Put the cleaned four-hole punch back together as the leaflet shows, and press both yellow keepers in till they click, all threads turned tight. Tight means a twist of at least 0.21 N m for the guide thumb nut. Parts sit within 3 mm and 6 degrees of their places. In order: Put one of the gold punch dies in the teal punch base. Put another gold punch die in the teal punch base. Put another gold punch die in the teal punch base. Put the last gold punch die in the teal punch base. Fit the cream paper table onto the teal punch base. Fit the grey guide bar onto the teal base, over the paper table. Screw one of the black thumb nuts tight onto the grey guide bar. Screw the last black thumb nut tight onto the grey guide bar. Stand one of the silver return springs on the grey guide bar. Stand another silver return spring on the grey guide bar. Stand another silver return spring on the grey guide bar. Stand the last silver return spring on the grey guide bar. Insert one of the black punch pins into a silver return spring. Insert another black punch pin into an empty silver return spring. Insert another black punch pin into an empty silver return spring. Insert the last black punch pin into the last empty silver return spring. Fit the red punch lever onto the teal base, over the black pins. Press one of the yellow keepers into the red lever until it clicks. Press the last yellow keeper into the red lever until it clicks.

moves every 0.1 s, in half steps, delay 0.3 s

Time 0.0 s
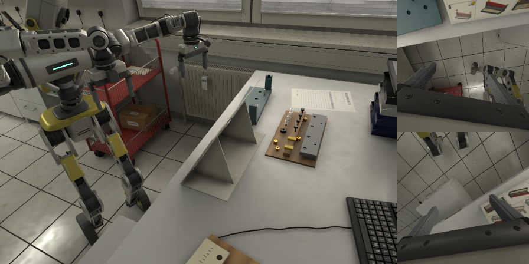C538 R417620452500600500577500564110e349559429 L483631524500600500424500435110e453597586

hold
E490505
E464516
E433530
E411540
E408541
E427533
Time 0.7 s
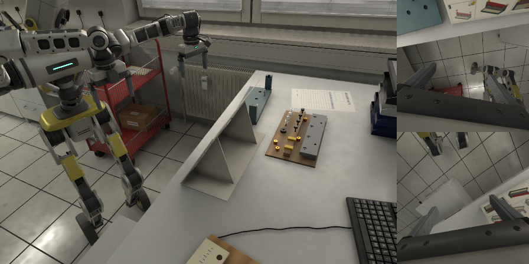C538 R417620452500600499577500564110e349559429 L483631524500600500424500435110e453597586

hold
hold
hold
hold
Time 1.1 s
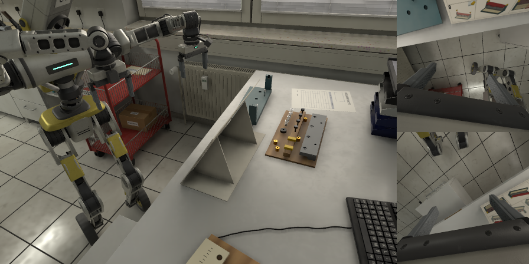C538 R417620452500600500577500564110e349559429 L483631524500600500424500435110e453597586

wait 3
B500500502
B500500507
B501500515
B501500523
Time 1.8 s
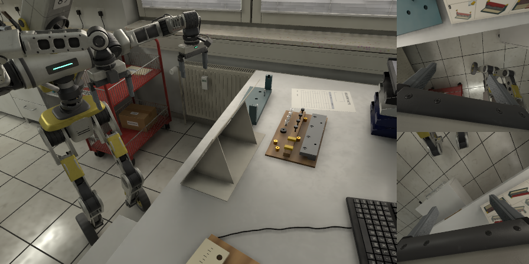C538 R417620452500600500576500565110e349559429 L483631525500600500424500435110e453597587

L501500502 B501500532
R501500502 B502500539
B502500547
B502500553
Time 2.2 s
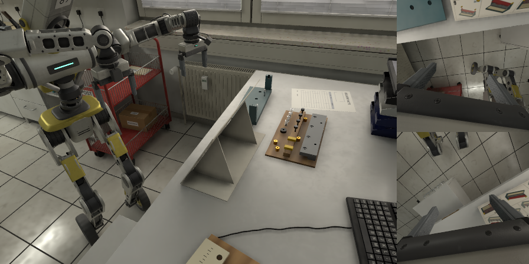C538 R422621457500600500572500570110e356559429 L483631534500600500428500430110e448597594

L499500502 B503500559
B503500565
B503500570
R500500502 B503500573
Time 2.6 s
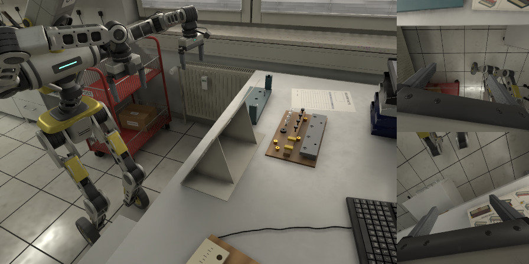C538 R430620468500600500562500579110e371559432 L480631553500600500438500421110e435597609

B503501576
B503501579
B504500581
B504500581
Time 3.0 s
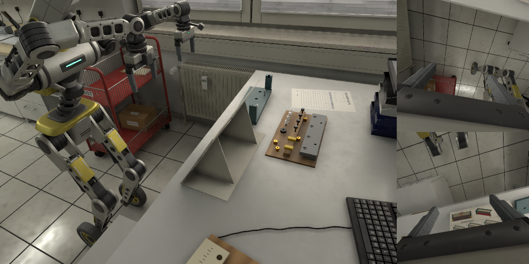C538 R440621488500600500543500590110e390559440 L470631581500600500457500410110e413597627

L500500500 B504500581
B503500579
B503500577
B503500574
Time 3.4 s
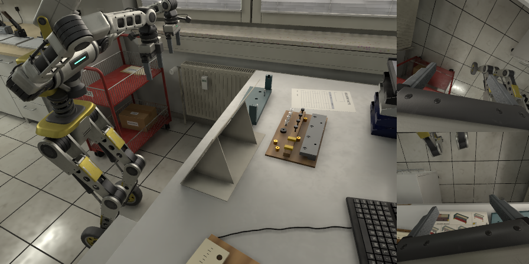C538 R446621515500600500516500599110e409559454 L448631613500600500484500401110e385597641

B503500571
B503501566
B503501561
B502500555
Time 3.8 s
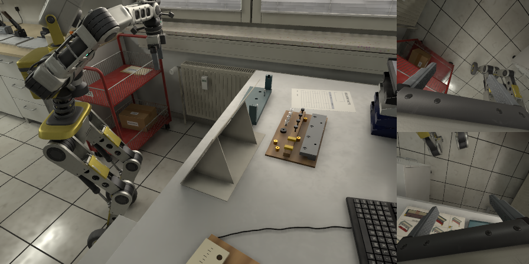C538 R445621536500600500496500600110e423559470 L427631632500600500504500400110e356597646

L501500498 B502500548
B502500541
R501500498 B502500534
B501500526
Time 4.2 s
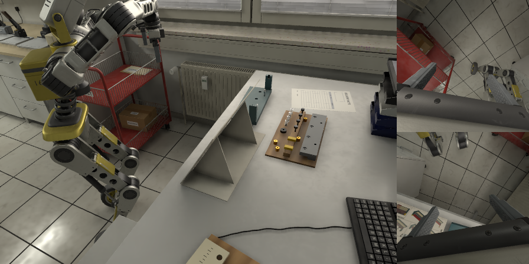C538 R440621555501600500476500597110e431559484 L404631647500600500524500403110e335597646

L501500499 B501500517
R501500499 L504500498 B500500509
B502500500
B508500490
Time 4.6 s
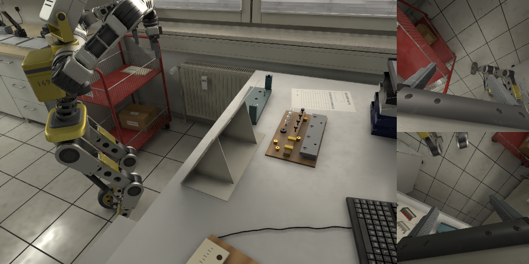C538 R437621563501600500469500595110e434559491 L394631651500600500532500405110e325597645

L500500500 B517500479
L503500500 B527499468
B535498458
R503500497 L504500498 B543498450
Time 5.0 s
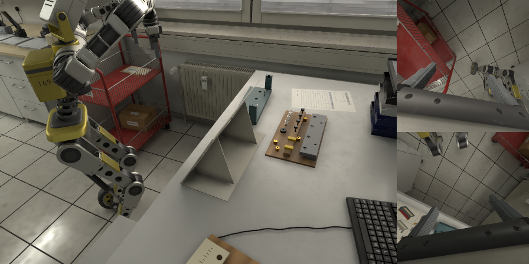C538 R440620562501600500470500595110e436559490 L398631651500600500531500405110e332597647

B549498442
L504502501 B554497435
B558496429
B562496426
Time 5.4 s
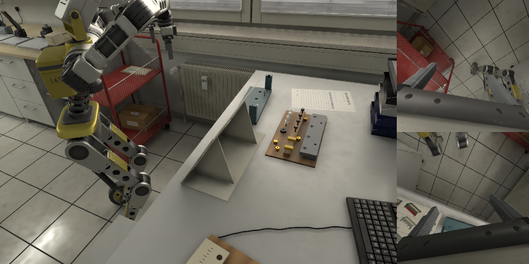C538 R461620553501600500483500599110e449559481 L432631647500600500517500401110e369597652

B564495423
B564495422
L499498497 B563495423
L499498498 B561496426
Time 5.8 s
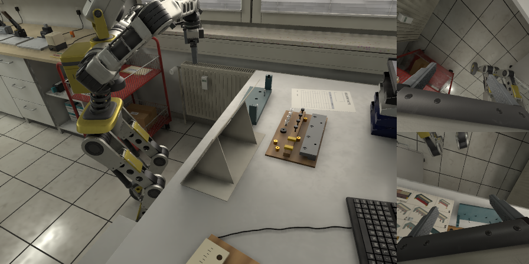C538 R493620533500600500505500600110e465559465 L485631631500600500495500400110e426596649

B558496430
B554497435
B548497442
B541498450
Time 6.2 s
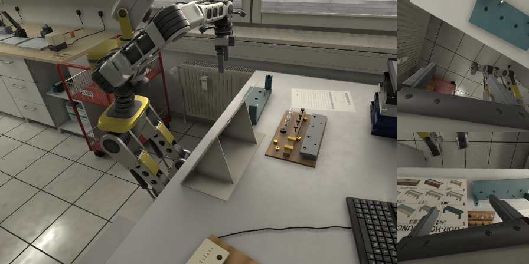C538 R520620504500600500528500596110e477559445 L535631601500600500472500404110e482596634

L498498502 B534499459
B526500469
R500500502 L498500504 B517500480
B508500490
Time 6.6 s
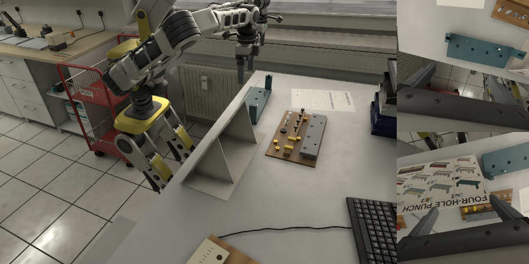C538 R535621480500600500544500590110e483559430 L567631572500600500456500410110e517596616

R498498504 L496498504
hold
hold
hold
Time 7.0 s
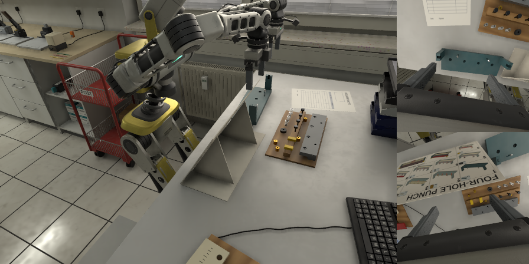C538 R539620472500600500549500587110e484559426 L575631563500600500451500413110e525597610

L505508492500500500460
L512520479500500500460
L523534464500498500460
L534548449500498500460e536478469
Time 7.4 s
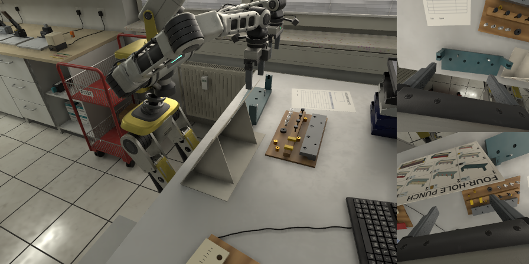C538 R539620472500600500549500587110e484559427 L575631563500600500451500413110e525596610

L540558441500498500461e545480458
L543562435e550484450
L543562433
L543564433
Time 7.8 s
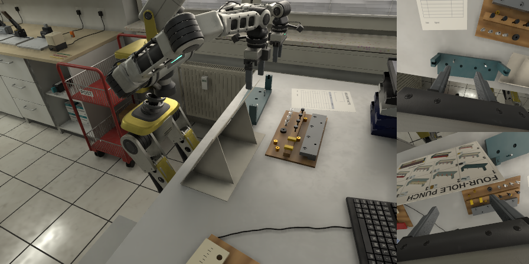C538 R539620472500600499549500587110e484560427 L582642553499600500452500412026e532591604

L545564434500498498500
L545562432
L543562433498498498500
L543562433498498500500e540514419
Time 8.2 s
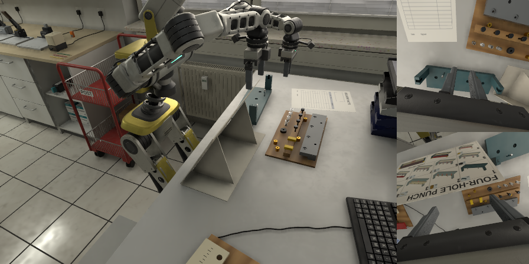C538 R539620472500600499549500587110e484559427 L591654540499600500453500412026e544589590

L545564434500498500500e537522411
L545564432500498498500e531532409
L539560439
L534556449500498498500
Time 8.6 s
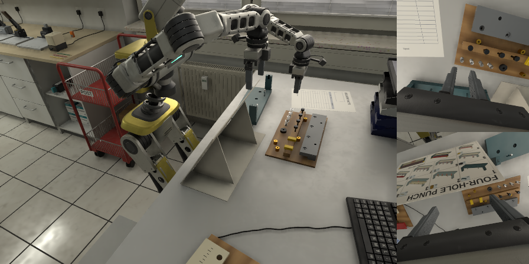C538 R539620472500600499549500587110e484559427 L602669524499600501454500411026e553593571

L524546466
L511534485
L504516496
hold
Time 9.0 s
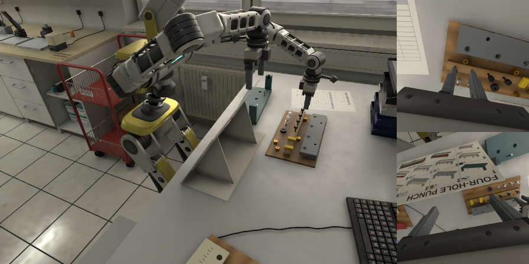C538 R539620472500600499549500587110e484560427 L608681513499600501456500410026e557602555

hold
hold
hold
hold
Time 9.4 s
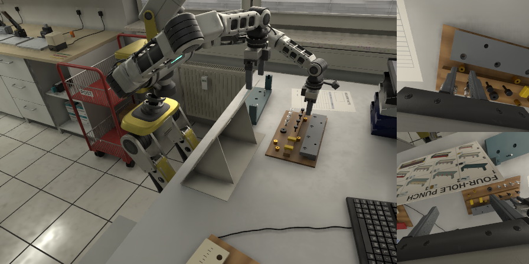C538 R539620472500600500549500587110e484560427 L609684512500600501456501410026e557603554

hold
L500500502
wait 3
L498512500
L498524500498500500500
L500528500
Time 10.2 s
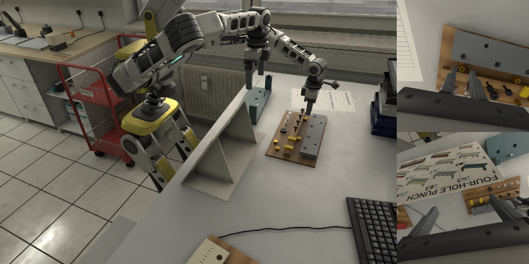C538 R539620472500600500549500587110e484560427 L609684512500600501456501410026e557603555

L500526500
L500516498
hold
L500500500
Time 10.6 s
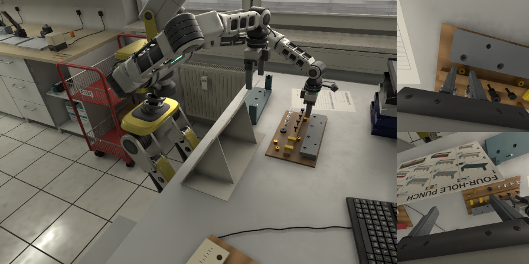C538 R539620472500600500549500587110e484560427 L609689513500600500456500410026e557606554

hold
hold
L500506502
L498514502
L498518502500502500500
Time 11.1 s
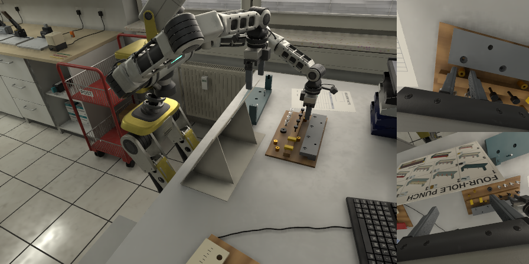C538 R539620472500600500549500587110e484560427 L609690512500600500456500410026e557607554

L500518500
L500512500
L500506500
hold
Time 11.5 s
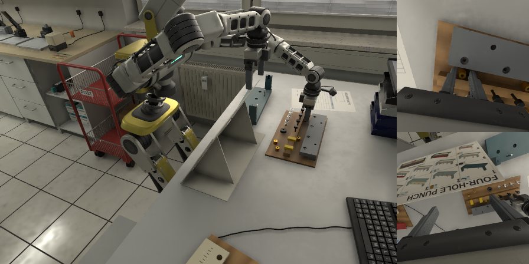C538 R539620472500600500549500587110e484560427 L609694513500600500455500411026e557609553

hold
L500500500500500500474
hold
hold
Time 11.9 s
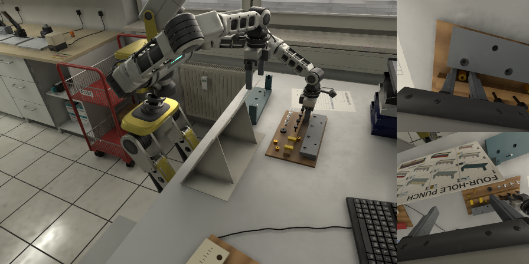C538 R539620472500600500549500587110e484560427 L609694513500600500455500411026e557609553

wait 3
L500486500
L500468500e502476506
L500444502e503458512
L496426506e500452524
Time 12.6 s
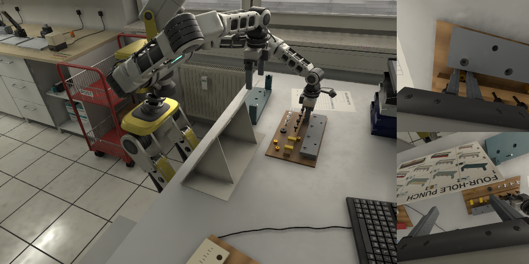C538 R539620472500600500549500587110e484560427 L609693513500600500455500411014e557609553

L488420523502498502500
L477426542502494502500
L465452563500492500500
L454474580500492500500
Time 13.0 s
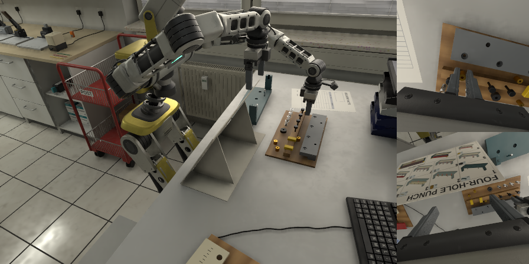C538 R539620472500600500549500587110e484559427 L607678515500600500455500411014e556599559

L449490588500492502500
L449498588500490502500
L451502588500490502500
L451500590500490500500
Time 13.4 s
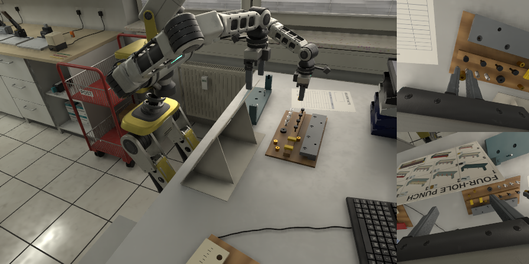C538 R539620472500600500549500587110e484560427 L598671531500600500461500408014e550593580

L451498590500490500500
L449500588500490502500
L451500588500490502500
L451500588500490500500
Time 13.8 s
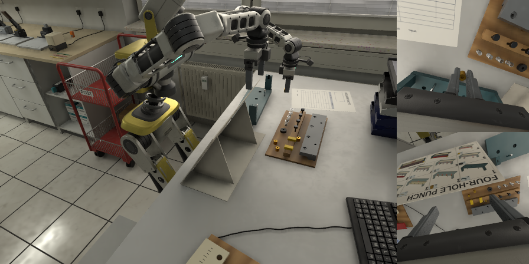C538 R539620472500600500549500587110e484559427 L588671549501600500467500405014e537597600

L449504588502492500500
L452512584502492500500
L461526569500492502500
L470540552500494502500
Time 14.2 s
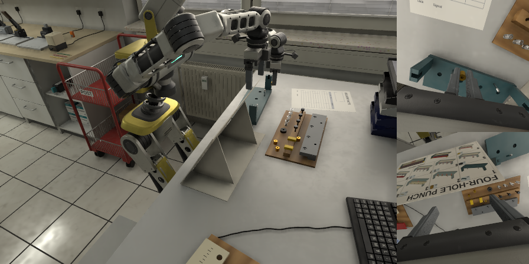C538 R539620472500600500549500587110e484560427 L577671568500600499475499403014e519604614

L481552536
L489556519500498500500
L495548508
L498536502
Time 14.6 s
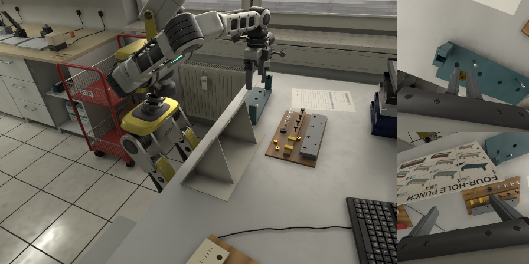C538 R539620472500600500549500587110e484559427 L568680583500600500479500402014e509608619

L500518500
hold
hold
L500500500
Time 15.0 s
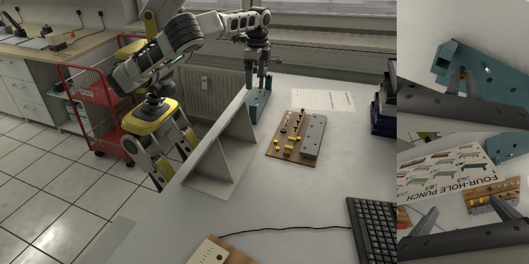C538 R539620472500600500549500587110e484559427 L568688584500600500480500402014e510607618

hold
L502504500
L504512500
L504516500
L502516500e512488497
L500514500
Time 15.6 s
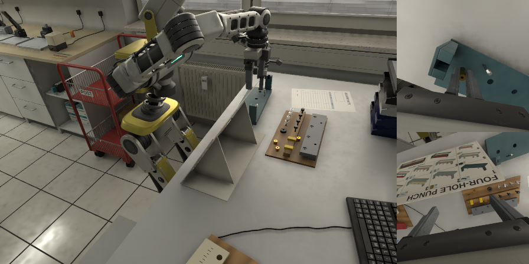C538 R539620472500600500549500587110e484559427 L568688584500600500480500402014e511607618

L500514500
L500512500
hold
hold
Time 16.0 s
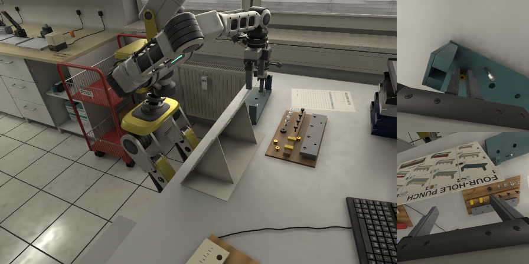C538 R539620472500600500549500587110e484559427 L569692584500600500480500402014e513605617

hold
L500504500500500500511
hold
hold
hold
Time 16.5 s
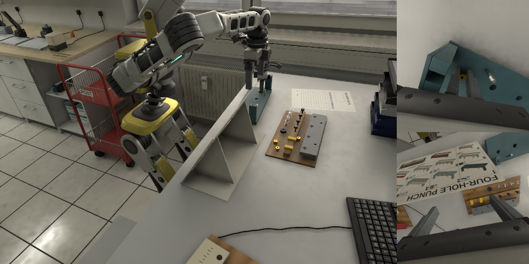C538 R539620472500600500549500587110e484559427 L569693584500600500480500402018e514605617

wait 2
R493498488500502500500 L498488502
R484498475500506500500 L498470502
R470496454500510500500 L500442500
R461494437500512500500 L502422496
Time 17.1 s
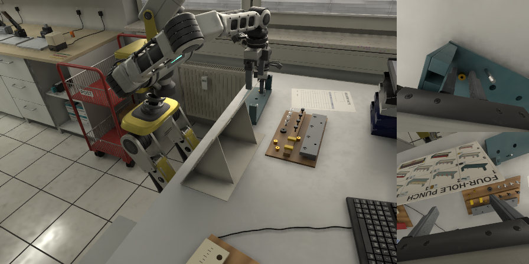C538 R539620472500600500549500587110e483559426 L569692584500600500480500402025e513605617

R452492423500514500500 L499410492500498500500
R448492418500516500500e435488437 L499410482500496502500
R447492416500516502500e429492441 L499422456500490504500
R447492416500516502500e430498445 L497440430498486506500
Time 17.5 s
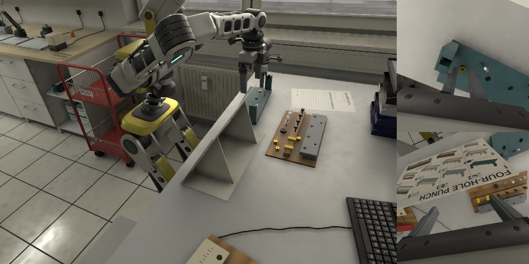C538 R532619461501600500556500583110e474557414 L569679584500600500480500402025e508606619

R447492416500516502500e428504447 L497462410498482506500
R447492416500516500500e426508449 L496482398499480508500
R447492416500516500500e424514454 L496492394499480508500
R448492418500516502500e427518459 L494494394499478508500
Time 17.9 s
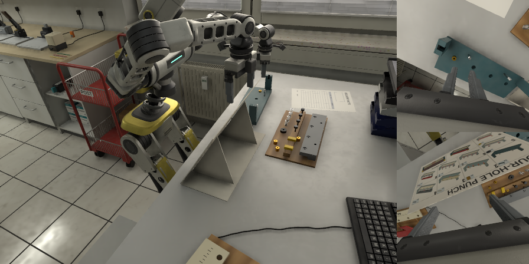C538 R520618442500600500566500575110e458557401 L568663572498600499489499401025e515604617

R448492418498516502500e427520465 L494496394499478508500
R447492416498516500500e427524469 L496496396498478506500
R447492416500518500500e428528473 L496494396498478506500
R447492416500516500500e432532477 L494492394497478508500
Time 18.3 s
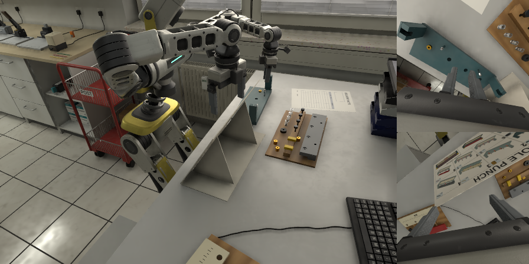C538 R507616421500600500575500566110e441561392 L567661546491600497507498400025e531600606

R452492421500514502500e441530482 L496494394497478508500
R457494431498514502500 L496494394498480506500
R468496450498512500500 L496494394498480506500
R479496467 L494494394496478506500
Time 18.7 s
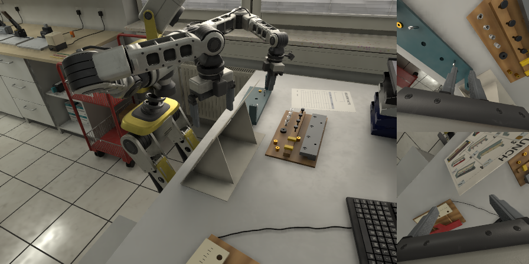C538 R497614405501600501582499557110e425568386 L566659525487599495522498402025e544596590

R491498485500502502500 L496494394496478506500
L496496396499480508500e526492414
L496502396499480508500e519494412
R500500500 L496512400496480506500
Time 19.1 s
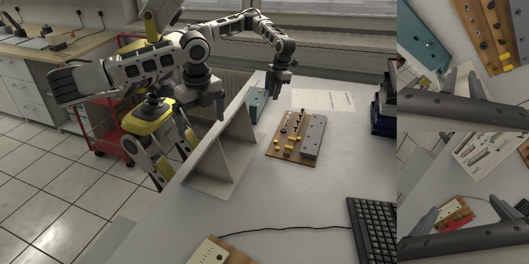C538 R490613395501600500586499551110e420571385 L565658502483598491537498407025e553595572

L496538420498484504500
L498562444498488502500
L500578470
L501584490498498500500
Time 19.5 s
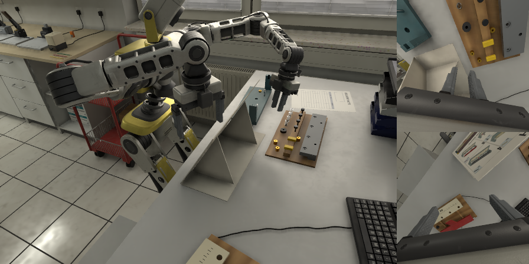C538 R490613395500600500586500551110e420571385 L564662478478597488552501415025e557596553

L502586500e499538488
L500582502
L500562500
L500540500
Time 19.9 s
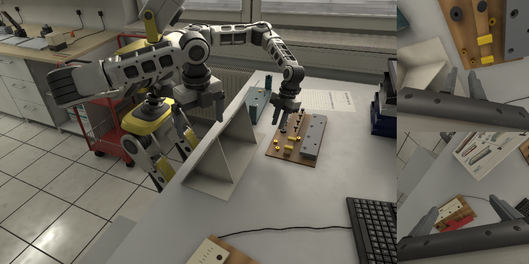C538 R490613395500600500586500551110e420571385 L564680474478597486555500416025e557605547

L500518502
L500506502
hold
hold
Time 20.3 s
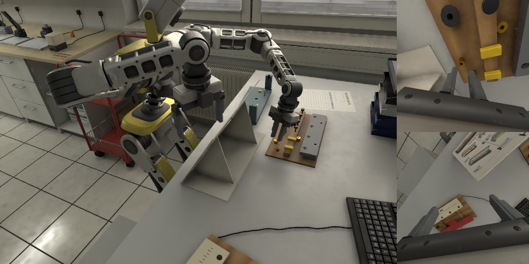C538 R490613395500600500586500551110e420571385 L564689474478597486554500416025e556610545

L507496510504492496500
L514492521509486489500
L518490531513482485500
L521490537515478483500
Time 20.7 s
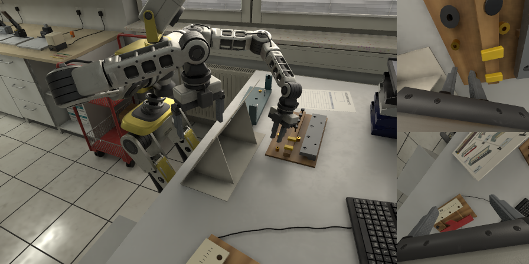C538 R490613395500600500586500551110e420571385 L564690474479597486555500417025e556610546

L523492538515476483500
L521496537515478483500e501472508
L514508527511484487500
L509516513506492494500
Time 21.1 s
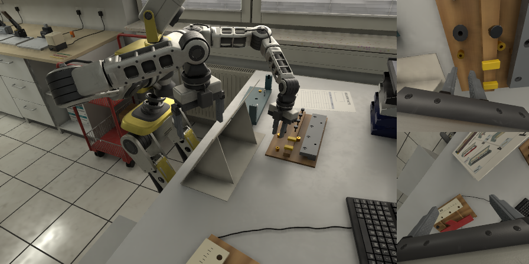C538 R490613395500600500586500551110e420571385 L568687481492599493567501426025e557605550

L503516508504498498500
hold
L500500500500500500500
hold
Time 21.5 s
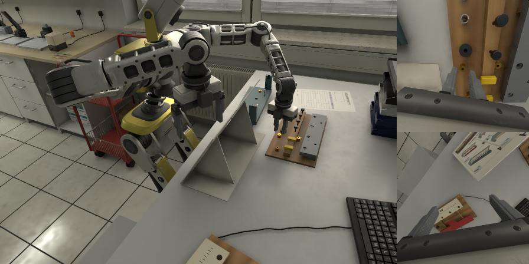C538 R490613395500600500586500551110e420571385 L571689486500600500574500433025e557603549

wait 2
L498506500
L498514500
L500518500
L500516500
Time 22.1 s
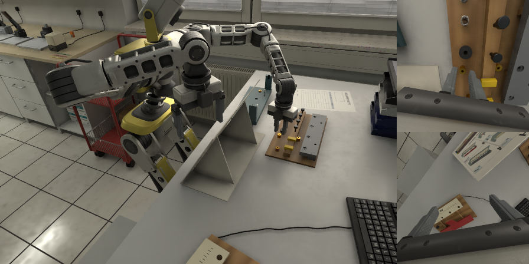C538 R490613395500600500586500551110e420571385 L571690486500600500575500433025e557604549

L500512500
L500506498
L500502498
hold
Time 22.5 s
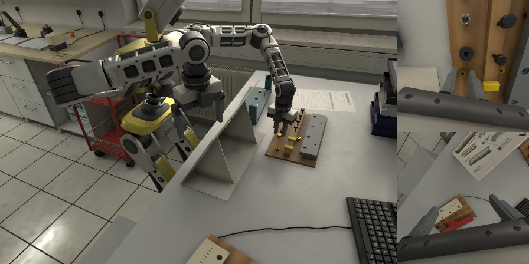C538 R490613395500600500586500551110e420571385 L571693486500600500575500433025e557606549

L500500500500500500475
hold
hold
hold
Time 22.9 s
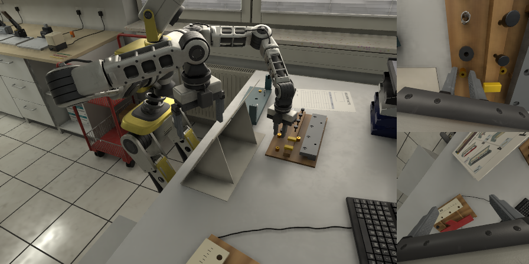C538 R490613395500600500586500551110e420571385 L571694486500600500574500433014e557606548

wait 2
L502486500
L502468500
L500444500
L498426502
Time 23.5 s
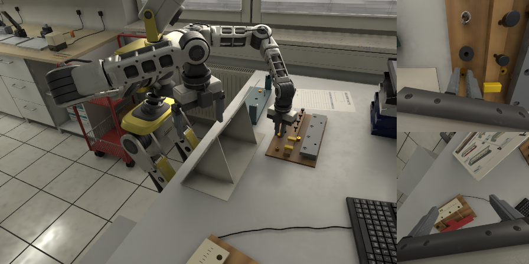C538 R490613395500600500586500551110e420571385 L571692486500600500574500433014e557605549

L500412500e499454512
L500408500e497452512
L500408502e495454512
L500408502e493454515
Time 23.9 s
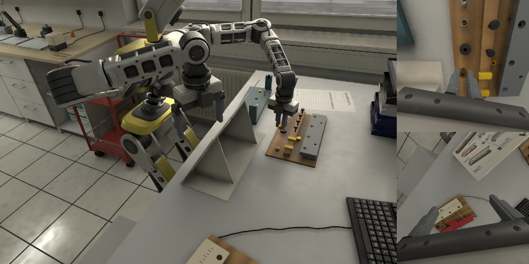C538 R490613395500600500586500551110e420571385 L571677486500600500574500433014e557598552

L499408508
L498414520
L494434549500504502500
L490456577502506502500
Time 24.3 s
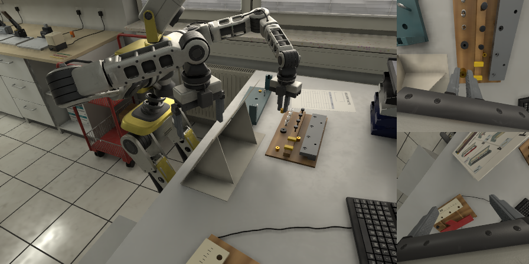C538 R490613395500600500586500551110e420571385 L571657487500600500574500433014e555588556

L487480593502506500500
L485500597500508500500
L483510600500508500500e463514597
L486510601500508500500
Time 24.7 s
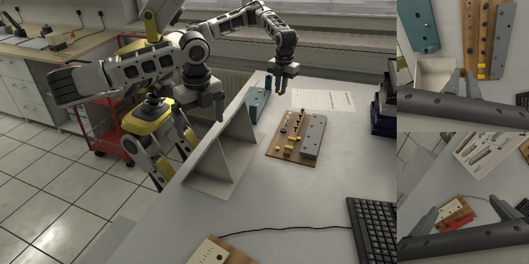C538 R490613395500600500586500551110e420571385 L568646505500600500571500430014e552585571

L486508601502508502500
L486510601502506502500
L483510600502506500500
L483510600502508500500
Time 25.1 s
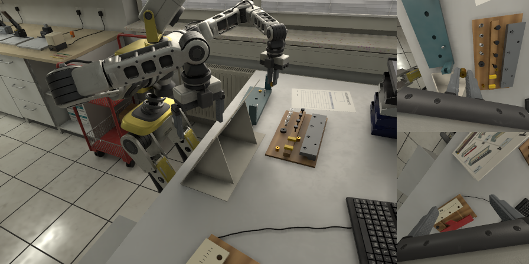C538 R490613395500600500586500551110e420571385 L566648524500600500567500426014e542590592

L486510601500508500500
L487514599500506500500
L487526591502506500500
L488542581502506502500
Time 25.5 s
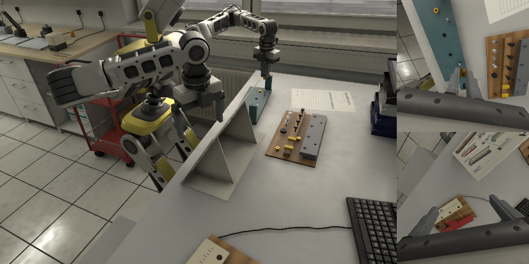C538 R490613395500600500586500551110e420571385 L562651549500600499563499422014e527599609

L490562559502504502500e450530522
L495576535
L499580514
L500582504
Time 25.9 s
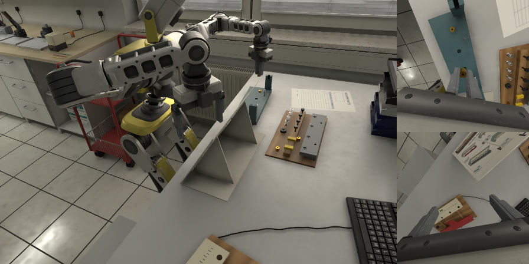C538 R490613395500600500586500551110e420571385 L559660564499600500560500420014e512607618

L500582500
L500576500
L500558500
L500538498
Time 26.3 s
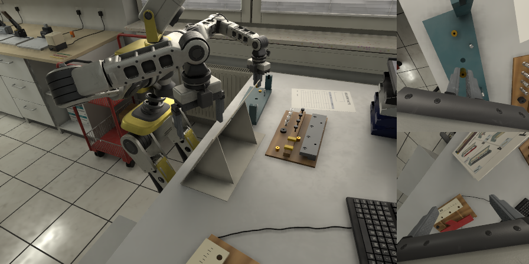C538 R490613395500600500586500551110e420571385 L559678566499600501560501420014e513607617

L498518498
L500504500
hold
hold
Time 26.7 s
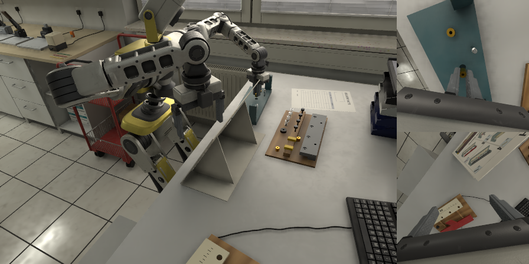C538 R490613395500600500586500551110e420571385 L559687565500600501560501420014e516606616

L500508502498502500500
L500514502
L500516502
L502514500
L500514500e510494497
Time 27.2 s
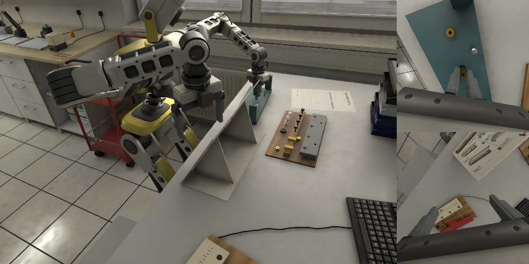C538 R490613395500600500586500551110e420571385 L559689566500600500559500420014e516606616

L500512500500500498500e510494497
L500508500
hold
hold
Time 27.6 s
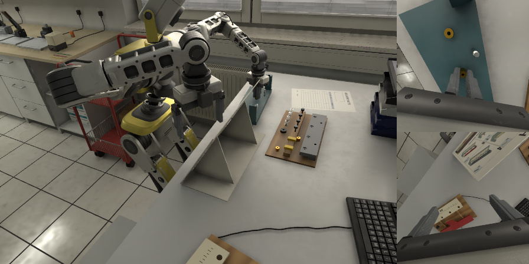C538 R490613395500600500586500551110e420571385 L559692566500600500559500419014e518605615

L500498500500500500511
hold
L500500500
hold
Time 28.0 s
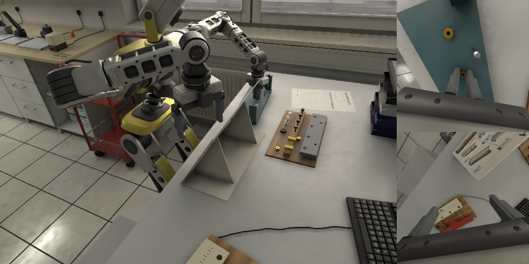C538 R490613395500600500586500551110e420571385 L559692566500600500559499420025e518605615

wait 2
L500488500
L500476500
L500468500
L500462500
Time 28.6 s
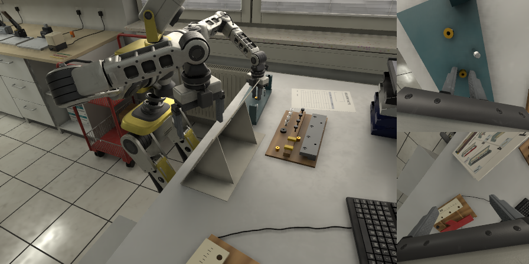C538 R490613395500600500586500551110e420571385 L559690566500600500559499419025e517605615

L500452500
L500444500
L500436500
L500434500
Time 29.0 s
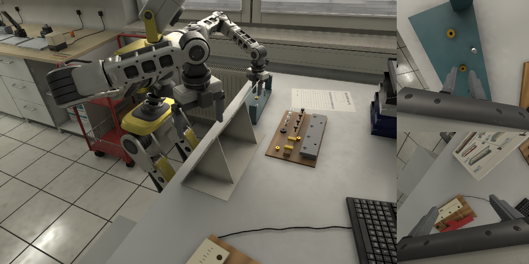C538 R490613395500600500586500551110e420571385 L559681566501600499559499420025e513605617

L500448500
L500468500
L500484500
hold
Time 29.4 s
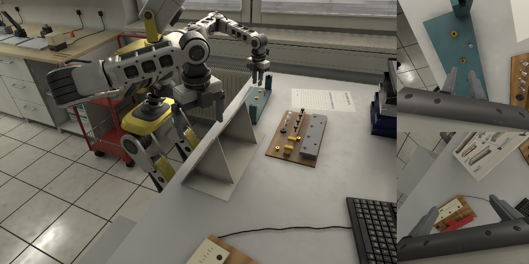C538 R490613395500600500586500551110e420571385 L559668566501600500559499420025e510605619

hold
hold
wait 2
L500502498
hold
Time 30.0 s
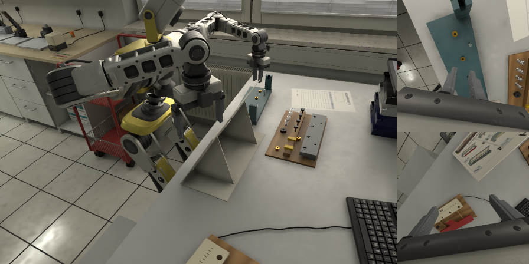C538 R490613395500600500586500551110e420571385 L559667566500600500559499420025e510605619

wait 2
L502500500
L504500500500502498500
L508502495498506496500
L514504493497510492500
L519504491495512486500
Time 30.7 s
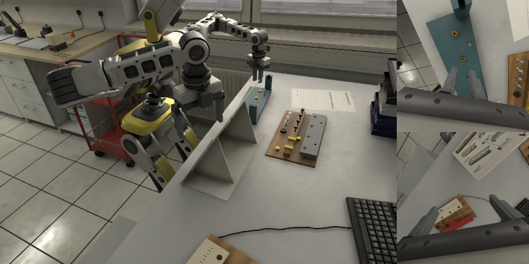C538 R490613395500600500586500551110e420571385 L559667566501600500559499419025e510605618

L525504488493516483500
L531504486493520481500
L535502481492524477500
L538498477494530472500
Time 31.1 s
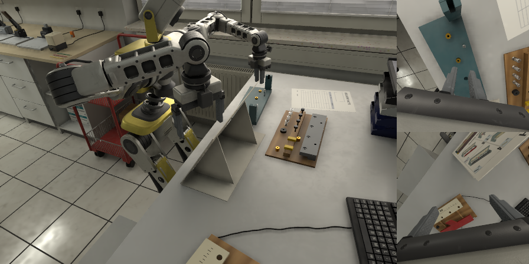C538 R490613395500600500586500551110e420571385 L564668564510599495550491414025e510605619

L540496475494534468500
L542492471493538462500
L542486469495542458500e488494505
L541478463497546456500e490492505
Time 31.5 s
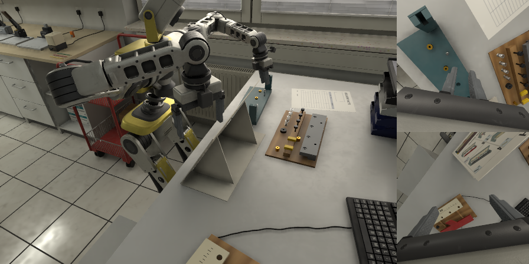C538 R490613395500600500586500551110e420571385 L571668559525596488531480407025e509605619

L537472457497548454500e492494503
L531464454498552450500e488494505
L524456450502556444500e488492505
L520442446507560435500e490492503
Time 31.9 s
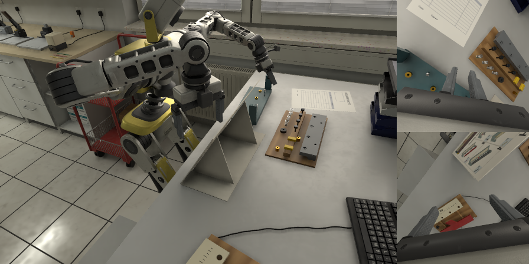C538 R490613395500600500586500551110e420571385 L580665552548583472491473404025e507604620

L524420442516566419500e492492503
L524398442527572402500
L510390441536574395500
L491394438542572391500
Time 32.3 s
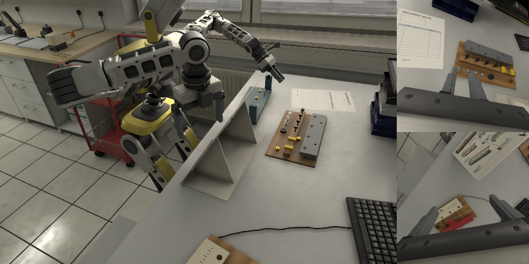C538 R490613395500600500586500551110e420571385 L586653541564559450442494419025e505602621

L469408438546570386500
L449424442548570386500
L432446447548570388500
L422472456548570390500
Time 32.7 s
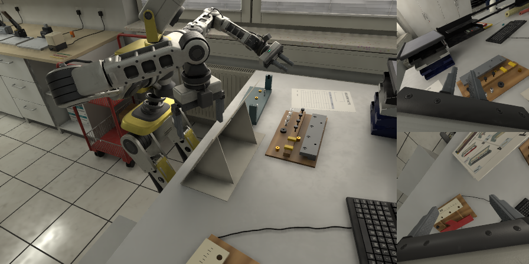C538 R490613395500600500586500551110e420571385 L585628525559521422440576475025e506600620

L417494468548572392500
L419516484546572396500
L424536500547572400500
L433550515545572406500
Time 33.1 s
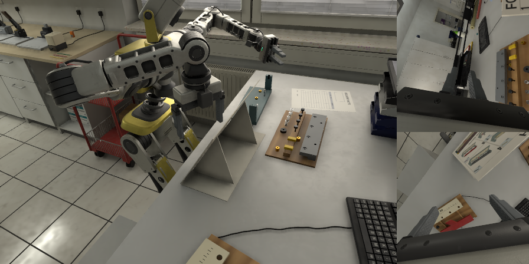C538 R490613395500600500586500551110e420571385 L568621516525518405520595523025e506599620

L446562532546572414500e506490498
L461566547546570422500e506488498
L474564558547570430500e508492497
L487560567545568436500
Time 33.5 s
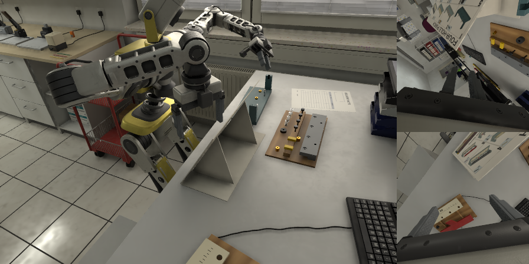C538 R490613395500600500586500551110e420571385 L553631519494546411588545518025e507597620

L500554574544562445500
L508546580545558454500
L516536581543554461500
L520526577542548467500
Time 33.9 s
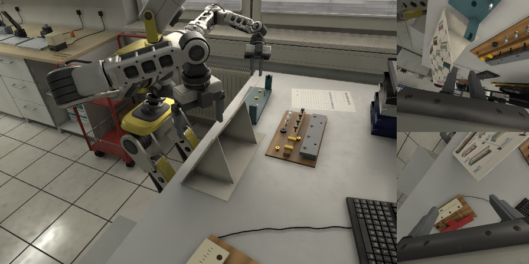C538 R490613395500600500586500551110e420571385 L550643531486574435598502481025e508596619

L522518573538542473500
L521510567535536479500
L520504559533530483500
L520500551529524488500
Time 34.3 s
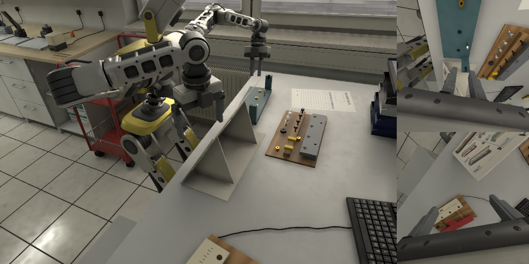C538 R490613395500600500586500551110e420571385 L553650549490594467581488443025e509595619

L515498543523520490500
L513498533517516493500
L508498523514510495500
L505498512508506497500
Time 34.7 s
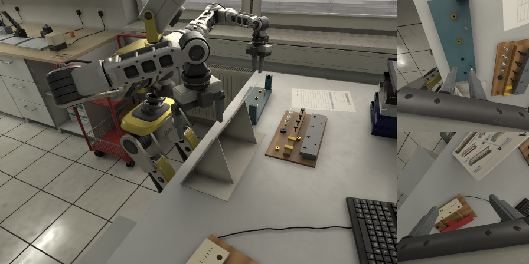C538 R490613395500600500586500551110e420571385 L558651561497600491565495424025e510595618

L502498504
hold
L500500500
hold
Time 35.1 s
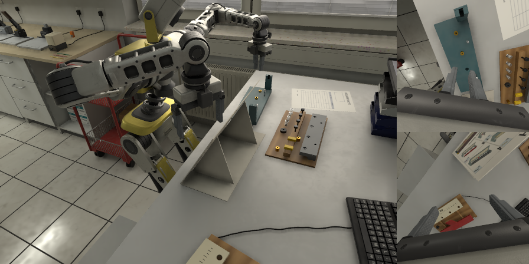C538 R490613395500600500586500551110e420571385 L560651566500600500560500420025e510595618

hold
L503502490500492500500
L508506475498484500500
L513510459496476500500
L516514449494468500500
L518514444494464498500
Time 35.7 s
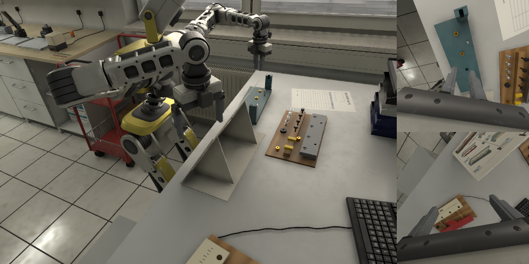C538 R490613395500600500586500551110e420571385 L560651563500600499564499423025e513596617

L518514444494464498500
L518514444494464498500
L520514444494464500500
L520512444494464500500
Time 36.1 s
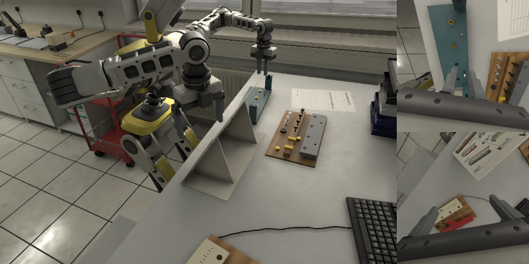C538 R490613395500600500586500551110e420571385 L564654553501600496580497440025e522601613

L518512444496464498500
L518514444496466498500
L520514444494466498500
L520514444494464498500
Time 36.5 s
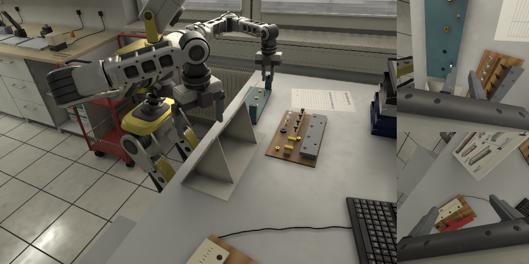C538 R490613395500600500586500551110e420571385 L568657541503600492593495464025e531606606

L518514446494464500500
L518514446494464500500
L520514444494464498500
L520512444494464498500
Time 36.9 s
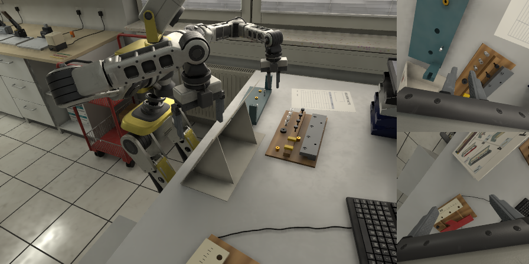C538 R490613395500600500586500551110e420571385 L572660528506599489599493491025e539612598

L520512444494464498500
L520514446494466498500
L518514446494466498500
L518512444494464498500
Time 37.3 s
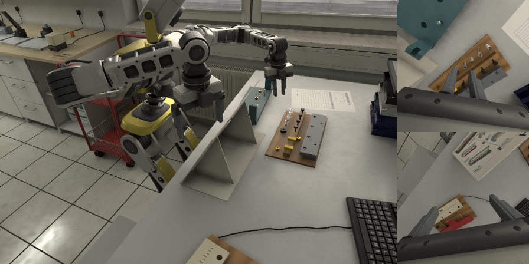C538 R490613395500600500586500551110e420571385 L576663516509599487598493519025e545616588

L520512444494464498500
L520514446494464500500
L520514446494464500500
L520514446494464498500
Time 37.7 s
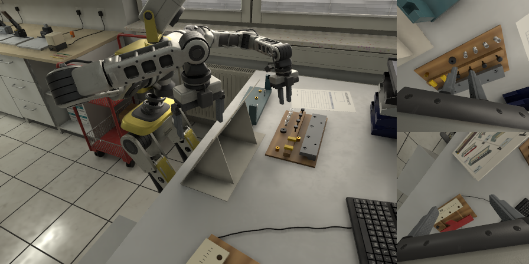C538 R490613395500600500586500551110e420571385 L581666504514598486589494545025e549621577

L518514446494466498500
L518518446494466498500
L520524446496464498500
L518534450496466498500
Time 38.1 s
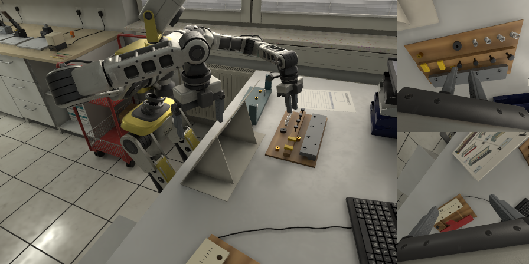C538 R490613395500600500586500551110e420571385 L586669490518597486571497570025e552624565

L515546455494472498500
L510556467496480500500
L506560479498486500500
L503552490498492498500
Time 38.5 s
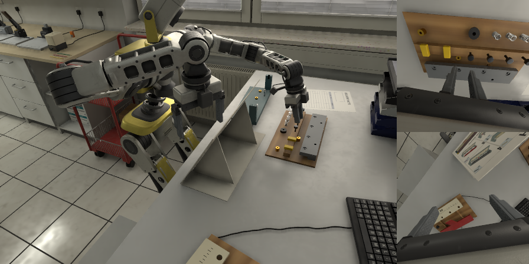C538 R490613395500600500586500551110e420571385 L589676481522597488553499584025e552628553

L502540496
L500524500500500500500
hold
hold
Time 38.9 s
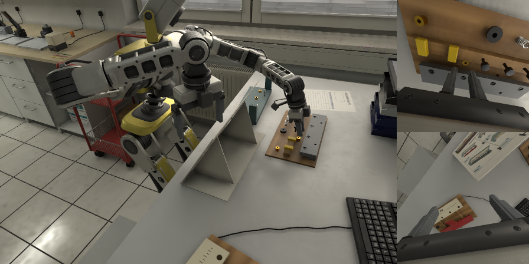C538 R490613395500600500586500551110e420571385 L591687476523597488545500589025e550633549

hold
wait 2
L500498500
hold
hold
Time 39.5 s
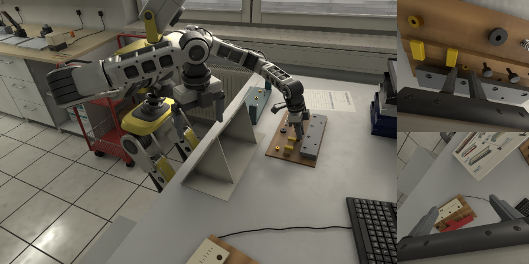C538 R490613395500600500586500551110e420571385 L591689477523597488546500589025e550633549

hold
L500506504500500500496
L501512508
L500516506
L500516502
L498512500
L500508500
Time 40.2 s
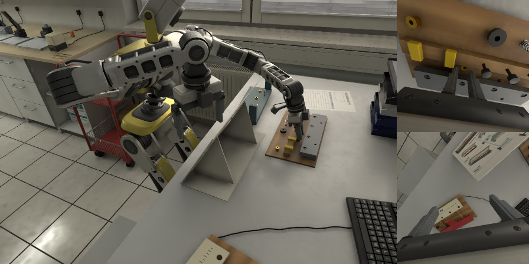C538 R490613395500600500586500551110e420571385 L591691478523597488545500589021e550634550

hold
hold
L500500500500500500479
hold
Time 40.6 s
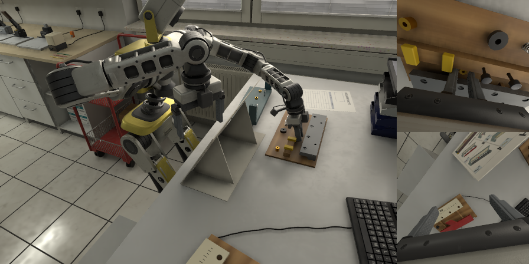C538 R490613395500600500586500551110e420571385 L591693478523597488546500589021e549635550

hold
hold
hold
hold
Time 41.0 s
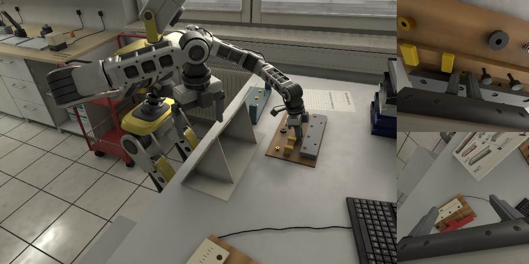C538 R490613395500600500586500551110e420571385 L591693478523597488546500589014e549635550

L500484500
L500466500
L498442502
L495426508500502500500
L486422525500510500500
L474432548500520500500
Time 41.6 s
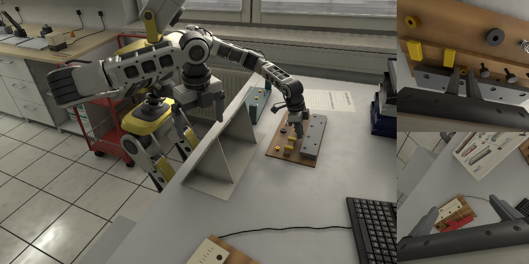C538 R490613395500600500586500551110e420571385 L590684478523597488546500589014e551632551

L463460567500528500500
L454488580500534502500
L450504586500536502500
L450510586500536502500
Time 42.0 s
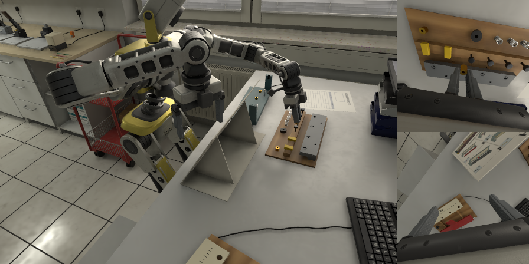C538 R490613395500600500586500551110e420571385 L585672487522596485557500582014e551627564

L450512586500536502500
L450512586500538500500
L450510586500538500500
L450510586502536502500
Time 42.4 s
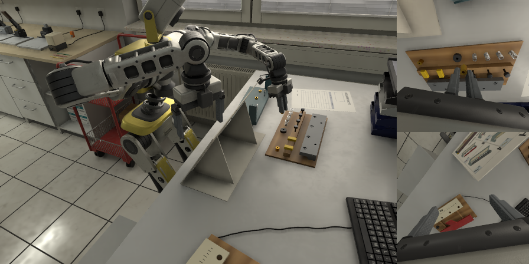C538 R490613395500600500586500551110e420571385 L574673506517596480577500564014e544623586

L450510586500534502500
L450510586500536500500
L450512586500536500500
L452516582500534502500
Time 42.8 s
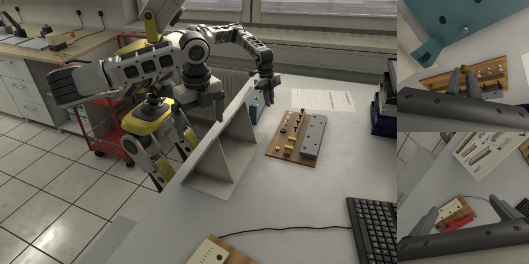C538 R490613395500600500586500551110e420571385 L563675525511597476592500540014e531612605

L463530565500528502500
L475542546500520500500
L486542525502510500500
L495534510
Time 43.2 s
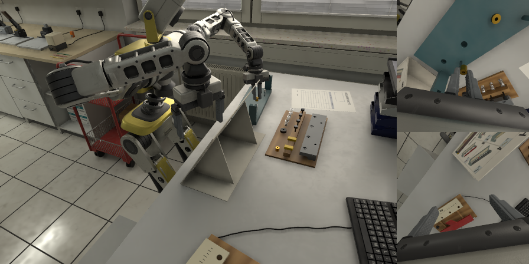C538 R490613395500600500586500551110e420571385 L553680542504596474599500516014e519599614

L498520502
hold
hold
hold
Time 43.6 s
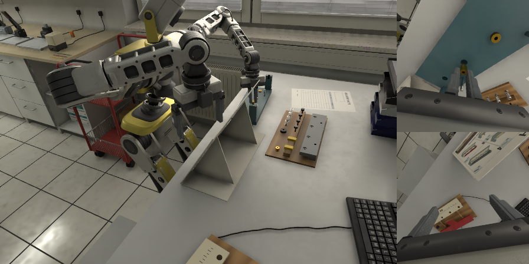C538 R490613395500600500586500551110e420571385 L551687546503597475599500511014e519599615

L500508502
L500516502
L500516502
L500514502
L500514500
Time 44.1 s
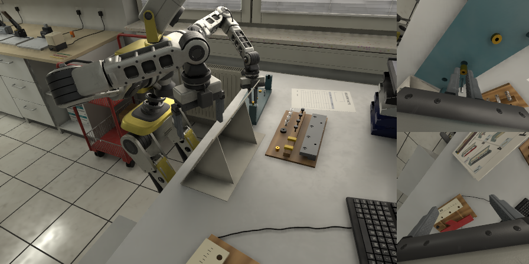C538 R490613395500600500586500551110e420571385 L551688546503597475599500511014e519599614

L500512500
L500508500
hold
hold
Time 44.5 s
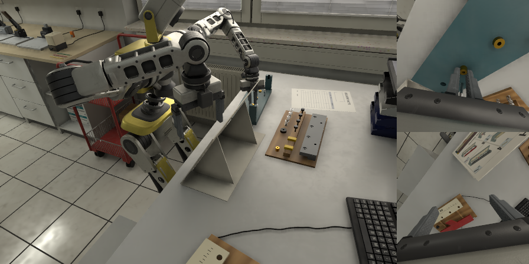C538 R490613395500600500586500551110e420571385 L551692546503597475599500511014e520601614

L500502500498502500511
hold
L500502500500500500500
hold
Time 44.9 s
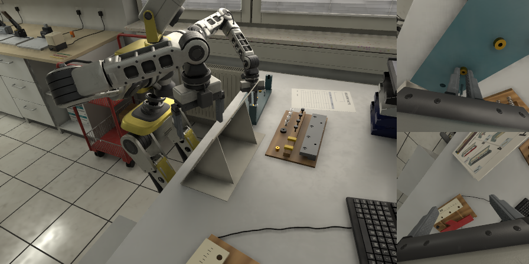C538 R490613395500600500586500551110e420571385 L551692546503597474599500511016e520601614

hold
hold
L498488500
L498470500
L502444500
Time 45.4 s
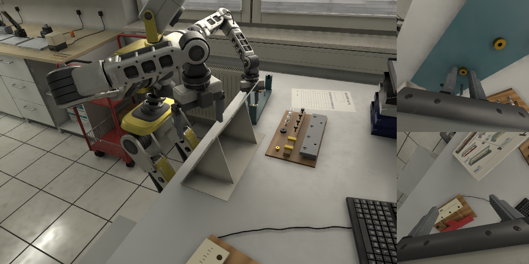C538 R490613395500600500586500551110e420571385 L552692546503597474599500511025e520601614

L502422500
L500410500e467470515
L500408500
L500406500
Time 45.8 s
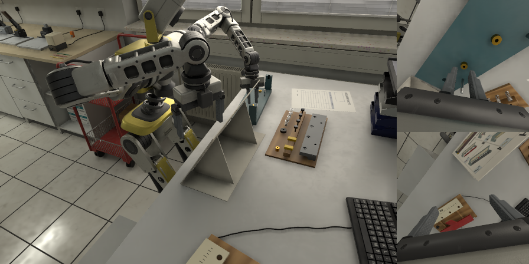C538 R490613395500600500586500551110e420571385 L552683546503597474599500511025e516595616

L500406500
L500406500
L500406500
L500406500
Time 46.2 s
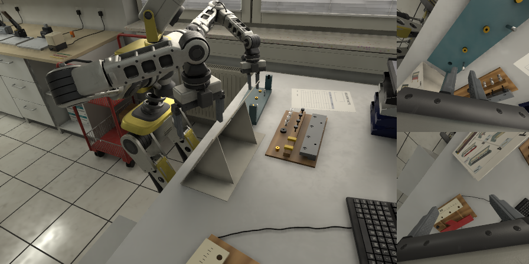C538 R490613395500600500586500551110e420571385 L551662546503597474599500511025e509590618

L502408494
L506414473500506500500
L508426451500510500497
L512452425500514502500
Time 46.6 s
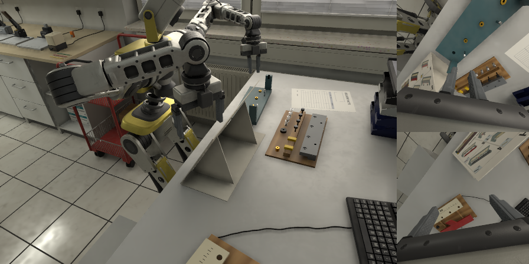C538 R490613395500600500586500551110e420571385 L551641546503597474599499511025e508590619

L515476407500518502500
L516490396500520500500e620570393
L516496394500520500500e596546392
L514500397500520500500e575514398
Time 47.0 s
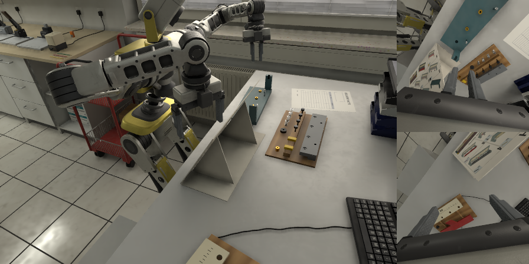C538 R490613395500600500586500551110e420571385 L553627534501597474600500502022e531605606

L514502397500520500500e557492409
L514500397498520498500e546480414
L514500397498520498500e538480415
L514500399498520500500
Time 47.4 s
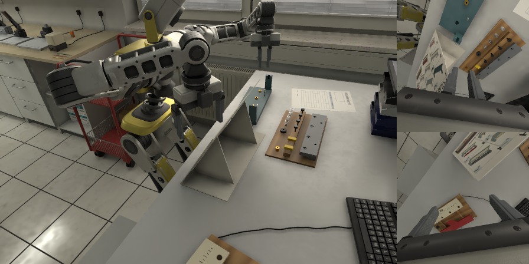C538 R490613395500600500586500551110e420571385 L557627511496597475599501487022e548609584

L516500398498520500500
L516502398498520500500
L514508399498520498500
L513526409498518498500
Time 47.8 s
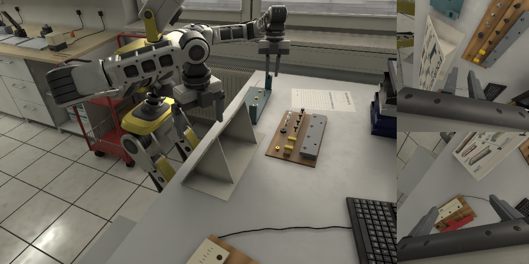C538 R490613395500600500586500551110e420571385 L560626486492597476595500470022e556606563

L512546423498516500500
L510566449498510500500
L506580473
L503588490498502500500
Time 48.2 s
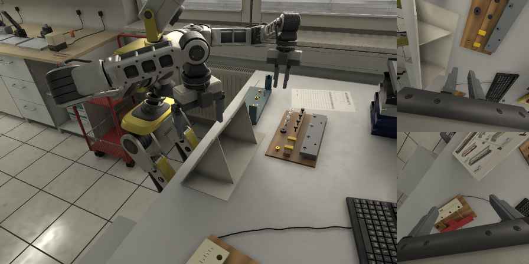C538 R490613395500600500586500551110e420571385 L563630468489597477591500458022e557606544

L502588498
L500584500
L500578500
L500560500
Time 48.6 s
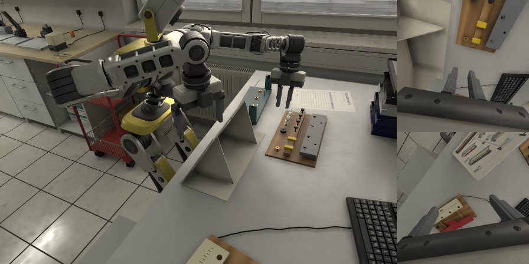C538 R490613395500600500586500551110e420571385 L564650462488596477589500454022e555615543

L500540502
L500520502
hold
hold
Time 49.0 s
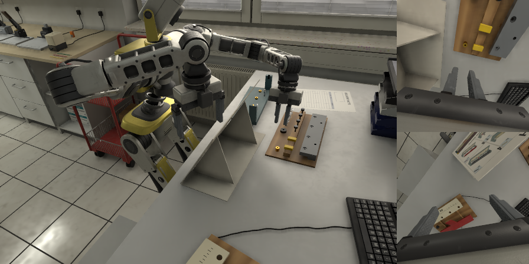C538 R490613395500600500586500551110e420571385 L564663462488596477589500454022e554621544

hold
Le508476503
Le513454507
Le512444505
Le508448503
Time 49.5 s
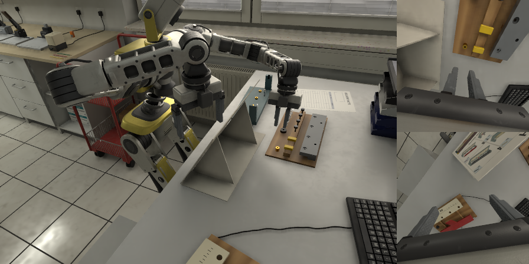C538 R490613395500600500586500551110e420571385 L563664462488596476589500454022e555619545

L500500500e506448500
Le504442500
Re500500500 Le502446494
Le499450490
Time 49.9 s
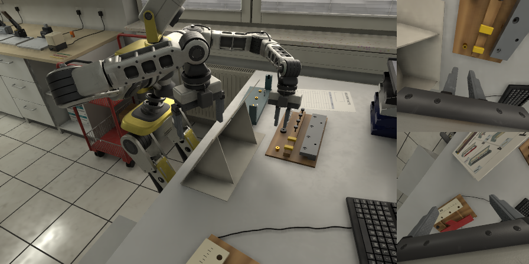C538 R490613395500600500586500551110e420571385 L563664462488596476589500454022e557608546

Le497448488
Le495448486
L500500500e493450484
Le491450481
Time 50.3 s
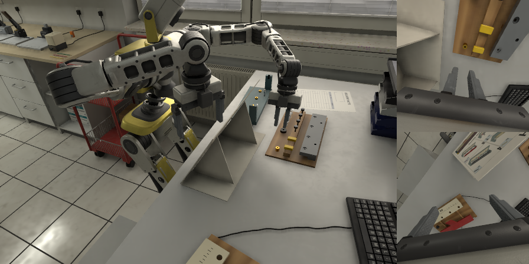C538 R490613395500600500586500551110e420571385 L564664462488596476589500454022e557596544

Le489454481
hold
hold
hold
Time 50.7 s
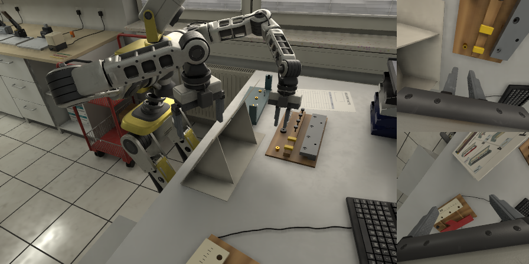C538 R490613395500600500586500551110e420571385 L564664462488596476589500454022e554585540

L500514500
L500530500
L500554500
L500572500
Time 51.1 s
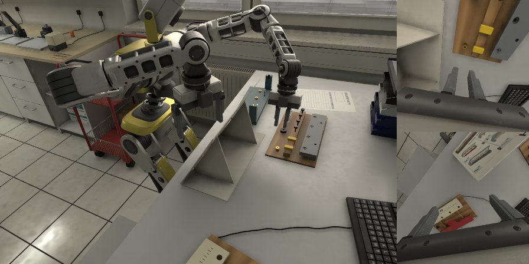C538 R490613395500600500586500551110e420571385 L564664462488596476589500454022e554585540

L500582500
L500578500
L500560500
L500538500
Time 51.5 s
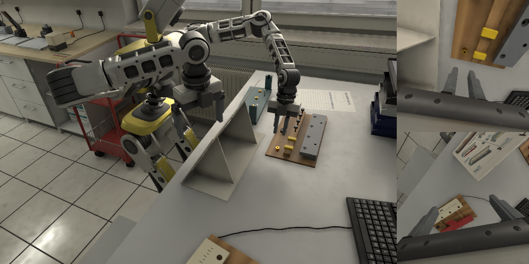C538 R490613395500600500586500551110e420571385 L564680462488596476589500454022e555593537

L500516500
L500504500
hold
hold
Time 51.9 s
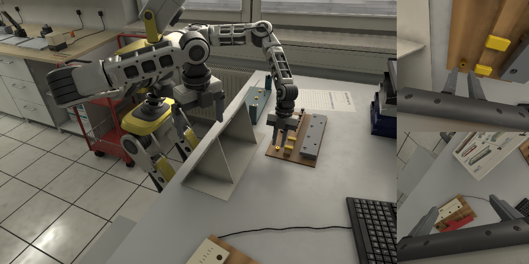C538 R490613395500600500586500551110e420571385 L564689462488596476589500454022e556599535

L500506504
L501512508502498500500
L501516508
L500516504
L500514502
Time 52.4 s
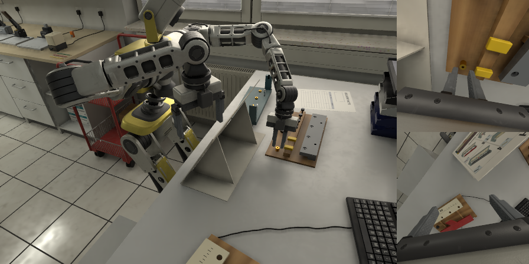C538 R490613395500600500586500551110e420571385 L564690463488597477589500455022e556600535

hold
L500502500
L500500500500500498478
hold
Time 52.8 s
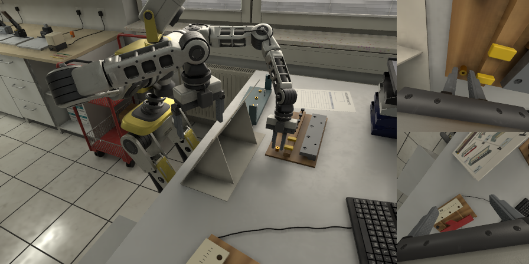C538 R490613395500600500586500551110e420571385 L564693463488597477589500455022e556601535

L500500500500500500500
hold
hold
hold
L500484500
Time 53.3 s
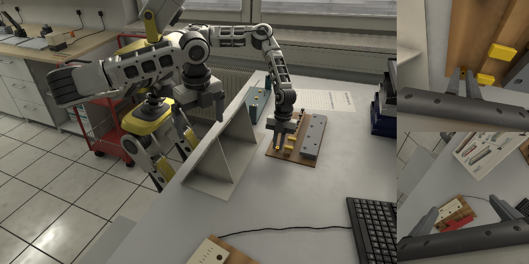C538 R490613395500600500586500551110e420571385 L564693463489597477589500455014e556601535

L500466500
L500440500e499456512
L500420500
L500408500
L500404500
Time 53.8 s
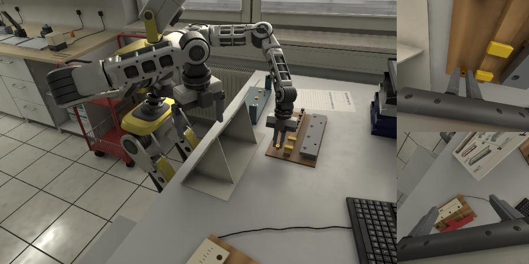C538 R490613395500600500586500551110e420571385 L564686463489597477589500455014e556596536

L500402500
L500402500
L498404500e489452513
L500404500e487452509
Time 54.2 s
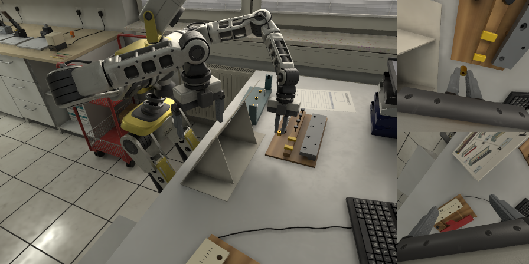C538 R490613395500600500586500551110e420571385 L564665463489597477589499455014e554585541

L502402500e485456509
L500404502500502500500
L493408517500508500500
L489416535502514500500
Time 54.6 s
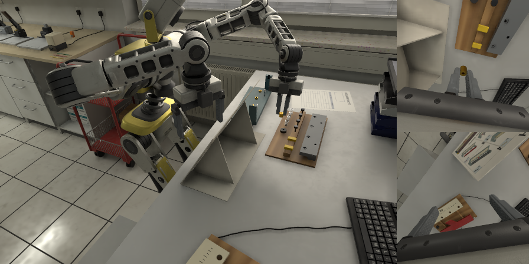C538 R490613395500600500586500551110e420571385 L564646463489597477589500455014e552574544

L480438558500524500500
L474464576500534502500
L472484584500538502500
L472496584502538500500e491506571
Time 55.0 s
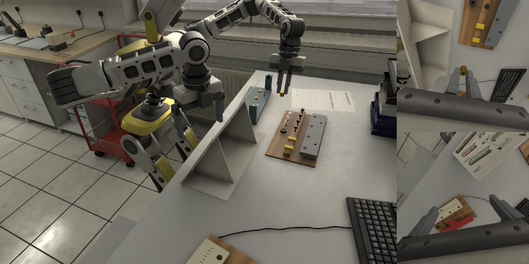C538 R490613395500600500586500551110e420571385 L562626469487597478585499448014e549568552

L472502584502536500500e487508571
L470502586502536502500e487516571
L472502586500538502500e485520569
L472502586500538500500
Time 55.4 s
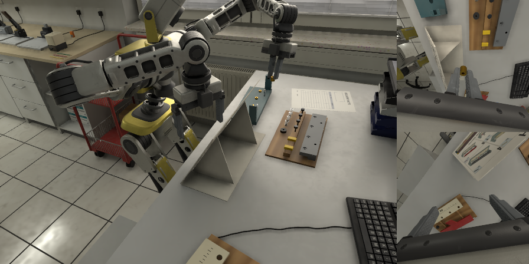C538 R490613395500600500586500551110e420571385 L556623487482597482568499426014e547570569

L472502586502536500500
L472502586502536500500
L472510586502538500500
L474524582502536500500
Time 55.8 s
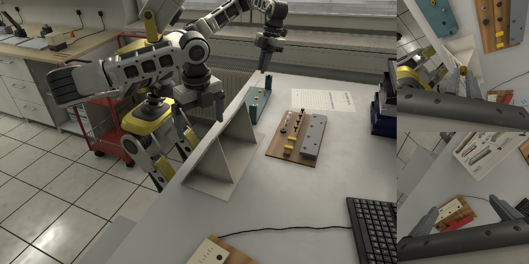C538 R490613395500600500586500551110e420571385 L549623506477597488545499410014e543575584

L479546568502530502500
L486568549502522502500
L492582527500512500500
L497588510e495524510
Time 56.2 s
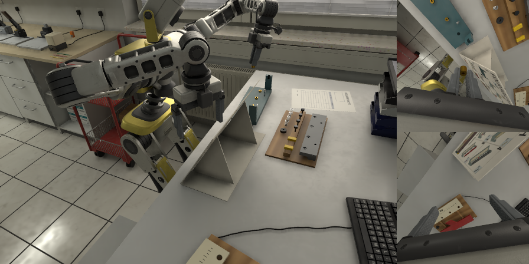C538 R490613395500600500586500551110e420571385 L543628526475597495517500401014e537584597

L500588502
L500586500
L500588500
L500588502
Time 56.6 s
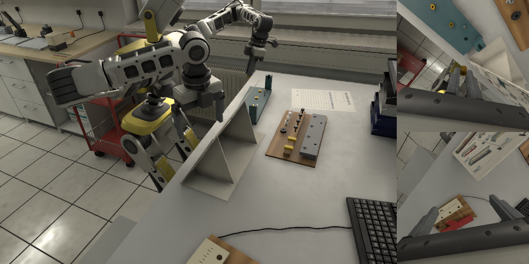C538 R490613395500600500586500551110e420571385 L542647530475597497511500401014e536590600

L500588500
L500588500
L500586500e515532485
L502580500
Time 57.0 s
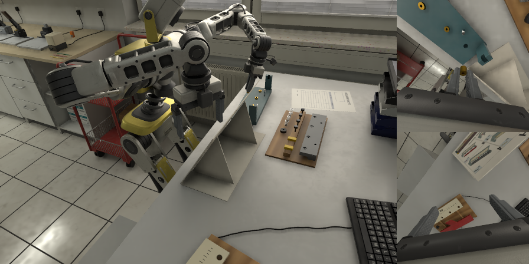C538 R490613395500600500586500551110e420571385 L542665530474597497511500401014e538595598

L500562500
L500540500
L500518500
L500504500
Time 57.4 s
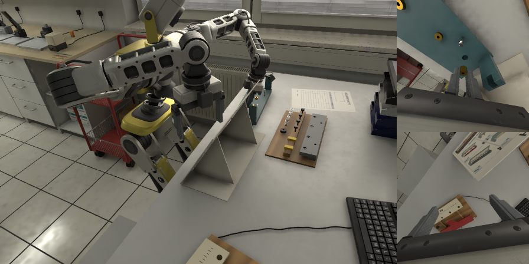C538 R490613395500600500586500551110e420571385 L542683530475597497511500401014e541601595

hold
hold
L502508498
L504516496
L504516498500502502500
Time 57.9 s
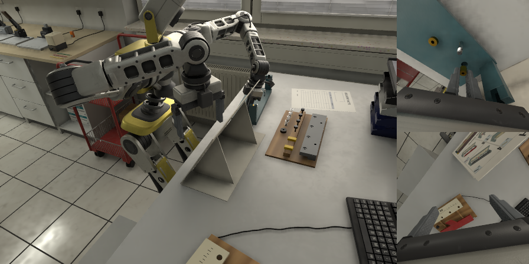C538 R490613395500600500586500551110e420571385 L542687530475597497511500401014e542601594

L500512500
L500512500
L500514500
hold
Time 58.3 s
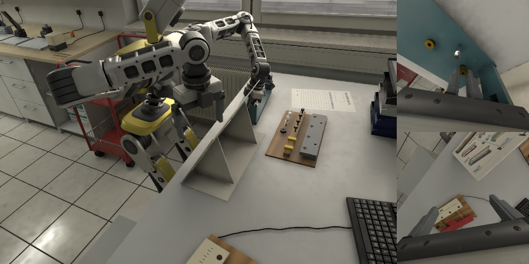C538 R490613395500600500586500551110e420571385 L542690529474597497511500401014e543602593

hold
L500502500
hold
L500502500500500500511
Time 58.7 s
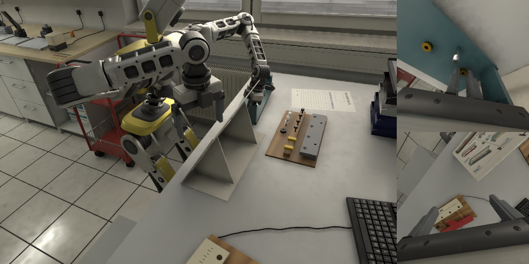C538 R490613395500600500586500551110e420571385 L542692529474597497511500401014e544603592

hold
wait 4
R499512490500506500482 L500488502
R496526478500514500500 L500470502
R493546460500522500500 L504446498502500498500
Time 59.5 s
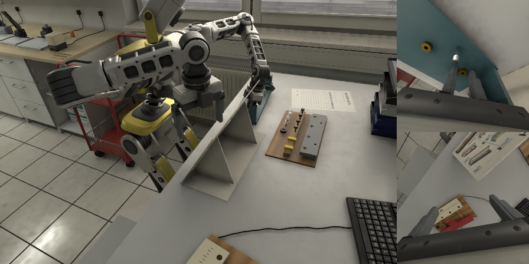C538 R490613395500600500586500551110e420571385 L542692529474597496511499401025e543603592

R492564446500530500500 L508426497502500496500
R491574440500536500500 L516412497502502494500
R489576437498536500500 L522406496502504494500
R489576435498536500500e487548487 L528404496501504492500e490472507
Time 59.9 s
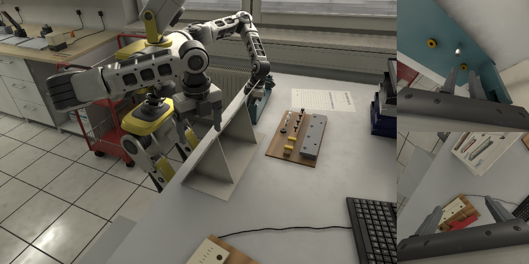C538 R489621389500600500592500540092e418577383 L543683529475597497511500401025e541600596

R489578437500538498500 L530404496501504490500e494468504
R489578437500538498500e491540493 L530404496501504490500
R489576437500536500500e500532494 L532404496501504490500
R491576436498536500500 L532404494501504490500
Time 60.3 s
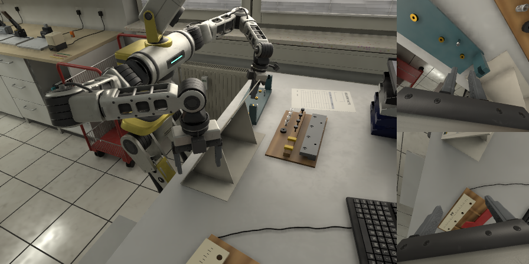C538 R487640373500600501600500509092e415586381 L549659528483598498508500400025e539594598

R491576436498538500500 L532404494501504490500
R491576436500538500500 L532404496501506490500
R491576436500536500500e520526494 L530406496501506490500
R489576437498536498500e524526494 L530412494501504490500
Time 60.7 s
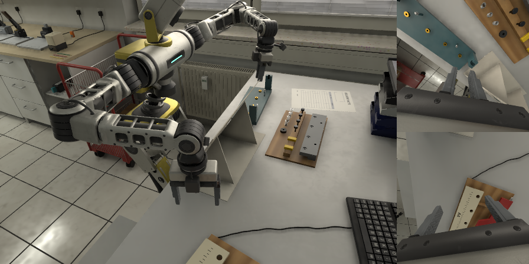C538 R485655361500600500599500484092e416592380 L555640527489599499506499400025e539588596

R489578437498536498500 L526420494501502492500
R493574440500534500500 L520440496502502494500
R494570446500530500500 L512464499
R495556466498520498500 L506484500500500498500
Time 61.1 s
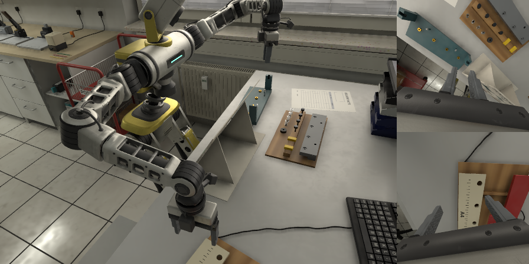C538 R482674345500600500589500454092e422597378 L562618526498600500502500400025e540582592

R499538486498510498500
R502518496
hold
hold
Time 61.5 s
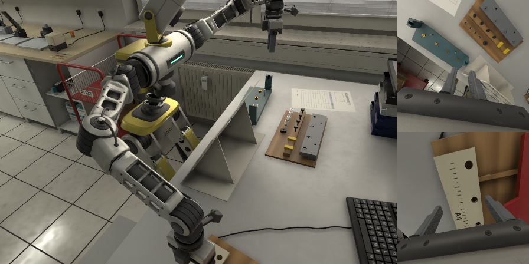C538 R481686337500600500580500440092e429602378 L564613526500600500501500400025e541580590

hold
R500508500
R498518500
R498522500
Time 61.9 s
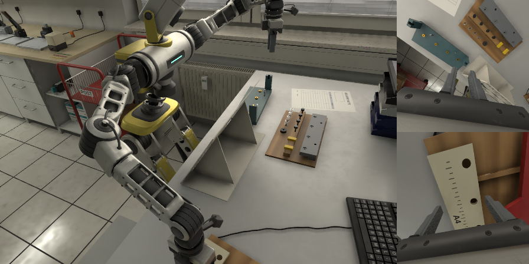C538 R481687337500600500580500440092e430603378 L564613526500600500501500400025e541580590

R500518500
R500512500
R500506500
hold
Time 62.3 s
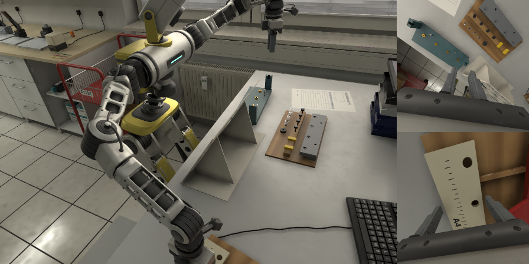C538 R481692337500600500580500440092e431605378 L564613526500600500501500400025e541580590

hold
R500500500500498502460
R500500500500498502460
R500502500500500500490
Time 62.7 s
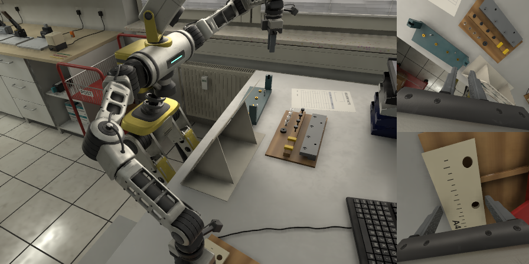C538 R481692337500600500580500440092e431605378 L564613526500600500501500400025e541580590

R500502500500500500490
R500502500500500500490
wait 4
R500488500
R500470502
R506442506500504500500
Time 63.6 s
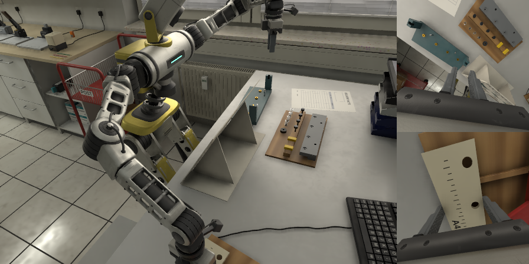C538 R481692337500600500580500440082e431605378 L564613526500600500501500400025e541580590

R515424513500506500500
R532426532500512500500
R548440549500520502500
R558462556500524502500e526472502
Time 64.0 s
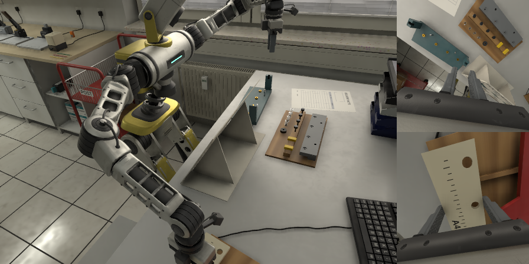C538 R483679339500600500578500437082e428600378 L564613526500600500501500400025e541580590

R560480556500524500500
R548490545500520500500
R530494530500512500500
R513496513500506500500
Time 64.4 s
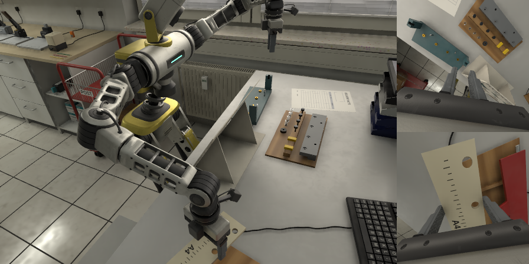C538 R494672350500600500567500426082e432595378 L564613526500600500501500400025e541579591

R504498504
R500500500
hold
hold
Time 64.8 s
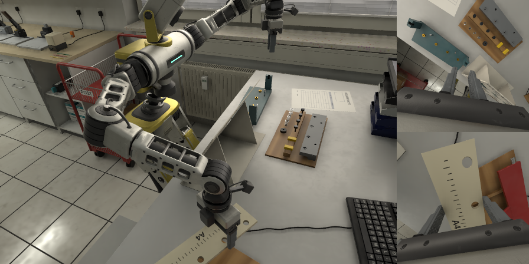C538 R498672354500600500562500422082e434595379 L564613526500600500501500400025e541579591

hold
B499500502
B498500508
B497500515
B496500523
L500500502 B495500532
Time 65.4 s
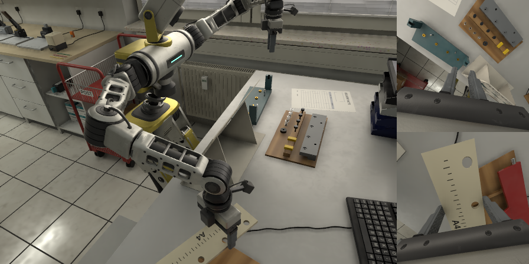C538 R500672355500600500564500423082e435595379 L563613528500600500503500400025e539579592

R502498502 B493500540
B492499546
B491499552
B490500558
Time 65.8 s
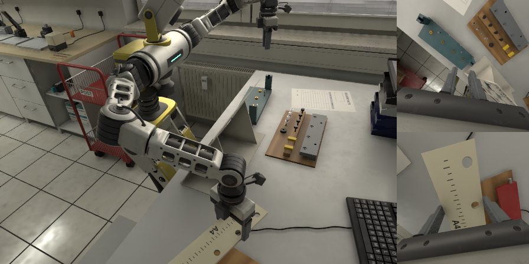C538 R514672363500600500571500430082e445595379 L558613542500600500513500401025e529579601

L500500502 B489500564
B488499569
R500498500 B487499573
R500498500 B487499575
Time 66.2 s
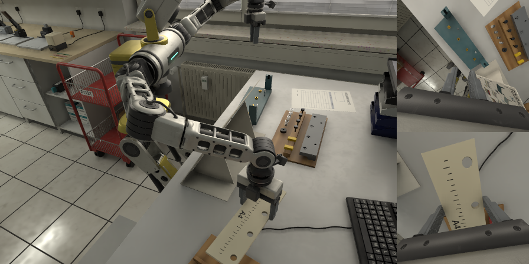C538 R535672380500600500583500444082e464595384 L545613564500600500532500405025e507580617

L499500502 B487499578
B486499580
R500498500 B486499581
B486499581
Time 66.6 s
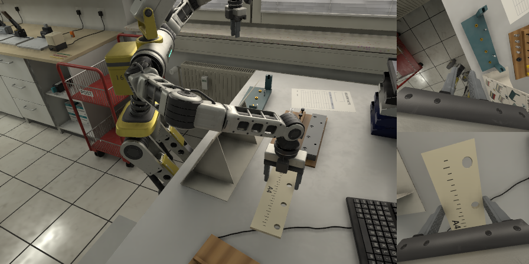C538 R557672407500600500594500465082e487595394 L524613589500600500553500415025e475580631

B486499581
B486499579
B487499576
B488499573
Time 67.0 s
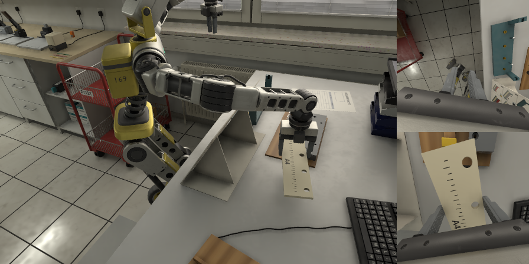C538 R573672441500600500599500490082e508595410 L495613608500600500572500431025e437580637

B488499569
B489499565
B490499559
B491500553
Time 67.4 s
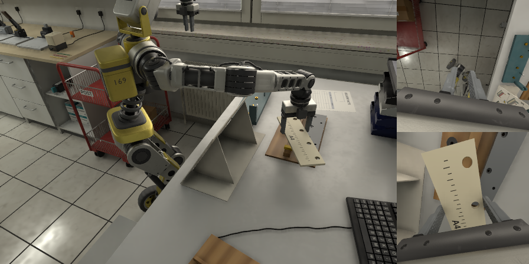C538 R579672469500600500600500510082e523595429 L470613618500600499584500446025e403580634

L502500499 B492500547
R499498498 B493500540
B494500533
B496500525
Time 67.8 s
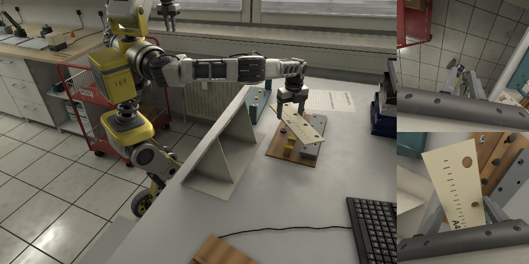C538 R579672494500600500597500526082e531595445 L447613623500600500592500461025e378580627

B497500517
R501500497 L502500499 B498500509
L502500499
hold
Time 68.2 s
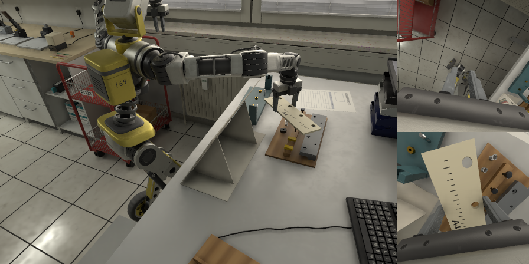C538 R578672506500600500594500534082e534595453 L435613623500600500595500469025e367580622

hold
hold
hold
R500484500
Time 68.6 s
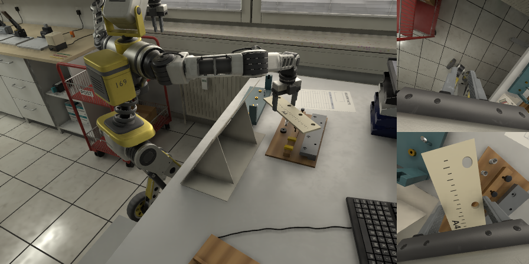C538 R578672506500600500594500534082e534595453 L436613623500600500595500469025e367579622

R500464500
R500436500
R500416500
R500406500
R498402501
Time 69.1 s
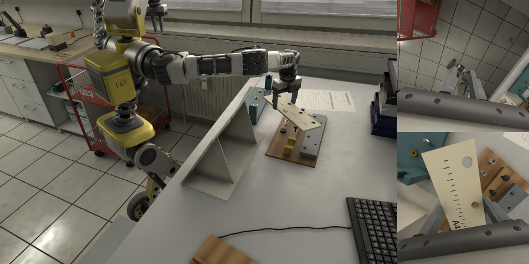C538 R578664506500600500594500534082e533592452 L435613623500600500595500470025e367579622

R499400503
R498402505e493460509
R490408522500506500500
R479420543500514500500
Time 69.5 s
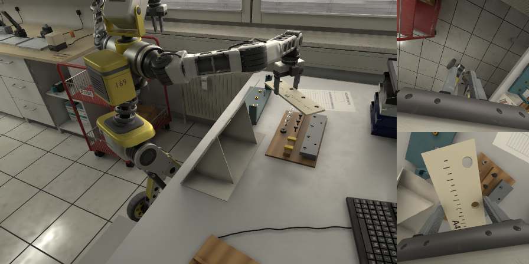C538 R578646506500600500594500534082e532586451 L435613623500600500595500470025e367579622

R468448568498522501500
R458474587498528501500
R453492596500530500500
R454500597500530500500
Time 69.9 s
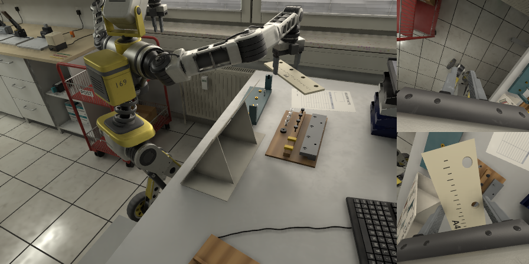C538 R574626515500600500597500524082e531578457 L435613623500600500595500470025e367579622

R453502596500530500500
R453502596500532500500e492484575
R452500598500532500500e487484582
R452500598499530498500
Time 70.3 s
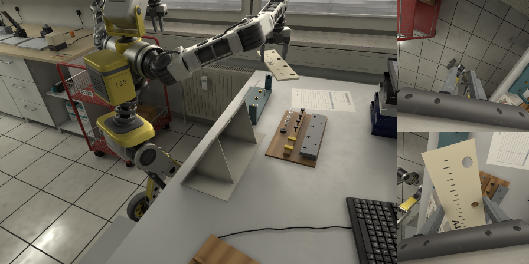C538 R564626537500600500600500501082e532575472 L435613623500600500595500470025e367579622

R453506596499530498500
R455512593500530500500
R461530582500526500500
R468552563500520500500
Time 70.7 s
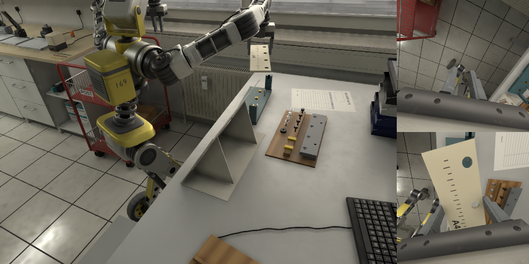C538 R554626556500600500598500480082e528574491 L435613623500600500595500470025e367579622

R481572538500512500500
R492584516500506500500
R498588505
R500588500
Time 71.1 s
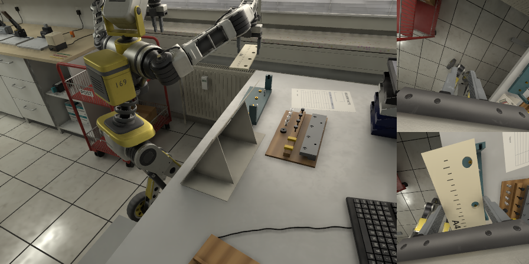C538 R546635572500600500593500462082e525579504 L435613623500600500595500470025e367579622

R499588498e505536507
R500586500e502538510
R500586500e500540511
R499588498
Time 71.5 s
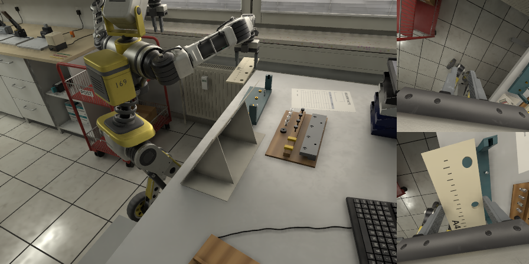C538 R546655573500600500592500461082e527588505 L435613623500600500595500469025e367580622

R499586498
R500580500
R500562500
R500540500
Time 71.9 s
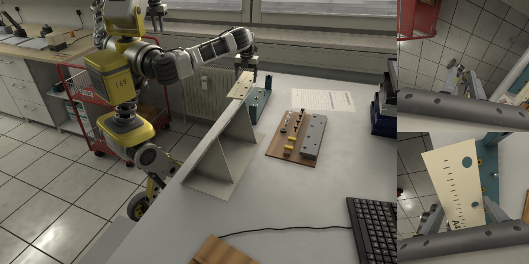C538 R546677573500600500592500461082e527598508 L435613623500600500595500469025e367579622

R500518500
hold
hold
hold
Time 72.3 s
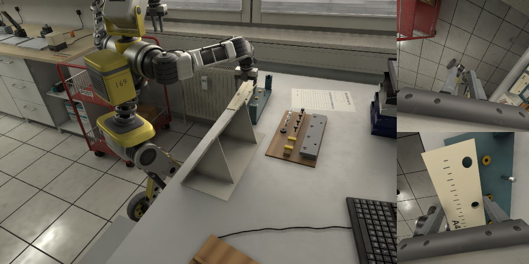C538 R546687573500600500592500461082e525604510 L435613623500600500595500470025e367579622

hold
R507498495
R516498491
R526498485
R533498482500502500500
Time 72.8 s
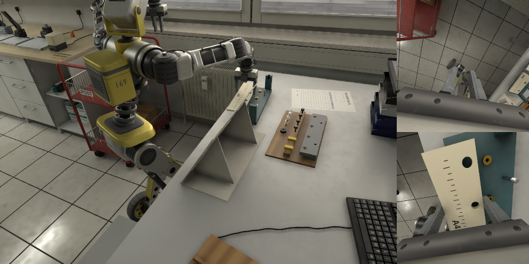C538 R547687573500600500592500461082e526604510 L435613623500600500595500470025e367579622

R530496483
R519498490
R509504496
R502512499
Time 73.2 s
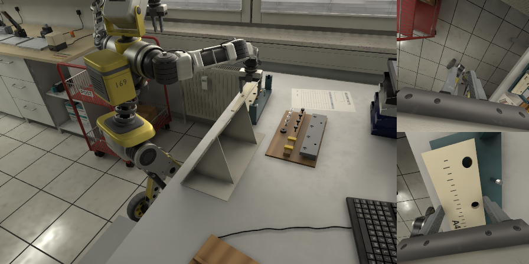C538 R553687569500600500592500460082e527605508 L435613623500600500595500469025e367579622

R500512500
R499510498
R500510500
R500508500
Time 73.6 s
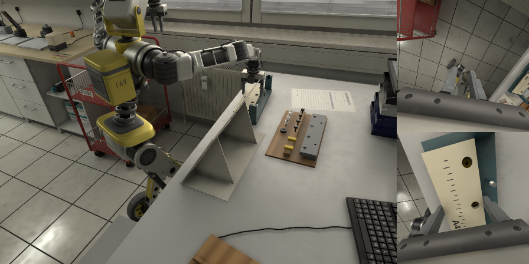C538 R554689569500600500592500460082e527607508 L435613623500600500595500470025e367579622

hold
hold
R499504498
R500506500
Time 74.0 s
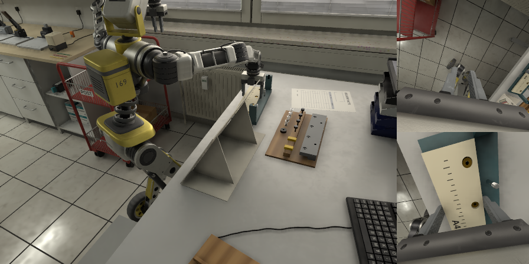C538 R554691569500600500592500460082e526608508 L435613623500600500595500470025e367579622

R500504500
hold
hold
hold
R500500500500500500514
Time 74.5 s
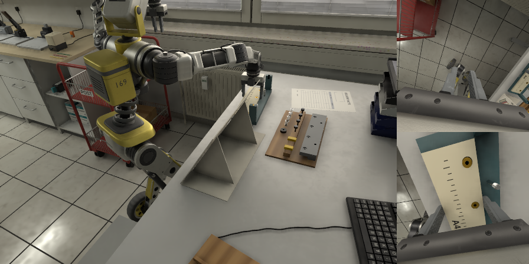C538 R554692569500600500592500460082e526609509 L435613623500600500595500470025e367579622

hold
hold
hold
hold
hold
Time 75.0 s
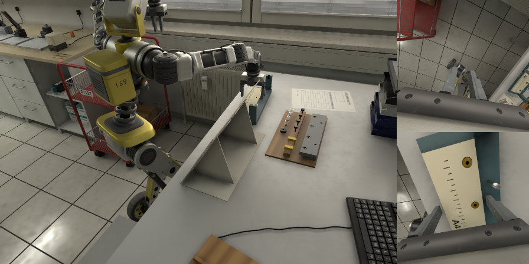C538 R554692569500600500592500460096e526609509 L435613623500600500595500470025e367579622

R498486496
R495468489500498500500
R492448471500494500500
R487432453501492502500
R482422442501490502500
R480418437498488501500
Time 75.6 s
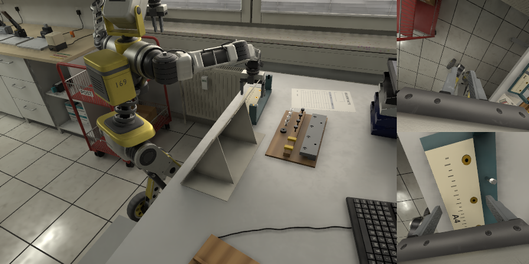C538 R552683565500600500593500463096e529603503 L435613623500600500595500470025e367579622

R479416435498488501500e510434422
R482416436498488501500
R480414437498488501500
R479414435499490503500
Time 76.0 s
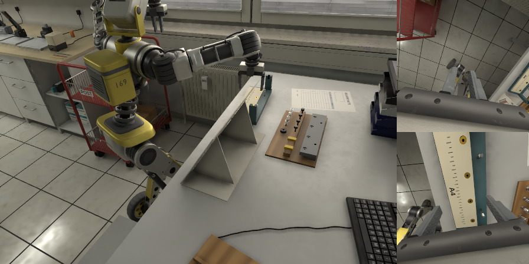C538 R549668553500600501595500470096e534588486 L435613623500600499595500470025e367579622

R479416435499490503500
R480416437498488501500
R480414437498488501500e484472431
R482414436498488501500e480476432
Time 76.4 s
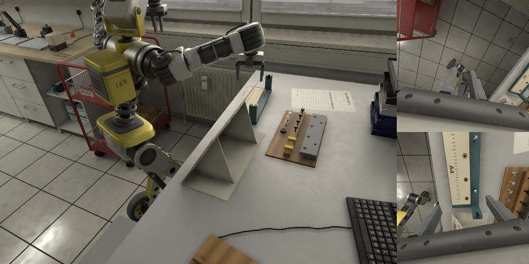C538 R544647537500600501598500479096e533579469 L435613623500600500595500470025e367579622

R482416436498488501500e479482435
R480416437498488501500
R481420441498488501500
R484428446498490501500
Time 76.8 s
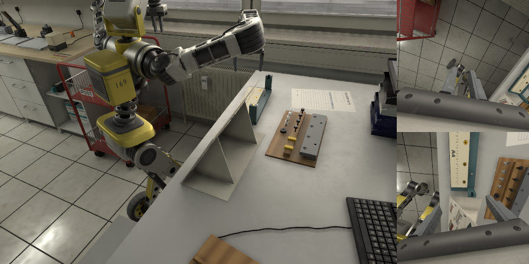C538 R540630525500600501599500487096e529574453 L435613623500600499595500470025e367580622

R487446458499492503500
R491464473
R497482488498498501500
hold
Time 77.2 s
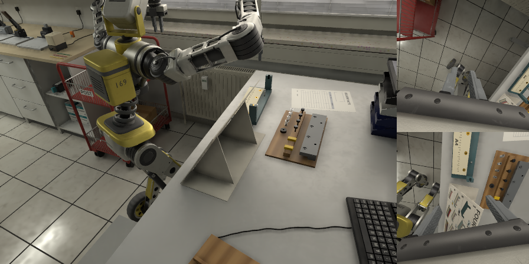C538 R537615513500600501600500494096e525574443 L435613623500600500595500469025e367579622

hold
hold
B500500499
B500500495
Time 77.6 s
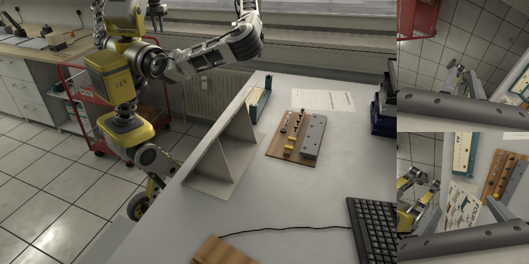C538 R536613512500600500600500495096e525574443 L435613623500600500595500470025e367579622

B500500486
B500500476
R501500497 L502500499 B500500466
B501500457
R499500498 L502500499 B501500449
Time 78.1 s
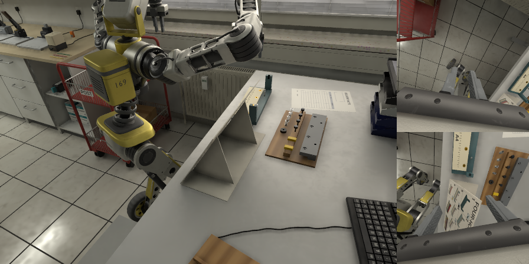C538 R536613507500600500600500491096e522574438 L440613622500600500594500466025e372579624

B501500441
R499500498 B500500435
B500500430
B501500426
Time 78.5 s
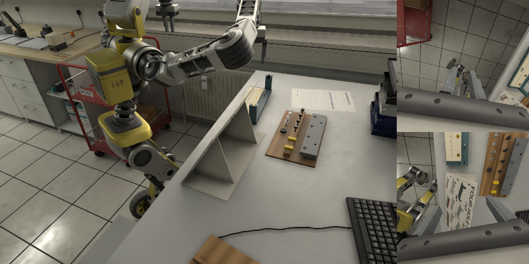C538 R536613491500600500598500478096e511574422 L456613618500600500589500454025e391579629

L502500499 B501500423
B501500422
B500500422
B500500423
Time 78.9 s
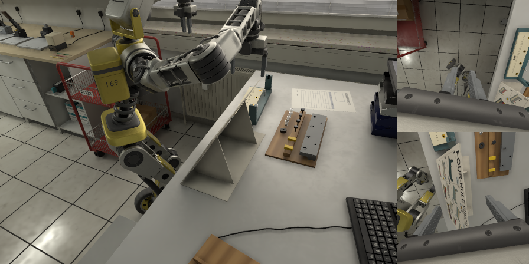C538 R530613465500600500590500457096e490574403 L480613607500600500576500435025e420579631

B501500425
B501500429
B501500434
B500500440
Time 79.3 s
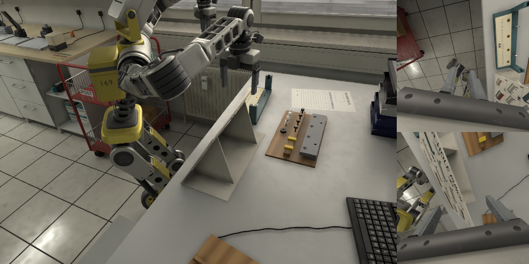C538 R516613436500600500576500435096e465574388 L505613586500600500556500417025e450579627

L499500502 B500500447
B501500455
B501500463
R502500501 B500500473
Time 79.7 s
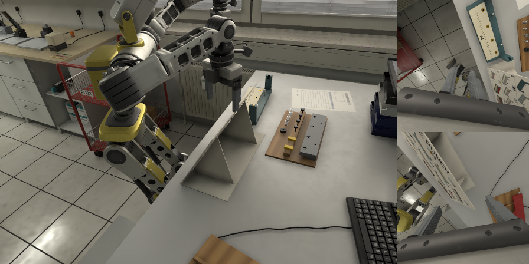C538 R502613419500600500562500422096e442574381 L519613568500600500540500408025e473579618

B500500483
R501500502 L497500503 B500500492
B504500492
B510500480
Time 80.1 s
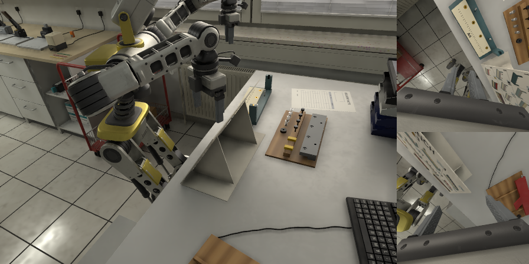C538 R495613412500600500555500417096e431574379 L524613559500600500532500405025e483579613

R500500498 L503500497 B518499464
R501502496 B524499450
L503500496 B529498439
B532498433
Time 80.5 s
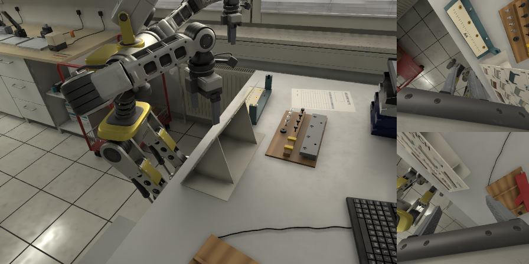C538 R492613406500600500550500413096e428574378 L531613551500600500526500403025e493580608

R498500498 B533498431
B533498433
B530498438
B525499447
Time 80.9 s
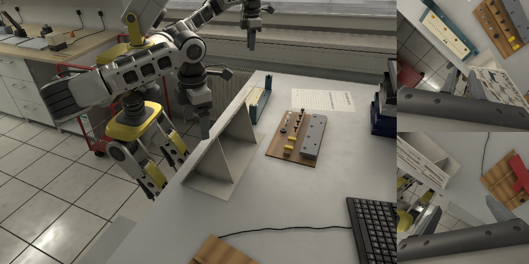C538 R484613389500600500531500405096e416574374 L552613523500600500506500400025e526579586

R500500502 B519499459
B512499474
hold
R500498502 L499500504
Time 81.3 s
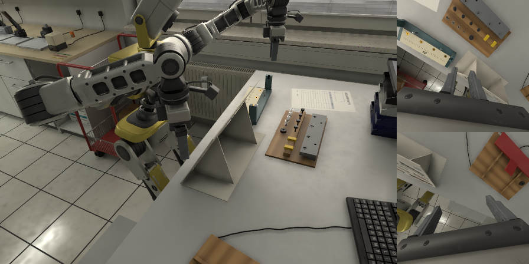C538 R475613376500600500515500401096e405574373 L564613497499600500490500401025e549579564

hold
hold
R502502498
hold
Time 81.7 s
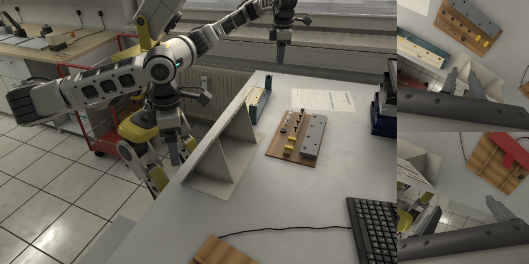C538 R474613375500600500514500401096e404574373 L565613495500600500488500401025e550580562

hold
L508512498500494500540
L515526495500488500540
L525544491500478500540
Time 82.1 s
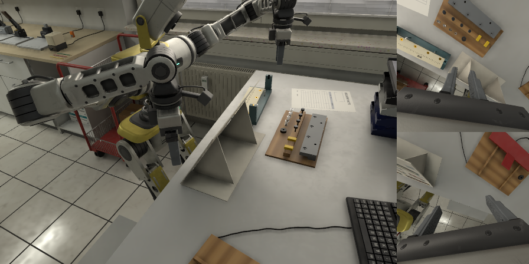C538 R475613375500600500514500401096e404574373 L565613494500600500488500401025e550580562

L534558489500470500515
L538566488500468500500
L540566487500468500500
L540568485500466500500
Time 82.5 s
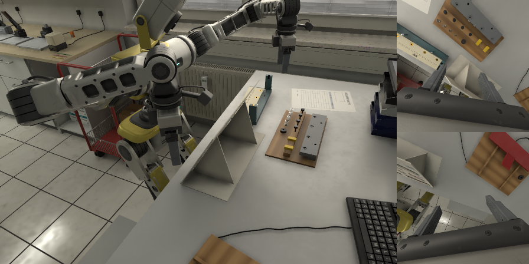C538 R475613375500600500514500401096e404574373 L571624492499600500507500400080e552582560

L540568485500466498500e511514483
L540568487500466498500e510510481
L540568487498466500500
L540568487498466500500
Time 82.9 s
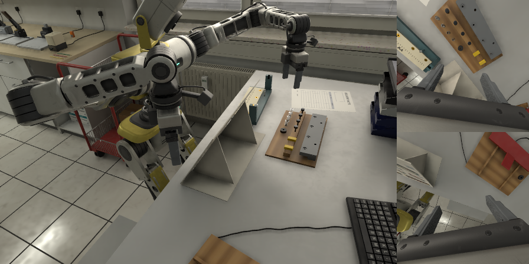C538 R475613375500600500514500401096e404574373 L580639489500600500532500405080e555586557

L540568487500466500500
L540568485500466498500
L540568485500466498500
L540568487500466500500
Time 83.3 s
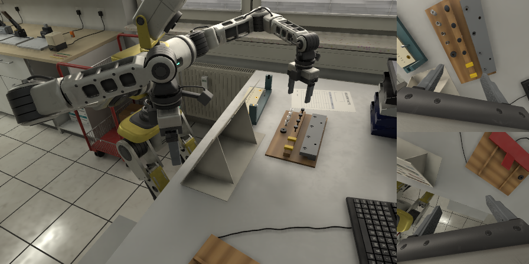C538 R475613375500600500514500401096e404574373 L589654487499600500556501417080e557590551

L540568485500466500500
L540566485500466498500
L540566485500466498500e508524453
L538566486500468498500
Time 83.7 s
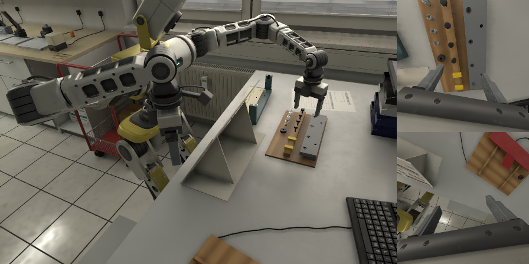C538 R475613375500600500514500401096e404574373 L597668484499600500574501432080e560596543

L532564489500474498500
L521550493498484500500
L509534496498492500500
L502516498
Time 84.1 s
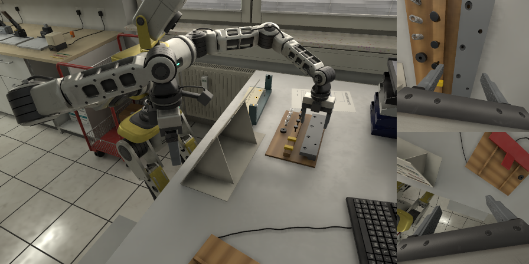C538 R475613374500600500514500401096e404574373 L605682481500600500588501452080e562603533

L500506500
hold
hold
L499508506
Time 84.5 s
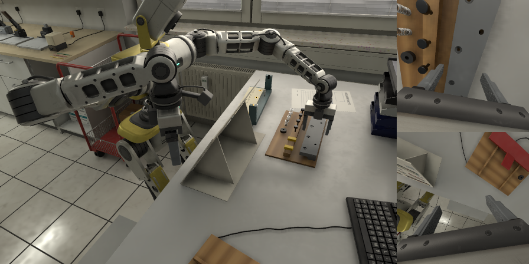C538 R475613375500600500514500401096e404574373 L606687481499600500589501455080e562606530

L498520511502500498500
L499526506
L500526502
L500518500
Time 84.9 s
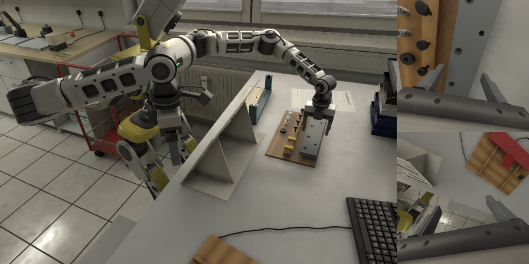C538 R475613375500600500514500401096e404574373 L606690482500600500589500455080e562606531

L500508500
hold
hold
L500500500500500500460
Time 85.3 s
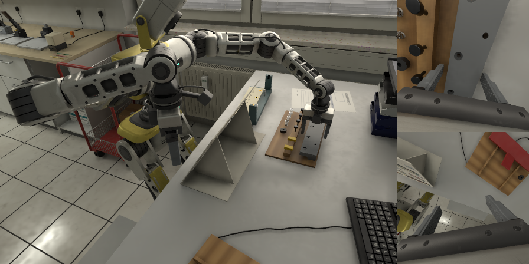C538 R475613375500600500514500401096e404574373 L606693482500600500589500455080e562608530

L500500500500500500460
L500500500500500500460
L500500500500500500490
L500500500500500500490
L500500500500500500490
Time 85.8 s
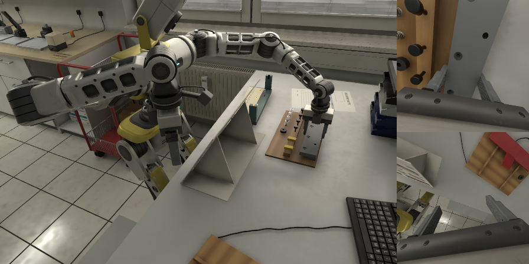C538 R475613375500600500514500401096e404574373 L606693482500600500589500455062e562608530

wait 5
Le499514506
Le498520509
Le498524509
hold
L500492500e498512509
L500478500
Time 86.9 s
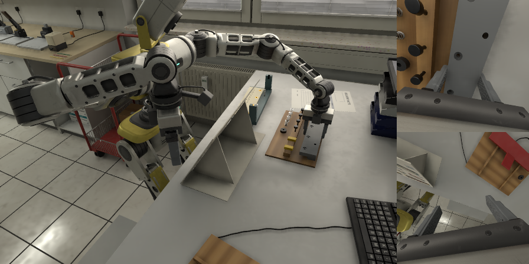C538 R475613375500600500514500401096e404574373 L606693482500600500589500455062e561612532

L502452498
L501420496
L500402498
L500392500
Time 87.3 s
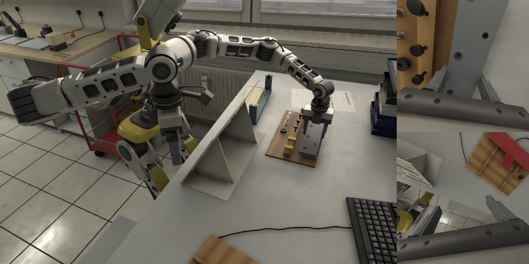C538 R475613375500600500514500401096e404574373 L606692483500600501589501455062e561612533

L500390498
L500394498
L500396498
L500396500
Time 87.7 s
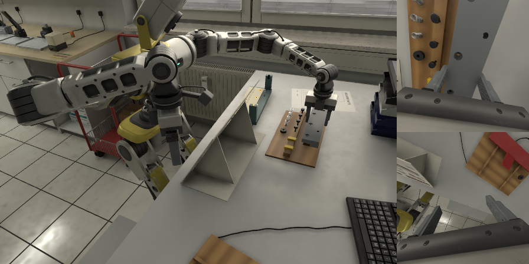C538 R475613375500600500514500401096e404574373 L606671482500600501589500455062e561603537

L500396500e497452497
L500396498e496452493
L495398503e495458497
L489402515e492462510
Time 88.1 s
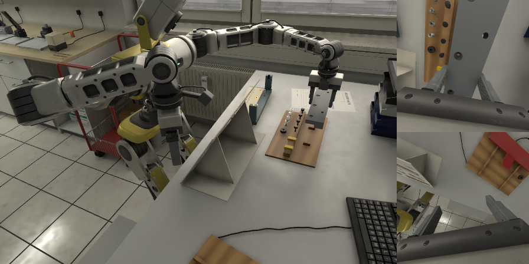C538 R475613375500600500514500401096e404574373 L606650482500600500589500455062e561594538

L475416534e489470535
L454436555e484482567
L442460574500498500500e478498587
L437482581e471512594
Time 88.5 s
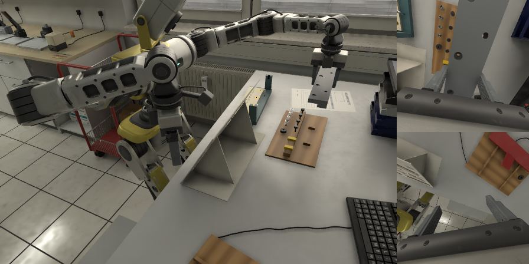C538 R475613374500600500514500401096e404574373 L604627486500600500589500455062e559586541

L436492583500498500500e465518593
L434494584500498500500e458520591
L434494582
L434494582500498502500
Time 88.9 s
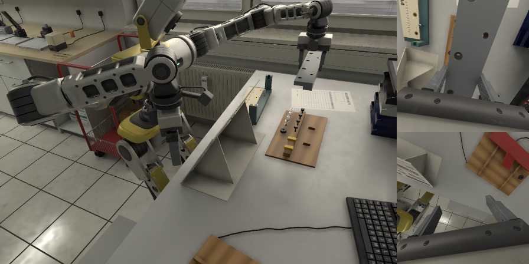C538 R475613375500600500514500401096e404574373 L590623503501600500590499456062e553588561

L436494583
L436494583500498500500
L445496567
L464496542
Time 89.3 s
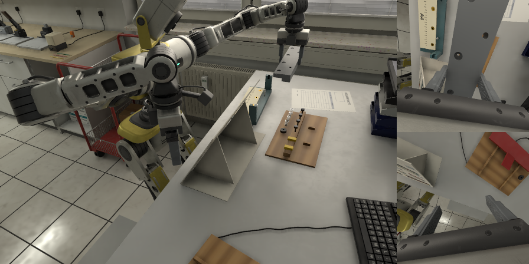C538 R475613375500600500514500401096e404574373 L578623519500600500590500457062e542595579

L481494525500498502500e481508516
Re500498502 L486494519e479498517
L484494520e475496516
L480494523e471496518
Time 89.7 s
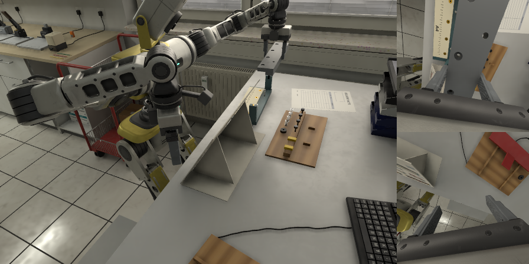C538 R475613375500600500514500401096e404574373 L568623532500600500591500458062e534600587

L482490520
L483492518
L476492532
L455492559500498498500e423496541
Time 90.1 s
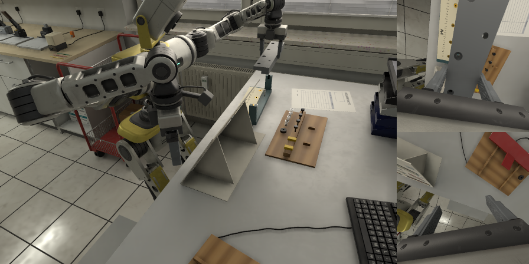C538 R475613375500600500514500401096e404573373 L564623536500600501591501458062e529599591

L439498578e384478551
L435506581500498500500e366468545
L445522569e367460528
L460546551500498500500e386454510
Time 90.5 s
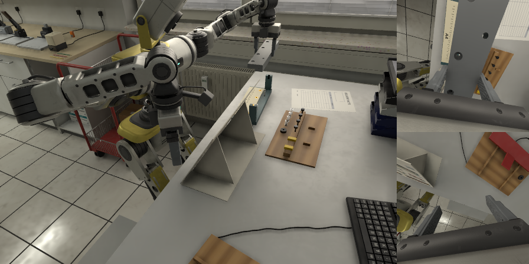C538 R475613375500600500514500401096e404574373 L557623546501600500591500459062e512598599

L474564532e423472502
L489572515
L497578505500498500500
L498578500
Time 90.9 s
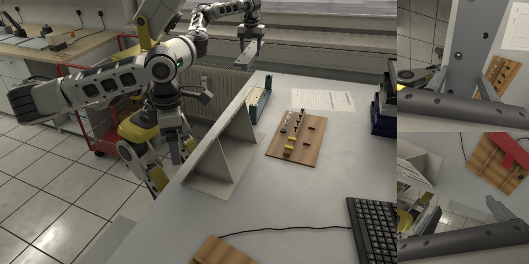C538 R475613375500600500514500401096e404574373 L546635560500600500591500459062e488590602

L498578500
L500578498e513508501
L500578498e520510500
L500576498e524508499
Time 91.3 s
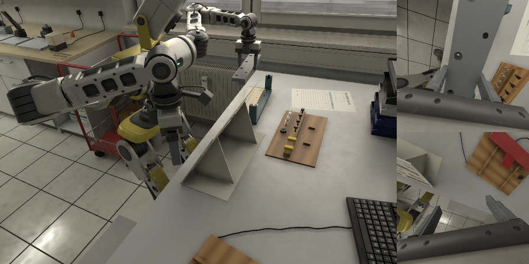C538 R475613375500600500514500401096e404574373 L545654561500600500592500460062e487590602

L498564500e526508497
L500544498e516506501
L500522498
L500504500
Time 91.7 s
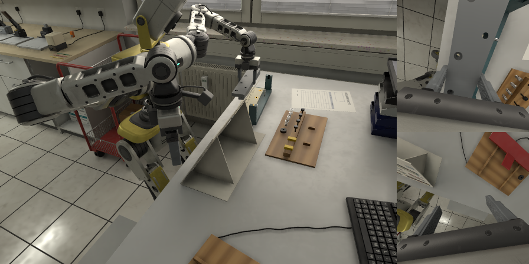C538 R475613375500600500514500401096e404574373 L545670561500600501592500460062e492592602

hold
hold
hold
hold
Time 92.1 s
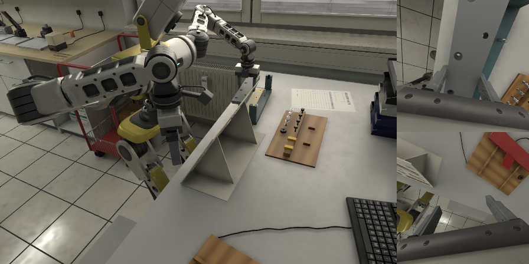C538 R475613375500600500514500401096e404574373 L545676561500600500592500460062e494592602

L499492496
hold
hold
hold
L513494493
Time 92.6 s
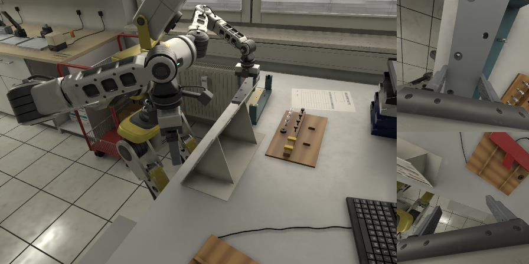C538 R475613375500600500514500401096e404574373 L545676561500600500592500460062e494592602

L530496487
L545496482
L553494479
L547494482
L536494486500502498500
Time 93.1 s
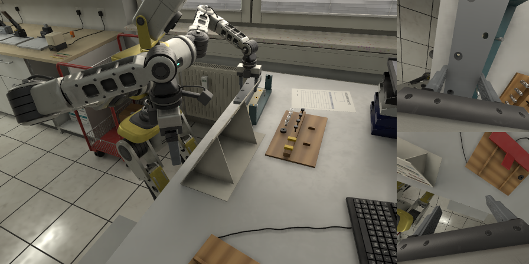C538 R475613375500600500514500401096e404574373 L550676559500600500592500460062e500594602

L519500492
L505506497
L498508500
L498506500e500506500
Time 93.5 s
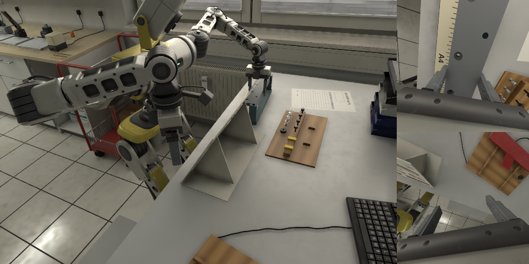C538 R475613375500600500514500401096e404574373 L559676555500600500592500460062e509595600

L500504500e500508500
L500502498
L500500498
hold
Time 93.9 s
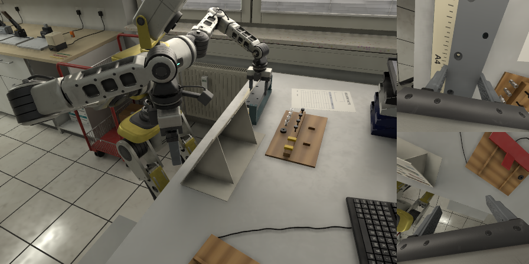C538 R475613375500600500514500401096e404574373 L559680555501600500592500460062e510596600

hold
hold
L500502500
L500510500
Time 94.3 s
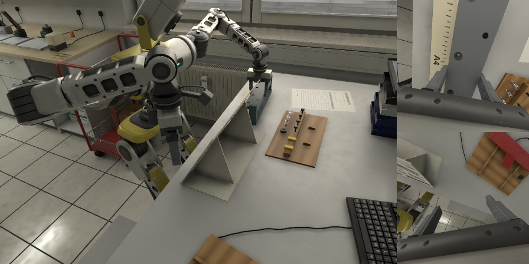C538 R475613375500600500514500401096e404574373 L559681555501600500592500460062e510596599

L500516500
L500518498
L500518498
L500516498
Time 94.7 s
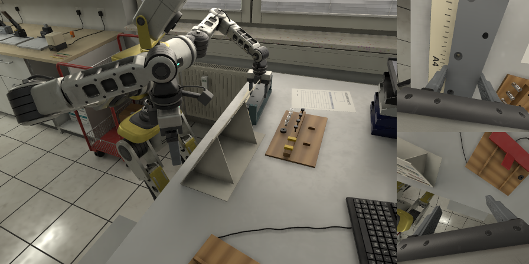C538 R475613375500600500514500401096e404574373 L559684556500600500592500460062e511597599

L500512500
L500506500
hold
L500494498
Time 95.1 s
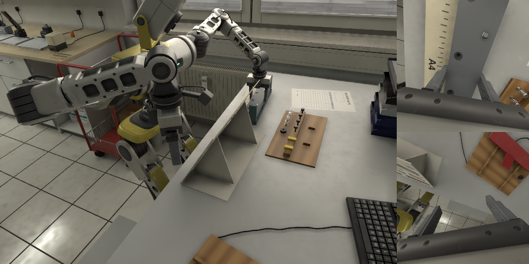C538 R475613375500600500514500401096e404574373 L559689555501600500592500460062e514597598

hold
hold
L500498498500500500514
hold
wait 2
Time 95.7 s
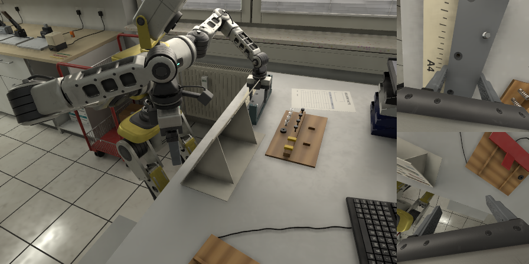C538 R475613375500600500514500401096e404574373 L559690555500600500592500460062e515597598

L498502502
hold
hold
hold
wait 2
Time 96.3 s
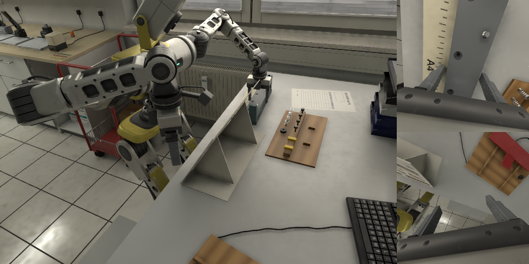C538 R475613375500600500514500401096e404574373 L559690555501600500592500460076e515597598

L500500502
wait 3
L500486500
L500466500
L500442500
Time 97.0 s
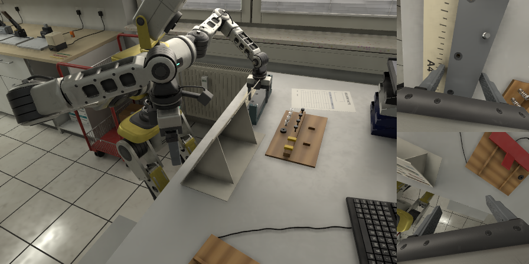C538 R475613375500600500514500401096e404574373 L559690556501600500592500460076e515597598

L500422498e466498511
L501410496e466500511
L504408489e479502507
L509416467500504502500
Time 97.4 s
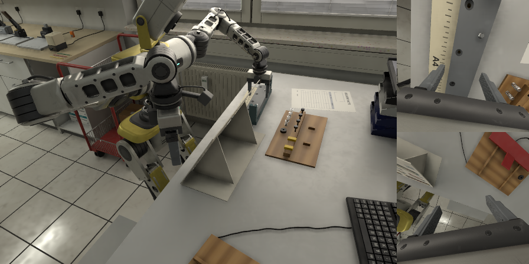C538 R475613375500600500514500401096e404573373 L559678555501600500592500460076e509596600

L516428441500506502464
L523454417500508500500
L527478404500508500500
L527490398500510500500
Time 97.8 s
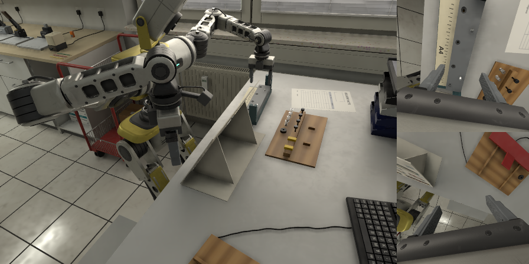C538 R474613375500600500514500401096e404574373 L561659548500600500591500458059e511597599

L529492398500510500500
L529494398500508500500
L529494398498510500500
L527496398498510500500e576512423
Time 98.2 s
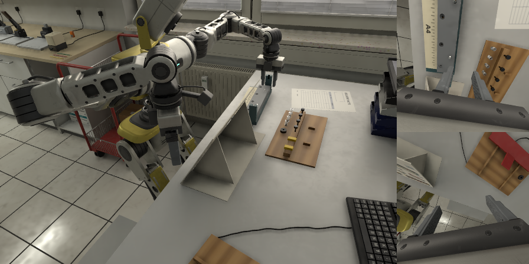C538 R475613375500600500514500401096e404574373 L567656527500600501587500452040e531601589

L528502400500510500500e567506420
L524524413500508500500
L520548428500506500500
L513570454
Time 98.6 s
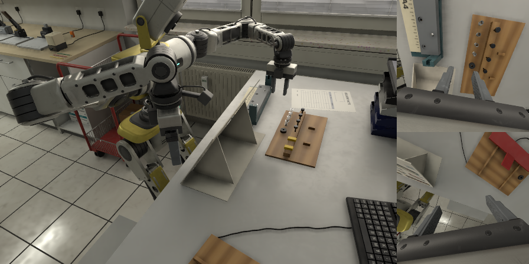C538 R475613375500600500514500401096e404573373 L574655504500600500584500445040e548604571

L506582480498502498500
L501586496
L500582500
L500564502
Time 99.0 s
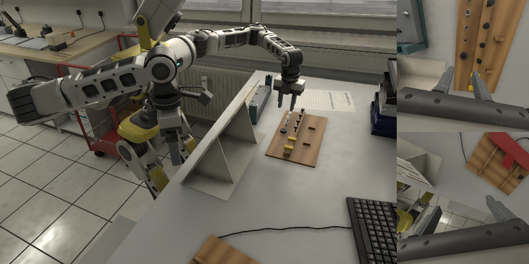C538 R475613375500600500514500401096e404574373 L577671493500600500582500443040e554609561

L500542502
L500520500
hold
hold
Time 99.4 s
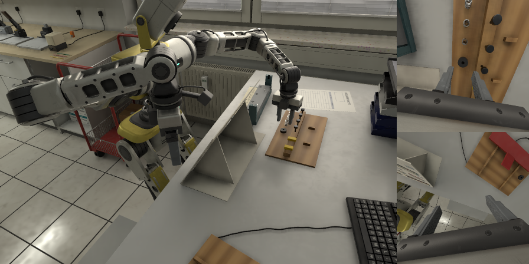C538 R475613375500600500514500401096e404574373 L577684493500600500582500443040e554613560

hold
L500512502500502500500
L501524504500506500500
L502536508502508500500
L504540507500508500500
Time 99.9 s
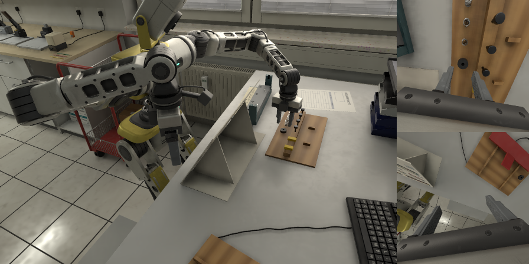C538 R474613375500600500514500401096e404574373 L577685493500600500581500442040e554614560

L501536504
L500526502500502500500
L500516500
L500508500
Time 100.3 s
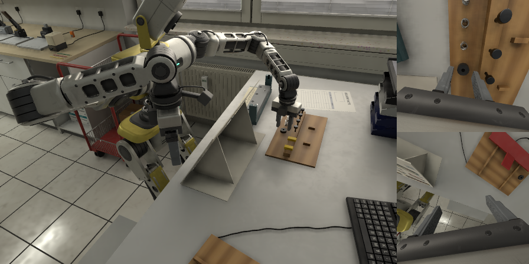C538 R475613375500600500514500401096e404574373 L577693495500600500578500438040e554616559

L500504500
hold
hold
L500500500500500500460
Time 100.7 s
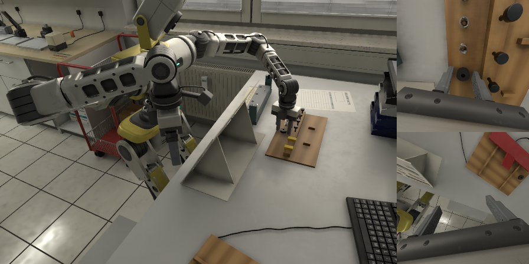C538 R475613375500600500514500401096e404574373 L577695495500600500578500438040e554617559

hold
hold
hold
hold
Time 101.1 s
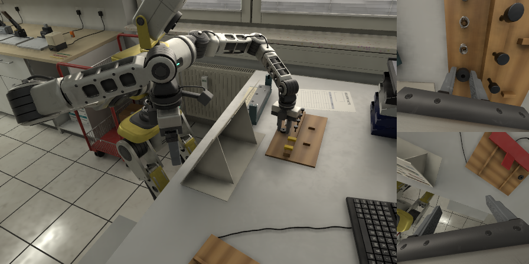C538 R475613375500600500514500401096e404574373 L577695495500600500578500438026e554617559

hold
L500484502500496500500
L501472504500490500500
L504468509500480500500
L506470517500470500500
L506476519500466500500
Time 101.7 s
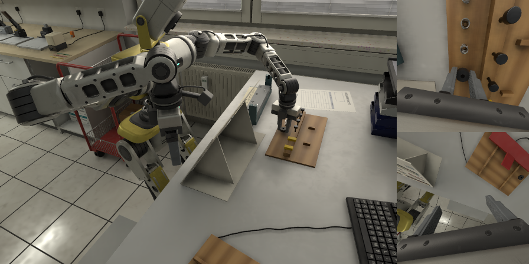C538 R475613375500600500514500401096e404574373 L577691495500600500582500442026e554616560

L506482519500464500500
L506486519500464500500
L506486519500466500500e495486513
L506486519500466500500
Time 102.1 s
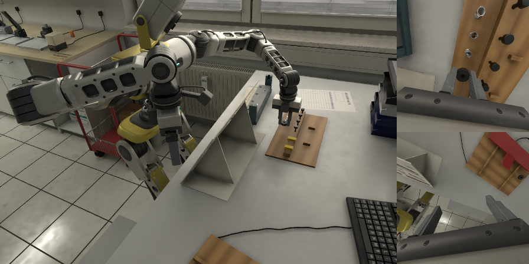C538 R475613375500600500514500401096e404574373 L579687499500600500593500462026e552614563

L506484519500464500500
L507484521500464502500
L508484519500464500500
L508484519502464500500
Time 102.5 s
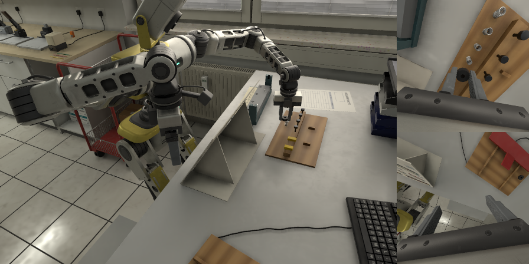C538 R475613375500600500514500401096e404573373 L580683504500600500600500492026e551611567

L506484519502466500500
L506486519500466500500
L506486519500464500500
L506484519500464500500
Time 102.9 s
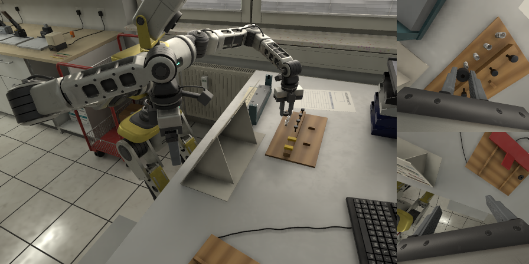C538 R475613375500600500514500401096e404573373 L581680508500600501599500516026e549610570

L506484519500466500500
L506484519500466500500
L506484519500464500500
L506484519500464500500
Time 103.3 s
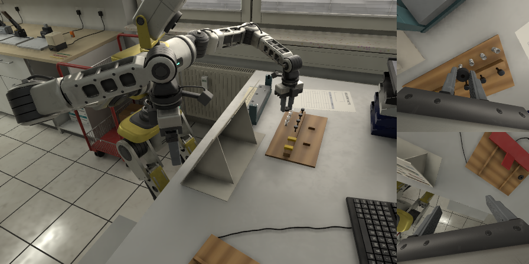C538 R475613375500600500514500401096e404573373 L583677512500600500591500542026e547608573

L506486519500466500500
L506488517500468500500
L505488513500474500500
L502492508500484500500
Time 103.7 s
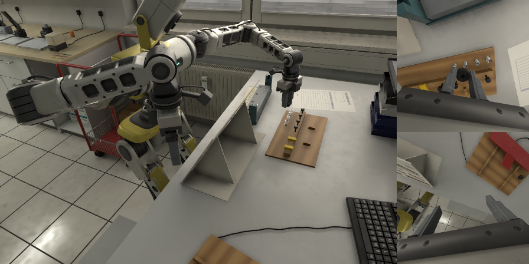C538 R475613375500600500514500401096e404573373 L584673516500600500576500565026e545607575

hold
hold
hold
B500500504
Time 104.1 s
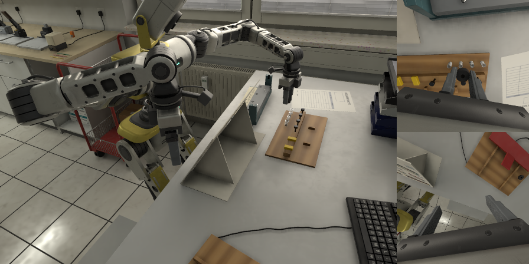C538 R475613375500600500514500401096e404573373 L585671518500600500567500575026e544606577

B500500517
B500500534
R502500502 L501502504 B500500549
B500500559
L500500502 B500500564
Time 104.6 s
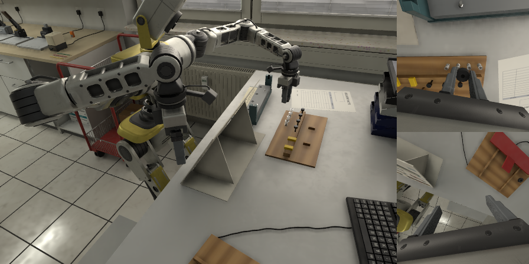C538 R483613377500600500521500402096e410573371 L582671528500600500561500579026e540606582

B500500563
B501500557
R500500500 B501500545
B500500529
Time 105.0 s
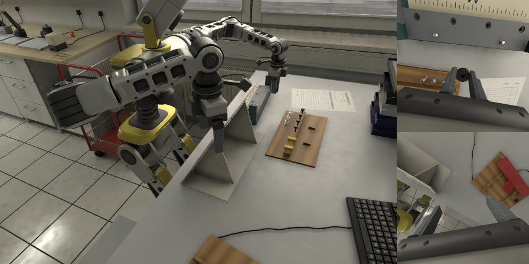C538 R504613387500600500539500408096e434573367 L573672554500600500545500589026e521606598

B500500512
R496500498 L500498496
R498500498
hold
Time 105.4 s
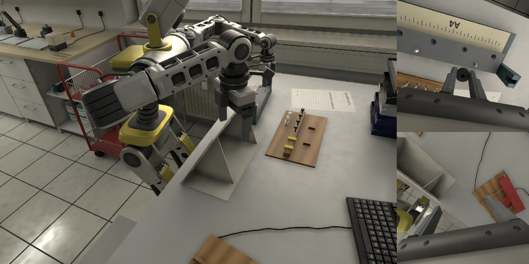C538 R512613392500600500546500411096e447573366 L568672564500600500538500592026e510606605

hold
hold
hold
L499502506500490500500
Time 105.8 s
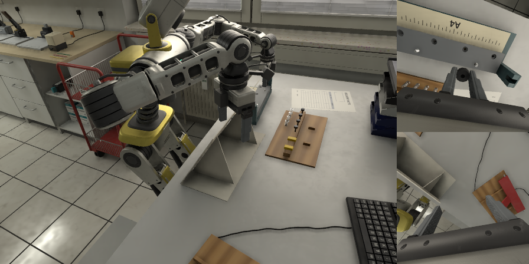C538 R512613391500600500546500411096e446573366 L568671563500600500538500592026e511606605

L498504512500480500500
L500506516500474500500
L500506518500470500500
L498506518500468500500
L497508520500468500500
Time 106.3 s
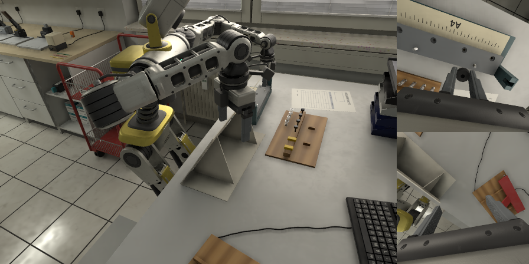C538 R512613391500600500546500411096e446573366 L568672565500600500529500596026e510606605

L499508520500468500500
L500508518500470500500
L498512514500476500500
L499516510500484500500
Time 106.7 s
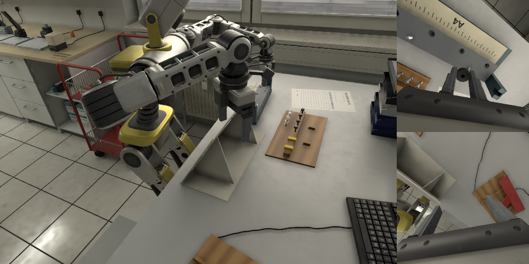C538 R512613391500600500546500411096e446573366 L568674569500600500505500600026e508606607

L499512506500492500500
hold
L500500500
hold
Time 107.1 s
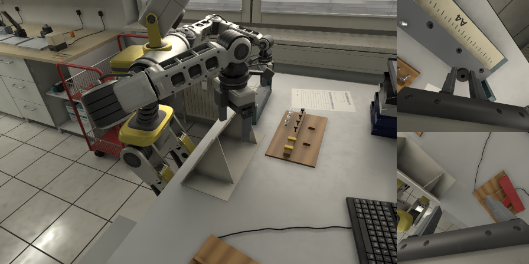C538 R512613391500600500546500411096e446573366 L568677572500600500489500599026e507606607

hold
hold
L502500498
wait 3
L508504499
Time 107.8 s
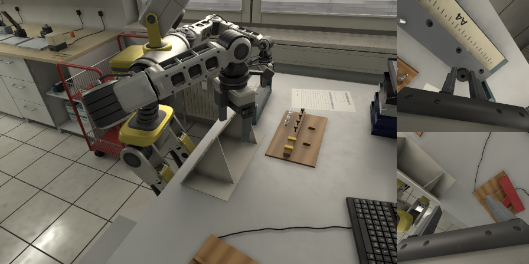C538 R512613391500600500546500411096e446573366 L568677572500600500489500599026e507606607

L516508500
L514516500
L506520501
L502518500
L502514500
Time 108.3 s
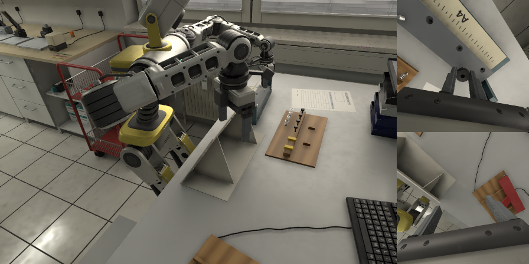C538 R512613391500600500546500411096e446573366 L570678572500600500489500599026e509607606

L500514500
L498514500
L498514500
hold
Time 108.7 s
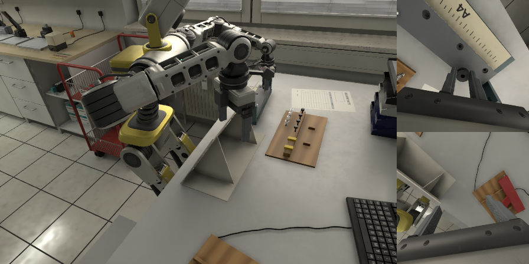C538 R512613391500600500546500411096e446573366 L571682572500600500489500599026e510608605

hold
L498508500
L498502500
L498496500
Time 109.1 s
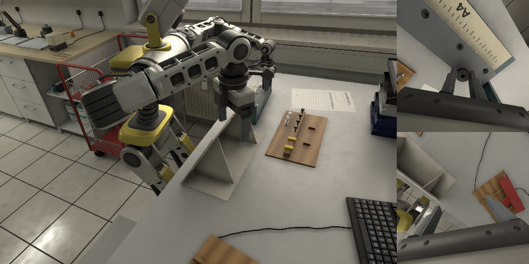C538 R512613391500600500546500411096e446573366 L571682572500600500489500599026e510608605

L496494499
L498496500
L500504500
L500512500
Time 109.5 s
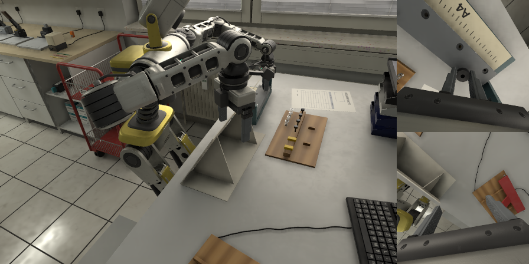C538 R512613391500600500546500411096e446574366 L571681572500600500489500599026e510608605

L500514500
L500510500
hold
L500500498
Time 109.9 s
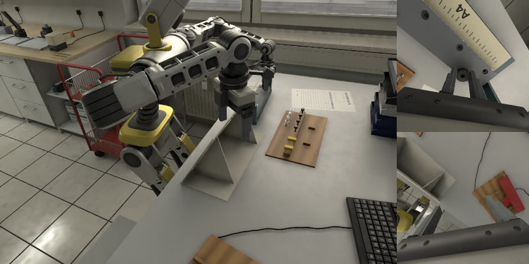C538 R512613391500600500546500411096e446573366 L570682572500600500489500599026e510608605

hold
L500500498500508500500
L500500498500544500500
L500500498500584500500
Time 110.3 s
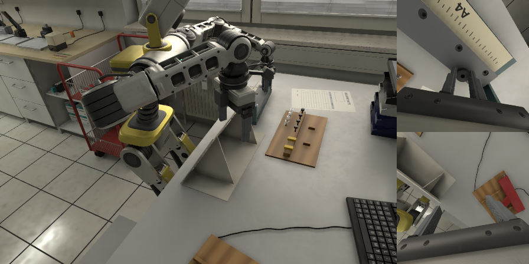C538 R512613391500600500546500411096e446573366 L570683572500600500489500599025e510608605

L500500498500602500500
L500500498500606500500
L500500498500606500500
L501500496500606500500
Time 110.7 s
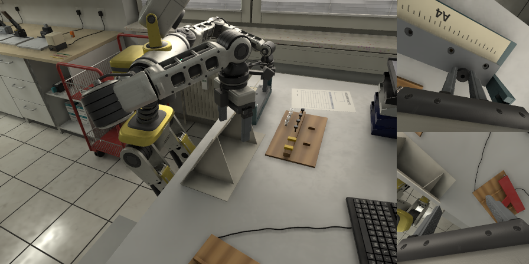C538 R512613391500600500546500411096e446573366 L570683572500600500540500592025e510608605

L501500496500608500500
L499500496498608500500
L499500496498606500500
L499500496500606500500e502494500
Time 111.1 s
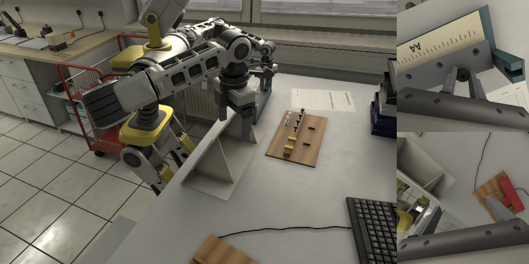C538 R512613391500600500546500411096e446573366 L570683572500600501594500535025e510608605

L497500496500606500500
L497500496498606500500
L497500496498608500500
L497500496500608500500
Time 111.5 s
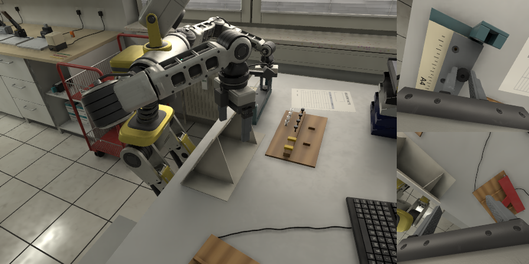C538 R512613391500600500546500411096e446573366 L571683572500600501591500458025e510608605

L495500495500606500500
L495500495500604500500
L494500497500590502500
L494500497500572502500
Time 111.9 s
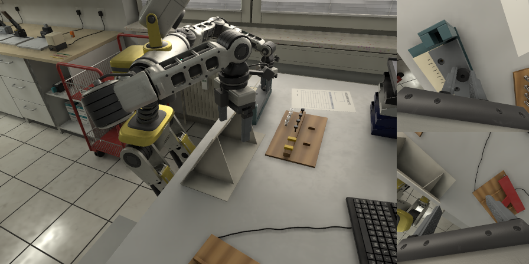C538 R512613391500600500546500411096e446573366 L571683572501600501523500403025e510608605

L494500497500552502500
L494500497500536502500
L494500499500520502500
hold
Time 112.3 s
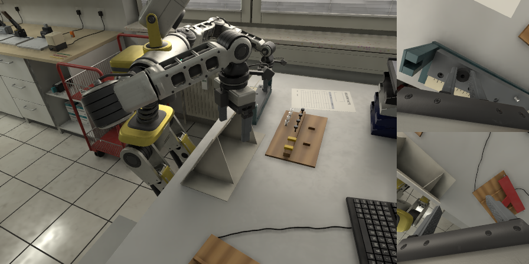C538 R512613391500600500546500411096e446573366 L571683572501600500478500402025e510608605

hold
L494500499500500502511
hold
hold
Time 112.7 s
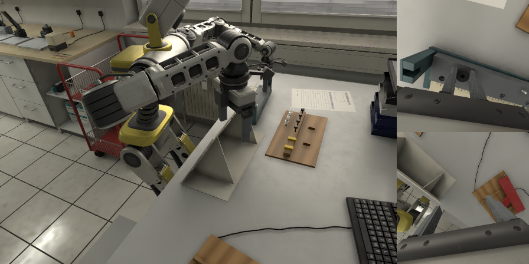C538 R512613391500600500546500411096e446573366 L571683572501600500470500405025e510608605

hold
L500500500500492500500
L502500500500454500500
L502500500500414500500
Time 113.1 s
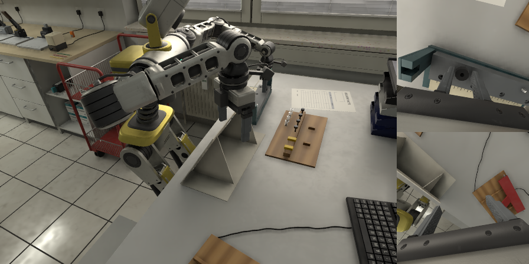C538 R512613391500600500546500411096e446573366 L570683572500600500470500405036e510608605

L502500500500394500500
L500500500500392500500e502494500
L500500500500392500500
L502500500500392500500
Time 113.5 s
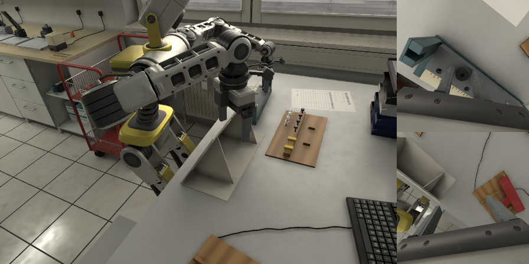C538 R512613391500600500546500411096e446573366 L570683572500600500524500403036e510608605

L500500500500390500500
L500500500500390500500
L500500500500392500500
L500500500500392500500
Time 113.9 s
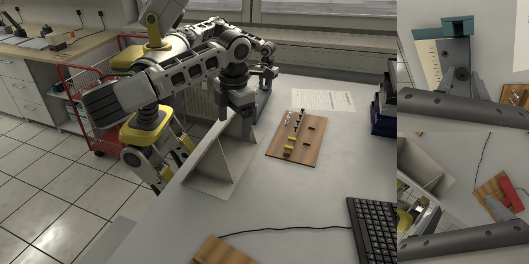C538 R512613391500600500546500411096e446573366 L571683572500600500592500462036e510608605

L500500500500392500500
L500500500500392500500
L500500500500392500500
L500500500500390500500
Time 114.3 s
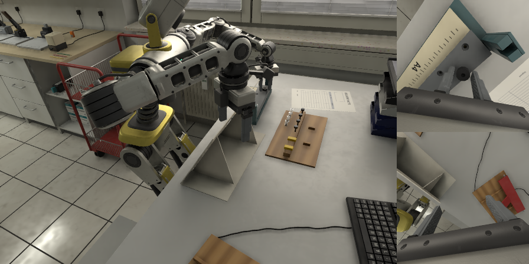C538 R512613391500600500546500411096e446573366 L571683572500600500591500542036e510608605

L500500500500390500500
L500500500500392500500
L500500500500392500500e500492502
L500500500500392500500
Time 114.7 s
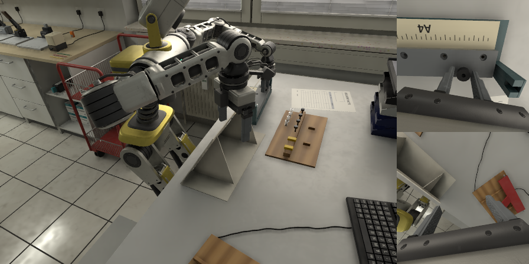C538 R512613391500600500546500411096e446573366 L571683572500600500530500595036e510609605

L500500500500392500500
L498502500500392500500
L500500500500390500500
L500498500500390500500
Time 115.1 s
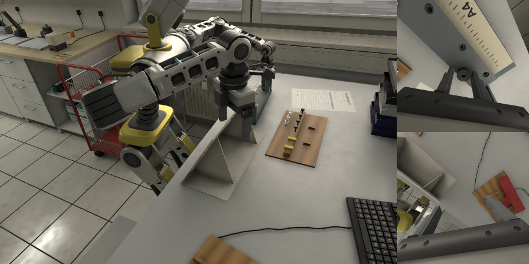C538 R512613391500600500546500411096e446574366 L570684572500600500450500587036e510608605

L500500500500392500500
L500500500500392500500
L500500500500392502500
L500500500500394502500
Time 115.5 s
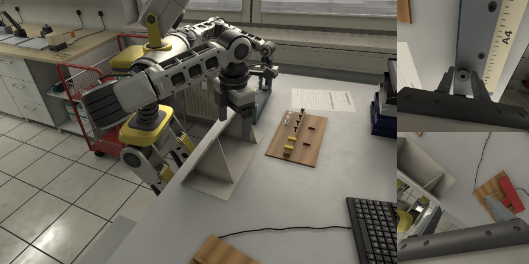C538 R512613391500600500546500411096e446574366 L570683572500600500405500532036e510608605

L500500500500408500500
L500500500500428500500
L500500500500448500500
L500500500500464500500
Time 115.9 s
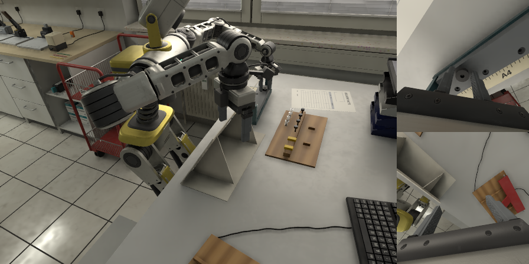C538 R512613391500600500546500411096e446574366 L570683572500600500410500456036e510609605

L500500500500482500500
hold
hold
L500500500500500500464
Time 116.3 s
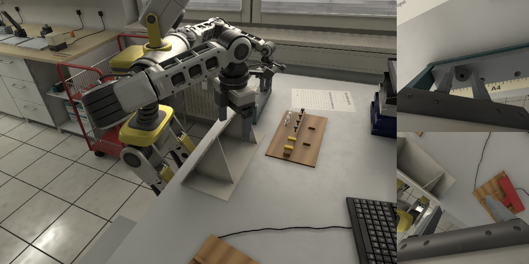C538 R512613391500600500546500411096e446574366 L570683572500600500426500432036e510609605

hold
hold
hold
L498500498500508500500
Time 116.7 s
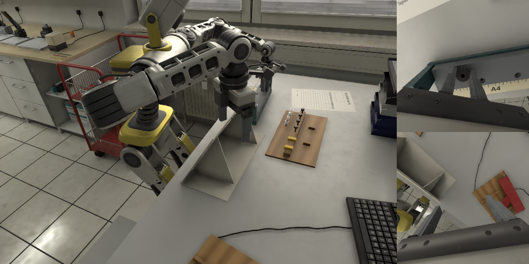C538 R512613391500600500546500411096e446574366 L571683572500600500427500432027e510609605

L498500498500546500500
L498500498500588500500
L498500498500606500500e504496499
L498500498500610500500
L500500498500612500500
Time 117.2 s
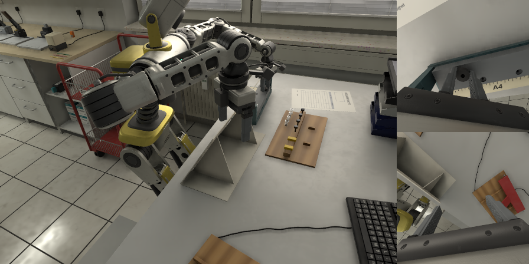C538 R512613391500600500546500411096e446574366 L571683572500600500408500460027e510609605

L500500498500610500500
L500500498500610500500
L500500498500610500500
L500500498500610500500
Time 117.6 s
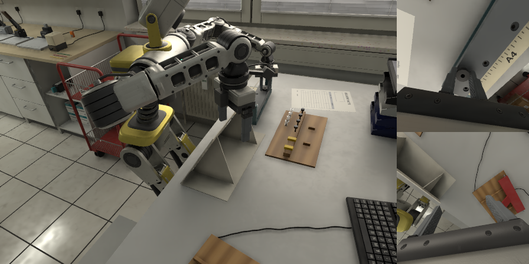C538 R512613391500600500546500411096e446573366 L571684572500600500405500531027e510608605

L500500498500610500500
L500500498500610500500
L500500498500610500500
L500500498500610500500e502494500
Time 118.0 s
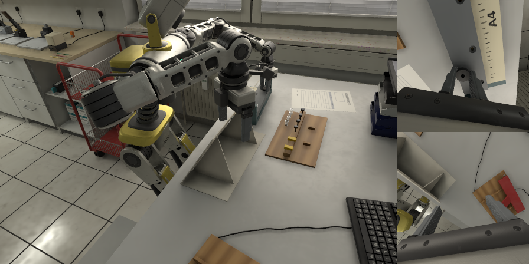C538 R512613391500600500546500411096e446573366 L570684572500600500469500595027e510609605

L500500498500608500500
L500500498500608500500
L500500498500610500500
L500500498498610500500
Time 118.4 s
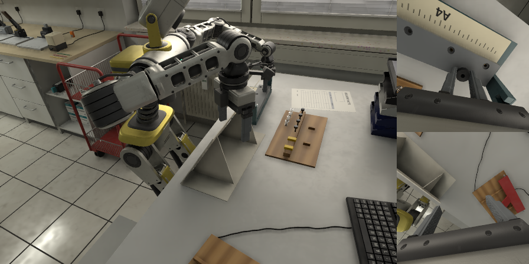C538 R512613391500600500546500411096e446574366 L570684572500600500540500592027e510608605

L501500496498608500500
L501500496500608500500
L501500496500610500500
L501500496498610500500
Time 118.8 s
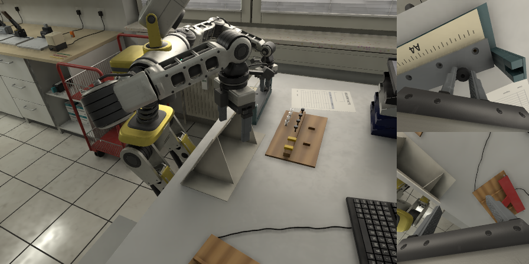C538 R512613391500600500546500411096e446573366 L571684572500600500597500523027e510608605

L499500496498608500500
L498500498500608500500
L499500496500610500500
L499500496498610500500e502494500
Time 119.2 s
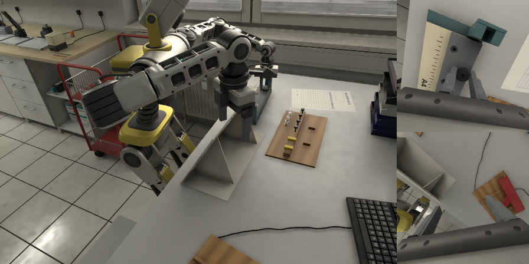C538 R512613391500600500546500411096e446573366 L571684572500600500583500444027e510608605

L498500498498606500500
L498500498500590500500
L498500498500572500500
L498500498500554500500
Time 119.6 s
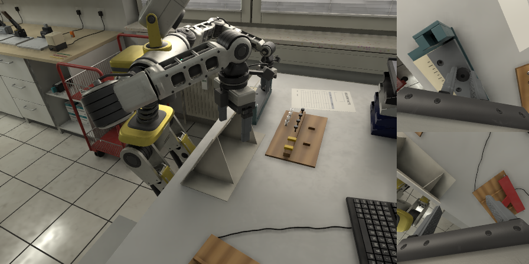C538 R512613391500600500546500411096e446573366 L571684572500600500515500401027e510608605

L498500498500536500500
L498500498500518500500
hold
hold
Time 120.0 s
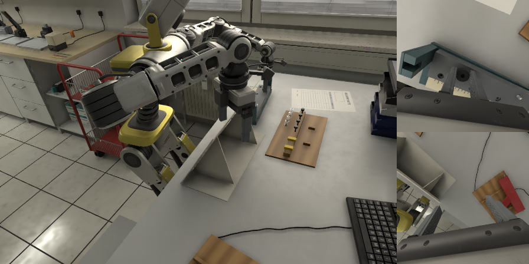C538 R512613391500600500546500411096e446573366 L571684572500600500472500404027e510608605

L498500498500500500510
L498500498500500500509
hold
hold
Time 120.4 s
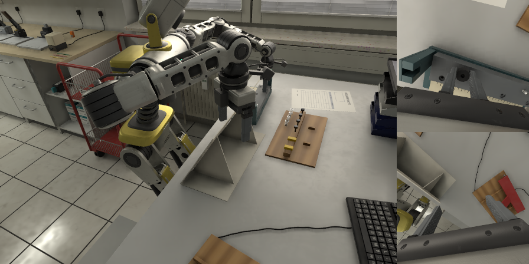C538 R512613391500600500546500411096e446573366 L571684572500600500470500405027e510608605

L500500502500492500500
L500500500500454500500
L500500500500412502500
L500500500500394502500
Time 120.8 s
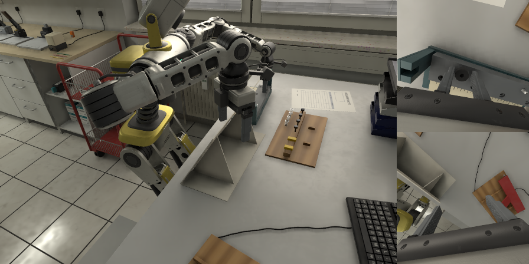C538 R512613391500600500546500411096e446573366 L570684572500600500472500404036e510608605

L500500500500392500500
L500500500500392498500
L500500500500392500500
L500500500500392500500
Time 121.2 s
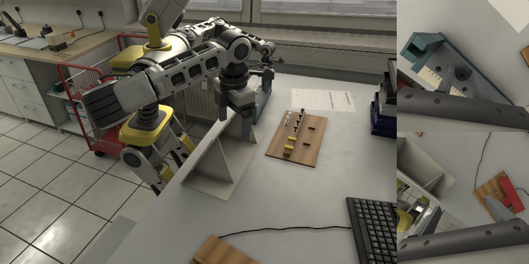C538 R512613391500600500546500411096e446573366 L570684572500600500534500406036e510608605

L500500500500390500500
L500500500500390500500e502494500
L500500500500392500500
L502498500500392500500
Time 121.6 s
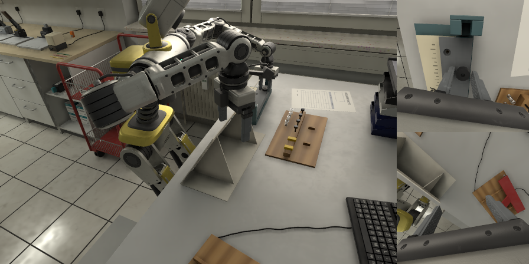C538 R512613391500600500546500411096e446573366 L570684572500600500592500461036e510609605

L500500502500392500500
L500500500500392500500
L500500500500390500500
L500500500500390500500
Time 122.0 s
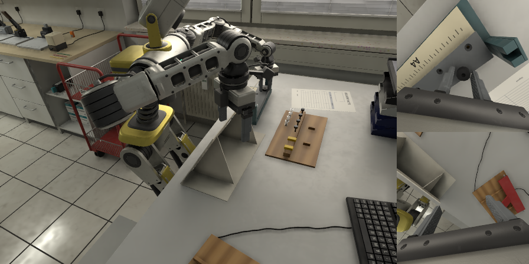C538 R512613391500600500546500411096e446573366 L571684572500600500591500542036e510608605

L500500500500392500500
L500500500500392500500
L500500500500392500500
L500500500500392500500
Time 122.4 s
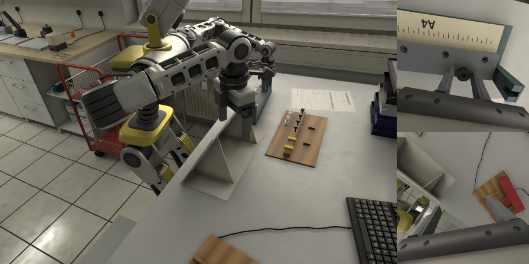C538 R512613391500600500546500411096e446573366 L571684572500600500530500595036e510608605

L500500500500392500500
L500500500500392500500e502494500
L500500500500392500500
L500500500500390500500
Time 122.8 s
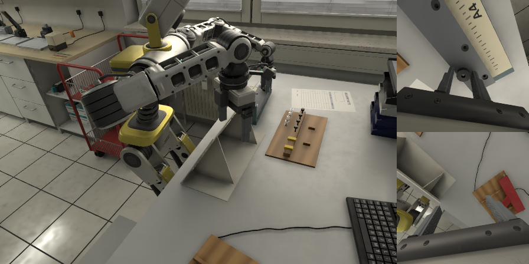C538 R512613391500600500546500411096e446573366 L571684572500600500450500587036e510609605

L498502500500390502500
L500500500500392500500
L500500500500396500500
L500500500500408500500
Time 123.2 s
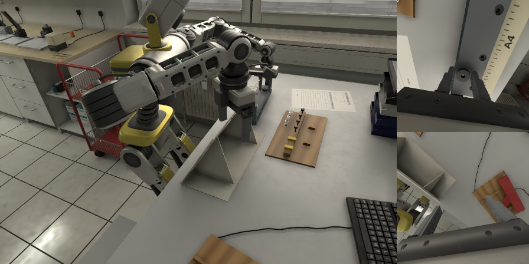C538 R512613391500600500546500411096e446573366 L570684572500600500401500511036e510608605

L500500500500426500500
L500500500500448500500
L500500500500466502500
L500500500500482502500
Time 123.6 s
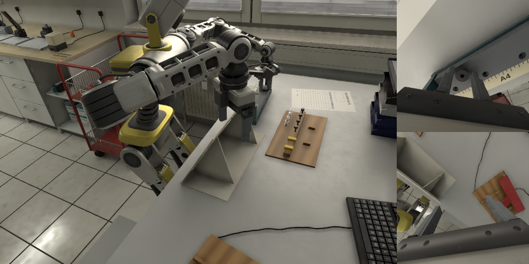C538 R512613391500600500546500411096e446573366 L570684572500600500416501445036e510609605

L500500500500494500500
hold
L500500500500500500464
hold
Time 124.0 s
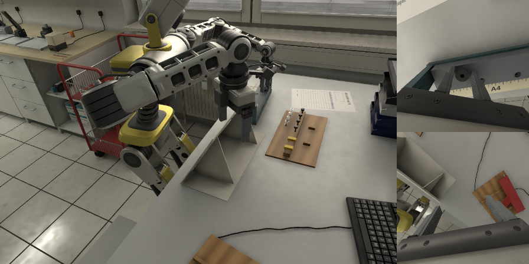C538 R512613391500600500546500411096e446573366 L570684572500600500426500432036e510609605

hold
hold
L498500498500508500500
L498500498500546500500
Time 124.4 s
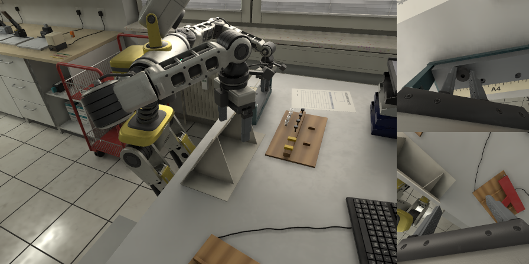C538 R512613391500600500546500411096e446573366 L571684572500600500427500432026e510609605

L498500498498588500500
L498500498500606500500
L498500498500610500500
L498500498500612500500
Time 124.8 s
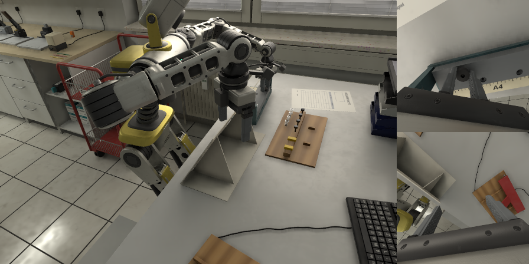C538 R512613391500600500546500411096e446573366 L571684572500600500413500451026e510609605

L500500498500610500500e502494500
L500500498500610500500
L500500498500610500500
L500500498500610500500
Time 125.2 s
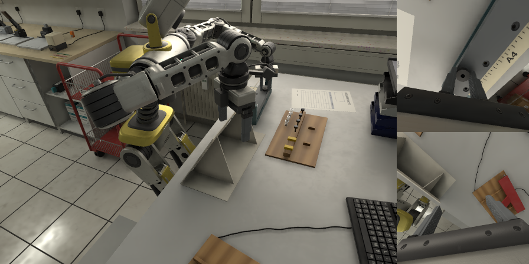C538 R512613391500600500546500411096e446574366 L571684572500600500409500541026e510608605

L500500498500610500500
L500500498500610500500
L500500498500610500500
L500500498500610500500
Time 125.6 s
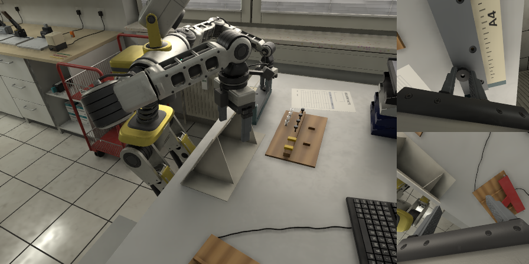C538 R512613391500600500546500411096e446574366 L570684572500600500469500595026e510608605

L500500498500608500500
L500500498500608500500
L500500498500610500500
L500500498500610500500
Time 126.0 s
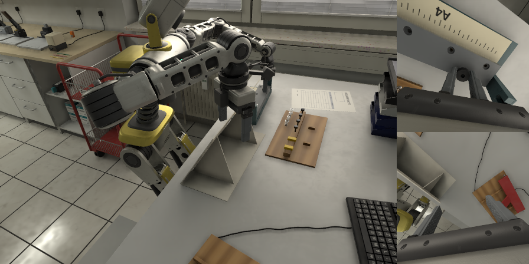C538 R512613391500600500546500411096e446574366 L570684572500600500549500587026e510609605

L500500498500610500500e502494500
L500500498500610500500
L501500496500608500500
L499500496500608500500
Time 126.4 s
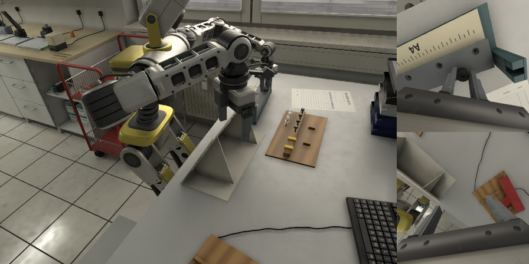C538 R512613391500600500546500411096e446574366 L571684572500600500594500533026e510608605

L498500498498610500500
L498500498498610500500
L498500498500610500500
L498500498500610500500
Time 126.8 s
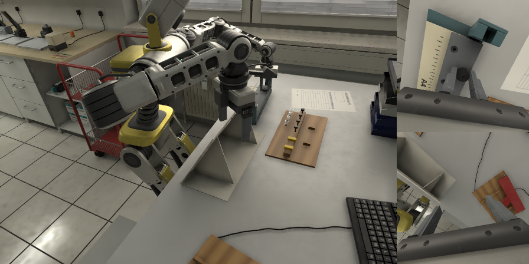C538 R512613391500600500546500411096e446574366 L571684572500600500588500453026e510608605

L498500498500606500500
L498500498500592500500
L498500498500574500500
L498500498500554500500
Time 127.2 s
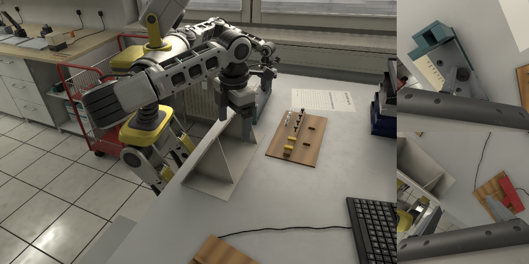C538 R512613391500600500546500411096e446574366 L571684572500600500525500403026e510608605

L498500498500536500500
L498500498500518500500
hold
hold
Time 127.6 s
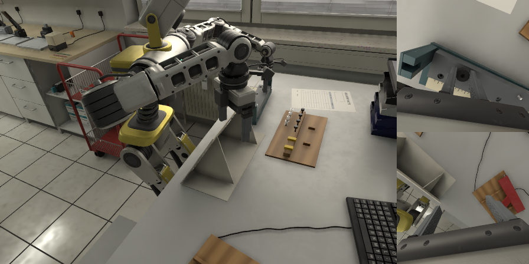C538 R512613391500600500546500411096e446574366 L571684572500600500475500403026e510608605

L498500498500500500510
hold
hold
hold
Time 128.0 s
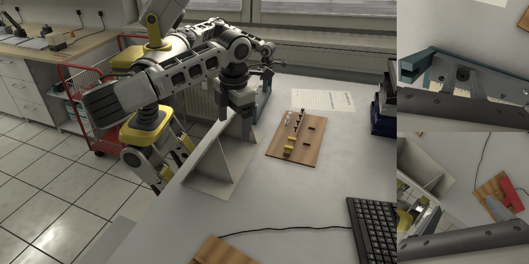C538 R512613391500600500546500411096e446574366 L571684572500600500470500405027e510609605

L500500502500492500500
L500500500500454500500
L500500500500414500500e504496499
L500500500500394500500
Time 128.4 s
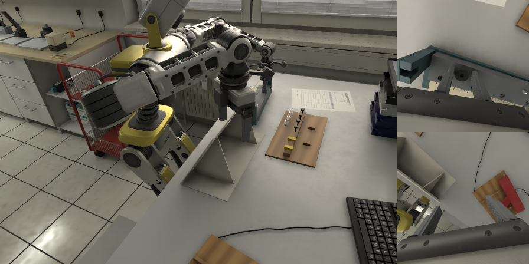C538 R512613391500600500546500411096e446574366 L570684572500600500471500404036e510609605

L502498500500390500500
L500500500500392500500
L500500500498392500500
L500500500498392500500
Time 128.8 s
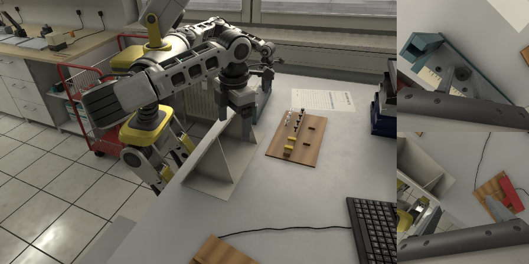C538 R512613391500600500546500411096e446573366 L570684572500600500534500406036e510608605

L500500500500392500500
L500500500500392500500
L500500500500390500500
L500500500500390500500
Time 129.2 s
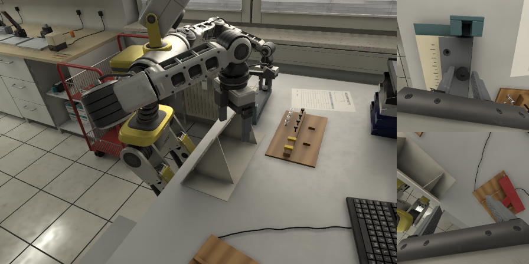C538 R512613391500600500546500411096e446573366 L570684572500600500592500461036e510608605

L500500500500392500500e502494500
L500500500500392500500
L500500500500392500500
L498502500500392502500
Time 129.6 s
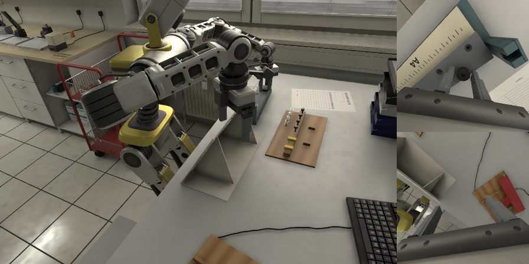C538 R512613391500600500546500411096e446573366 L570684572500600500591500542036e510608605

L500500500500392500500
L502498500500392500500
L500500500500390500500
L500502500500390500500
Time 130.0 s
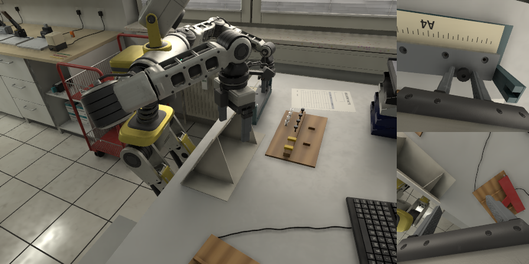C538 R512613391500600500546500411096e446573366 L570684572500600500531500595036e510608605

L500500500500392500500
L500498500500392500500
L500500500500392500500
L500500500500392500500
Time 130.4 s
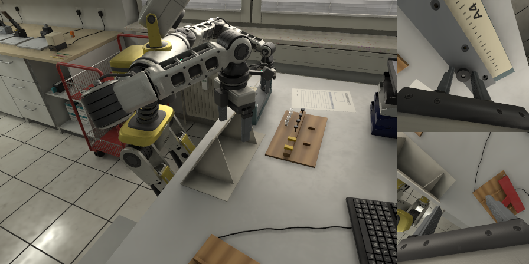C538 R512613391500600500546500411096e446573366 L571684572500600500450500587036e510609605

L500500500500392500500
L500500500500392500500e502494500
L500500500500394500500
L500500500500408500500
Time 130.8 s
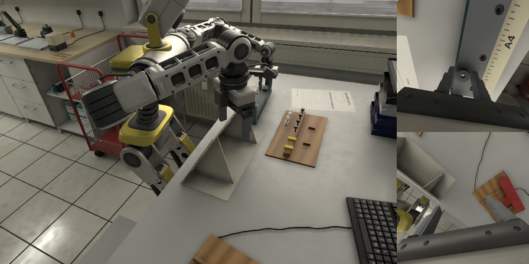C538 R512613391500600500546500411096e446573366 L571684572500600500402500522036e510609605

L498500500500426502500
L500500500500448500500
L500500500500466500500
L500500500500482500500
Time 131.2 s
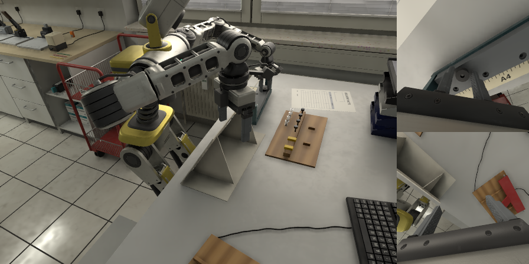C538 R512613391500600500546500411096e446573366 L570684572500600500413500451036e510608605

hold
hold
L500500500498500500464
hold
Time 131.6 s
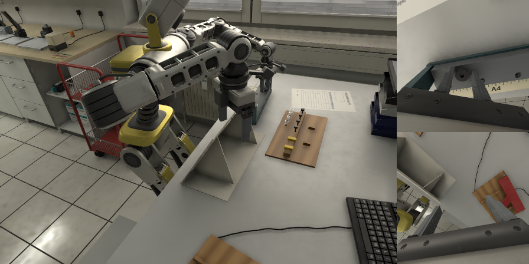C538 R512613391500600500546500411096e446573366 L570684572500600500426500432036e510608605

hold
hold
L498500498500508500500
L498500498500546500500
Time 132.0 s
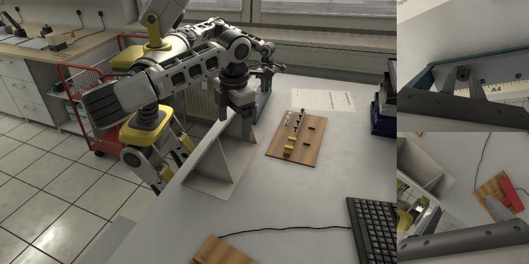C538 R512613391500600500546500411096e446573366 L571684572500600500426500432025e510608605

L498500498500588500500
L498500498500606500500
L498500498500610500500
L498500498500610500500
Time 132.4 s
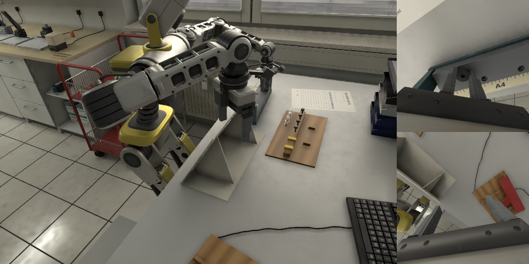C538 R512613391500600500546500411096e446573366 L571684572500600500408500460025e510608605

L498500498500610500500
L500500498500610500500
L500500498500612500500
L500500498500612500500
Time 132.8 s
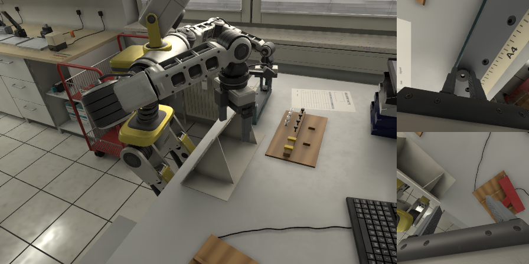C538 R512613391500600500546500411096e446573366 L571684572500600500409500540025e510609605

L500500498500610498500e502492500
L500500498500610498500
L500500498500610498500
L500500498500610498500
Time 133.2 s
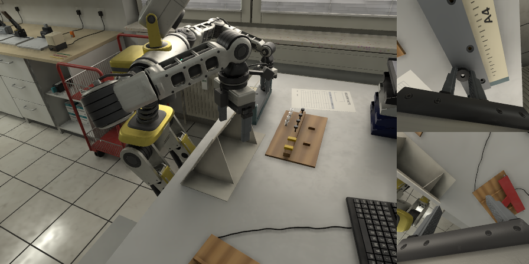C538 R512613391500600500546500411096e446573366 L570684572500600500478500598025e510608605

L500500498500610500500
L500500498500612500500
L501500496500612500500
L501500496500610500500
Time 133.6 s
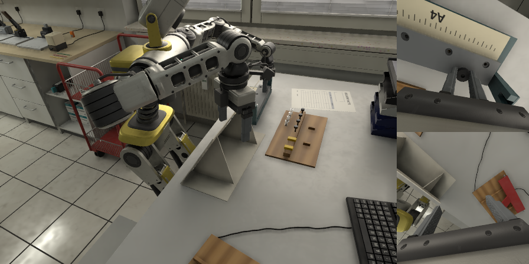C538 R512613391500600500546500411096e446573366 L570684572500600500548500588025e510608605

L501500496500610500500
L501500496498610500500
L501500496498612500500
L499500496498612500500
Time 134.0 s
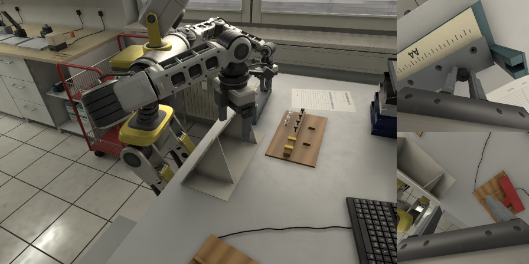C538 R512613391500600500546500411096e446573366 L571684572500600500597500524025e510608605

L499500496498610500500
L499500496498610500500
L499500496500610500500
L499500496500610500500e500492502
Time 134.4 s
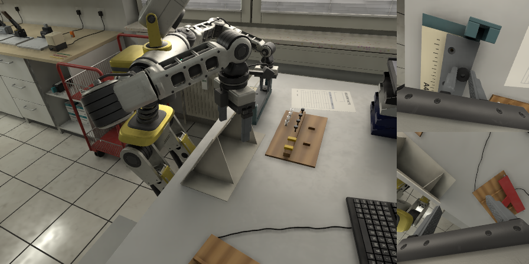C538 R512613391500600500546500411096e446573366 L571684572500600500583500444025e510609605

L499500496500608500500
L498500498500594500500
L498500498500576500500
L498500498500554500500
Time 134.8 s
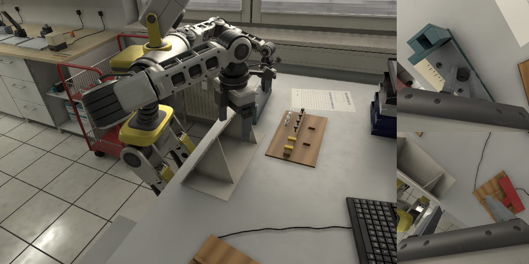C538 R512613391500600500546500411096e446574366 L571684572500600500507500400025e510608605

L498500498500536500500
L498500498500520500500
hold
hold
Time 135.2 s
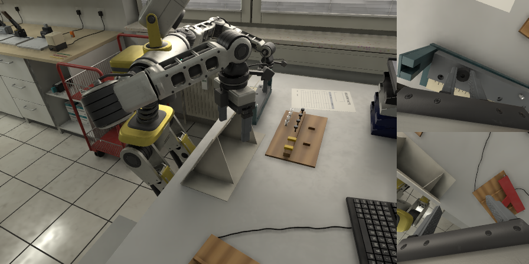C538 R512613391500600500546500411096e446573366 L571684572500600500472500404025e510608605

L498500498500502500511
hold
hold
hold
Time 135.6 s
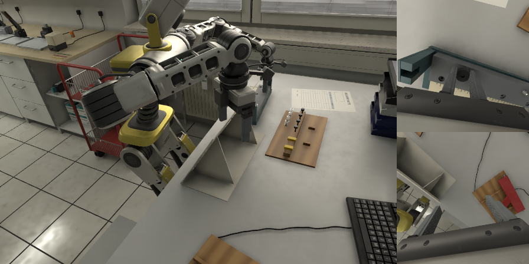C538 R512613391500600500546500411096e446573366 L571684572500600500470500405036e510608605

L500500500500492500500
L500500500500456500500
L500500500500418500500
L500500500500400500500
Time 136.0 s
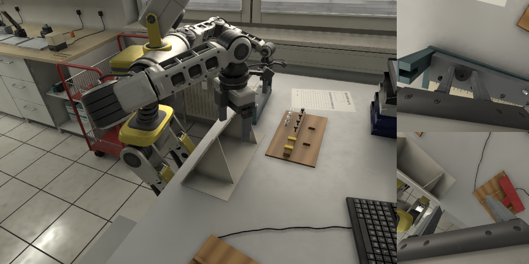C538 R512613391500600500546500411096e446573366 L570684572500600500472500404036e510608605

L500500500500396500500
L500500500500396500500
L500500500500396500500
L500500500500396500500
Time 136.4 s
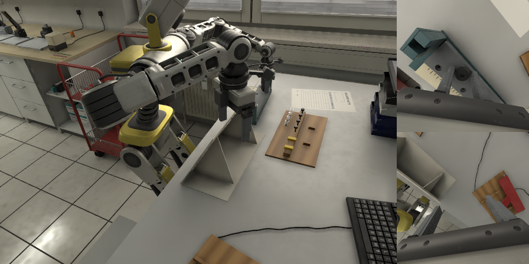C538 R512613391500600500546500411096e446573366 L570684572500600500541500409036e510608605

L500500500498396500500
L500500500498396500500
L500500502500396500500e502494500
L500500500500398500500
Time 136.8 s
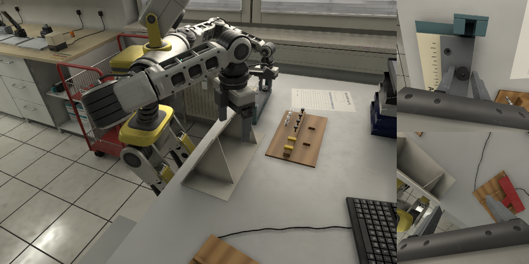C538 R512613391500600500546500411096e446573366 L570684572500600500597500474036e510609605

L502498500500398500500
L500500500500396500500
L500502500500396500500
L500500500500396500500
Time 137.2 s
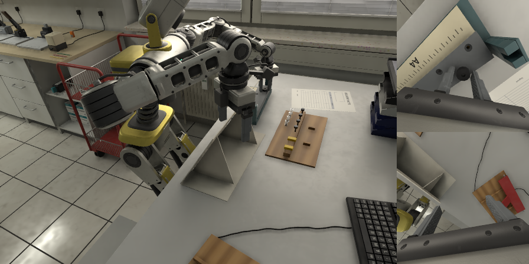C538 R512613391500600500546500411096e446573366 L571684572500600500587500550036e510608605

L500500500500396500500
L500500500500396500500
L500500500500396500500
L500500500500398500500
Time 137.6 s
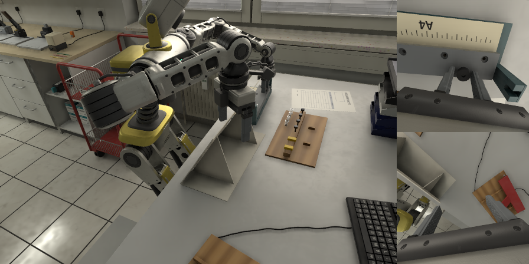C538 R512613391500600500546500411096e446573366 L570684572500600500534500594036e510608605

L500500500500398500500
L500500500500396502500
L500500500500396502500
L500500500500396500500e502494500
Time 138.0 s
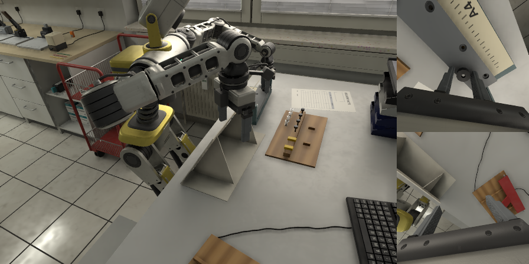C538 R512613391500600500546500411096e446573366 L571684572500600500449500586036e510609605

L500500500500396500500
L500498500500396500500
L500500500500400500500
L500500500500414500500
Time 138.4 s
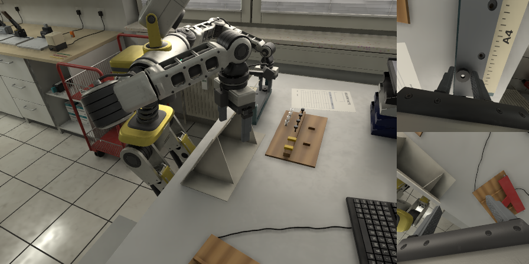C538 R512613391500600500546500411096e446573366 L571684572500600500403500524036e510608605

L500500500500430500500
L500500500500450500500
L500500500500466500500
L500500500500482500500
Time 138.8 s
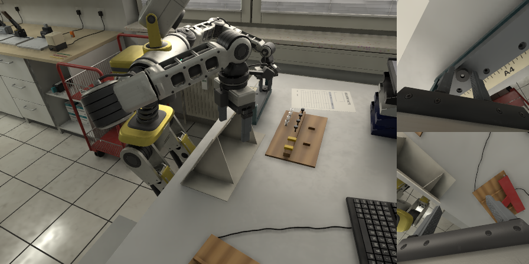C538 R512613391500600500546500411096e446573366 L571684572500600500407500464036e510609605

hold
hold
L500500500500500500464
hold
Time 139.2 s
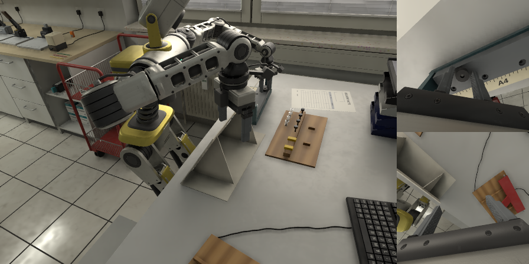C538 R512613391500600500546500411096e446573366 L571684572500600500412500453036e510609605

hold
hold
L498500500500508502500
L498500500500546500500
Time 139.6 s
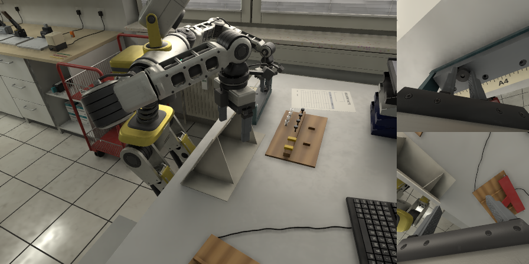C538 R512613391500600500546500411096e446573366 L571684572500600500412500453025e510609605

L498500500500584500500
L498500500500602500500
L500500500500604500500
L500500500500604500500
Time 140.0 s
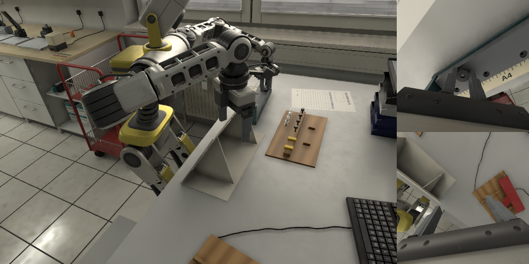C538 R512613391500600500546500411096e446573366 L571684572500600500401500485025e510609605

L500500500500604500500
L500500500500604500500
L500500500500606500500e504496499
L500500498500606500500
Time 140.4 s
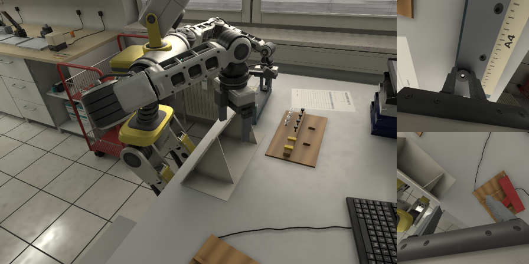C538 R512613391500600500546500411096e446573366 L570684572500600500426500568025e510609605

L502500498500604498500
L502500498500604498500
L502500498500606498500
L502500498500606498500
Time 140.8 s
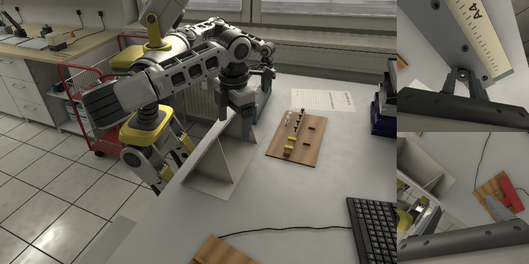C538 R512613391500600500546500411096e446573366 L570684572500600500497500600025e510608605

L502500496500604498500
L502500496500604498500
L501500496500606498500
L501500496500606498500
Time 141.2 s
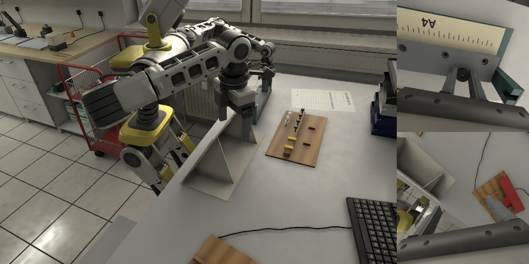C538 R512613391500600500546500411096e446573366 L570684572499600500562500579025e510609605

L501500496500604498500
L501500496498604500500e502494500
L501500496498606500500
L499500496498606500500
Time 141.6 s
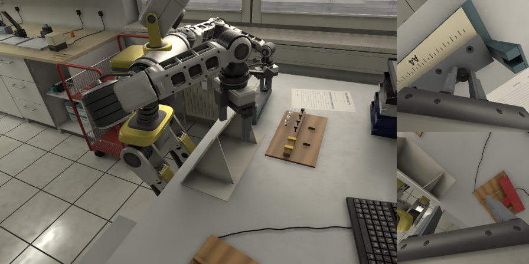C538 R512613391500600500546500411096e446573366 L571684572500600500599500511025e510609605

L499500496498602500500
L499500496498588500500
L499500496498572500500
L499500496498552500500
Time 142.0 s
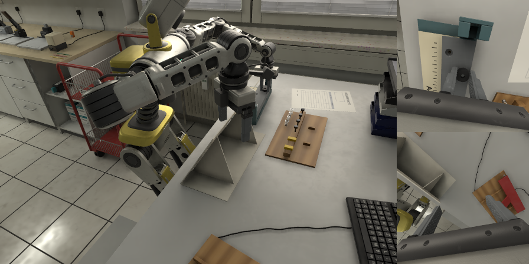C538 R512613391500600500546500411096e446574366 L571685572500600500577500437025e510608605

L499500496500536500500
L499500496500520500500
hold
hold
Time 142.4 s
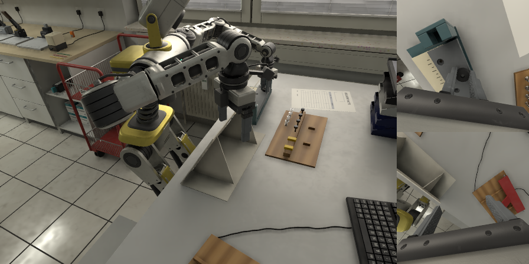C538 R512613391500600500546500411096e446573366 L571685572500600500546500411025e510608605

L499500496498502500511
hold
L498500498500502500500
hold
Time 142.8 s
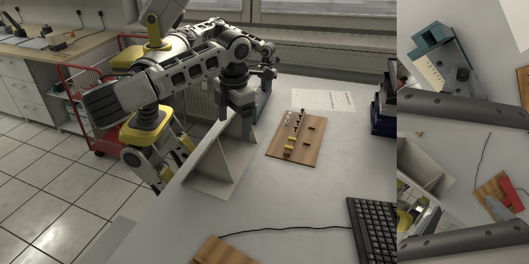C538 R512613391500600500546500411096e446573366 L571685572500600500544500410030e510608605

hold
hold
R496508487500498502460 L500486500
R489518472498496502460 L498468498
R480530451496494503460 L496446487500504500500
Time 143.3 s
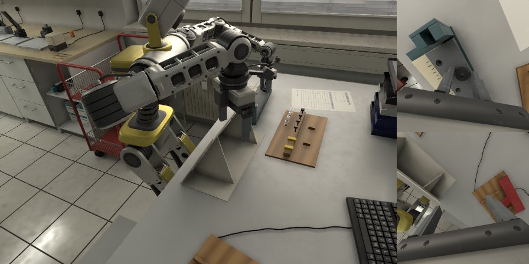C538 R512613391500600500546500411096e446573366 L571685572500600500543500410036e510608605

R472542432495492505480 L491428477500510500500
R468550419495490507500 L488416464500514500500
R465554415493488507500 L484414454500516500500
R465552413491488507500 L482414449500518502500
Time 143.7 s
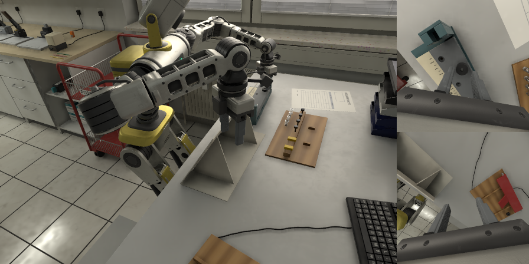C538 R509618383498600498549499413040e441579364 L570676570500600500541500409036e509606606

R465552413491488509500 L482414449500520502500
R465554413493488509500 L482416449500520500500e524486489
R465554413493490507500 L480416449500518500500
R467554413493490507500 L482414449500518502500
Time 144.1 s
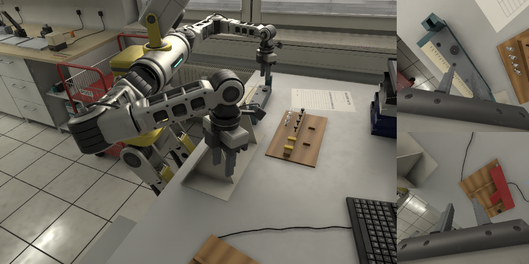C538 R501629364492599493556498417040e434589362 L566656560500600500529500404036e511604605

R467552413491488507500 L482414449500520502500
R467552413491488507500 L482416449500520500500
R467552413493488507500 L482416449500518500500
R467554413493488507500 L484420452500518502500e537462464
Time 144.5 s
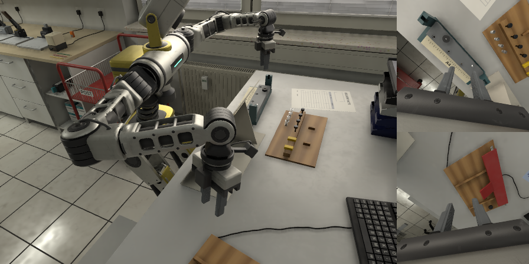C538 R492643342486598486564498423040e429595361 L562635547500600500512500401036e518601600

R467554413491488507500 L485428458500516502500e524444471
R467552413491490507500 L490446470500512500500e513452479
R467550413491490507500 L494468481500506500500e508468485
R469550411491488507500 L497486490
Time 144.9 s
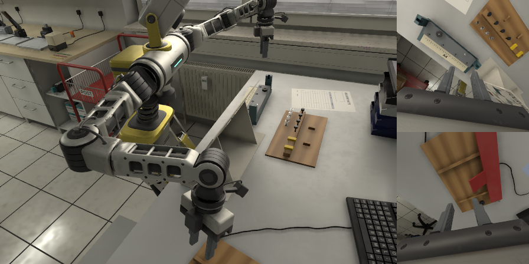C538 R485653326483597481570498429040e427598361 L559619538500600500500500400036e525593593

R469552411493488505500e527510497 L499496496500502500500e500496500
R471552414493488505500e535516494 L500500500
R471554414491488507500 L500500500500500500500
R474550418491488505500
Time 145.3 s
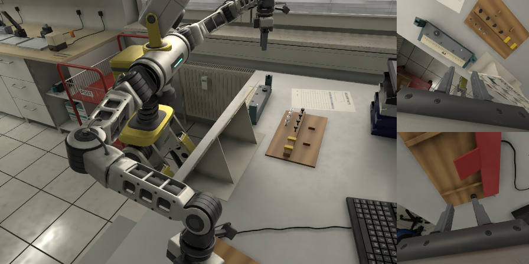C538 R477666304478594473577499436040e432599361 L557613534500600500496500400036e526589591

R477548428494490503500
R488542454496494501500
R499534480
R505520495498500500500
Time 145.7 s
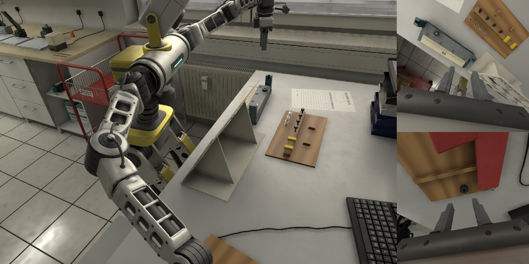C538 R470676288476591467581501442040e444604360 L557613534500600500495500400036e526588591

R504506501498500500500
hold
hold
R500512502500490500500
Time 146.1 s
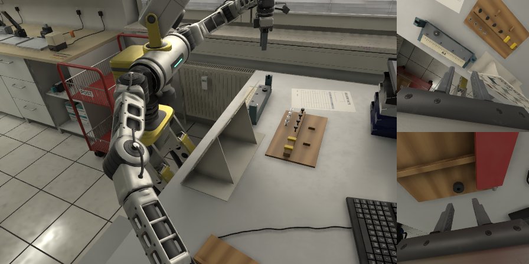C538 R469682284476591465583500444040e448607361 L557613534500600500496500400036e526589591

R499526504500480500500
R497536506500474498500 L500500500
R497540506500472498500
R498536504498480500500
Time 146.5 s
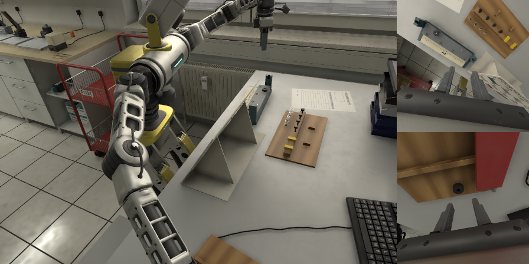C538 R469685284479591464587500450040e446607361 L557613534500600500496500400036e526589591

R500530502
R500518500
R502508500
hold
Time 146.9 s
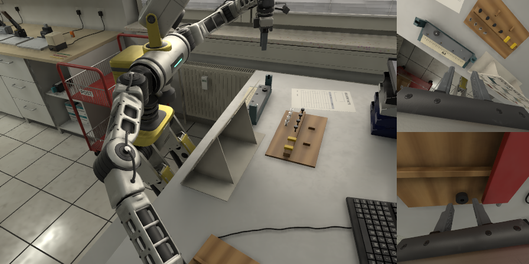C538 R468692285484590460593500463040e443609361 L557613534500600500495500400036e526589591

hold
R498500500502500500460
hold
R500500500500500500500
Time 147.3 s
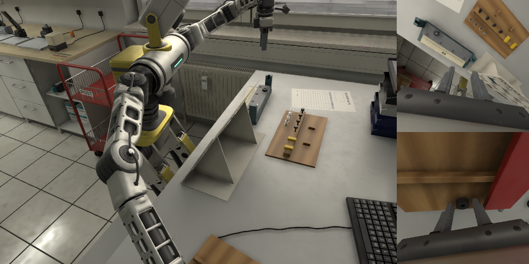C538 R469694285485590460593499463040e444610361 L557613534500600500496500400036e526589591

hold
hold
hold
R502486502
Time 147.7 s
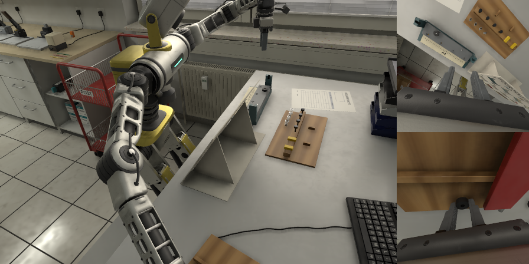C538 R469694285485591461593500463026e444610361 L557613534500600500496500400036e526589591

R505470507500498500500
R518456520500496500500
R533448541500492500500
R549452559500488500500
R560460568500488500500
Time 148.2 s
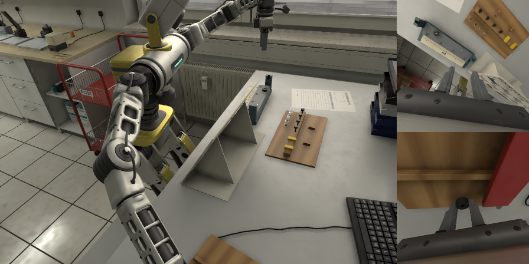C538 R470688287485591460593500464026e440606360 L557613534500600500496500400036e526589591

R563464573500488500500
R561464572502486500500
R558466568502486500500
R553470561500488500500
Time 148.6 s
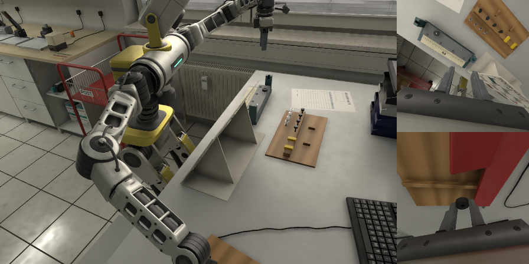C538 R481679299489590459596499472026e432602361 L557613534500600500496500400036e526589591

R540478548500492500500
R526486530502494500500
R512494514
hold
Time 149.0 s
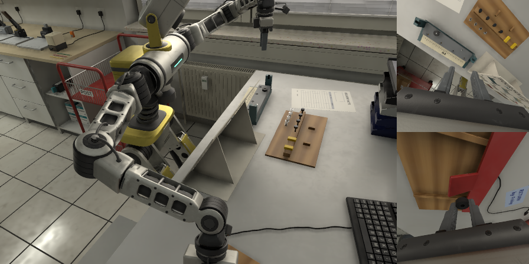C538 R493672314493590458598499481026e432601361 L557613534500600500496500400036e526589591

hold
hold
B497500500
B487500500
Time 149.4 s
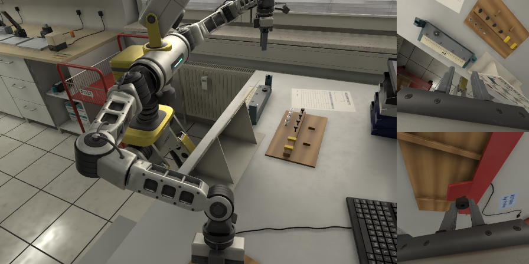C538 R495671316493591459599499483026e433601361 L557613534500600500495500400036e526589591

B473500500
R496498501 B460500500
B450500500
B444500500
B440500500
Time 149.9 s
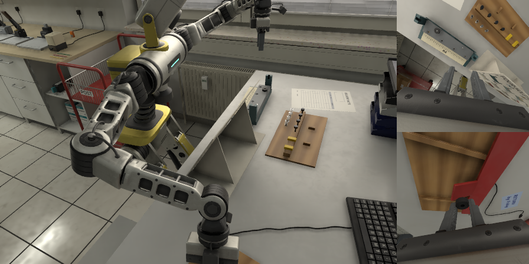C538 R488671319493591459599500483026e423601364 L550613536500600500496500400036e516589594

B440500500
B444500500
B452500500
B462500500
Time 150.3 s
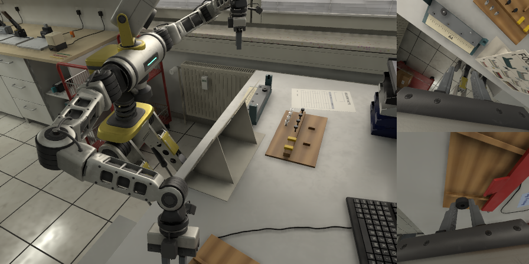C538 R464671326493591459599500483026e398601372 L526613544500600500495500400036e492589602

B475500500
B488500500
B498500504
B503500513
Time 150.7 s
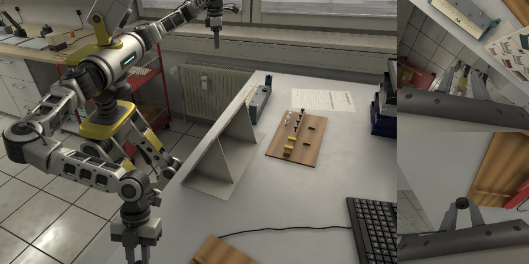C538 R443671333494591458599499483026e381601377 L505612551500600500495500400036e475589608

B505500526
R502500500 L500500502 B505500538
B506500548
R502500502 L500500502 B508501557
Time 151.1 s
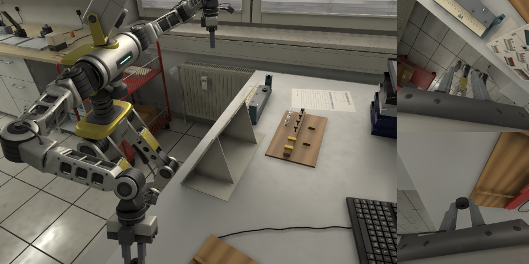C538 R451671335495591458599499487026e387601376 L504613555500600500500500400036e471589611

B509501564
R502498501 B510501570
R502498501 B510501574
B510501576
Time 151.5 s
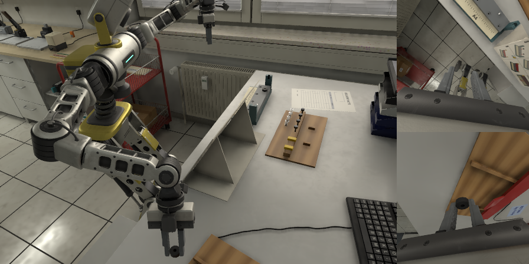C538 R479671345501591458600499501026e413601377 L499613570500600500514500401036e456589622

L499500502 B510500575
B510500572
B510501568
B509501562
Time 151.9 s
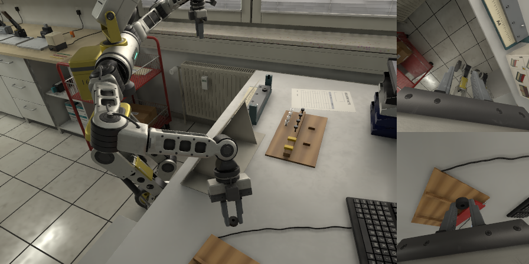C538 R523671371512591460596500527026e448601385 L485613595500600500539500408036e432589633

B508500554
R499500499 B506500544
L501500499 B505500534
R497500497 L501500499 B503500522
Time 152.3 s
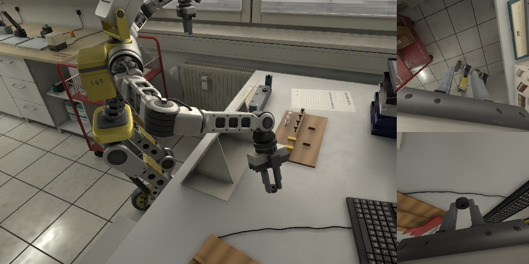C538 R548671396518591462590500543026e475601397 L472613609500600500554500416036e411589637

B502500510
R499500496
L501500499
R500500500
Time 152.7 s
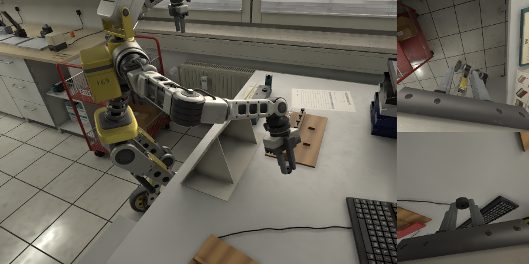C538 R559671409522591464586500551026e484601402 L464613615500600500562500421036e404589638

hold
hold
R500486500
R500466500
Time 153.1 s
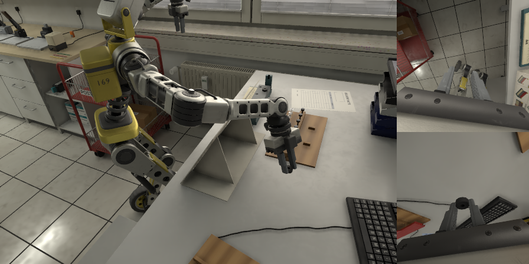C538 R559671409522591464586499551026e483601402 L465613615500600500562500421036e404589638

R500442500
R500422500
R499410499
R500406500
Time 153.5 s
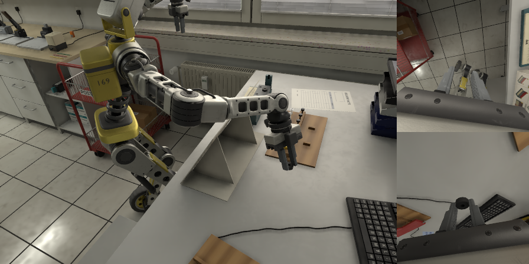C538 R559664409522591464586499551026e482600401 L465613615500600500562500421036e404589638

R501404504
R501406513500498500500
R500418535500494500500
R500434562499492501500
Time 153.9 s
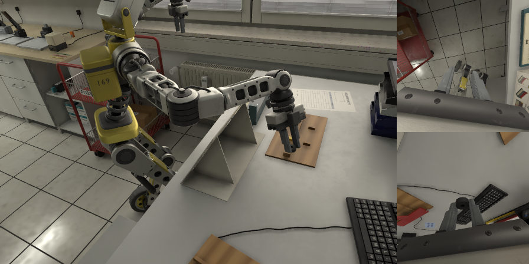C538 R559643409522591464586499551026e481598401 L465613615500600500562500421036e404589638

R500458586499488501500
R499482600500486500500e530476527
R499494603500486500500
R500496605500484500500
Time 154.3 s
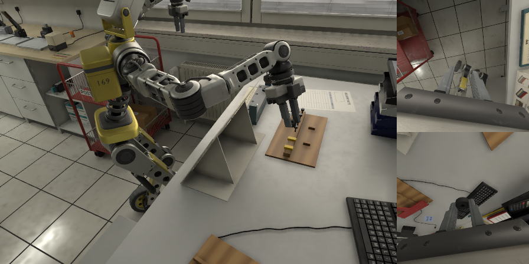C538 R559628422524591466582500557026e486594404 L465613615500600500562500421036e404589638

R499498606501484501500
R499498606503484500500
R499498606501484499500
R499498606500484500500e537478556
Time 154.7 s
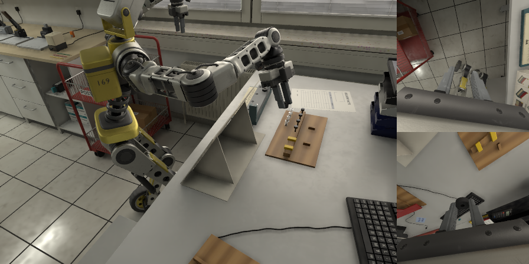C538 R559627448528591469574500567026e494590412 L465613615500600500562500421036e404589638

R499498606500486500500e536478561
R500496605500486500500e535482566
R499496606500484500500e532484568
R499498606500484500500
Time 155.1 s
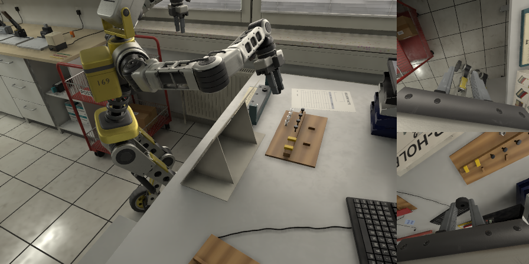C538 R559627472532591472566500575026e502585425 L465613615500600500562500421036e404589638

R499498606501484499500
R499496606501484499500
R499496606500484500500
R499498606500484500500
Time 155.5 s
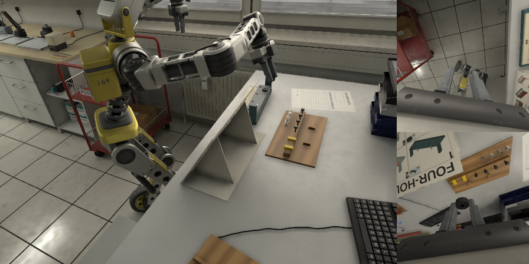C538 R559626493535591476558500582026e508582441 L465613615500600500562500421036e404588638

R499500606501484499500
R499506603501486499500
R500526592501488499500
R500548575500488500500
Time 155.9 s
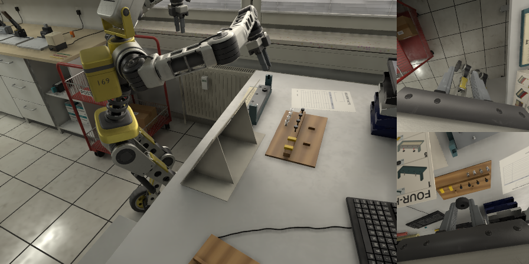C538 R558626516537591480547500588026e512581460 L465613615500600500562500421036e404588638

R502568547500492500500
R499580523
R500586508
R501588501
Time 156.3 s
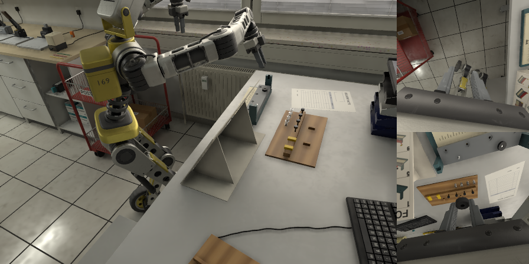C538 R558638533539591483540500591026e512586474 L465613615500600500562500421036e404588638

R500588500
R499586499
R500584500
R500580500
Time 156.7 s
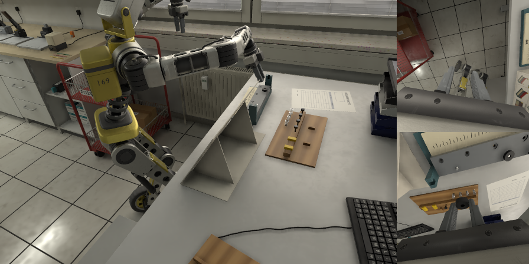C538 R558655534539591483540500592026e513596476 L465613615500600500562500421036e404588638

R500562500
R500540500
R500518500
R500506500
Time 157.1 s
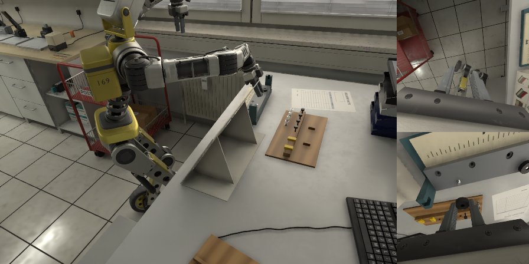C538 R558672534539591483540500592026e513604477 L465613615500600500562500421036e404588638

hold
hold
R493504501
R486512502500498500500
R487520501
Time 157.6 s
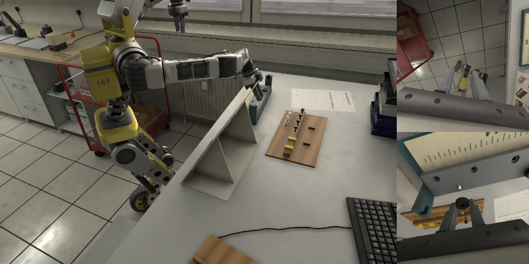C538 R558674534539591484540499592026e513605478 L465613615500600500562500421036e404588638

R496524501
R499522501
R500518500
R500516500
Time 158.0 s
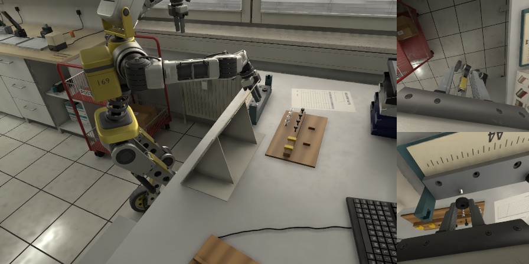C538 R556677534539591484539499592026e512607478 L465613615500600500562500421036e404588638

R500514500
R500510500
hold
hold
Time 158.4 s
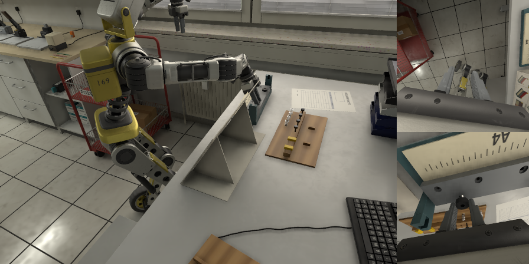C538 R556681534539591484539499592026e512609478 L465613615500600500562500421036e404588638

R500500500500500500510
hold
hold
R500500500
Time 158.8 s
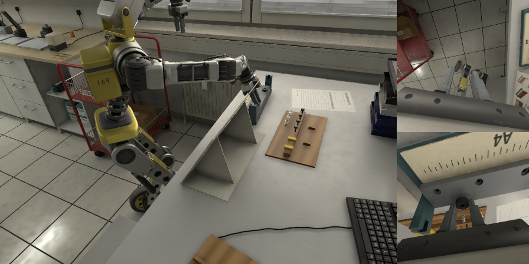C538 R556682534539591484539499592036e512609478 L465613615500600500562500421036e404588638

R500500500503500506500
R499502501505500514500
R499504501509500522500
R497502503513500526500
R496502501514500530500
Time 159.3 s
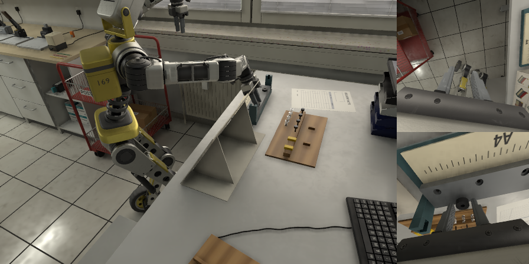C538 R556682534534593485539500592036e512610478 L465613615500600500562500421036e404588638

R496502501514500530500
R497502500511500527500
R499502501510500523500
R497502503508500517500
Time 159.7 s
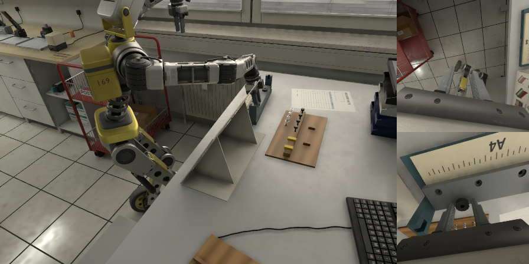C538 R555683535516599494540499592036e512612477 L465613615500600500562500421036e404588638

hold
hold
R500498500500500500500
R500498500500500500464
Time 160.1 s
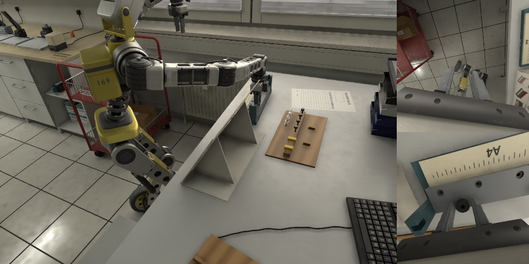C538 R555683535500600500540500592036e511614479 L465613615500600500562500421036e404588638

hold
R500500500
hold
hold
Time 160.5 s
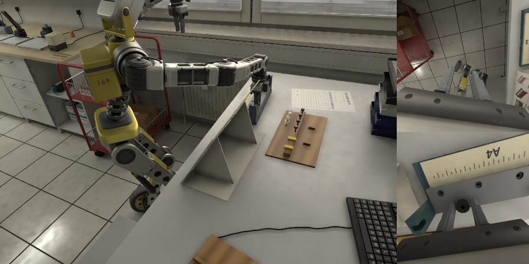C538 R555683535500600500540500592026e511614478 L465613615500600500562500421036e404588638

hold
R500500500500544500500
R500500500500586500500
R500500500500600500500
R500500500500602500500
R500500500499602501500
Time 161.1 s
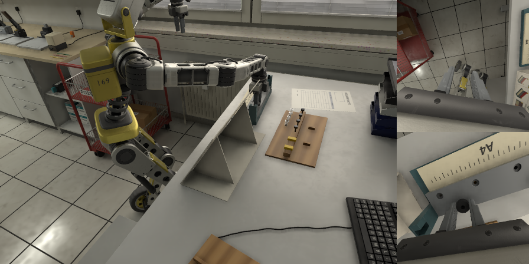C538 R555683535500600500573499568026e511614478 L465613615500600500562500421036e404588638

R500500500500602503500
R500500500501602501500
R500500500500602500500
R500500500500602500500
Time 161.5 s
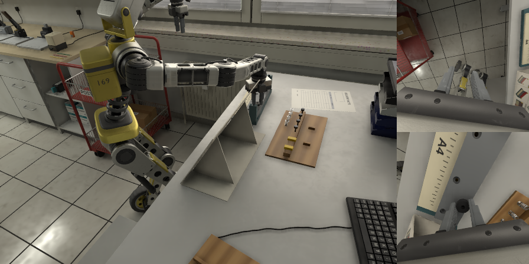C538 R555683535500600500600500507026e511614479 L465613615500600500562500421036e404588638

R500500500501604501500
R500500500501604501500
R500500500500602500500
R500500500501602501500
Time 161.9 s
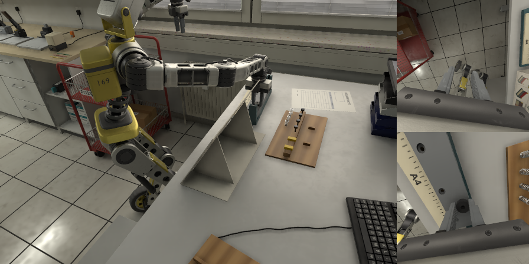C538 R555683535500600500575500434026e511614478 L465613615500600500562500421036e404588638

R500500500501602501500
R500500500499602501500e499492501
R500500500499602501500
R500500500500602500500
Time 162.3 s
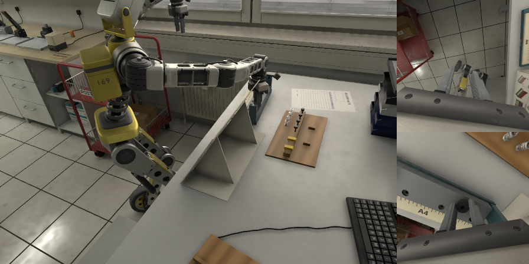C538 R555683535500600500507500400026e511614478 L465613615500600500562500421036e404588638

R500500500500602500500
R500500500500602503500
R500500500501602501500
R500500500500604500500
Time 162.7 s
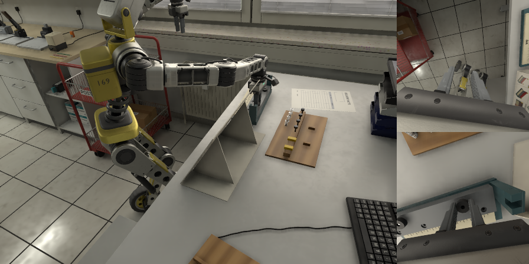C538 R555683535501600500428501430026e512613478 L465613615500600500562500421036e404589638

R500500500499600501500
R500500500499586501500
R500500500500568500500
R500500500501550501500
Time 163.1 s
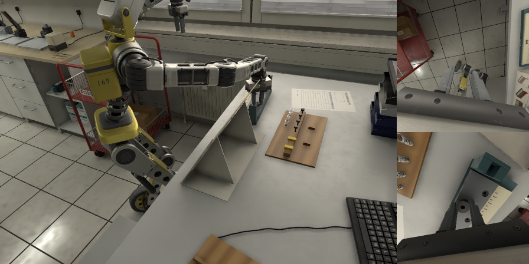C538 R555683535500600500400500499025e511614479 L465613615500600500562500421036e404589638

R500500500501534501500
R500500500500518500500
hold
hold
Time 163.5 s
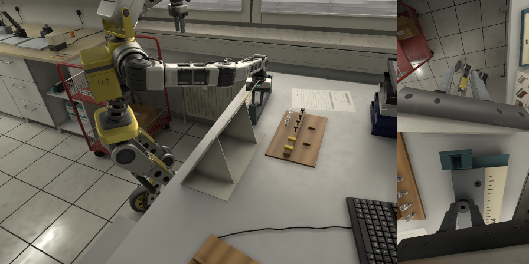C538 R555683535500600500405500532025e511614479 L465613615500600500562500421036e404589638

R500500500500500500510
hold
hold
hold
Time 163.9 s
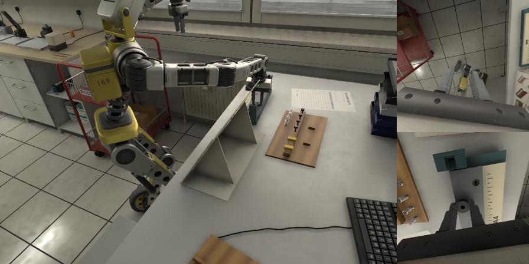C538 R555683535501600500406501534035e511614479 L465613615500600500562500421036e404589638

R500500500501492501500
R500500500500456500500
R503500500500416500500
R501500501500400500500
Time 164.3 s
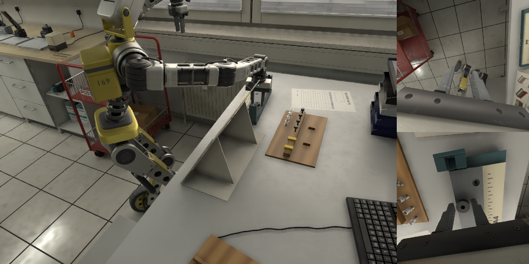C538 R555683535500600501404500527035e511614479 L465613615500600500562500421036e404589638

R500500500500398500500
R500500500501396499500
R500500500501396499500
R500500500499396499500
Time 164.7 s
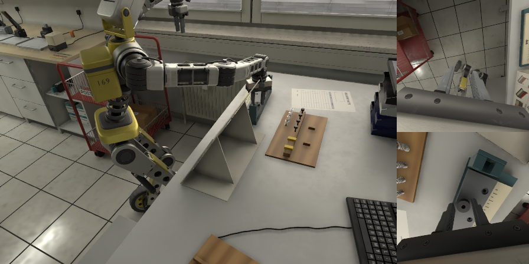C538 R555683535500600500407500463035e511614479 L465613615500600500562500421036e404589638

R500500500499396499500
R500500500501396499500
R501500499501396499500
R500500500500396500500
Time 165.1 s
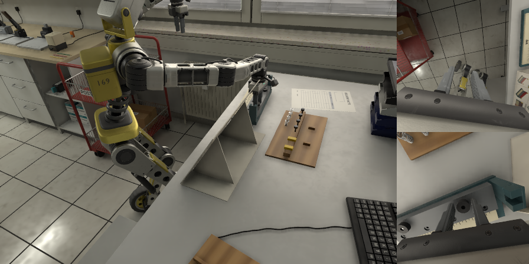C538 R555683535500600500471500404035e511614479 L465613615500600500562500421036e404589638

R500500500500396500500
R500500500500398500500
R500500500500398500500
R500500500501396499500
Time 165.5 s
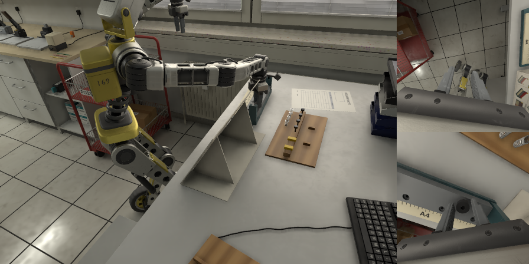C538 R555683535500600500548500412035e511614479 L465613615500600500562500421036e404589638

R500500500501396499500
R500500500500396500500
R500500500500396500500
R500500500501396499500
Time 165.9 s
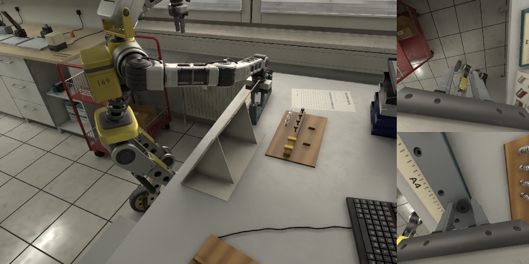C538 R555683535500600500596500472035e511614479 L465613615500600500562500421036e404589638

R500500500501396499500
R500500500500398500500
R500500500499398499500
R500500500499396499500
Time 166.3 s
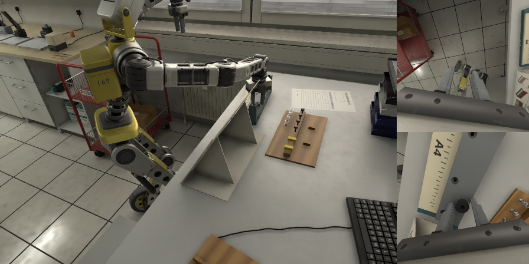C538 R555683535500600501592500540035e511614478 L465613615500600500562500421036e404589638

R500500500500396500500
R500500500500396500500
R500500500500400500500
R500500500500414500500
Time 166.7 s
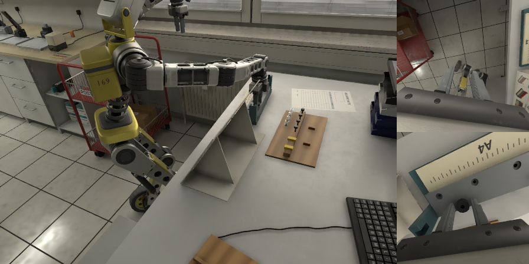C538 R555683535500600500527500596035e511614479 L465613615500600500562500421036e404589638

R500500500500430500500
R500500500500448500500
R500500500500466500500
R500500500500484500500
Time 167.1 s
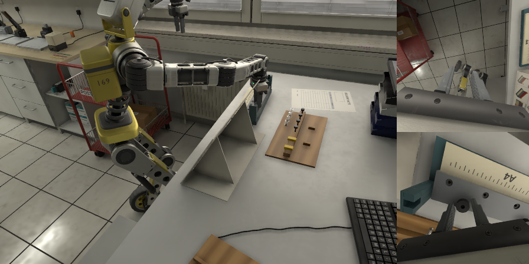C538 R555683535500600500467500594035e511614479 L465613615500600500562500421036e404589638

hold
hold
R500500500500500500464
hold
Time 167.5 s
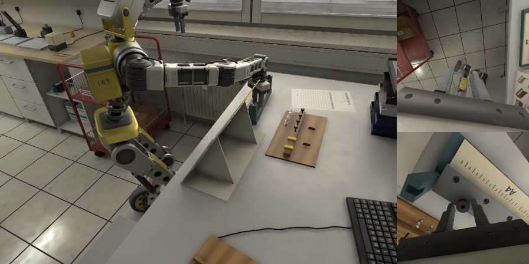C538 R555683535500600500457500590035e511614479 L465613615500600500562500421036e404589638

hold
hold
R500500500500508500500
R500500500500544500500
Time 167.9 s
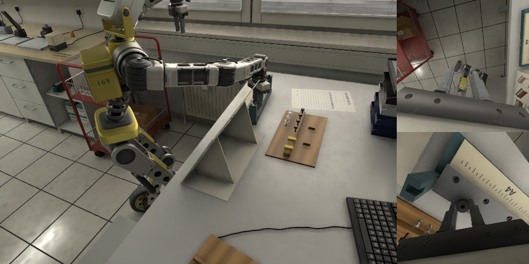C538 R555683535500600500457500590025e511614479 L465613615500600500562500421036e404589638

R500500500500582500500
R500500500500600500500
R500500500500604500500
R500500500500604500500
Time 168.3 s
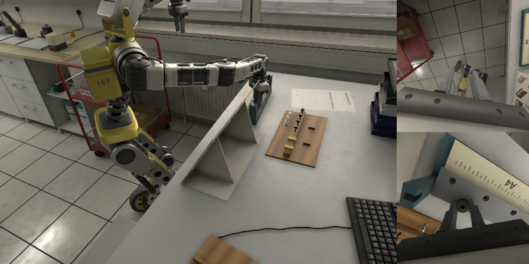C538 R555683535500600500488500599025e511614479 L465613615500600500562500421036e404589638

R501500501501604501500
R501500501501604501500
R501500501500604500500
R501500501500604500500
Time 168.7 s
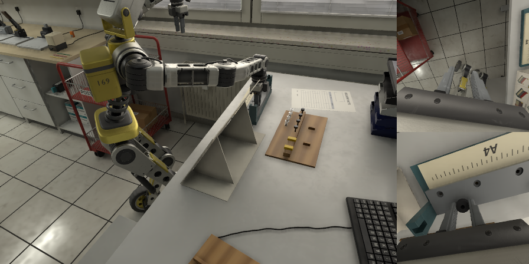C538 R555683535500600500562500578025e511614479 L465613615500600500562500421036e404589638

R501500501500604500500
R501500501500604500500
R501500501500604500500
R501500501500602500500
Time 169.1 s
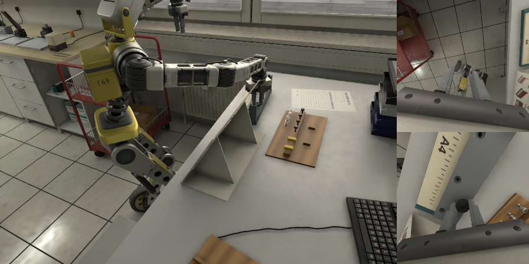C538 R555683535500600500599500511025e511614478 L465613615500600500562500421036e404589638

R501500501501602501500e503494506
R503500503501604501500
R504500502501604501500
R504500502500604500500
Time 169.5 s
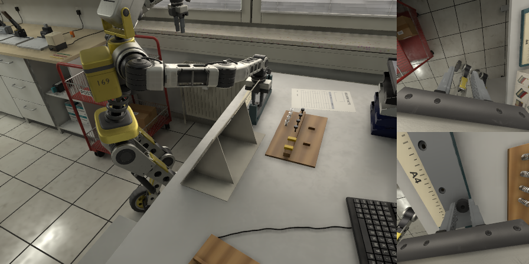C538 R555683535500600500578500438025e511614479 L465613615500600500562500421036e404588638

R504500502500604500500
R503500500500604500500
R503500500500604500500
R503500500500604500500
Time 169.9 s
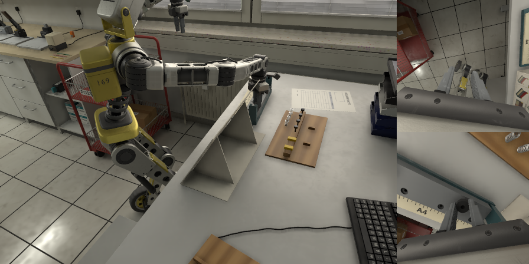C538 R554683535500600500510500401025e511614479 L465613615500600500562500421036e404588638

R503500500500604500500
R503500500500604500500
R503500500500604500500
R503500500501604501500
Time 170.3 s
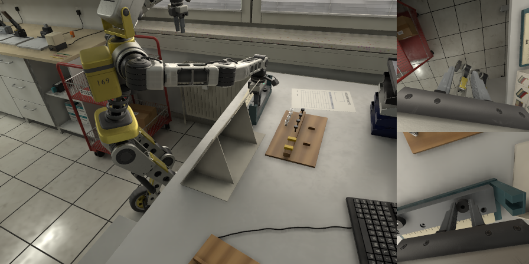C538 R554683535500600500437501423025e511614479 L465613615500600500562500421036e404588638

R503500500501602501500
R503500500500588503500
R503500500500570503500
R501500499500550500500
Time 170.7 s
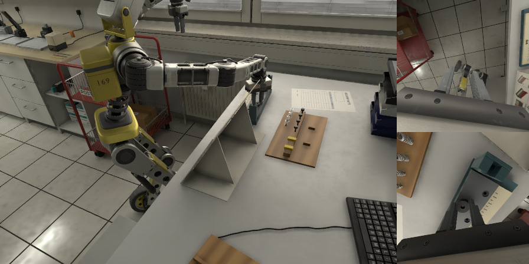C538 R555683535501600500400501490025e511614479 L465613615500600500562500421036e404588638

R501500499500534500500
R501500499500518500500
hold
hold
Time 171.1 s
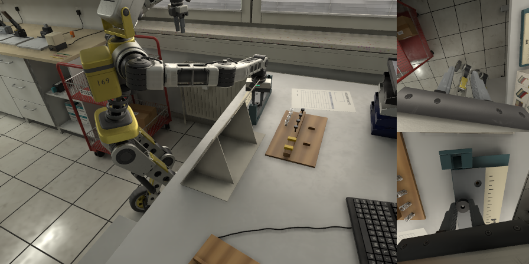C538 R555683535500600500405500532025e511614479 L465613615500600500562500421036e404588638

R501500499500500500511
hold
hold
hold
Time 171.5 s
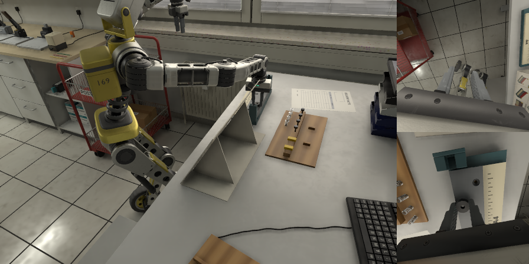C538 R555683535500600500406500533027e511614479 L465613615500600500562500421036e404588638

R499500501500492500500
R501500501500456500500
R501500501500418500500
R500500500500400500500
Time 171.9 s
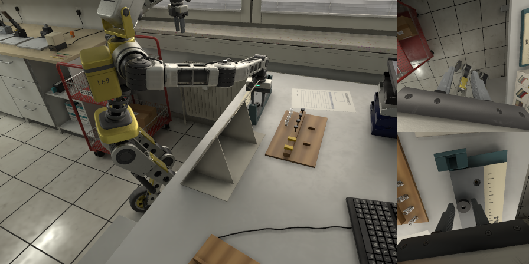C538 R555683535500600500404500527036e511614479 L465613615500600500562500421036e404588638

R500500500500396500500
R500500500500396500500
R499500501501396499500
R500500500501396499500
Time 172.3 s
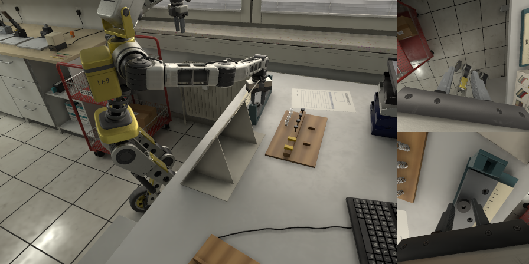C538 R555683535500600500407500463036e511614479 L465613615500600500562500421036e404588638

R501500499500396500500
R500500500500396500500
R499500501501398499500
R500500500501398499500
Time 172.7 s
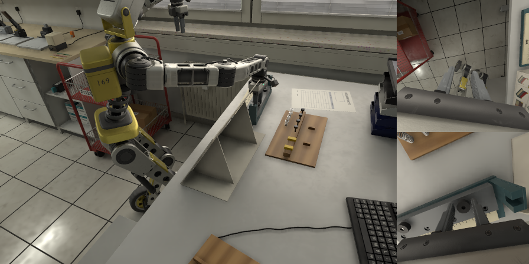C538 R555683535500600500462500408036e511614479 L465613615500600500562500421036e404588638

R500500500499396499500
R500500500499396499500
R501500501500396500500
R501500499500396500500
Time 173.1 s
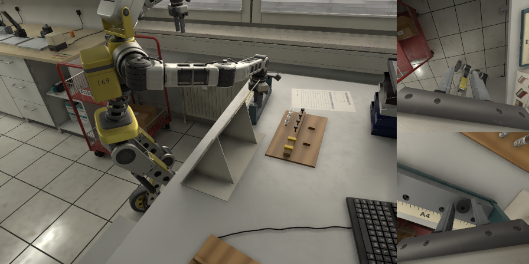C538 R555684535500600500539500408036e511614479 L465613615500600500562500421036e404588638

R500500500501396499500
R500500500501396499500
R500500500500398500500
R500500500500398500500
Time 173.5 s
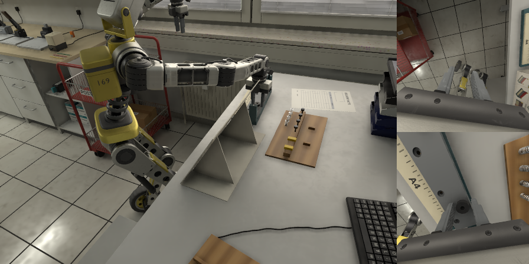C538 R555684535500600500593500463036e511614479 L465613615500600500562500421036e404588638

R500500500500396500500
R500500500500396500500
R500500500500396500500
R500500500501396499500
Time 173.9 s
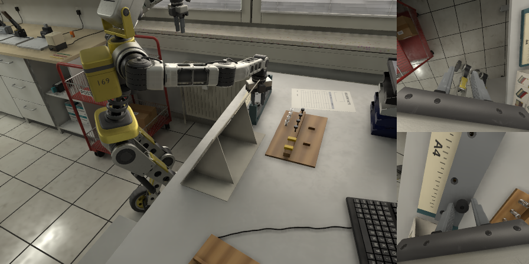C538 R555684535500600500592500540036e511614479 L465613615500600500562500421036e404588638

R500500500501396499500
R500500500500396500500
R500500500500400500500
R500500500500414500500
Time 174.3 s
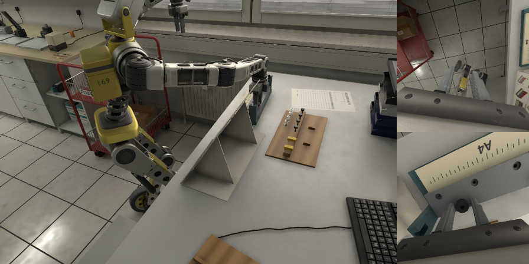C538 R555684535500600501536499593036e511614479 L465613615500600500562500421036e404588638

R500500500500430500500
R499500501500450500500
R500500500499466499500
R500500500499482499500
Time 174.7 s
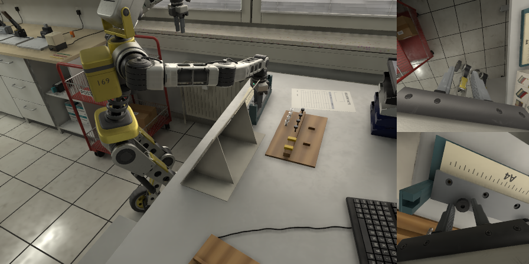C538 R555684535500600500467499594036e511614479 L465613615500600500562500421036e404588638

hold
hold
R500500500500502500464
hold
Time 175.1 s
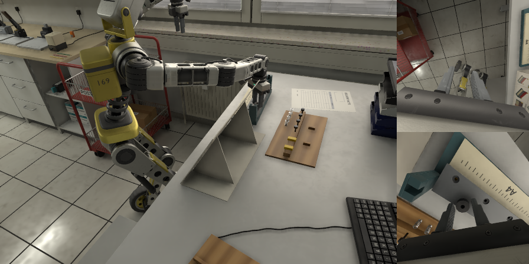C538 R555684535500600500456500590036e511614479 L465613615500600500562500421036e404588638

hold
hold
R500500500500506500500
R500500500501544501500
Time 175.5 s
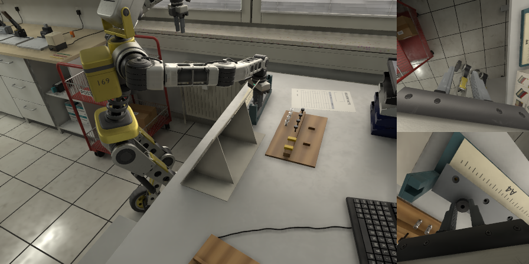C538 R555684535500600500457500590025e511614479 L465613615500600500562500421036e404588638

R500500500501584501500
R500500500500600500500
R501500501500602500500
R501500501500604500500
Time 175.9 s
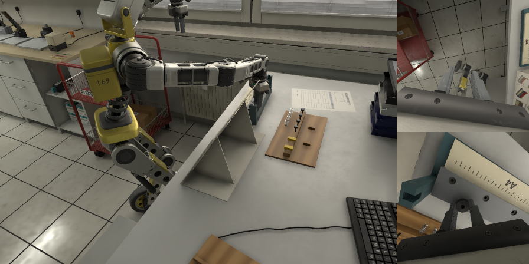C538 R555684535500600500488500599025e511614479 L465613615500600500562500421036e404588638

R500500503500604500500
R500500503500604500500
R500500503500604500500
R501500504501604501500
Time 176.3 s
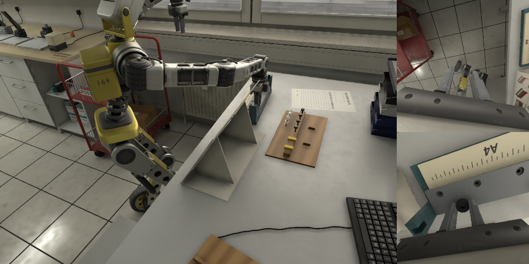C538 R555684535500600500569500572025e511614479 L465613615500600500562500421036e404588638

R501500504501604501500
R503500503500604500500
R503500503500602500500
R504500504500602500500
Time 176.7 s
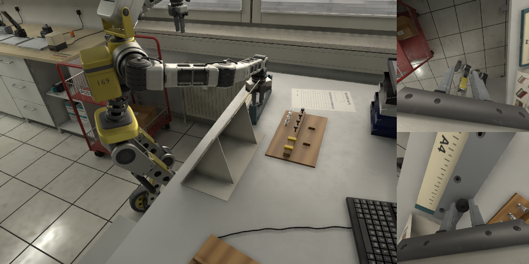C538 R555684534500600500599500511025e511614479 L465613615500600500562500421036e404588638

R504500504500604500500
R504500504501604499500e501494501
R506500503501604499500
R506500503501604499500
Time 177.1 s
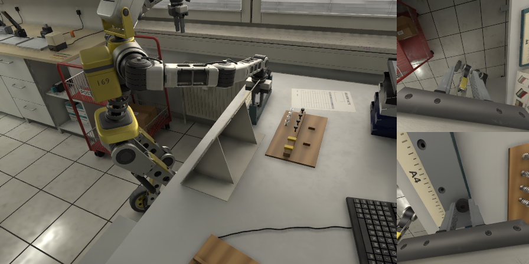C538 R554684535500600499578500437025e511615479 L465613615500600500562500421036e404588638

R506500503501604499500
R506500503500604500500
R507500502500604500500
R506500500500604500500
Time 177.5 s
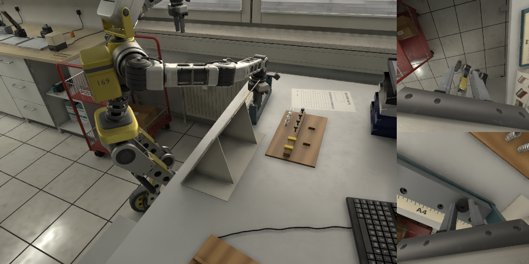C538 R554684535500600500510500401025e511614479 L465613615500600500562500421036e404589638

R506500500499604499500
R506500500500604500500
R506500500500604500500
R504500499499604501500
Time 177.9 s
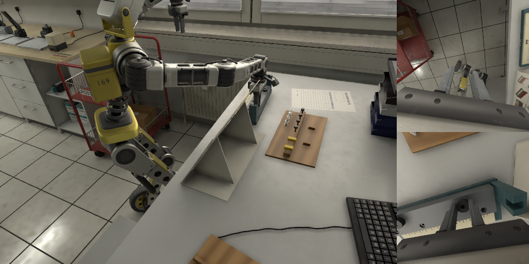C538 R554684535500600500437500423025e511614479 L465613615500600500562500421036e404589638

R504500499499602501500
R504500499500588500500
R504500499500570500500
R503500500500550500500
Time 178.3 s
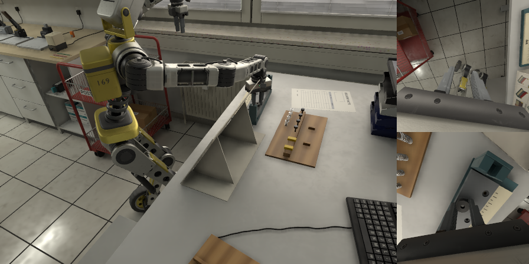C538 R555684535500600500400500490025e511614479 L465613615500600500562500421036e404589638

R503500500500534500500
R501500499500518500500
hold
hold
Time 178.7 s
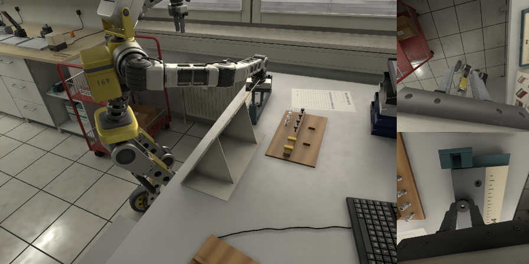C538 R555684535501600500405500532025e511614479 L465613615500600500562500421036e404589638

hold
hold
R501500499500500500511
hold
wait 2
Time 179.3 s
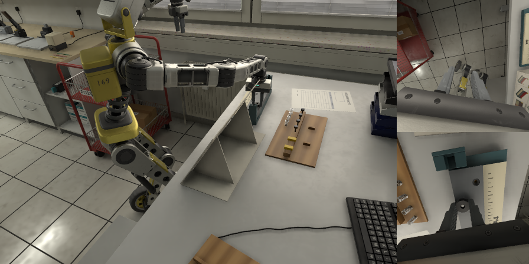C538 R555684535501600500406501533036e511614479 L465613615500600500562500421036e404589638

R501500501500476500500
R501500501500434500500
R499500501500406500500
R499500501500398500500
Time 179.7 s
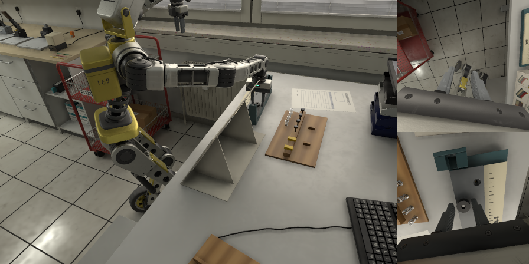C538 R555684535501600500403501526036e511614479 L465613615500600500562500421036e404589638

R500500500500396500500
R500500500500396500500
R500500500500396500500
R500500500500396500500
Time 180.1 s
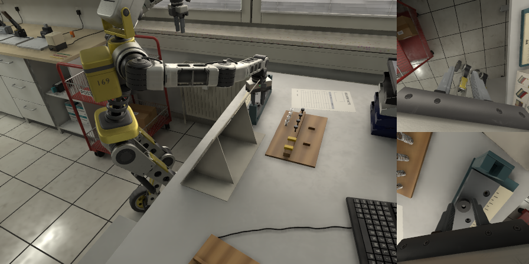C538 R555684535500600500411500453036e511614479 L465613615500600500562500421036e404589638

R500500500501396499500
R500500500501398499500
R500500500500398497500
R500500500499396499500
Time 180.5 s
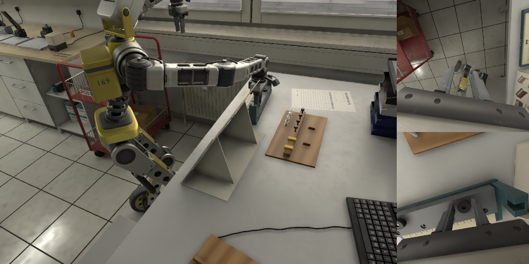C538 R555684535500600501481501402036e511614480 L465613615500600500562500421036e404589638

R500500500500396500500
R500500500500396500500
R500500500500396500500
R500500500500396500500
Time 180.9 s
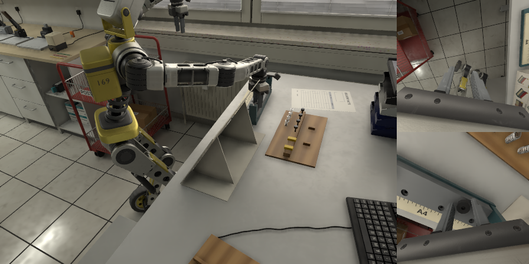C538 R555684535500600500556500417036e511614480 L465613615500600500562500421036e404589638

R500500500501396499500
R500500500501396499500
R500500500500398500500
R501500501500398500500
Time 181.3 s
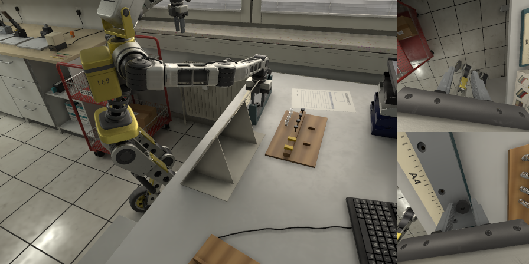C538 R555684535500600500596500472036e511614479 L465613615500600500562500421036e404589638

R501500501500396500500
R500500500500396500500
R500500500500396500500
R500500500501396499500
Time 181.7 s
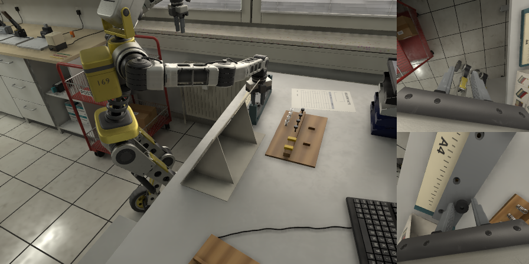C538 R555684535500600500587500548036e511614480 L465613615500600500562500421036e404589638

R500500500501396499500
R500500500500396500500
R500500500500406500500
R500500500500422500500
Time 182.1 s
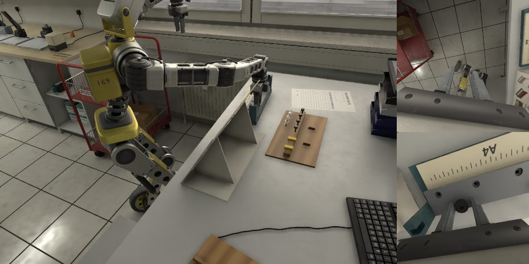C538 R555684535500600501527499596036e511614479 L465613615500600500562500421036e404589638

R500500500500440500500
R500500500500458500500
R500500500500476500500
R500500500499490499500
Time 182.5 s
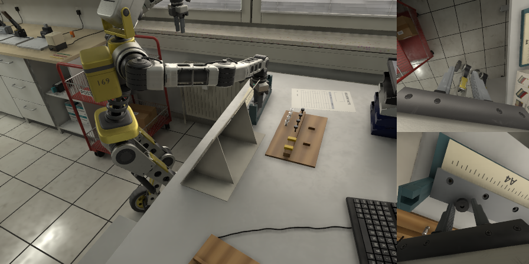C538 R555684535500600501463499593036e511614480 L465613615500600500562500421036e404589638

hold
hold
R500500500500500500464
hold
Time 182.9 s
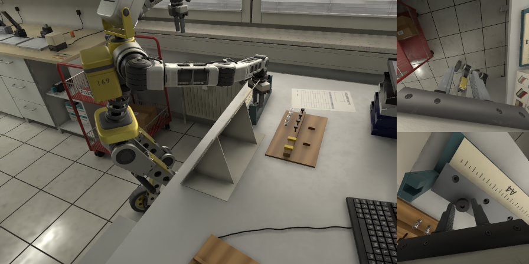C538 R555684535500600500456500590036e511614480 L465613615500600500562500421036e404589638

hold
hold
R500500500501524501500
R500500500501566501500
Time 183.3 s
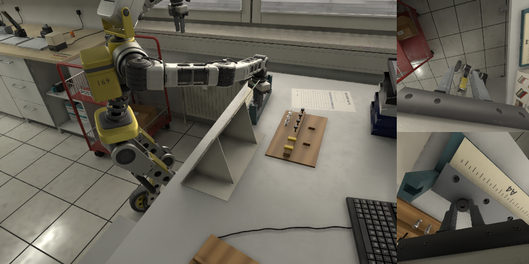C538 R555684535500600500456500590025e511614480 L465613615500600500562500421036e404589638

R499500501501594501500
R499500501500602500500
R500500503500604500500
R500500503501604501500
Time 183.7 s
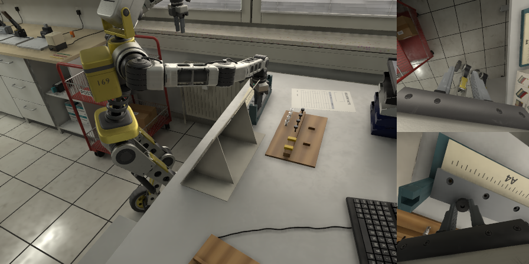C538 R555684535500600500497500600025e511614480 L465613615500600500562500421036e404589638

R498500504501604501500
R500500506501604501500
R500500506501604501500
R501500507501604501500
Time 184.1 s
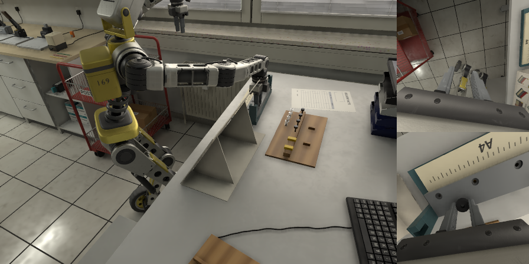C538 R555684534500600500576500565025e511614479 L465613614500600500562500421036e404589638

R501500507501604501500
R503500506500604500500
R504500507500602500500
R504500507501604499500
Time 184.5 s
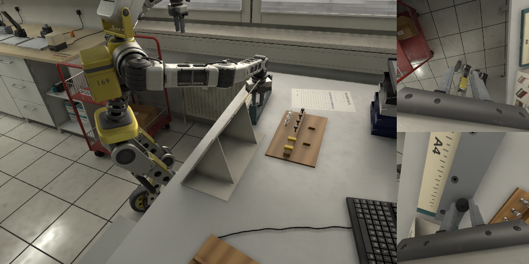C538 R555684534500600500600500491025e511615479 L465613614500600500562500421036e404589638

R505500506501604499500e501494504
R507500507501604499500
R508500506501604499500
R508500506501604499500
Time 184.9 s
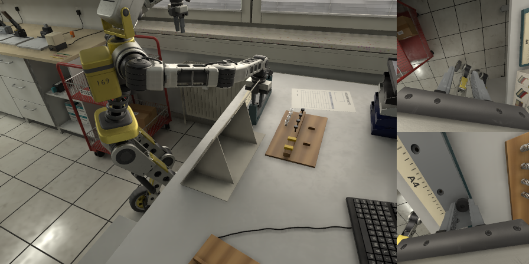C538 R554684534499600499571500430025e511614479 L464613615500600500562500421036e404589638

R507500505500604497500
R508500503500604497500
R508500503499604499500
R510500502499604499500
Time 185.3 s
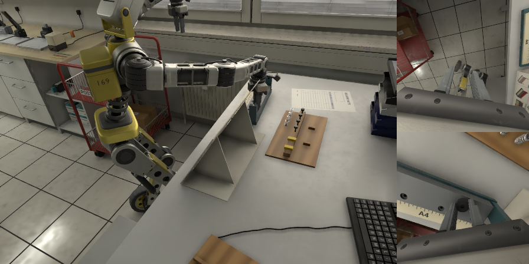C538 R554684535499600500500500400025e511614479 L464613615500600500562500421036e404589638

R508500500499604499500
R508500500500604500500
R507500499500604500500
R507500499500604500500
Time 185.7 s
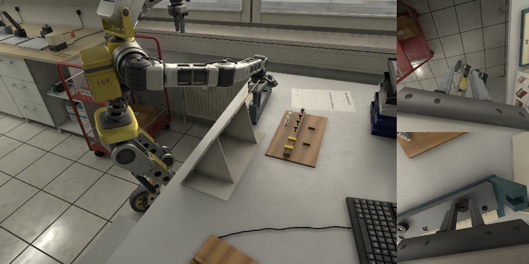C538 R554684535500600501423500437025e511614479 L465613615500600500562500421036e404589638

R504500499499596501500
R504500499499580501500
R504500499499560501500
R503500497500542500500
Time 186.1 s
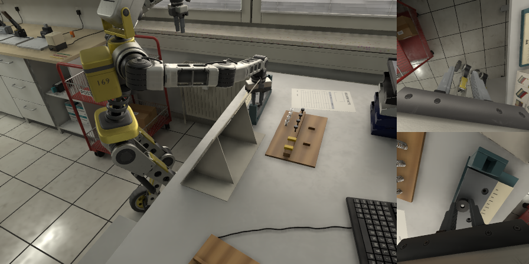C538 R555684535500600501400500498025e511615479 L465613615500600500562500421036e404589638

R503500497500526500500
hold
hold
R501500499500500500511
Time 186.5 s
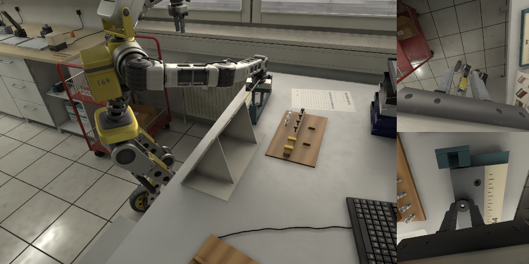C538 R555684535500600500406500533025e511615479 L465613615500600500562500421036e404589638

hold
R501500499
hold
R500500500500492500500
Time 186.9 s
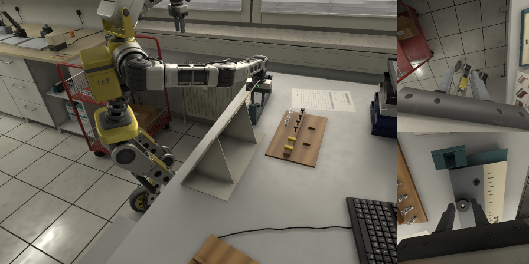C538 R555684535501600500406500533036e511615479 L465613615500600500562500421036e404589638

R500500500500456500500
R500500503500418500500
R500500503500400500500
R500500500500396500500
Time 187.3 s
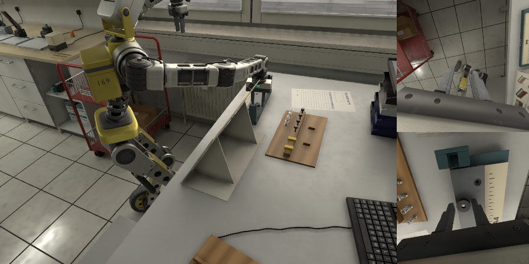C538 R555684535500600500402500519036e511615479 L465613615500600500562500421036e404589638

R500500500500396500500
R500500500501396499500
R500500500501396499500
R501500499499396499500
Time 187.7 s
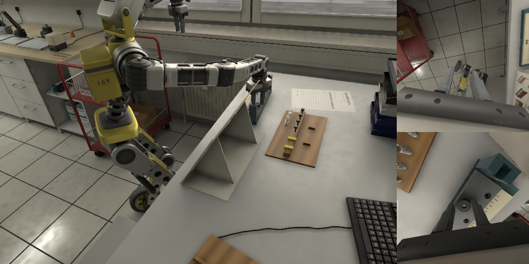C538 R555684535500600500416500445036e511615480 L465613615500600500562500421036e404589638

R500500500499396499500
R500500500501398499500
R500500500501398499500
R500500500500396500500
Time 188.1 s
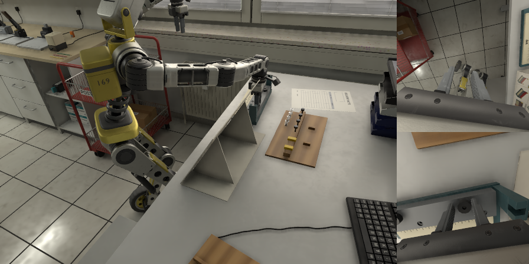C538 R555684535500600500481500402036e511614480 L465613615500600500562500421036e404589638

R500500500500396500500
R500500500500396500500
R500500500500396500500
R500500500501396499500
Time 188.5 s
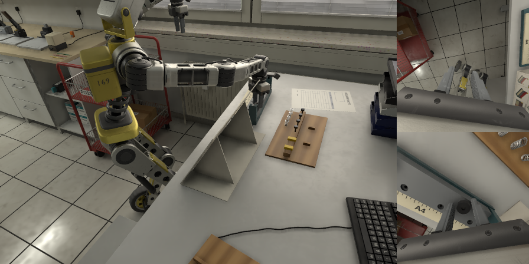C538 R555684535500600500556500417036e511614480 L465613615500600500562500421036e404589638

R500500500501396499500
R500500500500398500500
R500500500500398500500
R500500500500396500500
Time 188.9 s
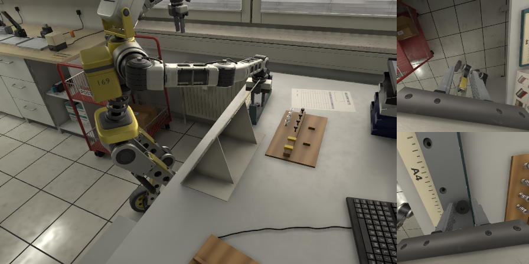C538 R555684535500600500600500491036e511614480 L465613615500600500562500421036e404589638

R500500500501396499500
R500500500501396499500
R500500500500396500500
R500500500499396499500
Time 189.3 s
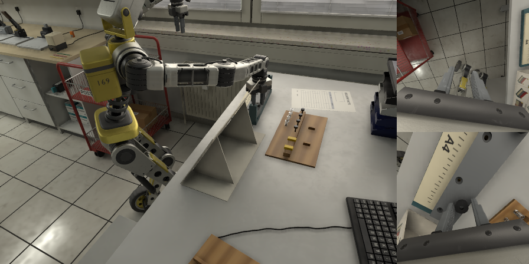C538 R555684535500600501582500557036e511614480 L465613615500600500562500421036e404589638

R500500500500396500500
R500500500500400500500
R500500503501414499500
R500500500501430499500
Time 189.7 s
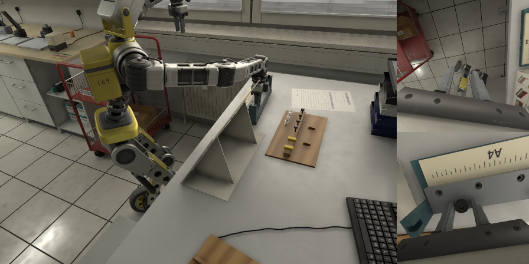C538 R555684535500600500517500599036e511614480 L465613615500600500562500421036e404589638

R501500499500450500500
R500500500500466500500
R499500501500482500500
hold
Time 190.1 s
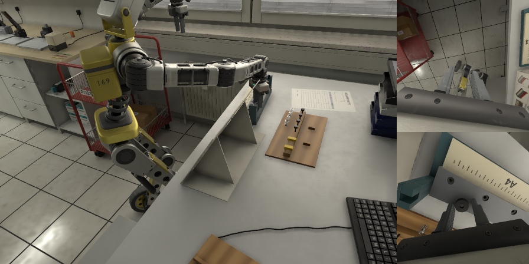C538 R555684535500600501464499593036e511614480 L465613615500600500562500421036e404589638

hold
R500500500500502500464
hold
hold
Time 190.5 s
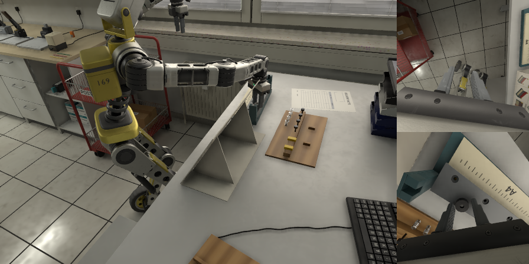C538 R555684535500600501456500590036e511614480 L465613615500600500562500421036e404589638

hold
R500500503500506500500
R500500503500544500500
R500500503500586500500
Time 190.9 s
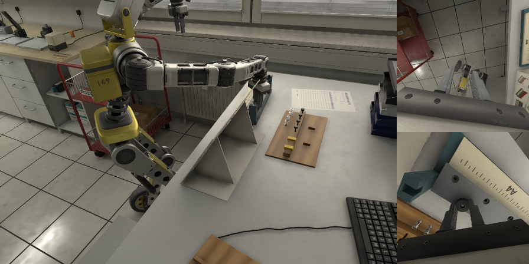C538 R555684535500600500457500590025e511614480 L465613615500600500562500421036e404589638

R500500503500604500500
R500500503501608501500
R498500504501608501500
R500500506501608501500
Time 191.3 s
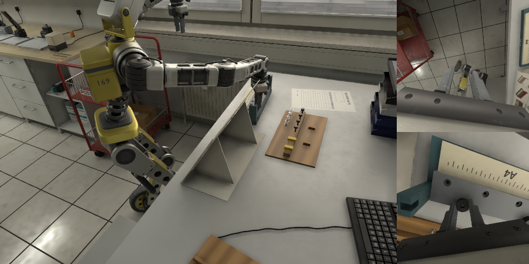C538 R555684535501600500509500600025e511614479 L465613615500600500562500421036e404589638

R500500506501608501500
R501500507501608501500
R501500507501608501500
R502500509501608501500
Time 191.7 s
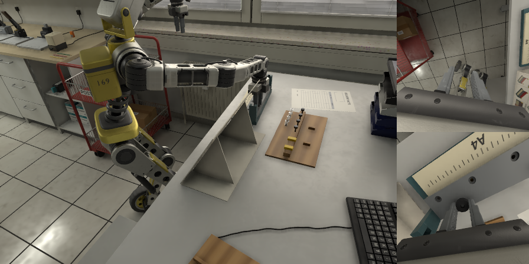C538 R555684534501600500584500554025e511615479 L465613614500600500562500421036e404589638

R502500509501608501500
R504500510501610499500
R505500509501610499500
R505500509501608499500e500492506
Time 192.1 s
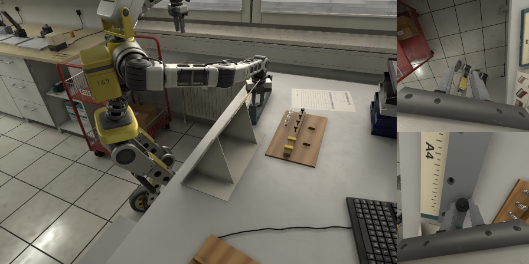C538 R555684534500600499599500486025e511615479 L464613614500600500562500421036e404589638

R508500509501608499500
R508500509501608499500
R510500508500608497500
R508500506500608497500
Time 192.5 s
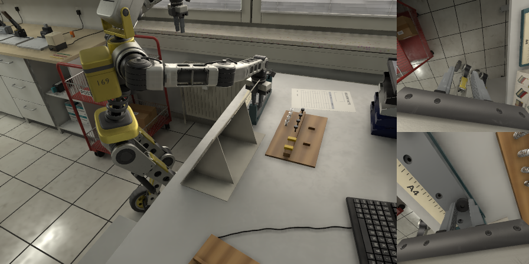C538 R554684534499600500548500412025e511614480 L464612614500600500562500421036e404588638

R510500505500610497500
R510500505500606497500
R508500503500592497500
R510500502499574499500
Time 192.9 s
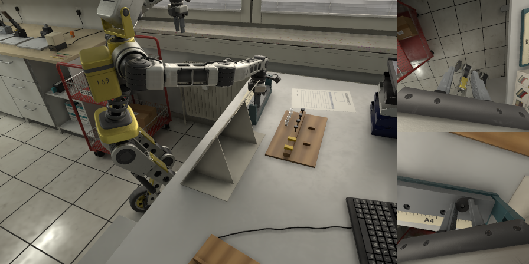C538 R554684535499600500479500402025e511614480 L464613615500600500562500421036e404588638

R510500502499554499500
R508498500500540497500
R508498500500524497500
hold
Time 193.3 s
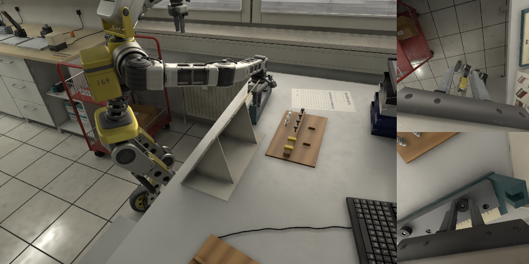C538 R554684535499600500432500427025e511614480 L464613615500600500562500421036e404588638

hold
R507498502500506497511
hold
R503500500
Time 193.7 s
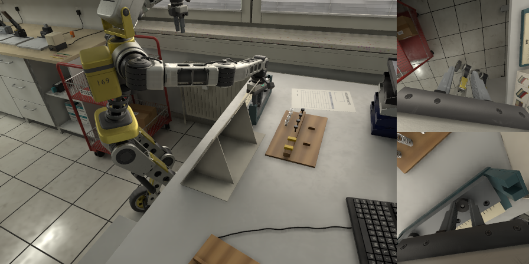C538 R554684535499600500426500433027e511614480 L465613615500600500562500421036e404588638

hold
hold
hold
R500486500
R500470500
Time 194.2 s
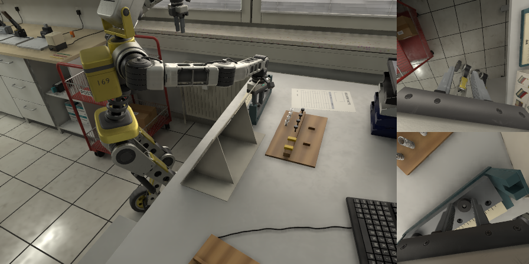C538 R555684535500600500424501435036e511614480 L465613615500600500562500421036e404588638

R500446500
R499426496
R495414488500498500500
R488412478
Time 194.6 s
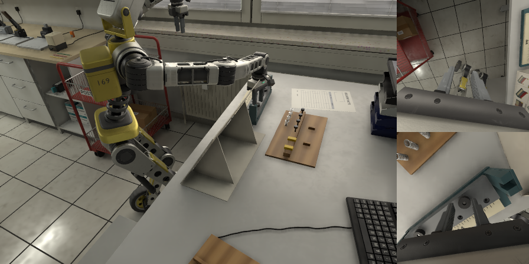C538 R555675535501600501424501435036e512611478 L465613615500600500562500421036e404588638

R479416465499496501500
R473422452499494501500
R468430437501492501500
R463438429501492501500
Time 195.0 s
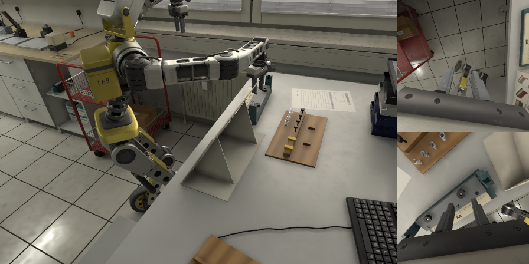C538 R552656529501600500426501433036e514601469 L465613615500600500562500421036e404588638

R460442426499492501500
R458442427499492501500
R458442427499492501500
R460444426499492501500
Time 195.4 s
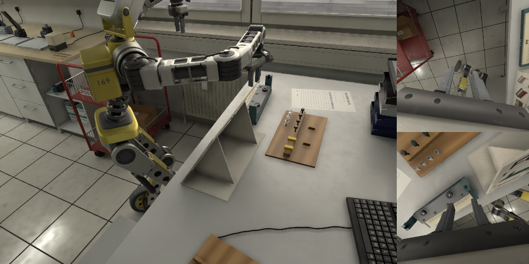C538 R545644516501600501429501429036e513595451 L465613615500600500562500421036e404588638

R460444426500492503500
R460442426500492503500
R460442426499492501500
R461442427499492501500
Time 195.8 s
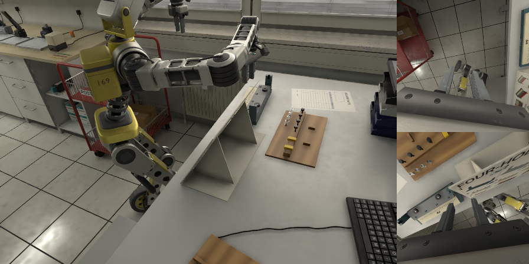C538 R536631500501600501433501425036e508591434 L465613615500600500562500421036e404588638

R462446432499492501500
R466452439500492500500
R475464455e471488465
R485478471500498503500e478482479
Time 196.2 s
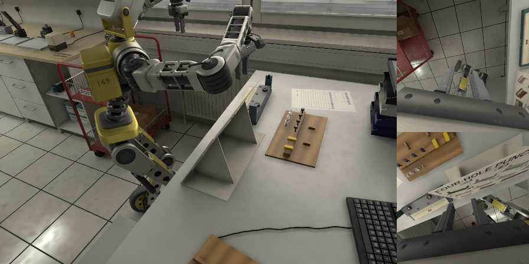C538 R527618484501600500438501422036e500588421 L465613615500600500562500421036e404588638

R494490487e489488491
hold
R500500500
hold
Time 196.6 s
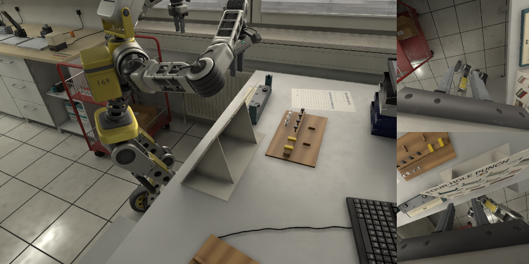C538 R523613477500600501440501420036e495586416 L465613615500600500562500421036e404589638

B500500499
B501500494
B504500485
B506500475
R501500499 B509500465
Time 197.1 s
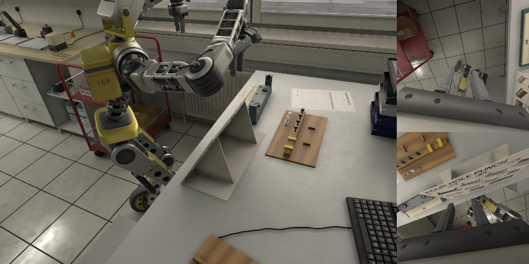C538 R523613475500600500439500421036e495586415 L466613614500600500561500420036e405589638

L501500499 B511499455
R501500499 B513499447
B515499439
L501500498 B517499433
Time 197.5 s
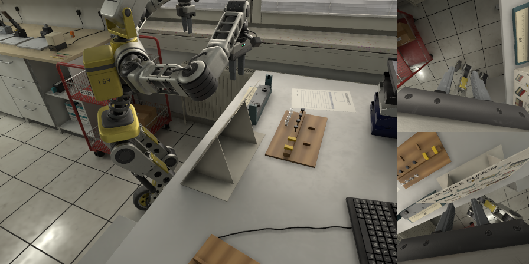C538 R522613465500600500431500427036e488586408 L480613609500600500553500415036e422589639

R498500499 B518499429
B518499425
B518499423
B519499422
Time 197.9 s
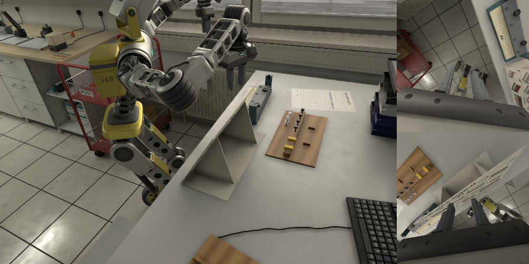C538 R518613445500600500418500443036e473586395 L505613594500600500534500406036e455588635

B519499423
B518498425
B517498429
B516499434
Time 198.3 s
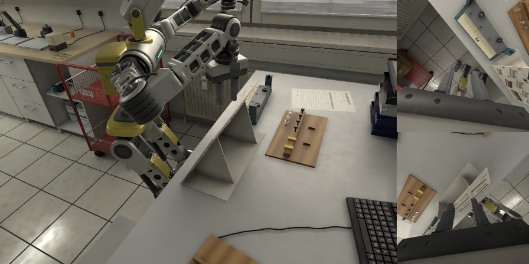C538 R508613422500600500407500464036e452586385 L531613570500600500511500401036e492588622

B515500441
B513500449
R502500500 B511499457
B508499466
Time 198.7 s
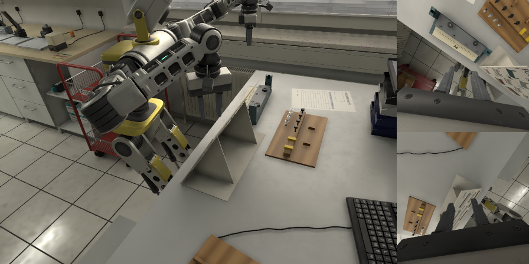C538 R495613406500600500401500484036e433586381 L548613546500600500491500400036e520588604

L500500502 B506500475
R500500502 B503500486
L500500504
R500500502
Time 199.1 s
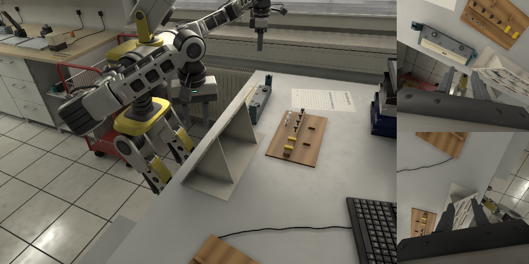C538 R487613397500600500400500495036e422586380 L555613531500600500480500402036e533589593

hold
hold
hold
hold
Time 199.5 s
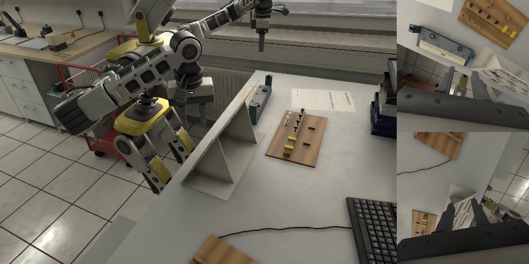C538 R486613397500600500400500495036e422586380 L555613531500600500479500402036e534589592

L508512500500500500488
L516528499e494498508
L528550499
L540568500
L548582500
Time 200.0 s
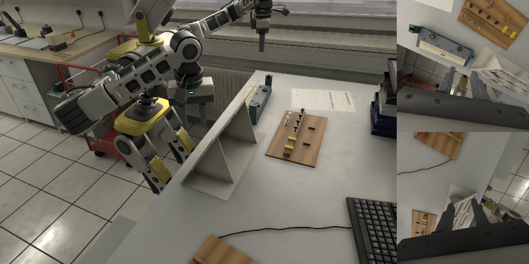C538 R486613397500600500400500495036e422586380 L557616531500600500479500402024e534589593

L550586500
L550588498
L552590498
L554590498
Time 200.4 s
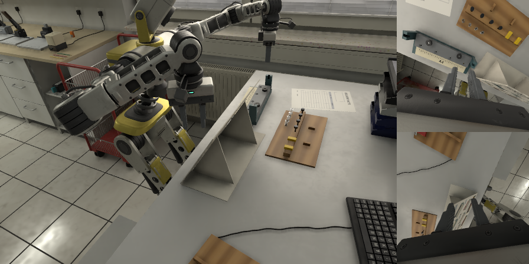C538 R486613397500600500400500495036e422586380 L566633531500600500479500402024e534594593

L554588498
L552588498
L552588498
L552590498
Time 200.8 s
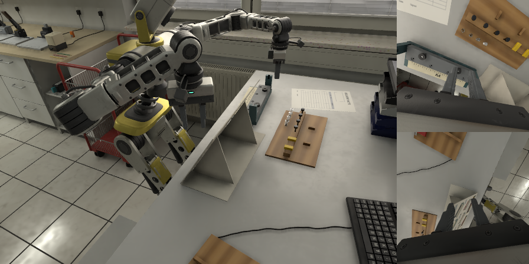C538 R486613397500600500400500495036e422586380 L577650530500600500479500402024e537600589

L552588498
L548584496
L540576496
L524558497
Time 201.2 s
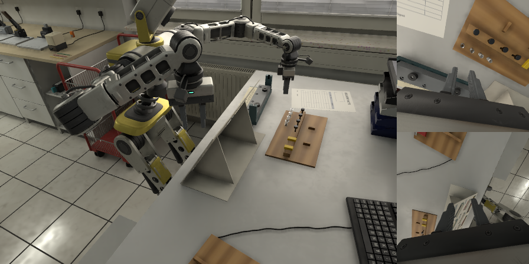C538 R486613397500600500400500495036e422586380 L588670530499600501479500402024e541607582

L510538500
L504518500
hold
hold
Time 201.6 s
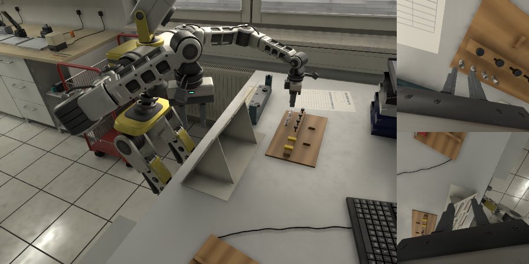C538 R486613397500600500400500495036e422586380 L595685530500600500479500402024e542613575

hold
hold
hold
hold
hold
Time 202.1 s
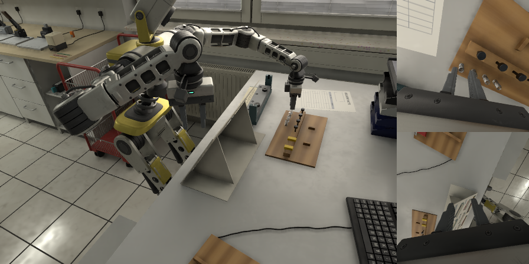C538 R486613397500600500400500495036e422586380 L595686530500600500479500402024e542613575

L500510504500498500500
L502520508
L502526506
L502524500
L500516500
L500508500
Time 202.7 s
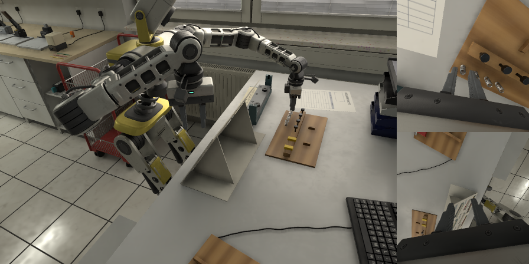C538 R486613397500600500400500495036e422586380 L596690531500600500480500402024e542615575

hold
hold
L500500500498500500476
hold
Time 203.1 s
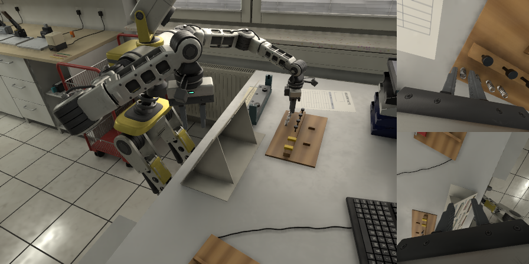C538 R486613397500600500400500495036e422586380 L596692531500600500480500402024e542616574

L500500500500500500500
hold
hold
hold
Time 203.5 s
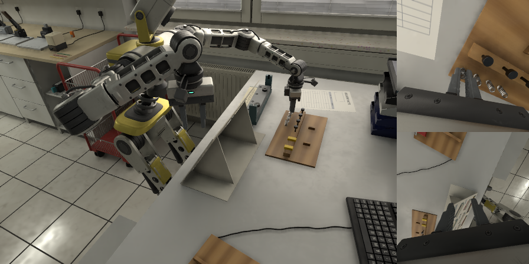C538 R486613397500600500400500495036e422586380 L596692531500600500480500402012e542616574

L500486502
L498468504
L491448514
L483436531
L470444555
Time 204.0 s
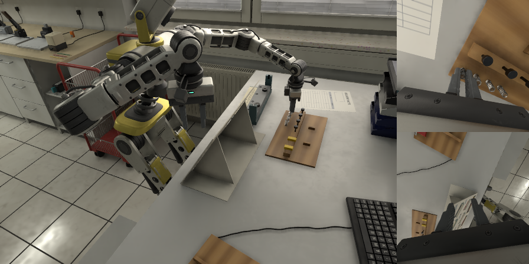C538 R486613397500600500400500495036e422586380 L596690531500600500480500402012e542614576

L459462576e461472580
L453480588e455476580
L450490590
L450494590
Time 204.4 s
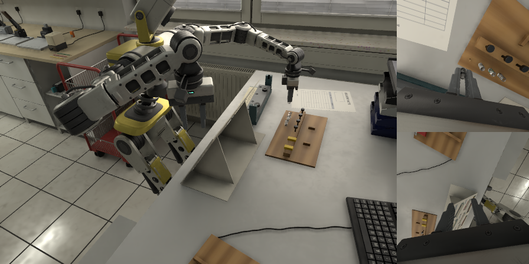C538 R486613397500600500400500495036e422586380 L591678540501600500480500402012e536608590

L452494590
L452494590
L452494590
L453496586
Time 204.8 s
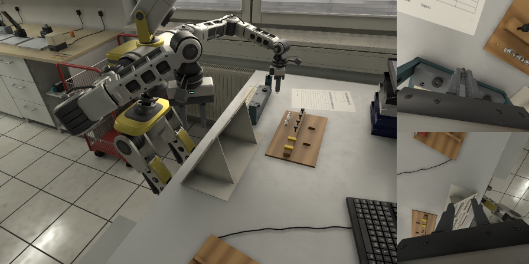C538 R486613397500600500400500495036e422586380 L578675562501600500480500402012e523605606

L459502574
L474512547
L489522522
L498516508
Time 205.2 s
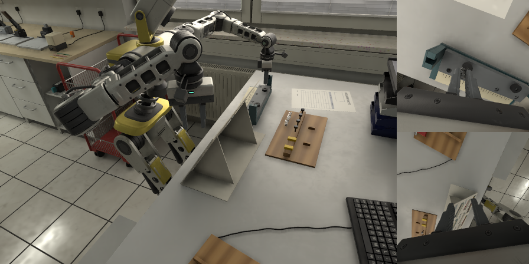C538 R486613397500600500400500495036e422586380 L569674579500600500480500402011e508602617

L500506502500498500500
hold
hold
L502508500
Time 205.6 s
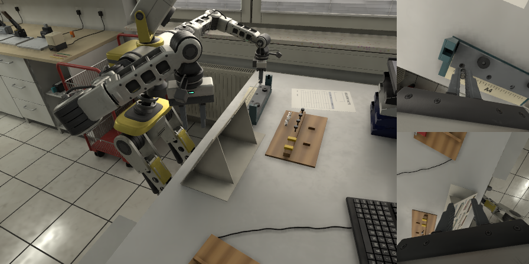C538 R486613397500600500400500495036e422586380 L567678584500600500480500402011e507602618

L502514502
L502516502500502500500
L502514500
L502512500
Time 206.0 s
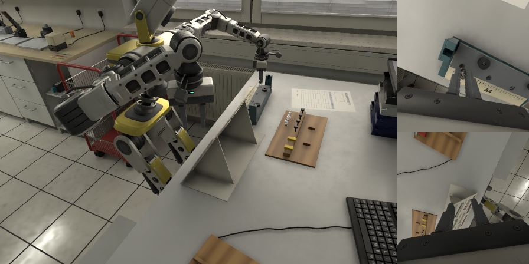C538 R486613397500600500400500495036e422586380 L567679584500600500481500402011e507602618

L500510500
hold
L500502500
hold
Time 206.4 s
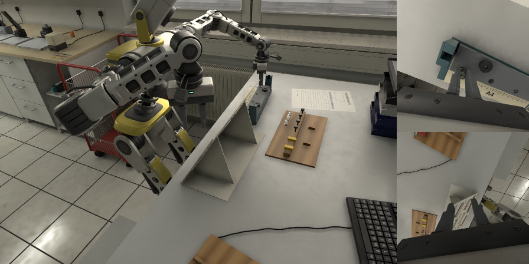C538 R486613397500600500400500495036e422586380 L567682584500600500480500402011e508602617

hold
L500500500500500500510
hold
hold
hold
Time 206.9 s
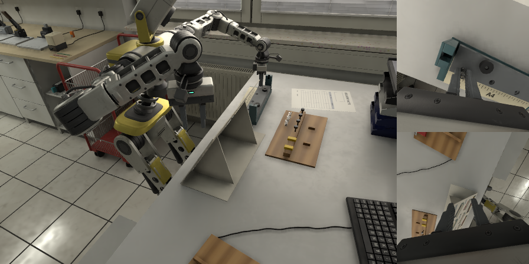C538 R486613397500600500400500495036e422586380 L567682584500600500480500402022e508602617

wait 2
L500486500
L502470496
L505452484
L513442467500500500503
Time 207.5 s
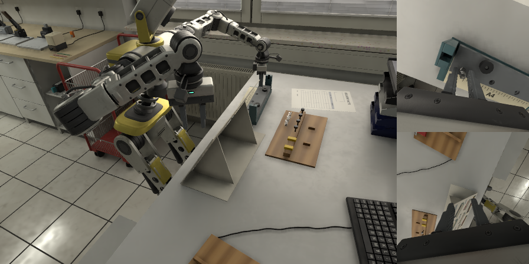C538 R486613397500600500400500495036e422586380 L567681584500600500480500402021e508602617

L522454441
L531474419
L536490408
L536498406e570506447
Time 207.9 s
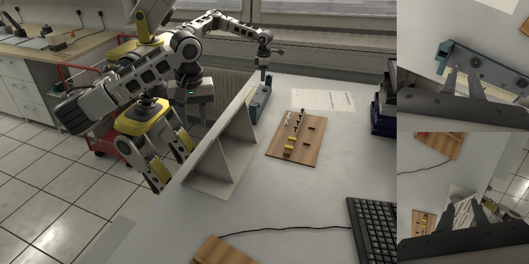C538 R486613397500600500400500495036e422586380 L570670577500600499480500402024e511602616

L534502407
L536502406500500500500
L534504409
L534504409
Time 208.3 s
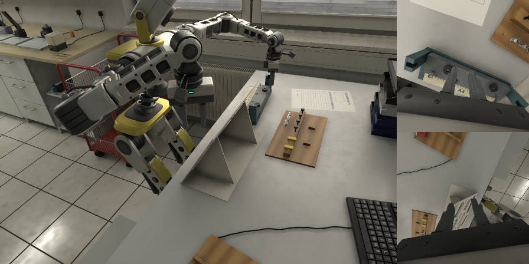C538 R486613397500600500400500495036e422586380 L578669556500600500480500402024e525604604

L534508409
L534514411
L529528427
L520542447
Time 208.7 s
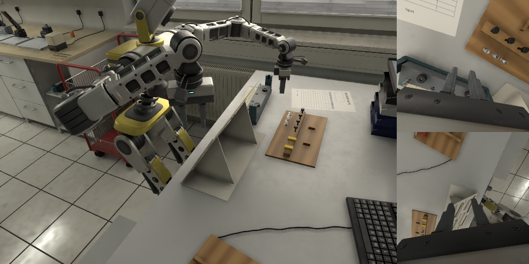C538 R486613397500600500400500495036e422586380 L587671533499600500480500402024e538607588

L513552467
L507556480
L504548490
L502534498
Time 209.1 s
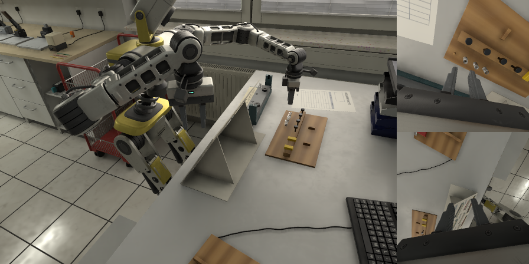C538 R486613397500600500400500495036e422586380 L591680523499600500480500402024e543611575

L500516500
L500504500
hold
hold
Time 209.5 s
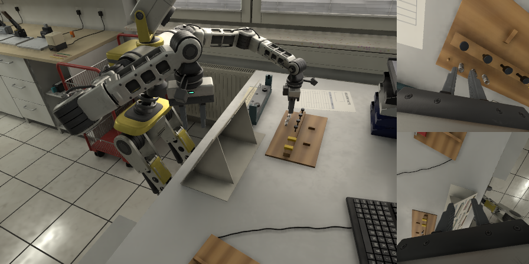C538 R486613397500600500400500495036e422586380 L591687522500600500480500402024e543614572

L502508504
L504518506500502500500
L502524504
L500522502
L500514500
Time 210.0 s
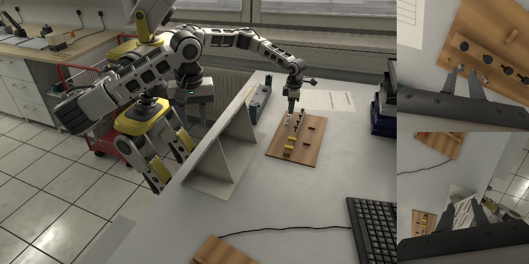C538 R486613397500600500400500495036e422586380 L592688523500600500479500402024e543615572

L500508500
hold
hold
L500500500500500500475
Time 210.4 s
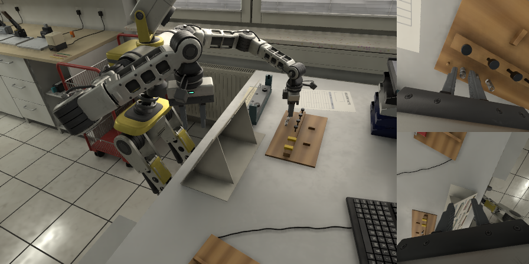C538 R486613397500600500400500495036e422586380 L592692523500600500479500402024e543617571

hold
hold
hold
hold
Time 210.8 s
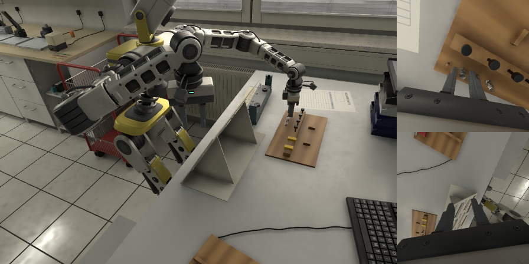C538 R486613397500600500400500495036e422586380 L592692523500600500479500402012e543617571

hold
L500488500
L496472500
L480454503500502500500
L460444506500504500500
L434456511500508500500e484468555
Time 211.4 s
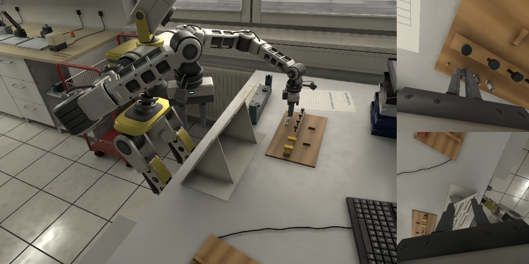C538 R486613397500600500400500495036e422586380 L591689523500600500479500402012e543615572

L414474513500510500500e478474559
L404484514500510502500e474490555
L402488514500512502500e474492549
L402490514500512502500
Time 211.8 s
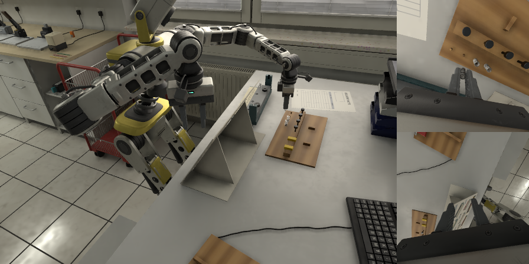C538 R486613397500600500400500495036e422586380 L581680524501600500474500403012e539609584

L404490514500512502500
L410490512500510502500
L420492511500510502500
L444502508
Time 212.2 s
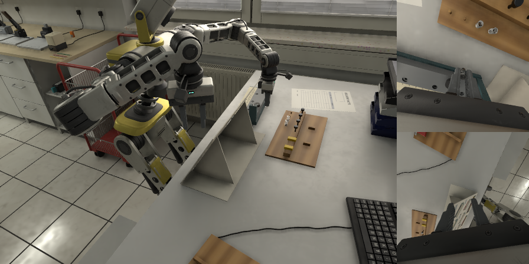C538 R486613397500600500400500495036e422586380 L559677527501600500466500406012e533608594

L470512505500504502500
L488510500
hold
hold
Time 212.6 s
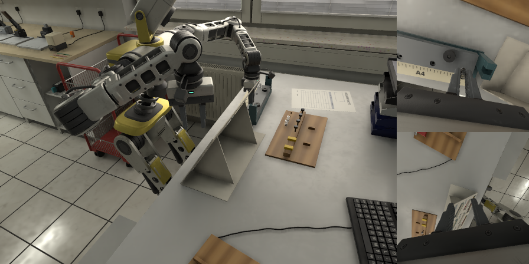C538 R486613397500600500400500495036e422586380 L544677529500600500460500408012e530608599

L500500500
L500502500
L498508500
L498514500502498500500
L498516500
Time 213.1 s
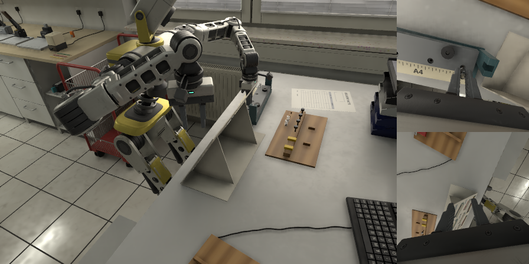C538 R486613397500600500400500495036e422586380 L544678529500600500460500408012e530608599

L500516502
L500512502
L500508500
hold
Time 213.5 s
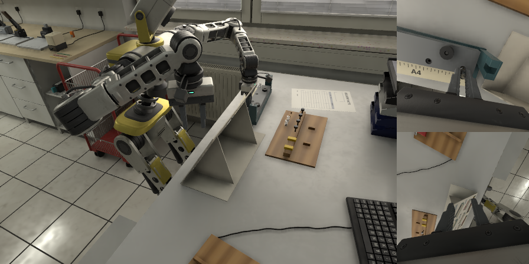C538 R486613397500600500400500495036e422586380 L543681529500600501461500408012e531609598

L500506500
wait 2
L502502498
L502496498
L502498498
L500502500
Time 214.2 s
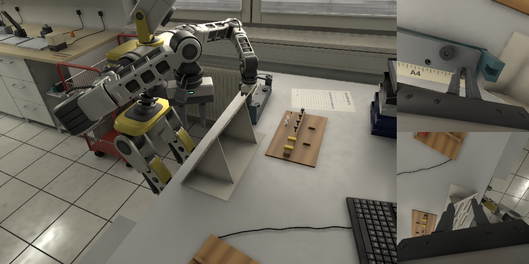C538 R486613397500600500400500495036e422586380 L543681529500600501461501408012e531609598

L500508500
L500508500
hold
hold
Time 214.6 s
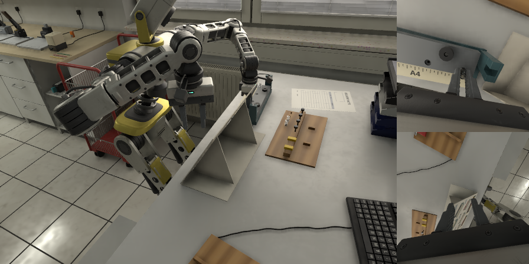C538 R486613397500600500400500495036e422586380 L544682529500600500461500408012e531610597

L500502500500500500510
hold
hold
hold
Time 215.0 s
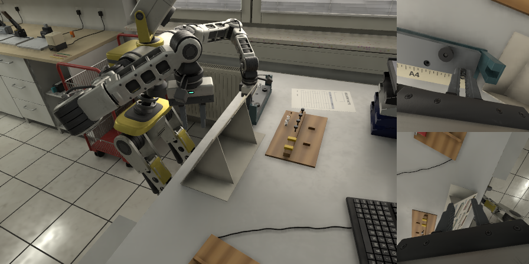C538 R486613397500600500400500495036e422586380 L544682529500600501461500408022e531610597

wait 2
L500486500
L504470498
L516454495500502500500
L532444489500502500503
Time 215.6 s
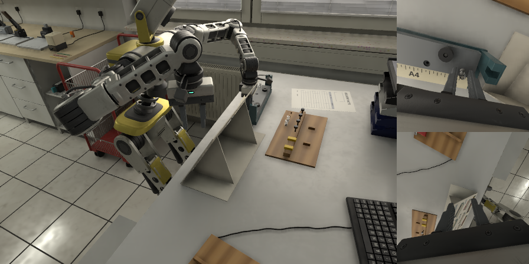C538 R486613397500600500400500495036e422586380 L544682529500600501461500408022e531609598

L557458480500502500500
L579480473
L589496468500504500500e532494453
L591506466
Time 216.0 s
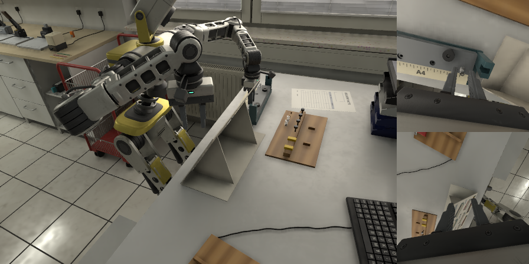C538 R486613397500600500400500495036e422586380 L549672527500600500460500408025e533607595

L593510468500504498500
L589514468500504498500
L579526473500504498500
L567538477
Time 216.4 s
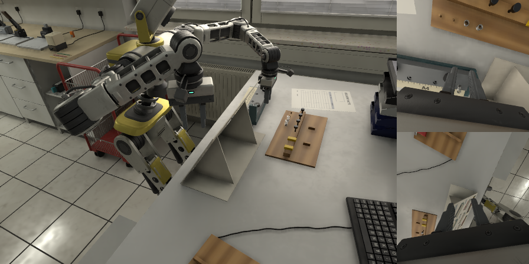C538 R486613397500600500400500495036e422586380 L571672520499600500457500410025e540607583

L547548484500502498500
L528552491
L514546497
L506534500
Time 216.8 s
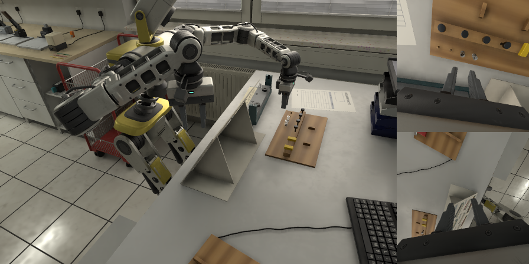C538 R486613397500600500400500495036e422586380 L585678515500600500455500411025e544611571

L502518500
hold
hold
hold
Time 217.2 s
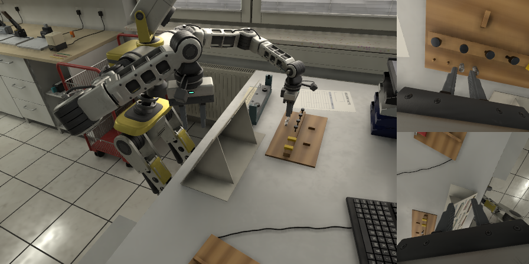C538 R486613397500600500400500495036e422586380 L587686514500600500455500411025e544614569

L500508502
L502518504
L500524504
L500522502
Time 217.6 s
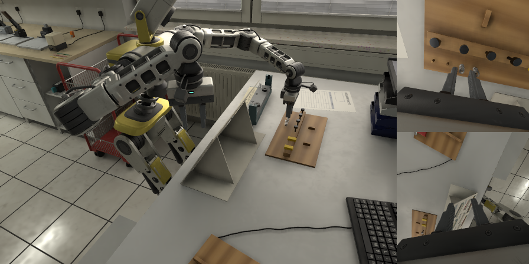C538 R486613397500600500400500495036e422586380 L587688514500600500455500411025e544615569

L500516500
L500508500
hold
hold
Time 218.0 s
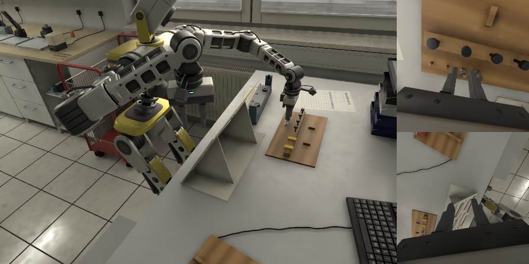C538 R486613397500600500400500495036e422586380 L588692515500600500455500411025e544617568

L500500500500500500475
hold
hold
hold
hold
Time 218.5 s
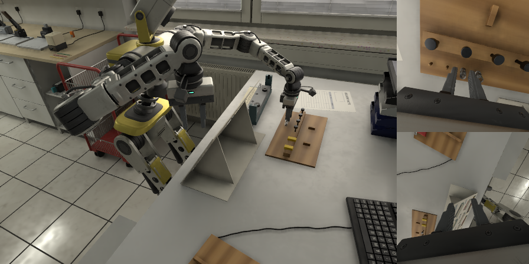C538 R486613397500600500400500495036e422586380 L588692515500600500455500411012e544617568

hold
L500486500
L498472504
L491456518
L481448535
L468456557500498502500
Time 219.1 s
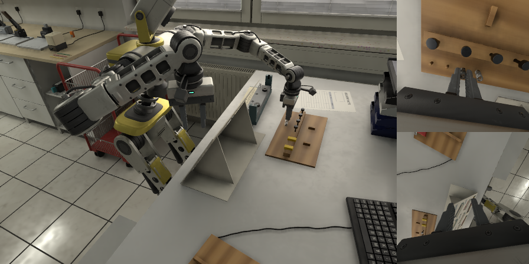C538 R486613397500600500400500495036e422586380 L587688515500600500455500411012e544615569

L459474576500496502500
L455486584
L453490586500498500500
L453492584
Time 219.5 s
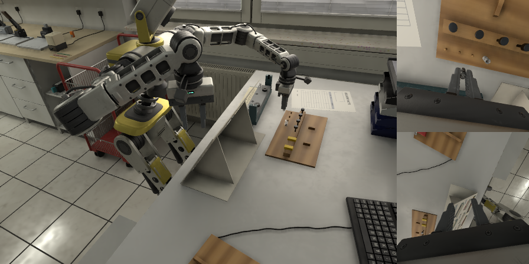C538 R486613397500600500400500495036e422586380 L580680529501600500456500410012e539610584

L453492584502496502500
L453492586
L453492584500498502500
L457492578500498500500
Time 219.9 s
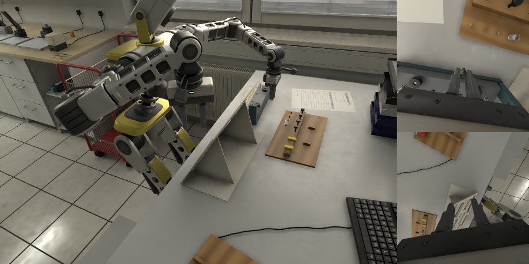C538 R486613397500600500400500495036e422586380 L571678546501600500458501409012e528607601

L463494568500498500500
L474502545
L487510525
L494510510
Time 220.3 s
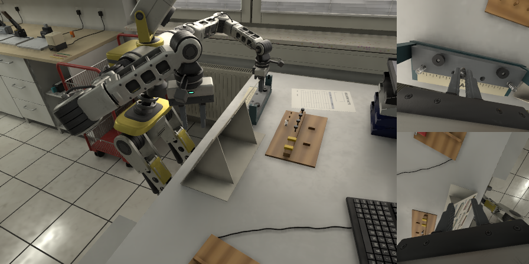C538 R486613397500600500400500495036e422586380 L561676563501600500459500409012e513604614

L500504504500498500500
L500500500
hold
hold
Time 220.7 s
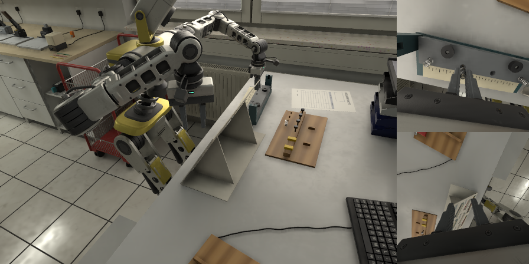C538 R486613397500600500400500495036e422586380 L559678566500600500460500408012e511603615

hold
L500508500
L500516498
L500516498
L500514500
L500512502
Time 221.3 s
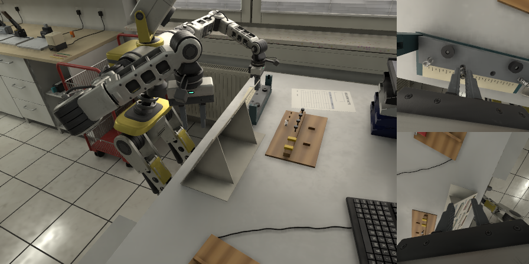C538 R486613397500600500400500495036e422586380 L559679566500600500460500408012e511603615

L500510500
L500506500
hold
hold
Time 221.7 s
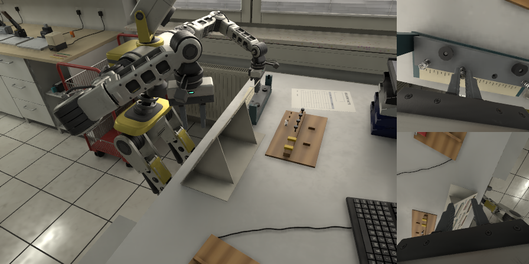C538 R486613397500600500400500495036e422586380 L559682566500600500460500408012e512604615

L500500500500500500510
hold
hold
hold
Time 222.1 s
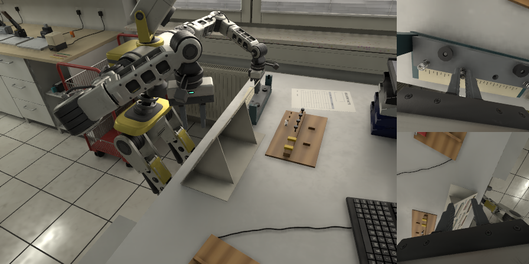C538 R486613397500600500400500495036e422586380 L559682566500600500460500408013e512604615

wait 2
L502486500
L502470496
L505450484
L513440467500502500503
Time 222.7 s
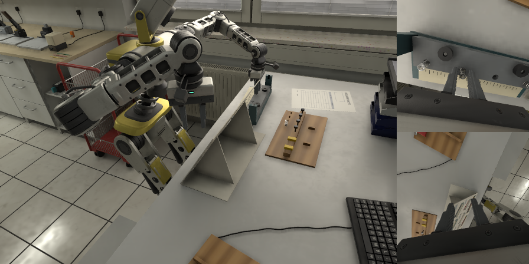C538 R486613397500600500400500495036e422586380 L559681566500600500460500408022e512604615

L524452441
L533472421500502500500e564504455
L536488408500502500500
L536496406500504500500
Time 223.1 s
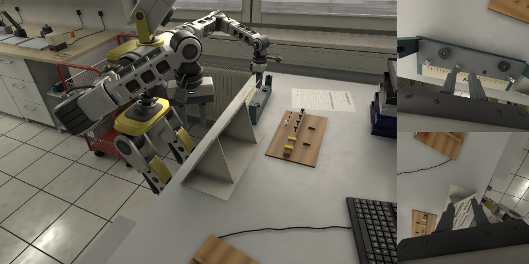C538 R486613397500600500400500495036e422586380 L563670556500600500459500409025e516604612

L536500406
L536500406500502500500
L536500406500502500500
L536502408500504500500
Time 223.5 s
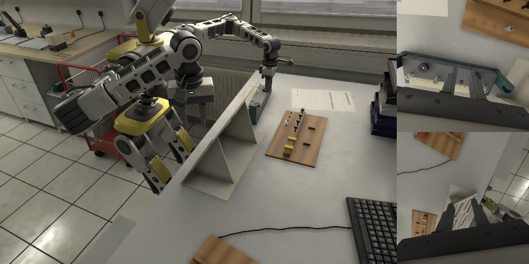C538 R486613397500600500400500495036e422586380 L570669538500600500457500410025e531605598

L536508410
L535518415
L525532433500502498500
L516546455
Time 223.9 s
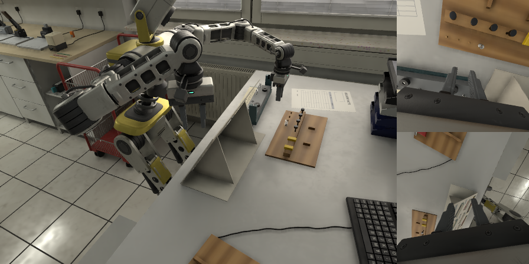C538 R486613397500600500400500495036e422586380 L579669518499600501456500410025e542608578

L511556476
L508558488
L502548496
L500534498
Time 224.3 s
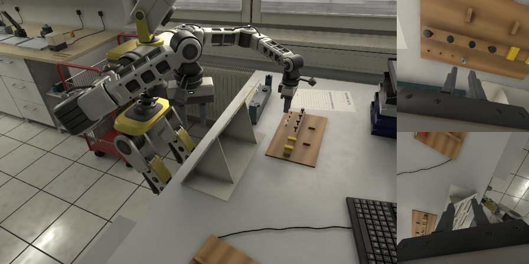C538 R486613397500600500400500495036e422586380 L583679506500600501455501411025e545612566

L500518500
hold
hold
hold
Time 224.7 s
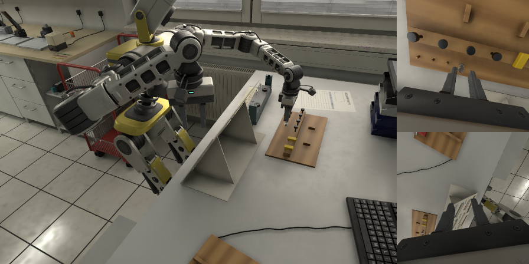C538 R486613397500600500400500495036e422586380 L583687506500600501455501411025e545616564

L502510504498500500500
L502518508
L502522506
L502522502
L500516500
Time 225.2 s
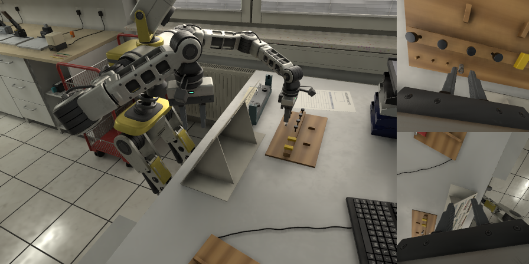C538 R486613397500600500400500495036e422586380 L583689507500600500455500411025e544617565

L500508500
hold
hold
L500500500500500500475
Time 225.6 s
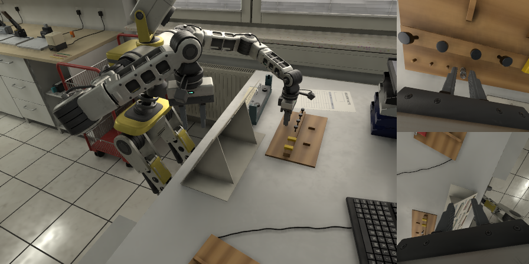C538 R486613397500600500400500495036e422586380 L584692507500600500455500411025e544618564

hold
hold
hold
hold
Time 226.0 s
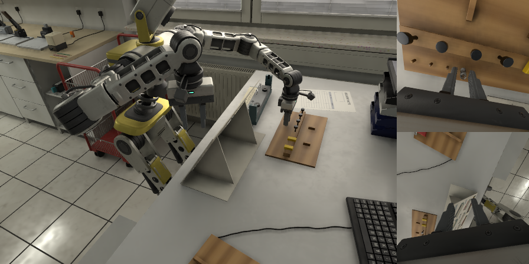C538 R486613397500600500400500495036e422586380 L584692507500600500455500411012e544618564

hold
L498484500
L496468504
L487448519e501468530
L473438535
L456448556500498500500
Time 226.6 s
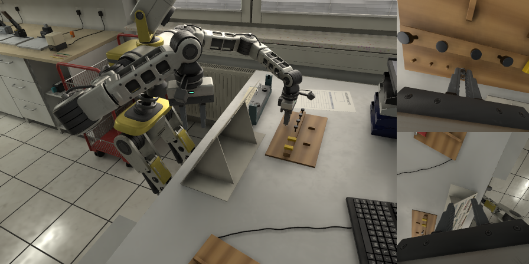C538 R486613397500600500400500495036e422586380 L583689507500600500455500411012e544617565

L443470574500496502500
L435484583500496502500
L433488583500496502500
L433490583
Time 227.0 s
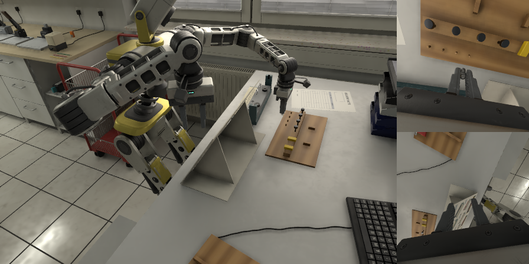C538 R486613397500600500400500495036e422586380 L576679516501600500456500410012e541610581

L435490583500496502500
L439492580
L445498570
L464512545502498502500
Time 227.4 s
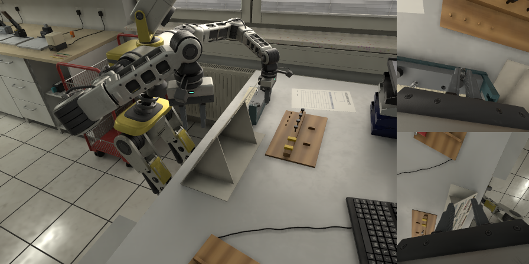C538 R486613397500600500400500495036e422586380 L562676535501600499458500409012e528607601

L483522523
L494518508
hold
hold
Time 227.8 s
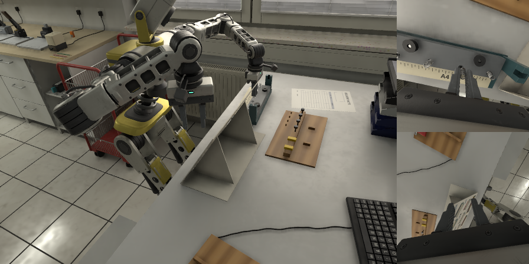C538 R486613397500600500400500495036e422586380 L552676547500600500460500409012e519605609

hold
L502506500
L502514500498500498500
L500516498
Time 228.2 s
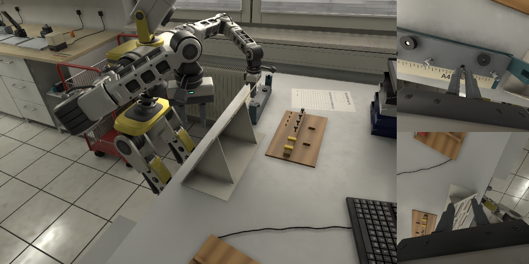C538 R486613397500600500400500495036e422586380 L551678548500600500460500408012e519605610

L500514500
L500512500
L500508500
L500506500
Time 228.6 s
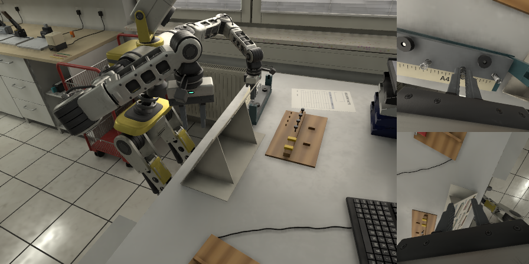C538 R486613397500600500400500495036e422586380 L552681548500600499460499408012e519606609

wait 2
L500500500
L500496498
hold
L500502500
L500508500
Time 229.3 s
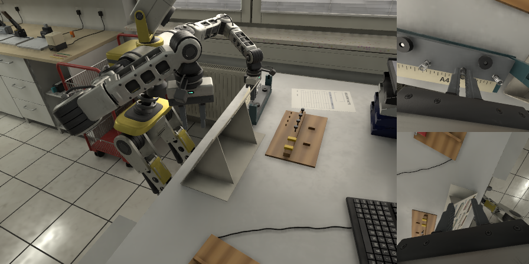C538 R486613397500600500400500495036e422586380 L552681548500600499460499408012e519606609

L500508500
hold
hold
L498500500
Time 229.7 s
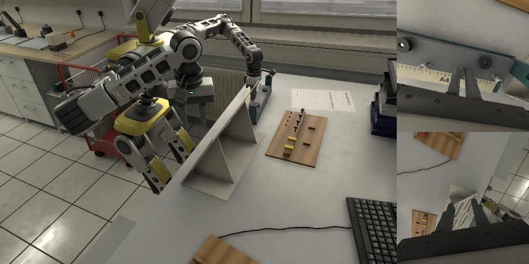C538 R486613397500600500400500495036e422586380 L552682548501600499460500408012e520606609

L498496500
hold
L500502500
L502508500
L500508500
L500504500
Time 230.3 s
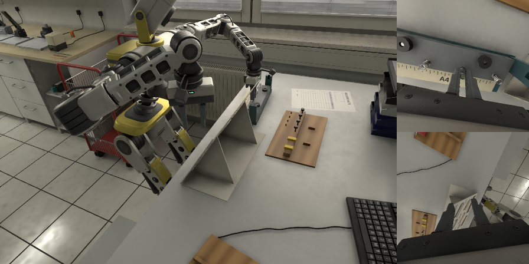C538 R486613397500600500400500495036e422586380 L551681547501600499460499409012e519606609

hold
hold
L500500500500500500510
hold
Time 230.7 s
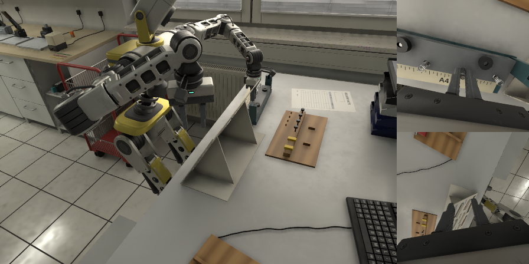C538 R486613397500600500400500495036e422586380 L551682548501600499460500408012e520606609

hold
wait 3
L500488500
L502472498
L516452491500498500500
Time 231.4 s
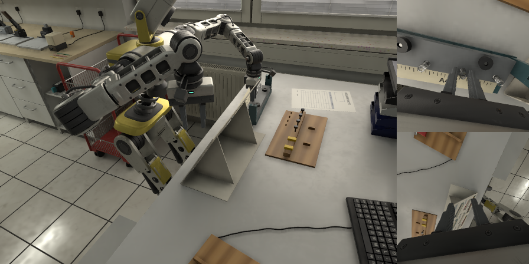C538 R486613397500600500400500495036e422586380 L551682548501600499460500409022e520606609

L531440485500496500505
L557452472500494500500
L577472463502492502500e554498450
L586488457502490502500
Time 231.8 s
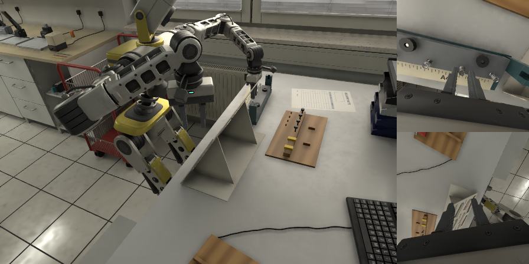C538 R486613397500600500400500495036e422586380 L555673546501600499461499408027e521605608

L588496454500490500500
L588500454500490498500
L590500456500490498500
L590500454500490498500
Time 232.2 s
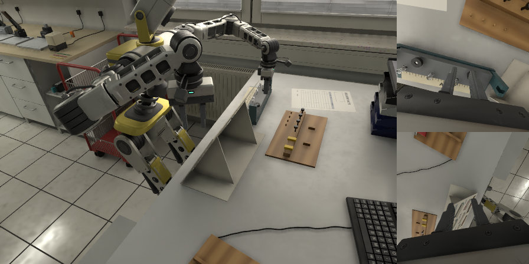C538 R486613397500600500400500495036e422586380 L573669537499600500468499405027e533606596

L588502454500492498500
L582512459500492498500
L573526465500492498500
L551542476500494498500
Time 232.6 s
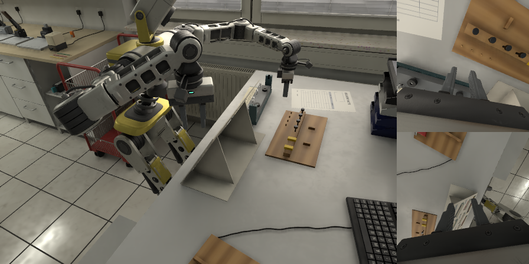C538 R486613397500600500400500495036e422586380 L590669528499600500474500403027e542608578

L531552487
L516548493
L506536498
L500520500
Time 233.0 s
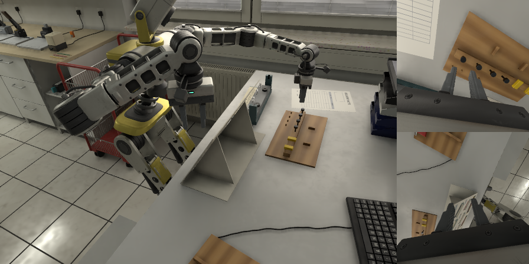C538 R486613397500600500400500495036e422586380 L604677521499600500479499402027e546612562

hold
hold
L502508504500498500500
L504518506
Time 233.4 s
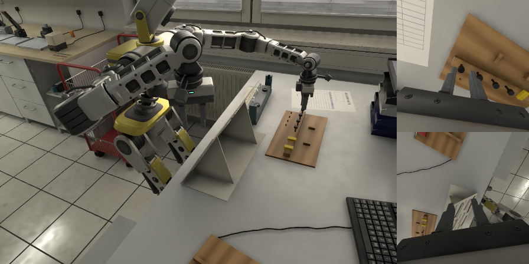C538 R486613397500600500400500495036e422586380 L605682521500600500479500402027e546614560

L502522504
L500520502
L500512500
L500506500
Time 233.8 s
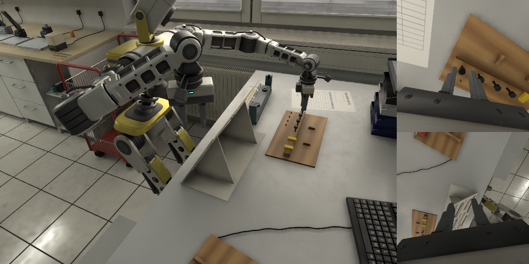C538 R486613397500600500400500495036e422586380 L605684521500600500479500402027e546615559

hold
L500502500
L500500500502500500473
L500500500
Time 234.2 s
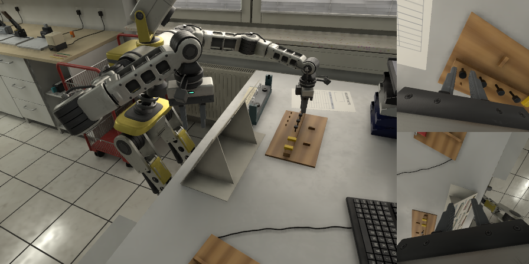C538 R486613397500600500400500495036e422586380 L605686522500600500479500402027e545616559

hold
hold
hold
hold
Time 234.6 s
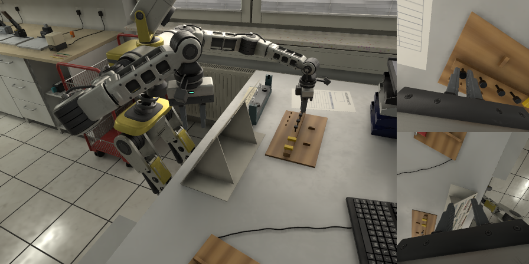C538 R486613397500600500400500495036e422586380 L605687522500600500479500402015e546616558

L500486500
L500470500
L500446502
L496428506
L487422523
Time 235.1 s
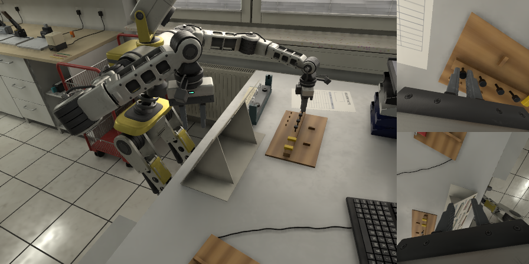C538 R486613397500600500400500495036e422586380 L606683522500600500479501402015e546615559

L474430541
L462452564
L453476578
L449492584
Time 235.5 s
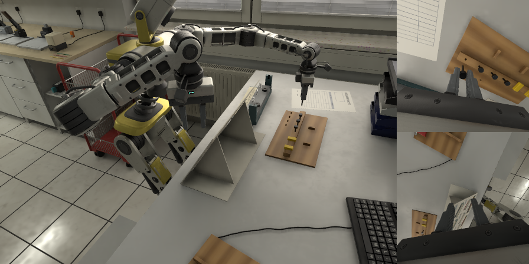C538 R486613397500600500400500495036e422586380 L602668527501600501479501402015e545608570

L447498586
L447502586
L447502586
L447502586
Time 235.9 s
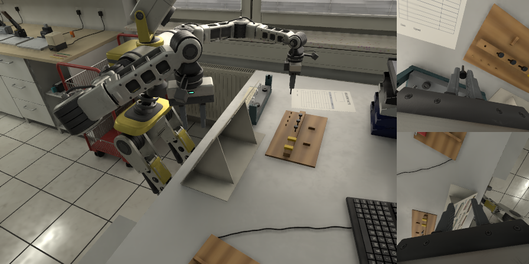C538 R486613397500600500400500495036e422586380 L592664544501600500479501402015e536606590

L447500586
L449500586
L449502584
L453502580500498500500
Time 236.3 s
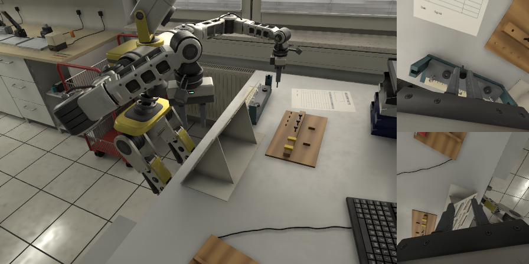C538 R486613397500600500400500495036e422586380 L580664563501600500479500402015e523604607

L457502570
L470508547
L485514527
L494510510
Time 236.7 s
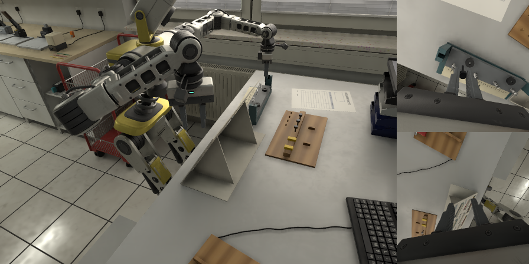C538 R486613397500600500400500495036e422586380 L569665581501600500480500402015e508601617

hold
L500500500
hold
hold
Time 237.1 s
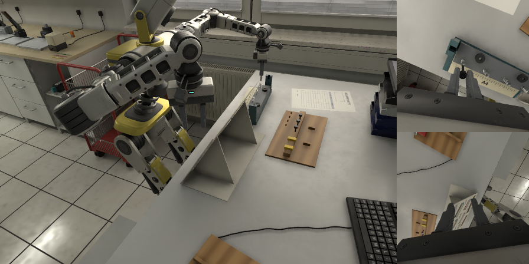C538 R486613397500600500400500495036e422586380 L567667584501600500480500402015e505601619

hold
L500510500
L500520500502502500500
L500532500
L500538500
L500534500
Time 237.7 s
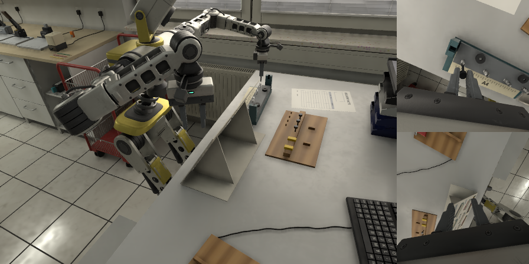C538 R486613397500600500400500495036e422586380 L567669584501600501480501402015e505601618

L500524500
L500516500
L500512500
L500512500
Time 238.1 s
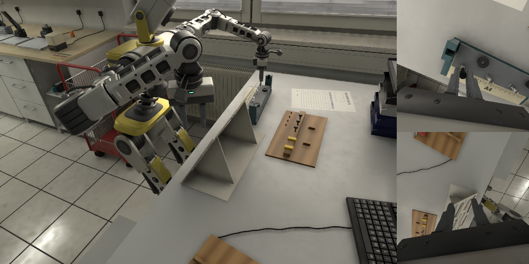C538 R486613397500600500400500495036e422586380 L567676584500600501479501402015e507601618

L500514500
hold
hold
hold
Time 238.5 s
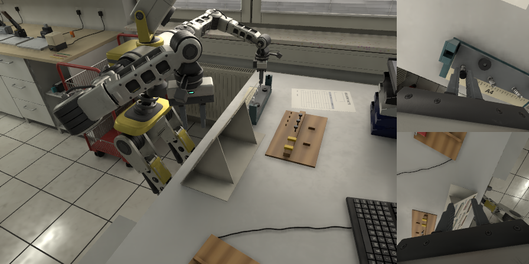C538 R486613397500600500400500495036e422586380 L567679584501600501479501402015e508602617

L500500500500500500510
hold
hold
hold
hold
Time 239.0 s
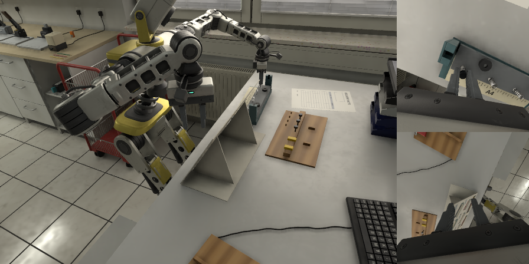C538 R486613397500600500400500495036e422586380 L567679584501600501479501402025e508602617

hold
L500486498
L502470496
L507450486
L513440469500500500503
L524452443
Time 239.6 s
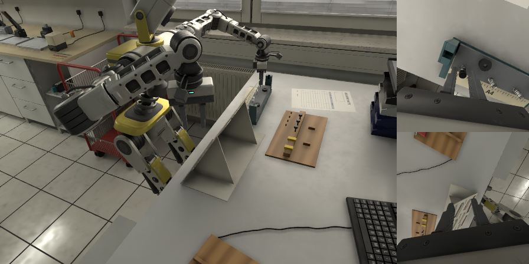C538 R486613397500600500400500495036e422586380 L567677584501600501479501402025e507601618

L533472421
L540490410e568510455
L540500408e570506447
L538504408e566508441
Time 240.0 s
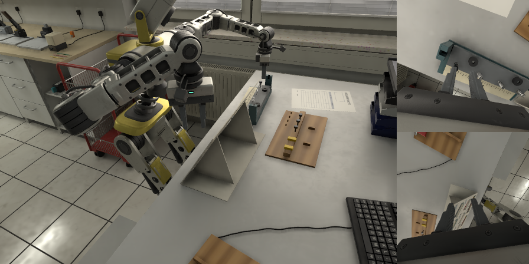C538 R486613397500600500400500495036e422586380 L572666572501600501479501402028e514603613

L538504408498500500500e562508438
L540504408
L540504408
L538504406500500500500
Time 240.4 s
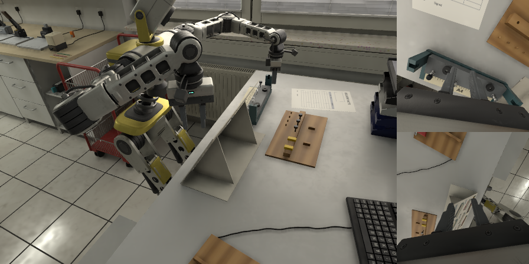C538 R486613397500600500400500495036e422586380 L581666552500600501479501402028e529604600

L538504408
L538506408
L538508410
L535518419
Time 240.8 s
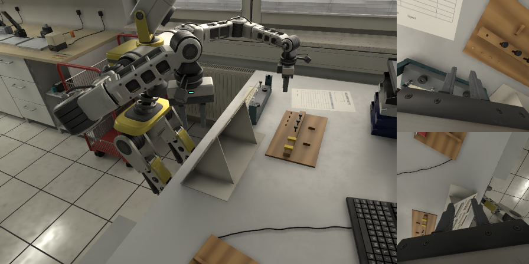C538 R486613397500600500400500495036e422586380 L589667534500600501479501402028e540606582

L529532433
L520548455
L511554474
L506546488
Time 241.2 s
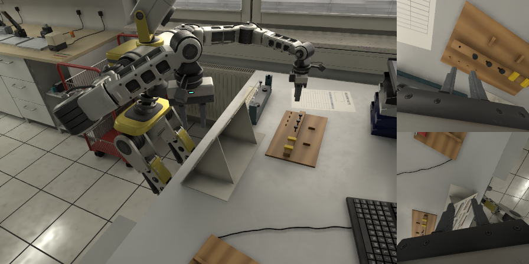C538 R486613397500600500400500495036e422586380 L597670515500600501480501402028e546609562

L504534496
L502518500
hold
hold
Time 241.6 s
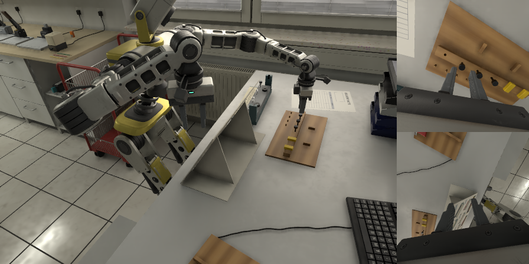C538 R486613397500600500400500495036e422586380 L599680510500600501479501402028e546614556

hold
L502508504498500500500
L502516506
L502520504
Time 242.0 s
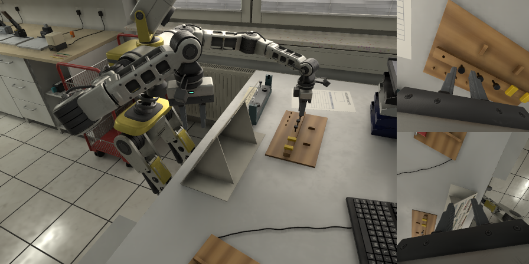C538 R486613397500600500400500495036e422586380 L600682510500600500479500402028e546614556

L500518500
L498512500
L500506500
hold
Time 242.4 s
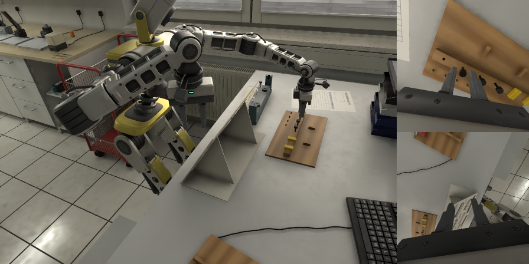C538 R486613397500600500400500495036e422586380 L600686510500600500479500402028e546616556

L500502500
L500500500500500500472
hold
hold
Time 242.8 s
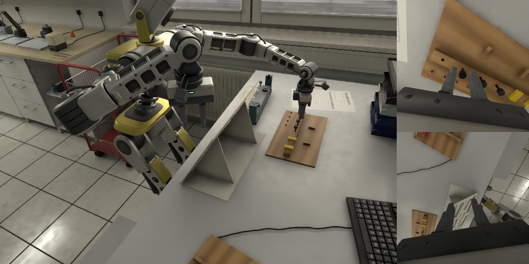C538 R486613397500600500400500495036e422586380 L600687510500600500479500402028e546616556

hold
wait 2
L500486500
L500466502
L498440504
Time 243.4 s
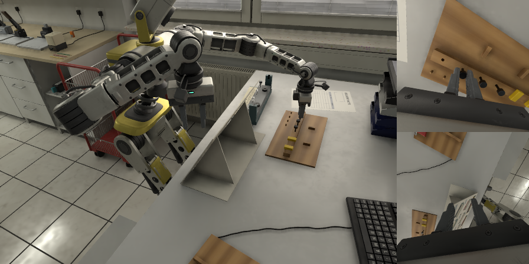C538 R486613397500600500400500495036e422586380 L600686510500600500479500402015e546616556

L492422508
L481420529
L466432549
L451458570
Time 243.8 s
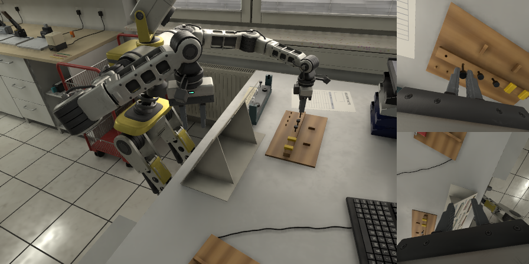C538 R486613397500600500400500495036e422586380 L599674511500600500479500402015e546611560

L439484580
L437496587
L437500587e452490594
L435502587e444490590
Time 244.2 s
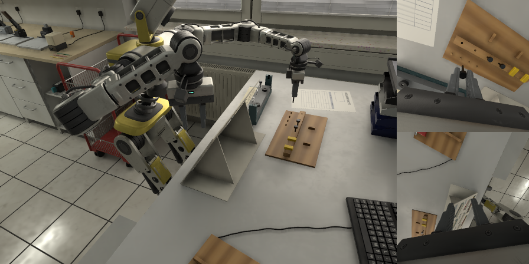C538 R486613397500600500400500495036e422586380 L589664525501600500479500402015e542606580

L435504587e437488587
L437504589e431492579
L437502587
L439502582
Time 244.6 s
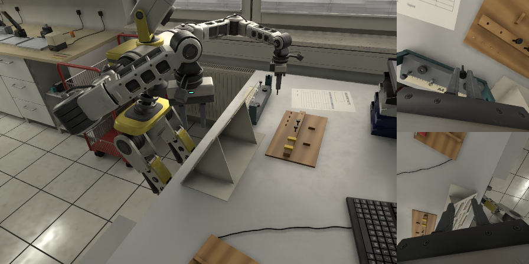C538 R486613397500600500400500495036e422586380 L575664544501600500479500402015e529604600

L447504574
L464510551
L479514529
L492510512
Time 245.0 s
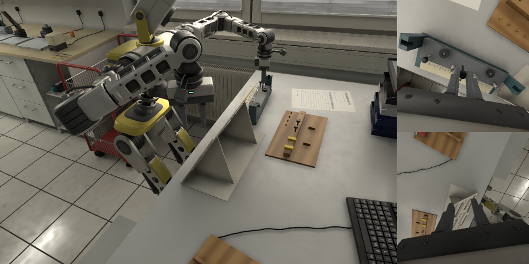C538 R486613397500600500400500495036e422586380 L562665562500600500479500402015e513602614

hold
hold
hold
L498510498
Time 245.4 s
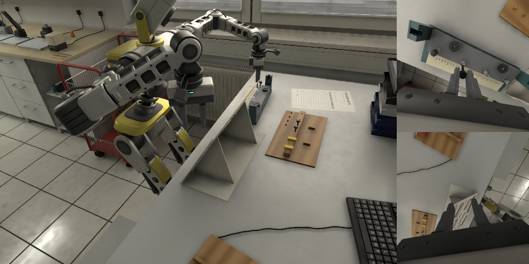C538 R486613397500600500400500495036e422586380 L560667566500600500479500402015e509602617

L498522498
L500532498
L500536500
L500532500
L500526500
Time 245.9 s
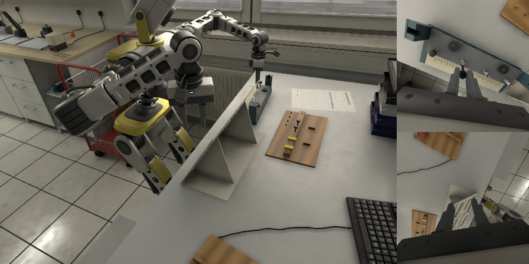C538 R486613397500600500400500495036e422586380 L559670566500600500479500402015e510602616

L500518500
L500512500
L500512500
L500512500
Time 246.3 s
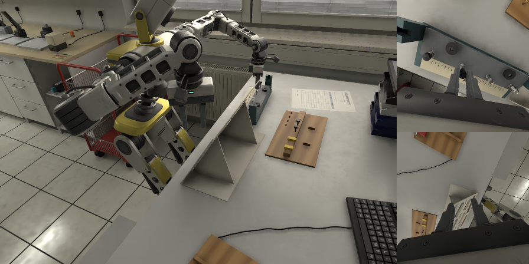C538 R486613397500600500400500495036e422586380 L559677566500600500479500402015e511603615

L500508500
L500502500500498500500
hold
hold
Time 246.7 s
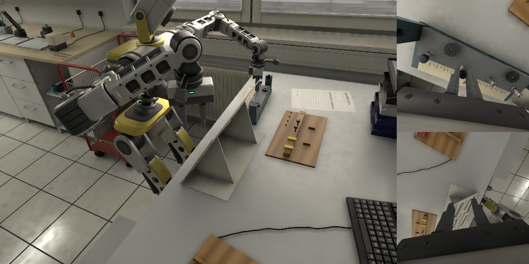C538 R486613397500600500400500495036e422586380 L559679566500600500479500402015e511603615

L500500500500500500510
hold
hold
hold
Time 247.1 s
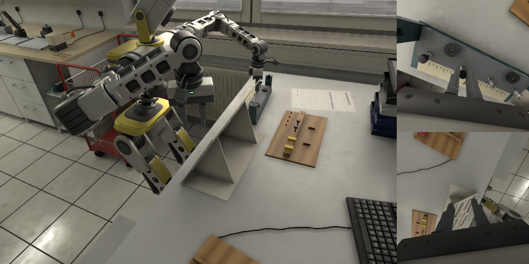C538 R486613397500600500400500495036e422586380 L559679566500600500480500402019e511603615

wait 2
L500488500
L502472498
L507452486
L515442469500500500503
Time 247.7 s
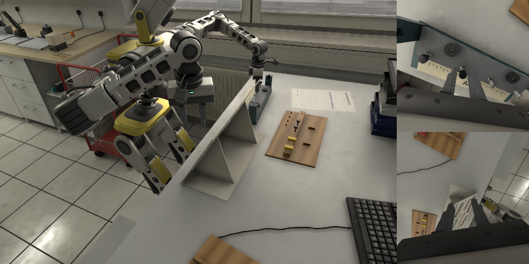C538 R486613397500600500400500495036e422586380 L559679566500600500480500402025e511603615

L528456445
L539478424
L545498414e572504443
L545508412e569506433
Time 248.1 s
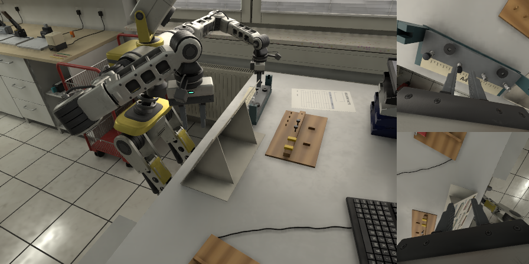C538 R486613397500600500400500495036e422586380 L563668559500600500480500402028e516603612

L545512412e565510427
L543514412500502500500
L545512412
L545512412
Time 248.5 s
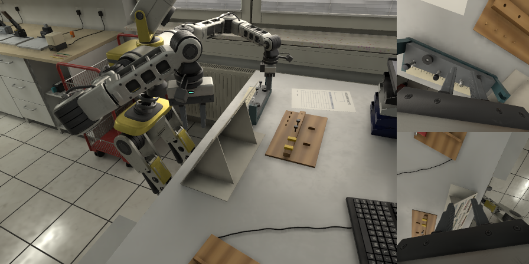C538 R486613397500600500400500495036e422586380 L571668542500600500480500402028e531605598

L545514412
L545514412
L545512414
L543514416
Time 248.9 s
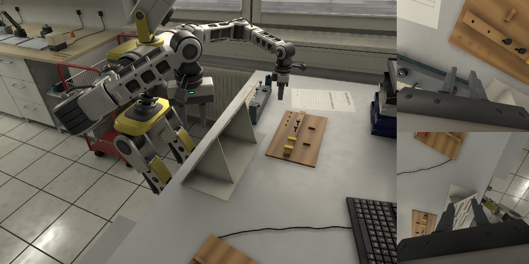C538 R486613397500600500400500495036e422586380 L581671523499600500480500402028e542608578

L535524431
L528536449
L517538471
L508530490
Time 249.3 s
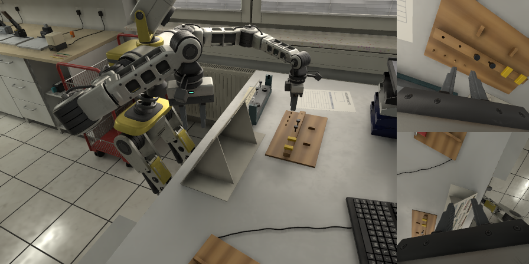C538 R486613397500600500400500495036e422586380 L591674504499600500479500402028e546611557

L502516500
hold
hold
L502508504
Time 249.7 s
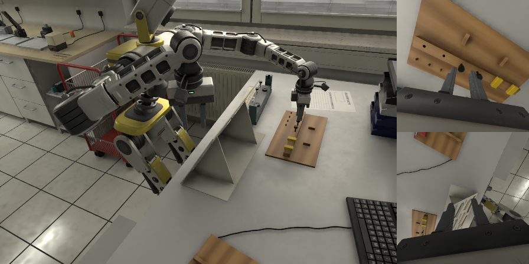C538 R486613397500600500400500495036e422586380 L594681499499600500480500402028e546614551

L502516506
L502522504
L502520502
L500514500
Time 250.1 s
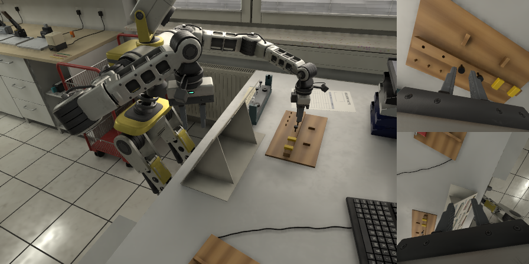C538 R486613397500600500400500495036e422586380 L594683499500600500479500402028e546615551

L500506500
L500502500
L500500500500500500472
hold
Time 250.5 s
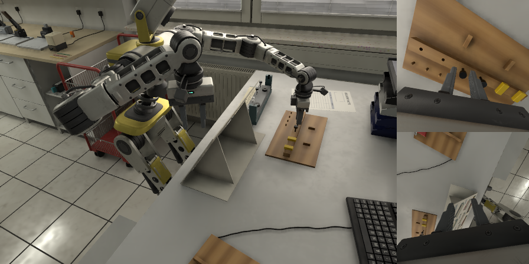C538 R486613397500600500400500495036e422586380 L594687499500600500479500402028e546616550

L500500500
hold
hold
hold
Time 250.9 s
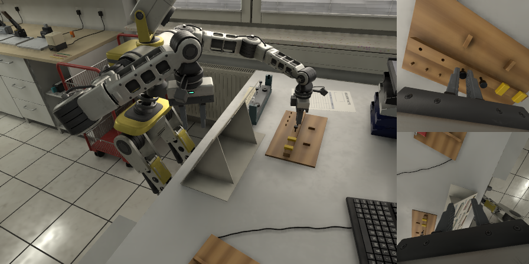C538 R486613397500600500400500495036e422586380 L594687499500600500479500402015e546616550

L500484500
L500464500
L496438502
L488422506
L469420519
L445432534500500500500
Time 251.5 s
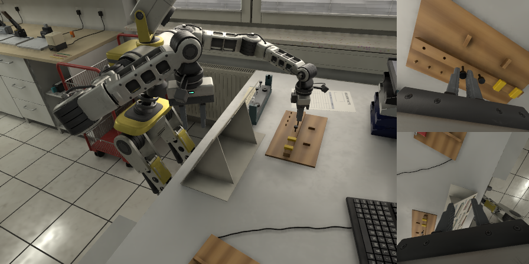C538 R486613397500600500400500495036e422586380 L594679499500600500479500402015e546613553

L424460547
L410484554
L406498556e473490587
L404502556
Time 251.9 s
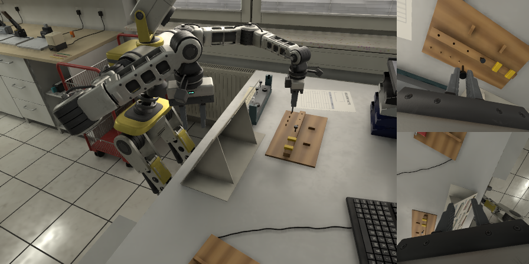C538 R486613397500600500400500495036e422586380 L583665506501600500479500402015e545606568

L404504556
L404504556
L410504554
L418504549
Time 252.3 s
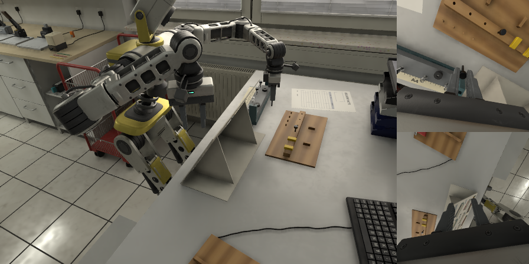C538 R486613397500600500400500495036e422586380 L560664520501600500479500402015e538605587

L441510534
L467516519
L486512509
L496504502
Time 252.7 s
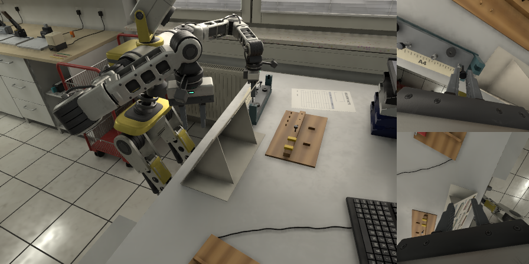C538 R486613397500600500400500495036e422586380 L544666529501600500479500402015e530605599

hold
hold
hold
hold
L500510500
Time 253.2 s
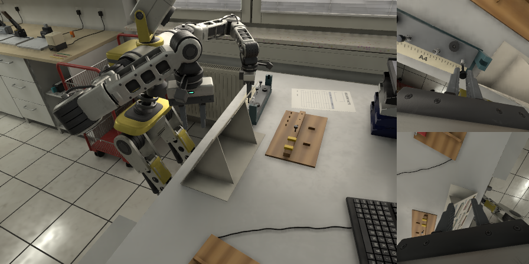C538 R486613397500600500400500495036e422586380 L543667529500600500479500402015e529605600

L500522498502500500500
L500532500
L500536500
L500532500
L500526500
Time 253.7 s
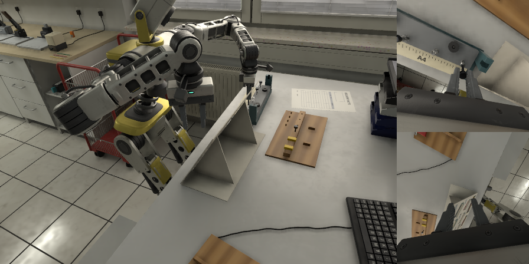C538 R486613397500600500400500495036e422586380 L543672529500600501479501402015e530607599

L500518500
L500512500
L500512500
L500512500
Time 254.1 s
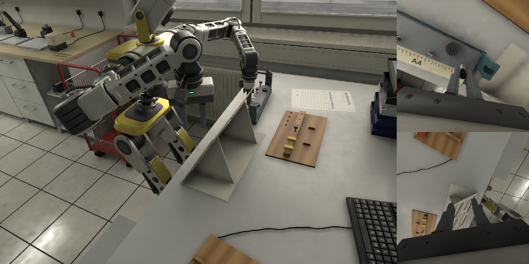C538 R486613397500600500400500495036e422586380 L543677529500600501479501402015e530608598

L500508500
hold
hold
L500500500500498500510
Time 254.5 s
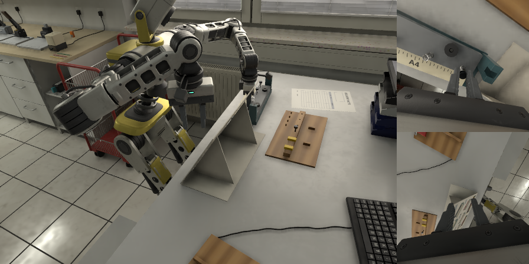C538 R486613397500600500400500495036e422586380 L543679529500600501479501402015e530609598

hold
hold
hold
hold
hold
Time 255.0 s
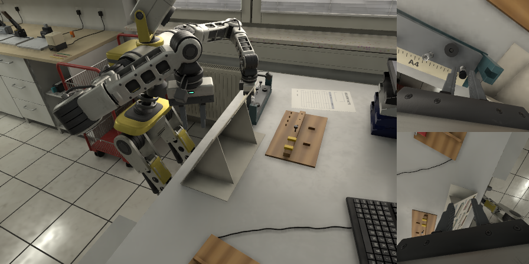C538 R486613397500600500400500495036e422586380 L543679529500600501480501402025e530609598

L500486500
L500466500
L500440500
L500420500e498468506
L502408498e500468504
L508406492e508474494
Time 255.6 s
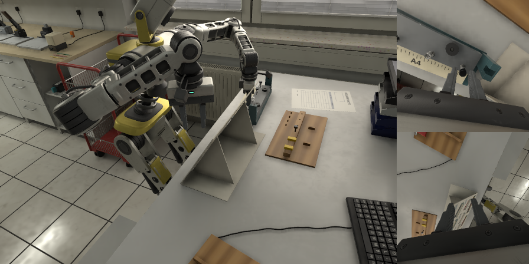C538 R486613397500600500400500495036e422586380 L543674529500600501480501402025e530607599

L527418477
L546432458500502502503
L564460439
L573486429500500500500
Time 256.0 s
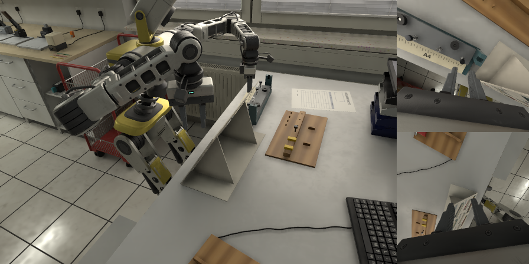C538 R486613397500600500400500495036e422586380 L545654528501600500480501402025e532601597

L577500427
L579504427
L579506427
L579508427e524494407
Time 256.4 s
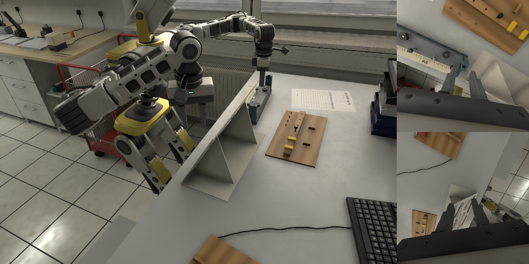C538 R486613397500600500400500495036e422586380 L561647513499600501480500402028e541599581

L577516427
L575526431
L560550446
L541570462
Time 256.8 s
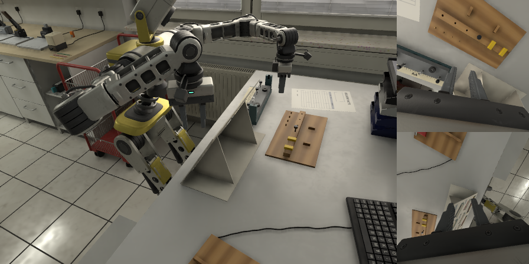C538 R486613397500600500400500495036e422586380 L576648498499600501480500402028e547599560

L523584481
L510590494
L502592500
L502584500
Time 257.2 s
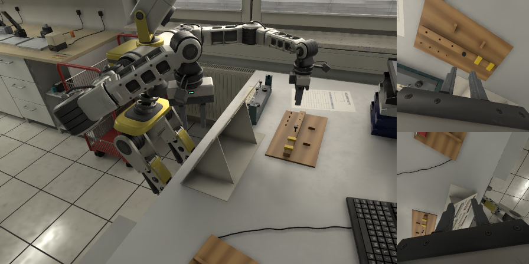C538 R486613397500600500400500495036e422586380 L588662488499600501480500402028e547605546

L500564500
L500544500
L500522500
hold
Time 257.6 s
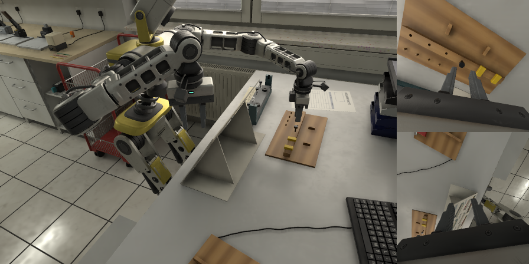C538 R486613397500600500400500495036e422586380 L588679487499600501480501402028e546613544

hold
L502506504498500500500
L502514506
L502520504
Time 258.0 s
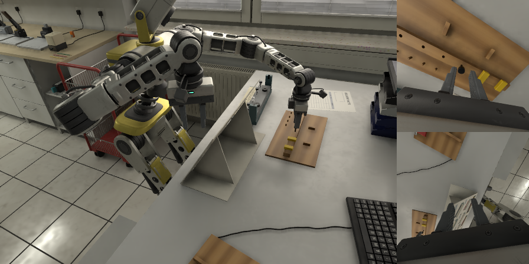C538 R486613397500600500400500495036e422586380 L588682487500600501480501402028e546614544

L502518502
L500514500
L500508500
hold
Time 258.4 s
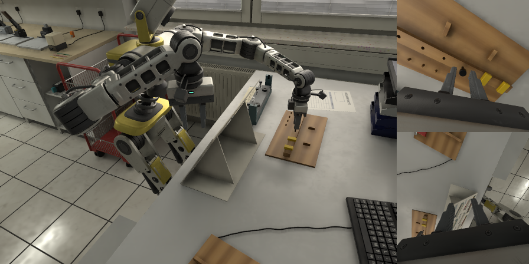C538 R486613397500600500400500495036e422586380 L589685488500600500480500402028e546616544

hold
L500500500500500500472
hold
hold
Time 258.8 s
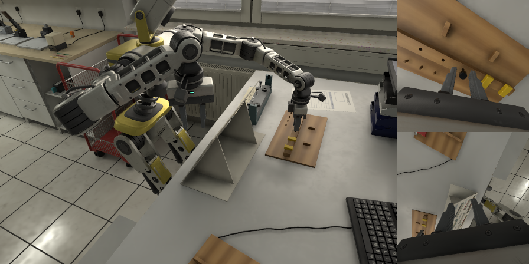C538 R486613397500600500400500495036e422586380 L589687488500600500480500402028e545617544

hold
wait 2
L500486500
L500468500
L500444500
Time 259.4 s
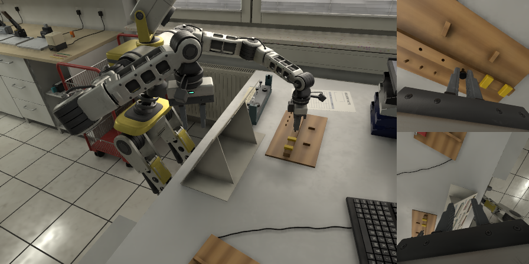C538 R486613397500600500400500495036e422586380 L589686488500600500480500402015e545617544

L498424500
L500412502
L498410502
L490410510500502500500
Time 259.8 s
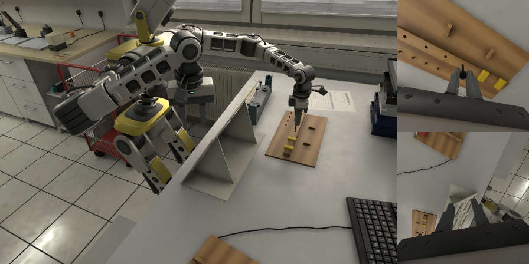C538 R486613397500600500400500495036e422586380 L588673488500600500480500402015e547611546

L479416525500504500500
L460438546500506500500
L442460560500506502500
L435478571500506502500
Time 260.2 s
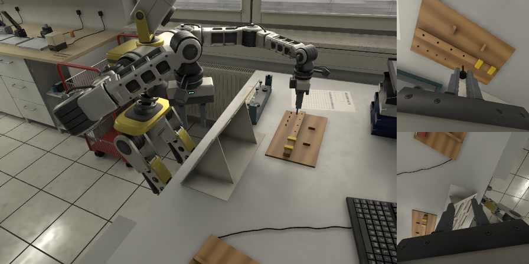C538 R486613397500600500400500495036e422586380 L586656491501600499478500402015e547602552

L431492575500508502500
L429498575502508502500
L429500575502508502500
L429500575500508502500e461496582
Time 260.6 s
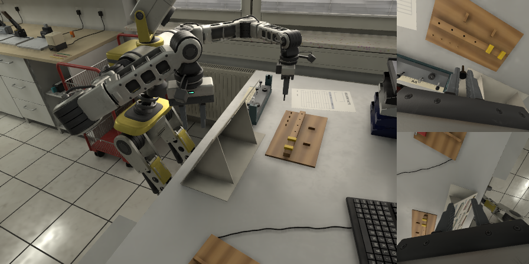C538 R486613397500600500400500495036e422586380 L573649506501600499473499404015e544600572

L431500575500508502500e455494582
L431502573500508502500
L435510569500508502500
L450530552
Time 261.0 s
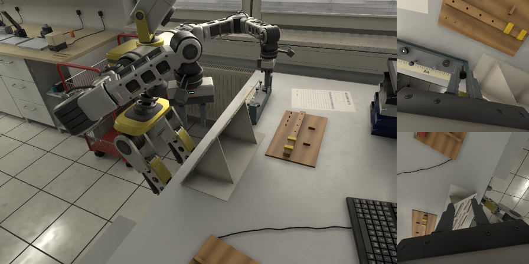C538 R486613397500600500400500495036e422586380 L557649522501600499467500406015e536600591

L469544533500504502500
L485544517
L494534506
L498518502
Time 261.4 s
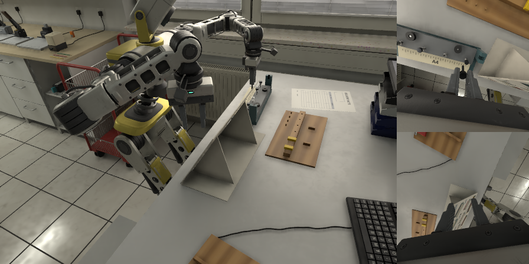C538 R486613397500600500400500495036e422586380 L546655534500600499463499407015e526602603

hold
hold
L500500500
B501500501
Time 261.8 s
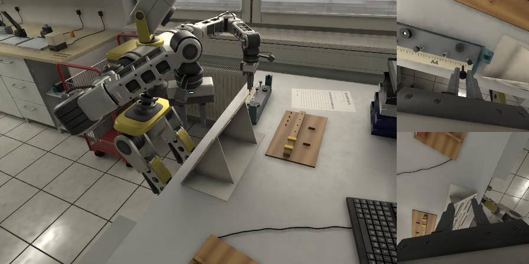C538 R486613397500600500400500495036e422586380 L545659535500600499463499407015e525603604

B506500511
B515500529
L502502500 B524501544
R506502500 B528501550
B526501545
B518501532
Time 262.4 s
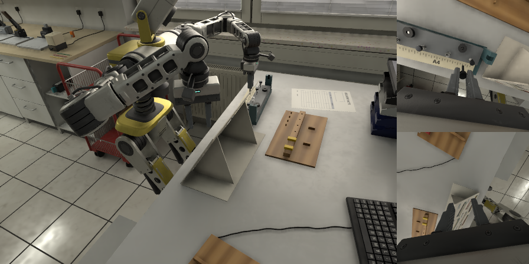C538 R496613399501600500401501490036e437586376 L547659539500600499468499405015e523603608

hold
R494498499
R494498499
hold
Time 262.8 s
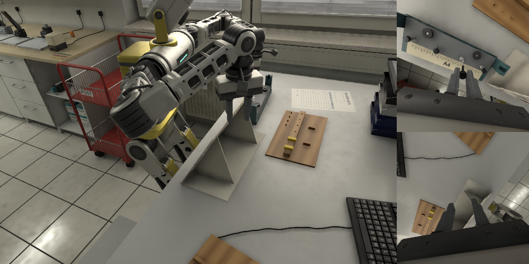C538 R519613403500600500403500478036e458586374 L552659548500600499480499402015e520603613

hold
hold
hold
hold
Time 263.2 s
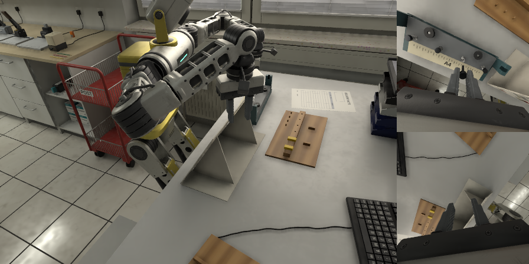C538 R517613403500600500402500478036e457586374 L552659548500600499479499402015e520603613

L500514500
L500530500
L500536500
L500532500
L500518500
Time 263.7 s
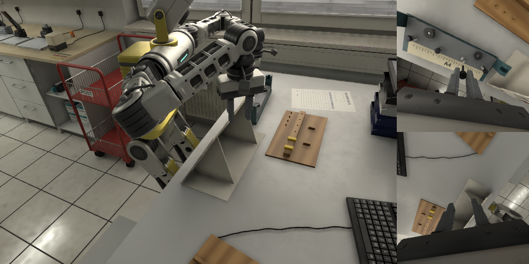C538 R517613403500600500402500478036e457586374 L552661548500600499479499402015e520604613

hold
hold
L500508498502500500500
L500520498504500499500
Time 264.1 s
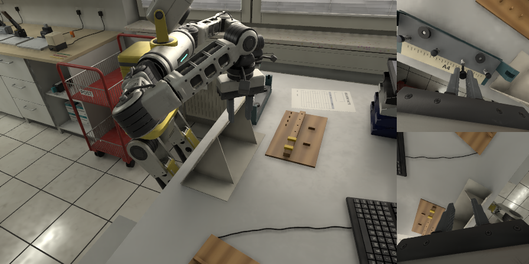C538 R517613403500600500402500478036e457586374 L552667548500600499479499402015e520605613

L500532498
L498538500
L500534500
L500526500
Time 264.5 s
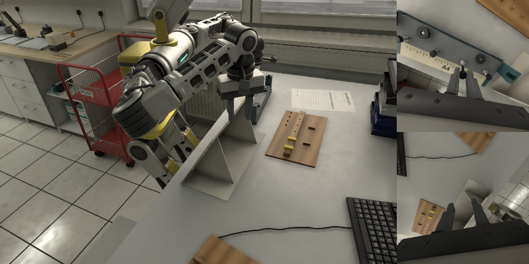C538 R517613403500600500402500478036e457586374 L552671548500600501479501402015e522606612

L500518500
L500512500
L500512500
L500514500
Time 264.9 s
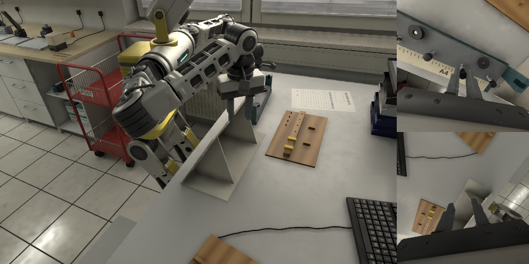C538 R517613403500600500402500478036e457586374 L552677548500600501479501402015e522608611

hold
L500502500
hold
hold
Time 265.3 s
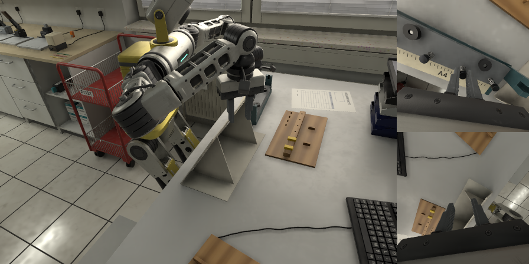C538 R517613403500600500402500478036e457586374 L552679548500600501479501402015e522608611

L500500500500498500510
hold
hold
hold
hold
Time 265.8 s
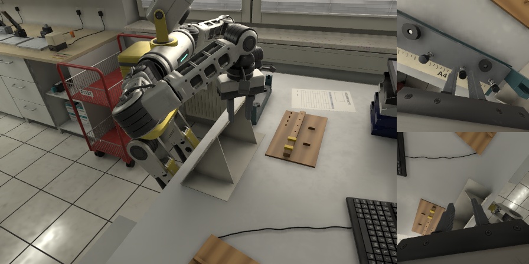C538 R517613403500600500402500478036e457586374 L552679548501600501480501402025e522608611

hold
R497508490500498500539 L500488500
R495518475498494500500 L502472500
R490532452496490497500 L506448499500498500500
R486542436497486496500 L510428497500496500500
R482550423495484495500 L512414498500494500500
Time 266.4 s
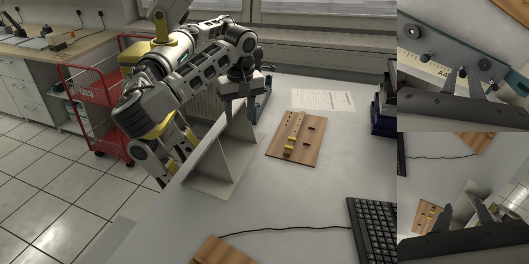C538 R517615400500600500403500476075e455587373 L552677548501600501480501402025e522608611

R483556419492484497500 L514408498500494502500
R483556417494484497500 L516406498500494502500
R483556415495482495500e474514500 L516406498500492500500e511472491
R481556417493482495500e453518502 L516404498500492500500e512470485
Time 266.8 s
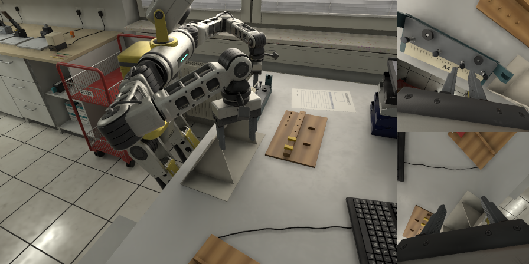C538 R513627382504600496407502463075e445594372 L555656547500600500485500401025e522604611

R481556417493482493500 L516404498500492500500e519472482
R483554417493482495500 L515406496500494500500e521472479
R483554417492482497500 L517406496500494500500
R483556417495482495500 L514412498500494500500
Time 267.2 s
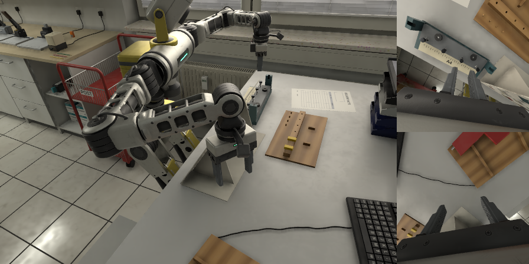C538 R509638365507599493412503452075e435598372 L558637547500600500490500401025e525598609

R483556417495482495500 L512424498500494502500e517468478
R483556417493482495500 L510444499e508466485
R483556417493484495500 L506466501500496500500e501472492
R485554417493484495500 L502484500e501484494
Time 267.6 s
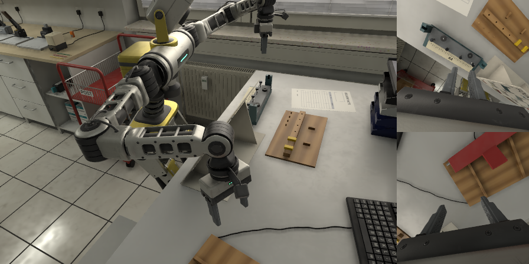C538 R505652344512599489421503439075e430601373 L561616546500600500495500400025e529591604

R485554417493482495500
R485556417493482495500
R485556419495482495500
R488552426495484495500
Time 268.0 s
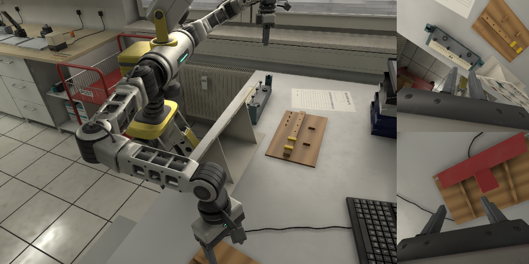C538 R501664326516598486430502429075e431602372 L562613546500600500496500400025e529587603

R490550436495486495500
R495542461496492497500
R500532484498496500500
R503518496
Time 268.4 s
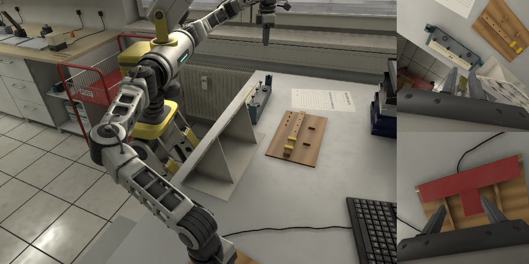C538 R498675312520597485438501422075e439604371 L562613546500600499496499400025e529587603

hold
hold
hold
R501514504
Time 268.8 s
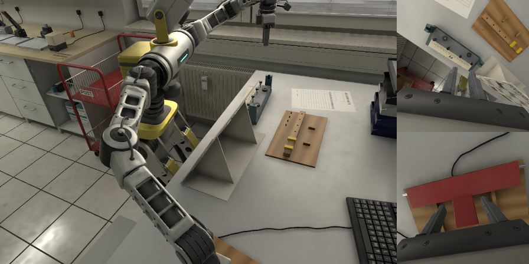C538 R497679310520597485439500421075e442606371 L562613546500600499496499400025e529587603

R501528508498498500500
R501538506
R500540502
R500536500
R500530500
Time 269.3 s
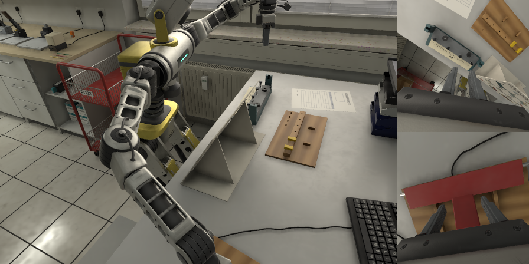C538 R498683311521597484440500420075e443607371 L562613546500600499496499400025e529587603

R500520500
R500510500
hold
hold
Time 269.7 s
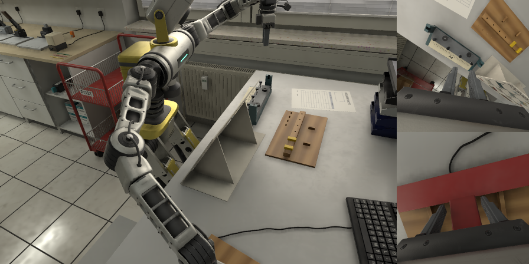C538 R498691311521597484440500420075e445610372 L562613546500600499496499400025e529587603

R500500500500500500460
R500500500500500500460
R500500500500500500460
R500500502500500500490
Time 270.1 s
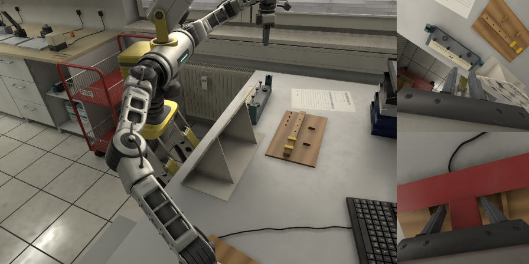C538 R498692311521597484440500420074e445610372 L562613546500600499496499400025e529587603

R500500500500500500490
R500500500500500500490
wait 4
R500486502
R503472506
R515454522500502498500
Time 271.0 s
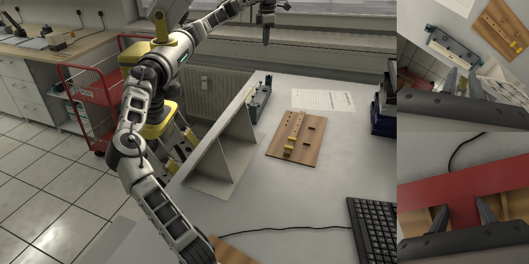C538 R497692311521597484440500420056e445610372 L562613546500600499496499400025e529587603

R528448544500504498500
R542458564498506498500
R550476579498508498500
R553488586500508498500e494488499
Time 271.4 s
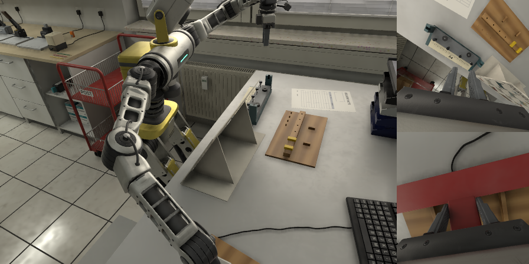C538 R499685314520597485439500421056e441606371 L562613546500600500496500400025e529587603

R553490584500506498500e508492497
R555490584500506498500e514494498
R553490586500508498500
R553490586500508498500 L500498500
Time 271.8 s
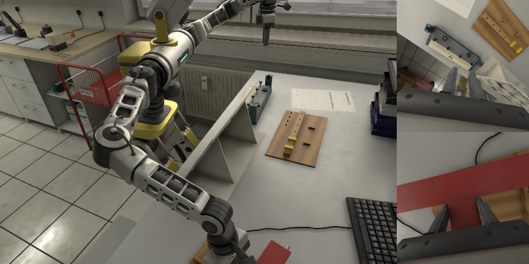C538 R510681332519597483434499425056e439604371 L562613546500600500496500400025e529587604

R553490586500506498500
R553490586500506498500
R551490586500506498500
R551490586500506498500
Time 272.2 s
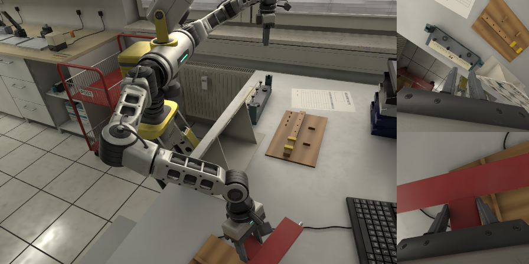C538 R522680350518597481430499429056e446604371 L562613546500600500496500400025e529587603

R551490584500508498500e559496508
R550490579498506498500e563492511
R545490571498504498500
R532492551498504498500
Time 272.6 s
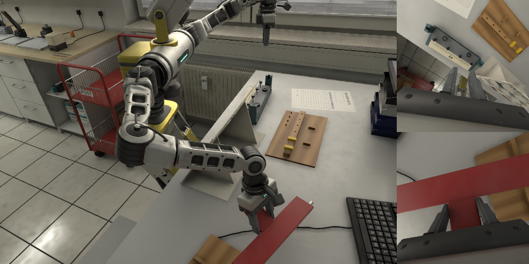C538 R535678371517597481425500434056e457604372 L562613546500600500496500400025e529587603

R520492531
R508496515
R503496506500500500500
R500496500
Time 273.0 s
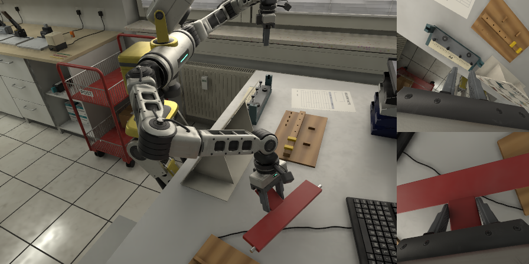C538 R542678383517596480423500436056e467603375 L562613546500600500496500400025e529587603

hold
hold
B498500506
B495500517
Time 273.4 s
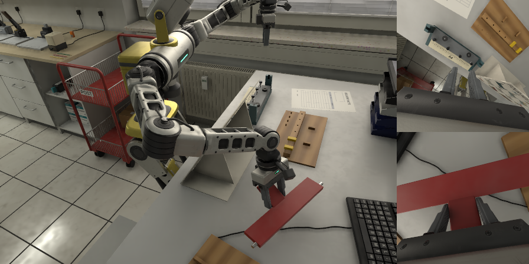C538 R543678384517597480423500436056e467603375 L562613546500600500496500400025e529587603

B491500530
L499500504 B488500542
R502494502 B486499551
L497500503 B483499560
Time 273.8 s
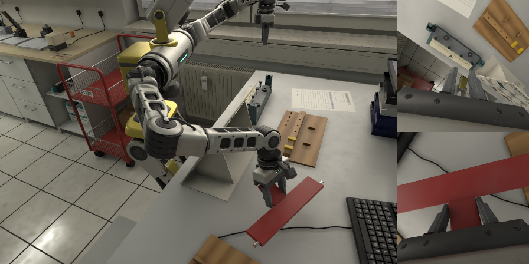C538 R546678389518597481426500432056e472603377 L558613552500600500501500400025e522587608

B481499567
R499494502 B480499572
B479498574
B479498575
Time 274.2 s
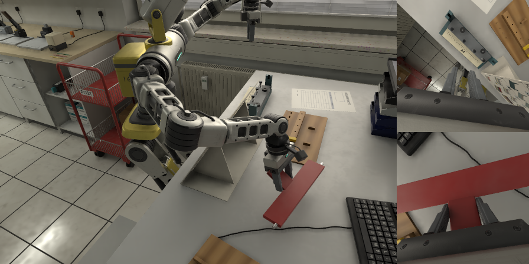C538 R558678410521597485440500420056e487603384 L540613573500600500519500402025e495587621

B479498574
R499496502 B480499571
B482499565
B484499558
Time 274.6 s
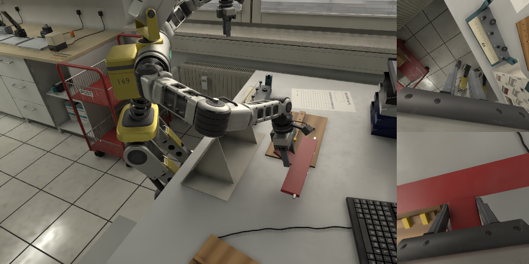C538 R567678436523597489457500410056e504603398 L516613591500600499538499408025e457587630

R500496497 B486499550
B489500540
L500500500 B492500528
L503500500 B496500516
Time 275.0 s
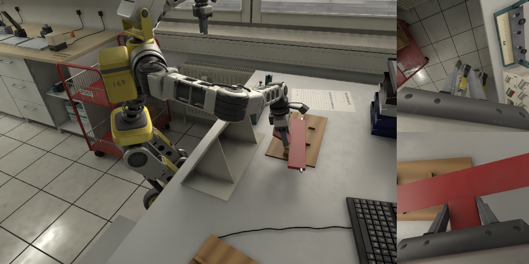C538 R570678464525597494477500403056e515603411 L487613605500600499557499418025e427587631

R500496497500502497500 L503500497
hold
L500500500
hold
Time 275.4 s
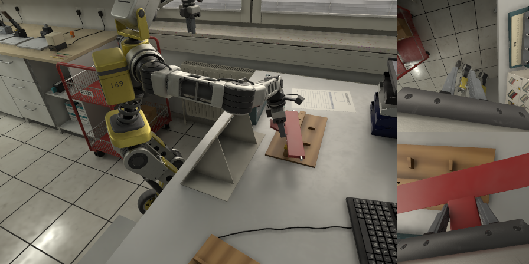C538 R569678471526597496483500402056e518603416 L479613608500600499562499421025e417587630

hold
hold
R500480500
R499462501
R499436501
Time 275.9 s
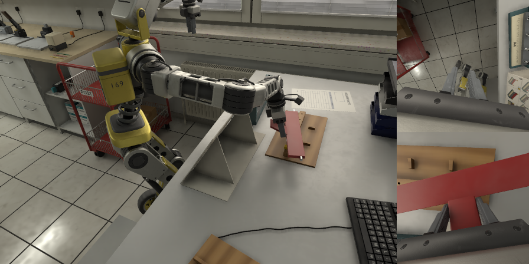C538 R570678471526596496482500402056e518603416 L480613607500600500561500421025e418587630

R500416500
R500402500
R500398500
R500398500
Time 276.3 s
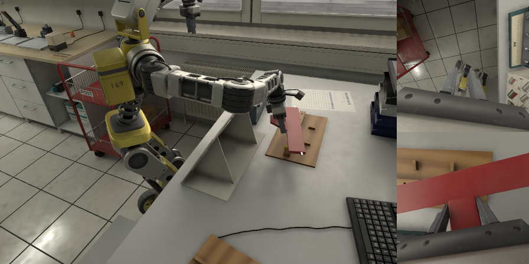C538 R569668471526596495482500402056e516600414 L480613607500600500561500421025e418587630

R498398504e498464504
R498402518e506458519
R494410538499502499500
R490432566499506499500
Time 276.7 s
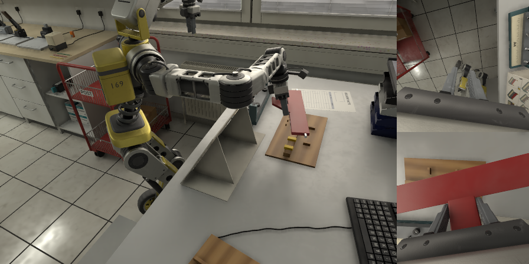C538 R569644471526596495481500402056e515593413 L480613607500600500561500421025e418587630

R486454589500506497500
R484474601501506499500
R484482604501508499500
R482488605500508497500
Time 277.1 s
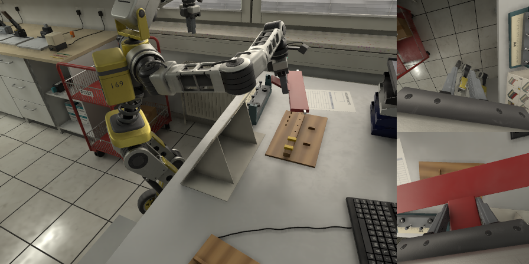C538 R567629484526596494478500402056e520586424 L480613607500600500561500421025e418587630

R482488605499508499500
R482488605499508499500
R482486605500506497500e501484599
R481486604501506499500e494484600
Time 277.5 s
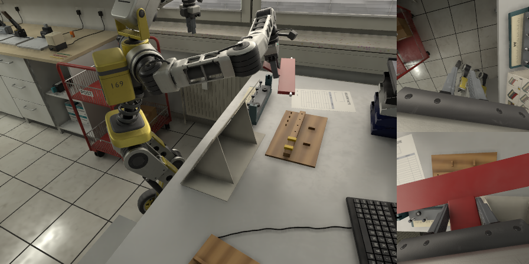C538 R564627508525597492471500404056e526582444 L480613607500600500561500421025e418587630

R481486604501508499500e486490604
R482488605500508497500e478496609
R484494604500506497500e468502610
R485516594500506497500e465514602
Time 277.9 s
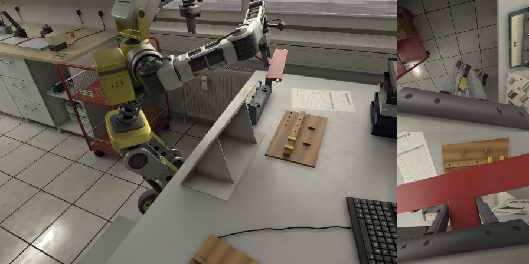C538 R560625528524597491466500406056e525580468 L480613607500600500561500421025e418587630

R489546580500506497500e467530589
R495574554500504497500e482542557
R500594527e497550527
R505602509e505550509
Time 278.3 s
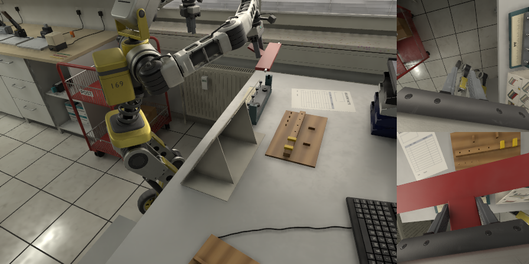C538 R556629552523597490461500408056e517584490 L480613607500600500561500421025e418587630

R506602503
R501594501
R500582500
R500558500
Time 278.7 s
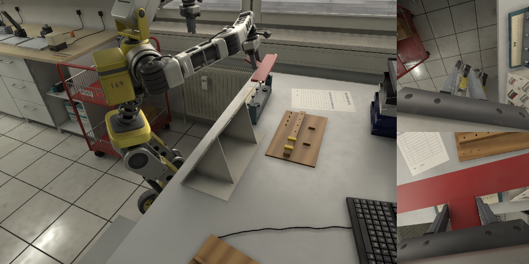C538 R557649556524597490460500408056e517595494 L480613607500600500561500421025e418587630

R500536500
R500514500
hold
hold
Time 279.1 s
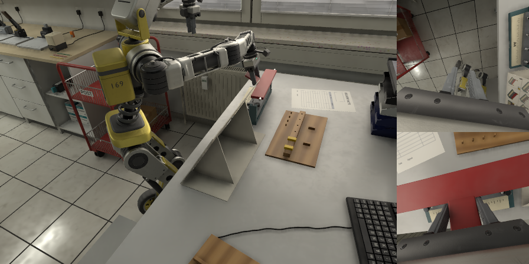C538 R557665556524597490460500408056e517603495 L480613607500600500561500421025e418587630

hold
R500496500
R497496500
R488496505
R478496509499502499500
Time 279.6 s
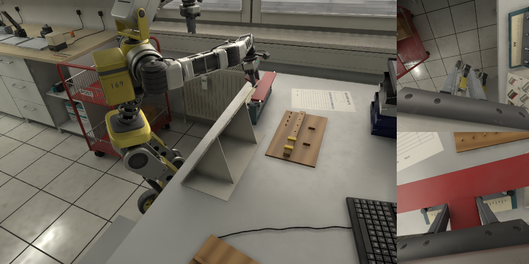C538 R557667556524597490460500408056e517603495 L480613607500600500561499421025e418587630

R474496510
R476498509
R484504506
R494510503
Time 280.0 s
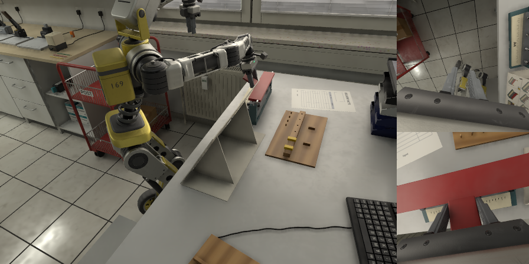C538 R552667558524597489459500409056e517603496 L480613607500600499561499421025e418587630

R499512501
R501510501
R500508500
R500506500
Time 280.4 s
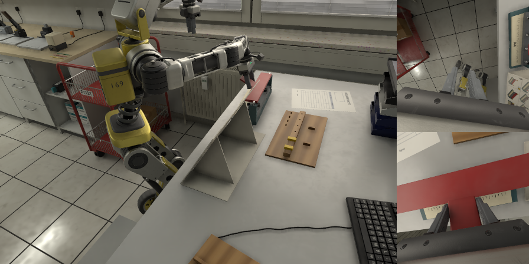C538 R551670559524597489460500409056e516604496 L480613607500600500561500421025e418587630

hold
hold
hold
R500488497
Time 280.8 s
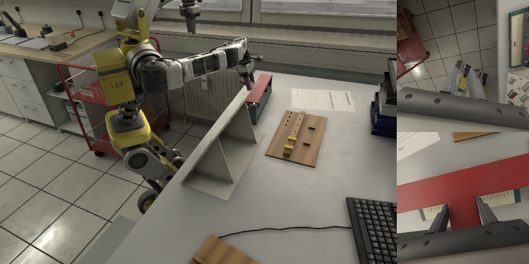C538 R551671559525596490460501409056e516605496 L480613607500600500561499421025e418587630

R503478497
R512474495
R519480491
R527486489
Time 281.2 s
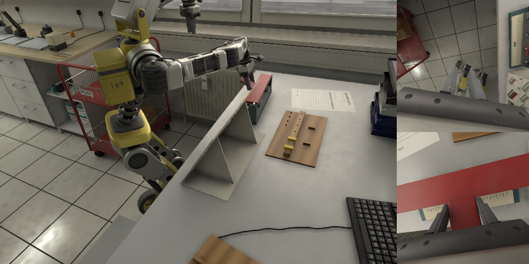C538 R551669558523597489460500409056e516604496 L480613607500600499561500421025e418587630

R525492488
R513494494
hold
hold
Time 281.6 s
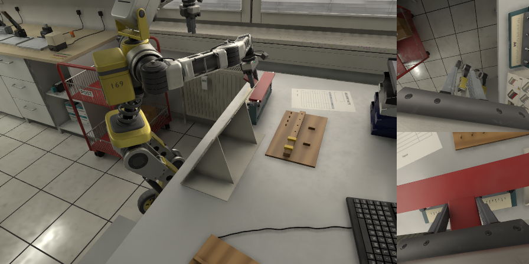C538 R556667556524597489460500409056e517603496 L480613607500600499561499421025e418587630

R488496505
R478496509
R475494512
R477496510
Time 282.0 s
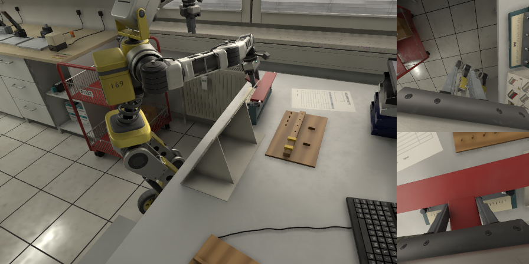C538 R556667556524597489459500409056e517603496 L480613607500600500561500421025e418587630

R485504508
R494510503
R500512500
R500510500
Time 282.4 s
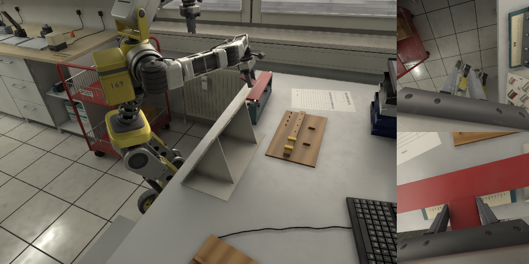C538 R551668558524597489459500409056e516603496 L480613607500600500561499421025e418587630

R500508500
R500506500
hold
hold
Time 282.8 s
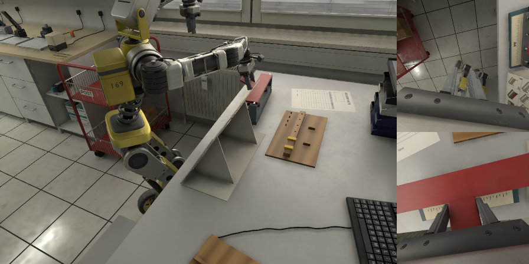C538 R551671559524597490460500409056e516605497 L480613607500600500561499421025e418587630

R500502497
hold
R500498497
R500488497
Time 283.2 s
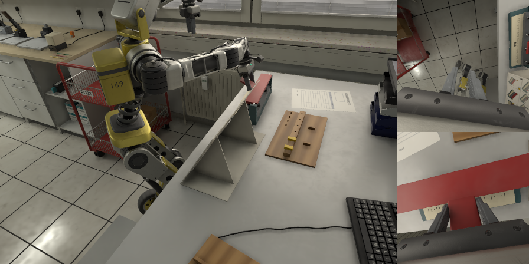C538 R551671559525596491459502409056e516605496 L480613607500600500561499421025e418587630

R503478497
R512476495
R522480491
R527486489
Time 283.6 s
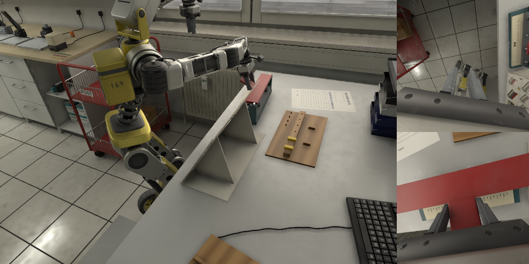C538 R552669558523597489460500409056e516604496 L480613607500600499561499421025e418587630

R523490490
R513494494
hold
hold
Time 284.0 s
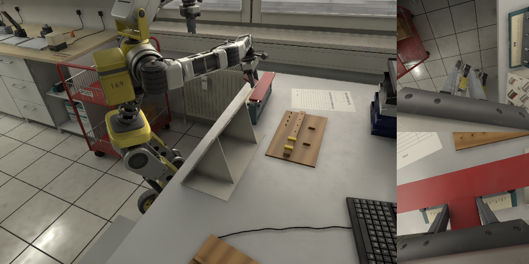C538 R557667556524597489460500409056e517603496 L480613607500600499561499421025e418587630

R488496505
R477496510
R473496511
R477496510500498500500
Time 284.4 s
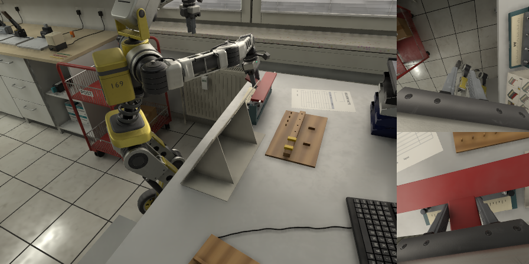C538 R556667556524597489459500409056e517603496 L480613607500600500561500421025e418587630

R484502506
R494510503
R499514501
R500510500
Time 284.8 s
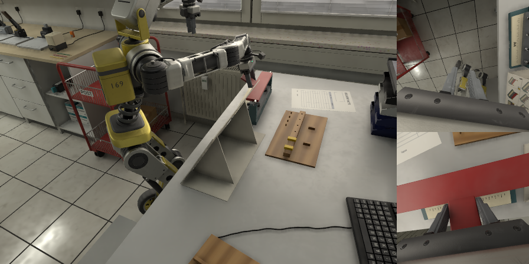C538 R551668558523597490460500408056e516603496 L480613607500600500561499421025e418587630

R500508500
R500506500
R501506499
hold
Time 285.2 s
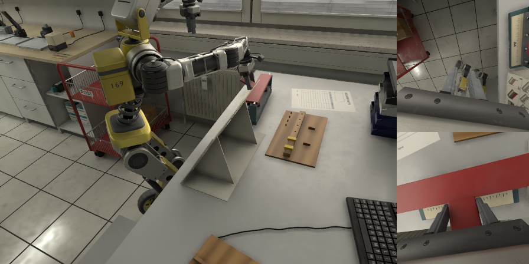C538 R551671559523597490460500408056e516605497 L480613607500600500561499421025e418587630

hold
hold
R503502497
R503512497
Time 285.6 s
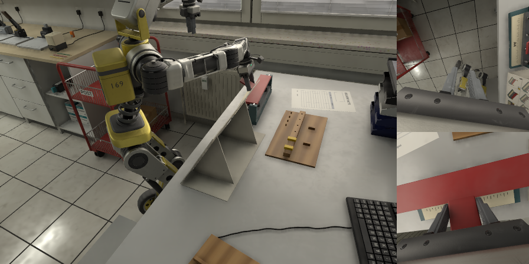C538 R551672559523597490460500408056e516606497 L480613608500600499561499421025e418587630

R504512499
R503508500
hold
hold
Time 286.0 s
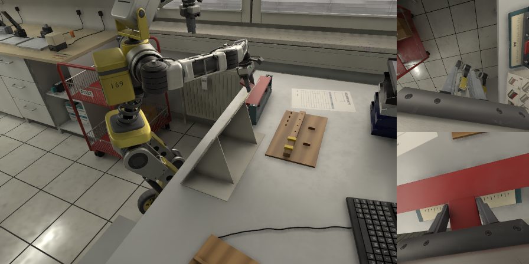C538 R551674559523597490460500408056e516607497 L480613607500600499561499421025e418587630

hold
R503502497500500500516
hold
hold
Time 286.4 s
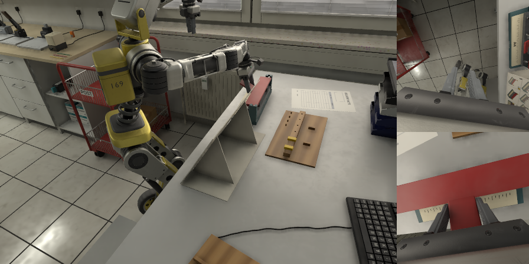C538 R551675559523597490460500408056e515607497 L480613607500600500561499421025e418587630

hold
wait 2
R501488499
R501470499
R500446492
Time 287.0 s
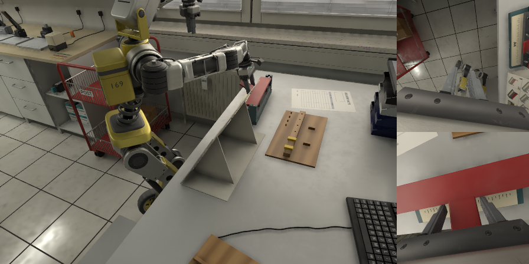C538 R551675559523597490460500408072e516607497 L480613607500600500561499421025e418587630

R495428483501500501500
R495420464501502504500
R493424447501504504500
R489436429503506506500
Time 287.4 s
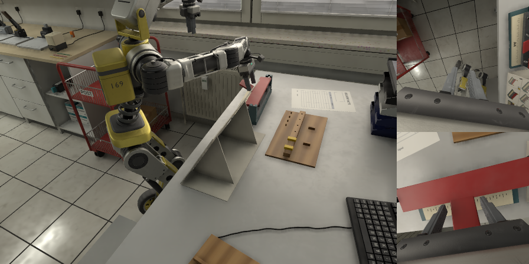C538 R551664557523597490460500408072e518601493 L480613607500600499561499421025e418587630

R486446416504506507500
R486452410504506507500
R487456409502508509500
R487458409502508509500
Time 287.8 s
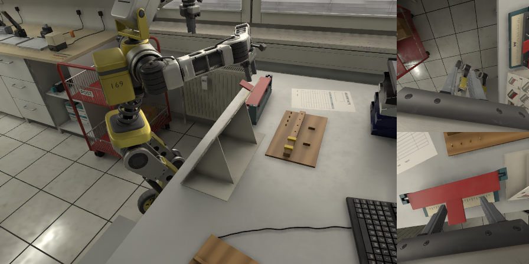C538 R549649542520598492456501410072e525592475 L480613607500600499561499421025e418587630

R485456409502508509500
R485456409502506509500e493478406
R486456407502506509500
R487456409502508509500
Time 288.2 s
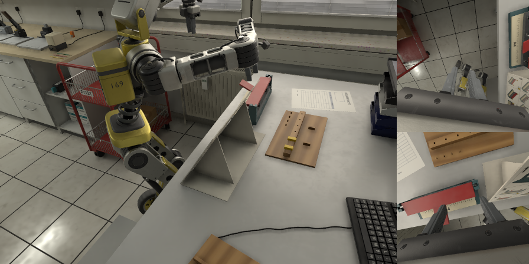C538 R546641525515599494452502412072e527587454 L480613607500600499561499421025e418587630

R486456410502508509500
R486456410502506509500
R487456409504506507500
R486456407504508507500
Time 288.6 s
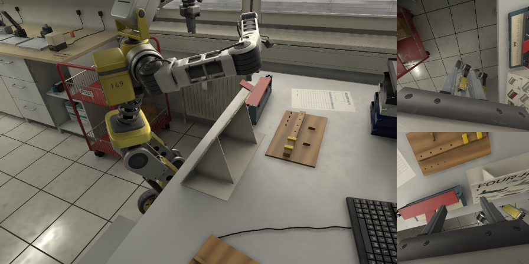C538 R543631504509599496447501415072e524584434 L480613607500600499561499421025e418587630

R486456410501508507500
R487458414501506507500
R488462424503504506500
R491472443503504506500
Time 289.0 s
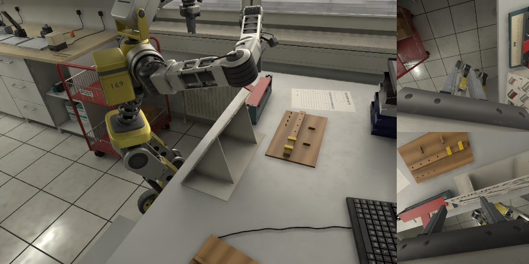C538 R540619482504600499442501418072e516584417 L480613607500600499561499421025e418587630

R495484464
R499492484
hold
R500500500
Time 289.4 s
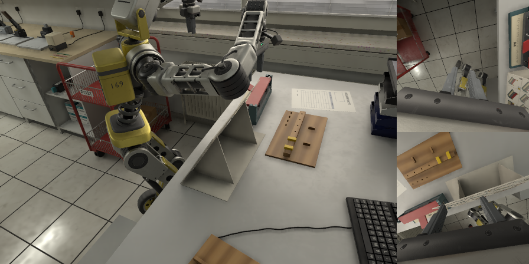C538 R538613470500600501440501420072e510586408 L480613607500600499561499421025e418587630

hold
B500500499
B501500495
B503500487
B504500478
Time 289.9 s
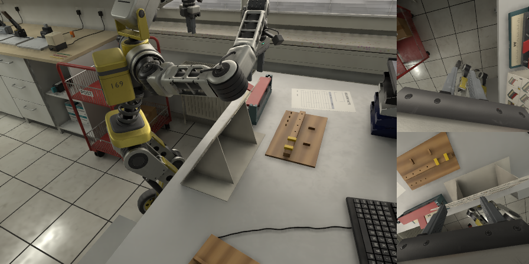C538 R538613468500600500440500420072e510586408 L480613607500600500561499421025e418587630

B506500468
R499500499500502500500 L501500499 B507500459
B509499452
B510499445
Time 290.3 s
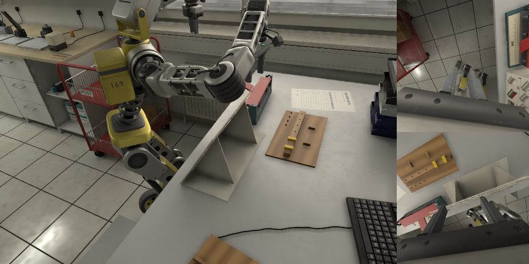C538 R537613462500600500435500424072e505586403 L488613604500600499556499417025e428587631

R501500498 L501500498 B512499438
B512500432
B513500428
R498500499 B514499425
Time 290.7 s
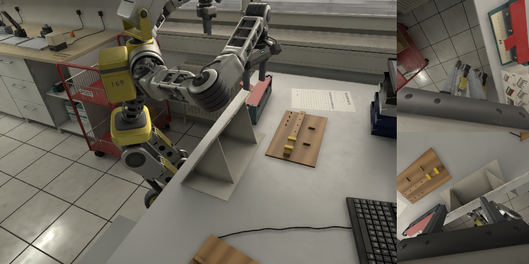C538 R533613444500600500423500437072e492586392 L509613593500600499542499409025e454587629

B515499422
L501500498 B514499421
B514499421
B514498422
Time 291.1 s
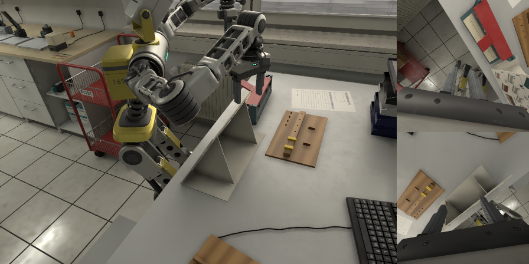C538 R522613422500600500410500456072e470586380 L533613572500600499520500402025e488587620

B514499423
B514499426
B513499431
B512499437
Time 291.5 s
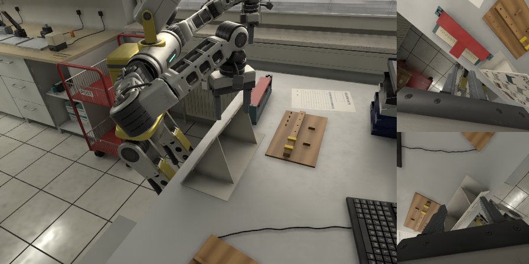C538 R506613401500600500402500479072e446586373 L553613544500600500495500400025e521587602

B510500442
B509500449
B508500457
R502500500 L500500502 B507500465
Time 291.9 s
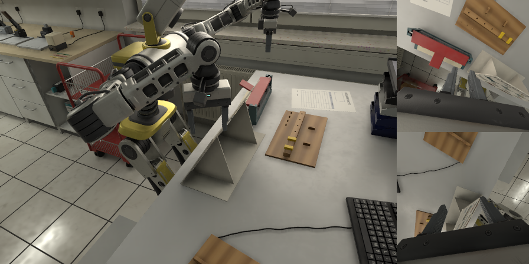C538 R490613388500600500400500499072e425586373 L564613519500600500476500403025e544587582

B505500474
B503500483
R500500502 L498500502
hold
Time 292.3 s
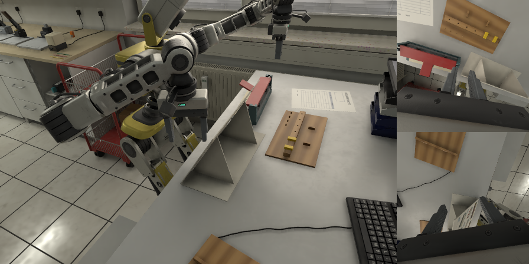C538 R480613382500600500401500510072e414586374 L568613504500600500465500406025e555587569

L500500502
hold
hold
L503514493500492500525
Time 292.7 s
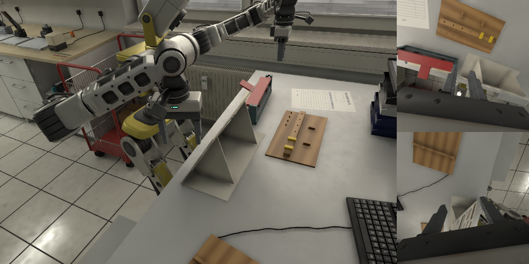C538 R479613382500600500401500511072e413586374 L568613503500600500464500407025e556587567

L506528489500482500500
L507544482500474500500
L509554476500468500500
L511558473500464500500
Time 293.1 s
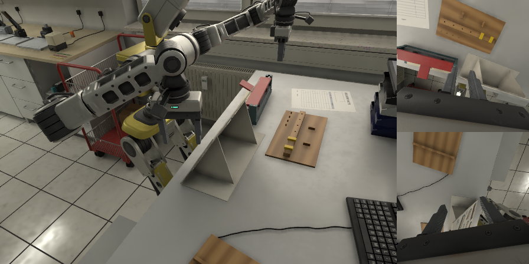C538 R479613382500600500401500511072e413586374 L569615502500600499468499405045e556588567

L511558473500464500500
L509560476500464500500
L511560475500464500500
L511558475500464500500
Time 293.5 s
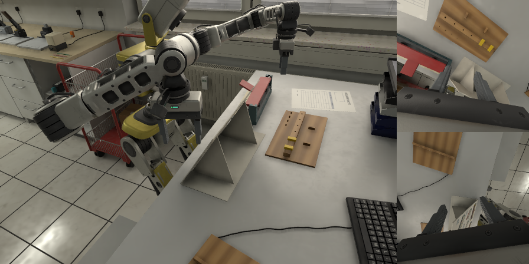C538 R479613382500600500401500511072e413586374 L571627497500600500492500400050e558592564

L511558473498464500500
L509558476498464500500e507508482
L509558476500464500500e508508478
L511558473500464498500
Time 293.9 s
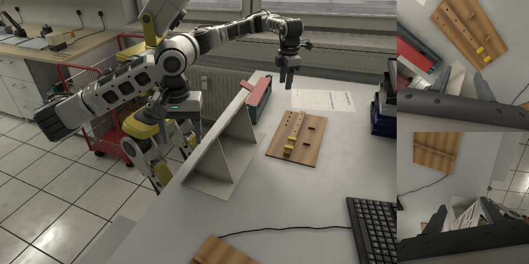C538 R479613382500600500401500511072e413586374 L573640491500600500520500402050e560596560

L511560473500466500500
L511558475500466500500
L511558475500464498500
L509558474498464500500
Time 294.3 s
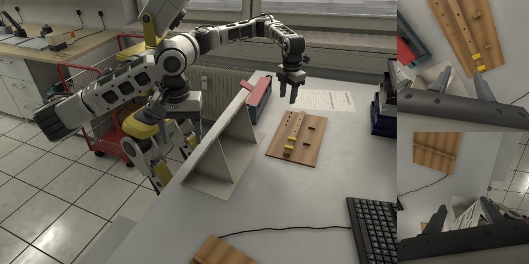C538 R479613382500600500401500511072e413586374 L576655485499600500549500413050e562599555

L509558474498464500500
L511558475500464500500
L509558476500464500500
L509560476500466498500
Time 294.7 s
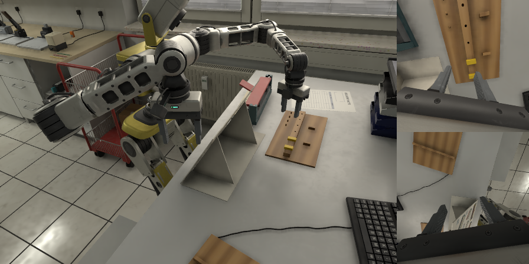C538 R479613382500600500401500511072e413586374 L578666480499600500569500427050e563604549

L510558478500470498500
L507548484500480500500
L503536493500490500500
L500520498
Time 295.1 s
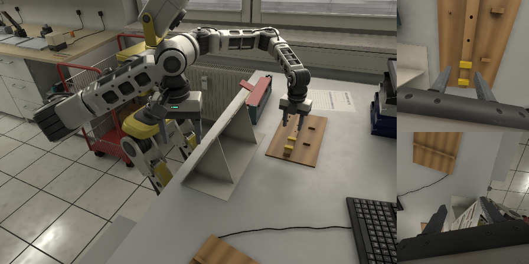C538 R479613382500600500401500511072e413586374 L580681474500600500587500451050e564610542

hold
hold
L503506504
L504514507
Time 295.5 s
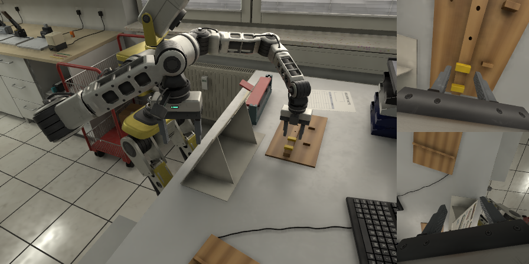C538 R479613382500600500401500511072e413586374 L581686473500600500589500455050e564612540

L501518506
L500516502
L500512500
L500506500
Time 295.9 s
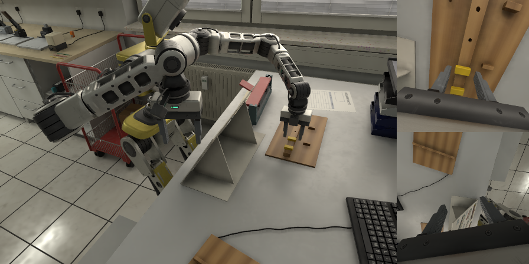C538 R479613382500600500401500511072e413586374 L581689474500600500589500455050e564613541

hold
L500500500500500500460
L500500500500500500460
L500500500500500500460
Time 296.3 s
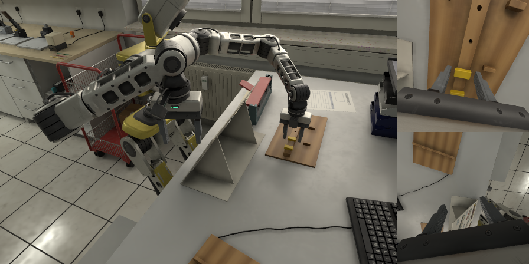C538 R479613382500600500401500511072e413586374 L581690474500600500589500455050e564614540

L500500500500500500490
L500500500500500500490
L500500500500500500490
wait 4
L500486500
L499470504
L499450516
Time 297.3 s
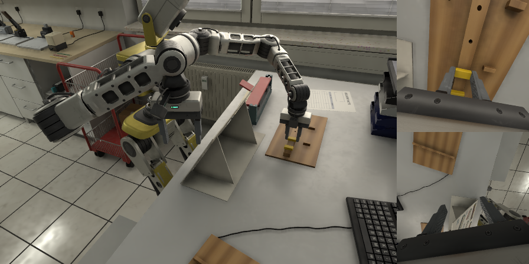C538 R479613382500600500401500511072e413586374 L581690474500600500589500455033e564614540

L501438535500498500500
L500446563e493466567
L499462586
L499478598
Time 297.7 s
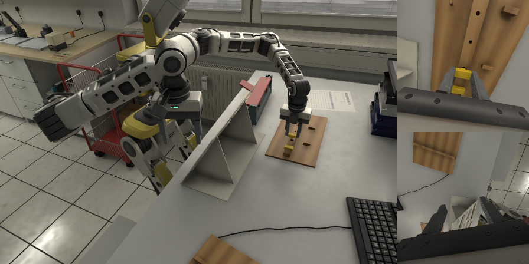C538 R479613381500600500401500511072e413586374 L581682476500600500589500455033e564609546

L500486600500498502500
L500488600
L500488600
L500490600
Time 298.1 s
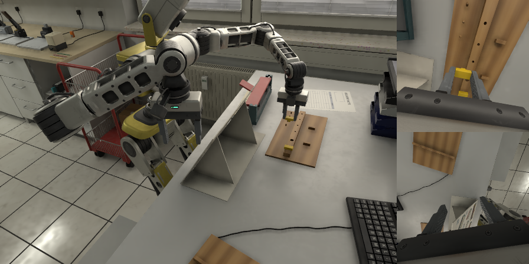C538 R479613382500600500401500511072e413586374 L581675495500600499590500456033e558605565

L498490602502498500500
L498490602
L500490600500498500500
L500490600
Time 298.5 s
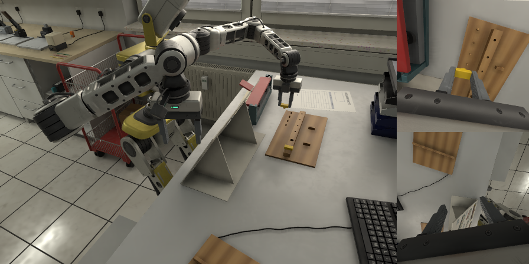C538 R479613382500600500401500511072e413586374 L580672520500600499590500457033e547604583

L500490600
L500490600
L500488600502498500500e439498541
L500488600e440500535
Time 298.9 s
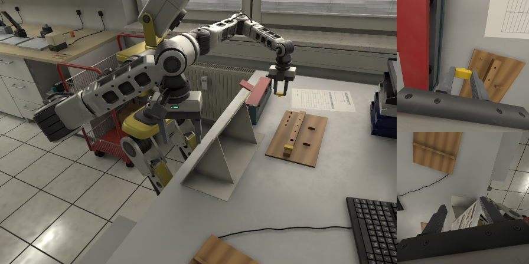C538 R479613382500600500401500511072e413586374 L580669543500600499590500457033e533602597

L500490600500498500500e445500529
L500490602e449500522
L498490600e455500517
L498490594502498500500e464500513
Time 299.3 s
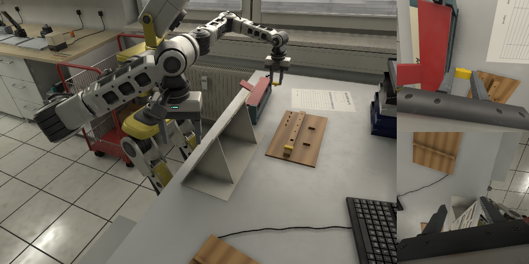C538 R479613382500600500401500511072e413586374 L580667562500600499591499458033e520602604

L500492584e473500509
L499500557
L500510531
L501510514
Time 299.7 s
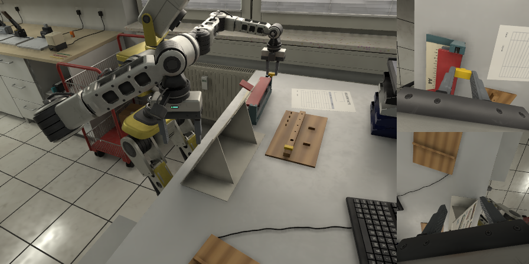C538 R479613382500600500401500511072e413586374 L580665586500600499591500459033e511602607

hold
hold
hold
L496504499
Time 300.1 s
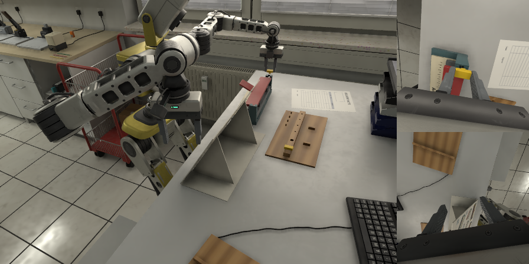C538 R479613382500600500401500511072e413586374 L580666590500600500591500459033e510602607

L493510497
L496514499
L498512498
L500512500
L500510500
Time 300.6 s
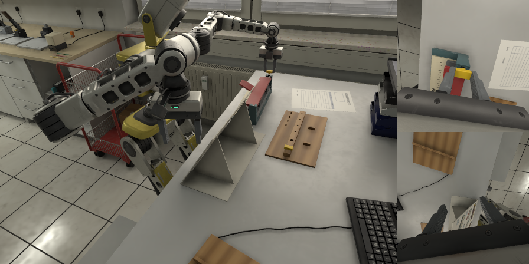C538 R479613382500600500401500511072e413586374 L579668590500600500591500459033e510601608

hold
hold
L500500500
hold
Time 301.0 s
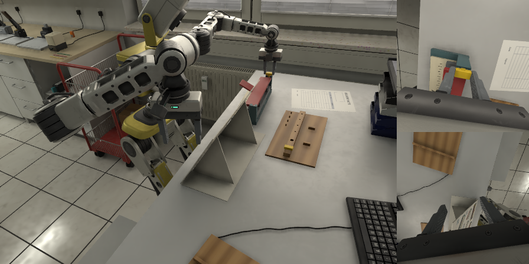C538 R479613382500600500401500511072e413586374 L579670590500600500591500459033e510601608

hold
L500504500
L500508500
L500510498
L500512498
L500516500500500502500
L500520500
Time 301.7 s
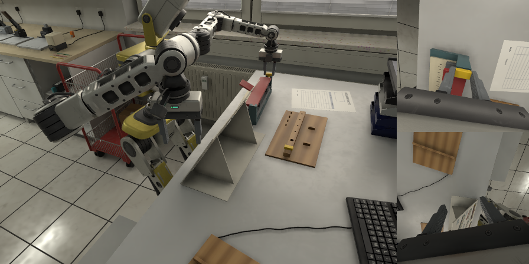C538 R479613381500600500401500511072e413586374 L579671590501600500591499460033e510601608

hold
hold
L500512498
L500506498
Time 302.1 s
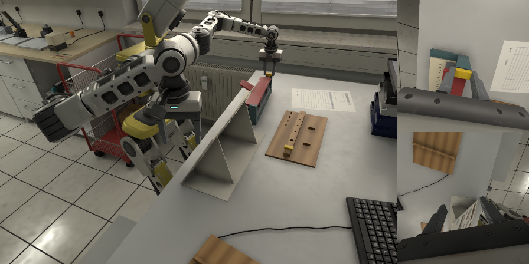C538 R478613381500600500401500511072e413586374 L579671590500600500591500460033e511601607

L500500498
L500494498
hold
hold
hold
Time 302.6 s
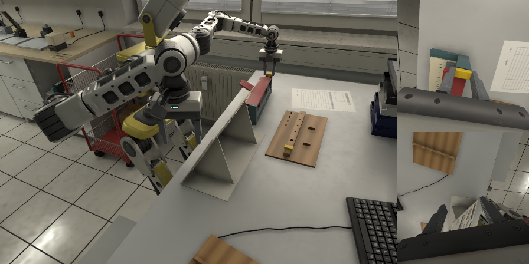C538 R479613382500600500401500511072e413586374 L579671590500600500591500460033e511601607

L500496498
L500498498500500500513
hold
hold
hold
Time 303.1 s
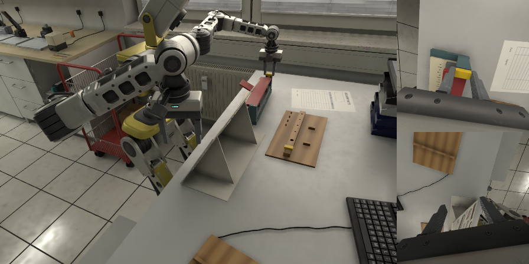C538 R479613382500600500401500511072e413586374 L579671590500600500591500460046e511601607

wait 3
L500502500
L498502500
hold
hold
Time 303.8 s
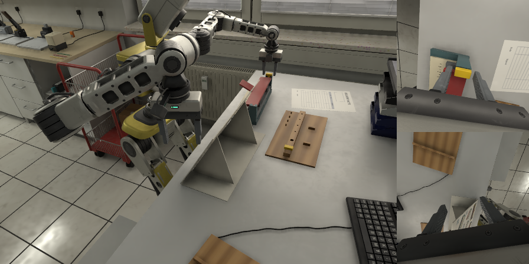C538 R479613382500600500401500511072e413586374 L579671590500600500591500460046e511601607

hold
L500486498500498500500
L501470494500494500500e496504503
L500462478502484500500e502506500
L498466460502472502504
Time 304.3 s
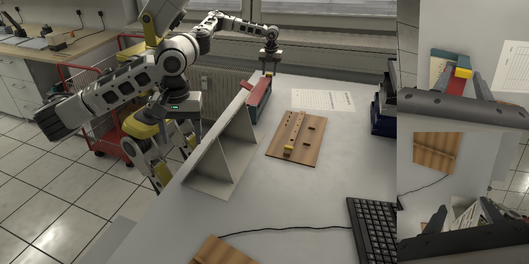C538 R479613382500600500401500511072e413586374 L578670590500600500592500460046e510601608

L498480449502466502500
L498496447504464501500
L497504445504462501500
L497504445502462502500
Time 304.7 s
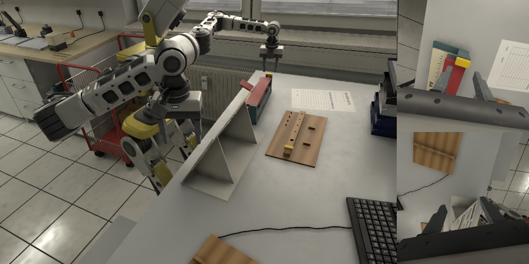C538 R479613382500600500401500511072e413586374 L578663582499600501598501478050e512601607

L497504445502464502500
L498504447502464502500
L498504447502462502500
L497504445502462502500
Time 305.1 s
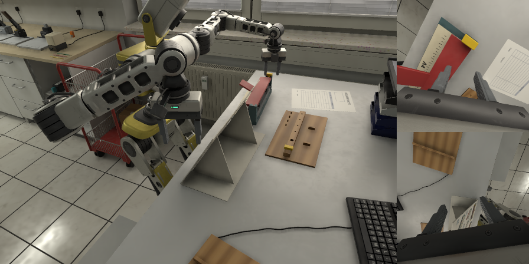C538 R479613382500600500401500511072e413586374 L578663572498600504600502503050e518601605

L497504445502462502500
L497504445502462502500
L497504445502464502500
L497504445504464501500
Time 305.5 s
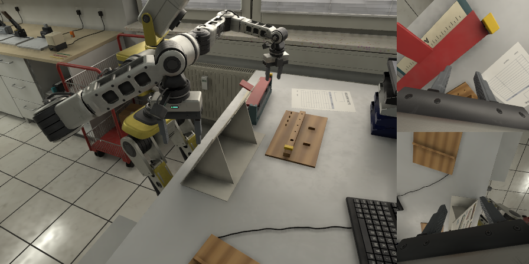C538 R479613382500600500401500511072e413586374 L577665558495600505594503535050e525601601

L498504447504462501500
L498504447502462502500
L498504447502464502500
L497504445502464502500
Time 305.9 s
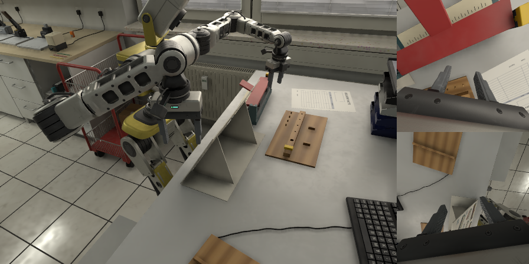C538 R479613382500600500401500511072e413586374 L577665548493600506583502556050e534602596

L497504445502462502500
L497504445502462502500
L497504445502462502500
L497504445500462502500
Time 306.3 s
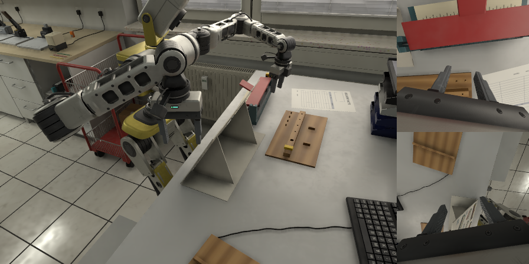C538 R479613382500600500401500511072e413586374 L576666534489599506560502580050e541603590

L497504444500464502500
L497504444499464504500e528498466
L497504445499462504500e526498466
L497504445498462502500e522500469
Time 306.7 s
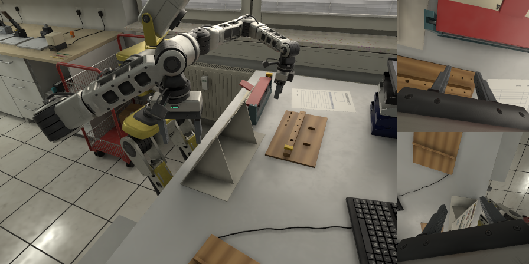C538 R479613382500600500401500511072e413586374 L575667522487599504535501594050e548604582

L497504444498464502500
L497502444499464504500
L497504444499464504500
L497504445498464502500
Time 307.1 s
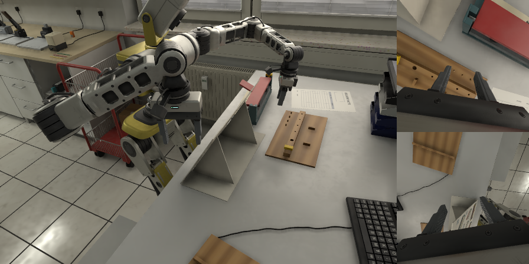C538 R479613382500600500401500511072e413586374 L575668510484599498507503600050e554604575

L497504445496462503500
L499504445497462505500
L499504443499464504500
L499504443498464502500
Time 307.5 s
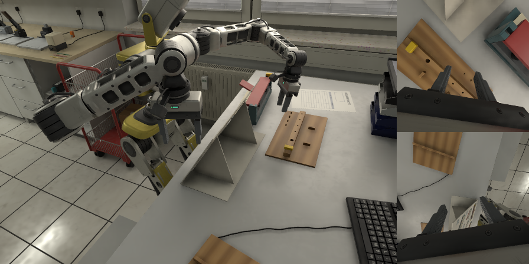C538 R479613382500600500401500511072e413586374 L574669499482598493483503598050e557605568

L499502443498464502500
L499502445499464504500
L497504445499462504500
L497504445500462502500e511500461
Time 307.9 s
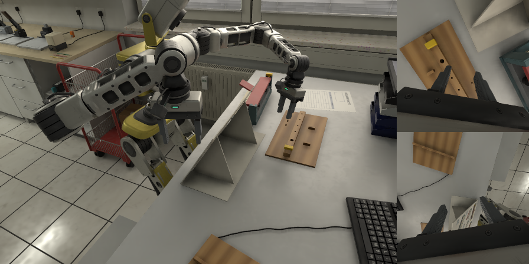C538 R479613382500600500401500511072e413586374 L574670485482597486452504588050e561607560

L499506445500464502500e510496459
L501508443499464504500
L499516445499464504500
L498528447498464502500
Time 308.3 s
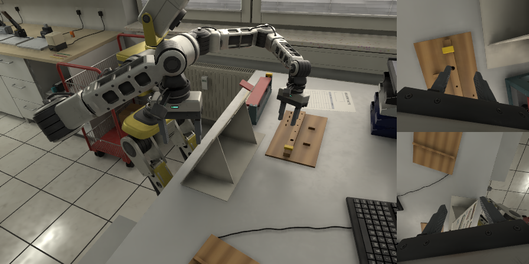C538 R479613382500600500401500511072e413586374 L574671472485597482429502571050e563607551

L500544457498470502500
L500554467500478502500
L498550482500488502500
L499538494500496500500
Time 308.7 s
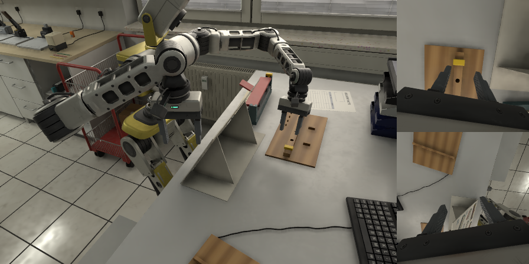C538 R479613382500600500401500511072e413586374 L573677461487597477414500550050e564610542

L500520500
hold
hold
hold
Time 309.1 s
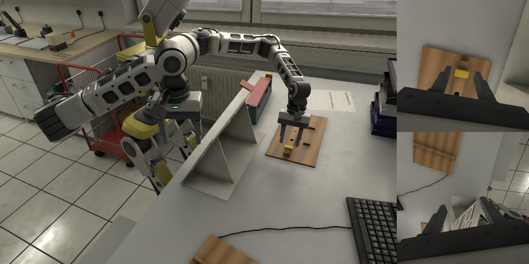C538 R479613382500600500401500511072e413586374 L573685459488597477411499545050e564614539

hold
L502498500
hold
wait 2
L500508502
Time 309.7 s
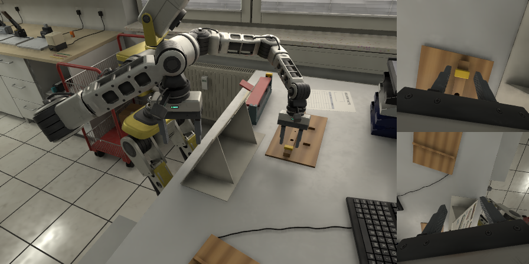C538 R479613382500600500401500511072e413586374 L574685459488597477411500545050e564614539

L501514504
L501518504
L500518502
L500512500
L500506500
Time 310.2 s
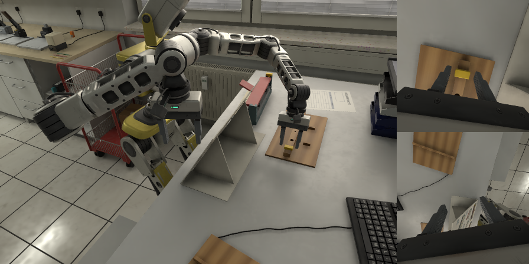C538 R479613382500600500401500511072e413586374 L574688459488597477411500545050e563615539

hold
hold
L500500500500500500460
L500500500500500500460
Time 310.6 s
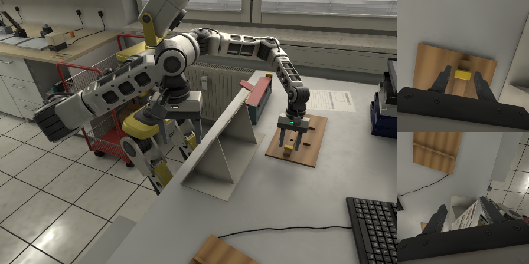C538 R479613382500600500401500511072e413586374 L574690459488597477411500545050e563616539

L500500500500500500461
hold
hold
hold
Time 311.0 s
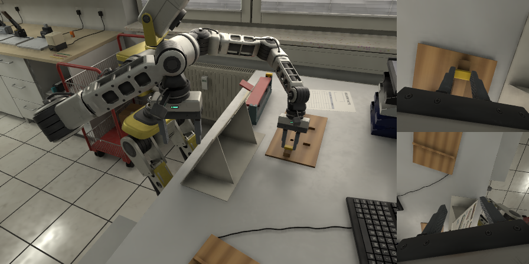C538 R479613382500600500401500511072e413586374 L574690459488597477411500545033e563616539

L500486500
L500468500
L502442500
L500422500
L500406500
L500400500
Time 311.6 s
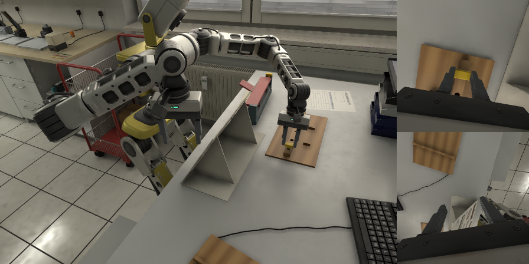C538 R479613382500600500401500511072e413586374 L574683459488597477411500545033e564613540

L500398502
Re500500500 L500400500e501452504
L500404500
L500414500
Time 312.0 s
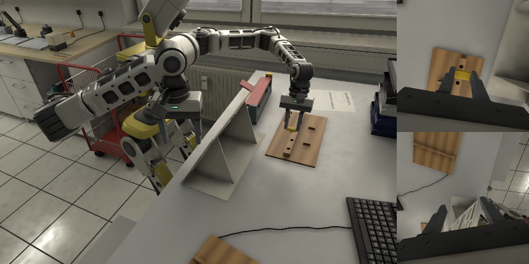C538 R479613382500600500401500511072e413586374 L574661459488597477411500545033e564604542

L500438500
L500460500
L500480498
hold
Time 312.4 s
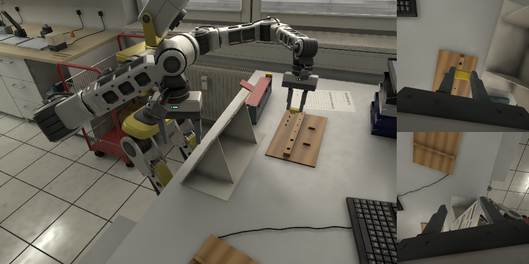C538 R479613382500600500401500511072e413586374 L574642460488597477411500545033e564596542

hold
hold
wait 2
L500502500
hold
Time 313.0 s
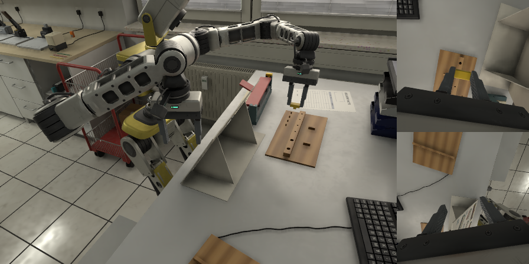C538 R479613382500600500401500511072e413586374 L574640459488597477411500545033e564595542

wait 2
B496500505
B485500519
L499500504 B471499536
R499496504 B463498546
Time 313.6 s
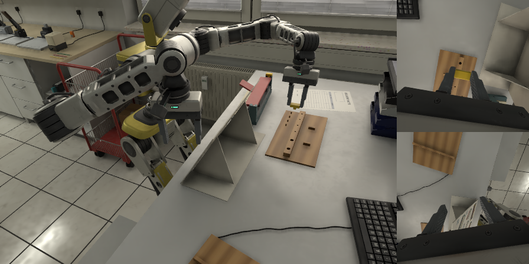C538 R479613382500600500401500511072e413586374 L574640460488597477411500545033e563595543

R499498504 L499498504 B464499545
B474499533
B488500515
R502502494 L502502494
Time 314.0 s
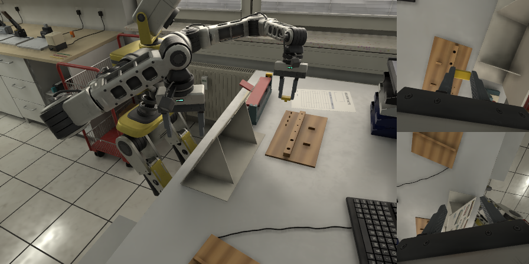C538 R481613393500600500400500500072e417586379 L566640481491596475406500535033e545595565

R502502496
hold
hold
hold
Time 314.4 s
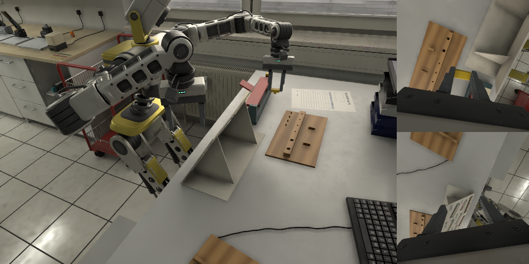C538 R482613397500600500400500496072e417586380 L563641489492597475405500531033e541595569

hold
L500486500
L498466502
L492444510
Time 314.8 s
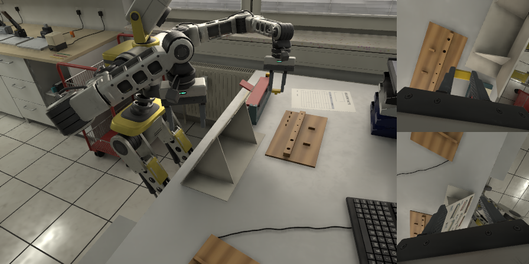C538 R482613397500600500400500496072e417586380 L563640489492597475405500531033e541595569

L485432525500502500500
L470438551500506500500
L457458574500508502500
L450484586500508502500
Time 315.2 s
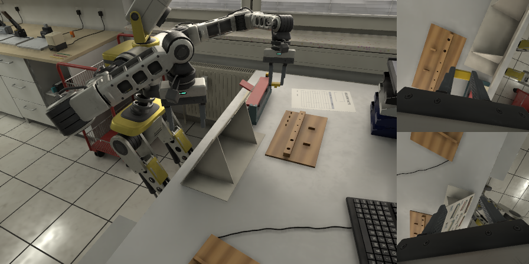C538 R481613397500600500400500496072e417586380 L562629491492596475405500531033e540591571

L450510586502510502500
L457538572502508502500
L466562554500506502500
L481578531
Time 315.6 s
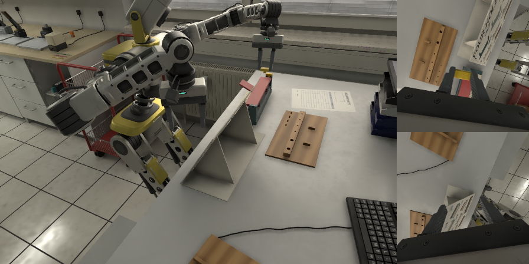C538 R481613397500600500400500496072e417586380 L552625509490596476407500537033e533592587

L493586512
L498588502
L498588500
L498586500e500518502
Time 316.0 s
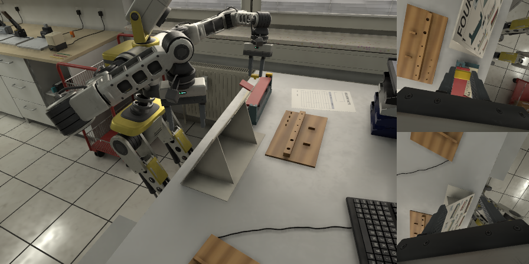C538 R481613397500600500400500496072e417586380 L547643516489596476408499540033e528598596

L500580500e500514500
L500562500
L500540500
L500520500
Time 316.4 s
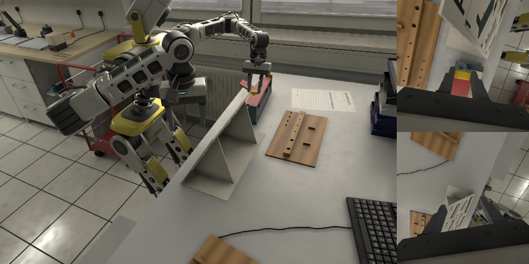C538 R481613397500600500400500496072e417586380 L547660516489596476408499540033e528602597

hold
hold
hold
hold
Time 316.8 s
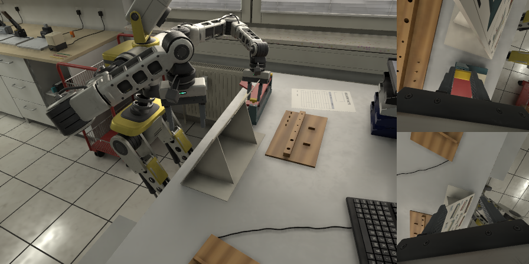C538 R481613397500600500400500496072e417586380 L547665516489596476408499540033e528604597

hold
L500498500
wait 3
L500506498
L500514496
L500516498
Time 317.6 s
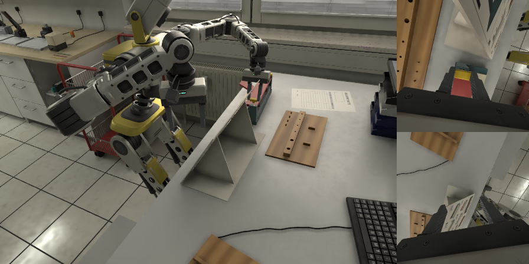C538 R481613397500600500400500496072e417586380 L547665516489596476408499540033e528604597

L500512500
L500510500
L500510500
hold
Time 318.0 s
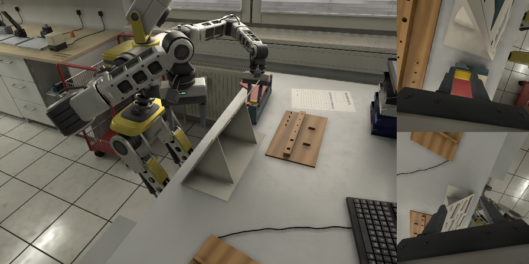C538 R481613397500600500400500496072e417586380 L547668516489596476408499540033e528605596

hold
L500500500
L500496502
hold
L500502500
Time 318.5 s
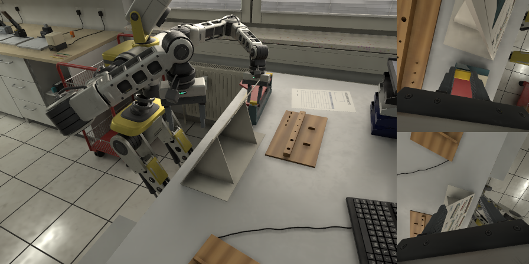C538 R481613397500600500400500496072e417586380 L547668516489596476408499540033e528605596

L500508500
L500510500
hold
hold
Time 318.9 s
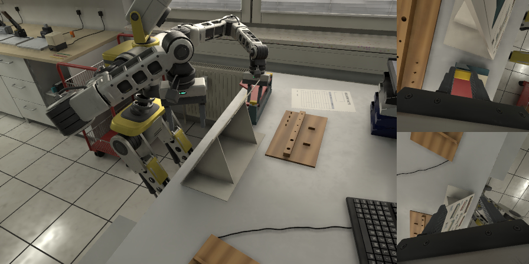C538 R481613397500600500400500496072e417586380 L547669516489596476408499540033e528605596

hold
L500504500
L500508500
L500510500
L500514500
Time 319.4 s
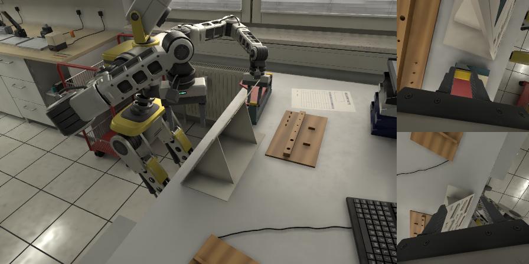C538 R481613397500600500400500496072e417586380 L547670516489596476408499540033e528605596

L500518500
L500522500
hold
hold
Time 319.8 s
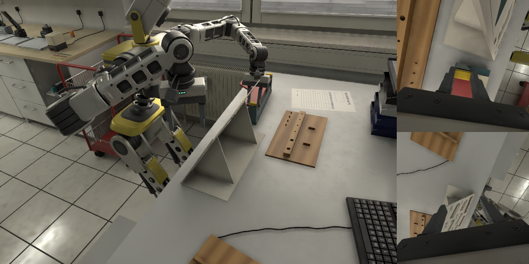C538 R481613397500600500400500496072e417586380 L547670516489596476408500540033e528606596

L500514500
L500508500
L500502500
L500496500
hold
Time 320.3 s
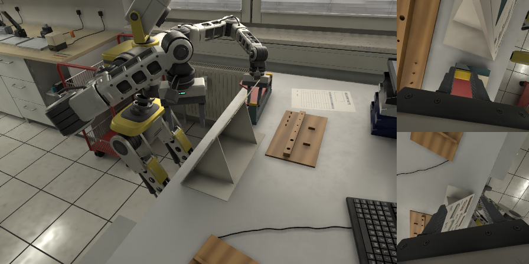C538 R481613397500600500400500496072e417586380 L547670516489596476408500540033e528606596

hold
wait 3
L502498500500500500513
hold
hold
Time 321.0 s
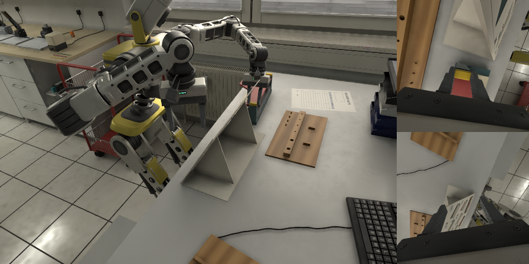C538 R482613397500600500400500496072e417586380 L547670516489596476408500540033e528606596

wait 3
L498502500
L498500500
L496488502
L492472504500500500520
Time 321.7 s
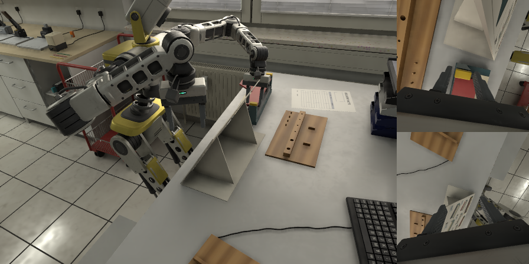C538 R481613397500600500400500496072e417586380 L547670516489596476408500540046e528606596

L478454509
L463438516
L453428520
L449424522
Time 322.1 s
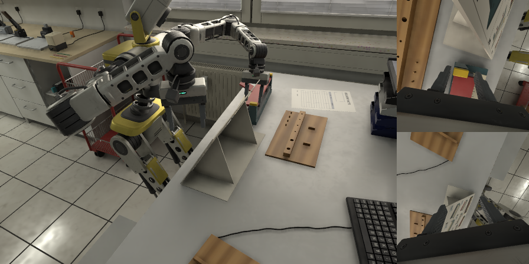C538 R481613397500600500400500496072e417586380 L544664517489596476408500540066e527604598

L449426522
L455434520
L467452513
L478470509
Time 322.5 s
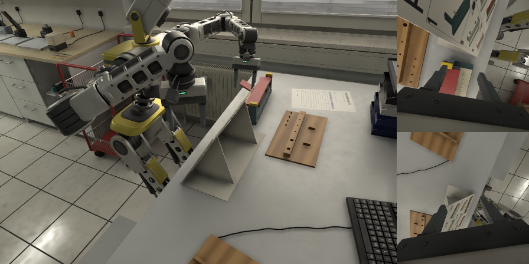C538 R481613397500600500400500496072e417586380 L533648522490596476408500540066e521600605

L490486504
hold
hold
hold
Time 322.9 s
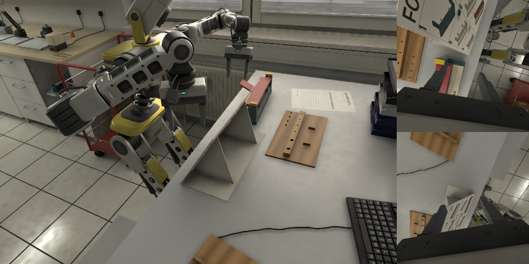C538 R481613397500600500400500496072e417586380 L528640524489596476408500540066e519599607

L500500500
hold
hold
hold
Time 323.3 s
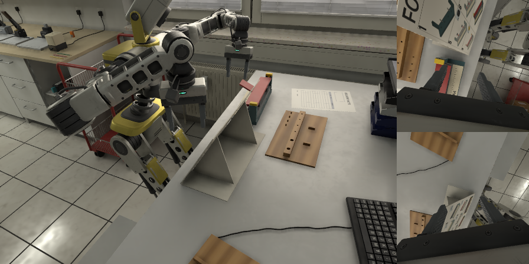C538 R481613397500600500400500496072e417586380 L528640524489596476408499540066e519599607

hold
hold
hold
hold
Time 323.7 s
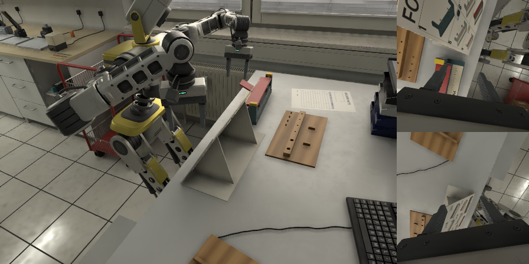C538 R481613397500600500400500496072e417586380 L528640524489596476408499540066e519599607

hold
hold
hold
hold
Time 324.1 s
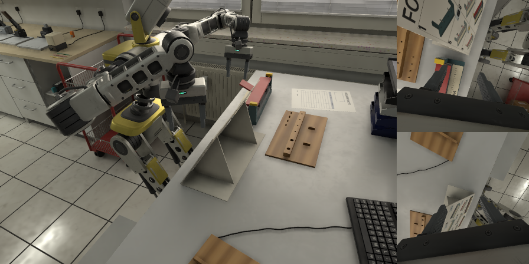C538 R481613397500600500400500496072e417586380 L528640524489596476408499540066e519599607

done
